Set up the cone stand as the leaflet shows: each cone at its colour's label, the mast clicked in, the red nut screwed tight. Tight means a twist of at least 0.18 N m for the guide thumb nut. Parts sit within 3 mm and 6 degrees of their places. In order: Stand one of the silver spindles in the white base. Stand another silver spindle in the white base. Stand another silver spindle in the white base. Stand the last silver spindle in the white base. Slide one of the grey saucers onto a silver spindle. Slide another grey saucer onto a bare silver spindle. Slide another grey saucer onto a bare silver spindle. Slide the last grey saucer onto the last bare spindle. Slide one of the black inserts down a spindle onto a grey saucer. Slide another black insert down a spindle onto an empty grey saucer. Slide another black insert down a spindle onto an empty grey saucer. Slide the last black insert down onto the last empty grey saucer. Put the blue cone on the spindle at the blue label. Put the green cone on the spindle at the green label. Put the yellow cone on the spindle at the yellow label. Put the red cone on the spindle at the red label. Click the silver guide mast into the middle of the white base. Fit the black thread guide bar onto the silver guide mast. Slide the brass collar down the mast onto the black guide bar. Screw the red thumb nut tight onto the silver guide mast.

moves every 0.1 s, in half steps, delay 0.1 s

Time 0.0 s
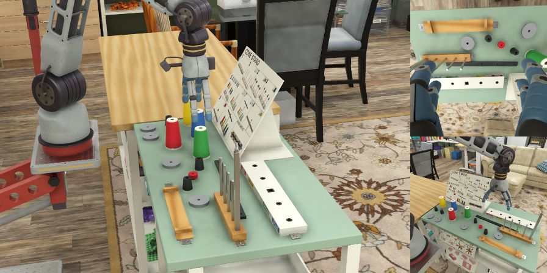C523 R491637617501600500481501598126t518426647i518574647m482574647r482426647e415542663

hold
R502500504
R502500508500498500500 B500500497
R503500514 B500500494
R505500520500496500500 B500500492
R507500528500496500500 B500500490
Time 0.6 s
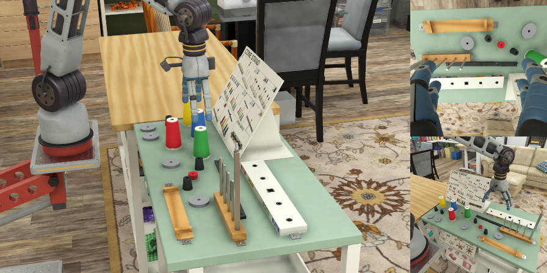C523 R491637617501600500481501598126t518426647i518574647m482574647r482426647e414542662

R510500533500494500500 B500500487
R511500539500494500500 B500500484
R512500546500494500500 B500500482
R512500550500492500500 B500500480
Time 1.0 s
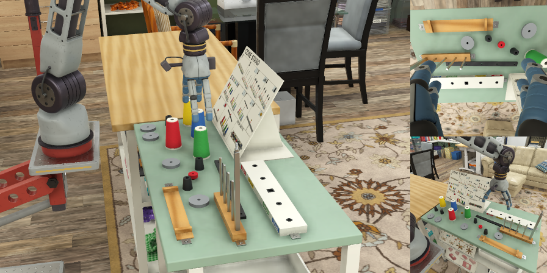C523 R492637618501600499481501598126t518426647i518574647m482574647r482426647e414542661

R513500552500492500500 B500500479
R513500556502492499500 B500500478
R514500558502490499500 B500500477
R515500560500490500500 B500500476
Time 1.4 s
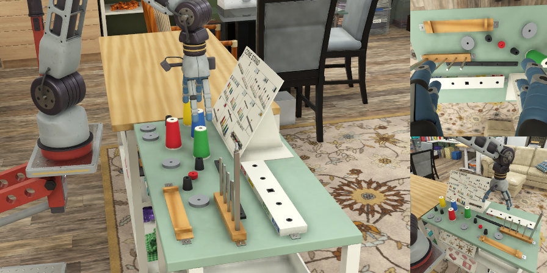C523 R491637618501600499481501598126t518426647i518574647m482574647r482426647e413541659

R516500559500490500500 B500500476
R515500560500490500500 B500500476
R515500560500490500500 B500500477
R514500558502492499500 B500500477
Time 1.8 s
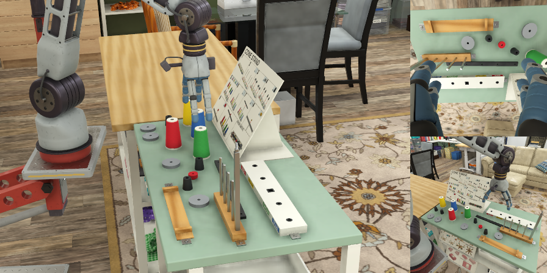C523 R491637617501600499481501598126t518426647i518574647m482574647r482426647e412540655

R514500554502492499500 B500500478
R514500549500492500500 B500500479
R513500547501492502500 B500500481
R510500542501494502500 B500500483
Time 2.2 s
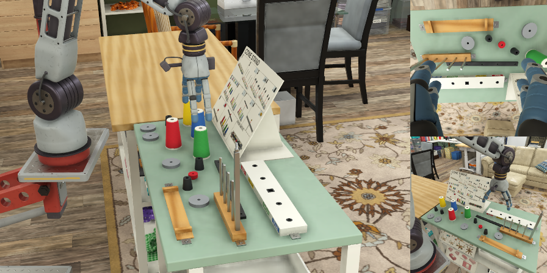C523 R491637617501600499481501598126t518426647i518574647m482574647r482426647e410540652

R510500538500494500500 B500500485
R509500531 B500500488
R506500526502496499500 B500500490
R505500520502496499500 B500500492
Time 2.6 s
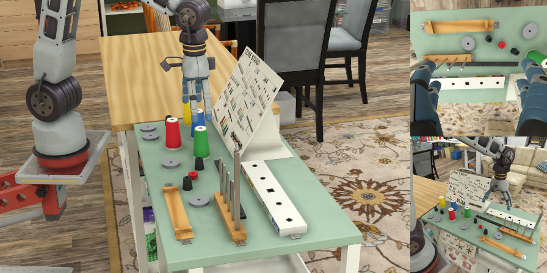C523 R491637617500600499481501598126t518426647i518574647m482574647r482426647e410540650

R503500510 B500500495
R502500504
hold
hold
hold
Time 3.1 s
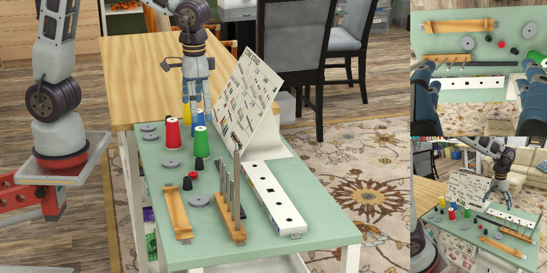C523 R491637617501600500481500598126t518426647i518574647m482574647r482426647e409540649

R507514496498524496500t500503500i500497500m500497500r500503500
R514528493494550492500t500506500i500494500m500494500r500506500
R518536491493562490500t500509500i500491500m500491500r500509500
R519534493493562490500t500510500i500490500m500490500r500510500
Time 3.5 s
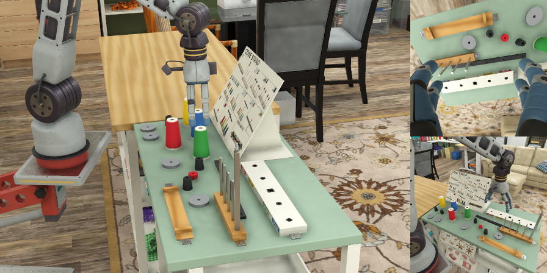C523 R493641616504600497504503600122t518431647i518569647m482569647r482431647e410540649

R521534492495560489500t500509500i500489500m500489500r500511500
R519532493495560489500t500507500i500489500m500489500r500511500
R518534491493562490500t500506500i500489500m500489500r500511500
R518534491493562490500t500505500i500489500m500489500r500511500
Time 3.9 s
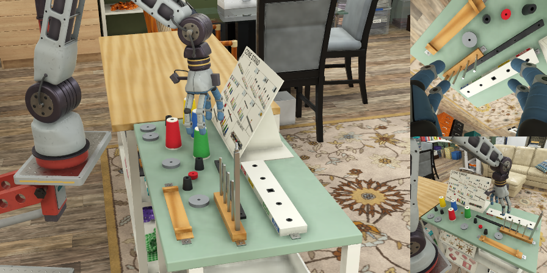C523 R498648614508599490547505588098t518442647i518556647m482556647r482444647e414541648

R521534492495560489500t500506500i500489500m500489500r500511500
R521534492495560489500t500507500i500490500m500490500r500510500
R521536492493562490500t500508500i500496500m500496500r500504500
R518534491493562490500t500509500i500496500m500496500r500504500
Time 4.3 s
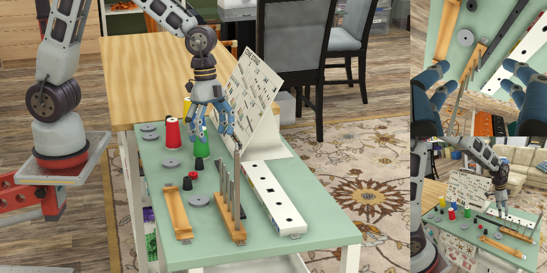C523 R502656612509598482581503559078t518450647i518543647m482543647r482457647e420543647

R519532493493560490500t500501500i500499500m500499500r500501500
R516528492495554491500t500504499i500487498m500487498r500513498
R512518496497532495500t500499500i500499500m500499500r500501500
R504506498499512498500t500503500i500501500m500501500r500499500
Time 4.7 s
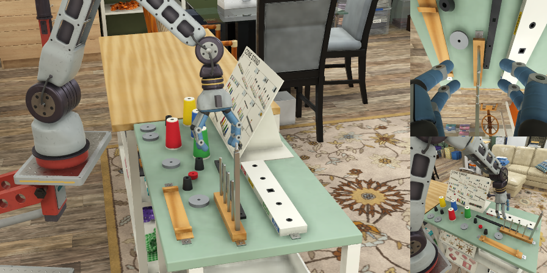C523 R505662610506597475598499522066t518455647i518537646m482537646r482463646e427546647

Rt500503500
R500500500
hold
hold
R500510500t500502500i500498500m500498500r500502500
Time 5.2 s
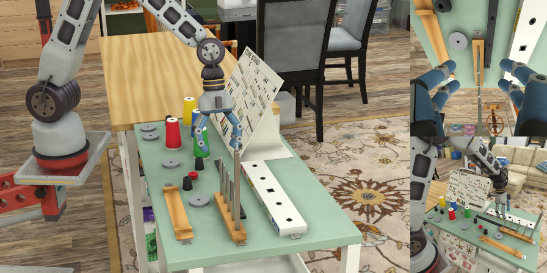C523 R506662610506597475598499520066t518458647i518541647m482541647r482459647e428546647

R500520500t500505500i500495500m500495500r500505500
R500526500t500508500i500491500m500491500r500509500
R500526500t500510500i500489500m500489500r500511500
R499526498t500511500i500488500m500488500r500512500
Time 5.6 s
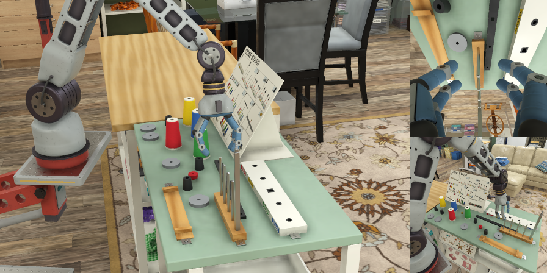C523 R506666610506597475598499520058t518463647i518537647m482537647r482463647e430547646

R499524498499500498500t500512500i500489500m500489500r500511500
R500524500t500504499i500494498m500494498r500506498
R500526500t500513496i500481494m500481494r500519494
R500526500t500502500i500498500m500498500r500502500
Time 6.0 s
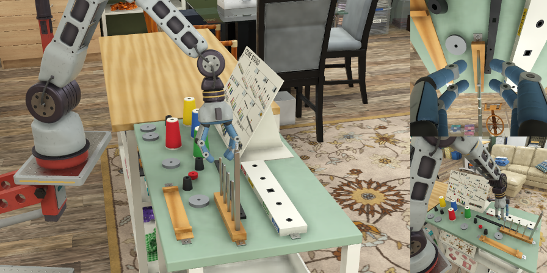C523 R506671610507596474598499520032t518476646i518524646m482524646r482476646e433549645

R500522500t500505499i500494499m500494499r500506499
R500514500t500511497i500486495m500486495r500514495
Rt500498502i500505502m500505502r500495502
Rt500495502i500508503m500508503r500492503
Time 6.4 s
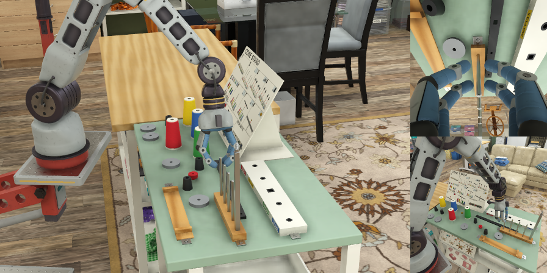C523 R506675610507596474598499520015t518483644i518514644m482514644r482486644e435550644

Rm500513504r500487504
Rm500506501r500494501
Rm500502500r500498500
hold
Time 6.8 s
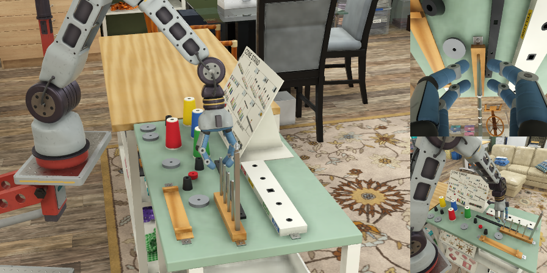C523 R506675610507596474598499520027t518478646i518521647m482522647r482478647e435550644

hold
hold
hold
hold
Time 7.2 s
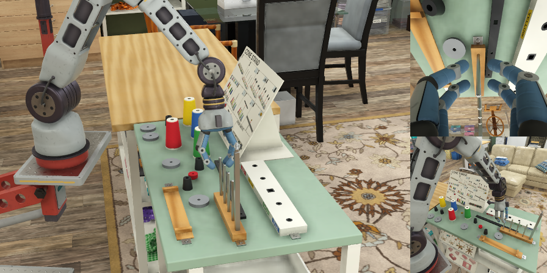C523 R506675610507596474598499520027t518478646i518522647m482522646r482478646e435550644

hold
hold
Rm500491500r500509500
Rm500488498r500512498
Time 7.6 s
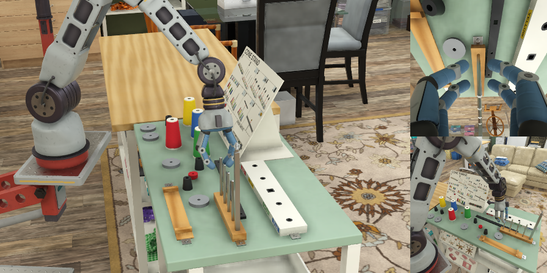C523 R506675610507596474598499520027t518478646i518522647m482522646r482478646e435550644

Rm500488497r500512497
Rm500488496r500512496
Rm500489497r500511497
Rm500489497r500511497
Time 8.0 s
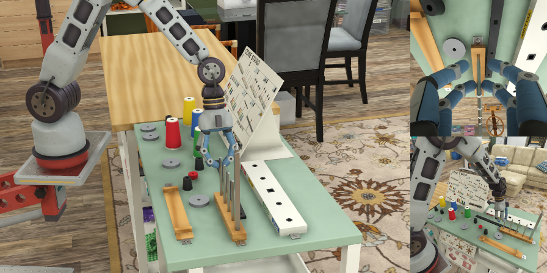C523 R506675610507596474598499520027t518478646i518522647m482511644r482489644e435550644

Rm500489496r500511496
Rm500489496r500511496
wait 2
R500478500
R500454500
R504428498
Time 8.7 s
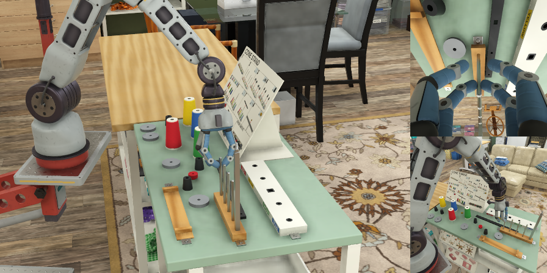C523 R506674610506596474598499520027t518478646i518522647m482510645r482490645e434550645

R510418493
R520420486
R528430477
R543438465
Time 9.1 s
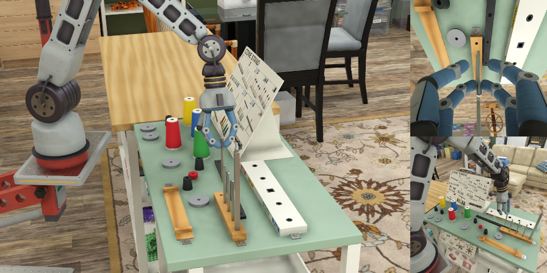C523 R508658609507596475598498520027t518478646i518522647m482510645r482490645e427546646

R553444455
R567450446498500501500
R572454443
R577470439
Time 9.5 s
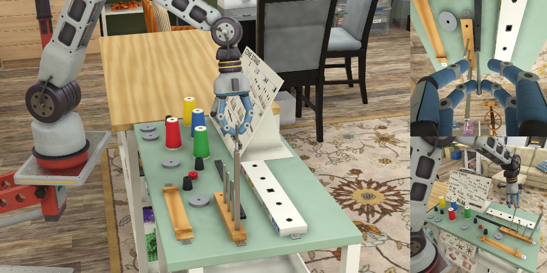C523 R518646600506596474598499520027t518478646i518522647m482510645r482490645e432549643

R577492436
R578532438
R575564440
R566592449
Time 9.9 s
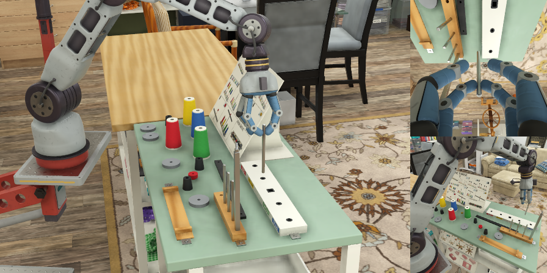C523 R534644587506596474598499520027t518478646i518522647m482510645r482490645e446559635

R554602457
R540590468
R527566477
R514534488
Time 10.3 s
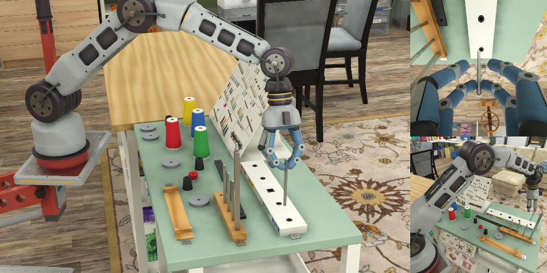C523 R546663577505596474598500520027t518478646i518522647m482510645r482490645e460574628

R506514495
hold
R502498499
hold
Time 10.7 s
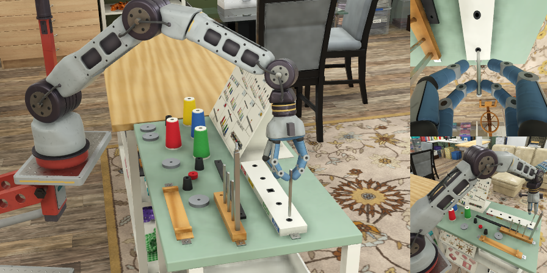C523 R548668576506596474598499520027t518478646i518522647m482510645r482490645e462578626

hold
hold
hold
hold
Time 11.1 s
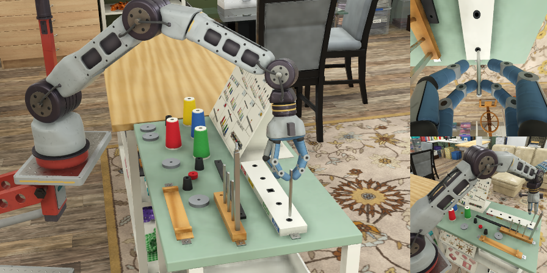C523 R548668575506596474598499520027t518478646i518522647m482510645r482490645e462578626

R498506501
R497510499
R497512499
R500510500
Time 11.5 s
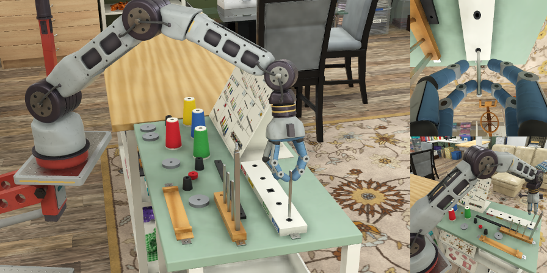C523 R548669575506596474598499520027t518478646i518522647m482510645r482490645e462578626

R500510500
R500510500
R500514500
R500520500
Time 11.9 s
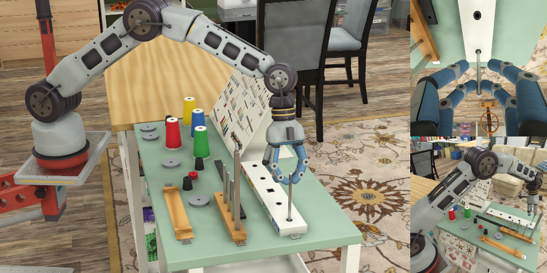C523 R548671575506596474598499520027t518478646i518522647m482510645r482490645e462578626

R500520500
R500514500
R500506500
R500502500
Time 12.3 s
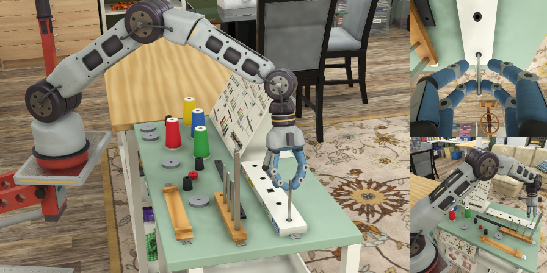C523 R548675575506596474598499520027t518478646i518522647m482510645r482490645e463580626

hold
hold
Rm500507499r500493499
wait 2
Rm500509500r500491500
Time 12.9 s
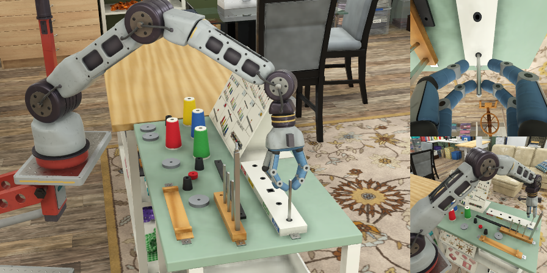C523 R548675575506596474598499520027t518478646i518522647m482513644r482487644e463580626

Rm500510501r500490501
Rm500508502r500492502
hold
hold
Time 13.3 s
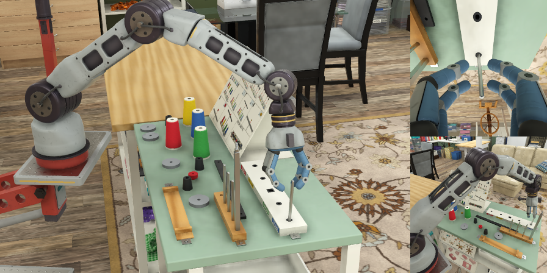C523 R548675575506596474598499520027t518478646i518522647m482523645r482477645e463580626

hold
R500470500m500497500r500503500
R496438502t500502500i500496499
R481418512t500506498i500491497m500492498r500508498
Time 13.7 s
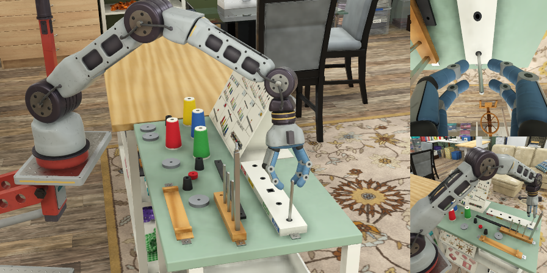C523 R548671575506596474598499520027t518478646i518522647m482524646r482476646e463579626

R462426522t500499500i500501500m500499500r500501500
R439444535
R422472546t500496501
R412494552
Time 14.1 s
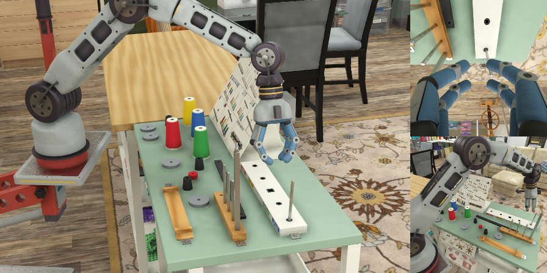C523 R539658581507596474598499520026t518479646i518521646m482521646r482479646e454567630

R410504552
R412508552
R414512551
R421528547
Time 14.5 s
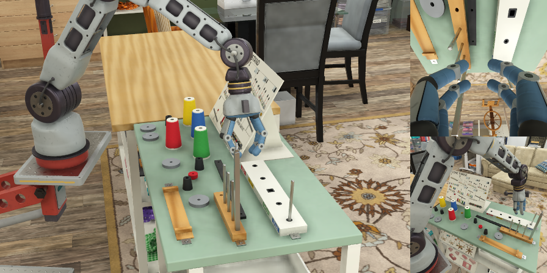C523 R520658592507596473598499520028t518478646i518522646m482522646r482478646e440554637

R431544542
R456554524
R480556510
R496554502
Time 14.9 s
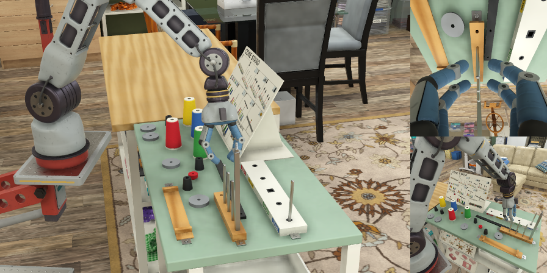C523 R508668599507596474598499520028t518478646i518522646m482522646r482478646e433550641

R500544500
R502526499
hold
hold
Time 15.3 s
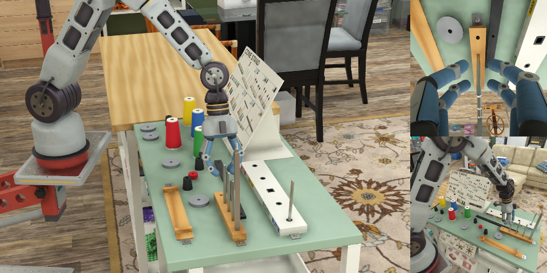C523 R508675599506596474598499520028t518478646i518522646m482522646r482478646e438553639

R500498500
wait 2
Rm500492500r500508500
Rm500489498r500511498
Rm500488498r500512498
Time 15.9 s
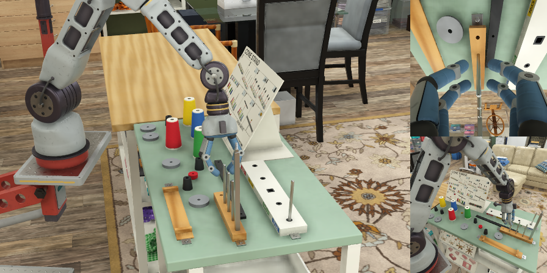C523 R508675599506596474598499520028t518478646i518522646m482519646r482481646e437552639

Rm500488497r500512497
Rm500489497r500511497
Rm500488496r500512496
Rm500488495
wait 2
R500478500
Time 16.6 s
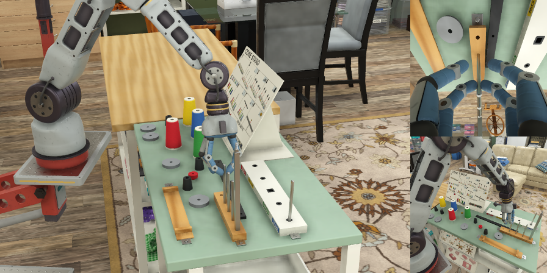C523 R508675599506596474598499520028t518478646i518522646m482510645r482490645e437552639

R500454500
R504432500
R509422500
R520416499
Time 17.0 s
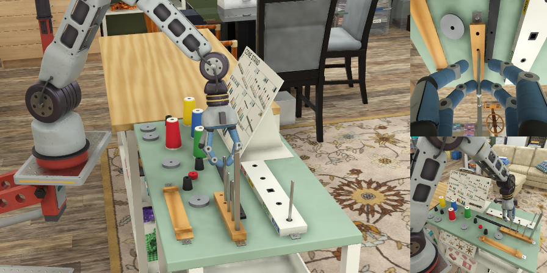C523 R508667599506596474598499520028t518478646i518522646m482510645r482490645e433550641

R532420497
R547426496
R561432496
R573448494
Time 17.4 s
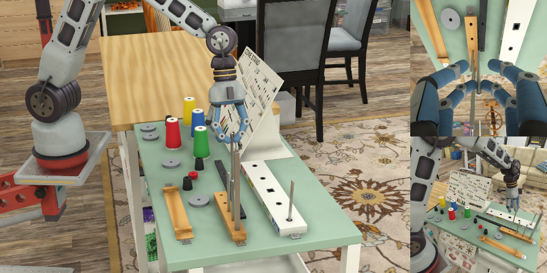C523 R515650598506596474598499520028t518478646i518522646m482509645r482490645e430548643

R581470492
R583520491
R580568493
R567598495
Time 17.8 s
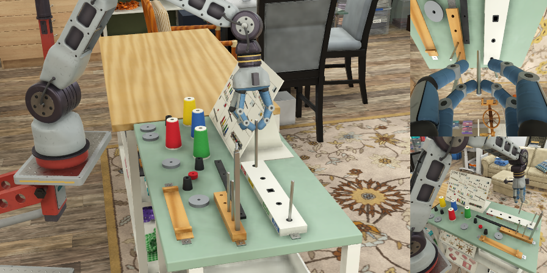C523 R531644597506596474598499520028t518478646i518522646m482509645r482490645e441555641

R552598496
R537584497
R523560497
R513530498
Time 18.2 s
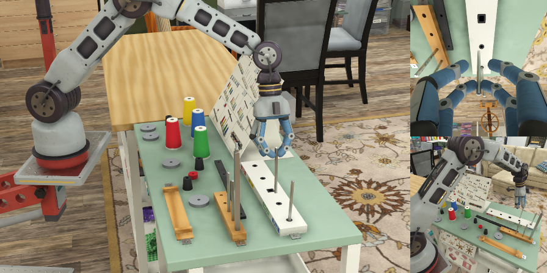C523 R542664596506596474598500520028t518478646i518522646m482509645r482490645e456567637

hold
hold
R500500500
hold
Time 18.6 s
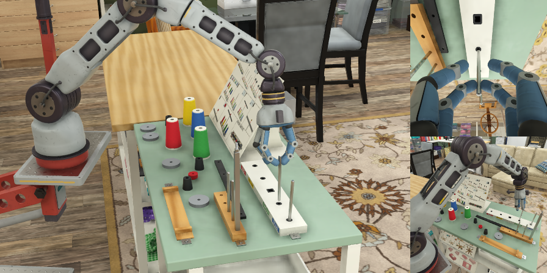C523 R544668596506596474598499520028t518478646i518522646m482509645r482490645e458569637

hold
hold
hold
hold
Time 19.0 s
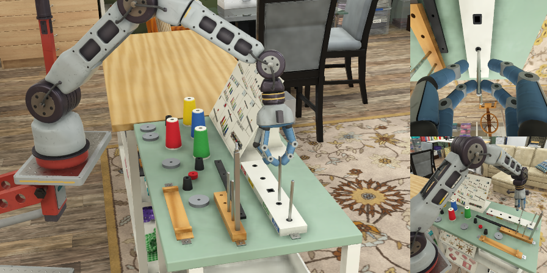C523 R544668596506596474598499520028t518478646i518522646m482509645r482490645e458569637

R498504501
R497510499
R497512499
R500510500
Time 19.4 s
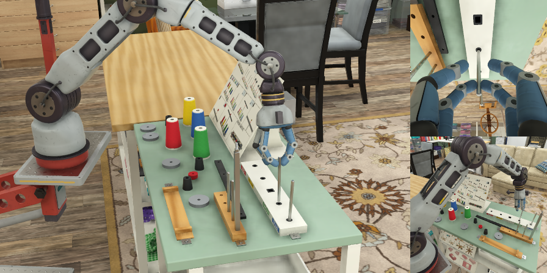C523 R544669596506596474598499520028t518478646i518522646m482509645r482490645e458569637

R500508500
R500510500
R500514500
R503518501
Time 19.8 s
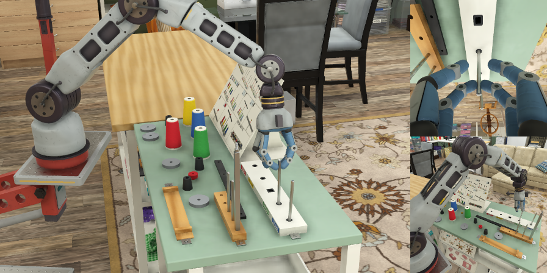C523 R544671596506596474598499520028t518478646i518522646m482509645r482490645e458570637

R503518501
R500516500
hold
hold
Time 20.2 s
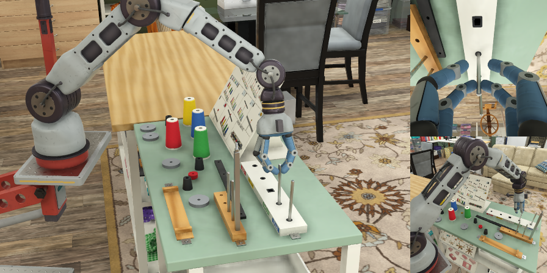C523 R544675596506596474598499520028t518478646i518522646m482509645r482490645e460571636

hold
Rm500508500r500492500
Rm500507499r500493499
hold
Rm500508499r500492499
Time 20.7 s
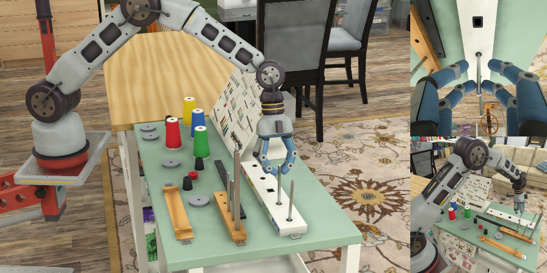C523 R544675596506596474598499520028t518478646i518522646m482513644r482487645e460571636

Rm500510501r500490501
Rm500508502r500492502
hold
Rm500502502
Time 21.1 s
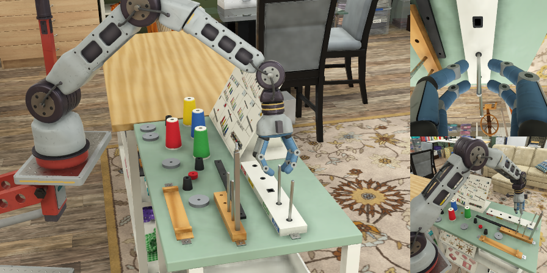C523 R544675596506596474598499520028t518478646i518522646m482523645r482477645e460571636

hold
hold
hold
hold
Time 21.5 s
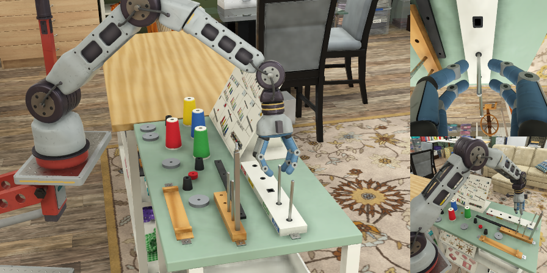C523 R544675596506596474598499520028t518478646i518522646m482525647r482475646e460571636

hold
R500466500m500497500r500503500
R495432498t500502500i500496499m500495499
R475412495t500506498i500491497m500491497r500508498
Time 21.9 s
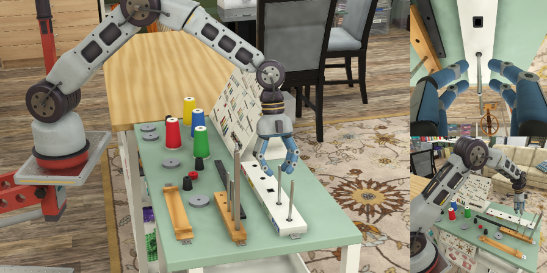C523 R544673596506596474598499520028t518478646i518522646m482524647r482476646e459570636

R449418488t500500501i500501500m500499500r500501500
R421434482500502500500t500498501i500503501
R406456478
R398478476
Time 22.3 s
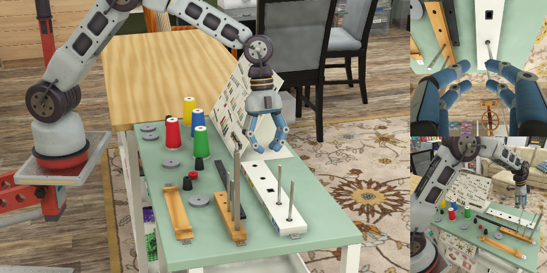C523 R534656594507596474598499520024t518479647i518520646m482520646r482479646e447560638

R399498477501500502500
R416536480
R441570485
R471582492
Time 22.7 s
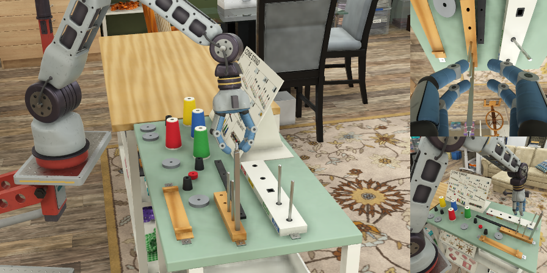C523 R514656589507596474598499519027t518478647i518521646m482521647r482478646e434551638

R489572496
R498560501
R500548500
R501528502
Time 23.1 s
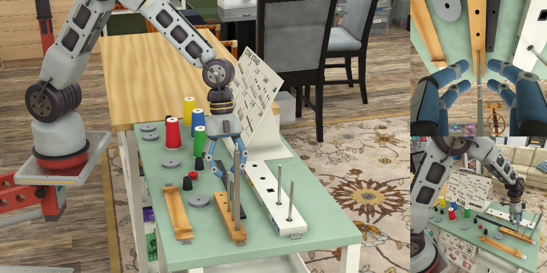C523 R510672588506596474598499519027t518478647i518521646m482522647r482478646e438554635

R500510500
hold
hold
Rm500489498r500510499
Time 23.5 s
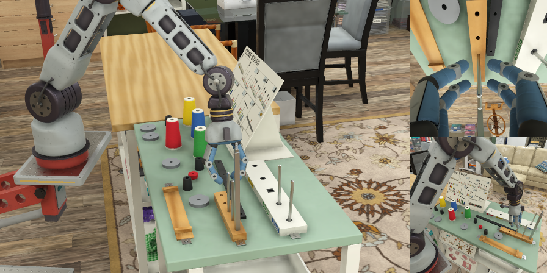C523 R510675588506596474598499519027t518478647i518521646m482522647r482478646e440555634

Rm500488497r500511498
Rm500488497r500511498
Rm500489497r500511497
Rm500490497r500511497
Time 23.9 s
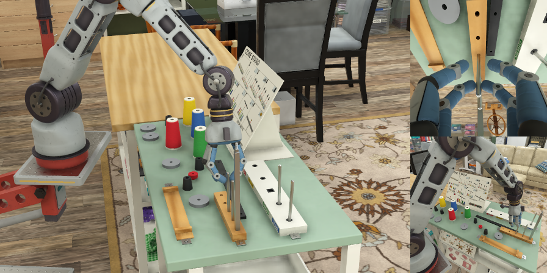C523 R510675588506596474598499519027t518478647i518521646m482510644r482488645e440555634

Rm500490498r500511497
Rm500489497
Rm500488495
Rm500486493
hold
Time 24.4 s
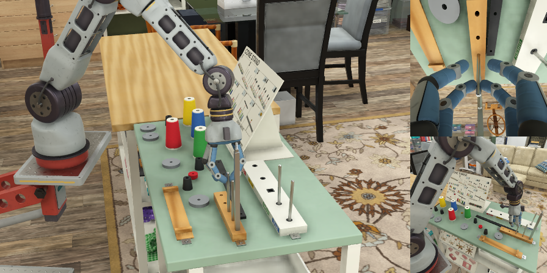C523 R510675588506596474598499519027t518478647i518521646m482509645r482490646e439555634

Rm500487494r500511495
hold
R500498500
R500480500
R500456500
R504430503
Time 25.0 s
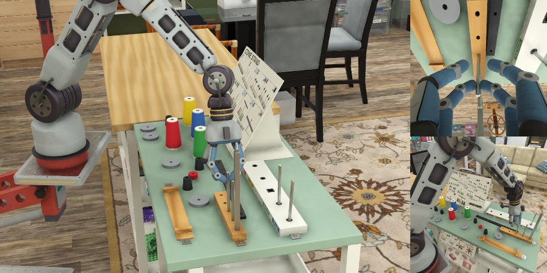C523 R510674588506596474598499519027t518478647i518521646m482508645r482489646e439555634

R506418508
R512420519
R518430531
R527438545
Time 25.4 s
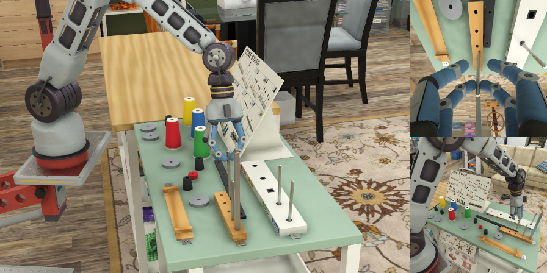C523 R511658590506596474598499519027t518478647i518521646m482508645r482489646e432550638

R533442557
R542448569
R546454578
R548472581
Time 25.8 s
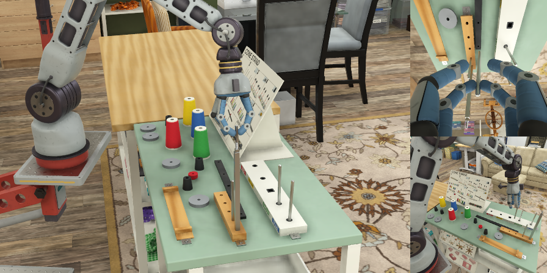C523 R518646601506596474598499519027t518478647i518521646m482508645r482489646e431548644

R549494583
R551532582
R548566577
R541594567
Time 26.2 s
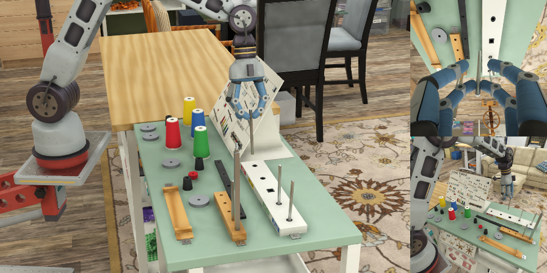C523 R528644619506596474598499519027t518478647i518521646m482508645r482489646e438551650

R533600555
R523586540
R515562526
R510532515
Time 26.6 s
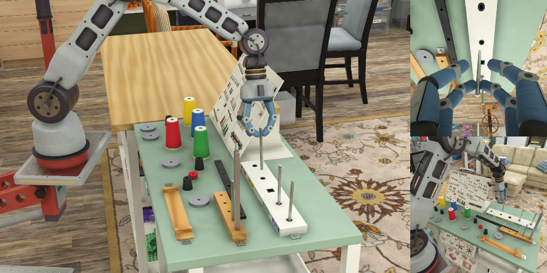C523 R535664631505596474598500519027t518478647i518521646m482508645r482489646e449559654

R506512508
hold
hold
hold
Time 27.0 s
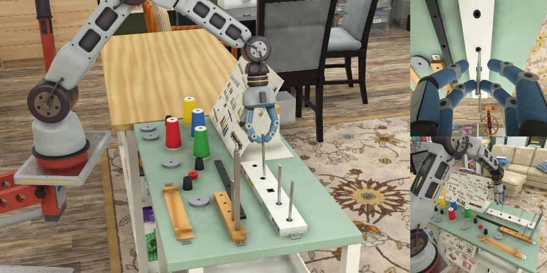C523 R537668633506596474598499519027t518478647i518521646m482508645r482489646e452560654

hold
hold
hold
hold
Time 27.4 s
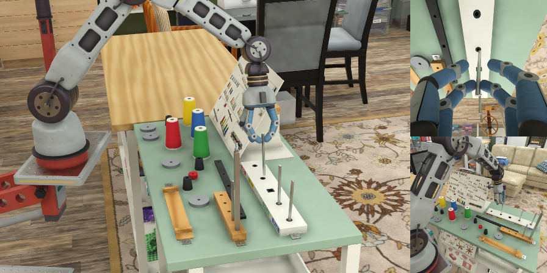C523 R537668633506596474598499519027t518478647i518521646m482508645r482489646e452560654

R496506500
R493510499
R495510498
R497508499
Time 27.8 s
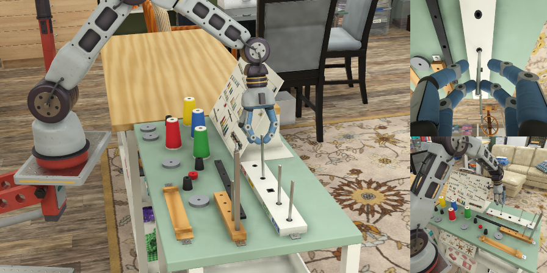C523 R536669633506596474598499519027t518478647i518521646m482508645r482489646e452560654

R500508500
R501510502
R503516501
R504520500
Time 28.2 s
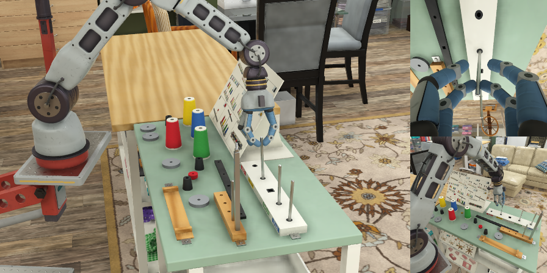C523 R536671633506596474598499519027t518478647i518521646m482508645r482489646e452561654

R505520502
R505514502
R503508501
hold
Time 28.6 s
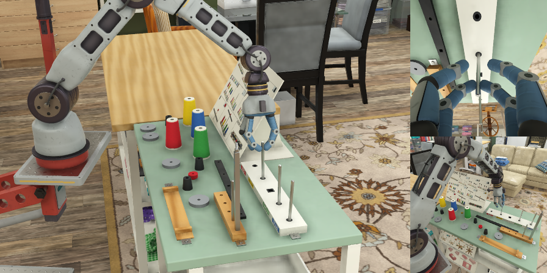C523 R537675633506596474598499519027t518478647i518521646m482508645r482489646e455563654

hold
hold
Rm500507499r500493499
hold
Rr500493499
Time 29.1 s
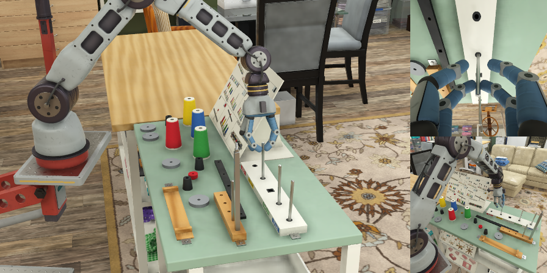C523 R537675633506596474598499519027t518478647i518521646m482510644r482487645e455563654

Rm500508500r500491500
Rm500512502r500491501
Rm500510502r500494502
Rm500506502
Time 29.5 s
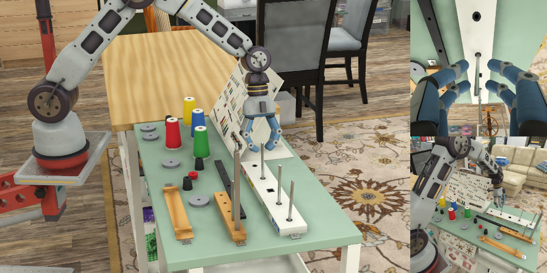C523 R537675633506596474598499519027t518478647i518521646m482521645r482477645e455563654

hold
Rm500500501
Rm500500501
hold
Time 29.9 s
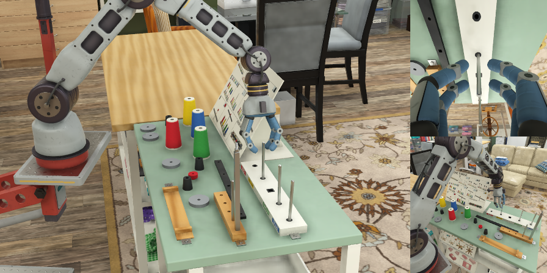C523 R537675633506596474598499519028t518478647i518521646m482525646r482475646e455563654

hold
R500468500m500497500r500503500
R497438495
R486424473m500498500r500502500
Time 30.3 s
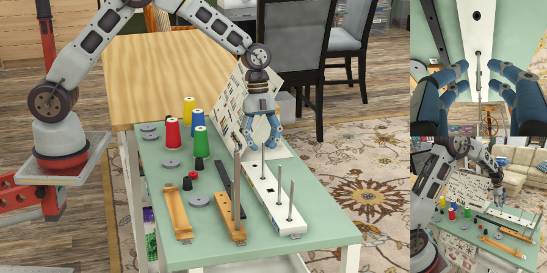C523 R537671633506596474598499519028t518478647i518521646m482523647r482477646e454562654

R477436446
R466456423
R461480410
R458494405
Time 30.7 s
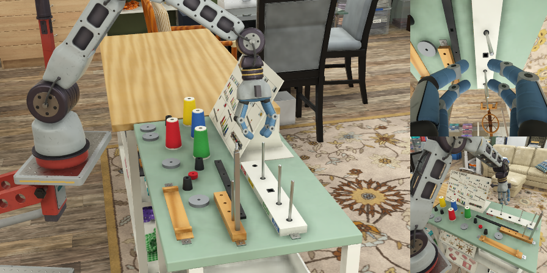C523 R531659621506596474598499519028t518478647i518521646m482522647r482478646e446556650

R456500405
R456500405
R456500405
R458500405
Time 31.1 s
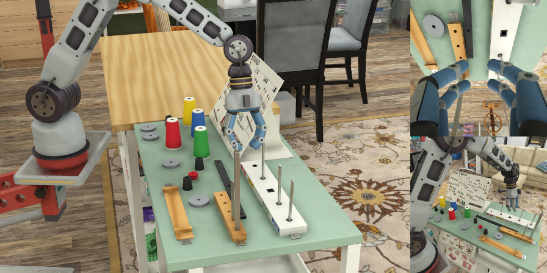C523 R522659600506596474598499519028t518478647i518521646m482522647r482478646e440554642

R459504406
R462520412500500500500
R466540425
R478554453
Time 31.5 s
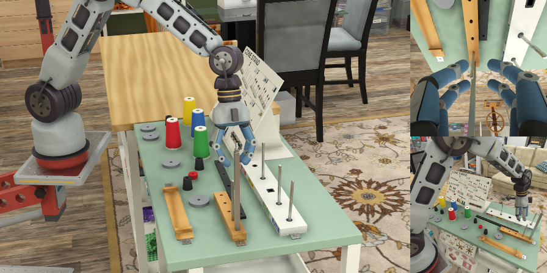C523 R514662581506597475598499520028t518478647i518521646m482522647r482478646e437553634

R492556479
R497554495
R499544498
R500524500
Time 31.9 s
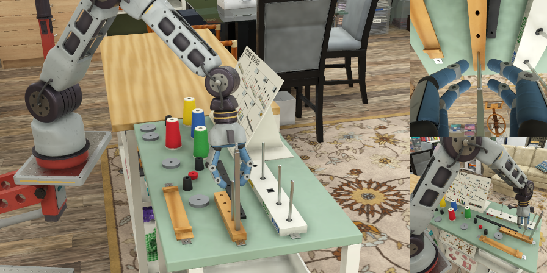C523 R512673577506597475598499520028t518478647i518521646m482522647r482478646e440557629

R501510502
R501500502
hold
hold
Rm500489499r500510499
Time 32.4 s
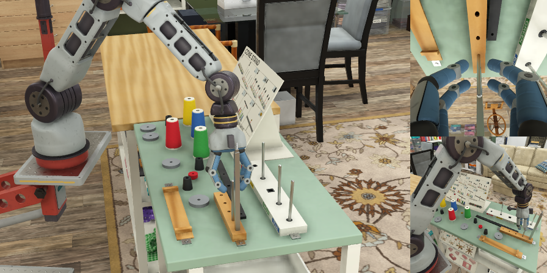C523 R512675577506596474598499519028t518478647i518521646m482522647r482478646e442558628

Rm500488498r500511498
Rm500488497r500511498
Rm500488496r500511497
Rm500489496r500511497
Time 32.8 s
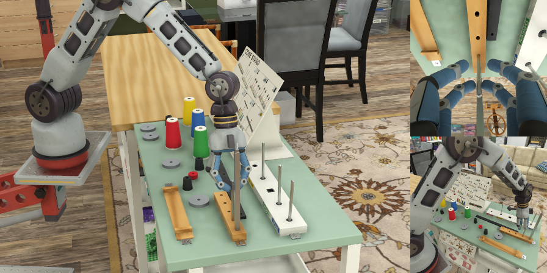C523 R512675577506596474598499519028t518478647i518521646m482511645r482488645e442558628

Rm500489497r500511497
Rm500489496r500511496
Rm500487495
Rm500486493
hold
Rm500486493
hold
R500496500
R500478500
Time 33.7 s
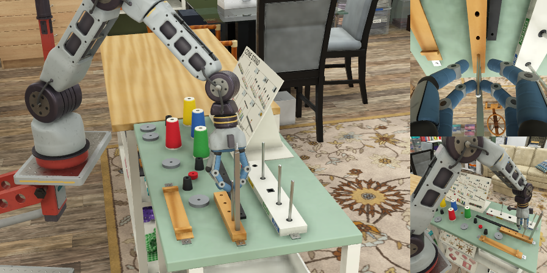C523 R512675577506596474598499519027t518478647i518521646m482508645r482490645e442558628

R500456500
R500432504
R504422512
R506426526
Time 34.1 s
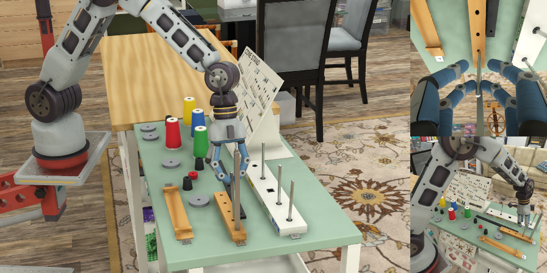C523 R512667577506596474598499519027t518478647i518521646m482508644r482489645e438555630

R511442539
R516452559
R522458574
R524460587
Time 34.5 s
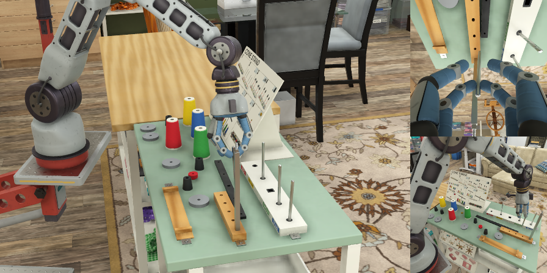C523 R514654585506596474598499519027t518478647i518521646m482508644r482489645e434551636

R523462594
R526462599
R528462600
R529466602
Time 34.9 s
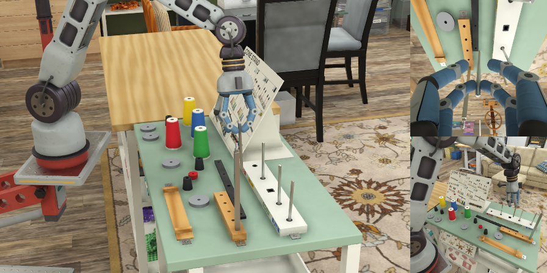C523 R519645605506596474598499519027t518478647i518521646m482508644r482489645e432548645

R527474603
R527492603
R527514601
R525546597
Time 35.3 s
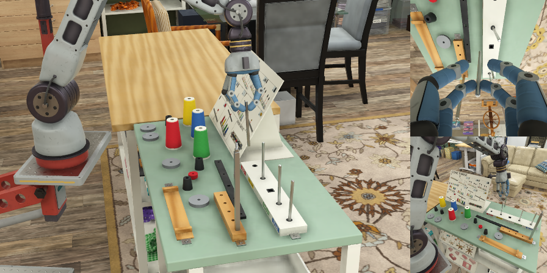C523 R525640626506596474598499519027t518478647i518521646m482508644r482489645e433548653

R524572591
R522594579
R518602567
R514588549
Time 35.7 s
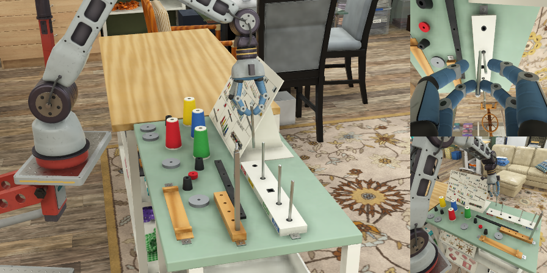C523 R530654645506596474598499519027t518478647i518521646m482508644r482489645e442553660

R507564532
R504534516
R503512510
hold
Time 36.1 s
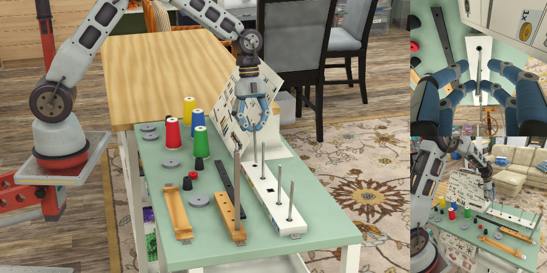C523 R532668653506597474598499519027t518478647i518521646m482508644r482489645e449558663

hold
hold
hold
hold
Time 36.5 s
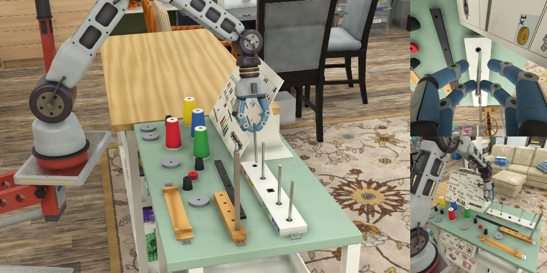C523 R533668654506597475598499519027t518478647i518521646m482508644r482489645e449558664

hold
hold
R496504500
R493508499
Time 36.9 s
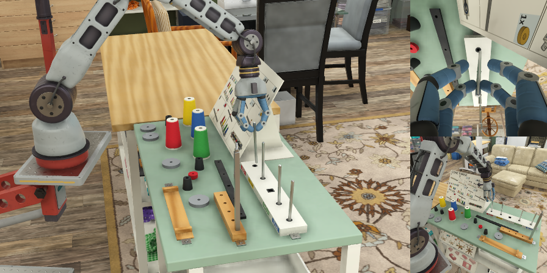C523 R533668654506597475598499519027t518478647i518521646m482508644r482489645e449558664

R493506499
hold
R500500500
hold
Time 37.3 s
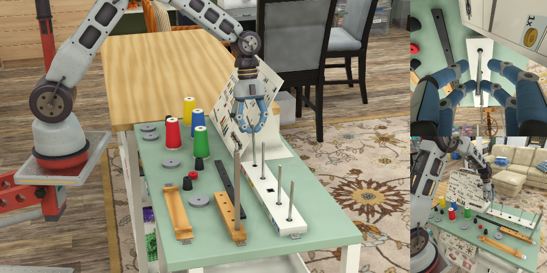C523 R531669654506597475598499519027t518478647i518521646m482508644r482489645e448558664

hold
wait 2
R498500501
R498502501
R500506500
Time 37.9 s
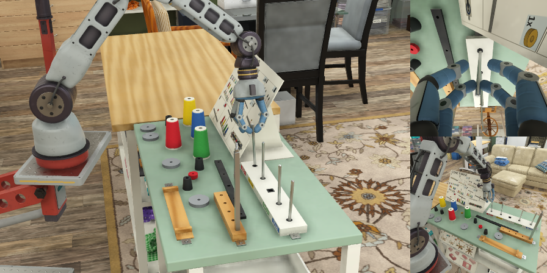C523 R531669654506597475598499519027t518478647i518521646m482508644r482489645e449558664

R500510500
R500512500
R503514501
R505518502
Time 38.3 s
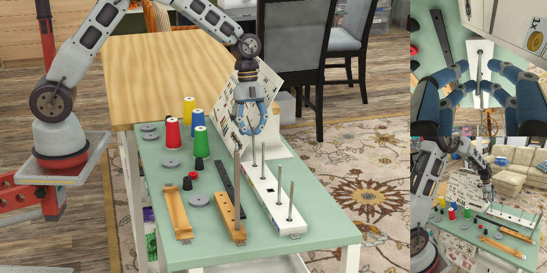C523 R531672654506597475598499519027t518478647i518521646m482508644r482489645e449559664

R507518501
R507516501
hold
R501502502
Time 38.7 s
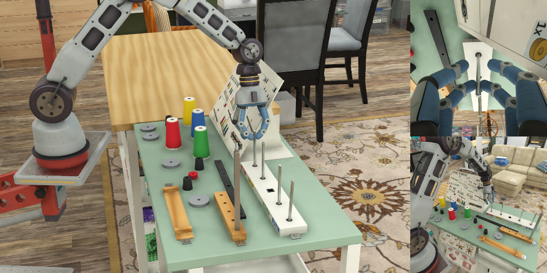C523 R533675654506597475598499519027t518478647i518521646m482508644r482489645e452560664

hold
hold
Rm500508500r500492500
Rm500507499r500493499
hold
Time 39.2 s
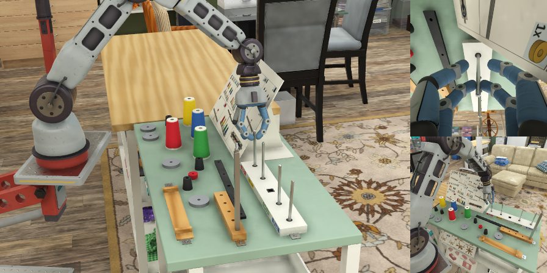C523 R533675654506597475598499519027t518478647i518521646m482509644r482489645e452561664

Rm500508499r500492499
Rm500512502r500490501
Rm500509503r500493502
hold
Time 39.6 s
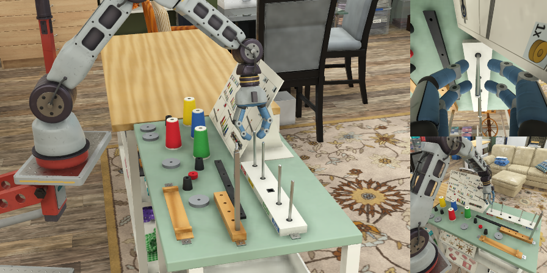C523 R533675654506597475598499519027t518478647i518521646m482519644r482479644e452561664

hold
hold
R500468500t500496499i500505500m500502500r500499500
R496436502500498500500t500492499i500508500m500505500r500495500
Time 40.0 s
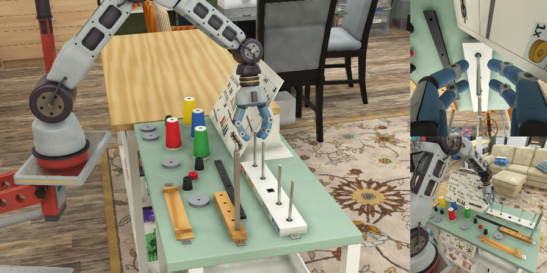C523 R533675654506597475598499519027t518478647i518521646m482525646r482475646e452561664

R481416516501488502500t500489500i500511500m500509500r500492500
R464420534502478504500t500489500i500512500m500511500r500489500
R444432549503468505500t500489500i500512500m500512500r500488500
R433450559504460507500t500489500i500512500m500512500r500488500
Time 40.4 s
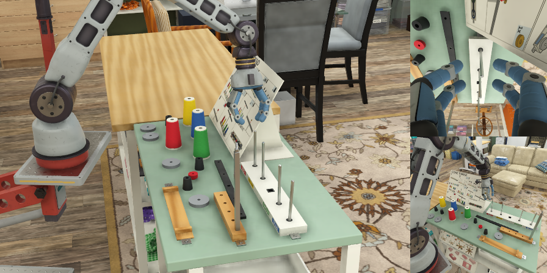C523 R529660658507597476596500527049t518467647i518532647m482532646r482468646e442554665

R427460564505456509500t500489500i500512500m500512500r500488500
R423462566506456508500t500489500i500512500m500512500r500488500
R423464566506456508500t500489500i500512500m500512500r500488500
R425466565505454509500t500489500i500512500m500512500r500488500
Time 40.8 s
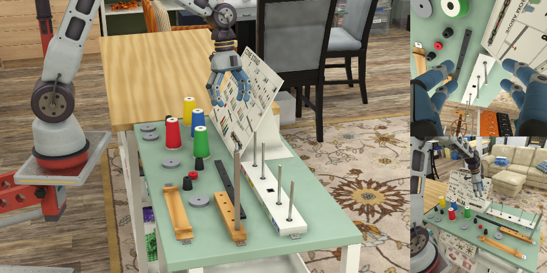C523 R514651671509598481583503555076t518454647i518546647m482546647r482454646e426545667

R426466567505454509500t500488500i500512500m500511500r500488500
R426464567506456508500t500487500i500512500m500511500r500489500
R426464567506456508500t500491500r500492500
R425466565505456509500
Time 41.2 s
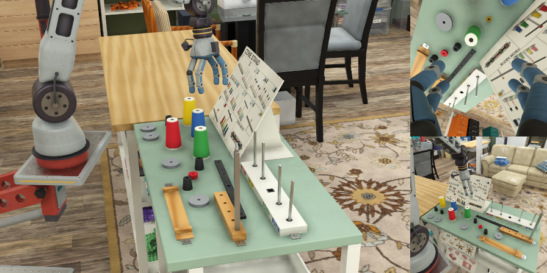C523 R498643685510599487560504580106t518439647i518561647m482560647r482440647e411540667

R426466567505456509500t500501500
R426466567506454508500t500501500
R426464567506454508500
R425464565505456509500
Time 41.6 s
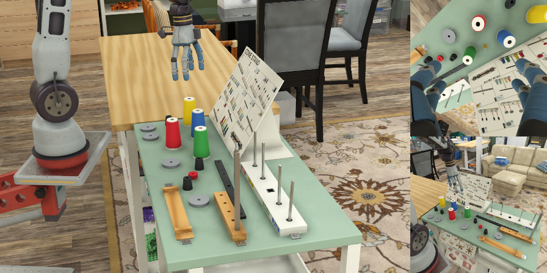C523 R482636699508599493531504595113t518436647i518565647m482564647r482435647e399537666

R426466567505456509500
R428466566506456508500
R430466565506458508500
R439470556504462507500
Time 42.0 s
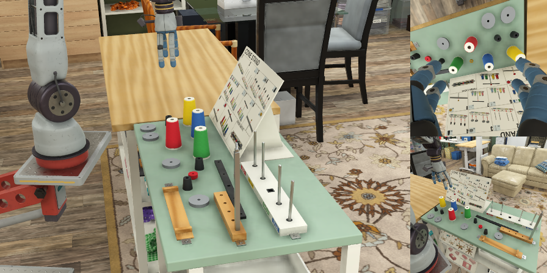C523 R466629713504600498499502600114t518435647i518565647m482564647r482435647e390536663

R462482535503476505500
R487494514
hold
hold
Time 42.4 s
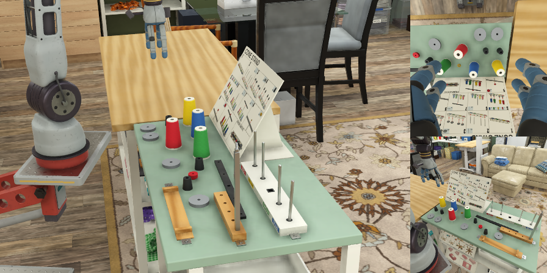C523 R458624721501600500480500598114t518435647i518565647m482564647r482435647e388536662

hold
R496534500500486500500t500504500i500498500m500497500r500503500
R491568500500470500500t500507500i500494500m500493500r500507500
R488584499500464500500t500510500i500491500m500490500r500510500
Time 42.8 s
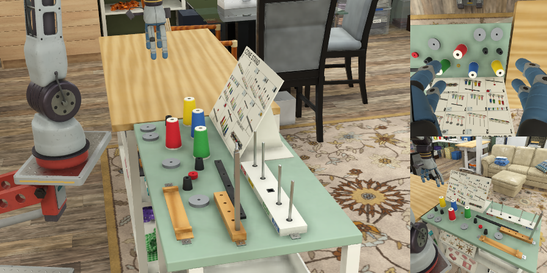C523 R457627721501600501477500597113t518436647i518564647m482564647r482436647e388536662

R487582500500464500500t500510500i500489500m500489500r500511500
R487582500500464500500i500489500m500489500r500511500
R488582499500464500500t500505500i500489500m500489500r500511500
R487582497500464500500t500504500i500489500m500489500r500512500
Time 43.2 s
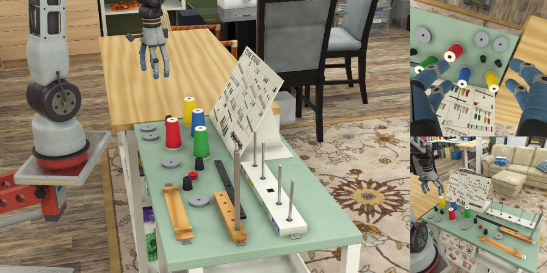C523 R455645721500600500452500588089t518448647i518553647m482551647r482448647e392537666

R488582499500464500500t500506500i500489500m500495500r500510500
R487582500502466499500t500507500i500496500m500495500r500505500
R487582500502466499500t500508500i500495500m500496500r500503500
R488582499500464500500t500499500i500496500m500496500r500504500
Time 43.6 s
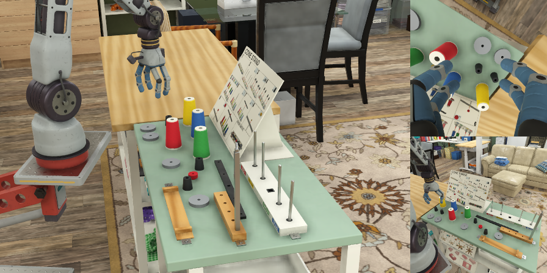C523 R452662721500600500431500572071t518454647i518541647m482543647r482460647e399538672

R488582499500464500500t500509499i500480497m500481497r500519497
R488582499500464500500t500502500i500499500m500499500r500501500
R487580500502464499500t500504500i500503500
R488580499502466499500m500508501r500491501
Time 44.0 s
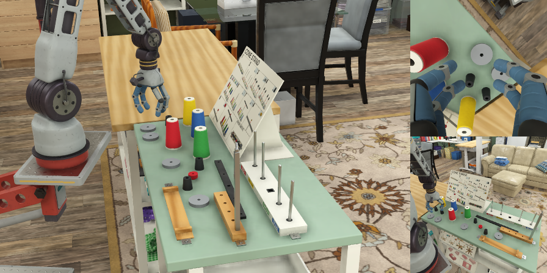C523 R450680721500600500415500552052t518461646i518530646m482530646r482471645e408541682

R487572497500468500500t500501500
R493546499500480500500
hold
hold
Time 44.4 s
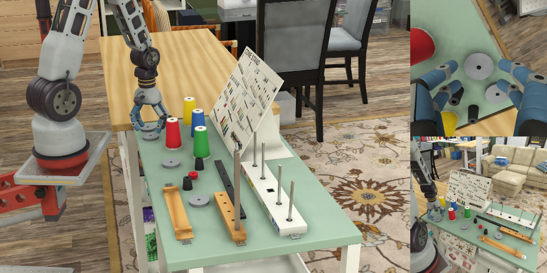C523 R448694721500600500405500532061t518461647i518538647m482538647r482462646e417547691

R500500500
hold
hold
R500514500
R500530500
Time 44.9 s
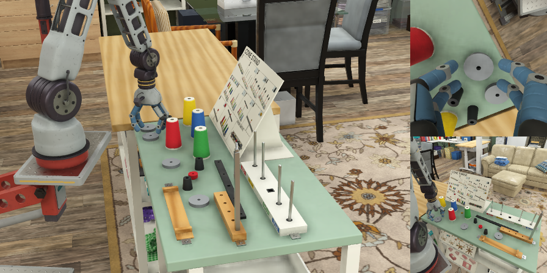C523 R448694721501600501405500532061t518461647i518538647m482538647r482462646e417547691

R500538500
R500532500
R500520500
hold
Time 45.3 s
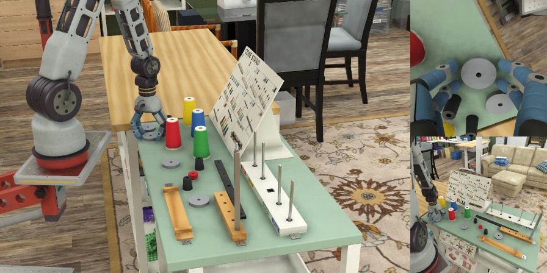C523 R448701721500600500405500532061t518461647i518538646m482538646r482462646e422550696

hold
Rt500502500i500498500m500498500r500502500
Rt500505500i500495500m500495500r500505500
Rt500505500
Rt500505500m500495500
Rt500505500i500495500m500495500r500505500
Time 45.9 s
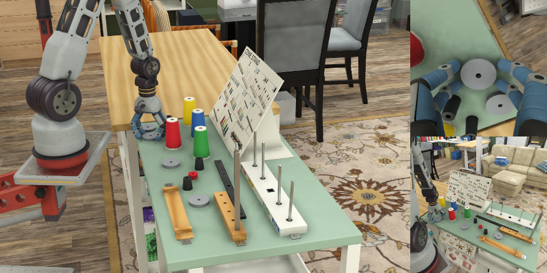C523 R447701721500600501405500533055t518465647i518537646m482536646r482463646e423551696

Rt500505500i500495500m500495500
Rt500505500m500495500r500505500
Rt500505500i500495500m500495500r500505500
Rt500505500i500495500m500495500
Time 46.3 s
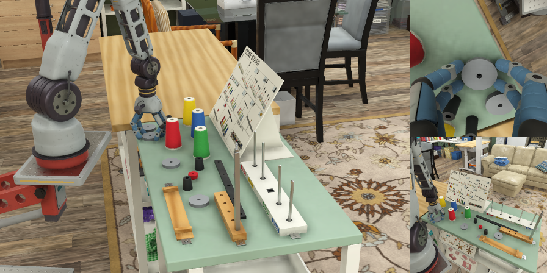C523 R447701721500600501405500533047t518471647i518533646m482532646r482466646e423551696

Rt500499500m500501500r500504500
Ri500501500m500501500r500504500
Ri500501500r500504500
Rt500505499i500495499m500494499
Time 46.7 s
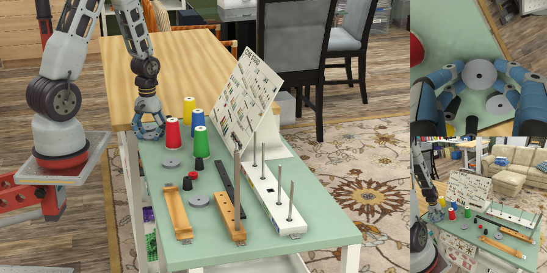C523 R447701721500600501405500532044t518471647i518531646m482532646r482470646e423551696

Rt500511497i500486497m500486497r500512497
Rt500516496i500479495m500479495r500520495
Rt500515496i500480495m500480495r500521494
R500496500i500480495
R502468499
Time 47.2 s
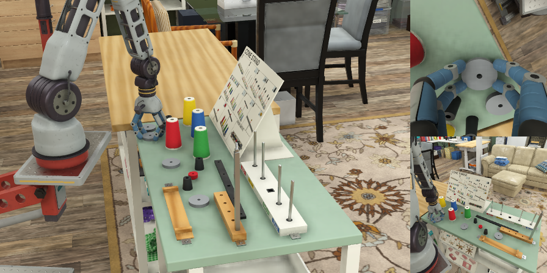C523 R447701721500600501405500533040t519474646i518530646m482530646r482472646e423551696

R504434498
R508408489500502500500
R514398479500504500500
R527402460500508500500
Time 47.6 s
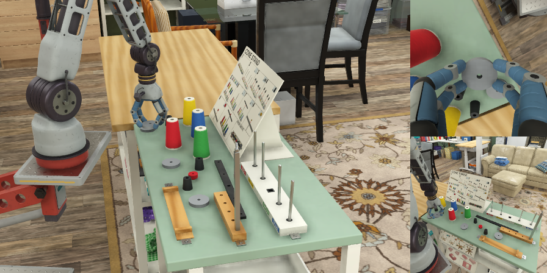C523 R449687719501600501406500533040t519474646i518530646m482530646r482472646e414545687

R540418442498512501500
R551440425498514501500
R559458416498516501500
R562472410498518501500
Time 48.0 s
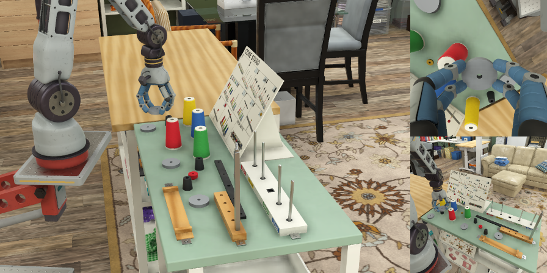C523 R457671706500600501409500541040t519474646i518530646m482530646r482472646e404539672

R565482407499520498500
R566488404499520498500
R566490404497518499500
R566490406498518501500
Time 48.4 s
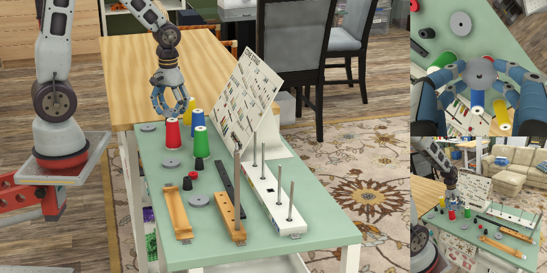C523 R471667686501600501416500554040t519474646i518530646m482530646r482472646e405538666

R566490406497520499500
R566490404497520499500
R566488404497518499500
R566488404498518501500
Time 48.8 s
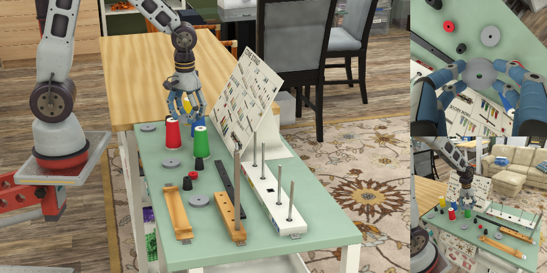C523 R484664666500600501424500565040t519474646i518530646m482530646r482472646e412540662

R565490407499518498500
R565490407499520498500
R565488407497520499500
R566490406498518501500
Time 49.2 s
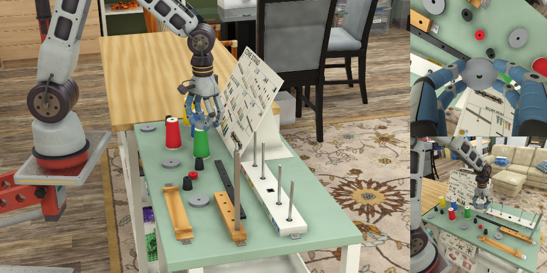C523 R498661646501600501434500575040t519474646i518530646m482530646r482472646e420543655

R565488407498518501500
R564488405499520498500
R564488405499520498500
R566488406499518498500
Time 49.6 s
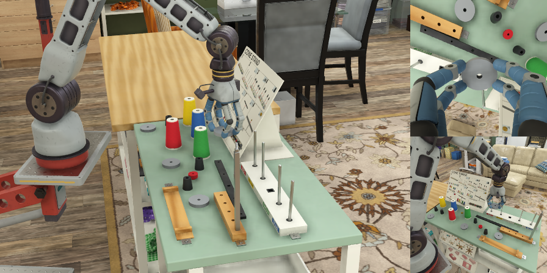C523 R512658626501600501445500583040t519474646i518530646m482530646r482472646e431548648

R565488407497518499500
R564488405497518499500
R565488407500520500500
R565488407500520500500
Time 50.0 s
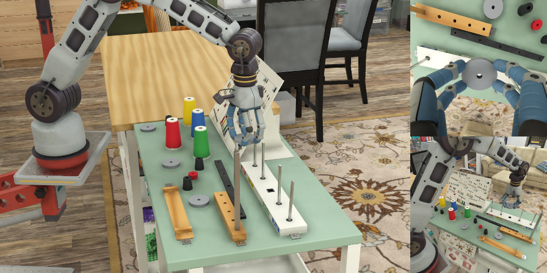C523 R525656606501600500456500590040t519474646i518530646m482530646r482472646e442556638

R565488407499518498500
R564490405497518499500
R565494407497518499500
R565510407500518500500
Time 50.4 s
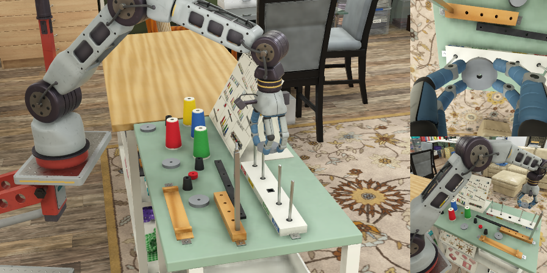C523 R539653586500600500469500595040t519474646i518530646m482530646r482472646e453568627

R561524413499518498500
R544548437499514498500
R527556464499508498500
R512542483
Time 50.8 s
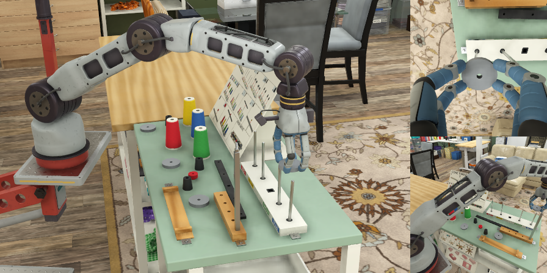C523 R549660571500600500480500598040t519474646i518530646m482530646r482472646e465589616

hold
hold
hold
R500504500
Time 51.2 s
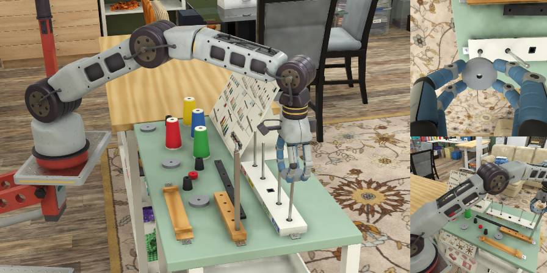C523 R550663570501600500480501598040t519474646i518530646m482530646r482472646e467593614

R499508498
R499512498
R499512498
R498512501
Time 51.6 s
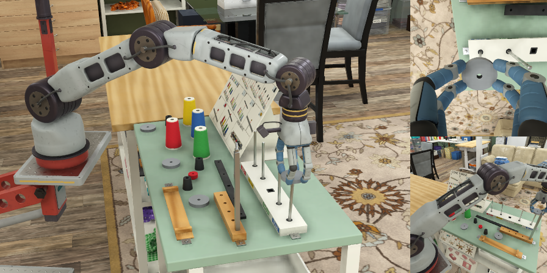C523 R550665569501600499480501598040t519474646i518530646m482530646r482472646e467593614

R498514501
R498520501
R500528500
R499540503
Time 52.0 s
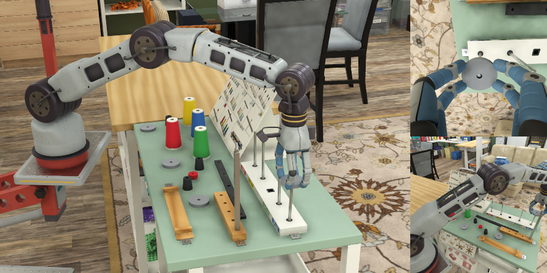C523 R550669569501600499480501598040t519474646i518530646m482530646r482472646e467593614

R497554504
R496564505
R495568503
R496566502
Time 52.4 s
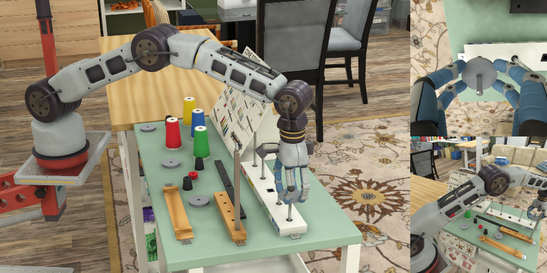C523 R549680570501600500480501598040t519474646i518530646m482530646r482472646e468595614

R498558501
R500540500
R500524500
R500512500
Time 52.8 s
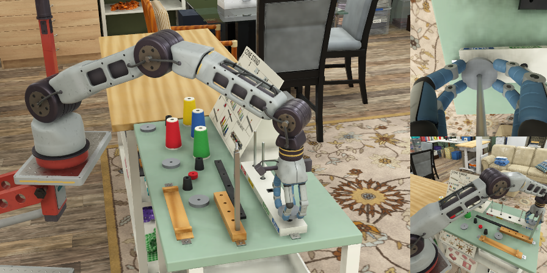C523 R549691570501600499480501598040t519474646i518530646m482530646r482472646e469598613

Ri501480495m501481495r501519495
hold
Ri501480495m501481495r501519495
Rt499510497i501485496m501485496r501514496
Rt500503499i500495499m500495499r500505499
Rt500499500i500501500m500501500r500499500
hold
Ri500501500
Rt500499500m500501500r500499500
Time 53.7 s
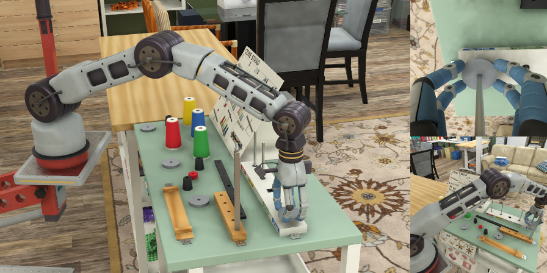C523 R549692570501600499480501598043t519472646i518531646m482532646r482471646e470599613

Rt500497500i500503500m500503500r500497500
Rt500492500i500506500m500507500r500493500
Rt500492500i500506500
Rt500495500i500503500m500503500r500496500
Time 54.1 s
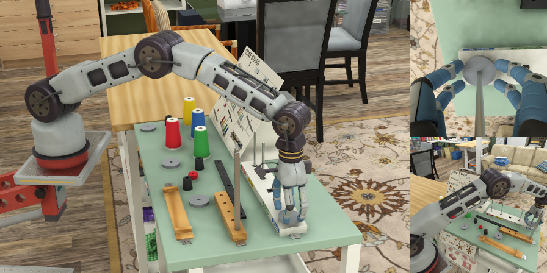C523 R549692570501600499480501598049t519469646i518534646m482534646r482468646e470599613

Ri500500501m500500501
Ri500499500m500498500
Ri500499500m500498500
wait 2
R500460500t500498500i500502500m500502500r500497500
R500418500
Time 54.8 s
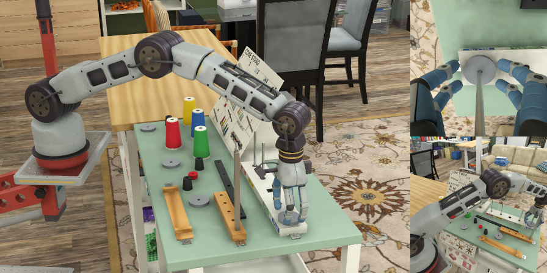C523 R549692570501600499480501598056t519464646i518536646m482536646r482464646e470599613

R500390500i500502500
R496392502
R481402512
R461426524
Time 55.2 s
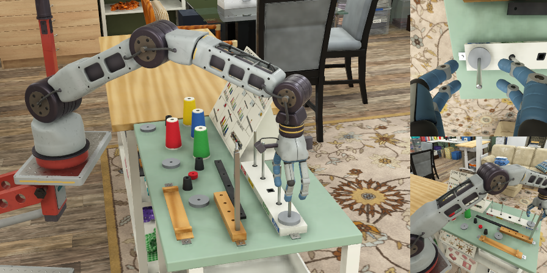C523 R549672570501600499480501598060t519462646i518538646m482538646r482462646e466591615

R437476539
R419520548
R413546553
R413550553
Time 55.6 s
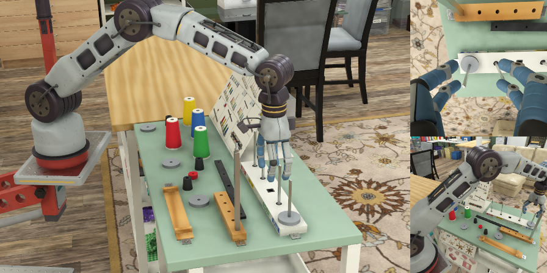C523 R537666578501600499480501598060t519462646i518538646m482538646r482462646e456575620

R414554551
R414552551
R414552551
R414552552
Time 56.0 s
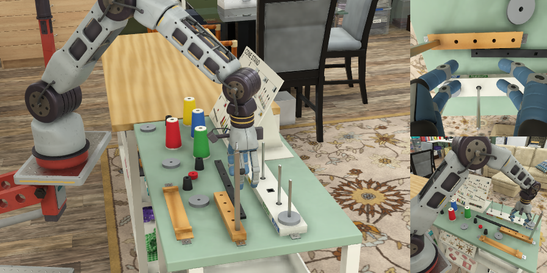C523 R518677588501600499480501598060t519462646i518538646m482538646r482462646e447563626

R414554551
R414552551
R419548548
R431540542
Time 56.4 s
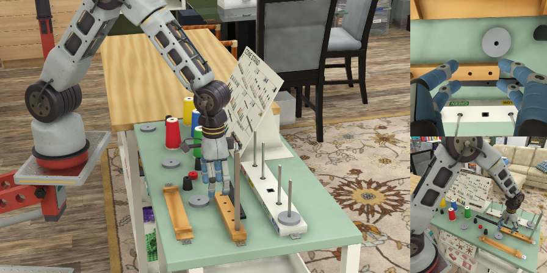C523 R500688599501600499480501598060t519462646i518538646m482538646r482462646e441558630

R459526525
hold
hold
hold
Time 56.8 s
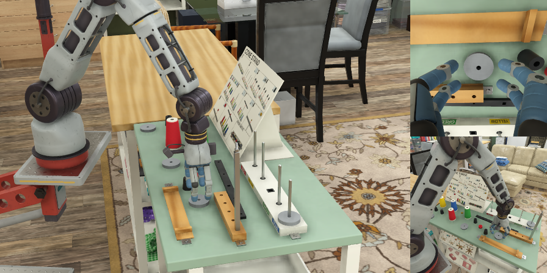C523 R491694605501600499480501598060t519462646i518538646m482538646r482462646e439556631

R500514500
R499530498
R499538498
R500534500
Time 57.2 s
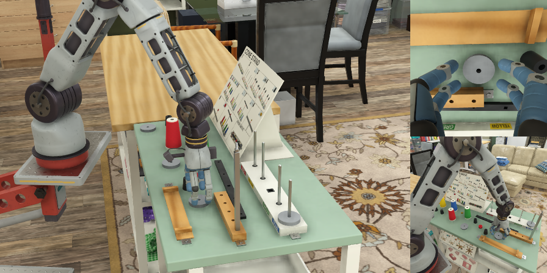C523 R491698605501600500480501598060t519462646i518538646m482538646r482462646e441557630

R500520500
hold
R500502500
hold
Rt500502500i500498500m500498500r500502500
Rt500505500i500495500m500495500r500505500
hold
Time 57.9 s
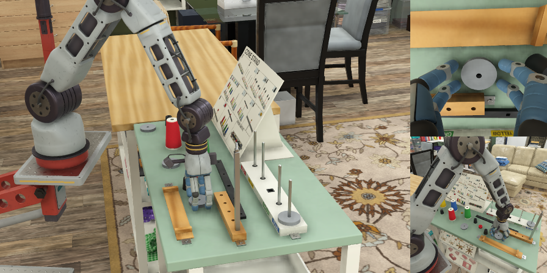C523 R491701605501600500480500598060t519462646i518538646m482538646r482462646e444560628

Rt500505500m500495500r500505500
Rt500505500i500495500m500495500r500504500
Rt500505500r500504500
Rt500505500i500495500m500496500r500505500
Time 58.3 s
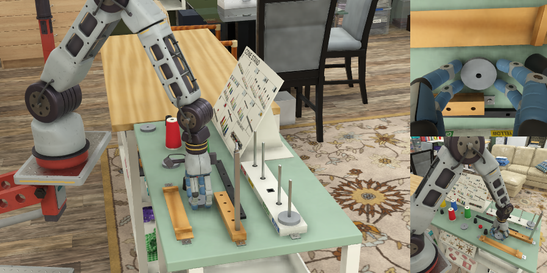C523 R491701605501600500480500598050t519468647i518535646m482533646r482466646e444560629

Rt500505500i500495500m500496500
Rt499500500m500500501r500504500
Rt500499500i500496500r500504500
Rt500501500i500500501r500500501
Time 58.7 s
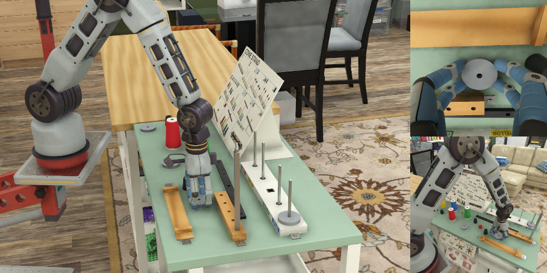C523 R491701605501600500480501598043t519472647i518531646m482531646r482471646e444560629

Rt500508499i500493499m500492499r500507499
Rt500513497i500485496m500484496r500515496
Rt500515495i500479493m500478493r500521493
R502498499i500478494r500519494
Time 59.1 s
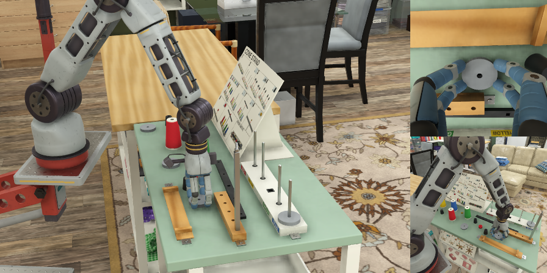C523 R491701605501600500480500598041t519474647i518530646m482531647r482473646e444560629

R506472499i500479494m500480494
R514444497m500480495
R534426492i500480495
R555424485
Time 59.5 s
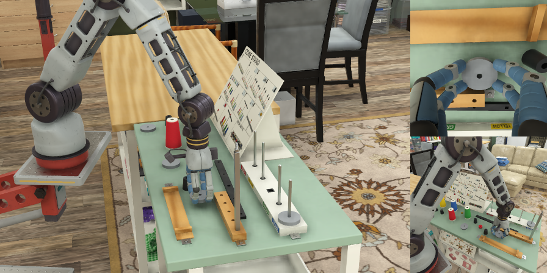C523 R492695605501600499480501598039t519474646i518529646m482529646r482473646e441557630

R570428483
R576436482
R579442480
R581442479
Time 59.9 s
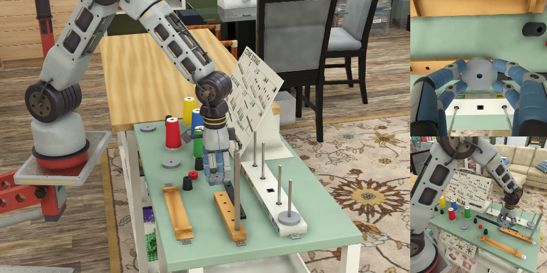C523 R506680601501600499480501598039t519474646i518529646m482529646r482473646e440556632

R581440479
R579442480
R581442479
R583446478
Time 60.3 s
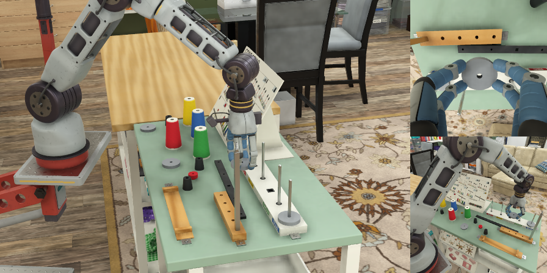C523 R522668597501600500480501598039t519474646i518529646m482529646r482473646e446561631

R585456477
R583474478
R563510484
R538536492
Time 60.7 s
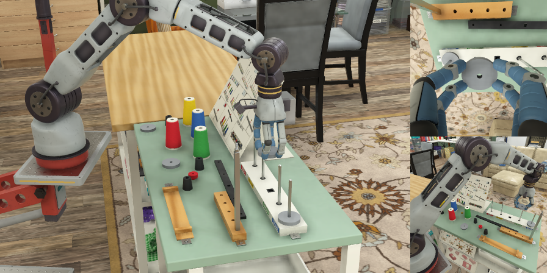C523 R540658592501600500480500598039t519474646i518529646m482529646r482473646e456570628

R516532496
hold
hold
hold
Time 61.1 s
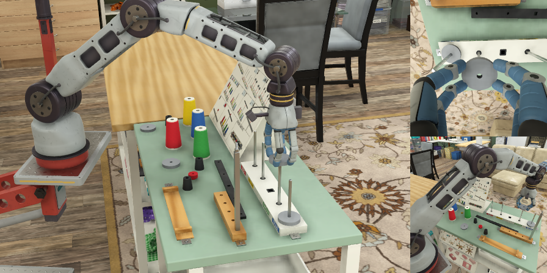C523 R545663591501600500480501598039t519474646i518529646m482529646r482473646e461576627

R500506500
R500510500
R500512500
R500510500
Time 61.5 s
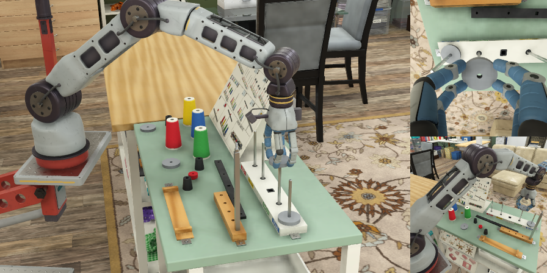C523 R545665591501600500480501598039t519474646i518529646m482529646r482473646e461576627

R500512500
R498516501
R498520501
R500526500
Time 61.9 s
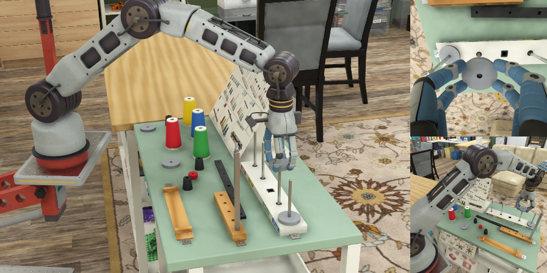C523 R545668591501600500480501598039t519474646i518529646m482529646r482473646e461577626

R502540499
R499554498
R499566498
R500570500
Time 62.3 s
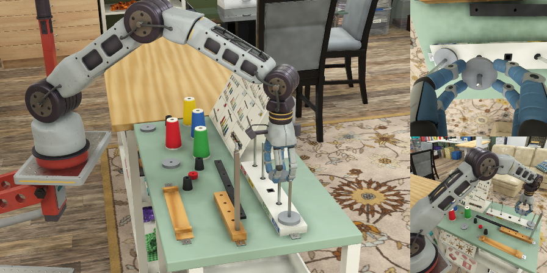C523 R545677591501600500480501598039t519474646i518529646m482529646r482473646e463579626

R500566500
R500556500
R500540500
R500524500
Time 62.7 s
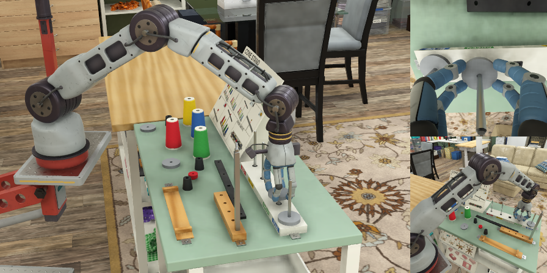C523 R545690591501600500480501598039t519474646i518529646m482529646r482473646e466585624

R500510500
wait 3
Rt500507498i500490498m500490498r500510498
Rt500501500i500499500m500499500r500501500
Rt500499500i500501500m500501500r500499500
hold
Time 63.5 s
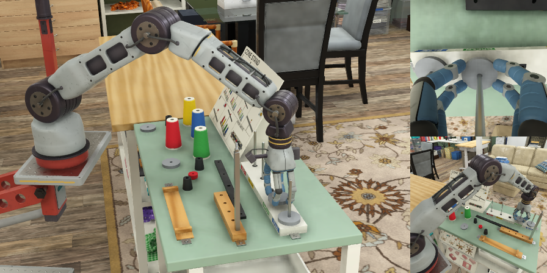C523 R545692591501600500480501598041t519473646i518531646m482531646r482472646e467586624

Rt500499500i500501500m500501500r500499500
hold
Rt500495500i500504500m500504500r500495500
Rt499491500i500507500m500507500r500492500
Ri500506500m500506500r500494500
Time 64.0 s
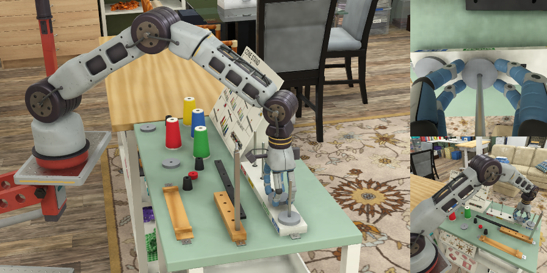C523 R545692591501600500480501598046t519471647i518532646m482533646r482470646e467586624

Rt500496500i500502500m500502500
Ri500499500m500499500
hold
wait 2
R500460500t500498500i500502500m500502500r500497500
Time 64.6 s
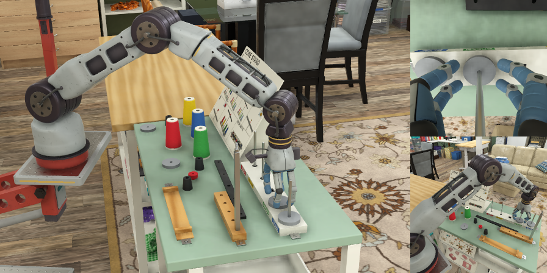C523 R545692591501600500480501598057t519464647i518536646m482537647r482464646e467586624

R500418500
R500388500
R497392504
R484400517
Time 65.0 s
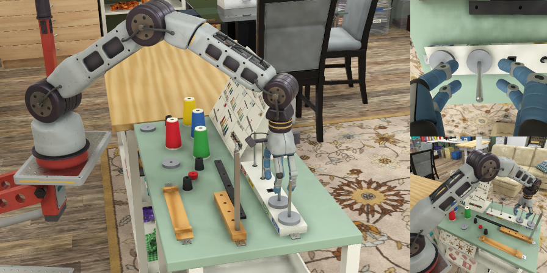C523 R545678591501600499480501598060t519462647i518538646m482538647r482462646e463580625

R467420532
R446462552
R432502568
R423528577
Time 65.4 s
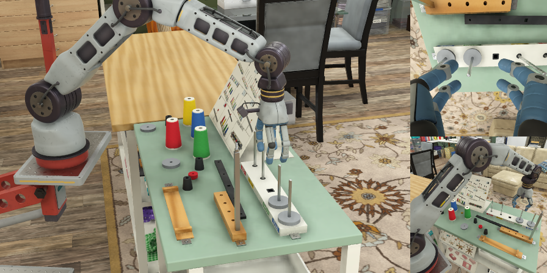C523 R538662597501600499480501598060t519462647i518538646m482538647r482462646e455568631

R423534577
R422536576
R422536576501500502500
R422536576
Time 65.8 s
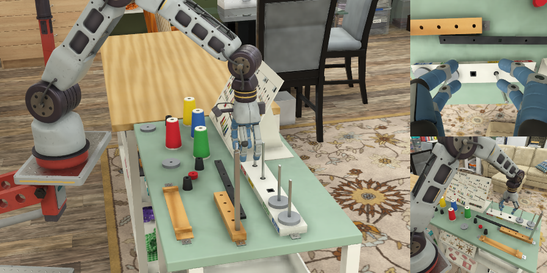C523 R522669614501600499480501598060t519462647i518538646m482538647r482462646e445557639

R424536575
R424534575
R424536575
R424536575
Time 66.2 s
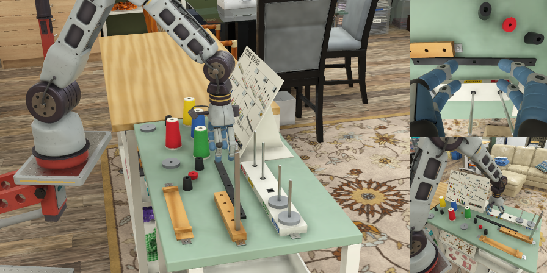C523 R506676629501600499481501598060t519462647i518538646m482538647r482462646e437551646

R424536575
R422534576
R422536576
R424536575
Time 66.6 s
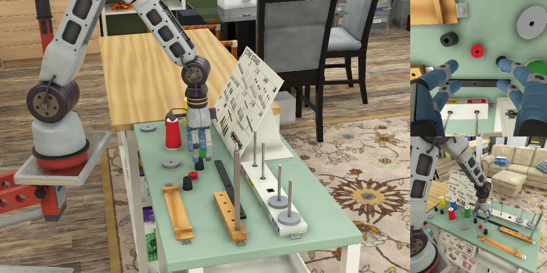C523 R490684645501600499480501598060t519462647i518538646m482538647r482462646e431547653

R425536574
R426532571
R432530564
R459520539
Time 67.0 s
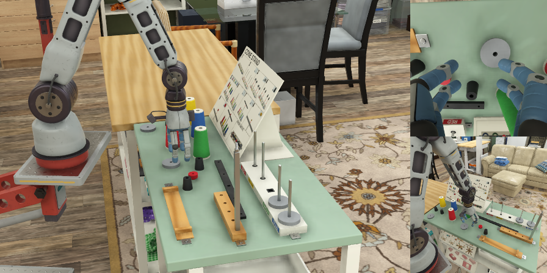C523 R474692661501600499481501598060t519462647i518538646m482538647r482462646e429546660

R485508514
hold
hold
hold
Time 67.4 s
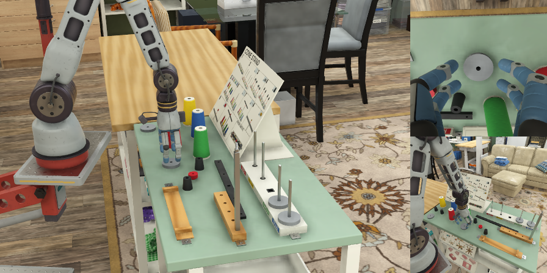C523 R468694666501600500480500598060t519462647i518538646m482538647r482462646e428546663

R502514499
R502528499
R502536499
R500532500
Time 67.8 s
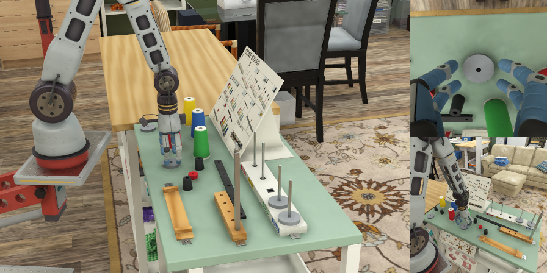C523 R469697666501600500480500598060t519462647i518538646m482538647r482462646e432547663

R500520500
hold
hold
hold
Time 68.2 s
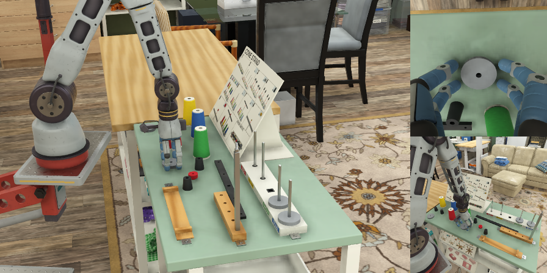C523 R469701666501600500480500598060t519462647i518538646m482538646r482462646e436550663

Rt500503500i500497500m500497500r500503500
Rt500505500i500495500m500495500r500505500
hold
Rt500505500i500495500m500495500r500505500
Rt500505500i500495500m500495500r500505500
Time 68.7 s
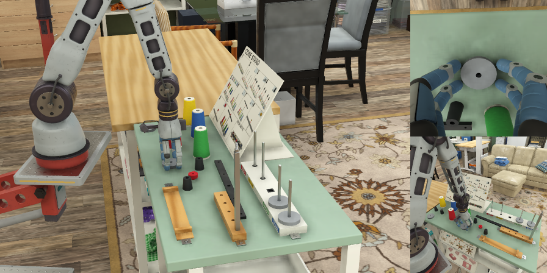C523 R469701666501600500480500598053t519466647i518535646m482535646r482465646e436550663

Rt500505500i500495500m500495500
Rt500505500i500495500m500495500r500505500
Rt500505500i500495500m500495500r500505500
Rt499500500i500495500m500500501
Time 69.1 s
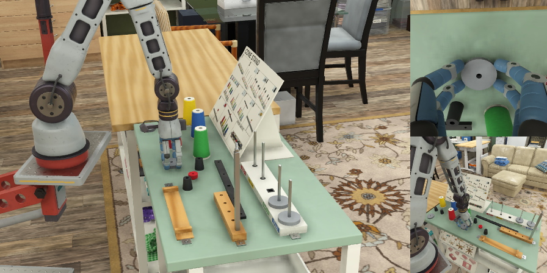C523 R469701666501600500481500598044t519471647i518531646m482532646r482469646e436550663

Rt500502500i500497500m500497500r500502500
Rt500508498i500489498m500488498r500510498
Rt500514496i500482495m500481495r500517495
R504486498t500515495i500479494m500478494r500520494
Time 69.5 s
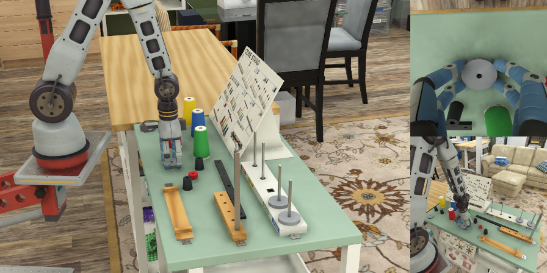C523 R469701666501600500481500598041t519473647i518530647m482531647r482471646e436550663

R512456494m500480494
R529434483
R554432470
R572442461
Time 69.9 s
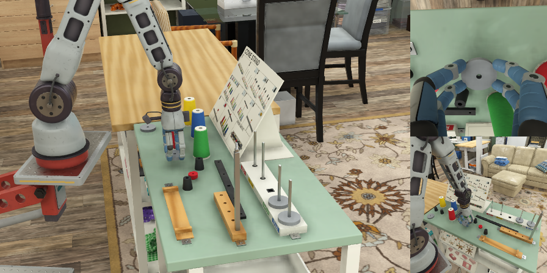C523 R473692664501600500480500598038t519475646i518529646m482529646r482472646e429546662

R583452456
R586458454
R587460451
R586460452
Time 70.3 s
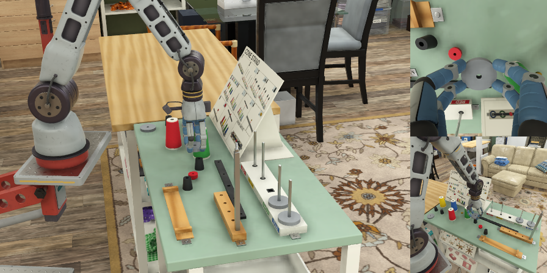C523 R490681654500600500480500598038t519475646i518529646m482529646r482472646e429546657

R586460454
R586460454
R588460453
R587460451
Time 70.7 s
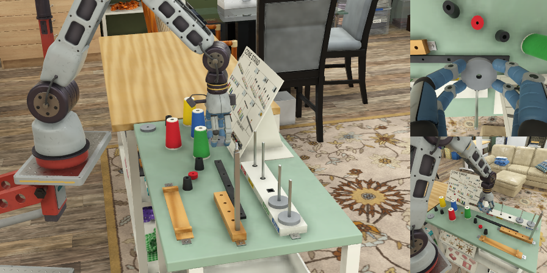C523 R508673644500600500480500598038t520475646i518529646m482529646r482472646e435549653

R586460454
R586462452
R588466453
R577480457
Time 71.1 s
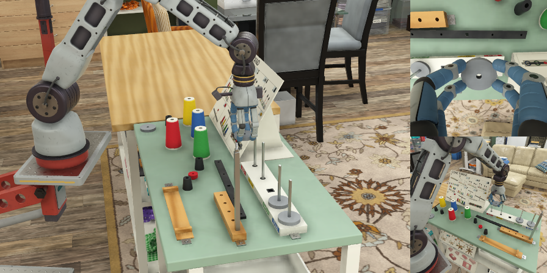C523 R527664634500600500480500598038t520475646i518529646m482529646r482472646e444555649

R560500467
R537510481
R516508492
hold
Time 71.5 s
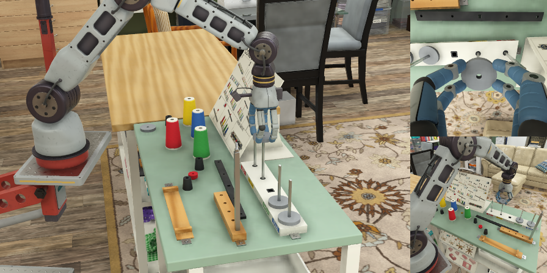C523 R538664628500600500480500598038t520474646i518529646m482529646r482472646e453562645

hold
hold
R497502499
R497506499
R497508499
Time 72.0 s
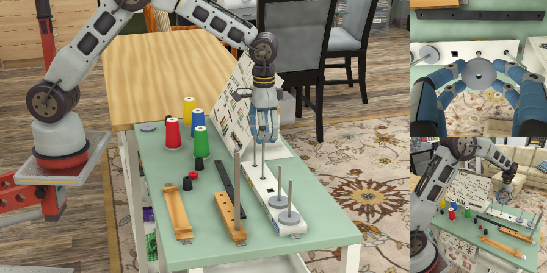C523 R538664628501600500480500598038t520475646i518529646m482529646r482472646e453562645

R500510500
R500512500
R500516500
R500520500
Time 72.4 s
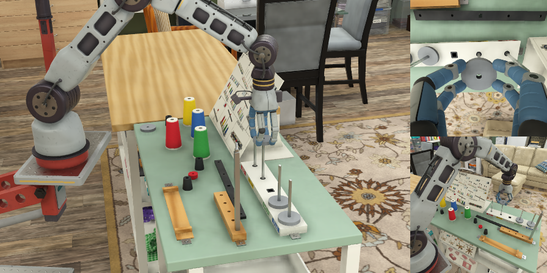C523 R537666628501600500480500598038t520475646i518529646m482529646r482471646e453563645

R500526500
R500540500
R500554500
R500566500
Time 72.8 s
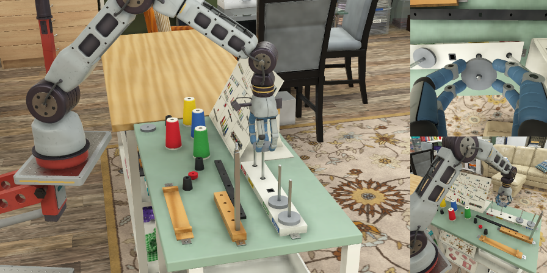C523 R537672628501600500480500598038t520475646i518529646m482529646r482471646e455565644

R500570500
R500566500t499512497i501481495m501481495r501519495
R500556500
R500540500
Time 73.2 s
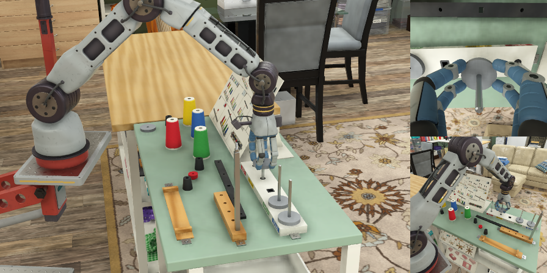C523 R537686628500600500480500598038t520475646i518529646m482530646r482471646e461570643

R500526500
R500510500i501482494m501481494r501520494
Ri501482494m501481494r501520494
Ri501482495m501481494r501520494
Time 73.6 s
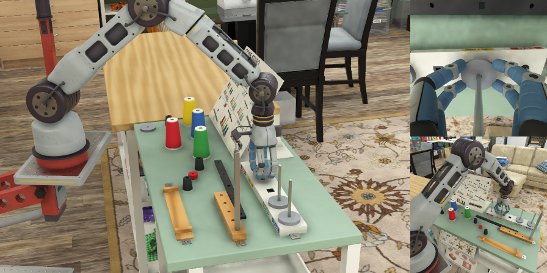C523 R537692628501600500480500598038t519474646i518528646m482530646r482471646e463573643

Ri501482495m501481495r501520494
Rt499509497i501486496m501485496r501515496
Rt500503499i500495499m500495499r500505499
Rt500499500i500501500m500501500r500499500
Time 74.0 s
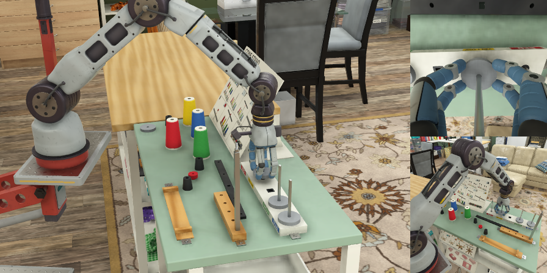C523 R537692628501600500480500598038t519474646i518528646m482530646r482471646e463573643

hold
hold
Rt500499500i500501500m500501500r500499500
Rt500497500i500503500m500502500r500497500
Rt500491500i500507500m500507500r500493500
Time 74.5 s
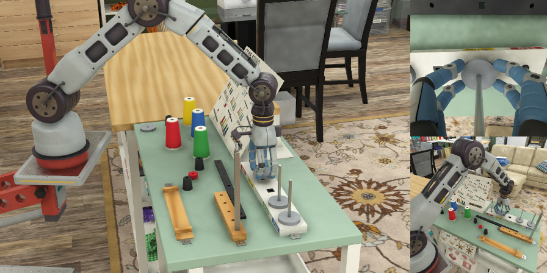C523 R537692628501600500480500598042t520472647i518530646m482532646r482469646e463573643

Rt499491500i500507500m500507500
Rt499495500i500504500m500504500r500497500
Ri500501500m500500501
Rm500498500r500501500
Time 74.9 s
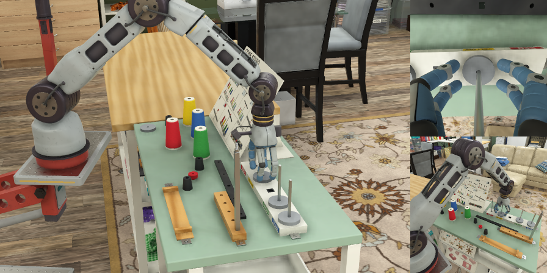C523 R537692628501600500480500598057t519464647i518537646m482538646r482463646e463573643

Rm500498500
Ri500499501
hold
R500494500t500498500i500502500m500502500r500498500
R500458500
R500418500t500498500i500502500
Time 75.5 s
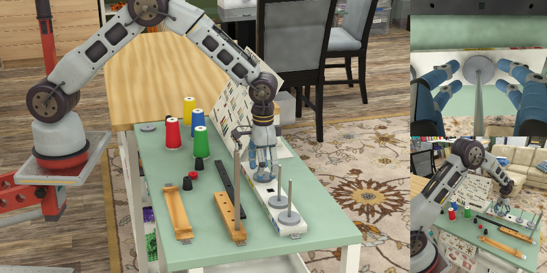C523 R537691628500600500480500598058t519463647i518537647m482537646r482463646e463573643

R500392500
R497390504
R486396516500496500500
R471410535500492500500
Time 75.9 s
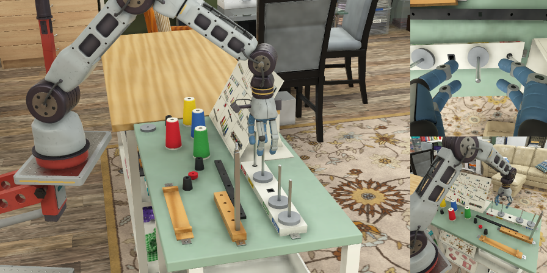C523 R537669629501600500480501598061t519462647i518538647m482538646r482462646e455564645

R451446558501488502500
R436480577501484502500
R428504588500484500500
R425508590500482500500
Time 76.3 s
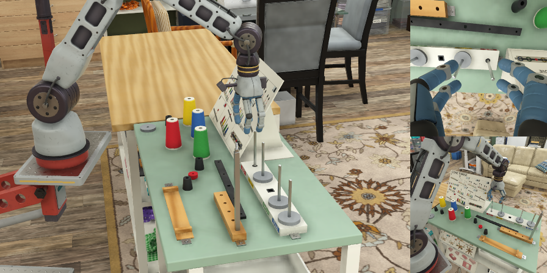C523 R526660642501600500471500596061t519462647i518538647m482538646r482462646e444555651

R425510587501482502500
R425510587501482502500
R426510589501482502500
R426510589501482502500
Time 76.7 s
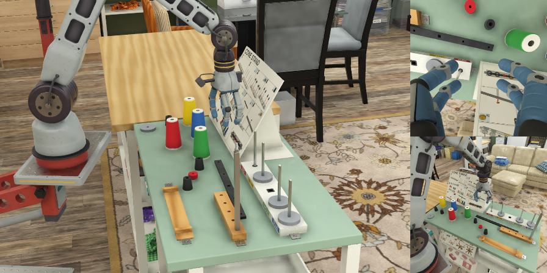C523 R510662661501600500459501591061t519462647i518538647m482538646r482462646e432548659

R427512586500482500500
R427512586500484500500
R427510586503484501500
R425510587503482501500
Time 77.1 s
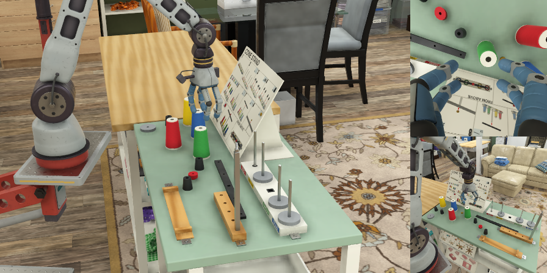C523 R495664679501600499448501585061t519462647i518538647m482538646r482462646e422543665

R425510587501482502500
R428510588501482502500
R428510588501482502500
R426510589501482502500
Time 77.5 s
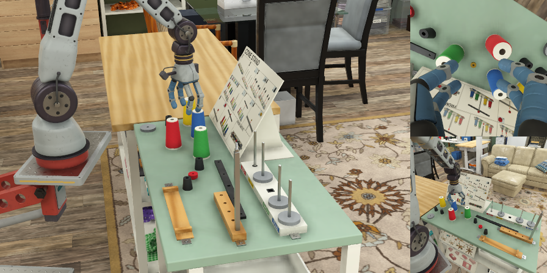C523 R479666698501600500437501578061t519462647i518538647m482538646r482462646e414541670

R427512586503482501500
R427512586503482501500
R427512586500482500500
R428514588500482500500
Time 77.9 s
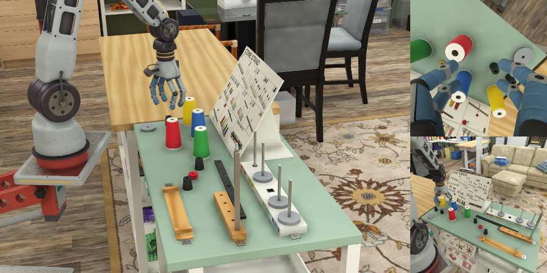C523 R464669716501600500427501569061t519462647i518538647m482538646r482462646e409540676

R431526585501484502500
R433542581503484501500
R444564571503486501500
R455580557501490502500
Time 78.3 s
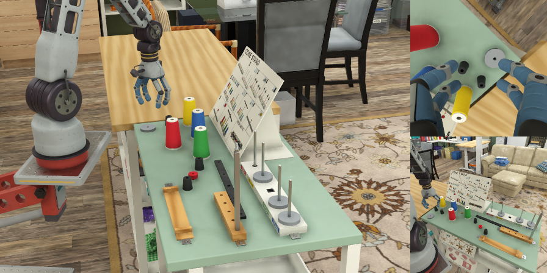C523 R449675734501600500419501559061t519462647i518538647m482538646r482462646e407542685

R472592537501494502500
R483588520503496501500
R495556507
hold
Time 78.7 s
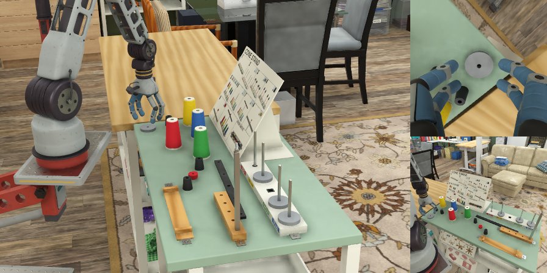C523 R443693741500600500417500556061t519462647i518538647m482538646r482462646e414549700

hold
R500500500500500500500
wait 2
R500516500
R500530500
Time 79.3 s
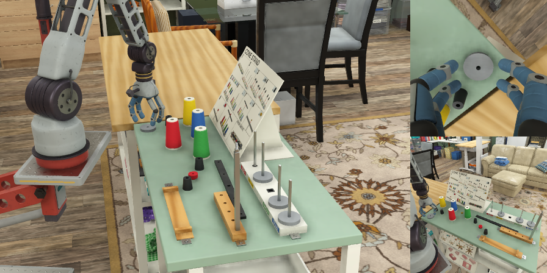C523 R443694741500600501417500556061t519462647i518538647m482538646r482462646e415550702

R502536499
R501532497
R499520498
hold
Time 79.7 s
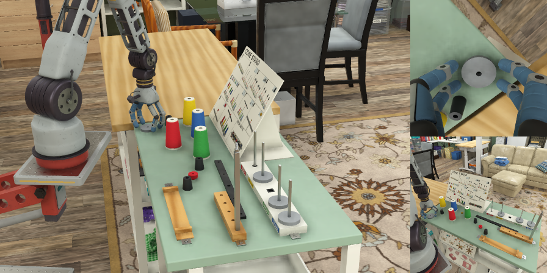C523 R444701741500600500417500556061t519462647i518538647m482538646r482462646e419554706

R500504500
hold
Rt500502500i500498500m500498500r500502500
Rt500505500i500495500m500495500r500505500
hold
Rt500505500m500495500
Rt500505500i500495500m500495500r500505500
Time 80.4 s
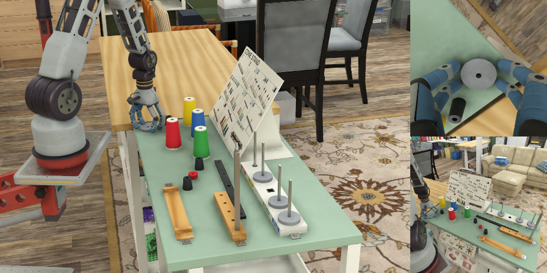C523 R443701741500600501417500556055t519466647i518537646m482535646r482463646e419554706

Rt500505500i500495500m500495500
Rt500505500r500505500
Rt500505500i500495500m500495500r500505500
Rt500505500i500495500
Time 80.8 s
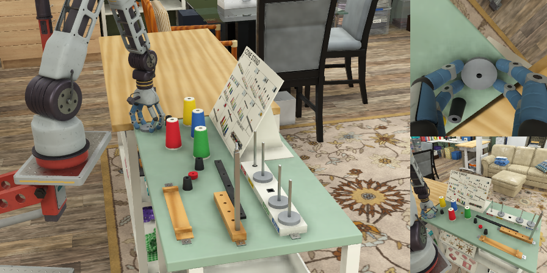C523 R443701741500600501417500556047t519471647i518534646m482531646r482467646e419554706

Rt500500499m500501500r500504500
Ri500495500r500504500
Ri500501500r500504500
Rr500501500
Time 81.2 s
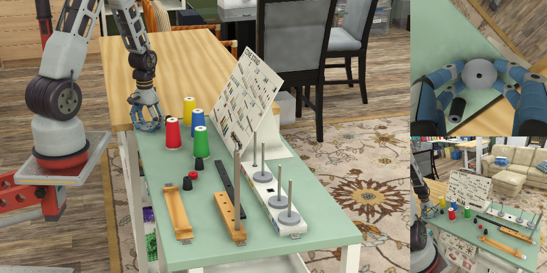C523 R443701741500600501417500556044t519471646i518531646m482531646r482471646e419554706

Rt500505500i500493499m500492499r500507499
Rt500510498i500485497m500484497r500514497
Rt500514496i500478494m500478494r500520494
R500498500
R503466496i500481495m500481495r500519494
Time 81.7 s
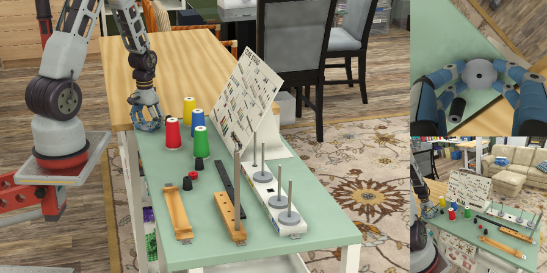C523 R443701741500600501417500556040t519473646i518529646m482529646r482473646e419554707

R507428492m500482495
R521406480
R536408466
R552424447
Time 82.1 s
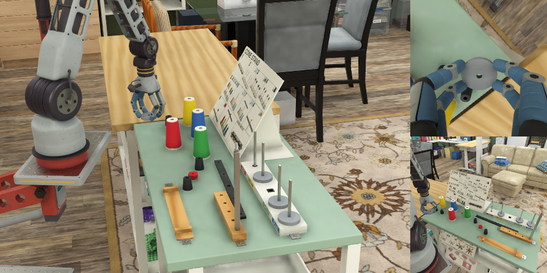C523 R446687738501600501417500556039t519474646i518529646m482529646r482473646e413548697

R564442436
R573462427
R576474423
R579482422
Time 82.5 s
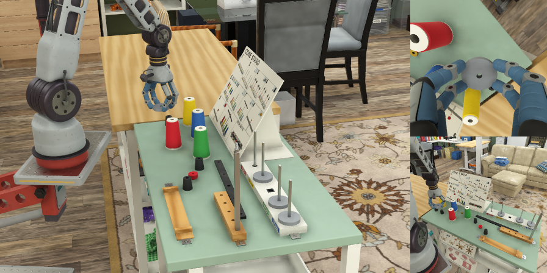C523 R460675724500600501417500556039t519474646i518529646m482529646r482473646e411543683

R579484422
R579484422
R576484421
R579482422
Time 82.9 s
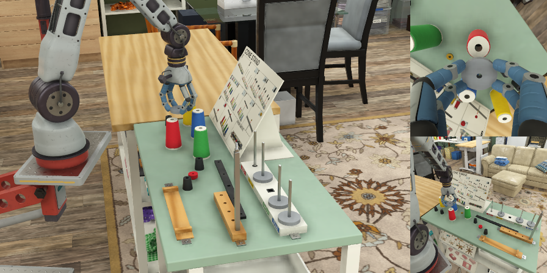C523 R476672707500600501417500556039t519474646i518529646m482529646r482473646e416542676

R579484422
R579484422
R578484420
R578482420
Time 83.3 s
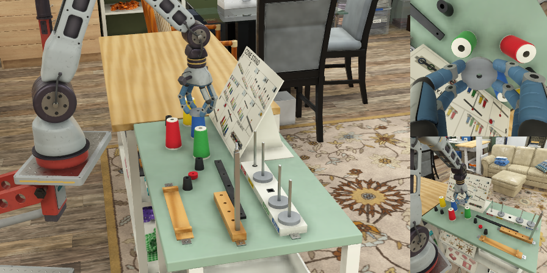C523 R493668690500600501417500556039t519474646i518529646m482529646r482473646e423544671

R579484422
R577484423
R577484423
R579482422
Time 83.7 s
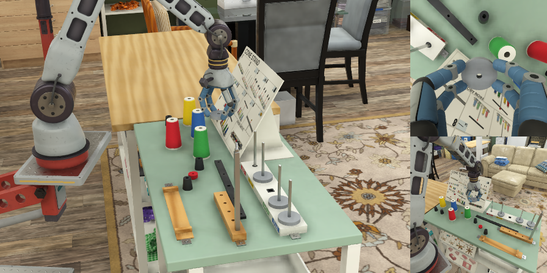C523 R509664673500600500417500556039t519474646i518529646m482529646r482473646e431547665

R579484422
R579488422
R574494424
R559508439
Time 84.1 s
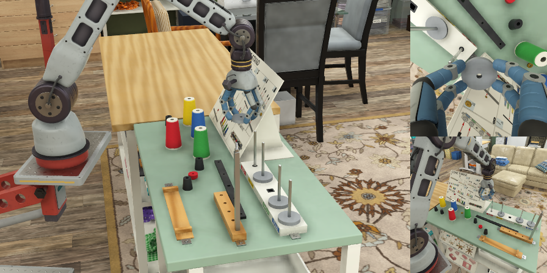C523 R526661657500600500417500556039t519474646i518529646m482529646r482473646e441553659

R542520459
R523516479
hold
hold
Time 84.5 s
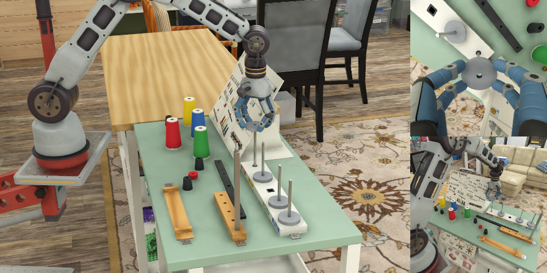C523 R534664649500600500417500556039t519474646i518529646m482529646r482473646e449559655

hold
R500504500
R499508498
R499510498
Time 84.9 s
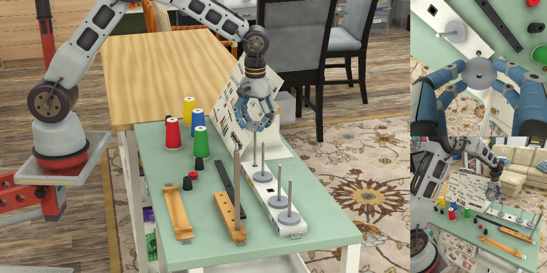C523 R534664649501600500417501556039t519474646i518529646m482529646r482473646e449558655

R500510500
R500512500
R500516500
R500520500
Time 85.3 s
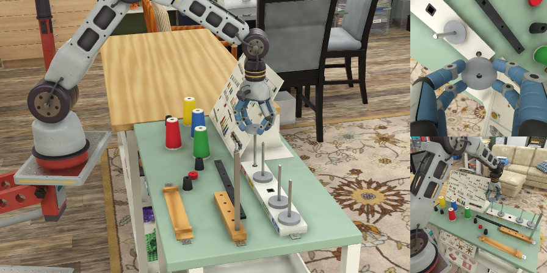C523 R534667649501600500417501556039t519474646i518529646m482529646r482473646e450559654

R500528500
R500540500
R500554500
R500566500
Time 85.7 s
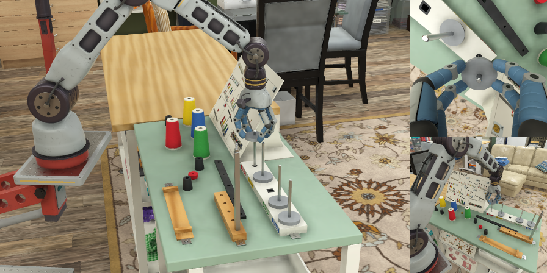C523 R534674649501600500417501556039t519474646i518529646m482529646r482473646e452561654

R500570500
R500566500
R500556500
R500540500
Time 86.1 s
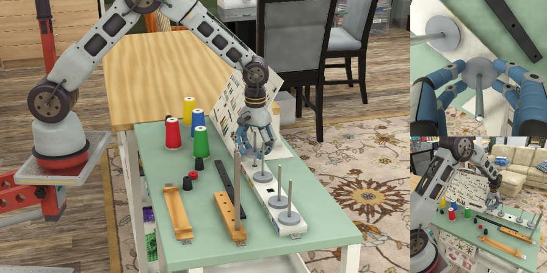C523 R534688649501600500417500556039t519474646i518529646m482529646r482473646e458566654

R500524500
hold
R500504500
hold
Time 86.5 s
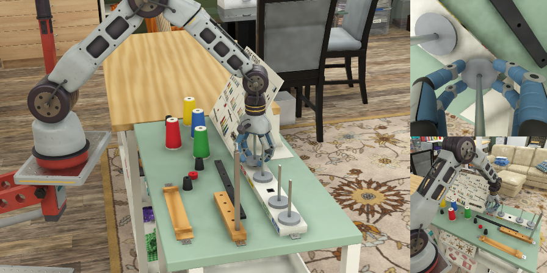C523 R534692649501600500417501556039t519474646i518529646m482529646r482473646e461569654

hold
Rt499509498i501486497m501486497r501514497
Rt500503499i500495499m500495499r500505499
Rt500499500i500501500m500501500r500499500
hold
Ri500501500
Rt500499500m500501500r500499500
Rt500497500i500503500m500503500r500497500
Rt500492500i500506500m500506500r500493500
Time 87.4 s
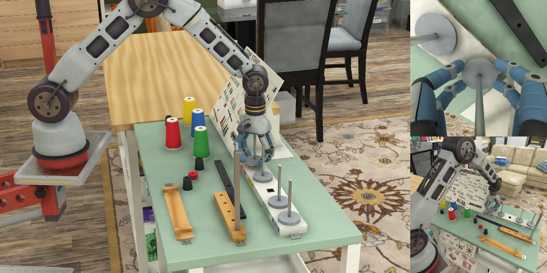C523 R534692649501600500417501556044t519472646i518531646m482531646r482471646e461569654

Ri500506500m500506500r500493500
Ri500503500m500503500r500495500
hold
hold
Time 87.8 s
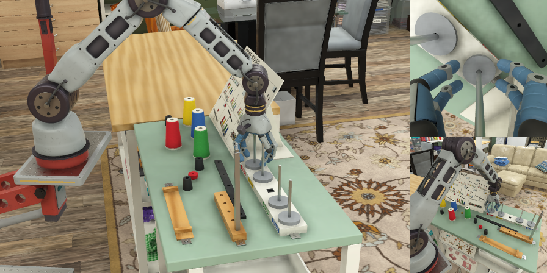C523 R534692649501600500417501556056t519464646i518536646m482536646r482464646e461569654

R500458500t499501501i500499501m500499501r500501501
R500416500t499504501i500495501m500495501r500505501
R500388500t500505500i500495500m500495500
R497392499t500505500i500495500m500495500r500505500
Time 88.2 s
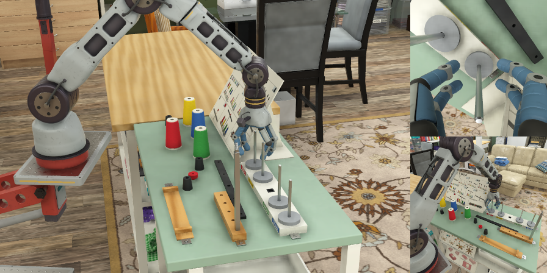C523 R534684649501600500417501556054t518465647i518535647m482535647r482465647e457565654

R479406504500508500500t500503499i500495499m500496499r500504499
R461434507500520500500t500510498i500485497m500485497r500515497
R438480511501530502500t500502500i500498500m500498500r500502500
R426522513501536502500t500506500i500493499m500492499r500508499
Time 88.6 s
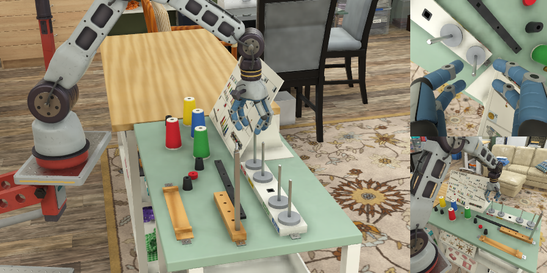C523 R530664650502600500421501561040t518471646i518527646m482528646r482472646e446556655

R418546515500538500500t500496501i500506501m500506501r500494501
R416552516500540500500
R416552516500540500500i500505501
R418554515501540502500
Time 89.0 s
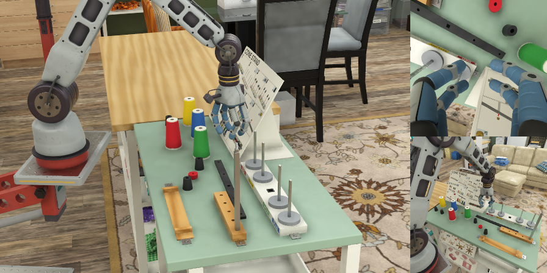C523 R513672652501600500440501580038t518472646i518526646m482527646r482474646e438551656

R418552515501540502500
R420552514500538500500
R423548512500536500500
R434544511500532500500
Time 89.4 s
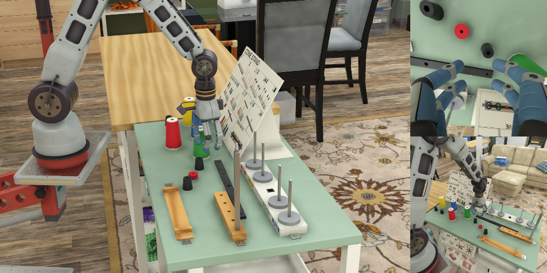C523 R496683656501600500466501594042t518471646i518529647m482529646r482471646e434548657

R459526507500520500500
hold
hold
hold
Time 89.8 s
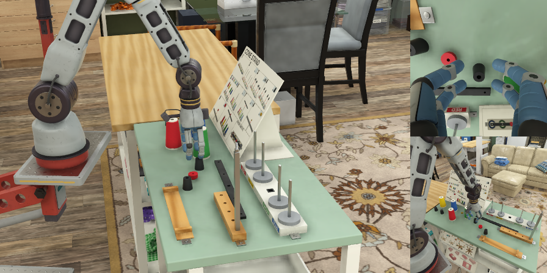C523 R487689657502600500481501598042t518471646i518529647m482529646r482471646e433548658

R500500500
R500502500
R500512500
R500524500
R500530500
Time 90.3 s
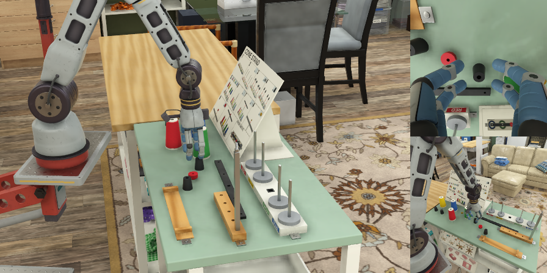C523 R487690657502600500481500598042t518471646i518529647m482529646r482471646e434548658

R500528500
R500528500
R500526500
R500516500
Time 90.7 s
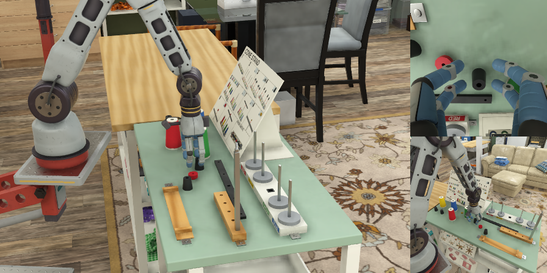C523 R487696657501600500481500598042t518471646i518529647m482529646r482471646e439551658

hold
hold
Rm500491500r500509500
Rm500490499r500511499
Rm500489499r500511499
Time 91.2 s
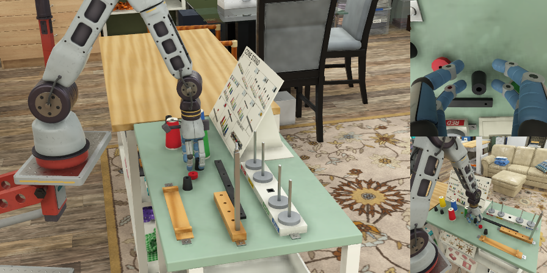C523 R487698657501600500481500598042t518471646i518529647m482528646r482472646e441552658

Rm500489499r500511498
Rm500490499r500511498
Rm500489498r500511498
Rm500488497
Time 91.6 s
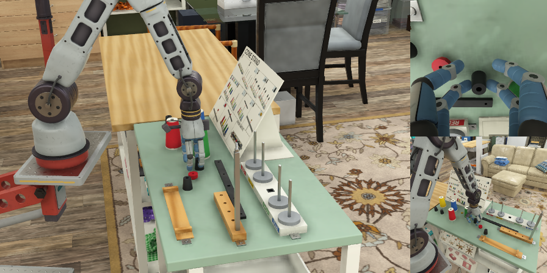C523 R487698657501600500480500598042t518471646i518529647m482519646r482482646e441552658

hold
hold
R507468487
R518434473m500489497r500511496
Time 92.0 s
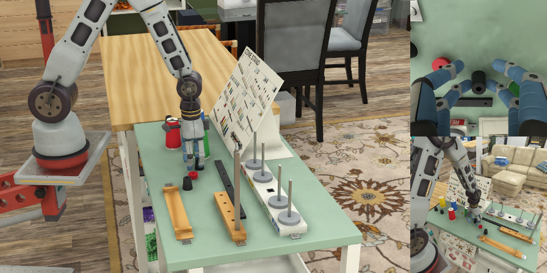C523 R487698657502600500480500598042t518471646i518529647m482518647r482482647e441552658

R533426450
R547442429499500503500
R558454415
R560462411
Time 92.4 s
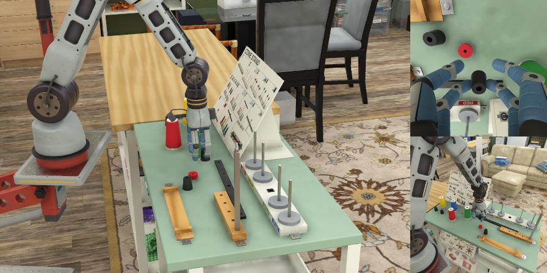C523 R493685647501600500480500598042t518471646i518529647m482518647r482482647e433548654

R561466408
R561466408
R561466408
R560466411
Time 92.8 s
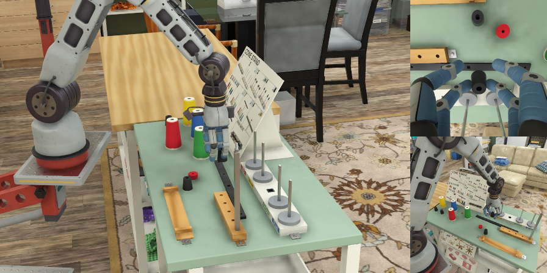C523 R506677628500600500480500598042t518471646i518529647m482518647r482482647e437551645

R560466411
R559466409
R561466408
R561466408
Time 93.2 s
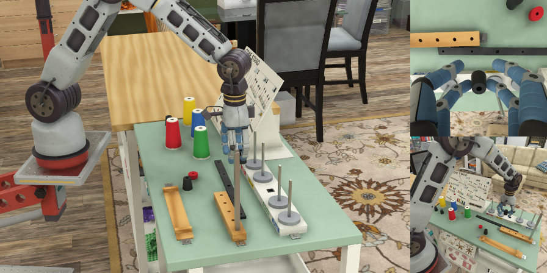C523 R518669609500600500480500598042t518471646i518529647m482518647r482482647e443557637

R562466410
R562466410
R562466410
R559466409
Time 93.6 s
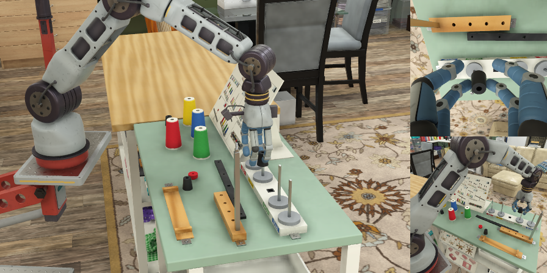C523 R531662590500600500480500598042t518471646i518529647m482518647r482482647e451566628

R557468413
R552472422
R534484451
R513494482
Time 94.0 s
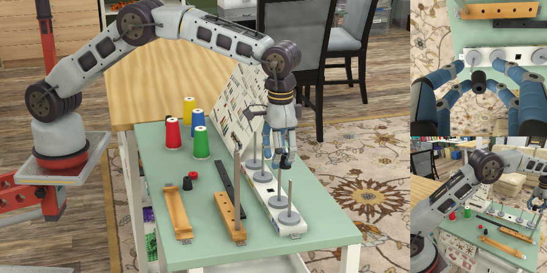C523 R543655572500600500480500598042t518471646i518529647m482518647r482482647e461581617

hold
hold
hold
R501516502
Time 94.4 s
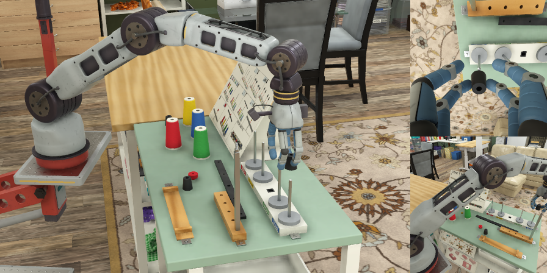C523 R545654570500600499480501598042t518471646i518529647m482518647r482482647e462584616

R501532502
R500536500
R500528500
R500520500
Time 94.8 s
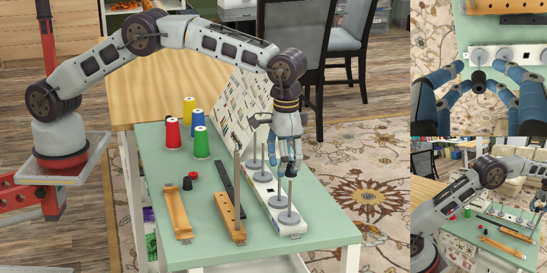C523 R545660570500600499480501598042t518471646i518529647m482518647r482482647e462585615

R500514500
R500512500
R500516500
R500520500
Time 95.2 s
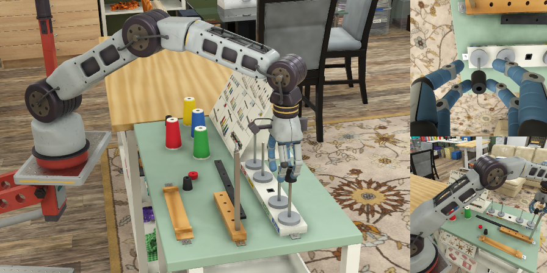C523 R545663570500600499480501598042t518471646i518529647m482518647r482482647e463586615

R500526500
R500542500
R500558500
R500568500
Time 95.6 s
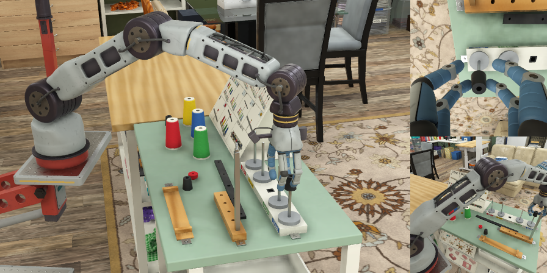C523 R545670570500600499480501598042t518471646i518529647m482518647r482482647e464587615

R500570500
R500568500
R500558500
R500540500
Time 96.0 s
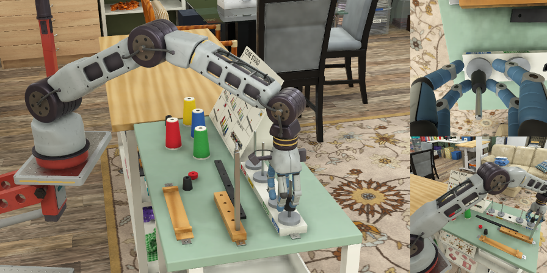C523 R545685570500600499480501598042t518471646i518529647m482518647r482482647e466592614

R500526500
R500512500
hold
hold
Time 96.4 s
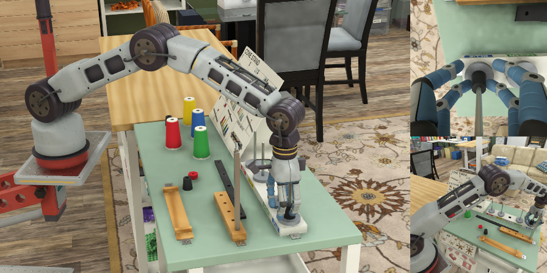C523 R545689570500600499480501598042t518471646i518529647m482518647r482482647e467594613

Rm500509500r500491500
hold
Rm500508499r500492499
Rm500510500r500490500
Rm500506500r500494500
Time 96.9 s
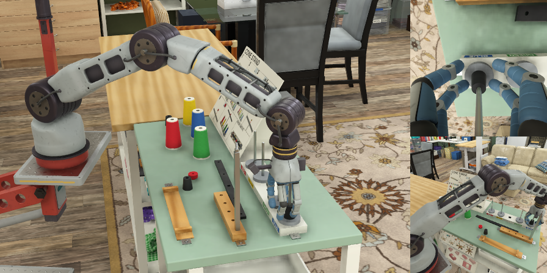C523 R545689570500600499480501598042t518471646i518529647m482525647r482475646e467594613

hold
Rm500501500
hold
hold
R500460500t500501500i500499500m500498500r500501500
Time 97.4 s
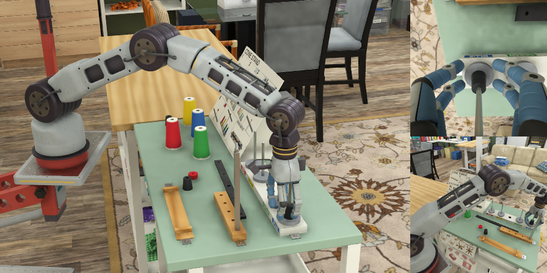C523 R545689570500600499480501598042t518471646i518529647m482531647r482469646e467594613

R500418500t500501500i500501500r500502500
R500390500t500500501
R495396503t500499500i500501500
R473412523
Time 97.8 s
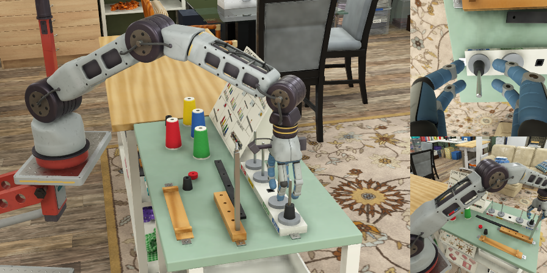C523 R545673570501600499480501598042t518471647i518529647m482529647r482471646e464589614

R449442541500498500500
R431482558500496500500
R420516568501494502500t500501500
R417534571501494502500
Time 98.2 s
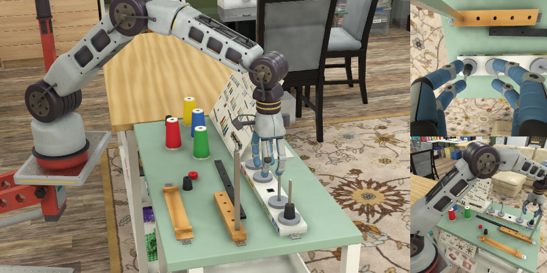C523 R534664579501600499479501598043t518470646i518529647m482529647r482471646e455573621

R416538569
R415538568500496500500
R416538569500494500500
R416536569501494502500
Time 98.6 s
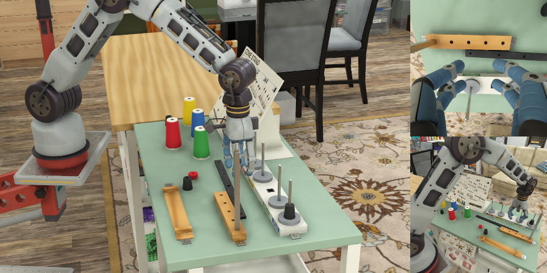C523 R516672594501600499475502597042t518471646i518529647m482529647r482471646e445560629

R418538568503496501500
R418538568503496501500
R416538569501496502500
R416536569500496500500
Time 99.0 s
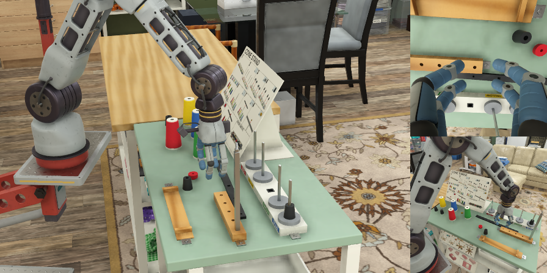C523 R499680608501600500472501596042t518471646i518529647m482529647r482471646e436553635

R417536567500496500500
R423534564501494502500
R432532557
R459520534
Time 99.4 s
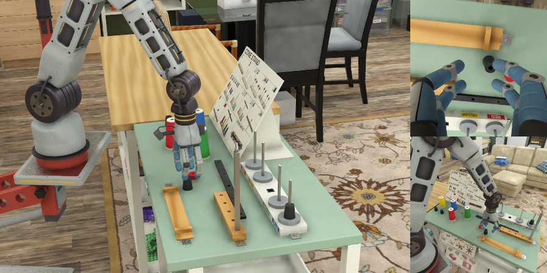C523 R482687622501600499468501595042t518471646i518529647m482529647r482471646e430548641

R486506512
R498500501
R500500500500498500500
hold
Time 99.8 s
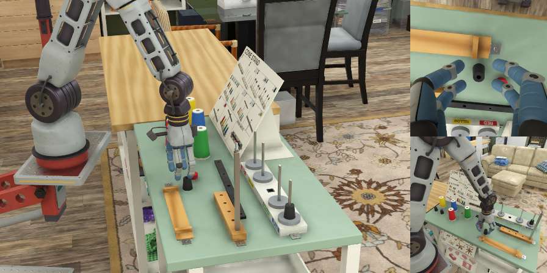C523 R478689625501600499468501595042t518471646i518529647m482529647r482471646e429547643

R500500500500500500500
R500502500
R500516500
R500532500
R499542498
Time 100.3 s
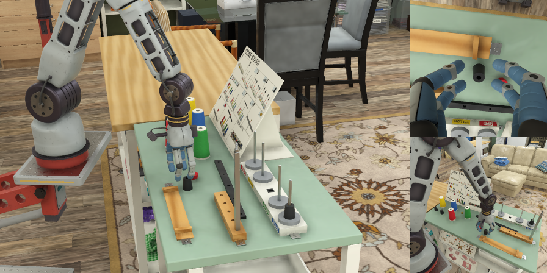C523 R478690625501600499468501595042t518471646i518529647m482529647r482471646e430548642

R499538498
R500524500
hold
hold
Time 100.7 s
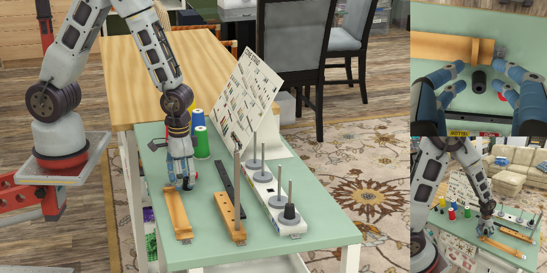C523 R478698625501600499468501595042t518471646i518529647m482529647r482471646e436552640

hold
Rm500493501r500507502
Rm500488498r500511499
Rm500488498r500512498
Rm500487497r500513497
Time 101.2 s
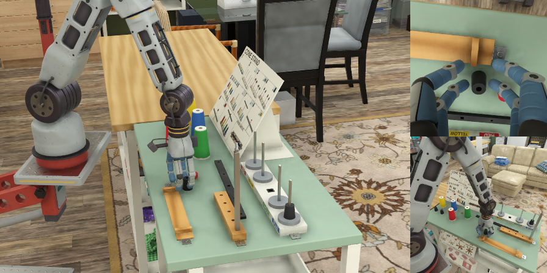C523 R478698625501600499468501595042t518471646i518529647m482522647r482478647e436552640

Rm500489498r500511498
Rm500489498r500511498
Rr500512497
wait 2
R509468495
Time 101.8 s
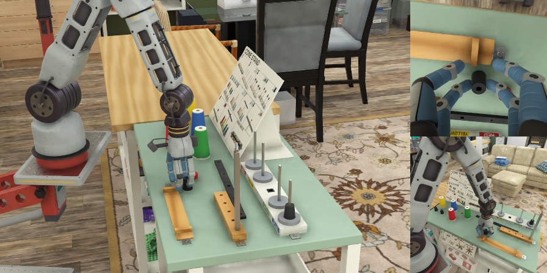C523 R478698625501600499468501595042t518471646i518529647m482518647r482482647e436552640

R522436486500502500500
R544424476
R565434465500504500500
R578444458500504500500
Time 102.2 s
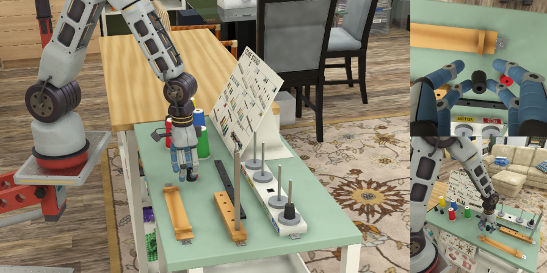C523 R483687622501600499469501595042t518471646i518529647m482518647r482483647e430548642

R584450453500506500500
R586456452500506500500
R586456454500506500500
R586456454500504500500
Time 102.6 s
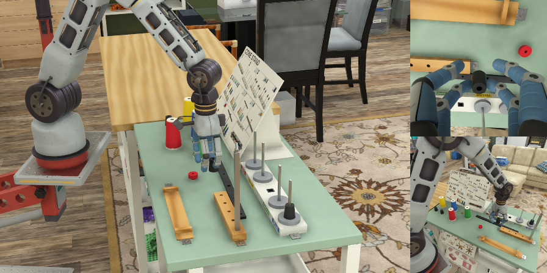C523 R500676613501600499472501596042t518471646i518529647m482518647r482483647e434551639

R586454452500504500500
R586456452500506500500
R585456455
R585456455499504498500
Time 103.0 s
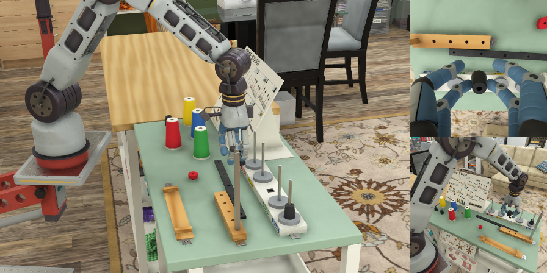C523 R518666603500600500476500597042t518471646i518529647m482518647r482483647e442557635

R584456453499506498500
R578460456
R569464463500504500500
R542478476
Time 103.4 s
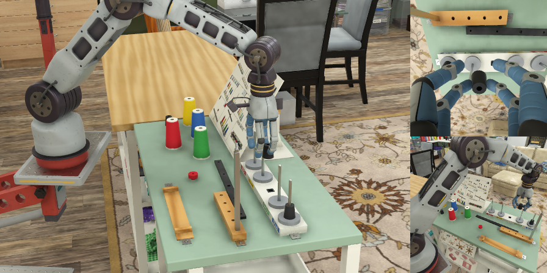C523 R535657593500600500479500598042t518471646i518529647m482518647r482483647e452566629

hold
hold
hold
hold
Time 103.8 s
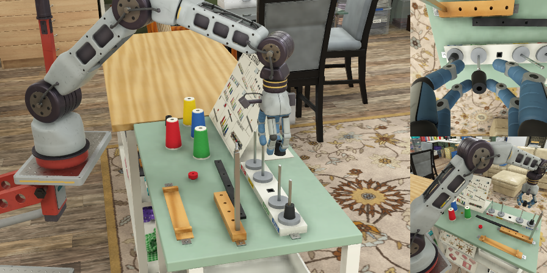C523 R540654590500600500480500598042t518471646i518529647m482518647r482483647e456571627

hold
R502516499
R502530499
R502534499
R500526500
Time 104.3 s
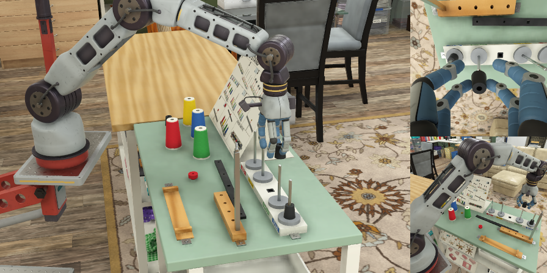C523 R541657590500600500480500598042t518471646i518529647m482518647r482483647e457571627

R500518500
R500512500
R500512500
R500516500
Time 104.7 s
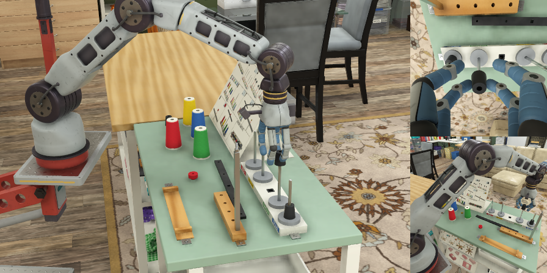C523 R541662590500600500480500598042t518471646i518529647m482518647r482483647e458572627

R500520500
R500528500
R500542500
R500556500
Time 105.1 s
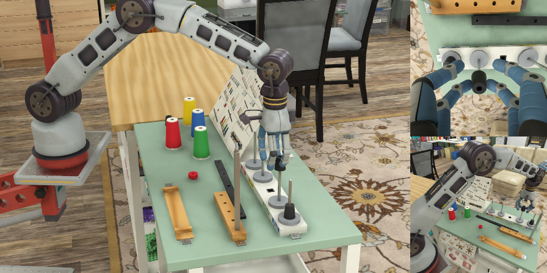C523 R541666590500600500480500598042t518471646i518529647m482518647r482483647e458574626

R500568500
R500572500
R500568500
R500556500
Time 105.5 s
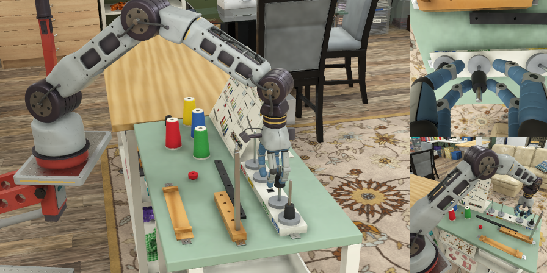C523 R541679590500600500480500598042t518471646i518529647m482518647r482483647e462578625

R500542500
R500526500
R500512500
hold
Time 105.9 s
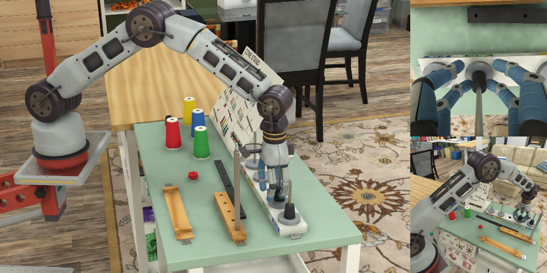C523 R541689590500600500480500598042t518471646i518529647m482518647r482483647e464582624

hold
hold
Rm500503500r500498500
Rm500509500r500491500
Rm500508499r500493499
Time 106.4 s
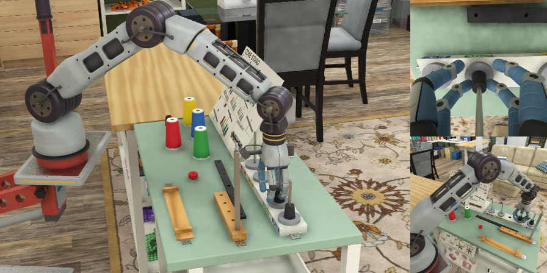C523 R541689590500600500480500598042t518471646i518529647m482519647r482482647e464582624

Rm500509499r500492499
Rm500508500r500490500
Rm500505500r500493500
hold
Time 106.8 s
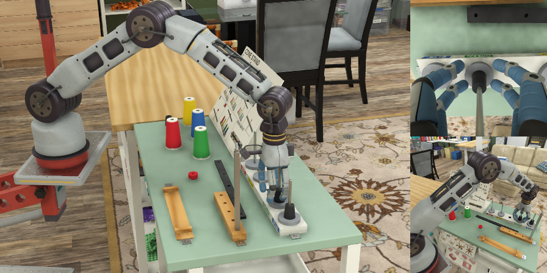C523 R541689590500600500480500598042t518471646i518529647m482529646r482473646e464582624

Rr500499500
hold
hold
R500458500
R500418500m500498500r500502500
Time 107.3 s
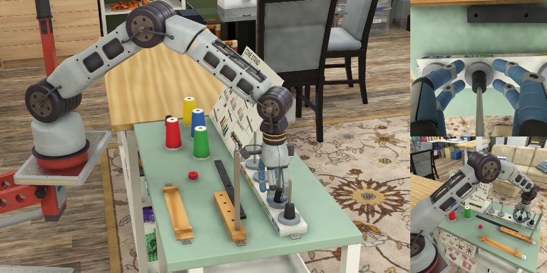C523 R541689590500600500480500598042t518471646i518529647m482531646r482469646e464582624

R500390500
R498394505
R485402528
R469424554
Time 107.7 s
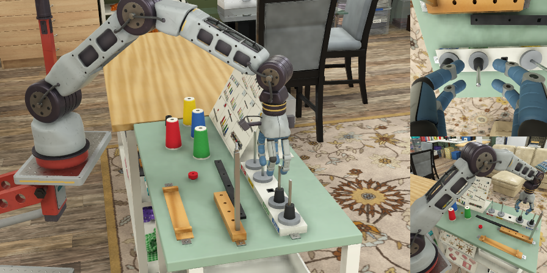C523 R540667591501600499480501598042t518471646i518529647m482529646r482470646e459574626

R455456579500498500500
R448484592500496500500
R444502598
R442506599501498502500
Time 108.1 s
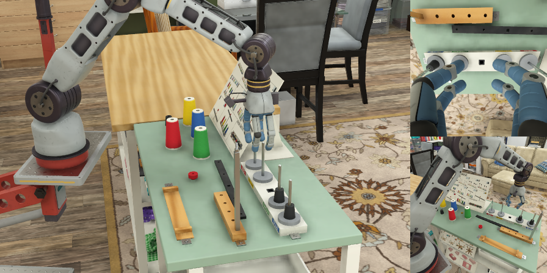C523 R531659608501600499479501598042t518471646i518529647m482529646r482471646e449561636

R442506599501498502500
R442506599500496500500
R442506599
R443506601503498501500
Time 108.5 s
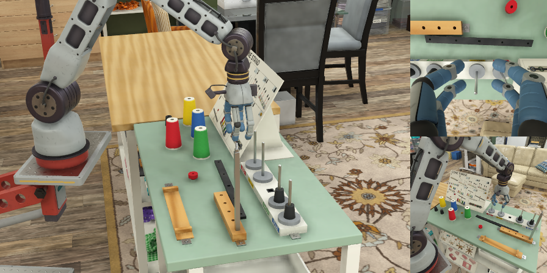C523 R519660629501600499477501597042t518471646i518529647m482529646r482471646e439552646

R444504598503498501500
R444506598501496502500
R442506599
R442506599
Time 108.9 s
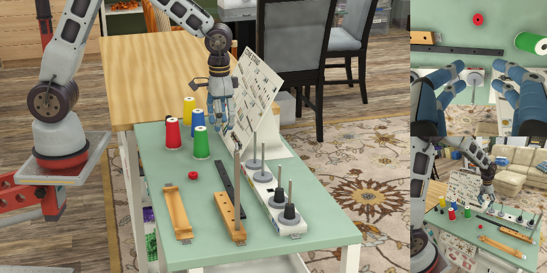C523 R507662650501600499475501597042t518471646i518529647m482529646r482471646e429546655

R442504599502498499500
R444506598502496499500
R444506598501496502500
R444506598501496502500
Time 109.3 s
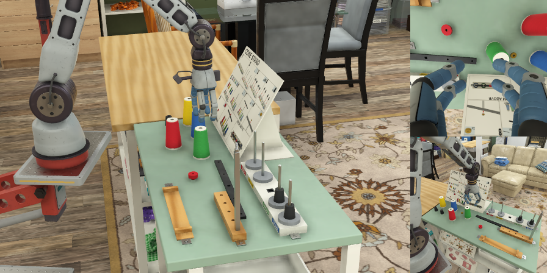C523 R495663671501600499473501596042t518471646i518529647m482529646r482471646e421543662

R445506600
R442506599
R442506599503498501500
R444506598503496501500
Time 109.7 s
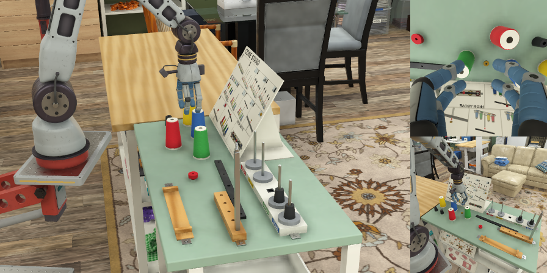C523 R483664692501600499472501596042t518471646i518529647m482529646r482471646e414541668

R444508598
R444510598501498502500
R445522595500496500500
R450538591
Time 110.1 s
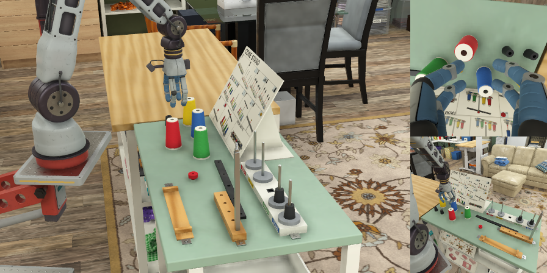C523 R471666713501600500470501595042t518471646i518529647m482529646r482471646e411541674

R455560579503498501500
R466578565
R479590542
R489586522
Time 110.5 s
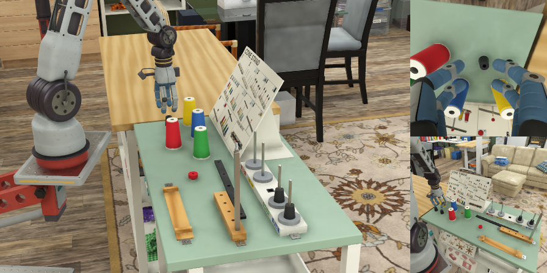C523 R462680728501600500468500595042t518471646i518529647m482529646r482471646e415544686

R495554507
R498520501
hold
hold
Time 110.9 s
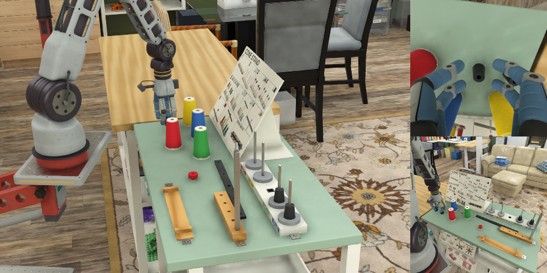C523 R461689730501600500468500595042t518471646i518529647m482529646r482471646e421549693

hold
R500516500
R500532500
R500542500
R498538501
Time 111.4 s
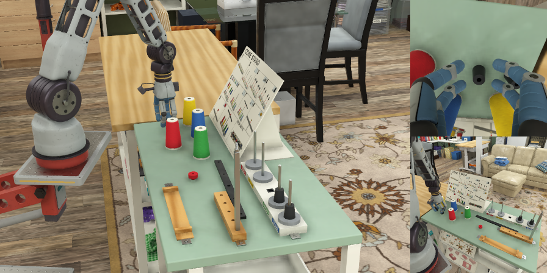C523 R461693730501600501468500595042t518471646i518529647m482529646r482471646e423550695

R498524501
hold
hold
hold
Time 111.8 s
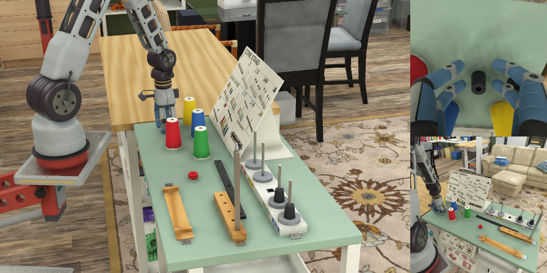C523 R461698730501600501468500595042t518471646i518529647m482529646r482471646e426553698

Rm500493502r500507502
Rm500489499r500511499
Rm500488498r500512498
Rm500487497r500513497
Rm500488498r500511498
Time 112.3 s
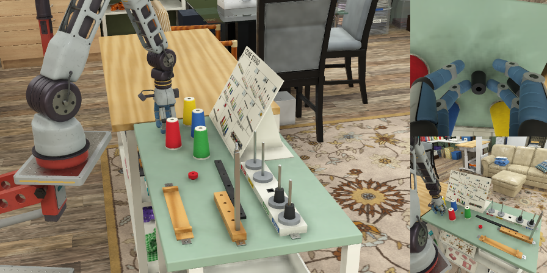C523 R461698730501600501468500595042t518471646i518529647m482519646r482481646e426553698

Rm500489498r500511498
Rm500488497r500512497
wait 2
R504460495
R508420489
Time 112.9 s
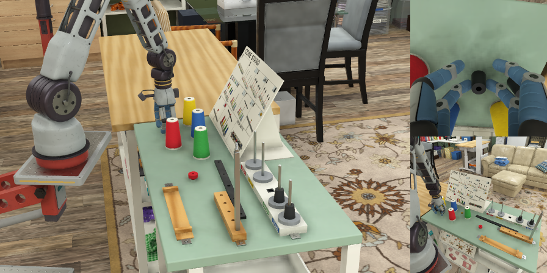C523 R461698730501600501468500595042t518471646i518529647m482518647r482482647e426553698

R519400475
R532408457
R546424436498502501500
R555446423498504501500
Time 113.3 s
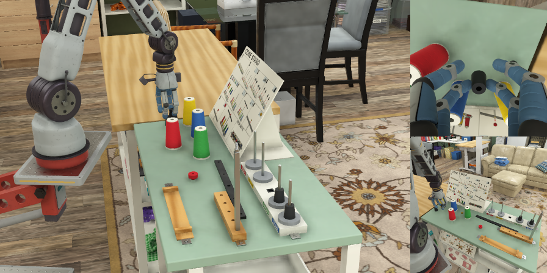C523 R465679725501600501468499595042t518471646i518529647m482518647r482482647e417545685

R561464413
R564474409500502500500
R566482408499504498500
R566482408
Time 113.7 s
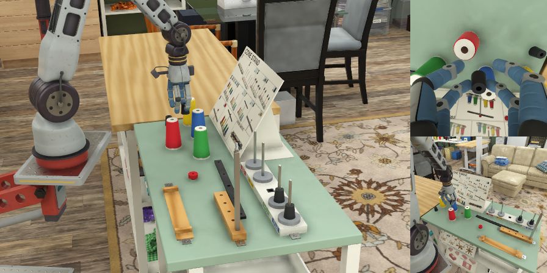C523 R477670707500600501470499595042t518471646i518529647m482518647r482482647e416542675

R566482408497504499500
R566482408498504501500
R566482408
R566482408499504498500
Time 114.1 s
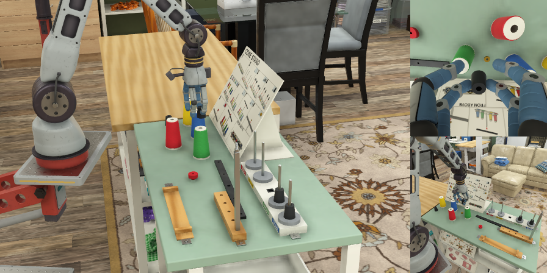C523 R491666687500600501473499596042t518471646i518529647m482518647r482482647e421543669

R566482408
R567482407497504499500
R566482408
R566482408500504500500
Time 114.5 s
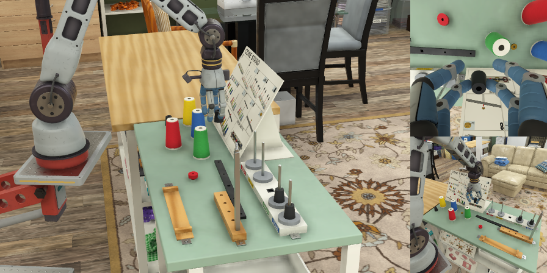C523 R505662668501600500475500597042t518471646i518529647m482518647r482482647e427545662

R566482408500504500500
R566482408499504498500
R566482408
R566482408497504499500
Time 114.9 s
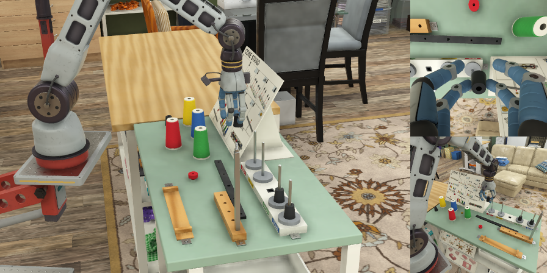C523 R519658648501600501478500598042t518471646i518529647m482518647r482482647e436550655

R565484411
R558484419500504500500
R535490449
R513496482
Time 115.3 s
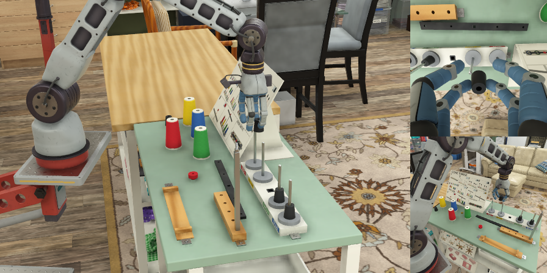C523 R532655630500600500480500598042t518471646i518529647m482518647r482482647e446557647

hold
hold
hold
R498516501
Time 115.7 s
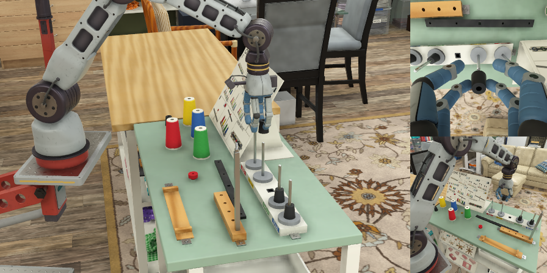C523 R533654627501600500481500598042t518471646i518529647m482518647r482482647e447558645

R498530501
R500534500
R500526500
R500520500
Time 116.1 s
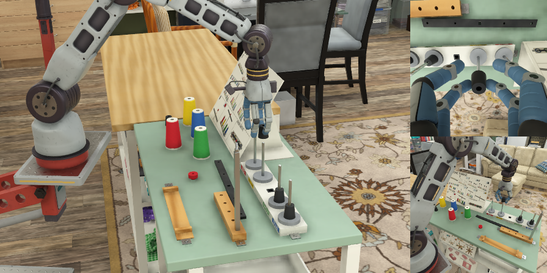C523 R533659627501600500481500598042t518471646i518529647m482518647r482482647e448559645

R500514500
R500512500
R500516500
R500520500
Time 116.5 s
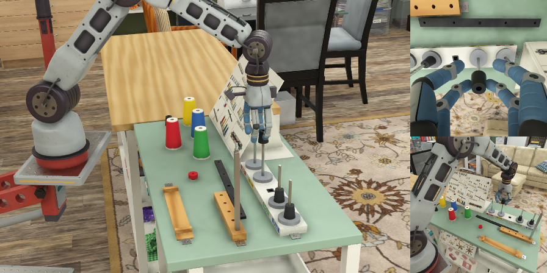C523 R533662627501600500481500598042t518471646i518529647m482518647r482482647e449560645

R500526500
R500540500
R500556500
R500568500
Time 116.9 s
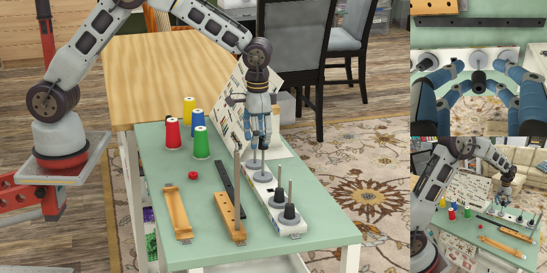C523 R533668627501600500481500598042t518471646i518529647m482518647r482482647e452561645

R500572500
R500568500
R500558500499500498500
R500542500
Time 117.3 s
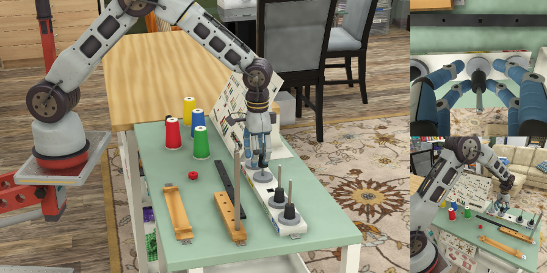C523 R533683627500600500481500598042t518471646i518529647m482518647r482482647e457567643

R500526500
hold
hold
R500500500
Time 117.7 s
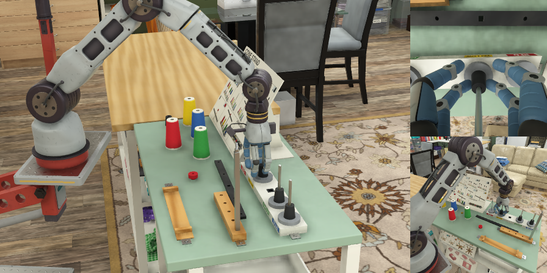C523 R534689627501600500481500598042t518471646i518529647m482518647r482482647e460569643

hold
Rm500510500r500490500
Rm500509500r500491500
Rm500508499r500492499
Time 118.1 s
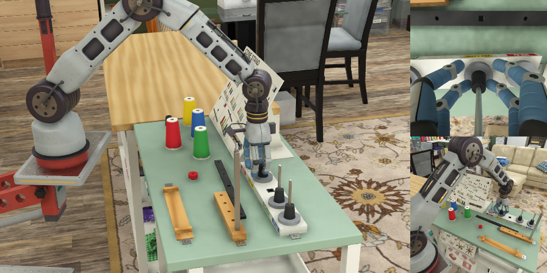C523 R533689627501600500481500598042t518471646i518529647m482520647r482479647e460569643

Rm500510500r500490500
Rm500506500r500494500
hold
Rr500499500
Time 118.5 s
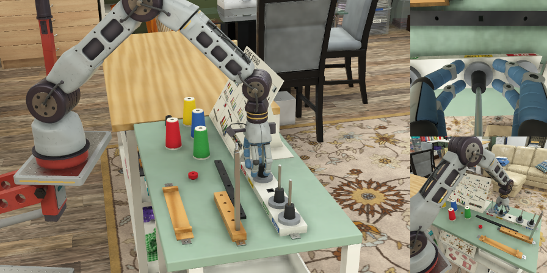C523 R533689627501600500481500598042t518471646i518529647m482531647r482469646e460569643

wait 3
R500458500i500499500m500499500r500501500
R500416500m500498500r500502500
R498390501
R496394506
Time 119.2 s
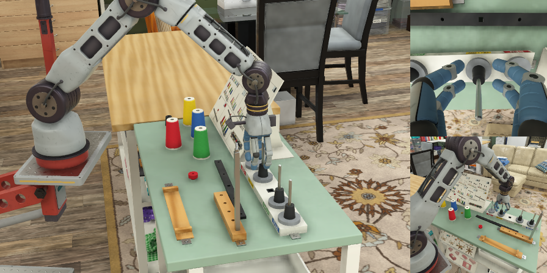C523 R534681627502600500481501598042t518471646i518529647m482530647r482470646e456565644

R483404529
R465430556
R450466577
R442494590
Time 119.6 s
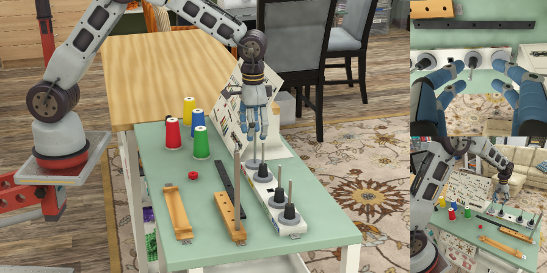C523 R530661633502600500481501598041t518471646i518529647m482529647r482471646e446556648

R440510598
R440514598
R439516596
R439516596
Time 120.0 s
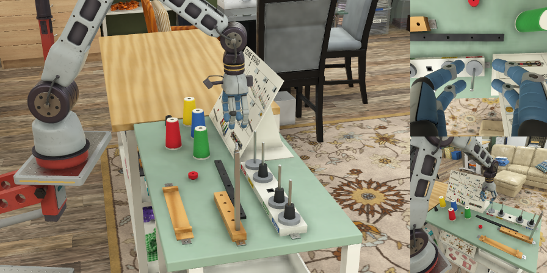C523 R517662653502600499481501598041t518471646i518529647m482529647r482471646e436550657

R440514598
R440514598
R439514596
R441516595
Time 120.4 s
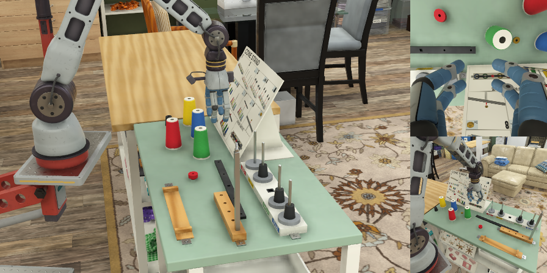C523 R505665674502600499481501598041t518471646i518528647m482529647r482471646e429546664

R441516595
R439514596
R439514596
R439516596
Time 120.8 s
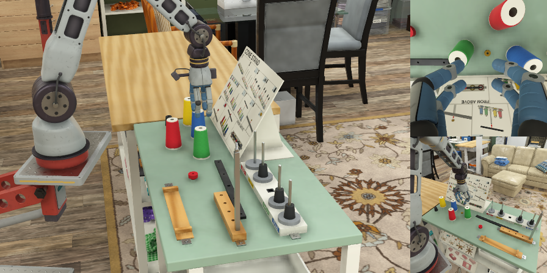C523 R492668694502600500481501598041t518471646i518528647m482529647r482471646e423544672

R442516597
R442514597
R440514598
R439516596i500501500
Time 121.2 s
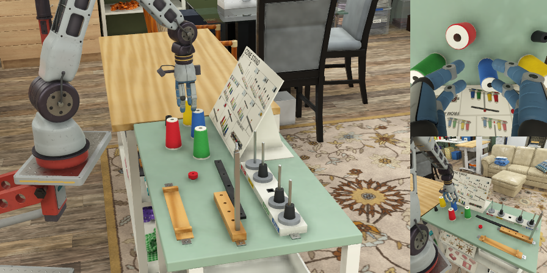C523 R479672715501600500481501598041t518471646i518528647m482529647r482471646e419544680

R441518595
R442522594
R443534592
R450550582
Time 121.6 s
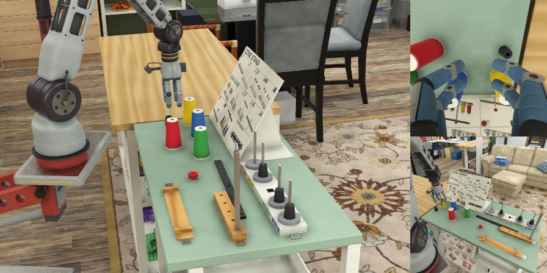C523 R466675735501600500481501598042t518471646i518529647m482529647r482471646e417546690

R465562558
R480566535
R491544513
R497516504
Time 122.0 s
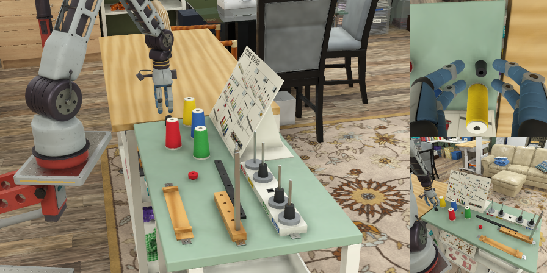C523 R458687748501600500481500598042t518471646i518529647m482529647r482471646e420552702

hold
hold
hold
R499516498
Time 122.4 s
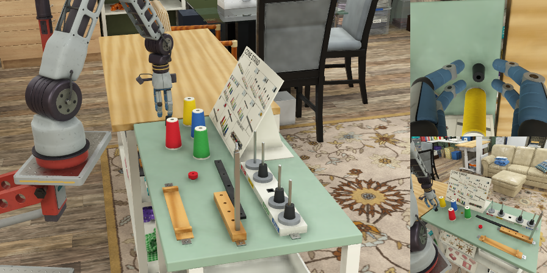C523 R458689749501600500481500598042t518471646i518529647m482529647r482471646e420553703

R499532498
R499540498
R499536498
R500524500
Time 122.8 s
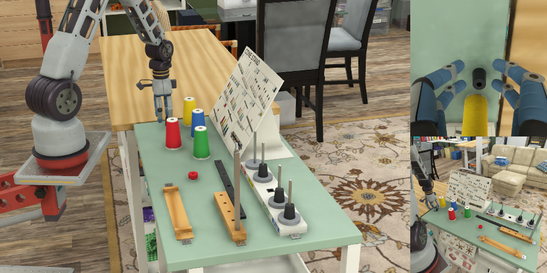C523 R458696748501600500481500598042t518471646i518529647m482529647r482471646e423555706

hold
hold
hold
Rm500493502r500507502
Rm500488499r500511499
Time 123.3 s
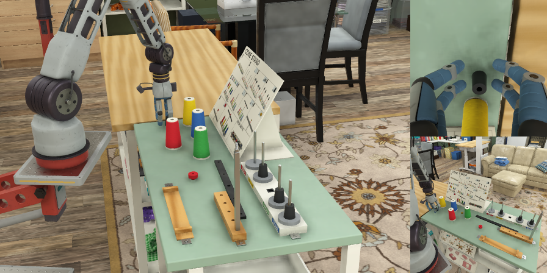C523 R458698748501600501481500598042t518471646i518529647m482529647r482471647e424557707

Rm500487498r500512498
Rm500486496r500513497
Rm500488497r500512498
Rm500487496r500512497
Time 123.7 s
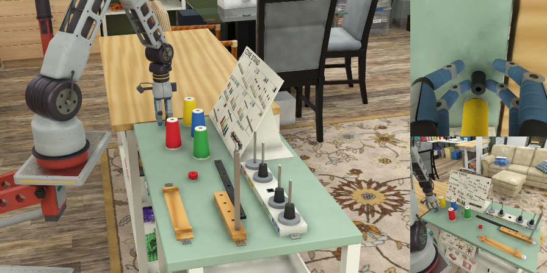C523 R458698748501600501481500598042t518471646i518529647m482518646r482481646e424557707

Rm500487496
hold
hold
R503460496
R506420490
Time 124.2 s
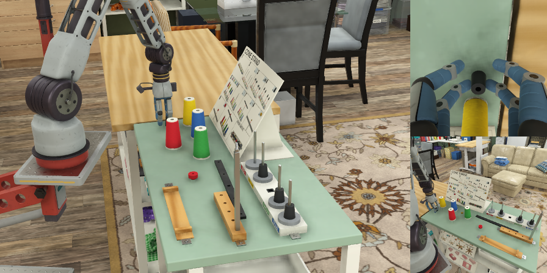C523 R458698748501600501481500598042t518471646i518529647m482518646r482481647e424557707

R517400476
R530410458
R544424437
R554444425498500501500
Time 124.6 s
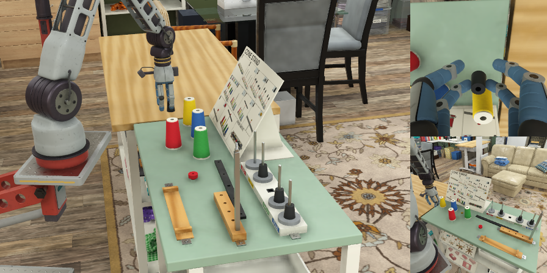C523 R461680743501600501481499598042t518471646i518529647m482517646r482481647e417548695

R560464416
R563474412
R564480409
R565482411
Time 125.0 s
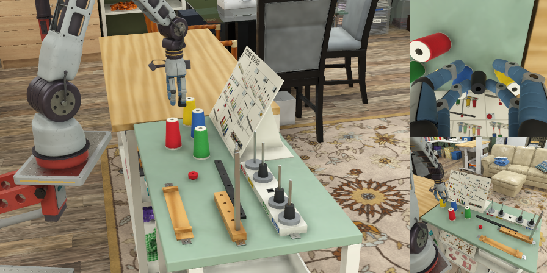C523 R474670726501600501481499598042t518471646i518529647m482517646r482481647e417544684

R565482411
R565482411
R564482409
R564482409
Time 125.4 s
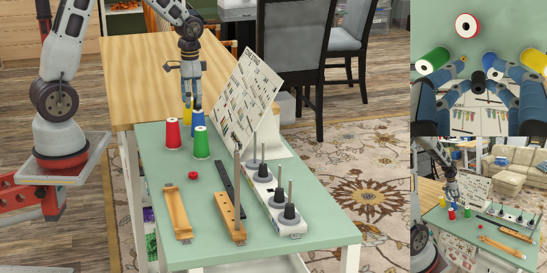C523 R487666707501600501481500598042t518471646i518529647m482517646r482481647e421544676

R565480411
R567482410
R566482408
R564482409
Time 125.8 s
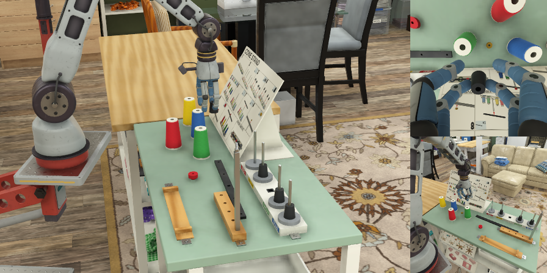C523 R501662688501600500480500598042t518471646i518529647m482517646r482481647e426545669

R565482411
R565482411
R565482411
R565482411
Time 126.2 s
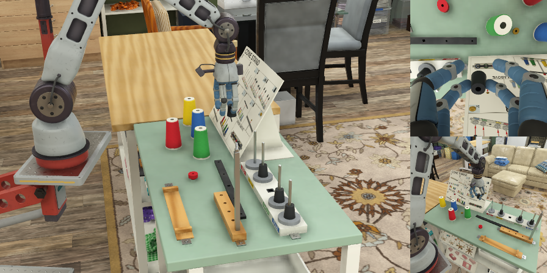C523 R515659669501600500481500598042t518471646i518529647m482517646r482481647e433548662

R563482412
R556484420
R534490451
hold
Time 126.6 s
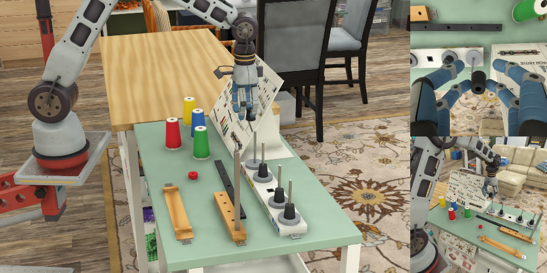C523 R528655650501600500481500598042t518471646i518529647m482517646r482481647e441553655

hold
hold
R500500500
hold
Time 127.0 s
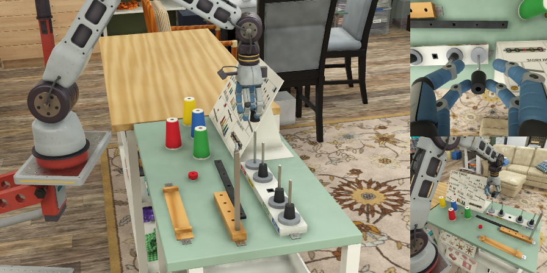C523 R529654648501600500481501598042t518471646i518529647m482517646r482481647e442554655

R500502500
R501516502
R501532502
R500536500
R500528500
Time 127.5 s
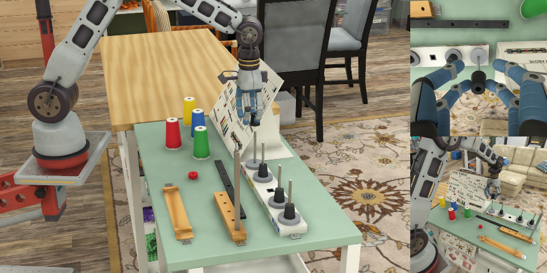C523 R529659649501600500481501598042t518471646i518529647m482517646r482481647e444554655

R500518500
R500514500
R500512500
R500516500
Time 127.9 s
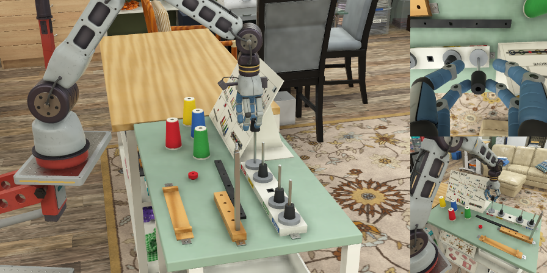C523 R529662648501600499481501598042t518471646i518529647m482517646r482481647e445556655

R500520500
R500526500
R500540500
R500556500
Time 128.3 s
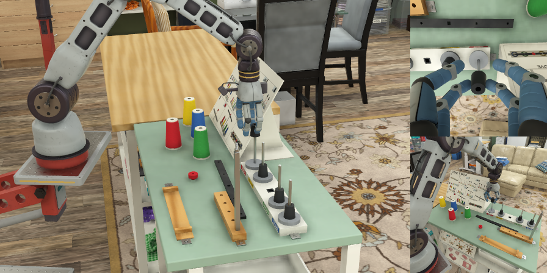C523 R529667648501600499481501598042t518471646i518529647m482517646r482481647e447557654

R500568500
R500572500
R500568500
R500558500
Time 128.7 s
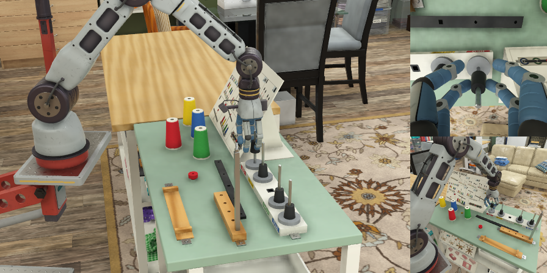C523 R529682648501600500481501598042t518471646i518529647m482517646r482481647e453561654

R500540500
R500526500
hold
R500504500
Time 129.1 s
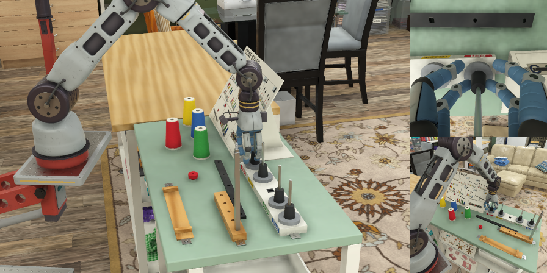C523 R529689648501600500481501598042t518471646i518529647m482517646r482481647e457565654

hold
hold
Rm500508500r500490500
Rr500491500
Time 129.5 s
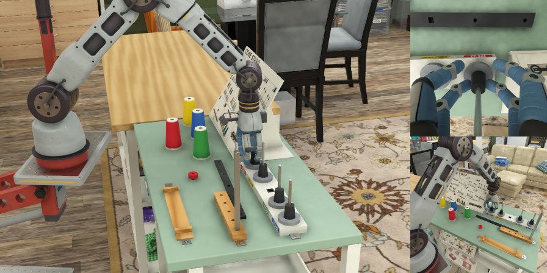C523 R529690649501600499481501598042t518471646i518529647m482517646r482481647e457565654

Rm500507499r500492499
Rm500509500r500490500
Rm500508500r500494500
Rr500497501
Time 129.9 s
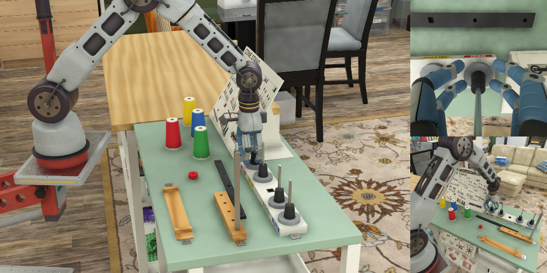C523 R529690648501600499481501598042t518471646i518529647m482527646r482470646e457565654

hold
Rm500501500r500501500
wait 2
R500462500t500498500i500502500
R500424500
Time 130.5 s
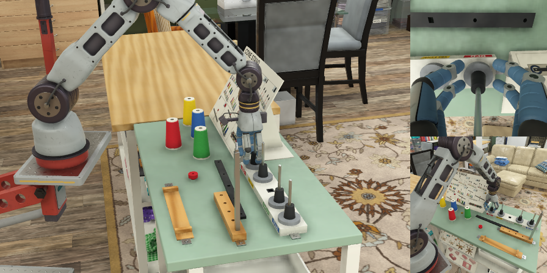C523 R529690648501600499481501598042t518471646i518529647m482531646r482469647e457565654

R500398500t500498500
R499400503
R489406519
R478422540
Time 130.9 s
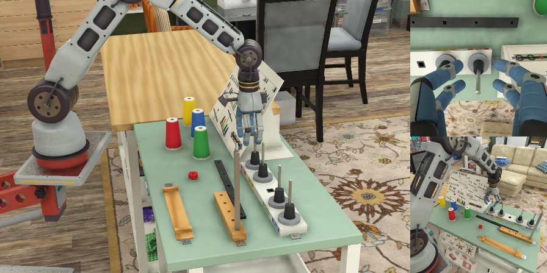C523 R529671649501600499481501598046t518469646i518531647m482531646r482469647e449558654

R464456566
R455490583
R450512592
R449518593
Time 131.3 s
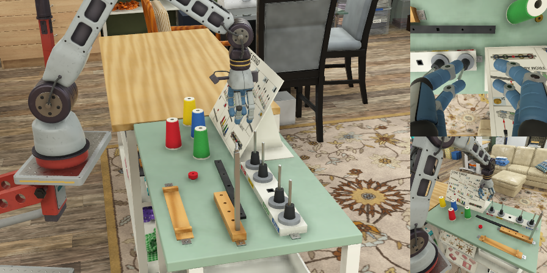C523 R522661661501600499481501598046t518469646i518531647m482531646r482469647e440552660

R450520591
R450518591
R450518591
R450518592
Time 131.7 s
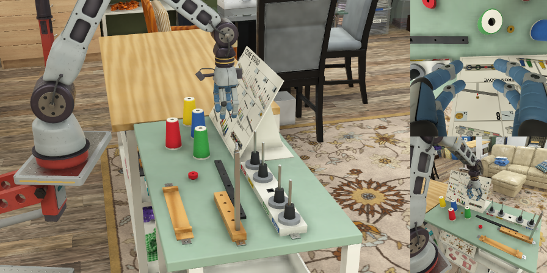C523 R512665681501600499481501598046t518469646i518531647m482531646r482469647e434549668

R450518591
R450518591
R450518591
R450520591
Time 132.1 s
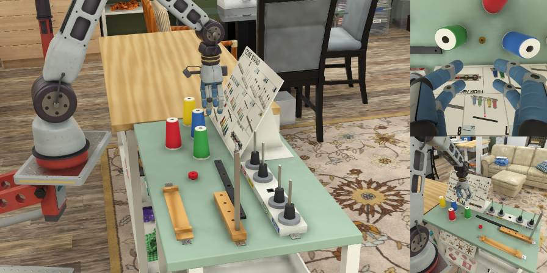C523 R501669700501600499481501598046t518469646i518531647m482531646r482469647e430548675

R453518584
R458516573
R475508544
hold
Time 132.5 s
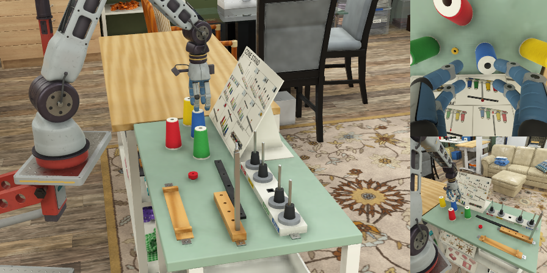C523 R491672718501600499481501598046t518469646i518531647m482531646r482469647e428549683

R501500502
hold
hold
hold
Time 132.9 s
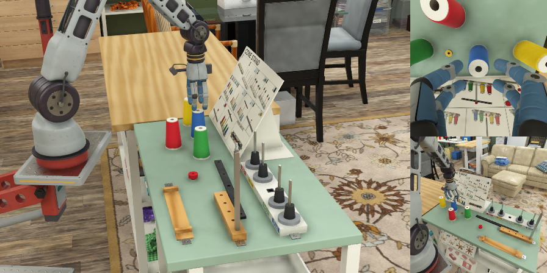C523 R490673720501600500481500598046t518469646i518531647m482531646r482469647e428549684

R500512500
R499526498
R499534498
R500532500
R500534500
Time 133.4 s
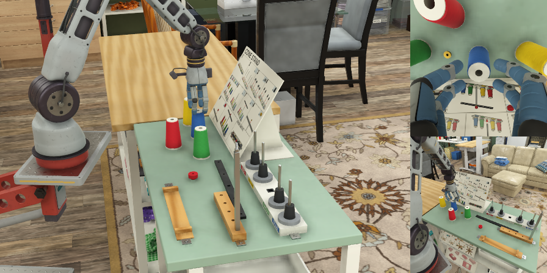C523 R490677720501600500481500598046t518469646i518531647m482531646r482469647e430550685

R500530500
R499518498
hold
hold
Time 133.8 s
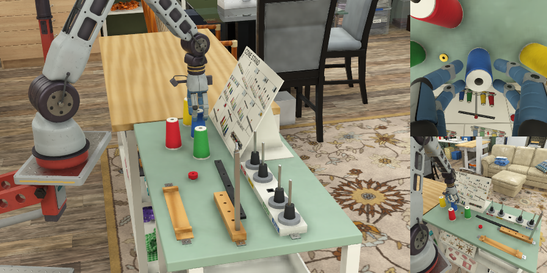C523 R490683720501600500481500598046t518469646i518531647m482531646r482469647e433552687

hold
Rt500503500i500497500m500497500r500504500
Rt500505500i500495500m500496500r500505500
Rr500505500
Rt500505500i500495500m500496500r500505500
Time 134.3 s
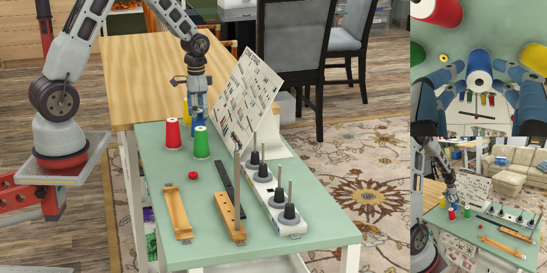C523 R490683720501600500481500598039t518473646i518528647m482529646r482473647e433552687

Rt500505500i500495500m500496500r500505500
Rt500505500i500495500m500496500r500505500
Rt500505500i500495500m500496500r500505500
Rt500505500i500495500m500496501r500505500
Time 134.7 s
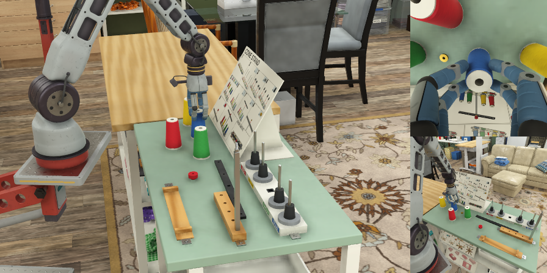C523 R490683720501600500481500598028t518479646i518523647m482524646r482478647e433552687

Rt500505500i500501500m500496501r500501500
Rt500499500i500501500m500496500
Rt500503499i500493498m500495498r500507498
Rt500509496i500483494m500486495r500516494
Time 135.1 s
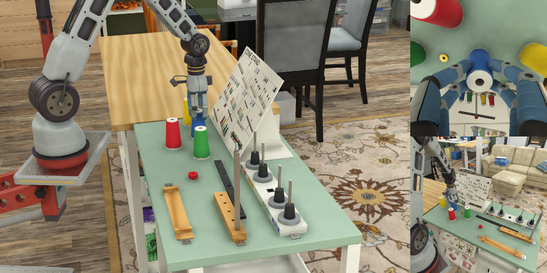C523 R490683720501600500481500598027t518481647i518523647m482522647r482479647e433552687

Rt500513495i500481493m500484494r500519493
Ri500484495r500517494
R502480499i500484495
R502446495t500510497
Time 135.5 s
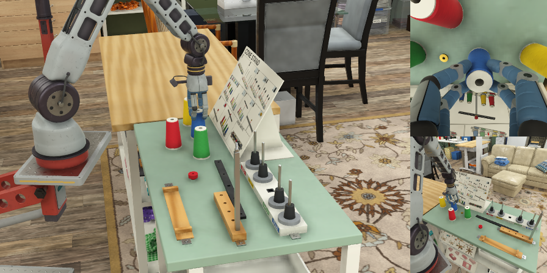C523 R490683719501600500481500598021t519483646i518520646m482520646r482482646e433552687

R507416483
R514406466t499511496i500482494m500484494r500516494
R522416446t499512495i500480492m500482493r500518493
R529434425t499514494i500478491m500480492r500520492
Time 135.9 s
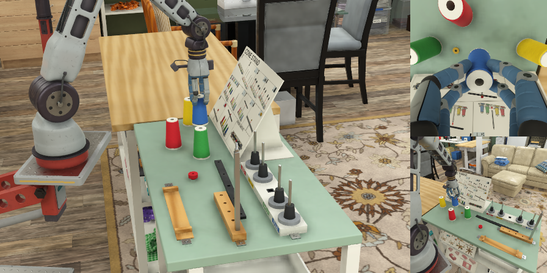C523 R492666714501600500481500598021t519483646i518520646m482520646r482482646e426547681

R535456410t500515494i500477491m500479492r500522491
R540472401
R540482401
R541486399
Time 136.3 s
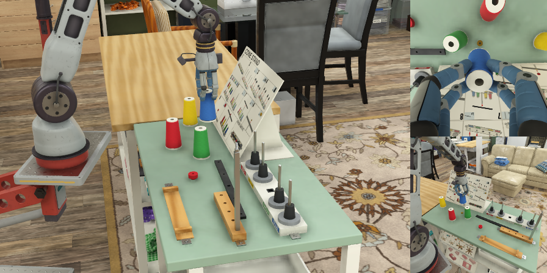C523 R500657695501600500481500598020t519483646i518520646m482519646r482483646e423544672

R541486399
R541486399
R540486401
R541486399
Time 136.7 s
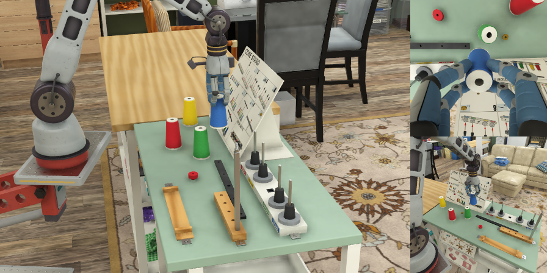C523 R508654674501600500481500598020t519483646i518520646m482519646r482483646e426545665

R541486399
R541486399
R541486399
R541486399
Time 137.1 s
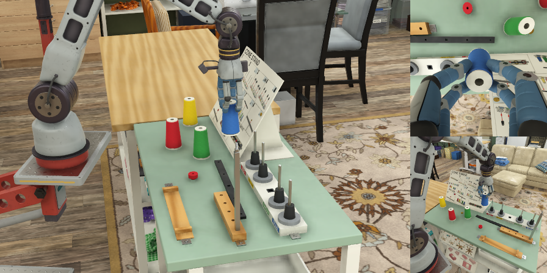C523 R517651652501600500481500598020t519483646i518520646m482519646r482483646e431547657

R541488399
R539486400
R541486399
R541486400
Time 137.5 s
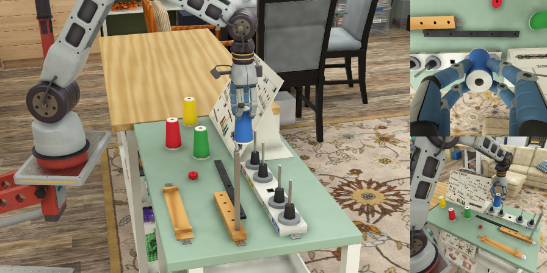C523 R525648631501600500480500598020t519483646i518520646m482519646r482483646e437551649

R541488399
R541486399t498514494i501477491m501480492r501521491
R541486399
R541488400
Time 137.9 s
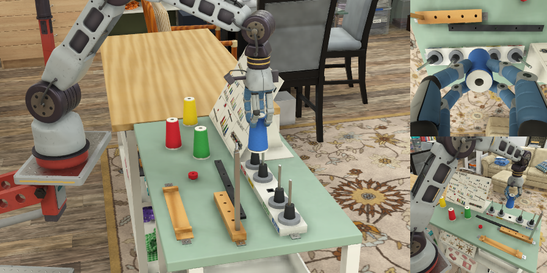C523 R534645609501600500481500598020t519483646i518519646m482519646r482483646e445558639

R541488399i501477491m501480492r501521492
R541486399i501477491m501480492r501521492
R541488399i501477491m501480492r501521492
R541494399i501478491m501480492r501521491
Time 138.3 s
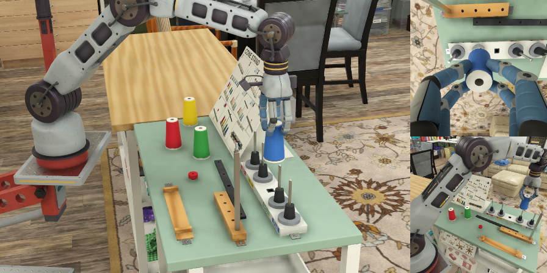C523 R542642588501600500481500598020t519483646i518519646m482519646r482483646e455569628

R534506413i501478491m501480492r501521491
R526518435i501478491m501480492r501521491
R517520462i501477491m501480492r501521491
R506512481i501477491m501480492r501521491
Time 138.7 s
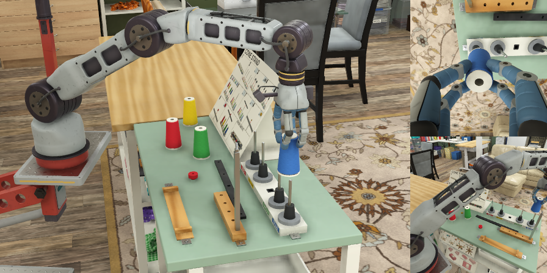C523 R548644572501600500481501598020t519483646i518519646m482519646r482483646e464586617

Ri501478491m501480492r501521491
Ri501478491m501480492r501521491
R501500502i501478491m501480492r501521491
Ri501478491m501480492r501521491
Ri501478491m501480492r501521491
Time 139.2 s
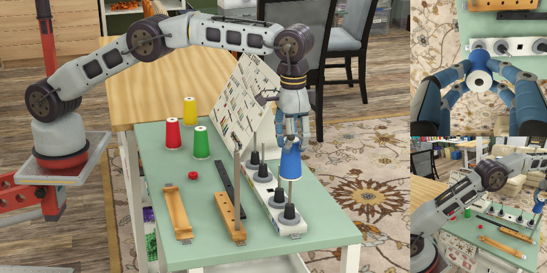C523 R549645571501600499481501598020t519483646i518519646m482519646r482483646e465589615

R502504499i502478491m502480492r502521491
R502516499i502478491m502480492r502521491
R502524499i502478491m502480492r502521491
R500526500i502478491m502480492r502521491
R500536500i502478491m502480492r502521491
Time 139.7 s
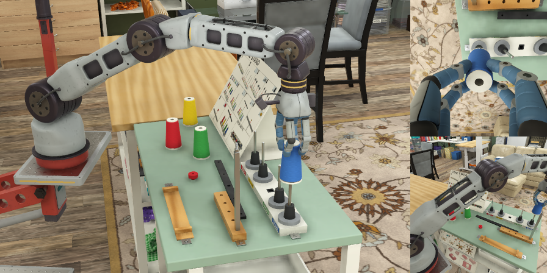C523 R549648570501600499481501598020t519483646i518519646m482519646r482483646e465589615

R500552500i502478491m502480492r502521491
R500566500i502478491m502480492r502521491
R500574500i502478491m502480492r502521491
R500574500i502478491m502480492r502521491
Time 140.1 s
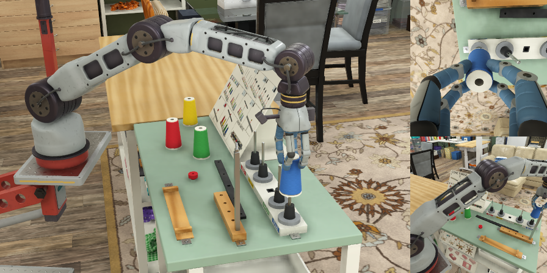C523 R549658570501600499481501598020t519483646i518519646m482519646r482483646e466590615

R500566500i502478491m502480491r502521491
R500550500i502478491m502480491r502521491
R500534500i502478491m502480491r502521491
R500518500i502478491m502480492r502521491
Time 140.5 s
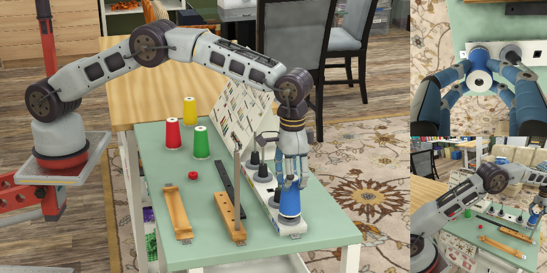C523 R549672570501600499481501598020t519483646i518519646m482519646r482483646e467592614

R500508500i502478491m502480492r502521491
Ri502478491m502480492r502521491
Ri502478491m502480491r502521491
Rt499515493i502478491m502480491r502521491
Rt499508497i501488496m501489496r501511496
Rt500499500i500499500m500499500r500501500
Ri500501500m500501500r500499500
hold
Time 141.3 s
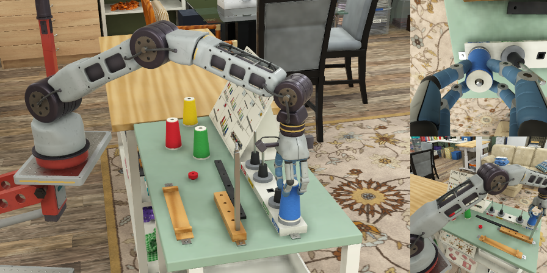C523 R549675570501600499481501598023t519482646i518521646m482520646r482482646e467593614

Rt500499500i500501500r500499500
Rm500501500
Rt500495500i500504500m500505500r500495500
Rt499489500i500509500m500510500r500489500
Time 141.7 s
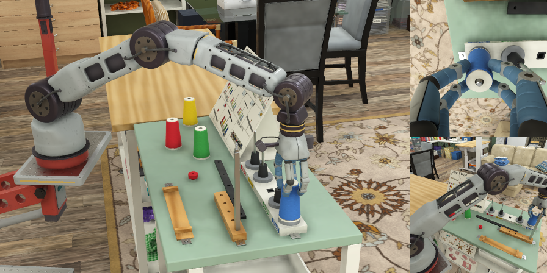C523 R549675570501600499481501598026t519480646i518522646m482522646r482480647e467593614

Rt499489500i500511500m500511500r500487500
Rt500494500i500506500m500506500r500493500
Rt500499500i500501500m500501500r500498500
Ri500498500m500498500r500501500
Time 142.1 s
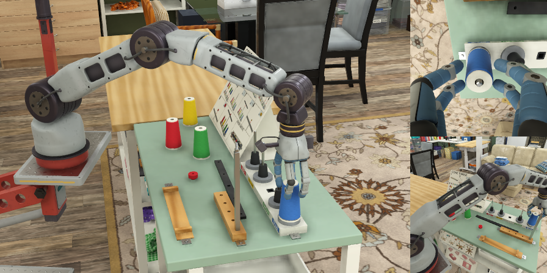C523 R549675570501600499481501598044t518470646i518531647m482531646r482469647e467593614

hold
Rr500501500
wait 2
R500464500t500499500i500501500m500501500r500499500
R496430506
R484420531
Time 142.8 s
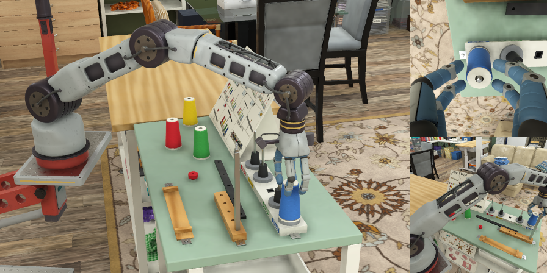C523 R549670570501600499481501598044t518470646i518530647m482530646r482470647e467592615

R470442560t500499500
R457468583
R450494592
R449508598
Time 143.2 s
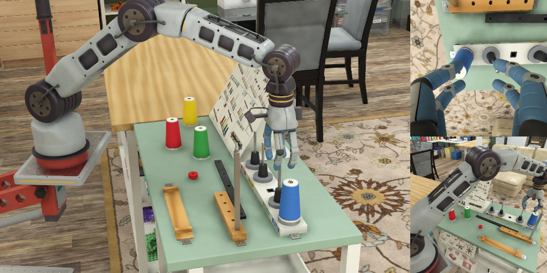C523 R542660584501600499481501598045t518469646i518530647m482531646r482469647e460577622

R449512598
R449512598
R451512597
R451512597
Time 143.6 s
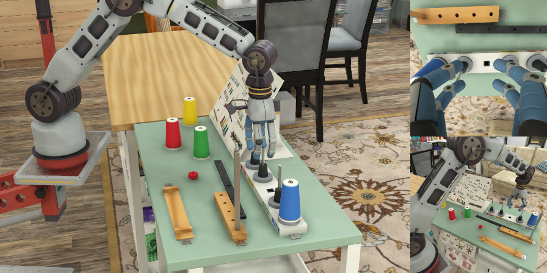C523 R532663604501600499481501598046t518469646i518530647m482531646r482469647e451563633

R451512597
R449512598
R451512597
R451512597
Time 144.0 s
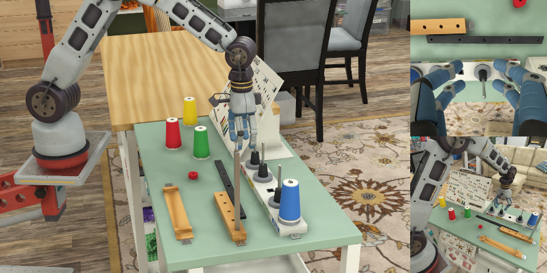C523 R521665625501600499481501598046t518469646i518530647m482531646r482469647e443555644

R451512597
R449512598
R451512597
R450512595
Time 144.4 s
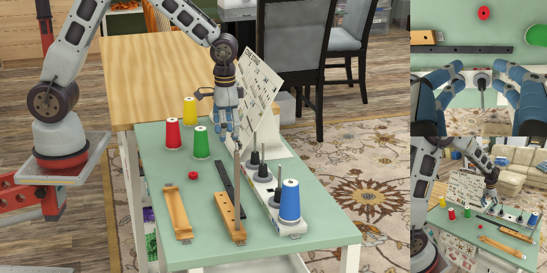C523 R511668646501600499481501598046t518469646i518530647m482531646r482469647e435549653

R450512595
R451512597
R451514597
R451512594
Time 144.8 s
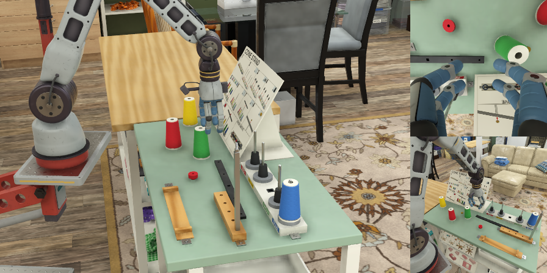C523 R500671666501600499481501598046t518469646i518531647m482531646r482469647e429546661

R456510585
R473506552
R489502519
hold
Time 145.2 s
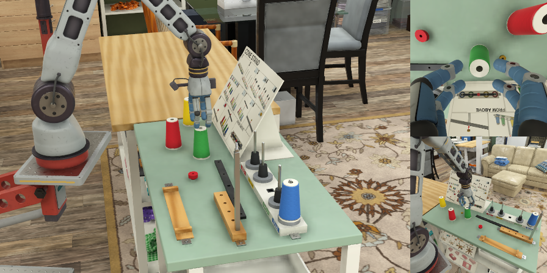C523 R493673680501600499481501598046t518469646i518531647m482531646r482469647e425545667

hold
R502500499
hold
R500504500
R500514500
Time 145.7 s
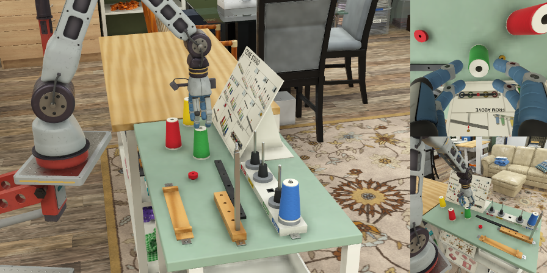C523 R493673680501600500481501598046t518469646i518531647m482531646r482469647e425545667

R500526500
R500534500
R500536500
R500534500
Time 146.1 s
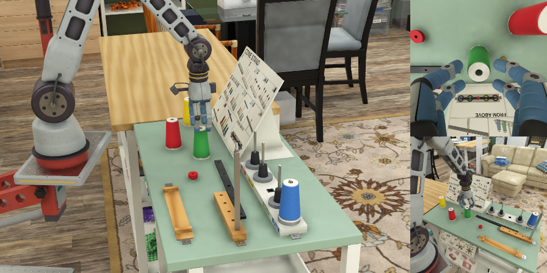C523 R493677680501600500481500598046t518469646i518531647m482531646r482469647e428546668

R500530500
R500518500
R500506500
hold
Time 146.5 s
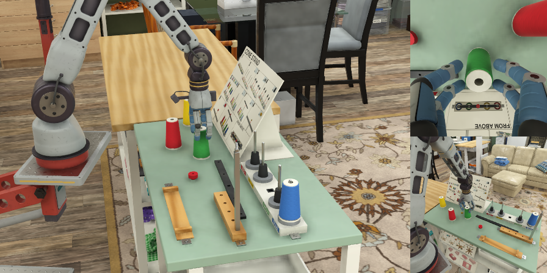C523 R493683680501600500481500598046t518469646i518531647m482531646r482469647e433548669

hold
Rt500503500i500497500m500497500r500504500
Rt500505500i500495500m500496500r500505500
Rm500496500r500505500
Rt500505500i500495500m500496500r500505500
Rt500505500i500495500m500496500r500505500
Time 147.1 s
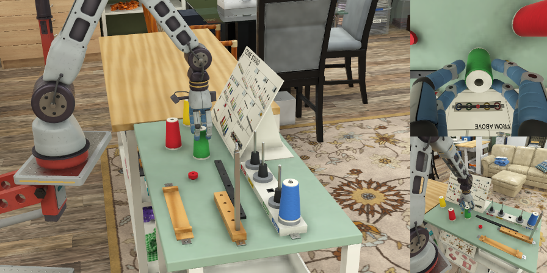C523 R493683680501600500481500598038t518473646i518527647m482528646r482473647e433548669

Rt500505500i500495500m500496500r500505500
Rt500505500i500495500m500496500r500505500
Rt500505500i500495500m500496500r500505500
Rt500499500i500500499m500496501r500501500
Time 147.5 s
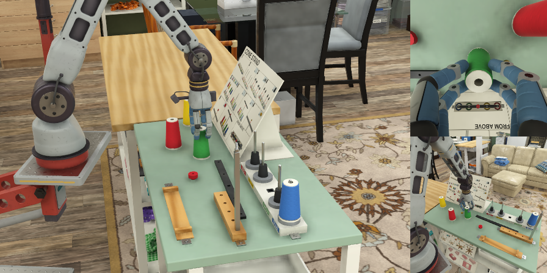C523 R493683680501600500481500598028t518479647i518522647m482523646r482478647e433548669

Rt500499500m500496501
Rt500506498i500490497m500493498r500509497
Rt500513496i500482495m500485494r500518494
Rt500513495i500482494m500485493r500519493
hold
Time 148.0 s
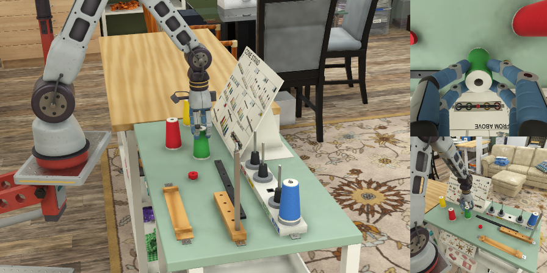C523 R493683680501600500481500598024t519480646i518520646m482520646r482481647e433548669

R503484496t500511496m500486495r500516494
R507454487i500483494
R519436468
R535436444
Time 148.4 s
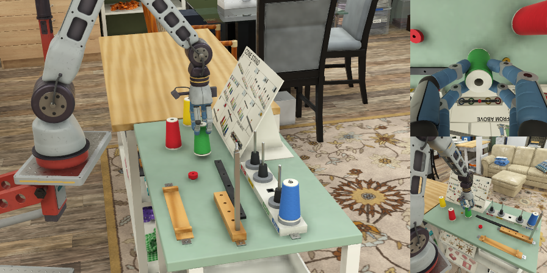C523 R494677679501600500480500598024t519481646i518520646m482520646r482481646e430547668

R545448425t499513496i500480493m500484494r500518493
R550456417t499514495i500478492m500482493r500521492
R550466414t499516494i500476490m500480492r500523491
R552468413r500522491
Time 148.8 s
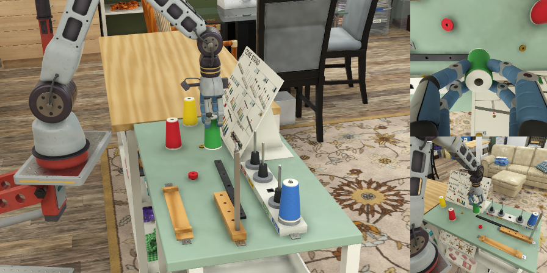C523 R503667663501600500481500598023t519481646i518520646m482519646r482482646e428546661

R552468413500500500500
R551468411
R551468411
R552468413
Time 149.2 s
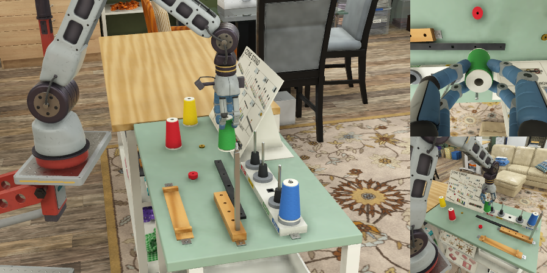C523 R514660644501600500481500598023t519481646i518520646m482519646r482482646e433548654

R552468413
R552468413
R552468413
R552468413
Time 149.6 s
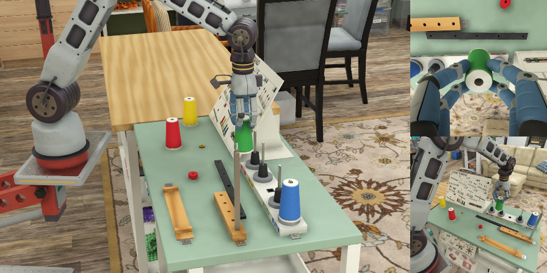C523 R525653626501600500480500598023t519481646i518520646m482519646r482482646e439552646

R551468411
R551468411
R551470411
R554474412
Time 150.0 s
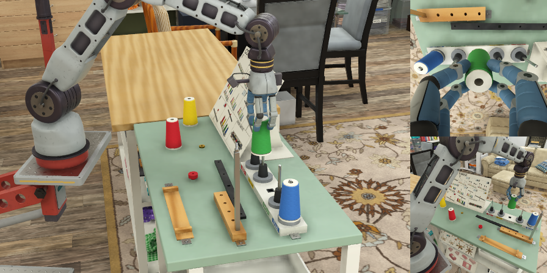C523 R536646607501600500480500598023t519481646i518520646m482519646r482482646e447560638

R546488423
R535506442
R520514465
R510510484i501475489
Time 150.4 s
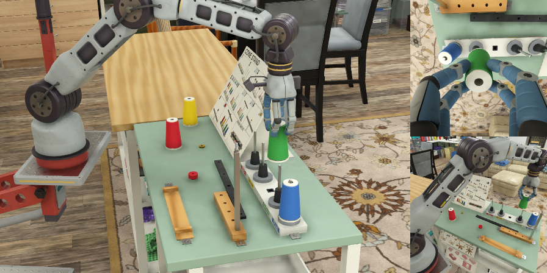C523 R544645592501600500481500598023t519481646i518520646m482519646r482482646e457571629

hold
hold
Rm501481493r501521491
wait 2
R498510501
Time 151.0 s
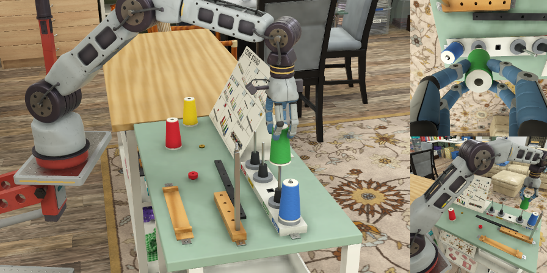C523 R545645591501600500481500598023t519481646i518520646m482519646r482482646e458572628

R498520501
R500526500
R503530501
R500544500
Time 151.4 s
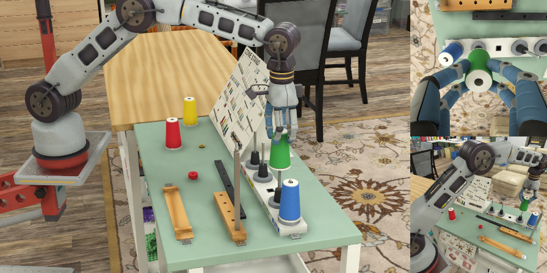C523 R545650591501600500481500598023t519481646i518520646m482519646r482482646e458573628

R500560500
R500570500
R500576500
R500570500
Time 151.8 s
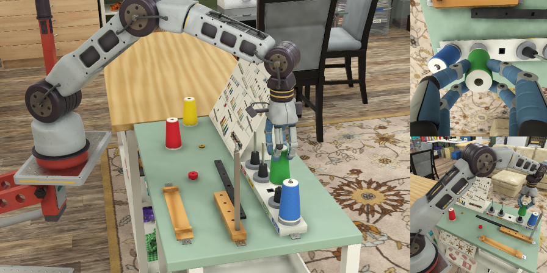C523 R545663591501600500481500598023t519481646i518520646m482519646r482482646e460575627

R500562500
R498542501
R500526500
R500510500t499516493i501475489m501482493r501521491
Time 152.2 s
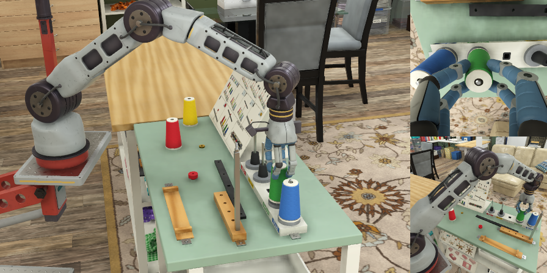C523 R545674591501600500481500598023t519481646i518520646m482519646r482482646e463579626

R500504500
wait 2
Rt500508497i501487495m501491497r501511496
Rt500499500i500499500m500499500r500501500
Ri500501500m500501500r500499500
hold
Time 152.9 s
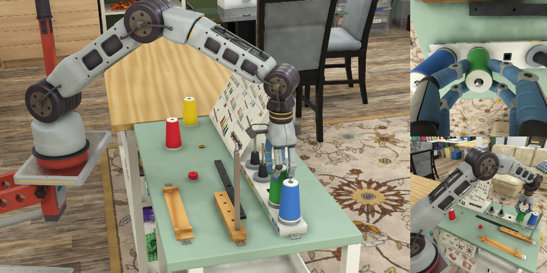C523 R545675591501600500481500598025t519481646i518521646m482520646r482481646e463579626

Rt499500500m500501500r500500499
Rt500499500i500501500r500499500
Rt500495500i500504500m500505500r500495500
Rt500490500i500509500m500509500r500490500
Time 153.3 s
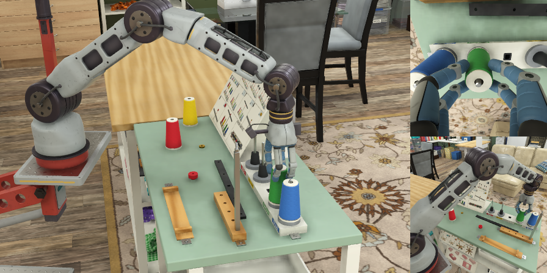C523 R545675591501600500481500598028t519479646i518523646m482522646r482479646e463579626

Rr500490500
Rt500496500i500504500m500505500r500494500
Rm500501500r500499500
Ri500499500
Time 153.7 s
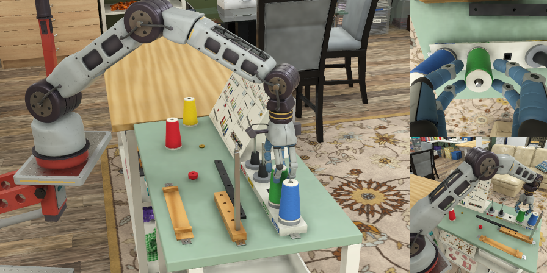C523 R545675591501600500481500598045t519470647i518531646m482530646r482470646e463579626

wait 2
R500464500t500499500i500501500m500501500r500499500
R496430506
R488420533
R476440564m500501500r500499500
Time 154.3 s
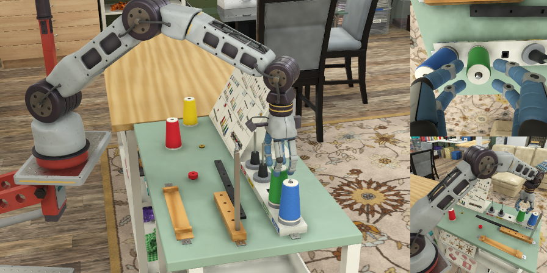C523 R545668592501600500481500598045t519470647i518530646m482530646r482470646e461577627

R466466587
R461490596
R459506601
R459508601
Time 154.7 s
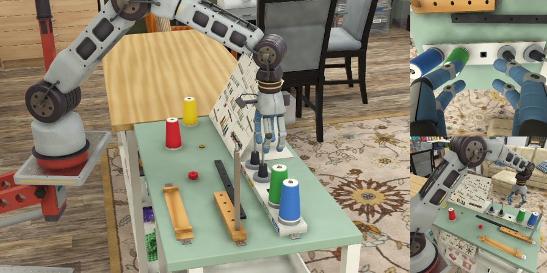C523 R538660608501600499480501598045t519470647i518531646m482531646r482469646e453565636

R459508601
R459508601
R459510601
R459510601
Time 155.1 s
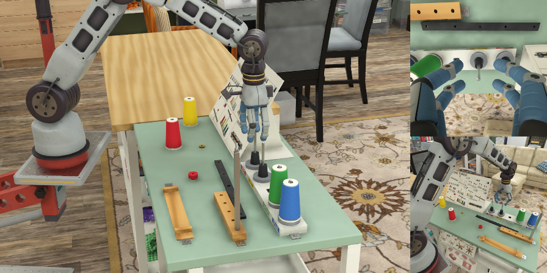C523 R530662630501600499481501598045t519470647i518531646m482531646r482469646e446557646

R459508601
R459508601
R459508601
R459508601
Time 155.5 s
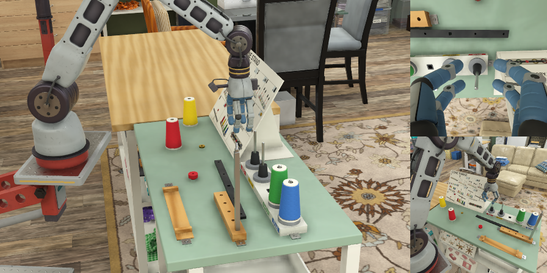C523 R521664651501600499481501598045t519470647i518531646m482531646r482469646e440552656

R459510601
R459510601
R459510601
R460508603
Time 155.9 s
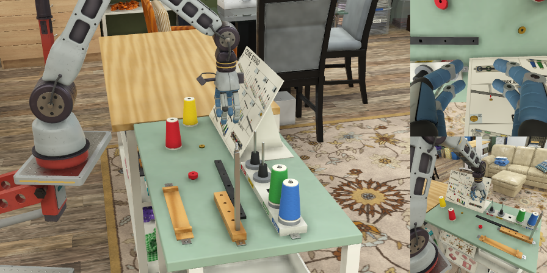C523 R513666673501600500481501598045t519470647i518531646m482531646r482469646e435549664

R459508601
R459508601
R459510601
R459510601
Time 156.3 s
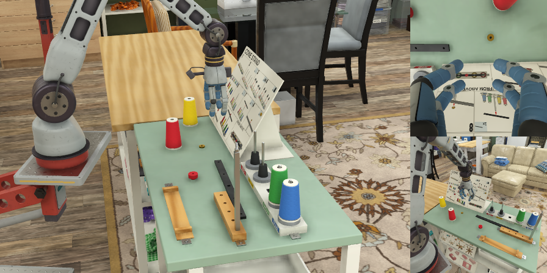C523 R504668694501600500481501598045t519470647i518531646m482531646r482469646e431548673

R459510601
R459510601
R461510600
R461508600
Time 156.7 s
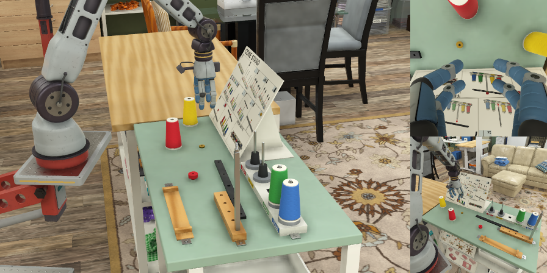C523 R496670716501600500481500598045t519470647i518531646m482531646r482469646e429549682

R460508603
R460510603
R459510601
R462508593
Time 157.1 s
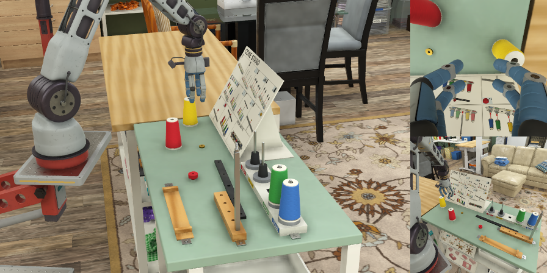C523 R487672738501600500481500598045t519470647i518531646m482531646r482469646e427551692

R476506559
R491502522
hold
hold
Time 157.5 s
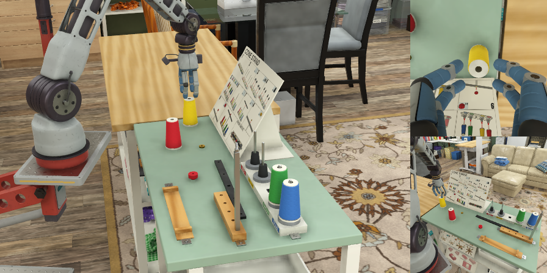C523 R482673751501600500481500598045t519470647i518531646m482531646r482469646e427553699

R502514499
R502528499
R499534498
R499532498
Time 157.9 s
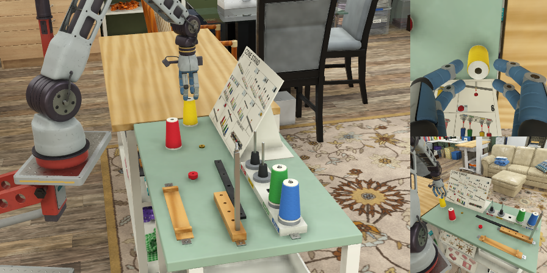C523 R482676751501600500480500598045t519470647i518531646m482531646r482469646e428554700

R500532500
R500530500
R500518500
hold
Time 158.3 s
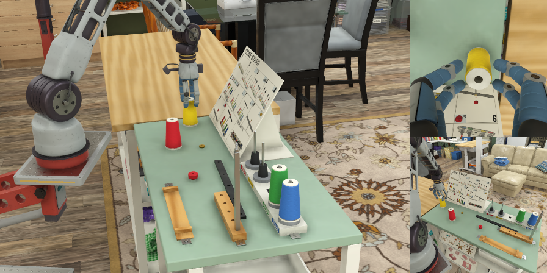C523 R482682751501600500481500598045t519470647i518531646m482531646r482469646e430557702

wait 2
Rt500503500i500497500m500497500r500503500
Rt500505500i500495500m500495500r500505500
hold
Rt500505500i500495500m500495500r500505500
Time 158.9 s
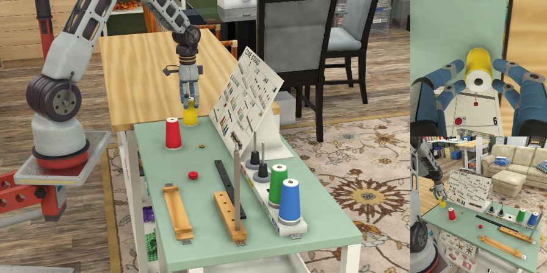C523 R482683751501600501481500598041t519472647i518529646m482529646r482471646e431557702

Rt500505500i500495500m500495500r500505500
Rt500505500i500495500r500505500
Rt500505500i500495500m500496500r500505500
Rt500505500i500495500m500496500r500505500
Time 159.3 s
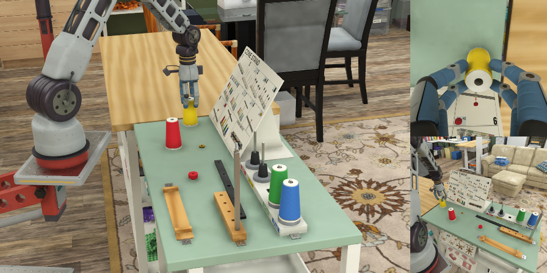C523 R482683751501600501481500598029t519478647i518523646m482523646r482477646e431557702

Rt499500500i500501500m500495500r500505500
Rt499502500i500498500m500499500r500501500
Rt500508497i500490497m500491497r500509497
Rt500513495i500482494m500484494r500515494
R502482495t500513495m500483494r500516494
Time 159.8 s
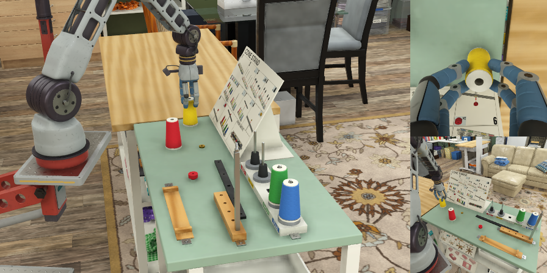C523 R482683751501600501481500598026t518480647i518522647m482521647r482480647e430557702

R505448488
R513424469i500484494
R526426442i500483494m500484494r500515494
R537442418t500513495i500481492m500482493r500518493
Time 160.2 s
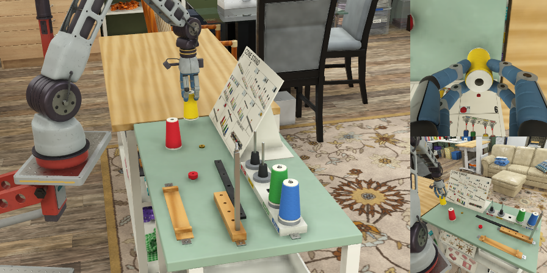C523 R483674748501600501481499598022t519482646i518520646m482520646r482482646e427553697

R542458407t500515494i500478491m500480492r500520492
R545470403m500479491r500521491
R546474400i500478491
R545476399
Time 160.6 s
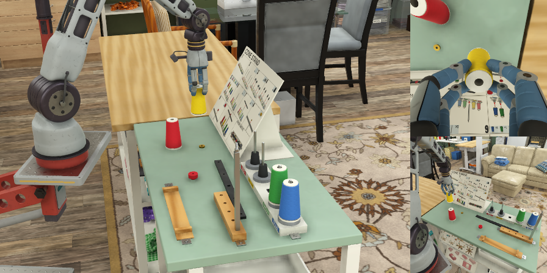C523 R492664729501600501481499598021t520483646i518519646m482519646r482482646e426548686

R545476399
R546476400
R546476400
R548476400
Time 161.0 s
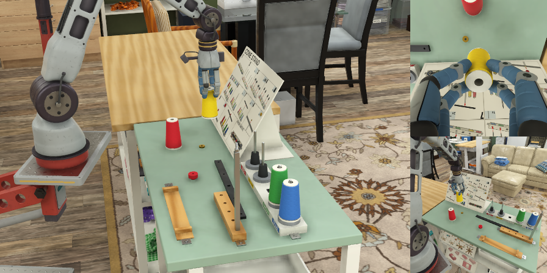C523 R501659708501600501480499598021t520483646i518519646m482519646r482482646e427547676

R548476400
R546476400
R546476400
R545478399
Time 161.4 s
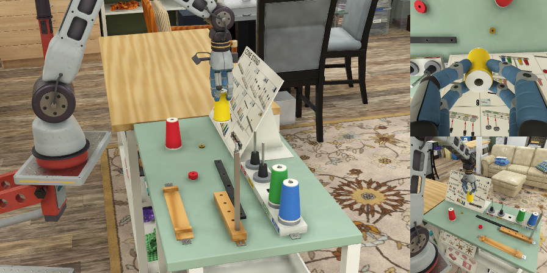C523 R511654686501600501480499598021t520483646i518519646m482519646r482482646e430547668

R545478399
R546476400
R548476400
R548476400
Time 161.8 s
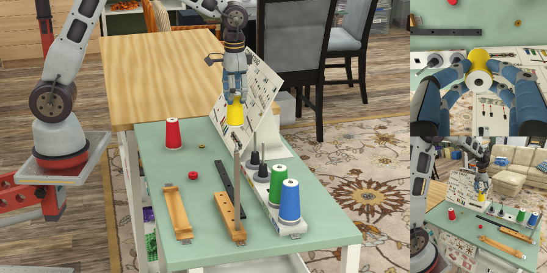C523 R521649665501600501480500598021t520483646i518519646m482519646r482482646e434549661

R546476400
R546478400
R545482399
R540494410
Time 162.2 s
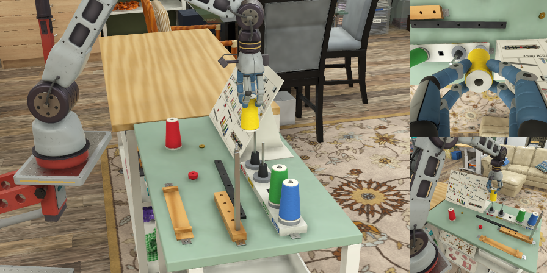C523 R531644644501600500480500598021t520483646i518519646m482519646r482482646e441553653

R531512433
R520518461
R509510482
hold
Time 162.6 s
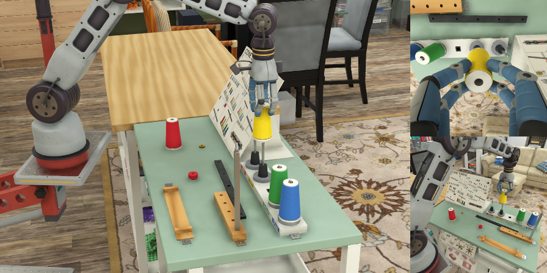C523 R537645629501600500480500598021t520483646i518519646m482519646r482482646e448558646

hold
R501500502
hold
hold
R500510500
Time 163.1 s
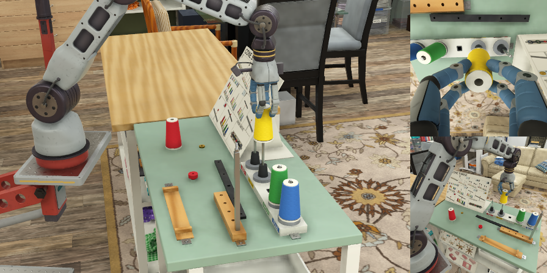C523 R538646628501600500480500598021t520483646i518519646m482519646r482482646e448558646

R500520500
R500528500
R500530500
R500544500t498514495i501478491m501479492r501522491
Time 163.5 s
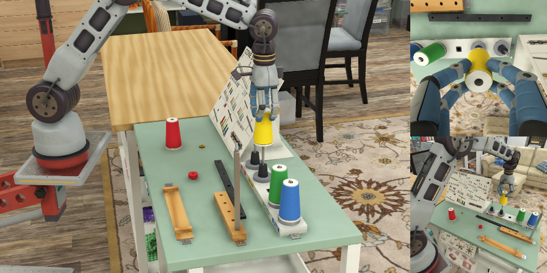C523 R538649628501600500481500598021t520483646i518519646m482519646r482482646e449559646

R500558500
R500570500
R500574500i501478491m501479492r501521491
R498572501i501478491m501479492r501521491
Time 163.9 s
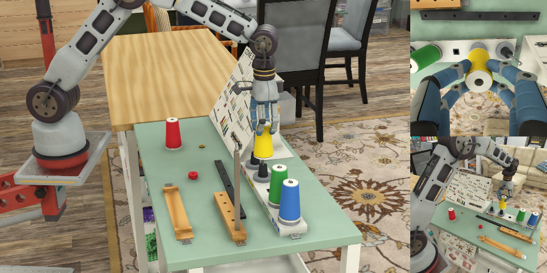C523 R538661628501600500481500598021t519483646i518519646m482519646r482482646e452562645

R498562501i501478491m501479492r501521491
R500542500i501478491m501479492r501521491
R500526500i501478491m501479492r501521491
R499510498i501478491m501479492r501521491
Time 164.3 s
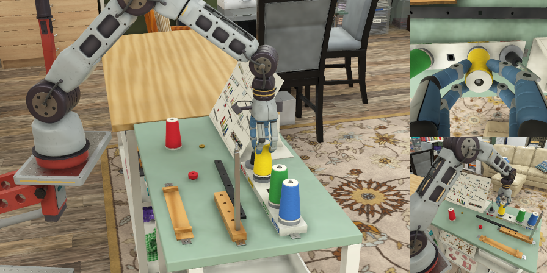C523 R538674628501600500481500598021t519483646i518519646m482519646r482482646e456566644

Ri501478491m501479492r501521491
R500500500i501478491m501479491r501521491
hold
Rt499510496i501483494m501484494r501516494
Rt500504499i500494498m500494498r500506498
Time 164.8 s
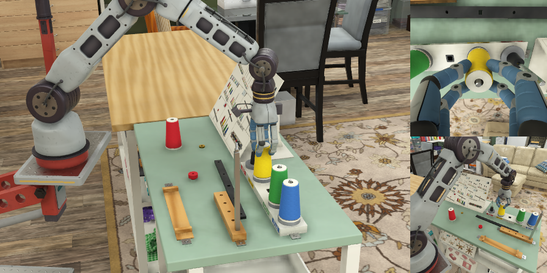C523 R538675628501600500480500598022t519482646i518520646m482520646r482481646e457566644

Rt500499500i500501500m500501500r500499500
hold
R500502500t500499500m500501500
Ri500501500r500499500
Rt500497500i500503500m500503500r500497500
Rt499492500i500507500m500507500r500493500
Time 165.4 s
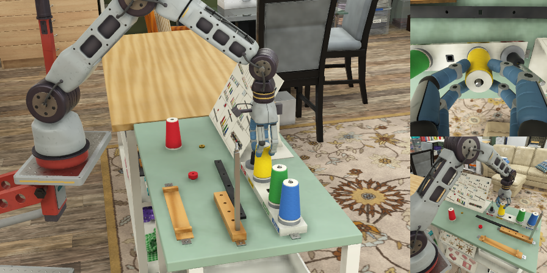C523 R538675628501600500481500598025t520480646i518522646m482522646r482480646e457566644

Rt499488500i500510500m500511500r500490500
Rt499492500i500506500m500508500r500493500
Rt500497500m500503500
Rm500499500
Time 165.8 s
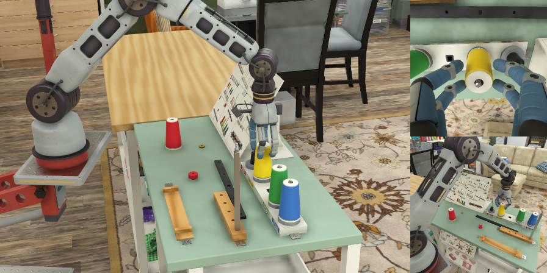C523 R538675628501600500481500598044t518470646i518530646m482531646r482471646e457566644

Rt500501500
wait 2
R500462500t500499500i500501500m500501500r500498500
R496428505
R475422526
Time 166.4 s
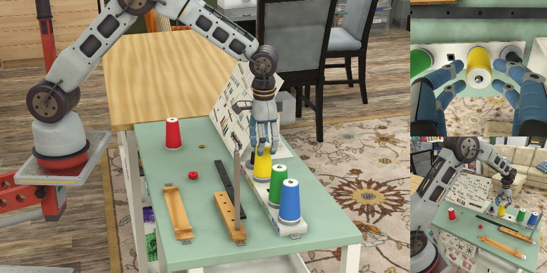C523 R538670628501600500481500598044t519470646i518530646m482530646r482470646e456565644

R452446551
R434472569
R429498576
R425512578
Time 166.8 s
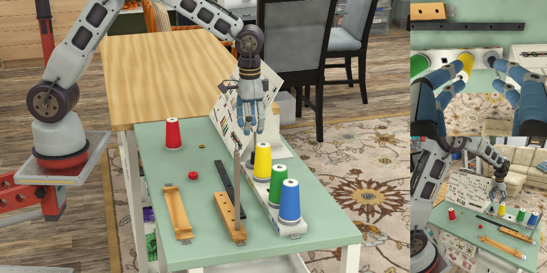C523 R527661639501600500481501598045t519470646i518531646m482531646r482469646e445556650

R424514579
R424514579
R424516581
R424516579
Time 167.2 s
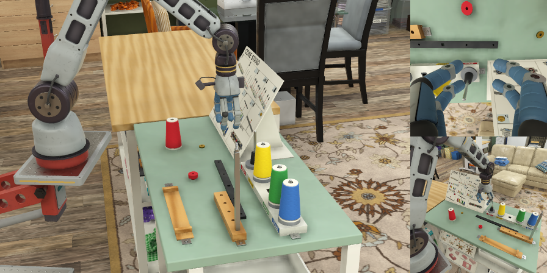C523 R511664656501600500481501598045t519470646i518531646m482531646r482469646e434548657

R424514579
R425514578
R426516580
R425516578
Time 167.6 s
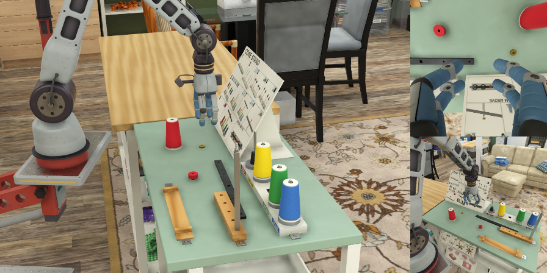C523 R495667673501600500481501598045t519470646i518531646m482531646r482469646e424544663

R424514579
R424514579
R425514578
R430516574
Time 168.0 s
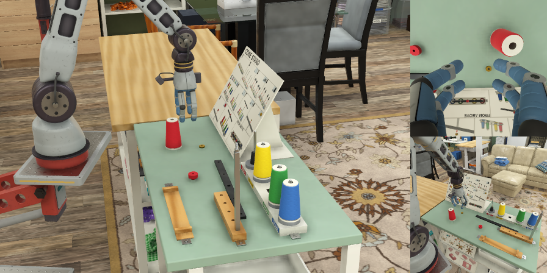C523 R479670690501600500481501598045t519470646i518531646m482531646r482469646e416541669

R439514565
R462508540
R486502516
hold
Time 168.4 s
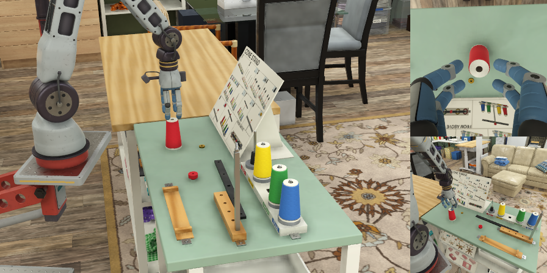C523 R469673701501600500481500598045t519470646i518531646m482531646r482469646e411540672

hold
hold
R502514499
R501528497
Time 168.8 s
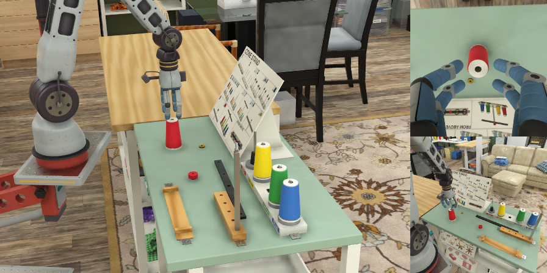C523 R469673701501600500480500598045t519470646i518531646m482531646r482469646e411540672

R499534498
R500532500
R500532500
R499530498
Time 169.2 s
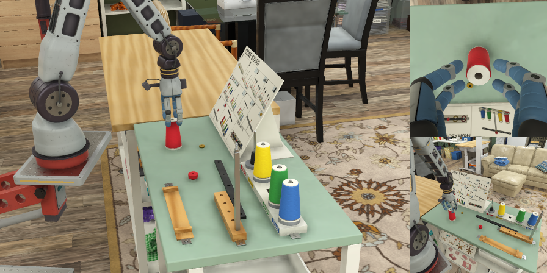C523 R469680701501600500481500598045t519470646i518531646m482531646r482469646e416542675

R499518498
R500508500
hold
hold
Rt500501500i500498500m500499500r500501500
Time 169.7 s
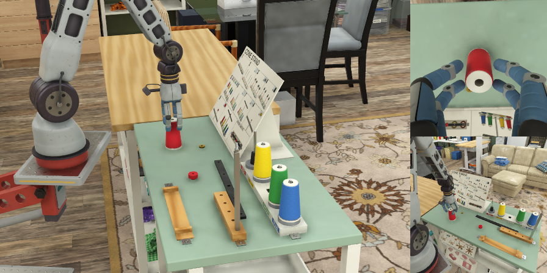C523 R469683701501600500481500598045t519470646i518531646m482531646r482469646e419544676

Rt500505500i500495500m500496500r500504500
hold
Rt500505500i500495500m500496500r500504500
Rt500505500i500495500m500496500r500504500
Rt500505500i500495500m500496500r500504500
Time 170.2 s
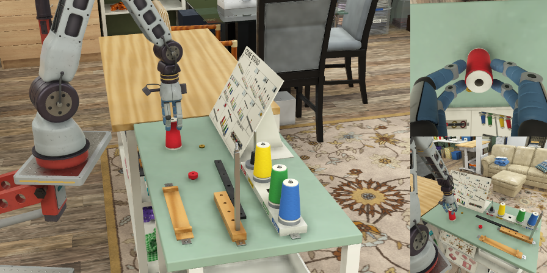C523 R469683701501600500480500598035t519475646i518525646m482527646r482473646e419544676

Rt500505500i500495500m500496500r500504500
Rt500505500i500495500m500496500r500504500
Rt499500500i500495500m500496500r500504500
Rt500499500i500501500m500501500r500504500
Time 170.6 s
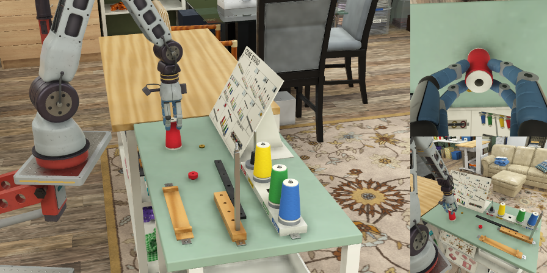C523 R469683701501600500480500598026t519480647i518521647m482523646r482477646e419544676

Rm500501500r500504500
Rt500505499i500494498m500495499r500504499
Rt500511497i500484495m500486496r500512496
hold
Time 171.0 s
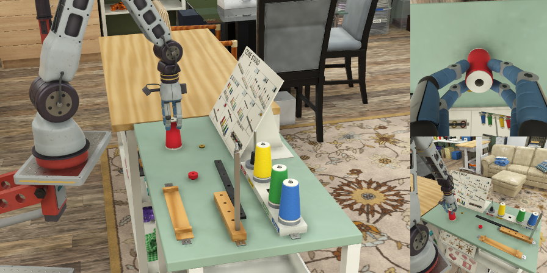C523 R469683701501600500481500598025t518480647i518521647m482522646r482480646e419544676

R502494499t500510496i500485495m500485495r500514495
R508468494t500511496i500485494m500485495r500516494
R520440486
R540428468
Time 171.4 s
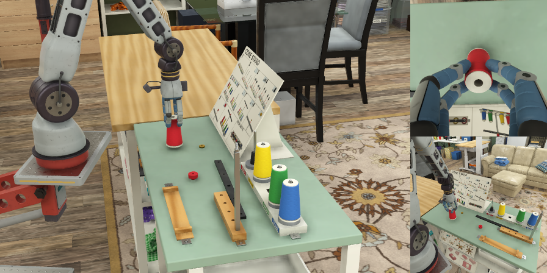C523 R470679700501600500481500598021t519482646i518518646m482520646r482480646e418543675

R561436451t499511495i500482493m500483493r500518493
R573446441t499513495i500480492m500481493r500520492
R578456438t499514494i500478491m500479492r500522491
R582460436
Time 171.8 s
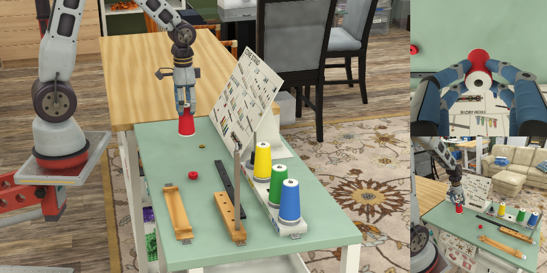C523 R483666690501600501481499598020t519482646i518518646m482520646r482481646e414541669

R582460436
R580460437
R580460437
R582460436
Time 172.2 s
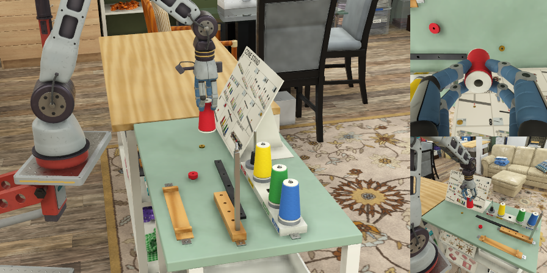C523 R500657676501600501480499598019t519483646i518518646m482519646r482481646e420543665

R582460436
R580460437r500520492
R580460437
R582464436
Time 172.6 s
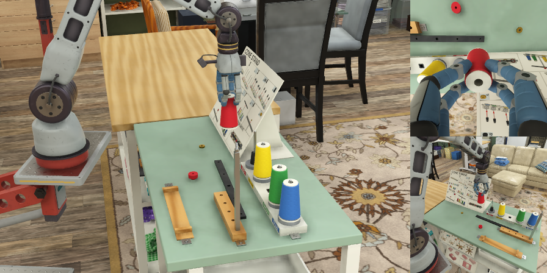C523 R517649663501600500480500598018t519483646i518517646m482519646r482481646e429546661

R578472438
R563490448
R546508463
R524510481
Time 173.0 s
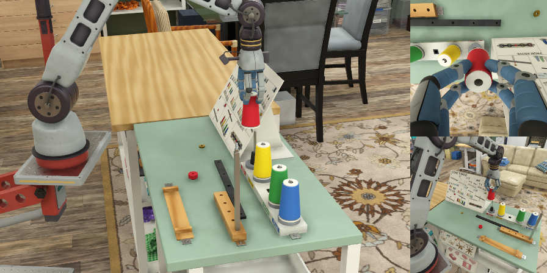C523 R532645651500600500481500598018t519483646i518517646m482519646r482481646e441552656

hold
R500498500
hold
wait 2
R498510501
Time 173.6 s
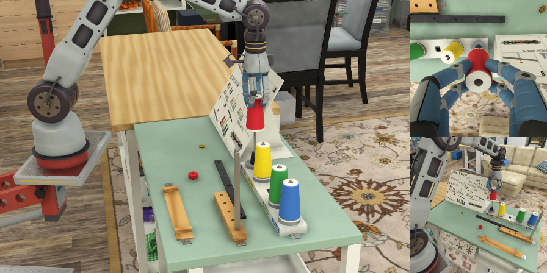C523 R534646649501600500480500598018t519483646i518517646m482519646r482481646e443554655

R498520501
R498526501
R500530500
R500544500
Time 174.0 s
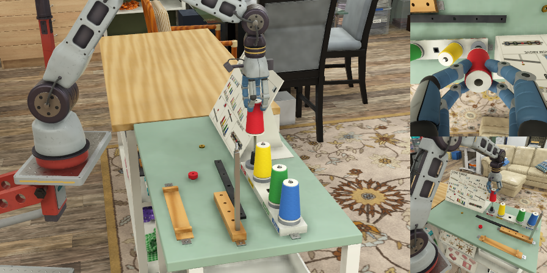C523 R533650649501600500481500598018t519483646i518517646m482519646r482481646e444555655

R500560500
R500570500
R500574500
R500572500
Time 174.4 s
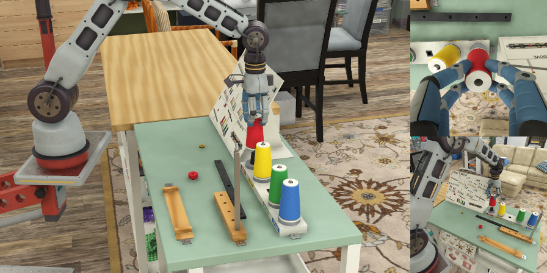C523 R534663649501600500481500598018t519483646i518517646m482519646r482481646e448557655

R500562500
R499544498
R499526498
R500510500
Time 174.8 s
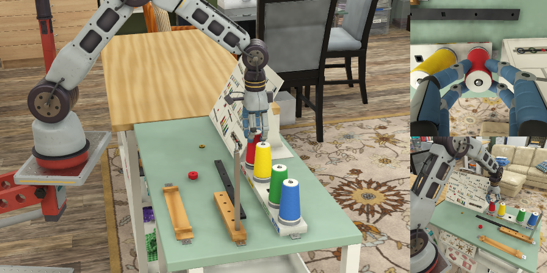C523 R533674649501600500480500598018t519483646i518517646m482519646r482481646e453561654

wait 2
Rt499506498i501489497m501490497r501511497
Rt499500500i500499500m500499500r500501500
Rt500499500i500501500m500501500r500499500
R500504500
Rt500499500i500501500m500501500r500499500
Ri500501500m500501500
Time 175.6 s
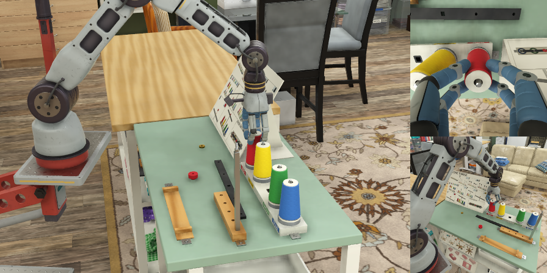C523 R533675649501600500481500598023t519481646i518519646m482520646r482479646e453562654

Rt500495500i500505500m500505500r500495500
Rt499489500i500511500m500511500r500490500
Rt499488500i500512500m500512500r500489500
Rt499494500i500507500m500506500r500495500
Ri500502500m500501500
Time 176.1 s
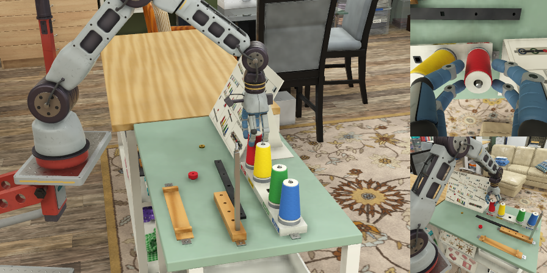C523 R533675649501600500481500598044t519470646i518530646m482531646r482469646e454562654

Rr500502500
hold
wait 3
R500464500t500502500i500497500m500498500r500503500
R495428496t500504500i500496500m500496500r500504500
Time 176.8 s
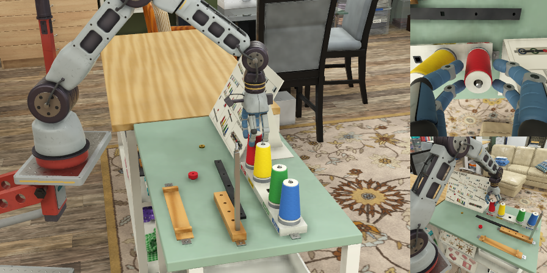C523 R533675649501600500481500598044t518470646i518530646m482530646r482471646e454562654

R478416475i500496500
R461434450t500500501i500500501m500500501r500500501
R445456431t500505499i500491498m500492498r500509498
R438480422t500500501i500499500m500499500r500501500
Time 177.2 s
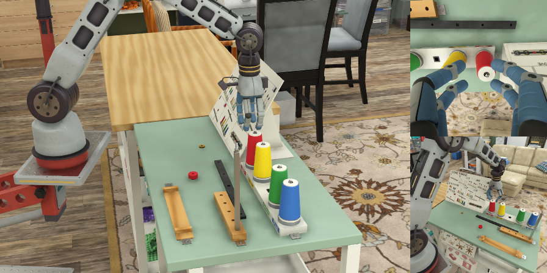C523 R528659642501600500481500598038t518473646i518527647m482528646r482474647e445555652

R434492415t500502499i500496499m500497499r500503499
R433496413t500499501i500502501m500501501r500497501
R437496411m500501501
R440498409
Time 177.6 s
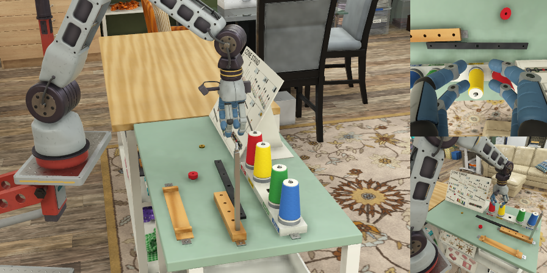C523 R514658624501600500480500598033t518475646i518524646m482524646r482477646e435550646

R448498406
R451498404i500501500
R458496400
R466496398
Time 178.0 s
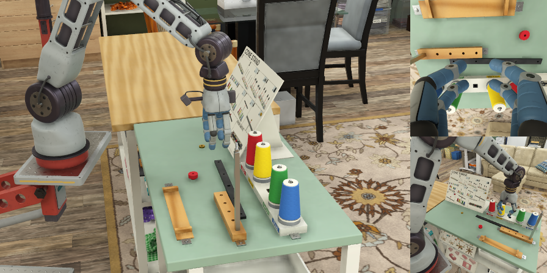C523 R503657604501600500481500598034t518475647i518525647m482525647r482475646e428548639

R475498394
R481498393
R486498393
R490498393498500501500
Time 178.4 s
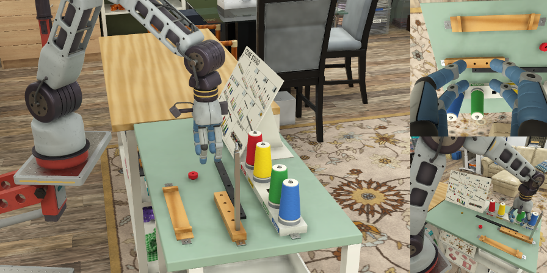C523 R498656582501600500480500598035t518475647i518525647m482525647r482475646e428550630

R504502393
R518506403
R540516437
R557520475
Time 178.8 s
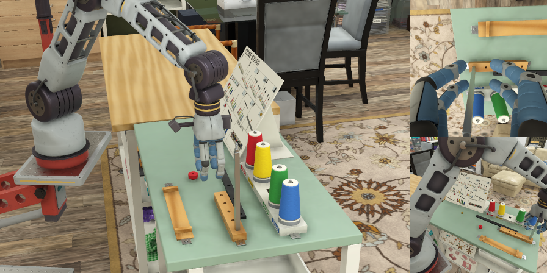C523 R500657561500600500481500598035t518475647i518525647m482525647r482475646e432557618

R558522500
R546516506
R526510507
hold
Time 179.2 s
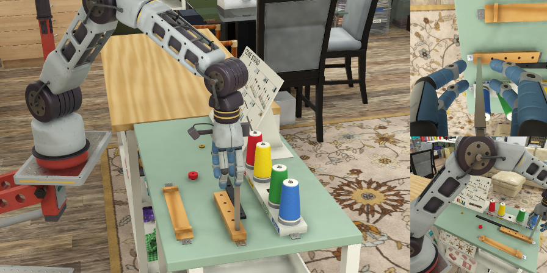C523 R510661560500600500480501598035t518475647i518525647m482525647r482475646e440564614

hold
R500498500
hold
hold
hold
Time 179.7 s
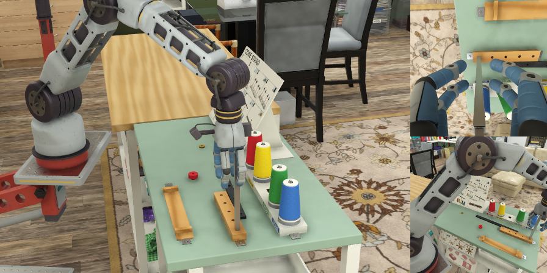C523 R511661560500600499480501598035t518475647i518525647m482525647r482475646e441564615

Rm500491500r500508500
Rm500487497r500513497
Rm500487497r500513497
Rm500487496r500513496
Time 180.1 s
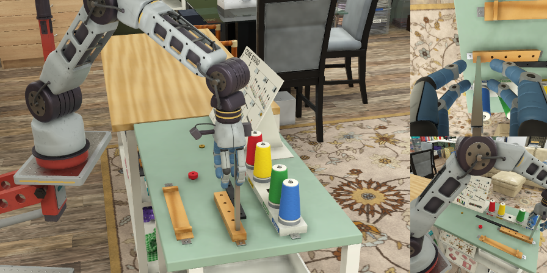C523 R511661560500600499480501598035t518475647i518525647m482519646r482481646e441564615

Rm500489497r500511497
Rm500489497r500511497
Rm500489496r500512496
Rm500489496
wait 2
R500480500
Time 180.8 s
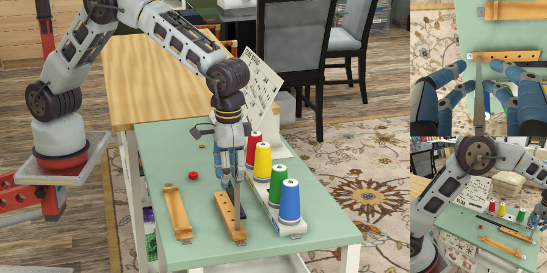C523 R511661560501600499480501598035t518474647i518525647m482512645r482489645e441564615

R502456499
R503430501
R502418504
R505410509
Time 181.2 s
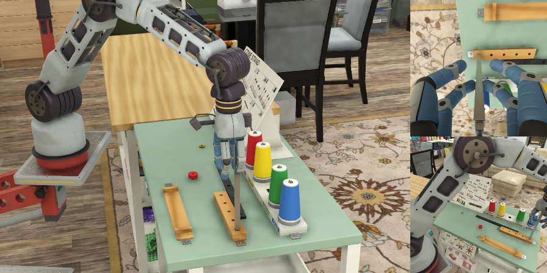C523 R511653560500600499481501598035t518474647i518525647m482512645r482489645e439562616

R508416516
R514428524
R519440533
R524454544
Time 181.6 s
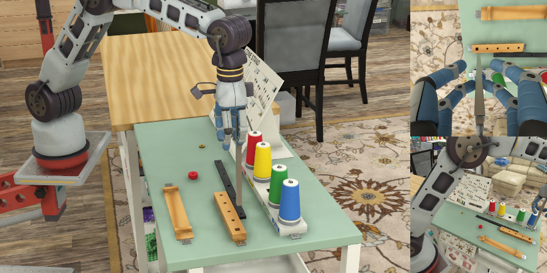C523 R512635564501600499480501598035t518474647i518525647m482512645r482489645e437559620

R528458555
R535466565
R540476574
R543500579
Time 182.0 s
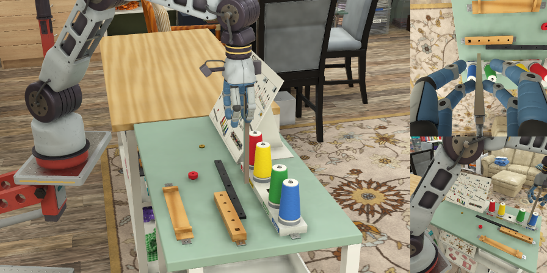C523 R518626575501600499480501598035t518474647i518525647m482512645r482489645e438557625

R544522583
R543554581
R541580576
R534596568
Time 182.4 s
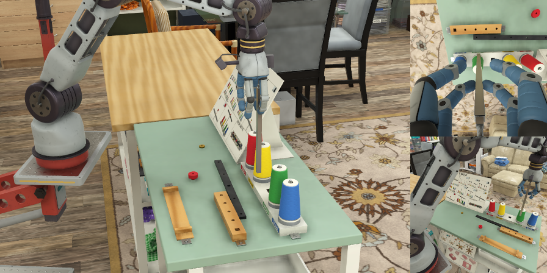C523 R528631592500600499480501598035t518474647i518525647m482512645r482489645e442558632

R531596561
R524580548
R521558537
R514528527
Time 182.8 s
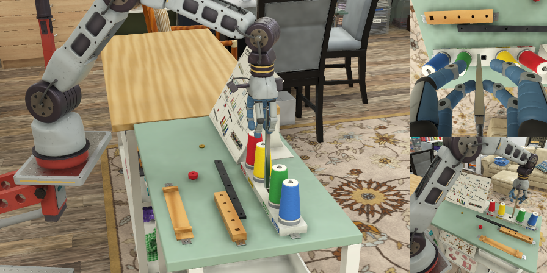C523 R534650605500600499480501598035t518474647i518525647m482512645r482489645e449561635

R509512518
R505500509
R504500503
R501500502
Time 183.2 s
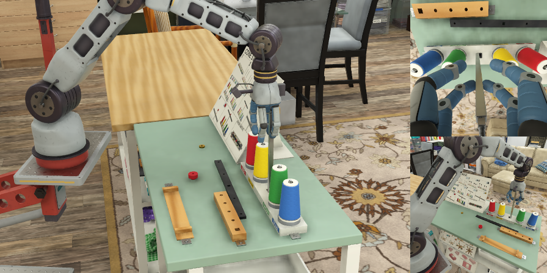C523 R537654609501600499480501598035t518474647i518525647m482512645r482489645e451563637

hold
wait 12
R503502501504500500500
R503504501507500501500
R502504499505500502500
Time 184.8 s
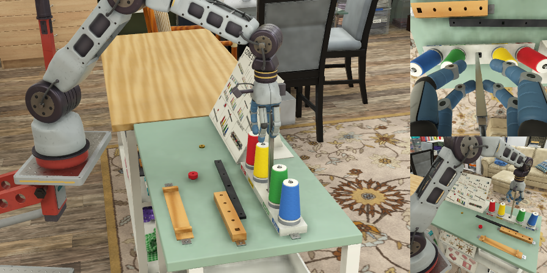C523 R537654609501600501480500598035t518474647i518525647m482512645r482489645e451563637

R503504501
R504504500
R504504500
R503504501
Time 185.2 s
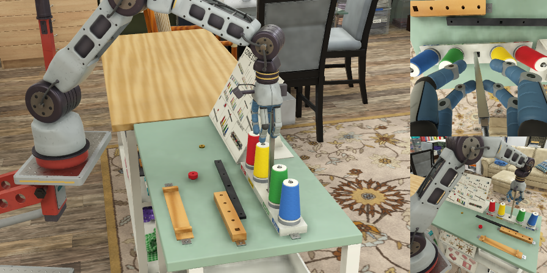C523 R538654609500600503480497598035t518474647i518525647m482512645r482489645e452564636

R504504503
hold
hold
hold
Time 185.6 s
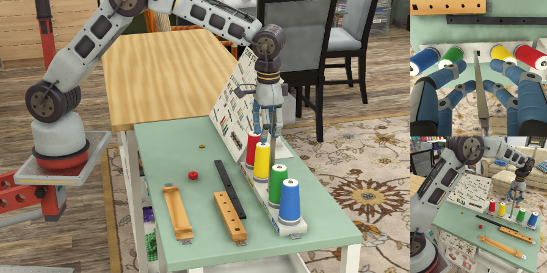C523 R538654609500600503481497598035t518474647i518525647m482512645r482489644e452564636

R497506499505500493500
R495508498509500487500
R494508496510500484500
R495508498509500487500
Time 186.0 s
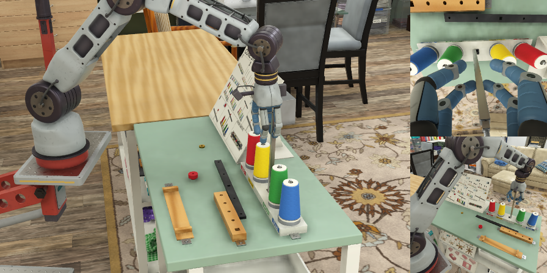C523 R538654609505600506480495598035t518474647i518525647m482512645r482489644e450563635

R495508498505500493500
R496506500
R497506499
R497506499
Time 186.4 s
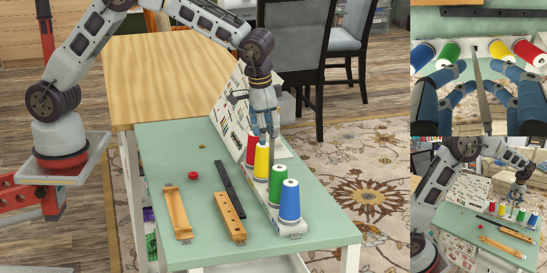C523 R537655609512599510480493598035t518474647i518525647m482513645r482490644e447560634

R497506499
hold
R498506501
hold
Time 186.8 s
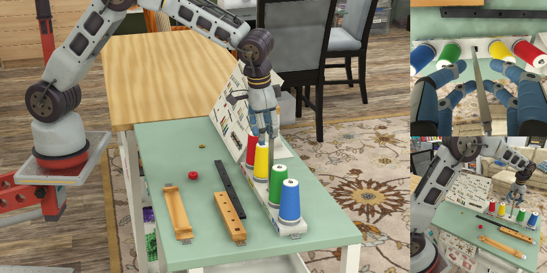C523 R537655609512599510480493598035t518474647i518525647m482513645r482490644e447560634

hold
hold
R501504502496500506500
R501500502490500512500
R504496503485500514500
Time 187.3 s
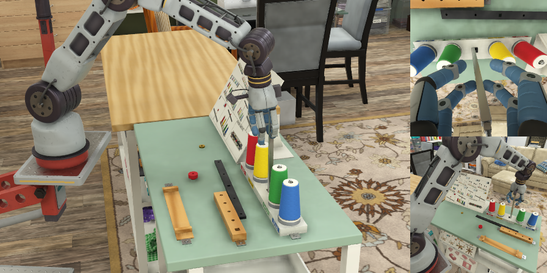C523 R537655609509599508480494598035t518474647i518525647m482513645r482490644e447560635

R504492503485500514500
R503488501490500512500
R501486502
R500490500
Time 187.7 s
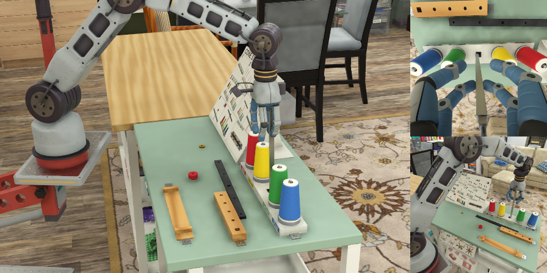C523 R537653609501600500480500598035t518474647i518525647m482512645r482489645e451562637

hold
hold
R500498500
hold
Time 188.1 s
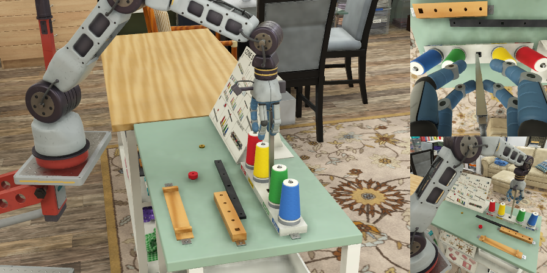C523 R537652609500600500480500598035t518474647i518525647m482512645r482489645e451562637

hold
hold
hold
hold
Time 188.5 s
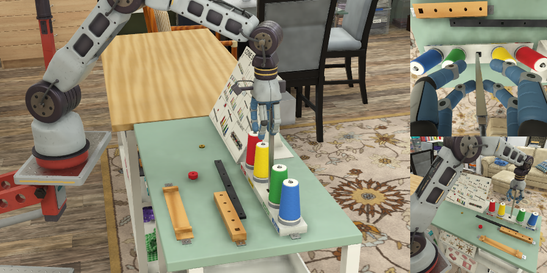C523 R537652609501600500480500598035t518474647i518525647m482512645r482489645e451562637

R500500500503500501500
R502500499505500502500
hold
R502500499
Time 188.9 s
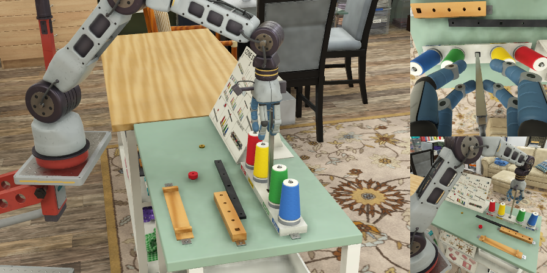C523 R537652609500600502481498598035t518474647i518525647m482512645r482489645e451563636

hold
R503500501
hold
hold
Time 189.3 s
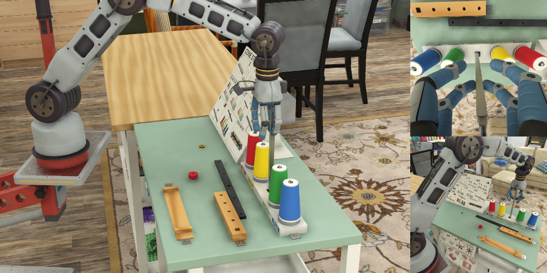C523 R537652609500600502480498598035t518474647i518525647m482512645r482489645e452563636

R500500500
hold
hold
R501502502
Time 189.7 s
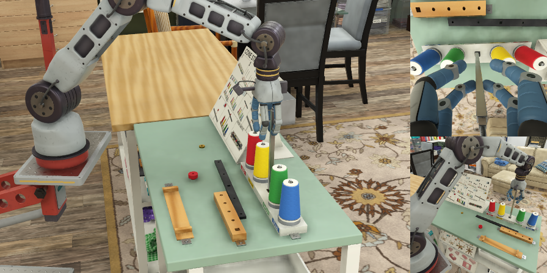C523 R538652609500600502480498598035t518474647i518525647m482512645r482489645e452563636

R502506504
R502508504
R501506502
R500506500
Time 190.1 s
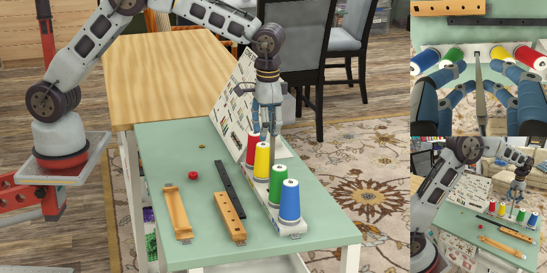C523 R538653610500600502480498598035t518474647i518525647m482512645r482489645e452564636

R498508501
R500510500
R500510500
R500510500
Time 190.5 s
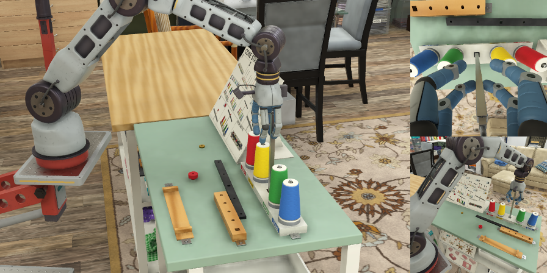C523 R538655610500600502480498598035t518474647i518525647m482512645r482489645e452564636

R500508500
R500506500
hold
hold
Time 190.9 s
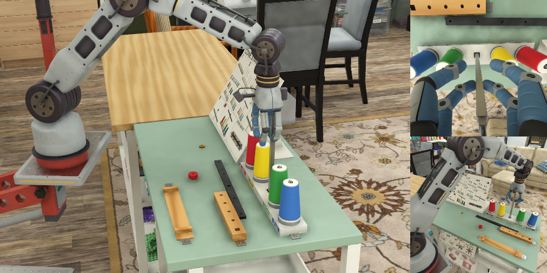C523 R538657610500600502480498598035t518474647i518525647m482512645r482489645e453565636

hold
R495510496
R492522493
R493528495
R497530499
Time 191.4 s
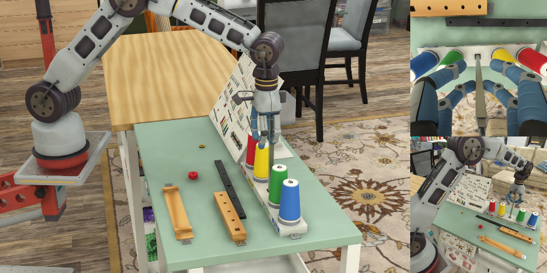C523 R537659609500600502481498598035t518474647i518525647m482512645r482489644e453565636

R500530500
R500524500
R498524501501500502500
R498528501
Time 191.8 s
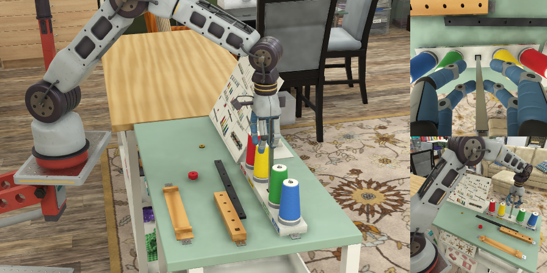C523 R537662609501600502480498598035t518474647i518525647m482513645r482490644e453565635

hold
R498524501
R498516501
R498504501
R498494501
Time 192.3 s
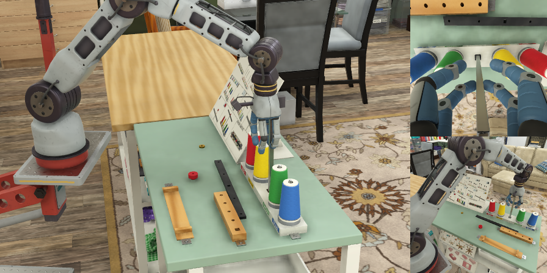C523 R537662608501600503480497598035t518474647i518525647m482513645r482490644e453565635

R498486501
R498486501
hold
hold
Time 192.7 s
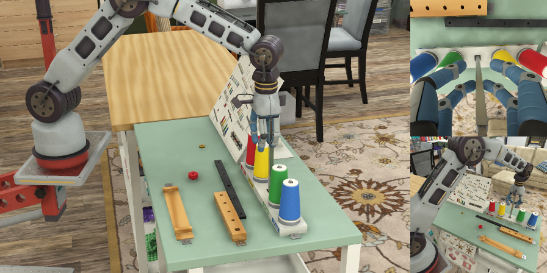C523 R537660609500600503480497598035t518474647i518525647m482513645r482489645e453565635

hold
Rt500498501i500503501m500492497r500508497
Rt500486504i500514504m500508504r500491504
Rt500473504i500531504m500534507r500464507
Rt500460500i500541500m500555502r500446503
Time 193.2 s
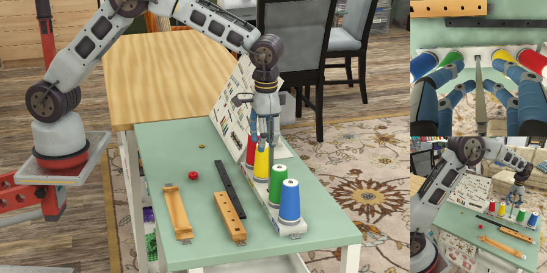C523 R537660609500600503480497598050t518466650i518533649m482516647r482485647e453565635

Rt500467496i500536496m500552497r500447497
Rt500479496m500533494
Rt500489497i500509497
hold
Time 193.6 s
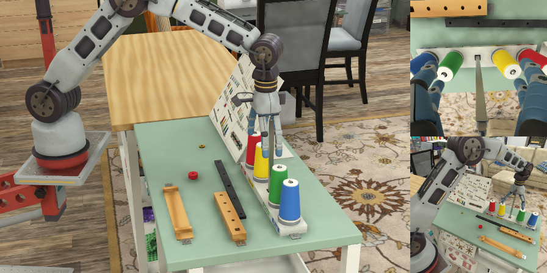C523 R536660609500600503480497598126t518428647i518572647m482571648r482429648e453565635

hold
R486498498t500507500i500499500m500499500r500501500
R472496494t500512500i500495500m500495500r500505500
R465494493t500513500i500492500m500492500r500509500
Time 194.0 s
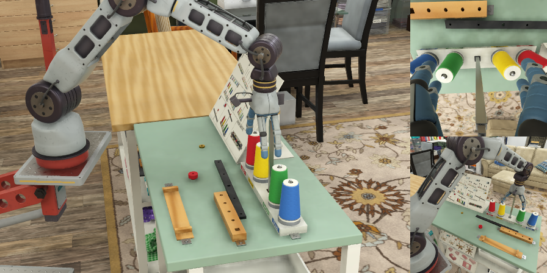C523 R535659608500600503480497598126t518429647i518573647m482572647r482428647e452564635

R465496493t500510500i500490500m500490500r500510500
R461496493500504500500t500507500i500490500m500490500r500511500
R459502490500508500500t500505500i500489500m500490500r500511500
R460508491500514500500t500504500i500489500m500490500r500511500
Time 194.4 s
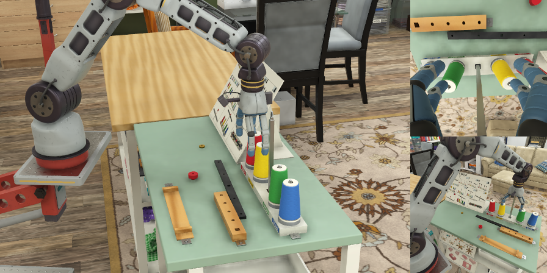C523 R527659607500600503482497598103t518442647i518561647m482560647r482440647e446559636

R462516492500520500500t500504500i500489500m500490500r500511500
R468520494498524501500t500505500i500489500m500490500r500511499
R472522494498526501500t500507500i500489496m500490498r500511495
R476522497500528500500t500508499i500489491m500489493r500511490
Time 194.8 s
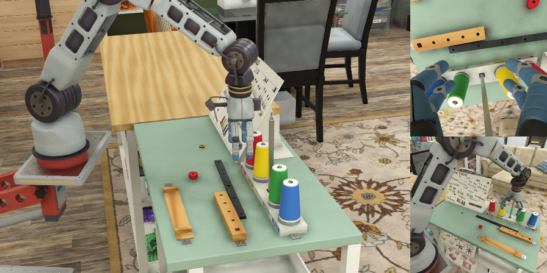C523 R519662605500600502497498600084t518447647i518547647m482548647r482454646e442556635

R479522495500528500500t500508499i500489488m500489489r500511487
R482524496501526502500t500508495i500490487m500490486r500510488
R485524497501526502500t500508492i500490492m500490490r500510493
R486524498498528501500t500509489i500491496m500490494r500505497
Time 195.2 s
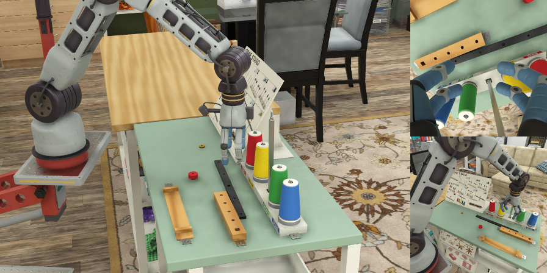C523 R515667604501600502517497599058t518458644i518532633m482534634r482468632e441556635

R487524500498528501500t500509488i500497499m500496498r500503499
R488524504500526500500t500510492i500496499m500497499r500504500
R491526505500526500500t500508496m500497500
R492524506500526500500t500505501i500499500m500499500r500501500
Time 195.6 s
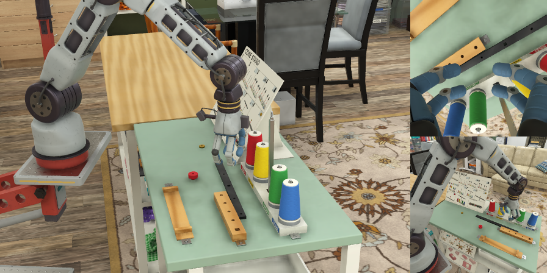C523 R512672604501600502536498593040t518470631i518526631m482527631r482474631e441556634

R493524508500526500500t500499502i500492497m500492497r500507497
R494522510498526501500t500503499i500499500m500499500r500501500
R496524511498528501500
R496524513500528500500
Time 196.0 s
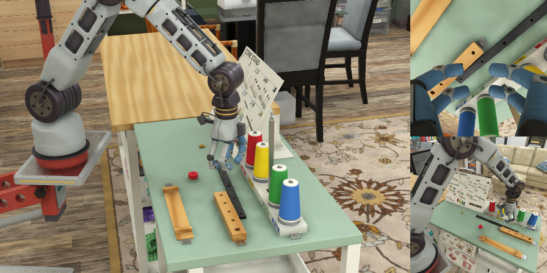C523 R511677606501600501554499584033t518473632i518522630m482523630r482478630e442557634

R497524515500526500500
R497524517500526500500r500499500
R499526516500526500500
R500524518500528500500
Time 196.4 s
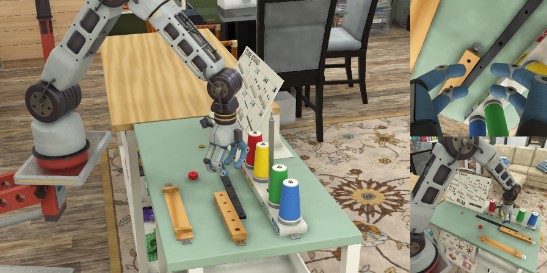C523 R511682609501600501569498572032t518476630i518524630m482524631r482476631e444558635

R501524520498528501500
R501524520498526501500
R502524521500526500500
R502524521500526500500
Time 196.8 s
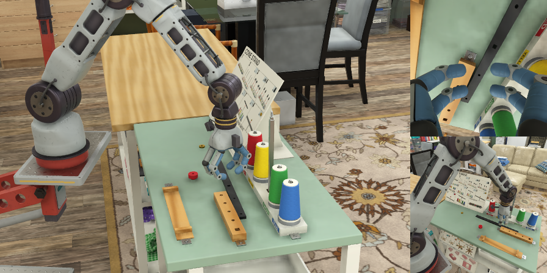C523 R511688613501600500582499557032t518476630i518524630m482524631r482476631e446559636

R503524523500526500500
R503524523500526500500
R504524525500528500500
R504524525500528500500
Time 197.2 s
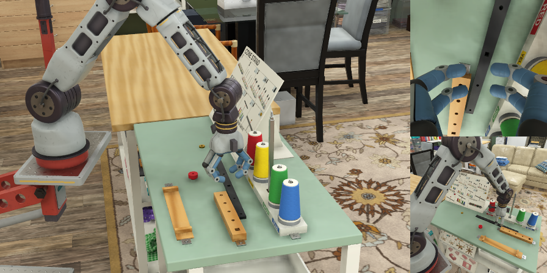C523 R511693618501600500592499540032t518476630i518524630m482524631r482476631e449561638

R505524527500526500500
R504524525500526500500
R505522522498524501500
R503514514500514500500
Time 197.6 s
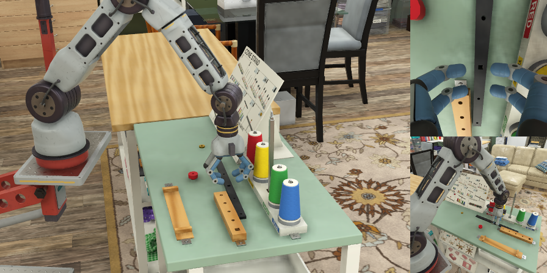C523 R512698624500600500598500521032t518476630i518524630m482524631r482476631e452563640

R501504506500506500500
R500500500
hold
hold
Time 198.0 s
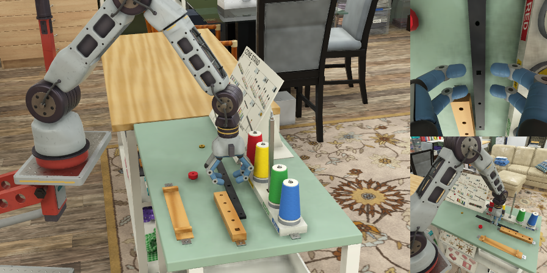C523 R513699625500600500599500517032t518476630i518524630m482524631r482476631e454564640

hold
R499514498
R499528498501500497500
R500534500
R500526500
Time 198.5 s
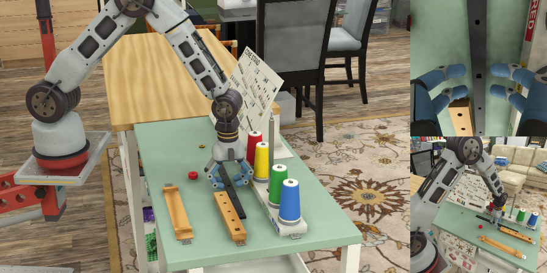C523 R513703625501600500599499516032t518476630i518524630m482524631r482476631e455566640

R500516500
R500506500
R500502500
hold
Rt500502500i500499500m500499500r500501500
Rt500505500i500495500m500495500r500504500
hold
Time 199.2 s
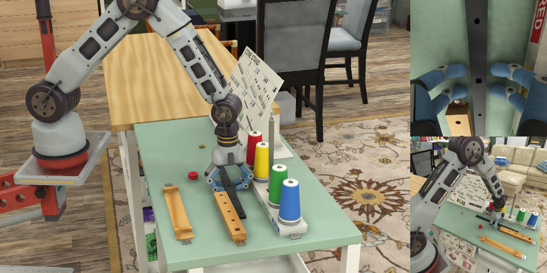C523 R513705625502600500599498517032t518476630i518524630m482524630r482476630e457567639

Ri500495500m500495500r500504500
Rt500502500i500495500m500495500r500504500
Ri500495500m500495500r500504500
Rt500502500i500495500m500495500r500504500
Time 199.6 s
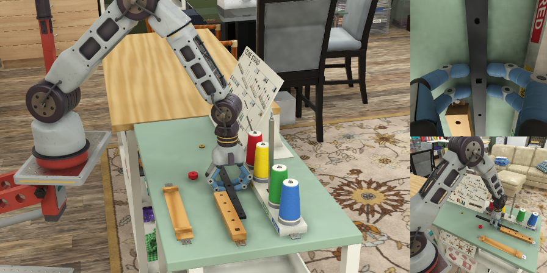C523 R513705625501600500599499517022t518481630i518518630m482519630r482480630e457567639

Rt500498500i500499500m500499500r500500501
Rt500503498i500493496m500493496r500507497
Rt500509495i500486492m500486492r500515492
R500500500t500513493i500481488m500481488r500520488
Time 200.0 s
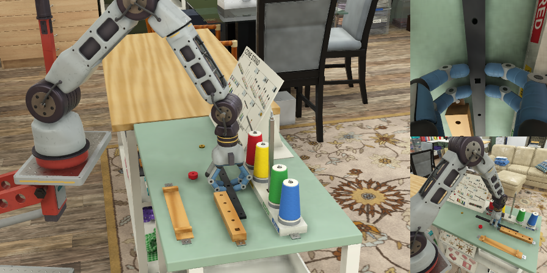C523 R513705625501600500599499517018t518481630i518515630m482516630r482482630e457567639

R500488500i500483490m500482490r500519489
R502470499
R502440499r500518490
R504416498
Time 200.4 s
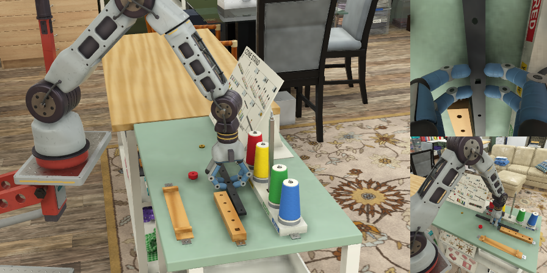C523 R513701625501600500599499517017t518482629i518515629m482516629r482483629e455566640

R507396496
R514390493
R520388490
R525390487
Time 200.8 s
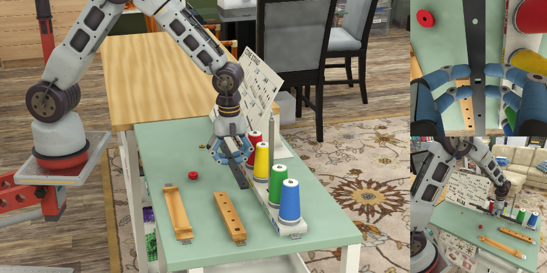C523 R515680624502600500599498517017t518482629i518515629m482516629r482483629e445557642

R530390485498498501500
R534390483
R537394481501498502500
R539394480
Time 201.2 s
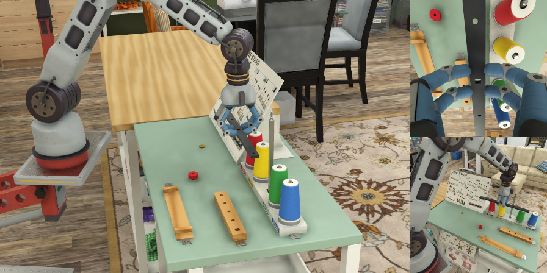C523 R521656620501600499598499518017t518482629i518515629m482516629r482483629e439552644

R539394480
R539394480
R540396477500498500500
R542402476
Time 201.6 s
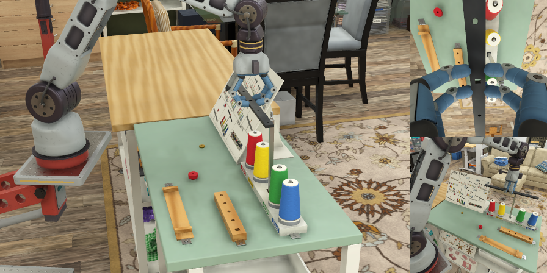C523 R529634616501600500598499518017t518482629i518515629m482516629r482483629e439553643

R550426475
R555462472500498500500
R543528478
R523580488
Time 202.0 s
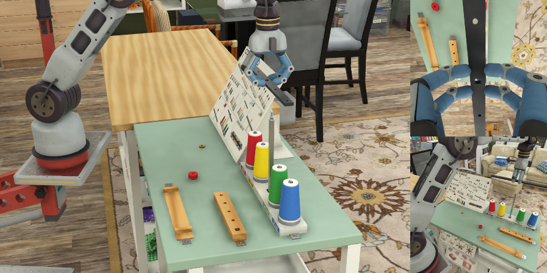C523 R539621611501600500598499520017t518482629i518515629m482516629r482483629e447559639

R508592498
R502570499
R500536500
R500512500
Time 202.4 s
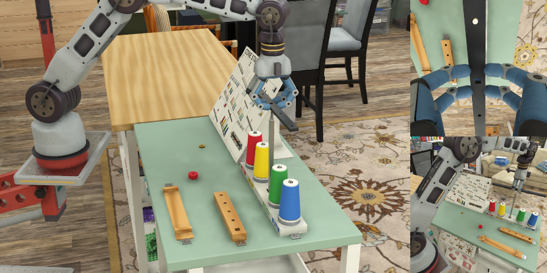C523 R541637610501600500598499520017t518482629i518515629m482516629r482483629e451563638

R500500500
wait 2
R500502500
R503506501
R503508501
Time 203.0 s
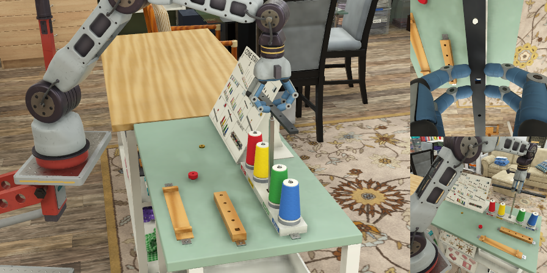C523 R541638610501600500598499520017t518482629i518515629m482516629r482483629e451563638

R500508500
R498510501
R500514500
R500516500
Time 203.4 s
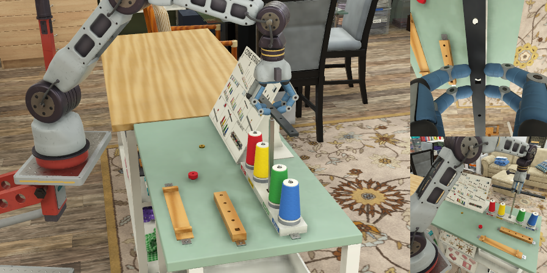C523 R541640610501600500598499520017t518482629i518515629m482516629r482483629e452563638

R500516500
R500514500
R500514500
R500512500
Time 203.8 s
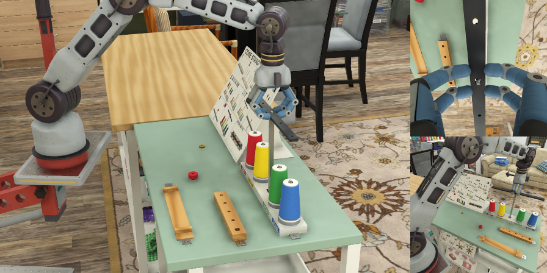C523 R541643610501600500598499520017t518482629i518515629m482516629r482483629e452564638

R500510500
R500506500
hold
hold
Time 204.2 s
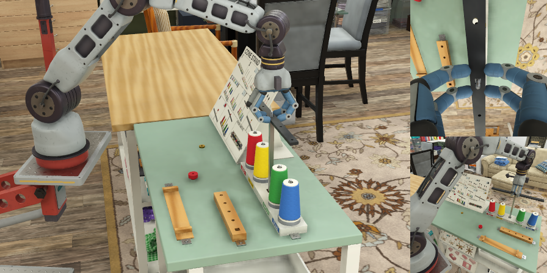C523 R541645610501600500598499520017t518482629i518515629m482516629r482483629e453564637

Rt500508496i500487493m500486493r500515492
Rt500503499i500495498m500495498r500505498
Rt500499500i500500501m500500501r500500501
Ri500501500m500501500r500499500
Rt500499500
Rt500499499i500501499m500501499r500499499
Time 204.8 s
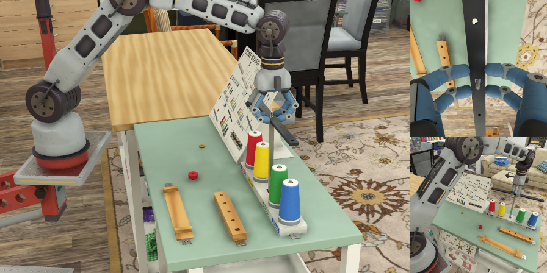C523 R541645610501600500598499520020t518481630i518517630m482517630r482481630e453564637

Rt500497499i500503499m500503499r500497499
Rt500494500i500507500m500507500r500494500
Rt500496501
Rm500504501r500497501
hold
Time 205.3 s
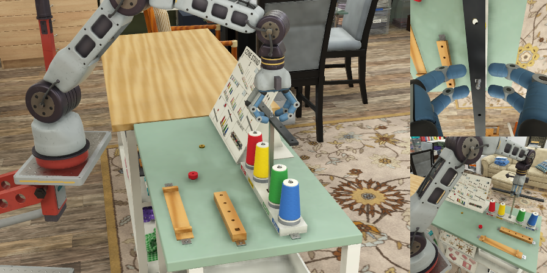C523 R541645610501600500598499520030t518476630i518522630m482522630r482477630e453564637

hold
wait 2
R498464501t500501500r500501500
R496430505
R480418523
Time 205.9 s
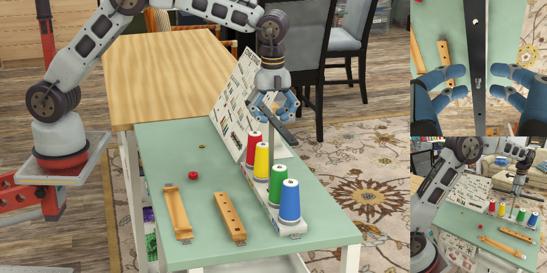C523 R541643610501600500598499520032t518476630i518524630m482524631r482476630e452563638

R462436544
R442474563
R434520569
R432546575
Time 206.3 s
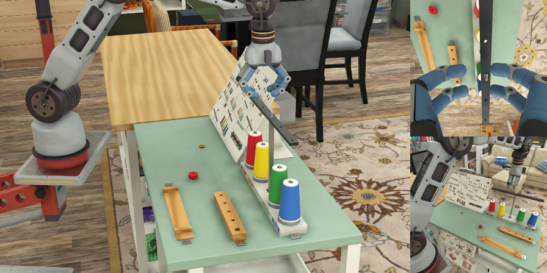C523 R534630618501600500598499520032t518476630i518524630m482524631r482476630e443555643

R432554573
R434556574
R439558574
R444562575
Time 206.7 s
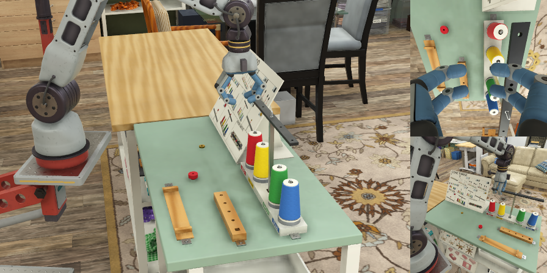C523 R520641634501600500598499520031t518477630i518524630m482524631r482476630e432548650

R449566575
R454568577
R457568578
R461570578
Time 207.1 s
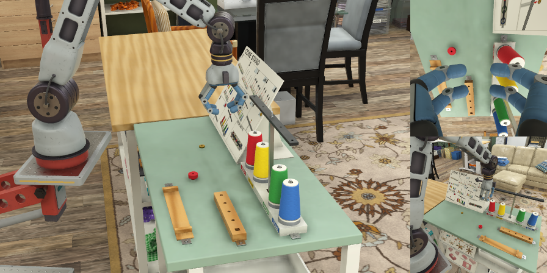C523 R509655650501600500598499520031t518477630i518524630m482524631r482476630e427545656

R465572576
R469576576
R472576577
R475578578
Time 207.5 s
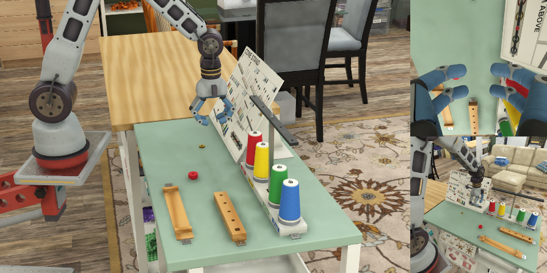C523 R501671666501600500598499520031t518477630i518524630m482524631r482476630e430546662

R477578579
R479578578
R480576575
R483566565
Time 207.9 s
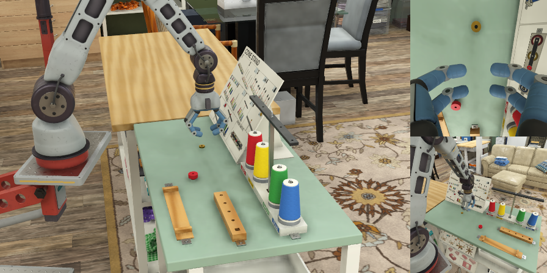C523 R497687683501600500598499520031t518477630i518524630m482524631r482476630e438551670

R486552552
R492530529
R496510511
hold
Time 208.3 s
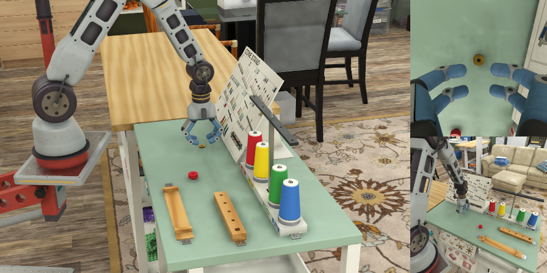C523 R494698694501600500598499520031t518477630i518524630m482524631r482476630e444557678

R500500500
hold
hold
R502514499
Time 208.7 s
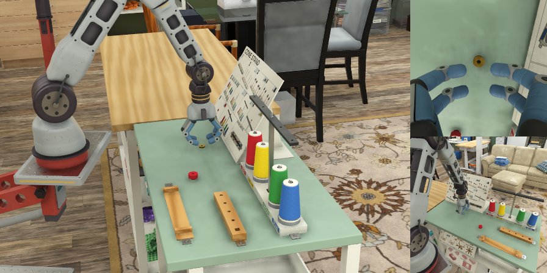C523 R494698694501600500598499520031t518477630i518524630m482524631r482476630e444557678

R502528499
R503534501
R501530502
R500520500
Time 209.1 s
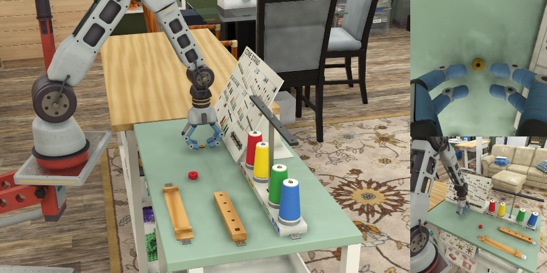C523 R494703694501600500598499520031t518477630i518524630m482524631r482476630e447559679

hold
Ri500500501
hold
Rt500501500i500499500m500499500r500501500
Rt500504500i500495500m500495500r500504500
hold
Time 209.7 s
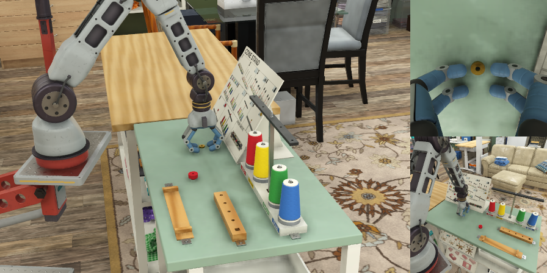C523 R494705694501600500598499520031t518477630i518524630m482523630r482477630e449561679

Rt500504500i500495500m500495500r500504500
Ri500495500m500495500r500504500
Rt500502500i500495500m500495500r500504500
Rt500502500i500495500m500495500r500504500
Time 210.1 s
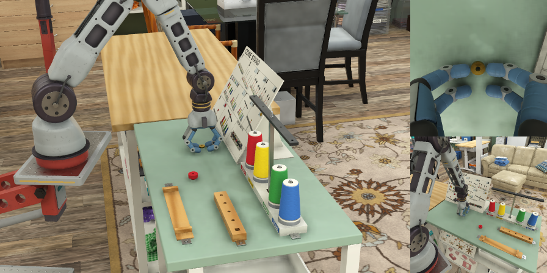C523 R494705694501600500598499520020t518481630i518517630m482517630r482482630e449561679

Rt500503500i500495500m500495500r500504500
Rt500504500i500495500m500495500r500504500
Rt500499500i500501500m500495500r500504500
Ri500501500m500495500r500504500
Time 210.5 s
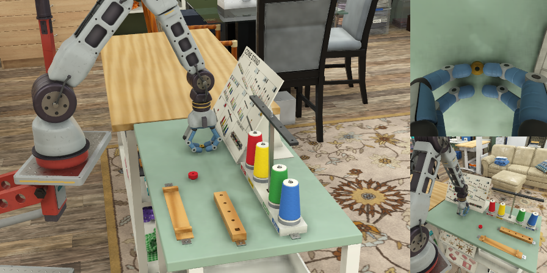C523 R494705694501600501598499520015t518483631i518514631m482511630r482486630e449561679

Rm500495501r500504501
Rm500495500r500504500
Rr500505500
Rr500505500
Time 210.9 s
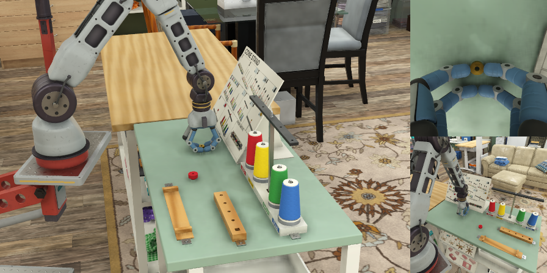C523 R494705694501600500598499520017t518482630i518515631m482506631r482491630e449561679

Rt500502500i500499500m500499500r500501500
Rt500505499i500496498m500496498r500503498
Rt500506498i500494497m500494496r500505496
Rr500505497
R500494500i500494498m500494497
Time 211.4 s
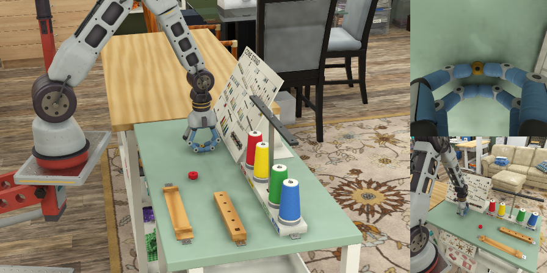C523 R494705694501600500598499520014t518484630i518514630m482505630r482493630e449561679

R500486500
R500482500
R500478500
R503458492
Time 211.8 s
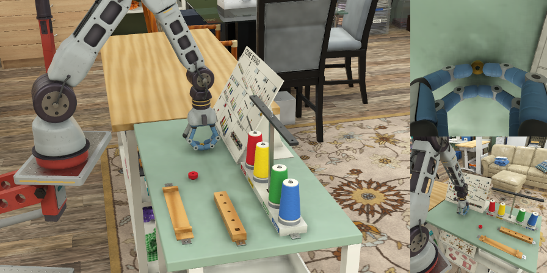C523 R494703694501600501598499520013t518484630i518514631m482504630r482493630e447559679

R504436482
R510420461
R516418443
R519420427
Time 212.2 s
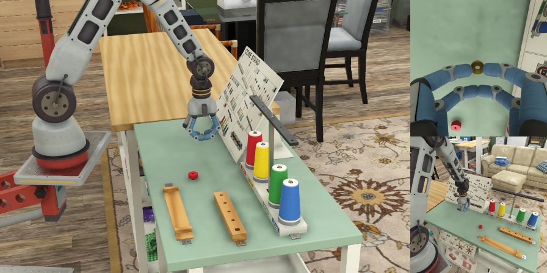C523 R495691690501600501598499520013t518484630i518514631m482504630r482493630e439553674

R521426422
R522428419498500501500
R522430419
R525430420
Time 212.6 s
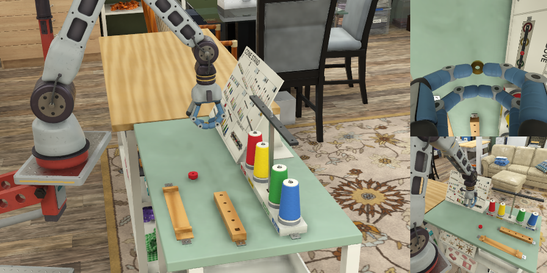C523 R499675674501600501598499520013t518484630i518514631m482504630r482493630e431547665

R528432418
R533434418
R535436419
R541438421
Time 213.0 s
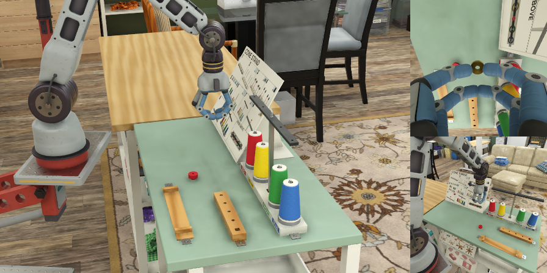C523 R505660656501600500598499520013t518484630i518514631m482504630r482493630e426545658

R545440421
R550444421
R554446421
R559450423
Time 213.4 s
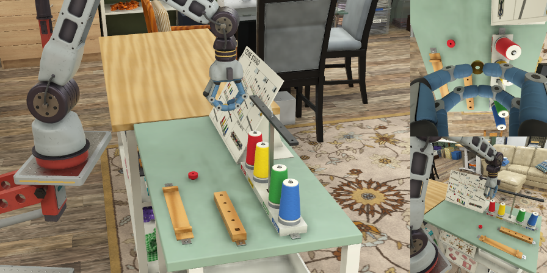C523 R514647639501600500598499520013t518484630i518514631m482504630r482493630e428546652

R562450424
R565452424
R565454424
R567458424
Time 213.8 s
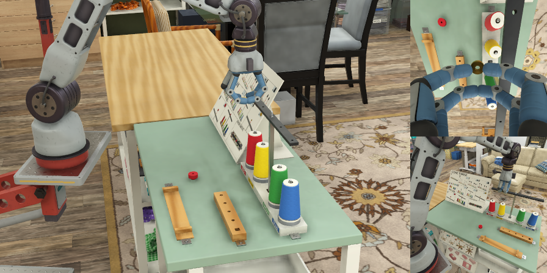C523 R527636623501600500598499520013t518484630i518514631m482504630r482493630e437551645

R564464427
R553486442
R539504458
R521510476
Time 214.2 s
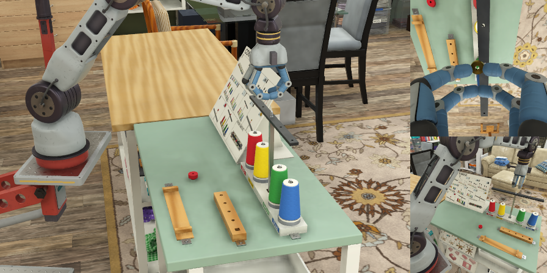C523 R539629608501600500598499520013t518484630i518514631m482504630r482493630e449561638

hold
hold
hold
R501512502
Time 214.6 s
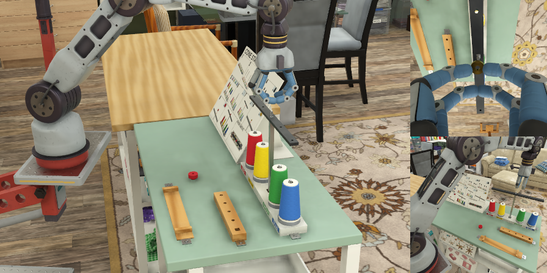C523 R542630605501600500598499520013t518484630i518514631m482504630r482493630e452564636

R501526502
R501530502
R501526502
R500522500
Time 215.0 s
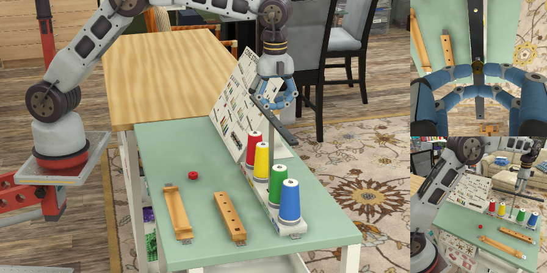C523 R542635606501600500598499520013t518484630i518514631m482504630r482493630e453564636

R500518500
R500514500
R500512500
R500512500
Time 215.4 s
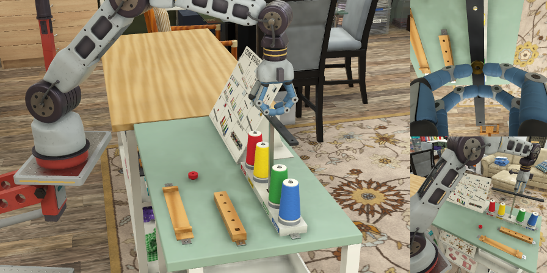C523 R542639606501600500598499520013t518484630i518514631m482504630r482493630e453565636

R500514500
R500516500
R500514500
R500508500
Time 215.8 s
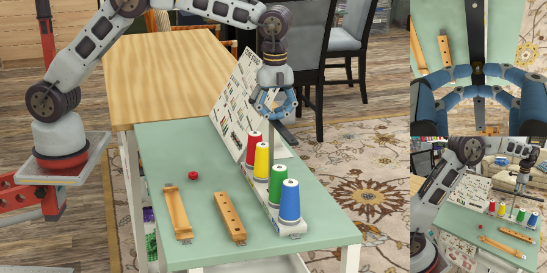C523 R542642606501600500598499520013t518485630i518514631m482504630r482493630e453565636

hold
hold
Rt500503499i500495498m500496498r500504498
Rt500501499i500498499m500499499r500501499
Rt500499500i500501500m500501500r500499500
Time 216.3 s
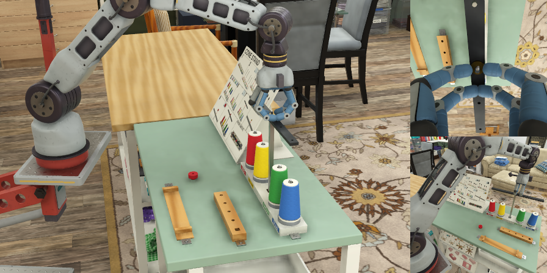C523 R542643606501600500598499520013t518485630i518514631m482504630r482493630e453565635

hold
Rt500498500i500502500m500501500r500499500
Rt500497500i500504500m500505500r500495500
Rt500494500i500507500m500512500r500490500
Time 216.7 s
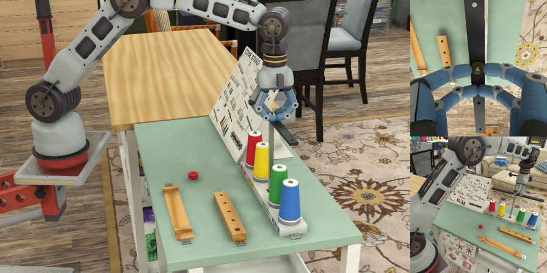C523 R542643606501600500598499520015t518483630i518515631m482506631r482491630e453565635

Rt500492500i500509500m500516500r500487500
hold
Rt501498500i500503500
Rt501501500
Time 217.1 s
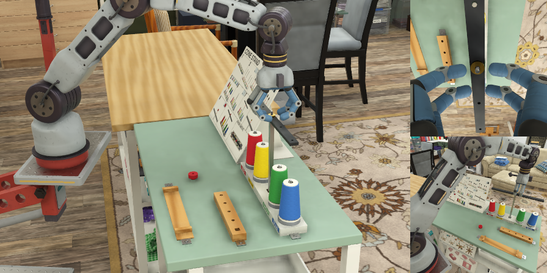C523 R542643606501600500598499520031t518476630i518523631m482520631r482480630e453565635

hold
hold
hold
R498466501500498500500t500499500i500501500m500502500r500498500
R489436505500494500500t500496500i500504500m500505500r500495500
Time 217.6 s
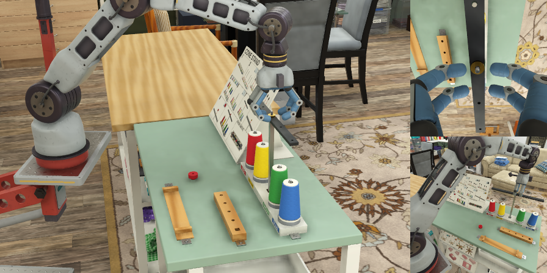C523 R542643606501600500598499520031t519477630i518523631m482523631r482477630e453565635

R460442518500474500500t500495500i500505500m500506500r500494500
R432480530501454502500r500496500
R417518535500444500500
R415546536500442500500
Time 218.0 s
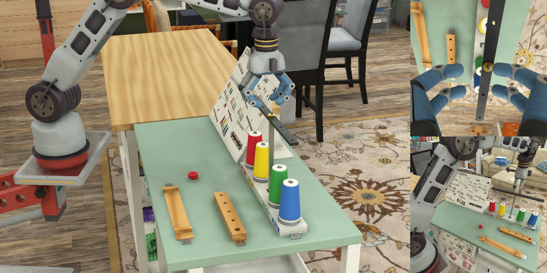C523 R535633609501600500593499537040t519472630i518528631m482528631r482472631e445558639

R418560537501442502500
R422566537501442502500
R428572539500440500500
R434574542500440500500
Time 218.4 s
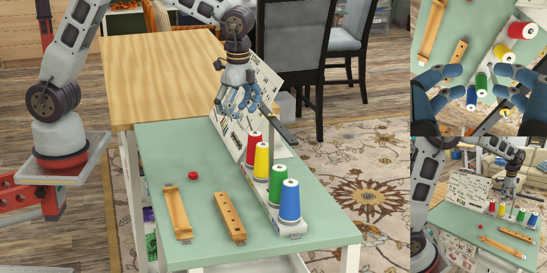C523 R518645617501600500569499572041t519471630i518528631m482529631r482472631e433549643

R439578544500442500500
R446582543500442500500
R450586543499440503500
R456588545499440503500
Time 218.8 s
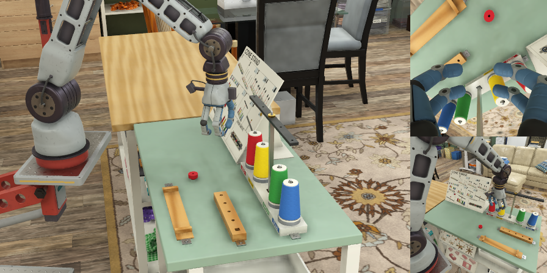C523 R505661626501600500533500595041t519471630i518528631m482529631r482472631e428546647

R458588546500442500500
R463590546502444499500
R467590546500444500500
R471588544500446500500
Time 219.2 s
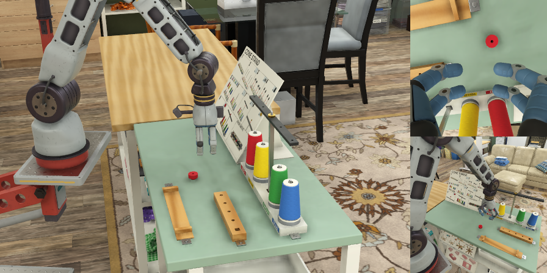C523 R496680635501600500490500600041t519471630i518528631m482529631r482472631e433548649

R475572535500456500500
R481554525500466500500
R489528514500482500500
R496510506
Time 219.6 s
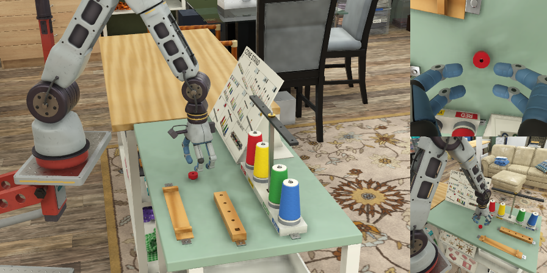C523 R491696643500600499458501591041t519471630i518528631m482529631r482472631e441553650

hold
hold
R500514500
R502530499
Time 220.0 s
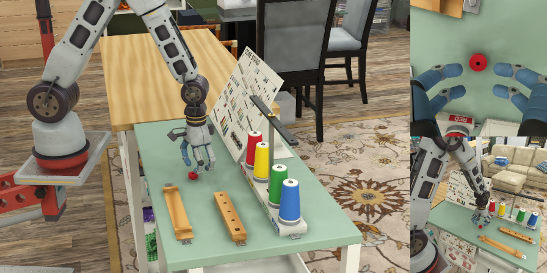C523 R490697644501600499456501590041t519471630i518528631m482529631r482472631e442554651

R502536499
R500532500
R500520500
hold
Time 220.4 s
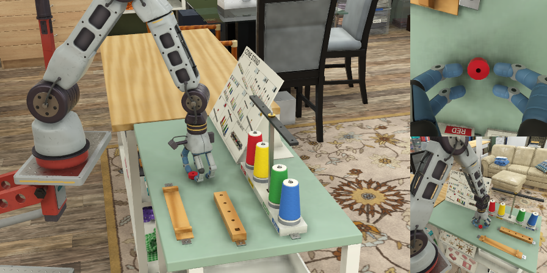C523 R491704644500600499456501590041t519471630i518528631m482529631r482472631e447557650

hold
Rt500503501i500498500m500498500r500502500
Rt500507501i500495500m500495500r500505500
Ri500495500
Rt500504500i500495500m500495500r500505500
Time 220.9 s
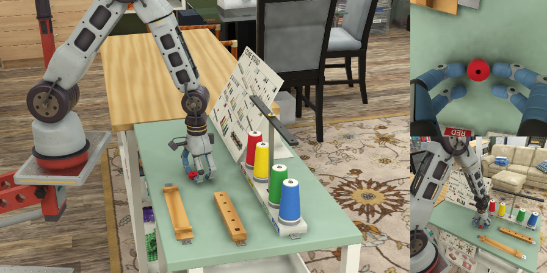C523 R491705644500600499456501590034t519476631i518526631m482526631r482474631e448558650

Ri500495500m500495500r500505500
Ri500495500m500495500r500505500
Rt500502500i500495500m500495500r500505500
Rt500498500i500500499m500495500r500505500
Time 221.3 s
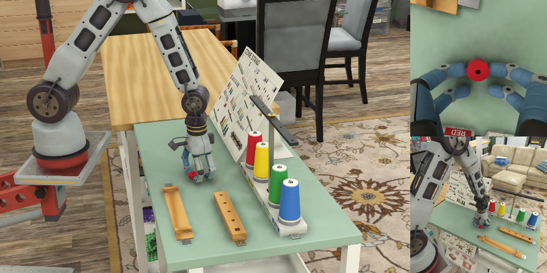C523 R491705644500600499456501590027t519478631i518521631m482520631r482480631e448558650

Rm500495500r500505500
Ri500501499m500495500r500505500
Rm500495500r500505500
Rm500495500r500505500
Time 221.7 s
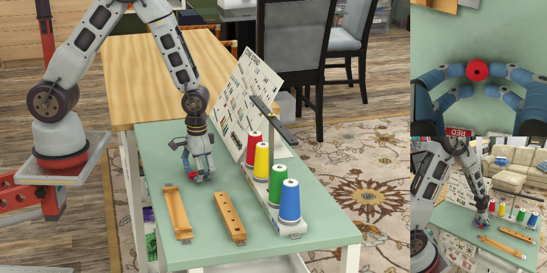C523 R491705644501600499456501590029t519476631i518521630m482515631r482486631e448558650

Rm500495500r500505500
Rm500495500r500505500
Rm500495500r500505500
Rm500495500r500505500
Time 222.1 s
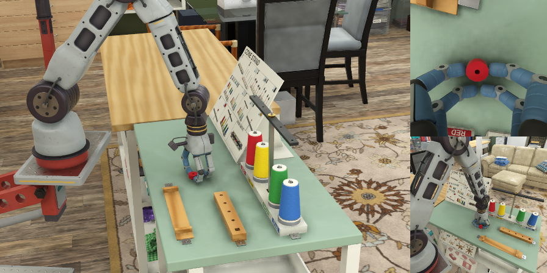C523 R491705644500600499456501590029t519476631i518521630m482509631r482491631e448558650

Rt500506498i500497499m500497498r500503498
Rt500511496i500490496m500492494r500508494
Rt500506500i500497501m500497500r500502500
Rt500505499i500495498m500495498r500505498
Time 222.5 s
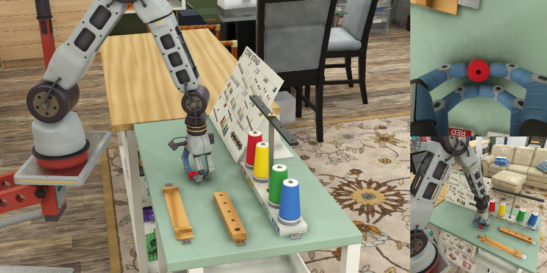C523 R491705644501600499456501590024t519480630i518521630m482506629r482494629e448558650

Rt499508496i500488494m500489494r500510494
Rt499511494i500483490m500485489r500516489
R500500500i500483491r500515490
R500492500t500512495i500483492m500484490r500516490
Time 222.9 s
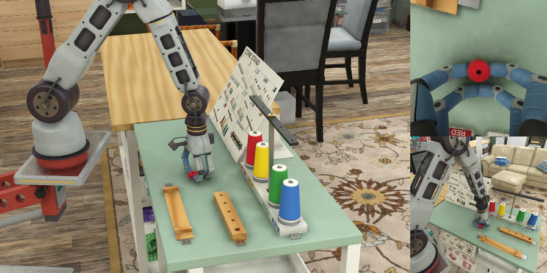C523 R491705644500600499456501590023t518481630i518520629m482506630r482494630e448558650

R500484500
R500482500t501512494
R500476500500498500500
R504450495
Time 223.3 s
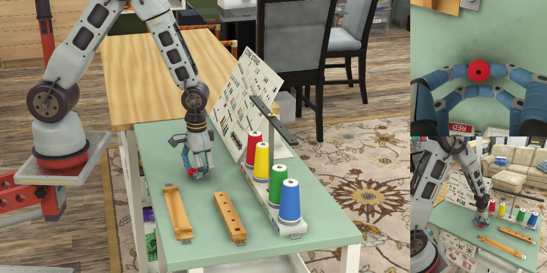C523 R490702644500600499456501590023t518481631i518520629m482506631r482495631e446556650

R510424488500496500500
R520406477500490500500
R527400469500486500500
R532398461500486500500
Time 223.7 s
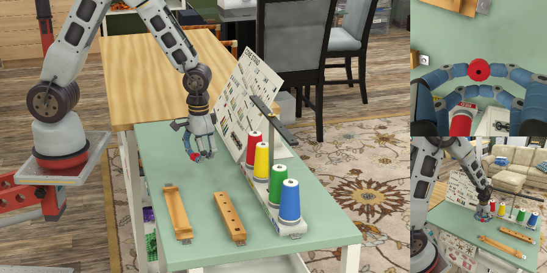C523 R493685640501600499451501587023t519481631i518520629m482506631r482495631e436550650

R537400459501484502500
R545404457501482502500
R551408459500482500500
R561412460500482500500
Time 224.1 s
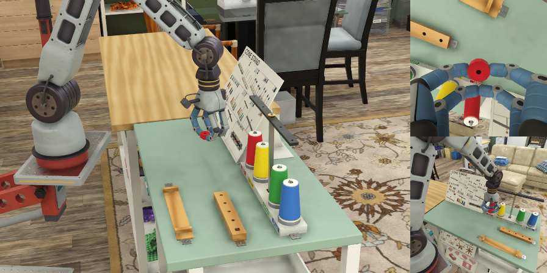C523 R502664631501600500441500581023t519481631i518520629m482506631r482495631e427546649

R568416461500482500500i500484493
R576422464500482500500
R578426465500484500500
R584432466500484500500
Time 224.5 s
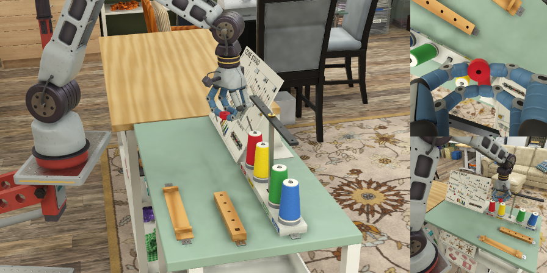C523 R516646624501600500431501572023t519481631i518520630m482506631r482495631e430547647

R587434467500482500500
R589438468500482500500
R588444471500484500500
R575454475499488498500
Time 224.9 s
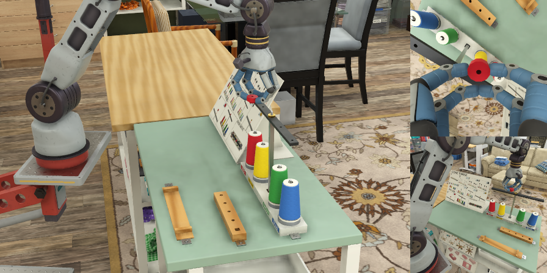C523 R534632617500600500423500563023t519481631i518520630m482506631r482495631e442555642

R556468483499490498500
R531482491
hold
hold
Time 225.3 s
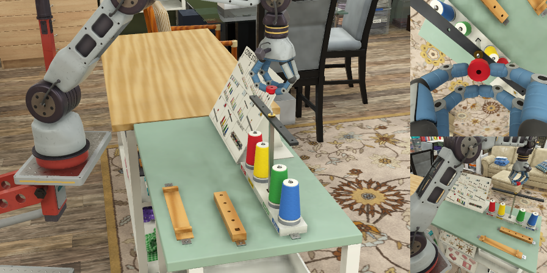C523 R544626613501600500419501559023t519481631i518520630m482506631r482495631e452563639

hold
hold
hold
R502518499
R502538499
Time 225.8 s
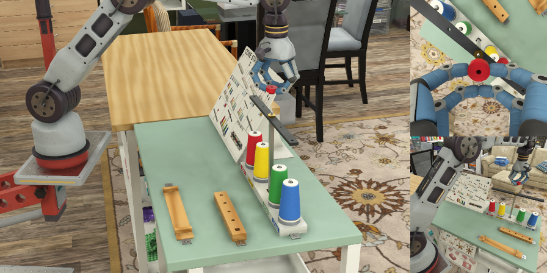C523 R544626614501600500419501559023t519481631i518520630m482506631r482495631e452563639

R502546499
R500540500
R500534500
R500526500
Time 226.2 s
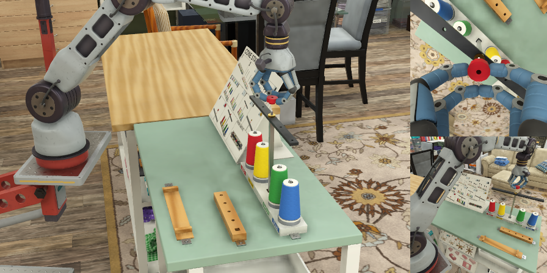C523 R544634613501600500419501559023t519481631i518520630m482506631r482495631e453564639

R500516500
R500510500
R500508500
R500510500
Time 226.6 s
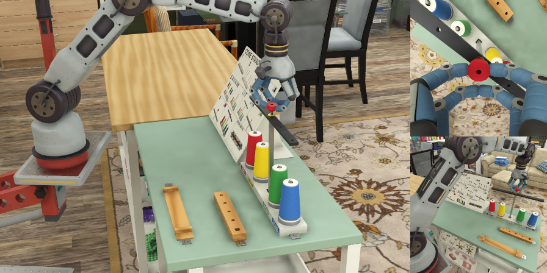C523 R544638613501600500419501559023t519481631i518520630m482506631r482495631e453564639

R500510500t499512492i500484494
R500510500
hold
hold
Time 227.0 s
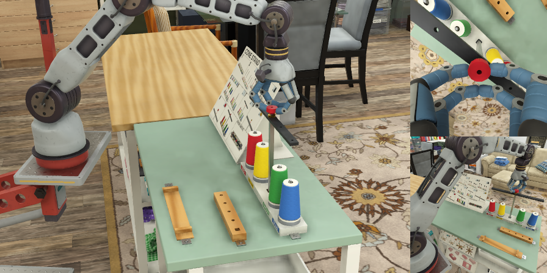C523 R544641613501600500419501559023t518482630i518521630m482506631r482495631e454565639

hold
R503502496500536500500
R507502492500574500500
R507502487500598500500
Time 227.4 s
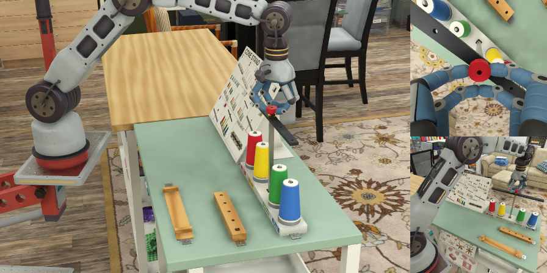C523 R544641613501600500425501566023t517482630i518521630m482506631r482495631e454565639

R506502486500608500500
R503502485500614500500
R501502484500616500500
R496502484500616500500t501511494i499483493
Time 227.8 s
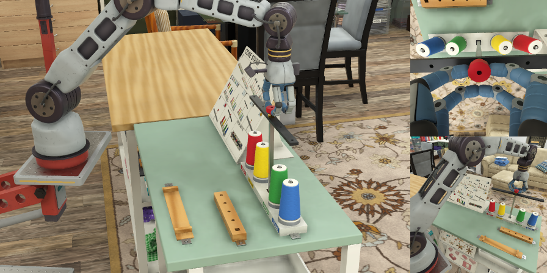C523 R546641610501600500491500600023t517482630i518521630m482506631r482495631e456567637

R493502486500614500500i499483493
R489502488500614500500i499484493
R487502488500614500500i498483493
R485502492498614501500i498484493
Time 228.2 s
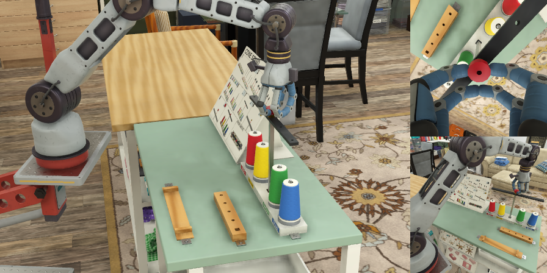C523 R544641607501600500567499574023t518482630i518521630m482506631r482495631e455566636

R485502497498616501500i498484493
R484502499500616500500i498484493
R483502502499614498500i498483493
R483502506500614500500i498484493
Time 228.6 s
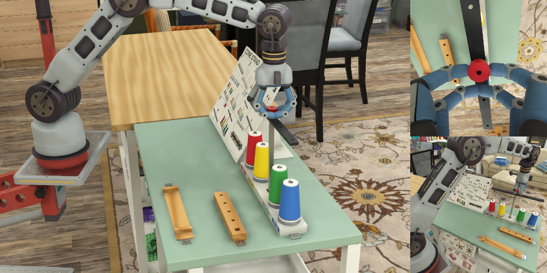C523 R541641605501600500600499500023t518482630i518521630m482506631r482495631e452564635

R485502510500614500500i498484493
R488502513500616500500i498484493
R490502516498616501500i498484493
R495502516501614502500i498484493
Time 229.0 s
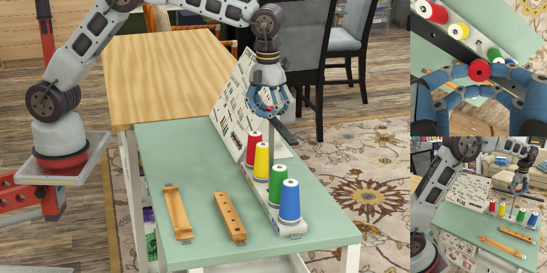C523 R538641607501600500567499426023t518482630i518521630m482506631r482495631e449561637

R497502517500614500500i498484493
R500502518500614500500i498484493
R505502518500614500500i498484493
R508502516501614502500i498484493
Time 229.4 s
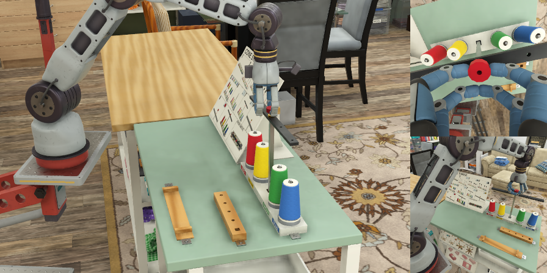C523 R537641611501600499491500400023t518482630i518521630m482506631r482495631e448560639

R510502515501614502500i498484493
R513502512500616500500i498484493
R515502508500614500500i498483493
R516502505500604500500i498484493
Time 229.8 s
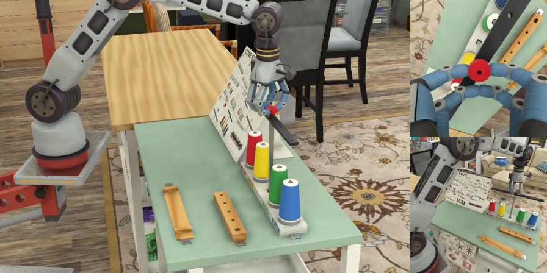C523 R539641614501600500420500440023t518482630i518521630m482506631r482495631e449561640

R515502503500588500500i497484493
R510502502500554500500i497483493
R503502501500522500500i497483493
Ri497483493
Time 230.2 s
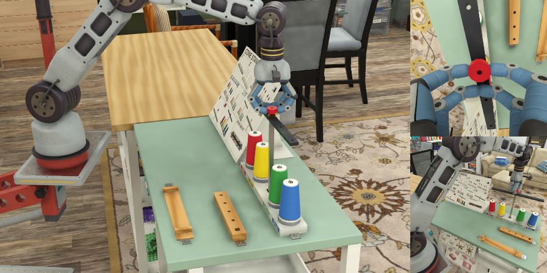C523 R541641614501600499400501497023t518482630i518521630m482506631r482495631e452562640

Ri497483493
Rt500508496i498487495m500488492r500513492
Rt500503499i499495499m500495498r500505498
Rt500499500i500499500m500500501r500500501
R500502500502496499500i500501500m500501500r500499500
R500502500502490499500
R495502498500464500500t500499500i500501500m500501499r500499499
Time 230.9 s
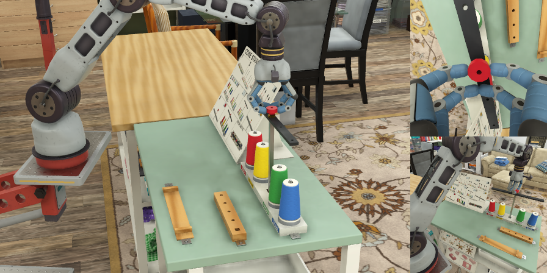C523 R541641614501600500400501498026t518480630i518522630m482507632r482493632e451562640

R490500498500430500500t500497500i500502500m500503499r500497499
R487500496500404500500t500493500i500506500m500508499r500492499
R485500492500392500500t500491500i500510500m500514500r500486500
R486500489500388500500t500496500i500508500m500515500r500485500
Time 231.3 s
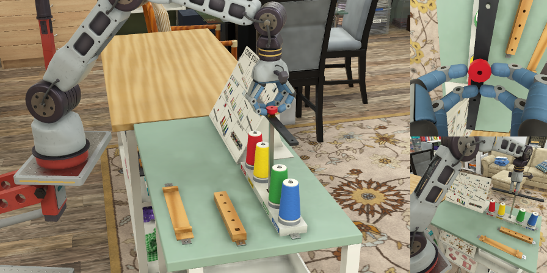C523 R540641614501600500410501456032t518477630i518525630m482510631r482490630e450561640

R489498488500386500500t500500501i500503500
R492498484500386500500t500503500i500499500
R494500483500386500500t500503500i500497500m500502500
R498500483500386500500i500497500
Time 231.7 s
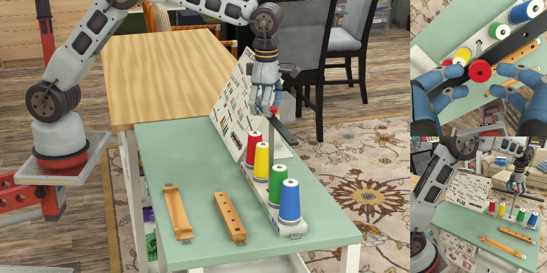C523 R537641611501600500471500404042t518474631i518532631m482524631r482476631e448560639

R503500483500384500500i500497500
R505500484500384500500i500497500
R508500485500386500500i500497500
R512500487500386500500i500497500
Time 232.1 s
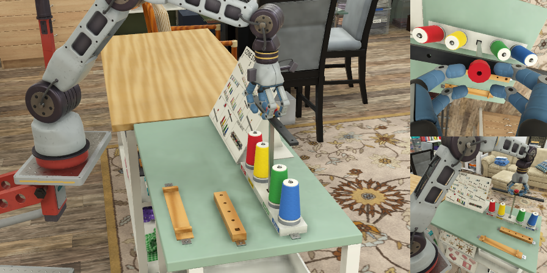C523 R537641608501600500552499415037t518475630i518528630m482525631r482475631e449561637

R515500490500386500500i500497500
R517500494500386500500
R516500496500386500500
R518500500500386500500
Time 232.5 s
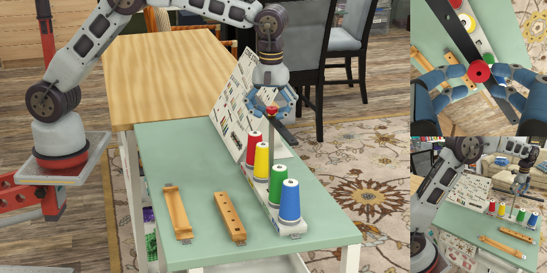C523 R540641606501600500598499481033t518476630i518525630m482525631r482475631e452563636

R517500503500386500500
R515500508500386500500
R514500511500386500500
R511500512500384500500
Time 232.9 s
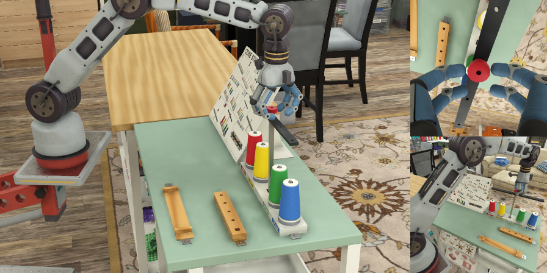C523 R544641606501600500581499559033t518476630i518524630m482525631r482475631e454566636

R509500513500384500500
R506498517500386500500
R503500519500386500500
R497500517500386500500
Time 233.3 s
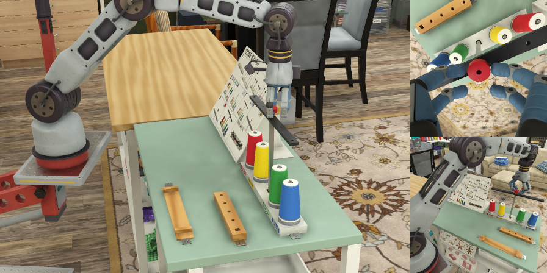C523 R546641609500600500510500599033t518476630i518524630m482525631r482475631e456567637

R495500516500388500500
R493500513500396500500
R492500511500410500500
R495500507500446500500
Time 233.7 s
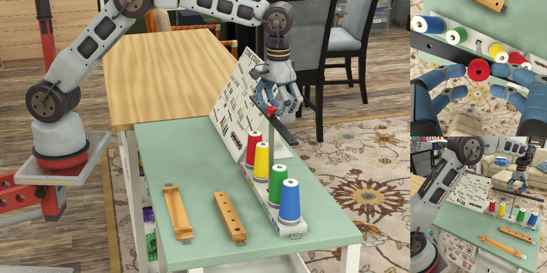C523 R545641613500600500435501576033t518476630i518524630m482525631r482475631e455565639

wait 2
R500500500500500500500
hold
Rt500501500i500498500m500498500r500502500
Rt500504500i500495500m500495500r500505500
hold
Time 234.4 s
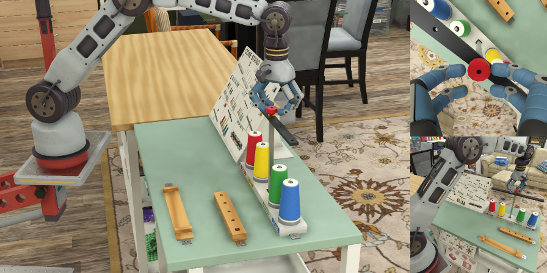C523 R544641613500600500419501559032t518476630i518524630m482524631r482476631e454565639

Rt500504500i500498500m500495500r500505500
R500500500500502500500t500503500i500501500m500496500r500504500
Rt500504498i500490496m500492496r500508496
R501500497500508500500t500509494i500480490m500484491r500516491
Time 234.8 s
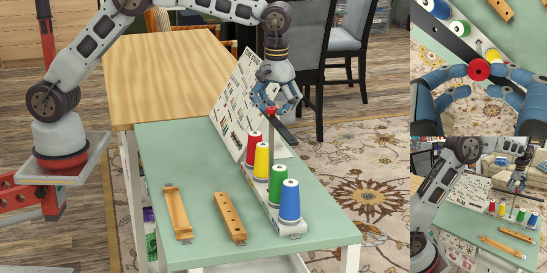C523 R544641614500600500419501559027t518479631i518522631m482519631r482481630e454565639

R504502495500536500500t500513492i500475486m500480487r500520487
R507500492500568500500t500511493i500479488m500487493r500512493
R509500487500594500500t501512494i500479490m500494499r500506499
R507500483500608500500t501510496i500483493m500497501r500503501
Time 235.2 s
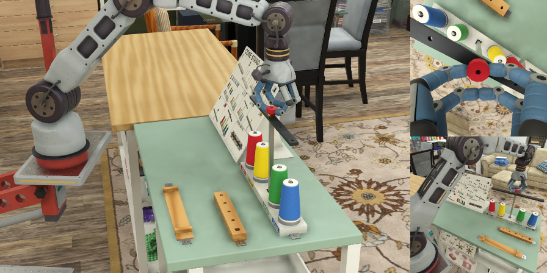C523 R545641613500600500437501578023t518481630i518519630m482506623r482494623e455565639

R502500481500612500500t501508497i500485495m500499502r500501502
R500500482500614500500t500506498i500488496m500502502r500498502
R495500482500614500500t500504498i500490497m500504502r500496503
R492502484500614500500t500504498i500492497m500505502r500495502
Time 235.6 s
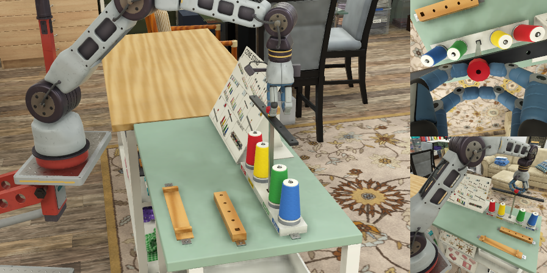C523 R546641609500600500511500599024t519480631i518520631m482507627r482493626e456567637

R488502486500614500500t500503499i500493498m500505502r500495502
R486502489500614500500t500502499i500494498m500505502r500495502
R483502493500614500500i500495498
R482502496500616500500m500503501r500497501
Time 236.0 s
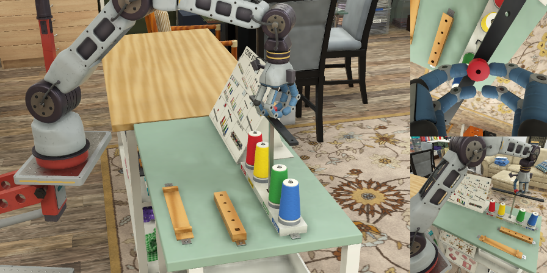C523 R544641606501600500581500559025t519480631i518520631m482512629r482488629e455566635

R481502498500616500500t500502499i500496498
R481502503500614500500r500498500
R483502506500614500500i500495498r500500499
R485502510500614500500t500504499i500492498m500498499r500502499
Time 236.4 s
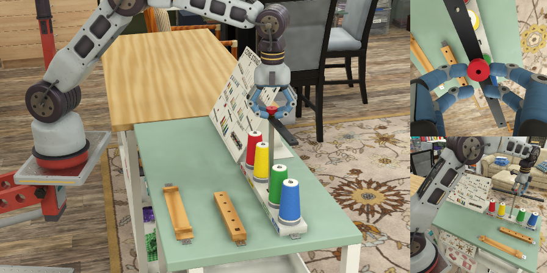C523 R540641605501600500598499479026t519479631i518521631m482515630r482485630e451563636

R487500514500614500500t500505498i500491497m500496498r500504498
R490502516500614500500i500490496m500495497r500505498
R494502519500614500500t500505498
R497500520500614500500m500499500r500501500
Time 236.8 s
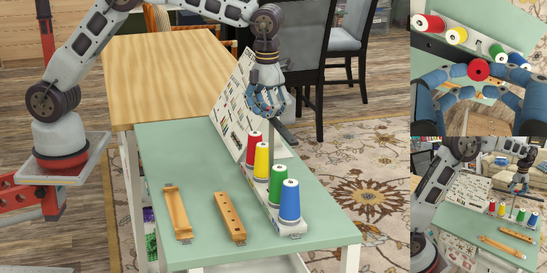C523 R537641608501600500551499414025t519480631i518520631m482512628r482488628e449561637

R501500520500614500500i501491497m500501501
R505502518501614502500t500504498i501492497r500498501
R509502518501614502500t500503499i501493498m500503501r500497501
R513502516500614500500t500502499i501494498m500503501
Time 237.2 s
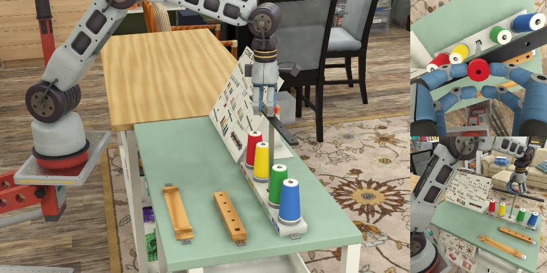C523 R537641611501600500470500404024t519480631i518520631m482511628r482489628e448560639

R515502512500614500500i501495498r500497501
R516502510500612500500i501495498m500502501r500498501
R516502505500604500500i501494498
R515500503500590500500t500503499i501493498m500499500r500501500
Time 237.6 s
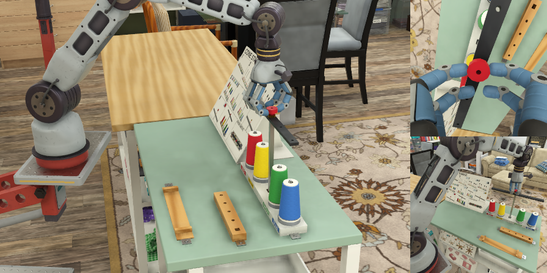C523 R539641614501600500410501457025t519480630i518521631m482514629r482486629e450561640

R512502501500554500500i501492497m500498499r500502499
R504502500500520500500t500504499i501491497m500497499r500503499
R502500499i501491497
Ri501491497
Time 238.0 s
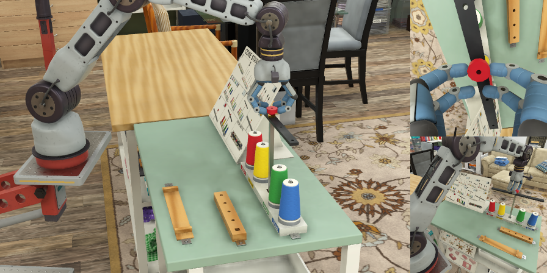C523 R541641614501600500400501498025t519480631i518521631m482513629r482487629e451562640

Rt500503499i501494498
Rt500501499i500497499m500501500r500499500
Rt500499500i500499500
Ri500501500m500502500r500498500
R500502500500492500500t500499500m500502500r500498500
R495502498500462500500t500498500i500501500m500502500r500498500
R490500498500430500500t500496499i500502499m500504500r500496500
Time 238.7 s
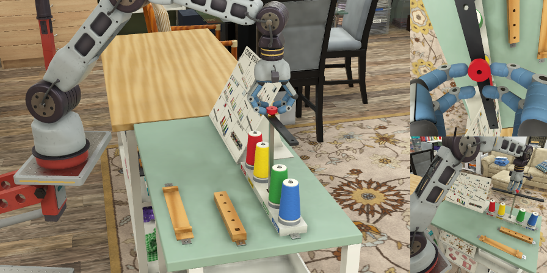C523 R541641614501600500400501497028t519479631i518523631m482513628r482487628e451562640

R487498496500406500500t500495500i500505499m500508501r500492501
R485500492500392500500t500498500i500505499m500509501r500491501
R486500489500386500500i500503500m500507502r500493502
R489500488500386500500i500499500m500504501
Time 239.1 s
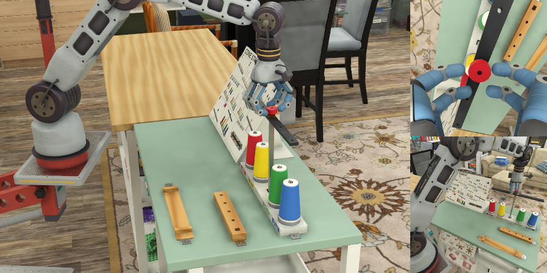C523 R539641613501600500421501439036t519475631i518527631m482520629r482480629e449561640

R492500484500386500500i500497500m500502501r500498501
R494500483500386500500
R498500483500386500500
R503500483500386500500m500501500
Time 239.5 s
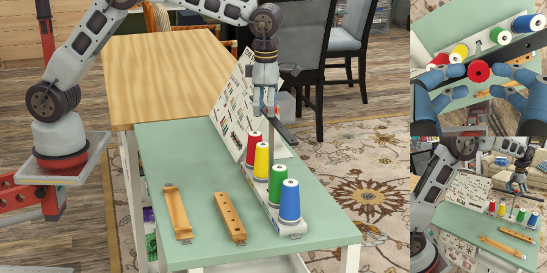C523 R537641610501600500492500400034t519475631i518525631m482524630r482476630e448560638

R505500484500386500500
R508500485500384500500
R512500487500384500500
R515502490500386500500
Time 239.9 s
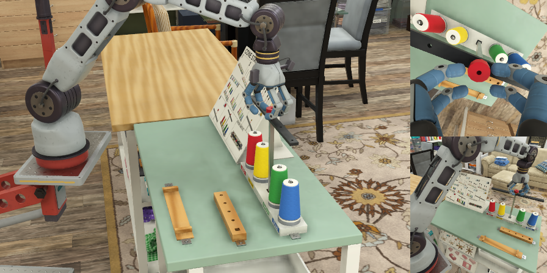C523 R538641607501600500568499427034t519475631i518525630m482524630r482476630e449561637

R515500495499386498500
R516500496499386498500
R518498500500386500500
R518502504500386500500
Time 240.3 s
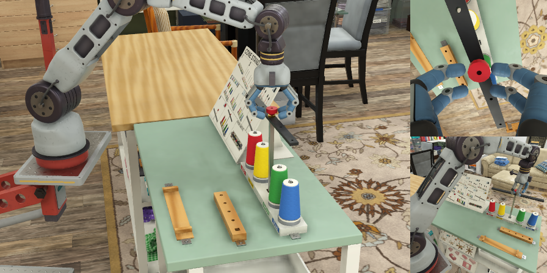C523 R541641605501600500600499501034t519475631i518525630m482525630r482476630e452564636

R515500508500386500500
R513500509500386500500
R513502512500386500500
R509500513499386498500
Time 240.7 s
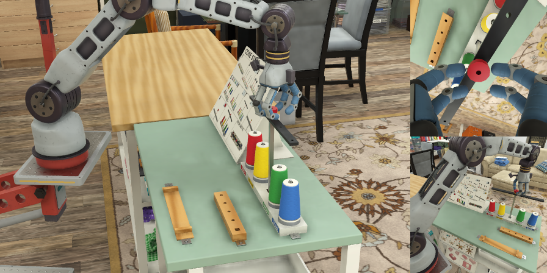C523 R544641607501600500567499575034t519475631i518525630m482525630r482476630e455566636

R505498518499386498500
R502498517500384500500
R500500518500384500500
R495502516500388500500
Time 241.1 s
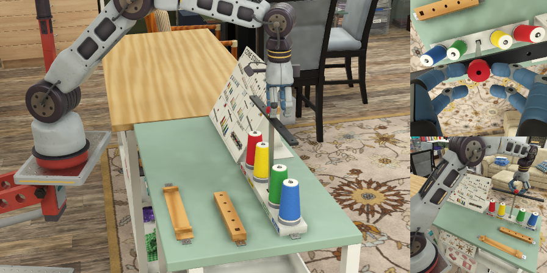C523 R546641610501600500489500599034t519475631i518525630m482525630r482476630e455567637

R492500515499396498500
R492500511499412498500
R494498505500446500500
hold
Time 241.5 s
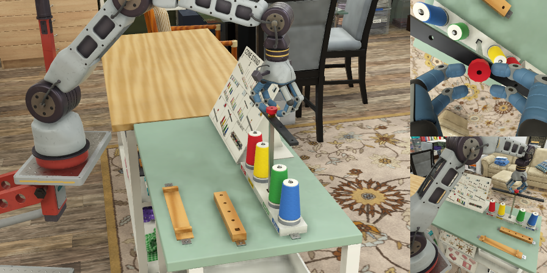C523 R544641613501600500425501566034t519475631i518525630m482525630r482476630e454565639

hold
R500500500500500500500
hold
Rt500502500i500498500m500498500r500502500
Rt500505500i500495500m500495500r500505500
hold
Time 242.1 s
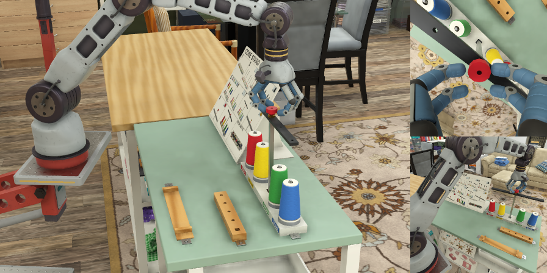C523 R544641613501600500419501559032t519476631i518524630m482524630r482477630e454565639

R500500500500502500500t500504500i500500501m500495500r500505500
Rt500498500i500499500m500499500r500501500
Rt500504497i500489495m500491496r500509496
R502502499500506500500t500511494i500479489m500483490r500517490
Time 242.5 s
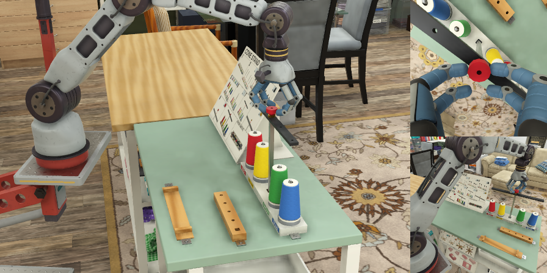C523 R544641613501600500420501559028t519479631i518523631m482519630r482481630e454564639

R504500495500536500500t500515491i500475485m500479486r500521486
R509500491500568500500t500512493i500479488m500487492r500513492
R510500488500594500500t499513494i500479489m500494499r500506498
R508498485500608500500t499511496i500481492m500496501r500504501
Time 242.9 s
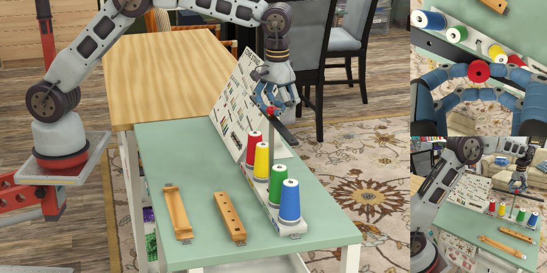C523 R545641612501600500443500582023t519481629i518520630m482506623r482494623e454565638

R504498482500616500500t499509497i500484494m500499502r500502502
R502500481500616500500t500507497i500487495m500502502r500499502
R498502483500616500500t500505498i500489496m500504503r500497502
R495502485500616500500t500503498i500491497m500505502r500495502
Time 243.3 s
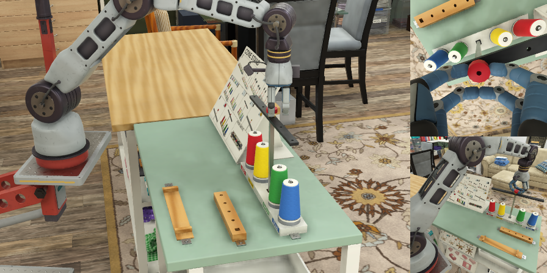C523 R545641609501600500521500598024t518481631i518521631m482508626r482493627e455566637

R491502487500616500500i500493497m500505502r500494502
R489502488501614502500t500503499i500494498m500505502r500495502
R486502489501614502500t500503499i500495498r500496501
R483502493500616500500t501502499m500503501r500497501
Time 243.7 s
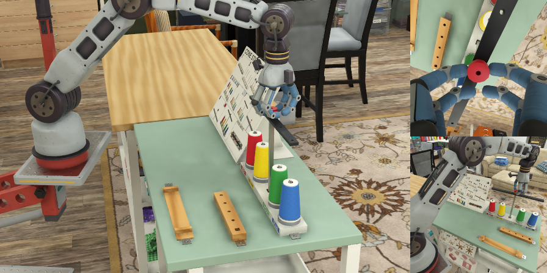C523 R543641606501600500587500550025t518480631i518521631m482513629r482487629e454566636

R483500497499616498500i500496499m500503501
R483502502500614500500m500501500
R483502506500614500500t500504499i500493498m500499500r500501500
R484502508500614500500t500505498i500491496m500496498r500503498
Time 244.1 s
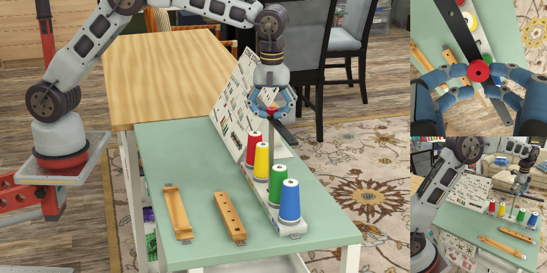C523 R540641606501600500595499469026t519479630i518521631m482515630r482485629e451563636

R486500512500614500500t500506498i500490496m500495498r500505498
R489502514500614500500
R493500517500614500500
R496500518500614500500t499504498m500501500r500500501
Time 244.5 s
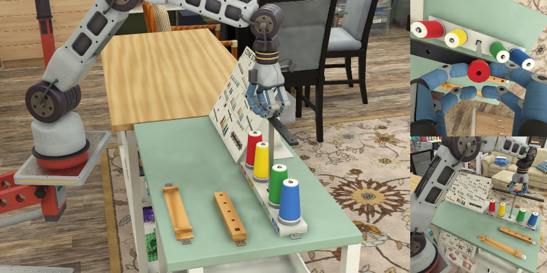C523 R537641608501600499542499409025t519480630i518521631m482511628r482490628e449561637

R500500518500614500500t499504499i500492497r500498501
R503500519500614500500t500503499i500493497m500503501r500497501
R506502517500614500500t500502499i500494498r500497501
R510502515500616500500m500503501r500497501
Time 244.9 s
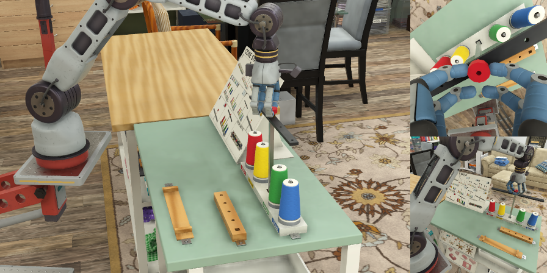C523 R537641612501600500461500408025t518480631i518521631m482513628r482488629e448560639

R514502513500616500500i500494498m500502501
R516500510500612500500
R516500505500604500500t500503499i499492498m500499500r500501500
R513502504500590500500t500504499i499491497m500498499r500502499
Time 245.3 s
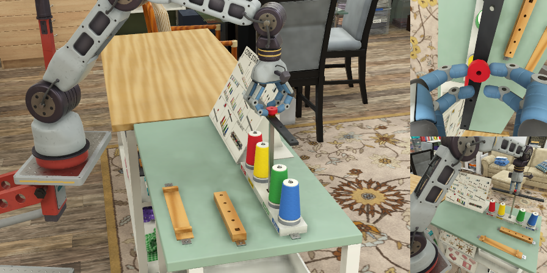C523 R540641614501600500406500466026t518480630i518521631m482515629r482486629e450561640

R508502503500554500500i499491497m500497499r500503499
R505502502500520500500m500498499r500502499
Ri499492497
Ri499492497
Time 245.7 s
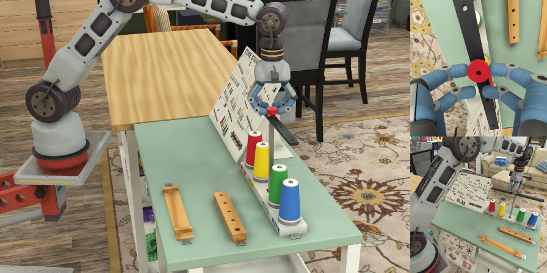C523 R541641614501600500400501499025t518480631i518521631m482512628r482488628e452562640

R501500502t500503499i499494498m500501500r500499500
Rt500501499i500498499m500501500r500499500
Rt500499500i500499500
R501502502500498500500i500501500
R500502500500492500500t500499500m500501500r500499500
R496500500500462500500t500499500i500501500m500502500r500498500
R490500498500430500500t500496500i500502500m500504500r500496500
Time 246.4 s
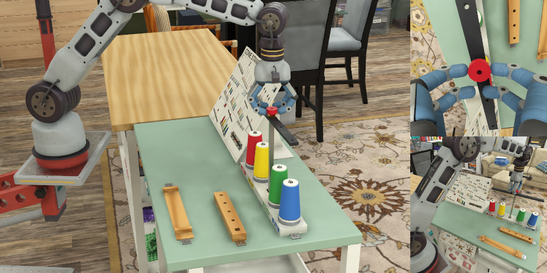C523 R541641614501600500400501494029t518479631i518523632m482513628r482487628e452562640

R487500496500404500500t500495500i500505499m500508501r500492501
R485500492500392500500t500497500m500509502r500491502
R486500489500388500500i500502499r500492502
R488500486500386500500t500501500i500499500
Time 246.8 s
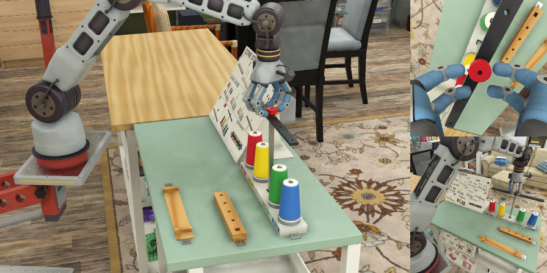C523 R538641613501600500428500431037t518475631i518528631m482521629r482479630e450561640

R492500484500386500500i500497500m500502501
R494500483500386500500
R498500483500386500500
R503500483500384500500
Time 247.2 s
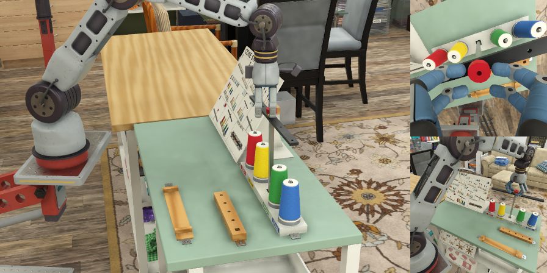C523 R537641610501600499502499400034t518476631i518525631m482524631r482476630e448560639

R505500484500384500500
R508500485500386500500
R512500487500386500500
R515500490500386500500
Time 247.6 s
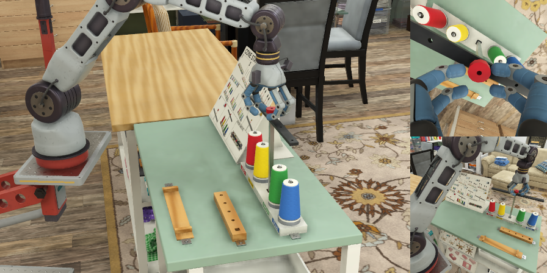C523 R538641607501600500576499434033t518476631i518525631m482524631r482476630e449561637

R517500494500386500500
R516500496498386501500
R518500500498386501500
R517500503500386500500
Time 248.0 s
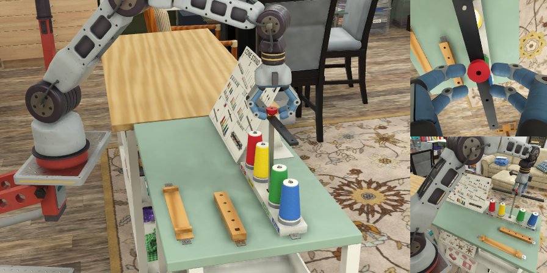C523 R541641606501600499599499512033t518476631i518525631m482524631r482476630e452564636

R514500506500386500500
R514500511500386500500
R512500514500384500500
R509502513500386500500
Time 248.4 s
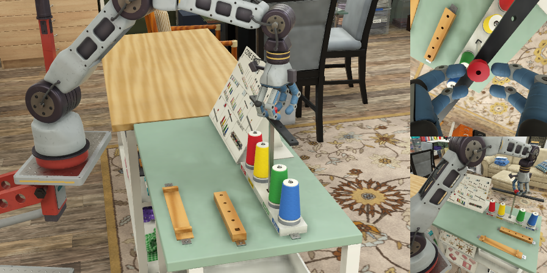C523 R545641607501600500558500581033t518476631i518525631m482524631r482476630e455566636

R505500515500386500500
R503500519500386500500
R498498519500386500500
R495500516498388501500
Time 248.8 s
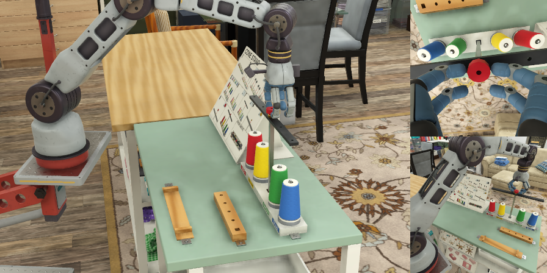C523 R546641611501600500479500598033t518476631i518525631m482524631r482476630e456567637

R493502513498396501500
R492500511500410500500
R494500505500446500500
R497500504500480500500
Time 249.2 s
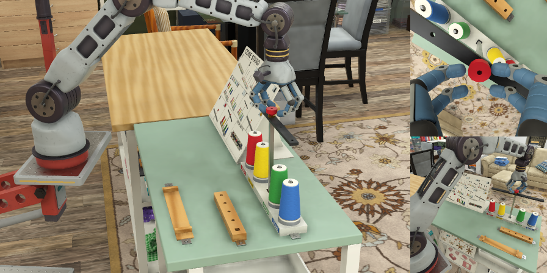C523 R544641613501600499421501562033t518476631i518525631m482524631r482476630e454565639

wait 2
Rt500502500i500498500m500498500r500502500
Rt500505500i500495500m500495500r500505500
Ri500495500
Rt500504500i500495500m500495500r500505500
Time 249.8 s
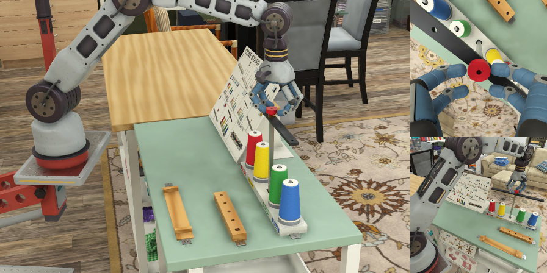C523 R544641613501600499419501559030t518478631i518523631m482522631r482478630e454565639

R500500500500502500500t500500499i500496498m500496498r500503498
R502500499500508500500t500507496i500486493m500488494r500512494
R504500495500536500500t500513492i500478487m500481488r500519488
R506500490500568500500i500478486m500482489r500518489
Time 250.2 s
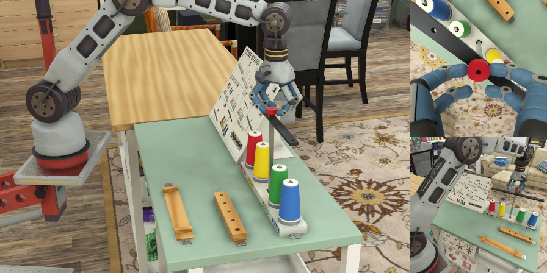C523 R544641613501600499421501561025t518480630i518521630m482516629r482484628e454565639

R507498487500594500500t500514493i500478488m500489495r500511495
R507498483500608500500t501512495i500481491m500495500r500505500
R504498482500612500500t501510496i500484494m500498501r500502502
R500498482500614500500t501507497i500487495m500501502r500499502
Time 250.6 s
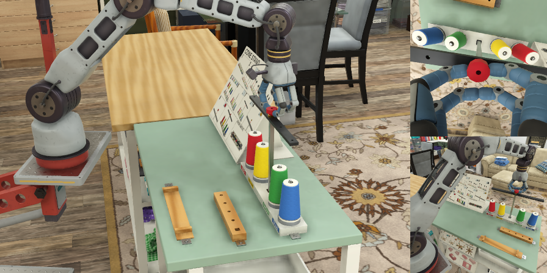C523 R546641611501600499471501596023t518481630i518520630m482506625r482494624e455566638

R495500482500614500500t500505497i500489496m500503502r500496502
R492500484500614500500t500504498i500491497m500505502r500495503
R489500488500614500500t500503498i500493497m500505502r500495502
R486500489500616500500t500503499i500494498m500505502r500495502
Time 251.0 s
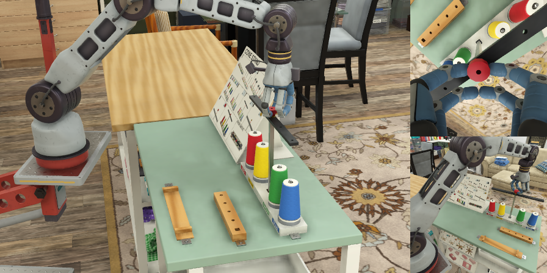C523 R545641607500600499550500586024t519480631i518520631m482509627r482491627e455567636

R485500492500616500500t500502499i500495498m500504502r500496502
R482500496500614500500i500496498m500503501r500497501
R481500498499614498500m500503501r500497501
R481500503499614498500i500496499
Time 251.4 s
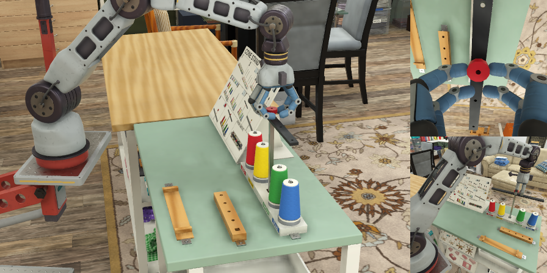C523 R542641605500600499598500521025t519480631i518521631m482514629r482486629e453565635

R483500506500614500500i500495498m500501500r500499500
R485502510502614499500t500504498i500493497m500498499r500502499
R488500513500614500500i500491496m500496498r500504498
R489500514500614500500t500505498i500490496m500495498r500505498
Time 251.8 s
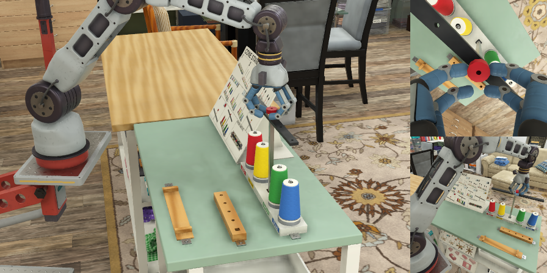C523 R538641606501600500581499442025t519480630i518521631m482515629r482485629e450562636

R493500517500614500500
R496500518500614500500
R502500517500614500500m500500501
R505500518500616500500t500504499i501492497m500501501r500499501
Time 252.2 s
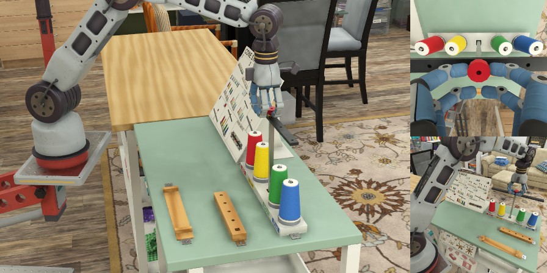C523 R537642610501600500512500401024t519480630i518521631m482511628r482489628e448560638

R509500518500616500500t500503499i501493497m500502501r500498501
R510500515500614500500i501494498m500503501r500497502
R513500512500614500500t500502499i501494498m500503501r500497501
R516500510500612500500i501495498m500503501r500497501
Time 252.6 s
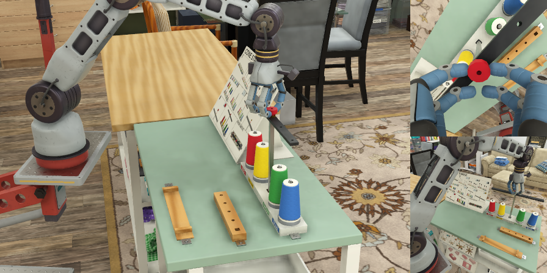C523 R538641613501600500434500425025t519480631i518521631m482512629r482488629e449560639

R516500505500604500500i501495499
R515500503500590500500t500501499i501495498
R510500502500554500500t500502499i501493498m500499500
R504500500500520500500t500503499i501492497m500498499r500502499
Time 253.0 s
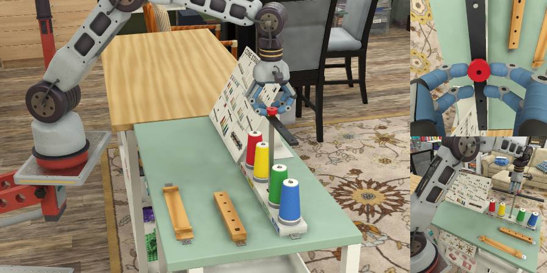C523 R541641614501600500401501489025t519480631i518521632m482515630r482485630e451562640

Rt500504499i501491496m500497499r500503499
Ri501491496
R500500500t500503499i501493498r500501500
Rt500501499i500498499m500501500r500499500
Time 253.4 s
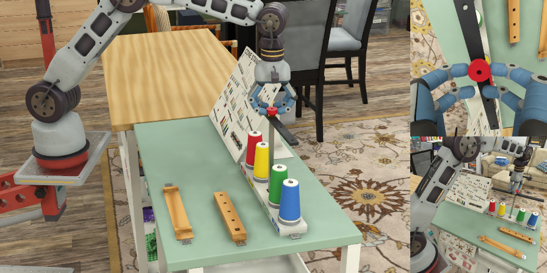C523 R542641614501600500400501499025t519481631i518521631m482512629r482487629e452563640

Rt500499500i500501500r500498500
Rm500502501
R500500500500492500500t500499500i500501500m500502500r500497500
R495500498500462500500t500498500m500503500
R489500496500430500500t500496500i500503500m500504500r500496501
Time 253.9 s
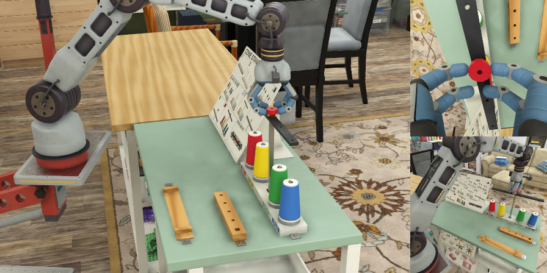C523 R541641614501600500400501493028t519479631i518524632m482514629r482485629e452562640

R487500493500406500500t500495500i500505499m500508501r500492501
R488500490500392500500t500497500i500504499m500508501
R489500488500386500500i500501499r500494501
R491500487500386500500i500498500m500504501
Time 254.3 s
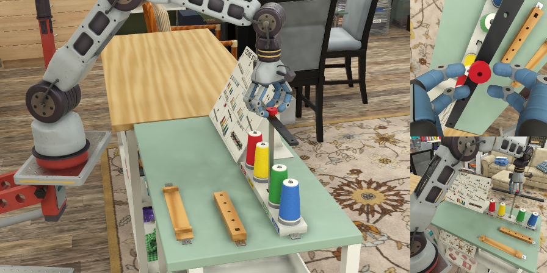C523 R539641613501600500428501431037t519475631i518528631m482522630r482478630e450561639

R495500487500386500500t500501500i500497500
R500500487500386500500
R503500487500386500500
R504500489500386500500
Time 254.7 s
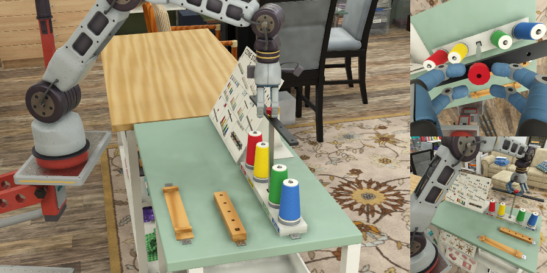C523 R538641610501600500502500400033t519476631i518525631m482524631r482476630e449561638

R506500490500386500500
R507502492500386500500
R509502495500386500500
R510500497500386500500
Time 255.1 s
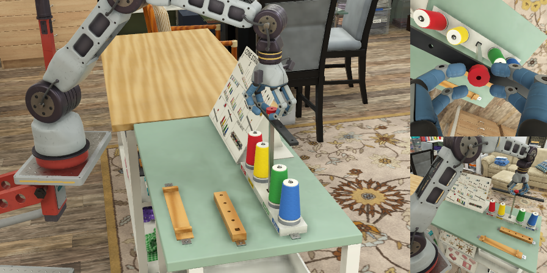C523 R539642608501600500575499434033t519476631i518525631m482524631r482476630e451562637

R511500499500384500500
R509500500500384500500
R506500504500386500500
R506500504500386500500
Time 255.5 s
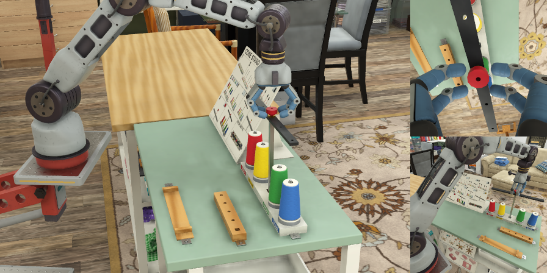C523 R541641608501600500599499512033t519476631i518525631m482524631r482476630e452564637

R505500506500386500500
R503500505500386500500
R501500506500386500500
R500500504500386500500
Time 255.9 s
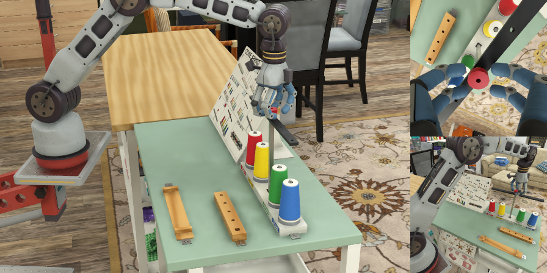C523 R542641609501600500558500581033t519476631i518525631m482524631r482476630e453564637

R498500505500386500500
R497498504500386500500
R497500504500386500500
R496502502500386500500
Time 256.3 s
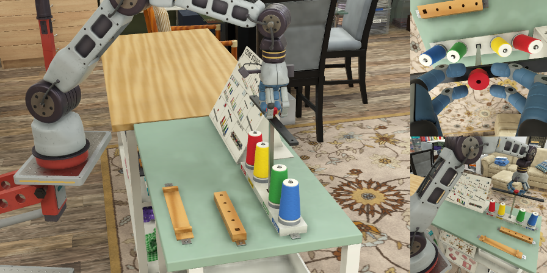C523 R542641610501600500479500598033t519476631i518525631m482524631r482476630e452564638

R497500499500396500500
R497500499500412500500
R499500498500446500500
hold
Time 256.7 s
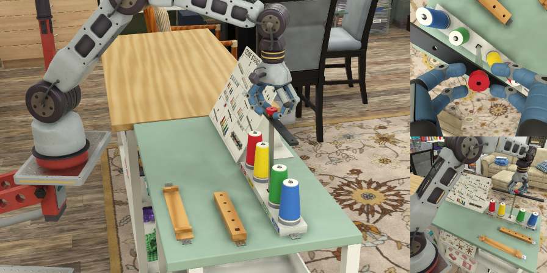C523 R541641610501600500421501562033t519476631i518525631m482524631r482476630e452563638

R500500500500496500500
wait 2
Rt500502500i500498500m500498500r500501500
Rt500505500i500495500m500495500r500505500
Ri500495500
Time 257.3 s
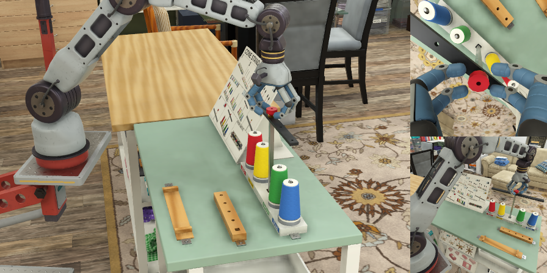C523 R541641610501600500419501559032t519476631i518524631m482524631r482476630e452563638

Rt500504500i500495500m500495500r500505500
Ri500495500m500495500r500505500
Rt500502500i500495500m500495500r500505500
Rt500503500i500495500m500495500r500505500
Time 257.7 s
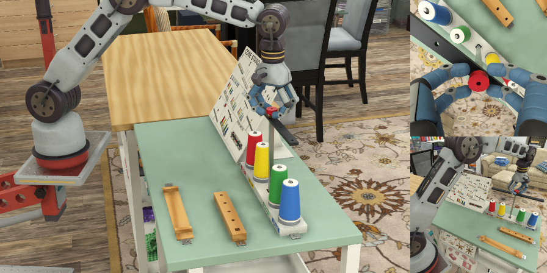C523 R541641610501600500419501559021t519481631i518519631m482518631r482482630e452563638

Rt500503500i500495500m500495500r500505500
Rt500504500i500495500m500495500r500505500
Rt500504500i500495500m500495500r500505500
Rt500504500i500499500m500495500r500505500
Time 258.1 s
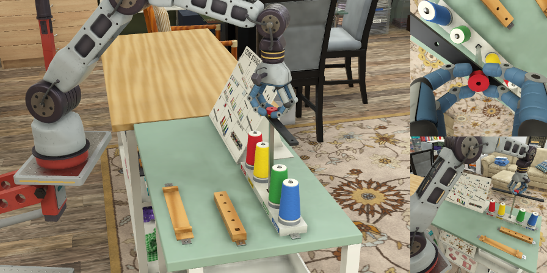C523 R541641610501600500419501559013t519485631i518513631m482512631r482488630e452563638

Rt500504500m500495500r500505500
Rt500504500i500501499m500500499r500505500
Rt500500499i500498499m500499499r500503499
Rt500505496i500488494m500489494r500509494
Rt500511492i500479487m500480487r500517487
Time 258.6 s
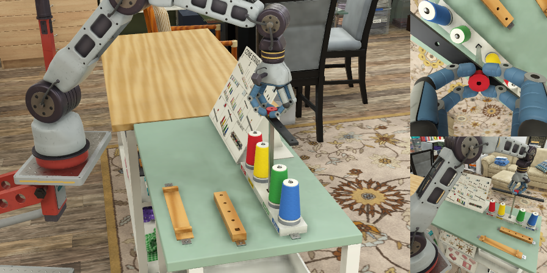C523 R541641610501600500419501559008t519489631i518513631m482510631r482492631e452563638

R500500500500506500500t500515489i500475482m500475481r500522482
R500498500500538500500t499513491i500480486m500481485r500519486
R502496499500574500500t499509495i500486491m500484490r500516490
R502496499500600500500t499509494i500484490m500481488r500519488
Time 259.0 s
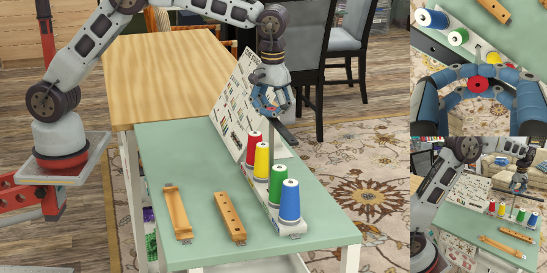C523 R541642610501600500431500572000t519494628i518505628m482506629r482494629e452563638

R502496499498614501500t500511493i500483488m500479486r500521486
R502496499498620501500t500513492i500480486m500476483r500523484
R502496499500620500500t500513491i500480485r500523483
R500496500500620500500t500513491r500523483
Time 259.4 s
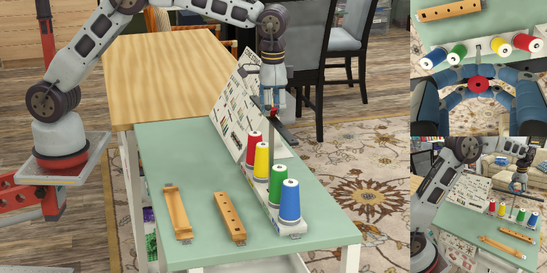C523 R541642610501600500505500600000t519495629i518505629m482505630r482495630e452563638

R500498500500620500500t500513490i500479484m500476482
R500498500500620500500
R500498500500620500500
R500498500500620500500t499514490r500524481
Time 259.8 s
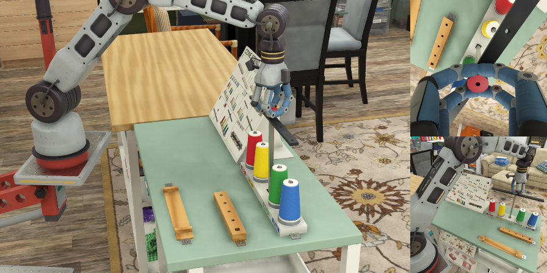C523 R541642610501600499580499561000t519495629i518504629m482504630r482495630e452563638

R500498500500620500500
R500498500502620499500
R500498500502620499500
R500498500502620499500
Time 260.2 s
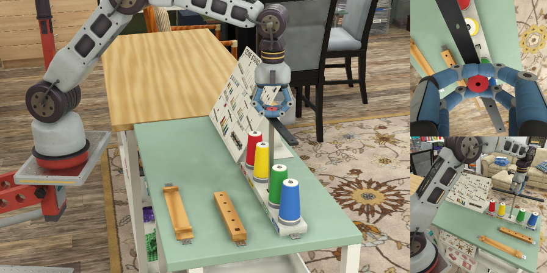C523 R541642610501600499598499478000t519495629i518504629m482504631r482495630e452563638

R500498500500620500500
R500498500500620500500
R500498500500620500500
R500498500502620499500t500513491i500480485m500478483r500522483
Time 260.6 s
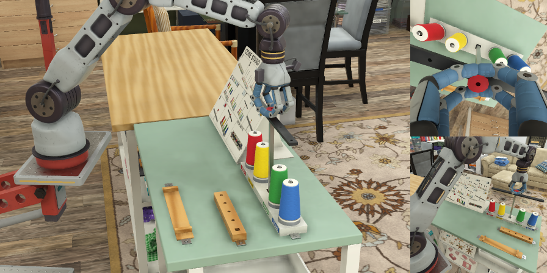C523 R541642610501600499546499411000t518495629i518504629m482504631r482495630e452563638

R501498502502620499500t500510493i500484489m500482487r500518487
R501498502499620498500i500483488m500481486r500519486
R501500502499618498500t500512491i500481486m500479484r500521484
R501500502500610500500t500514490i500479484m500477482r500523482
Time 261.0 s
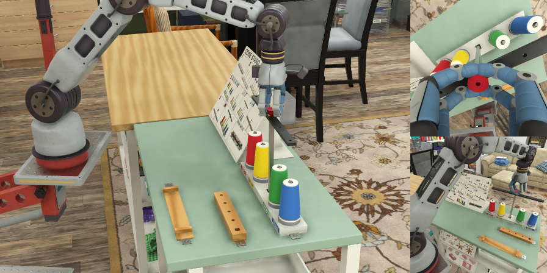C523 R541642610501600499463500407000t519495630i518504630m482505631r482496630e452563638

R501498502500594500500t500515489i500479483m500476481r500523481
R501500502500558500500i500479482m500475480
R501500502500524500500t499514490i500481484m500477482r500521483
hold
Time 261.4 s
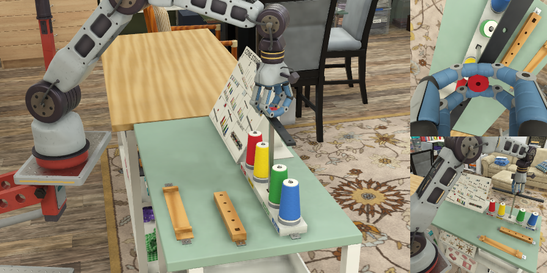C523 R541642610501600500420500440000t519495630i518503630m482506631r482497631e452563638

hold
R500500500500518500500t500513490i500481485m500477483r500519483
R500500500500536500500
R501500502499544498500
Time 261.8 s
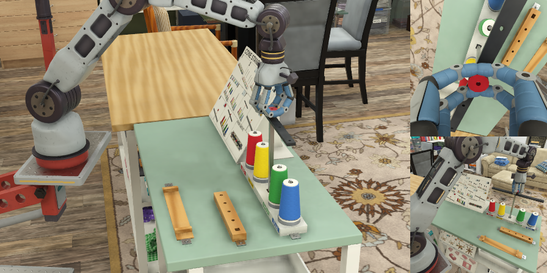C523 R541642610501600500415500447000t519494630i518503630m482506631r482497631e452563638

R503500501499542498500
R503500501500528500500
hold
hold
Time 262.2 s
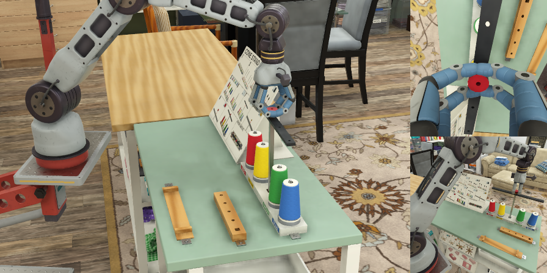C523 R541642610501600500406501467000t519494630i518502630m482506631r482498631e452563638

R500500500498520501500
R500500500498538501500
R503500501500546500500
R503500501500542500500r500519483
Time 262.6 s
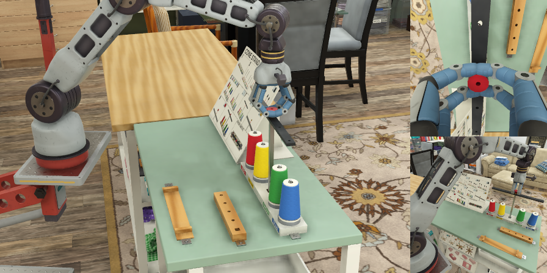C523 R541642610501600499402501482000t519494630i518502630m482506631r482498631e452563638

R502500499500528500500i500482484
hold
Rt499515489i500481483m500475481r500520482
Rt499516489r500520481
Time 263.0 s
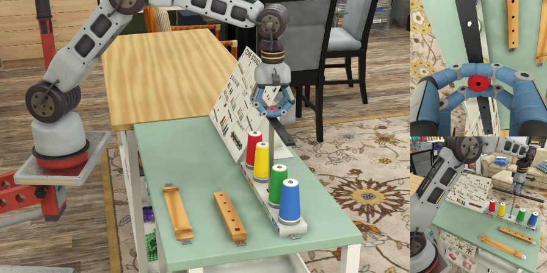C523 R541642610501600500400501497000t518494630i518502630m482507631r482499631e452563638

hold
Rt500516488i500480482m500472479r500522480
Rm500473480
Rt500510492i500488488m500481486r500513487
Rt500496499i500505496m500498495r500496495
Rt500488501i500517500m500511499r500483499
Rt500487502i500520501m500513500r500480500
Rt500488503i500522503m500512502r500478502
Rt500495500i500517502r500479503
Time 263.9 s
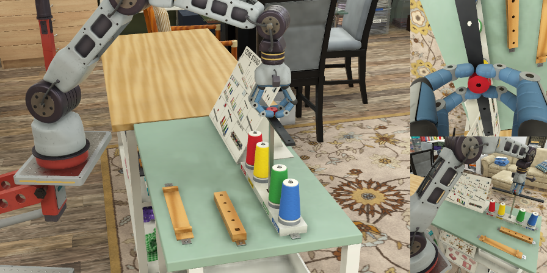C523 R541642610501600500400501497010t519484631i518510628m482514630r482493628e452563638

Rt500499499i500505501m500502500r500494501
Ri500498500r500501500
Ri500495500r500505500
hold
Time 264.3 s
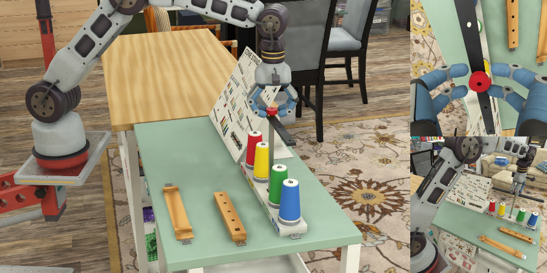C523 R541641610501600500400501498028t519479630i518524631m482520631r482476630e452563638

hold
R498478501t500496500i500504500m500505500r500496500
R498454501t500492500i500508500m500508500r500492500
R488438499t500489501i500511500m500511500r500489500
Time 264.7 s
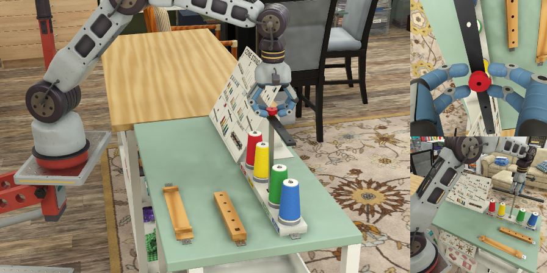C523 R541640610501600500400501498026t519479630i518521630m482521630r482479630e452563638

R475442495t500489504i500512504m500512504r500489504
R447454489t500489509i500512509m500512509r500488509
R425470484t500490512i500508511m500508511r500492511
R410478483t500493510i500508511m500508511r500491511
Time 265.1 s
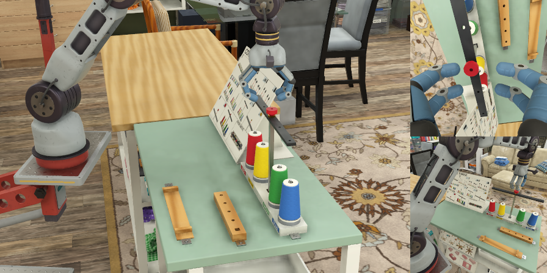C523 R536629609501600500400501498053t519465635i518535635m482535635r482466635e446558638

R413482484
R428486487t500497502
R445490490t500499501i500501501r500500501
R468496494t499500500
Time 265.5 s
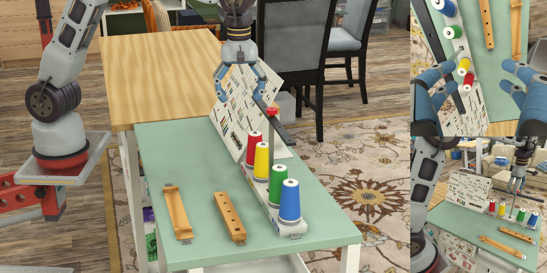C523 R518625605501600500400501498069t519458645i518543645m482543645r482457645e431549640

Rt500501500
Rt500499500
Rt500499500
hold
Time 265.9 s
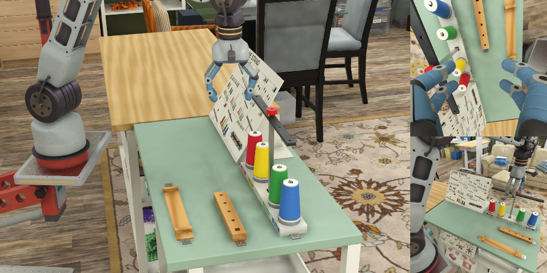C523 R514624605501600500400501498069t519458645i518543645m482543646r482457645e428547641

hold
hold
hold
hold
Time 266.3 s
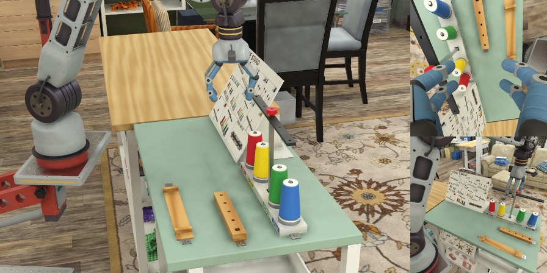C523 R514624605501600500400501498070t518457645i518543645m482543646r482457645e428547641

hold
hold
hold
hold
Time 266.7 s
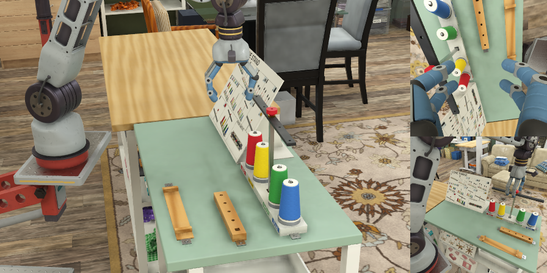C523 R514624605501600500400501498070t518457645i518543645m482543646r482457645e428547641

done
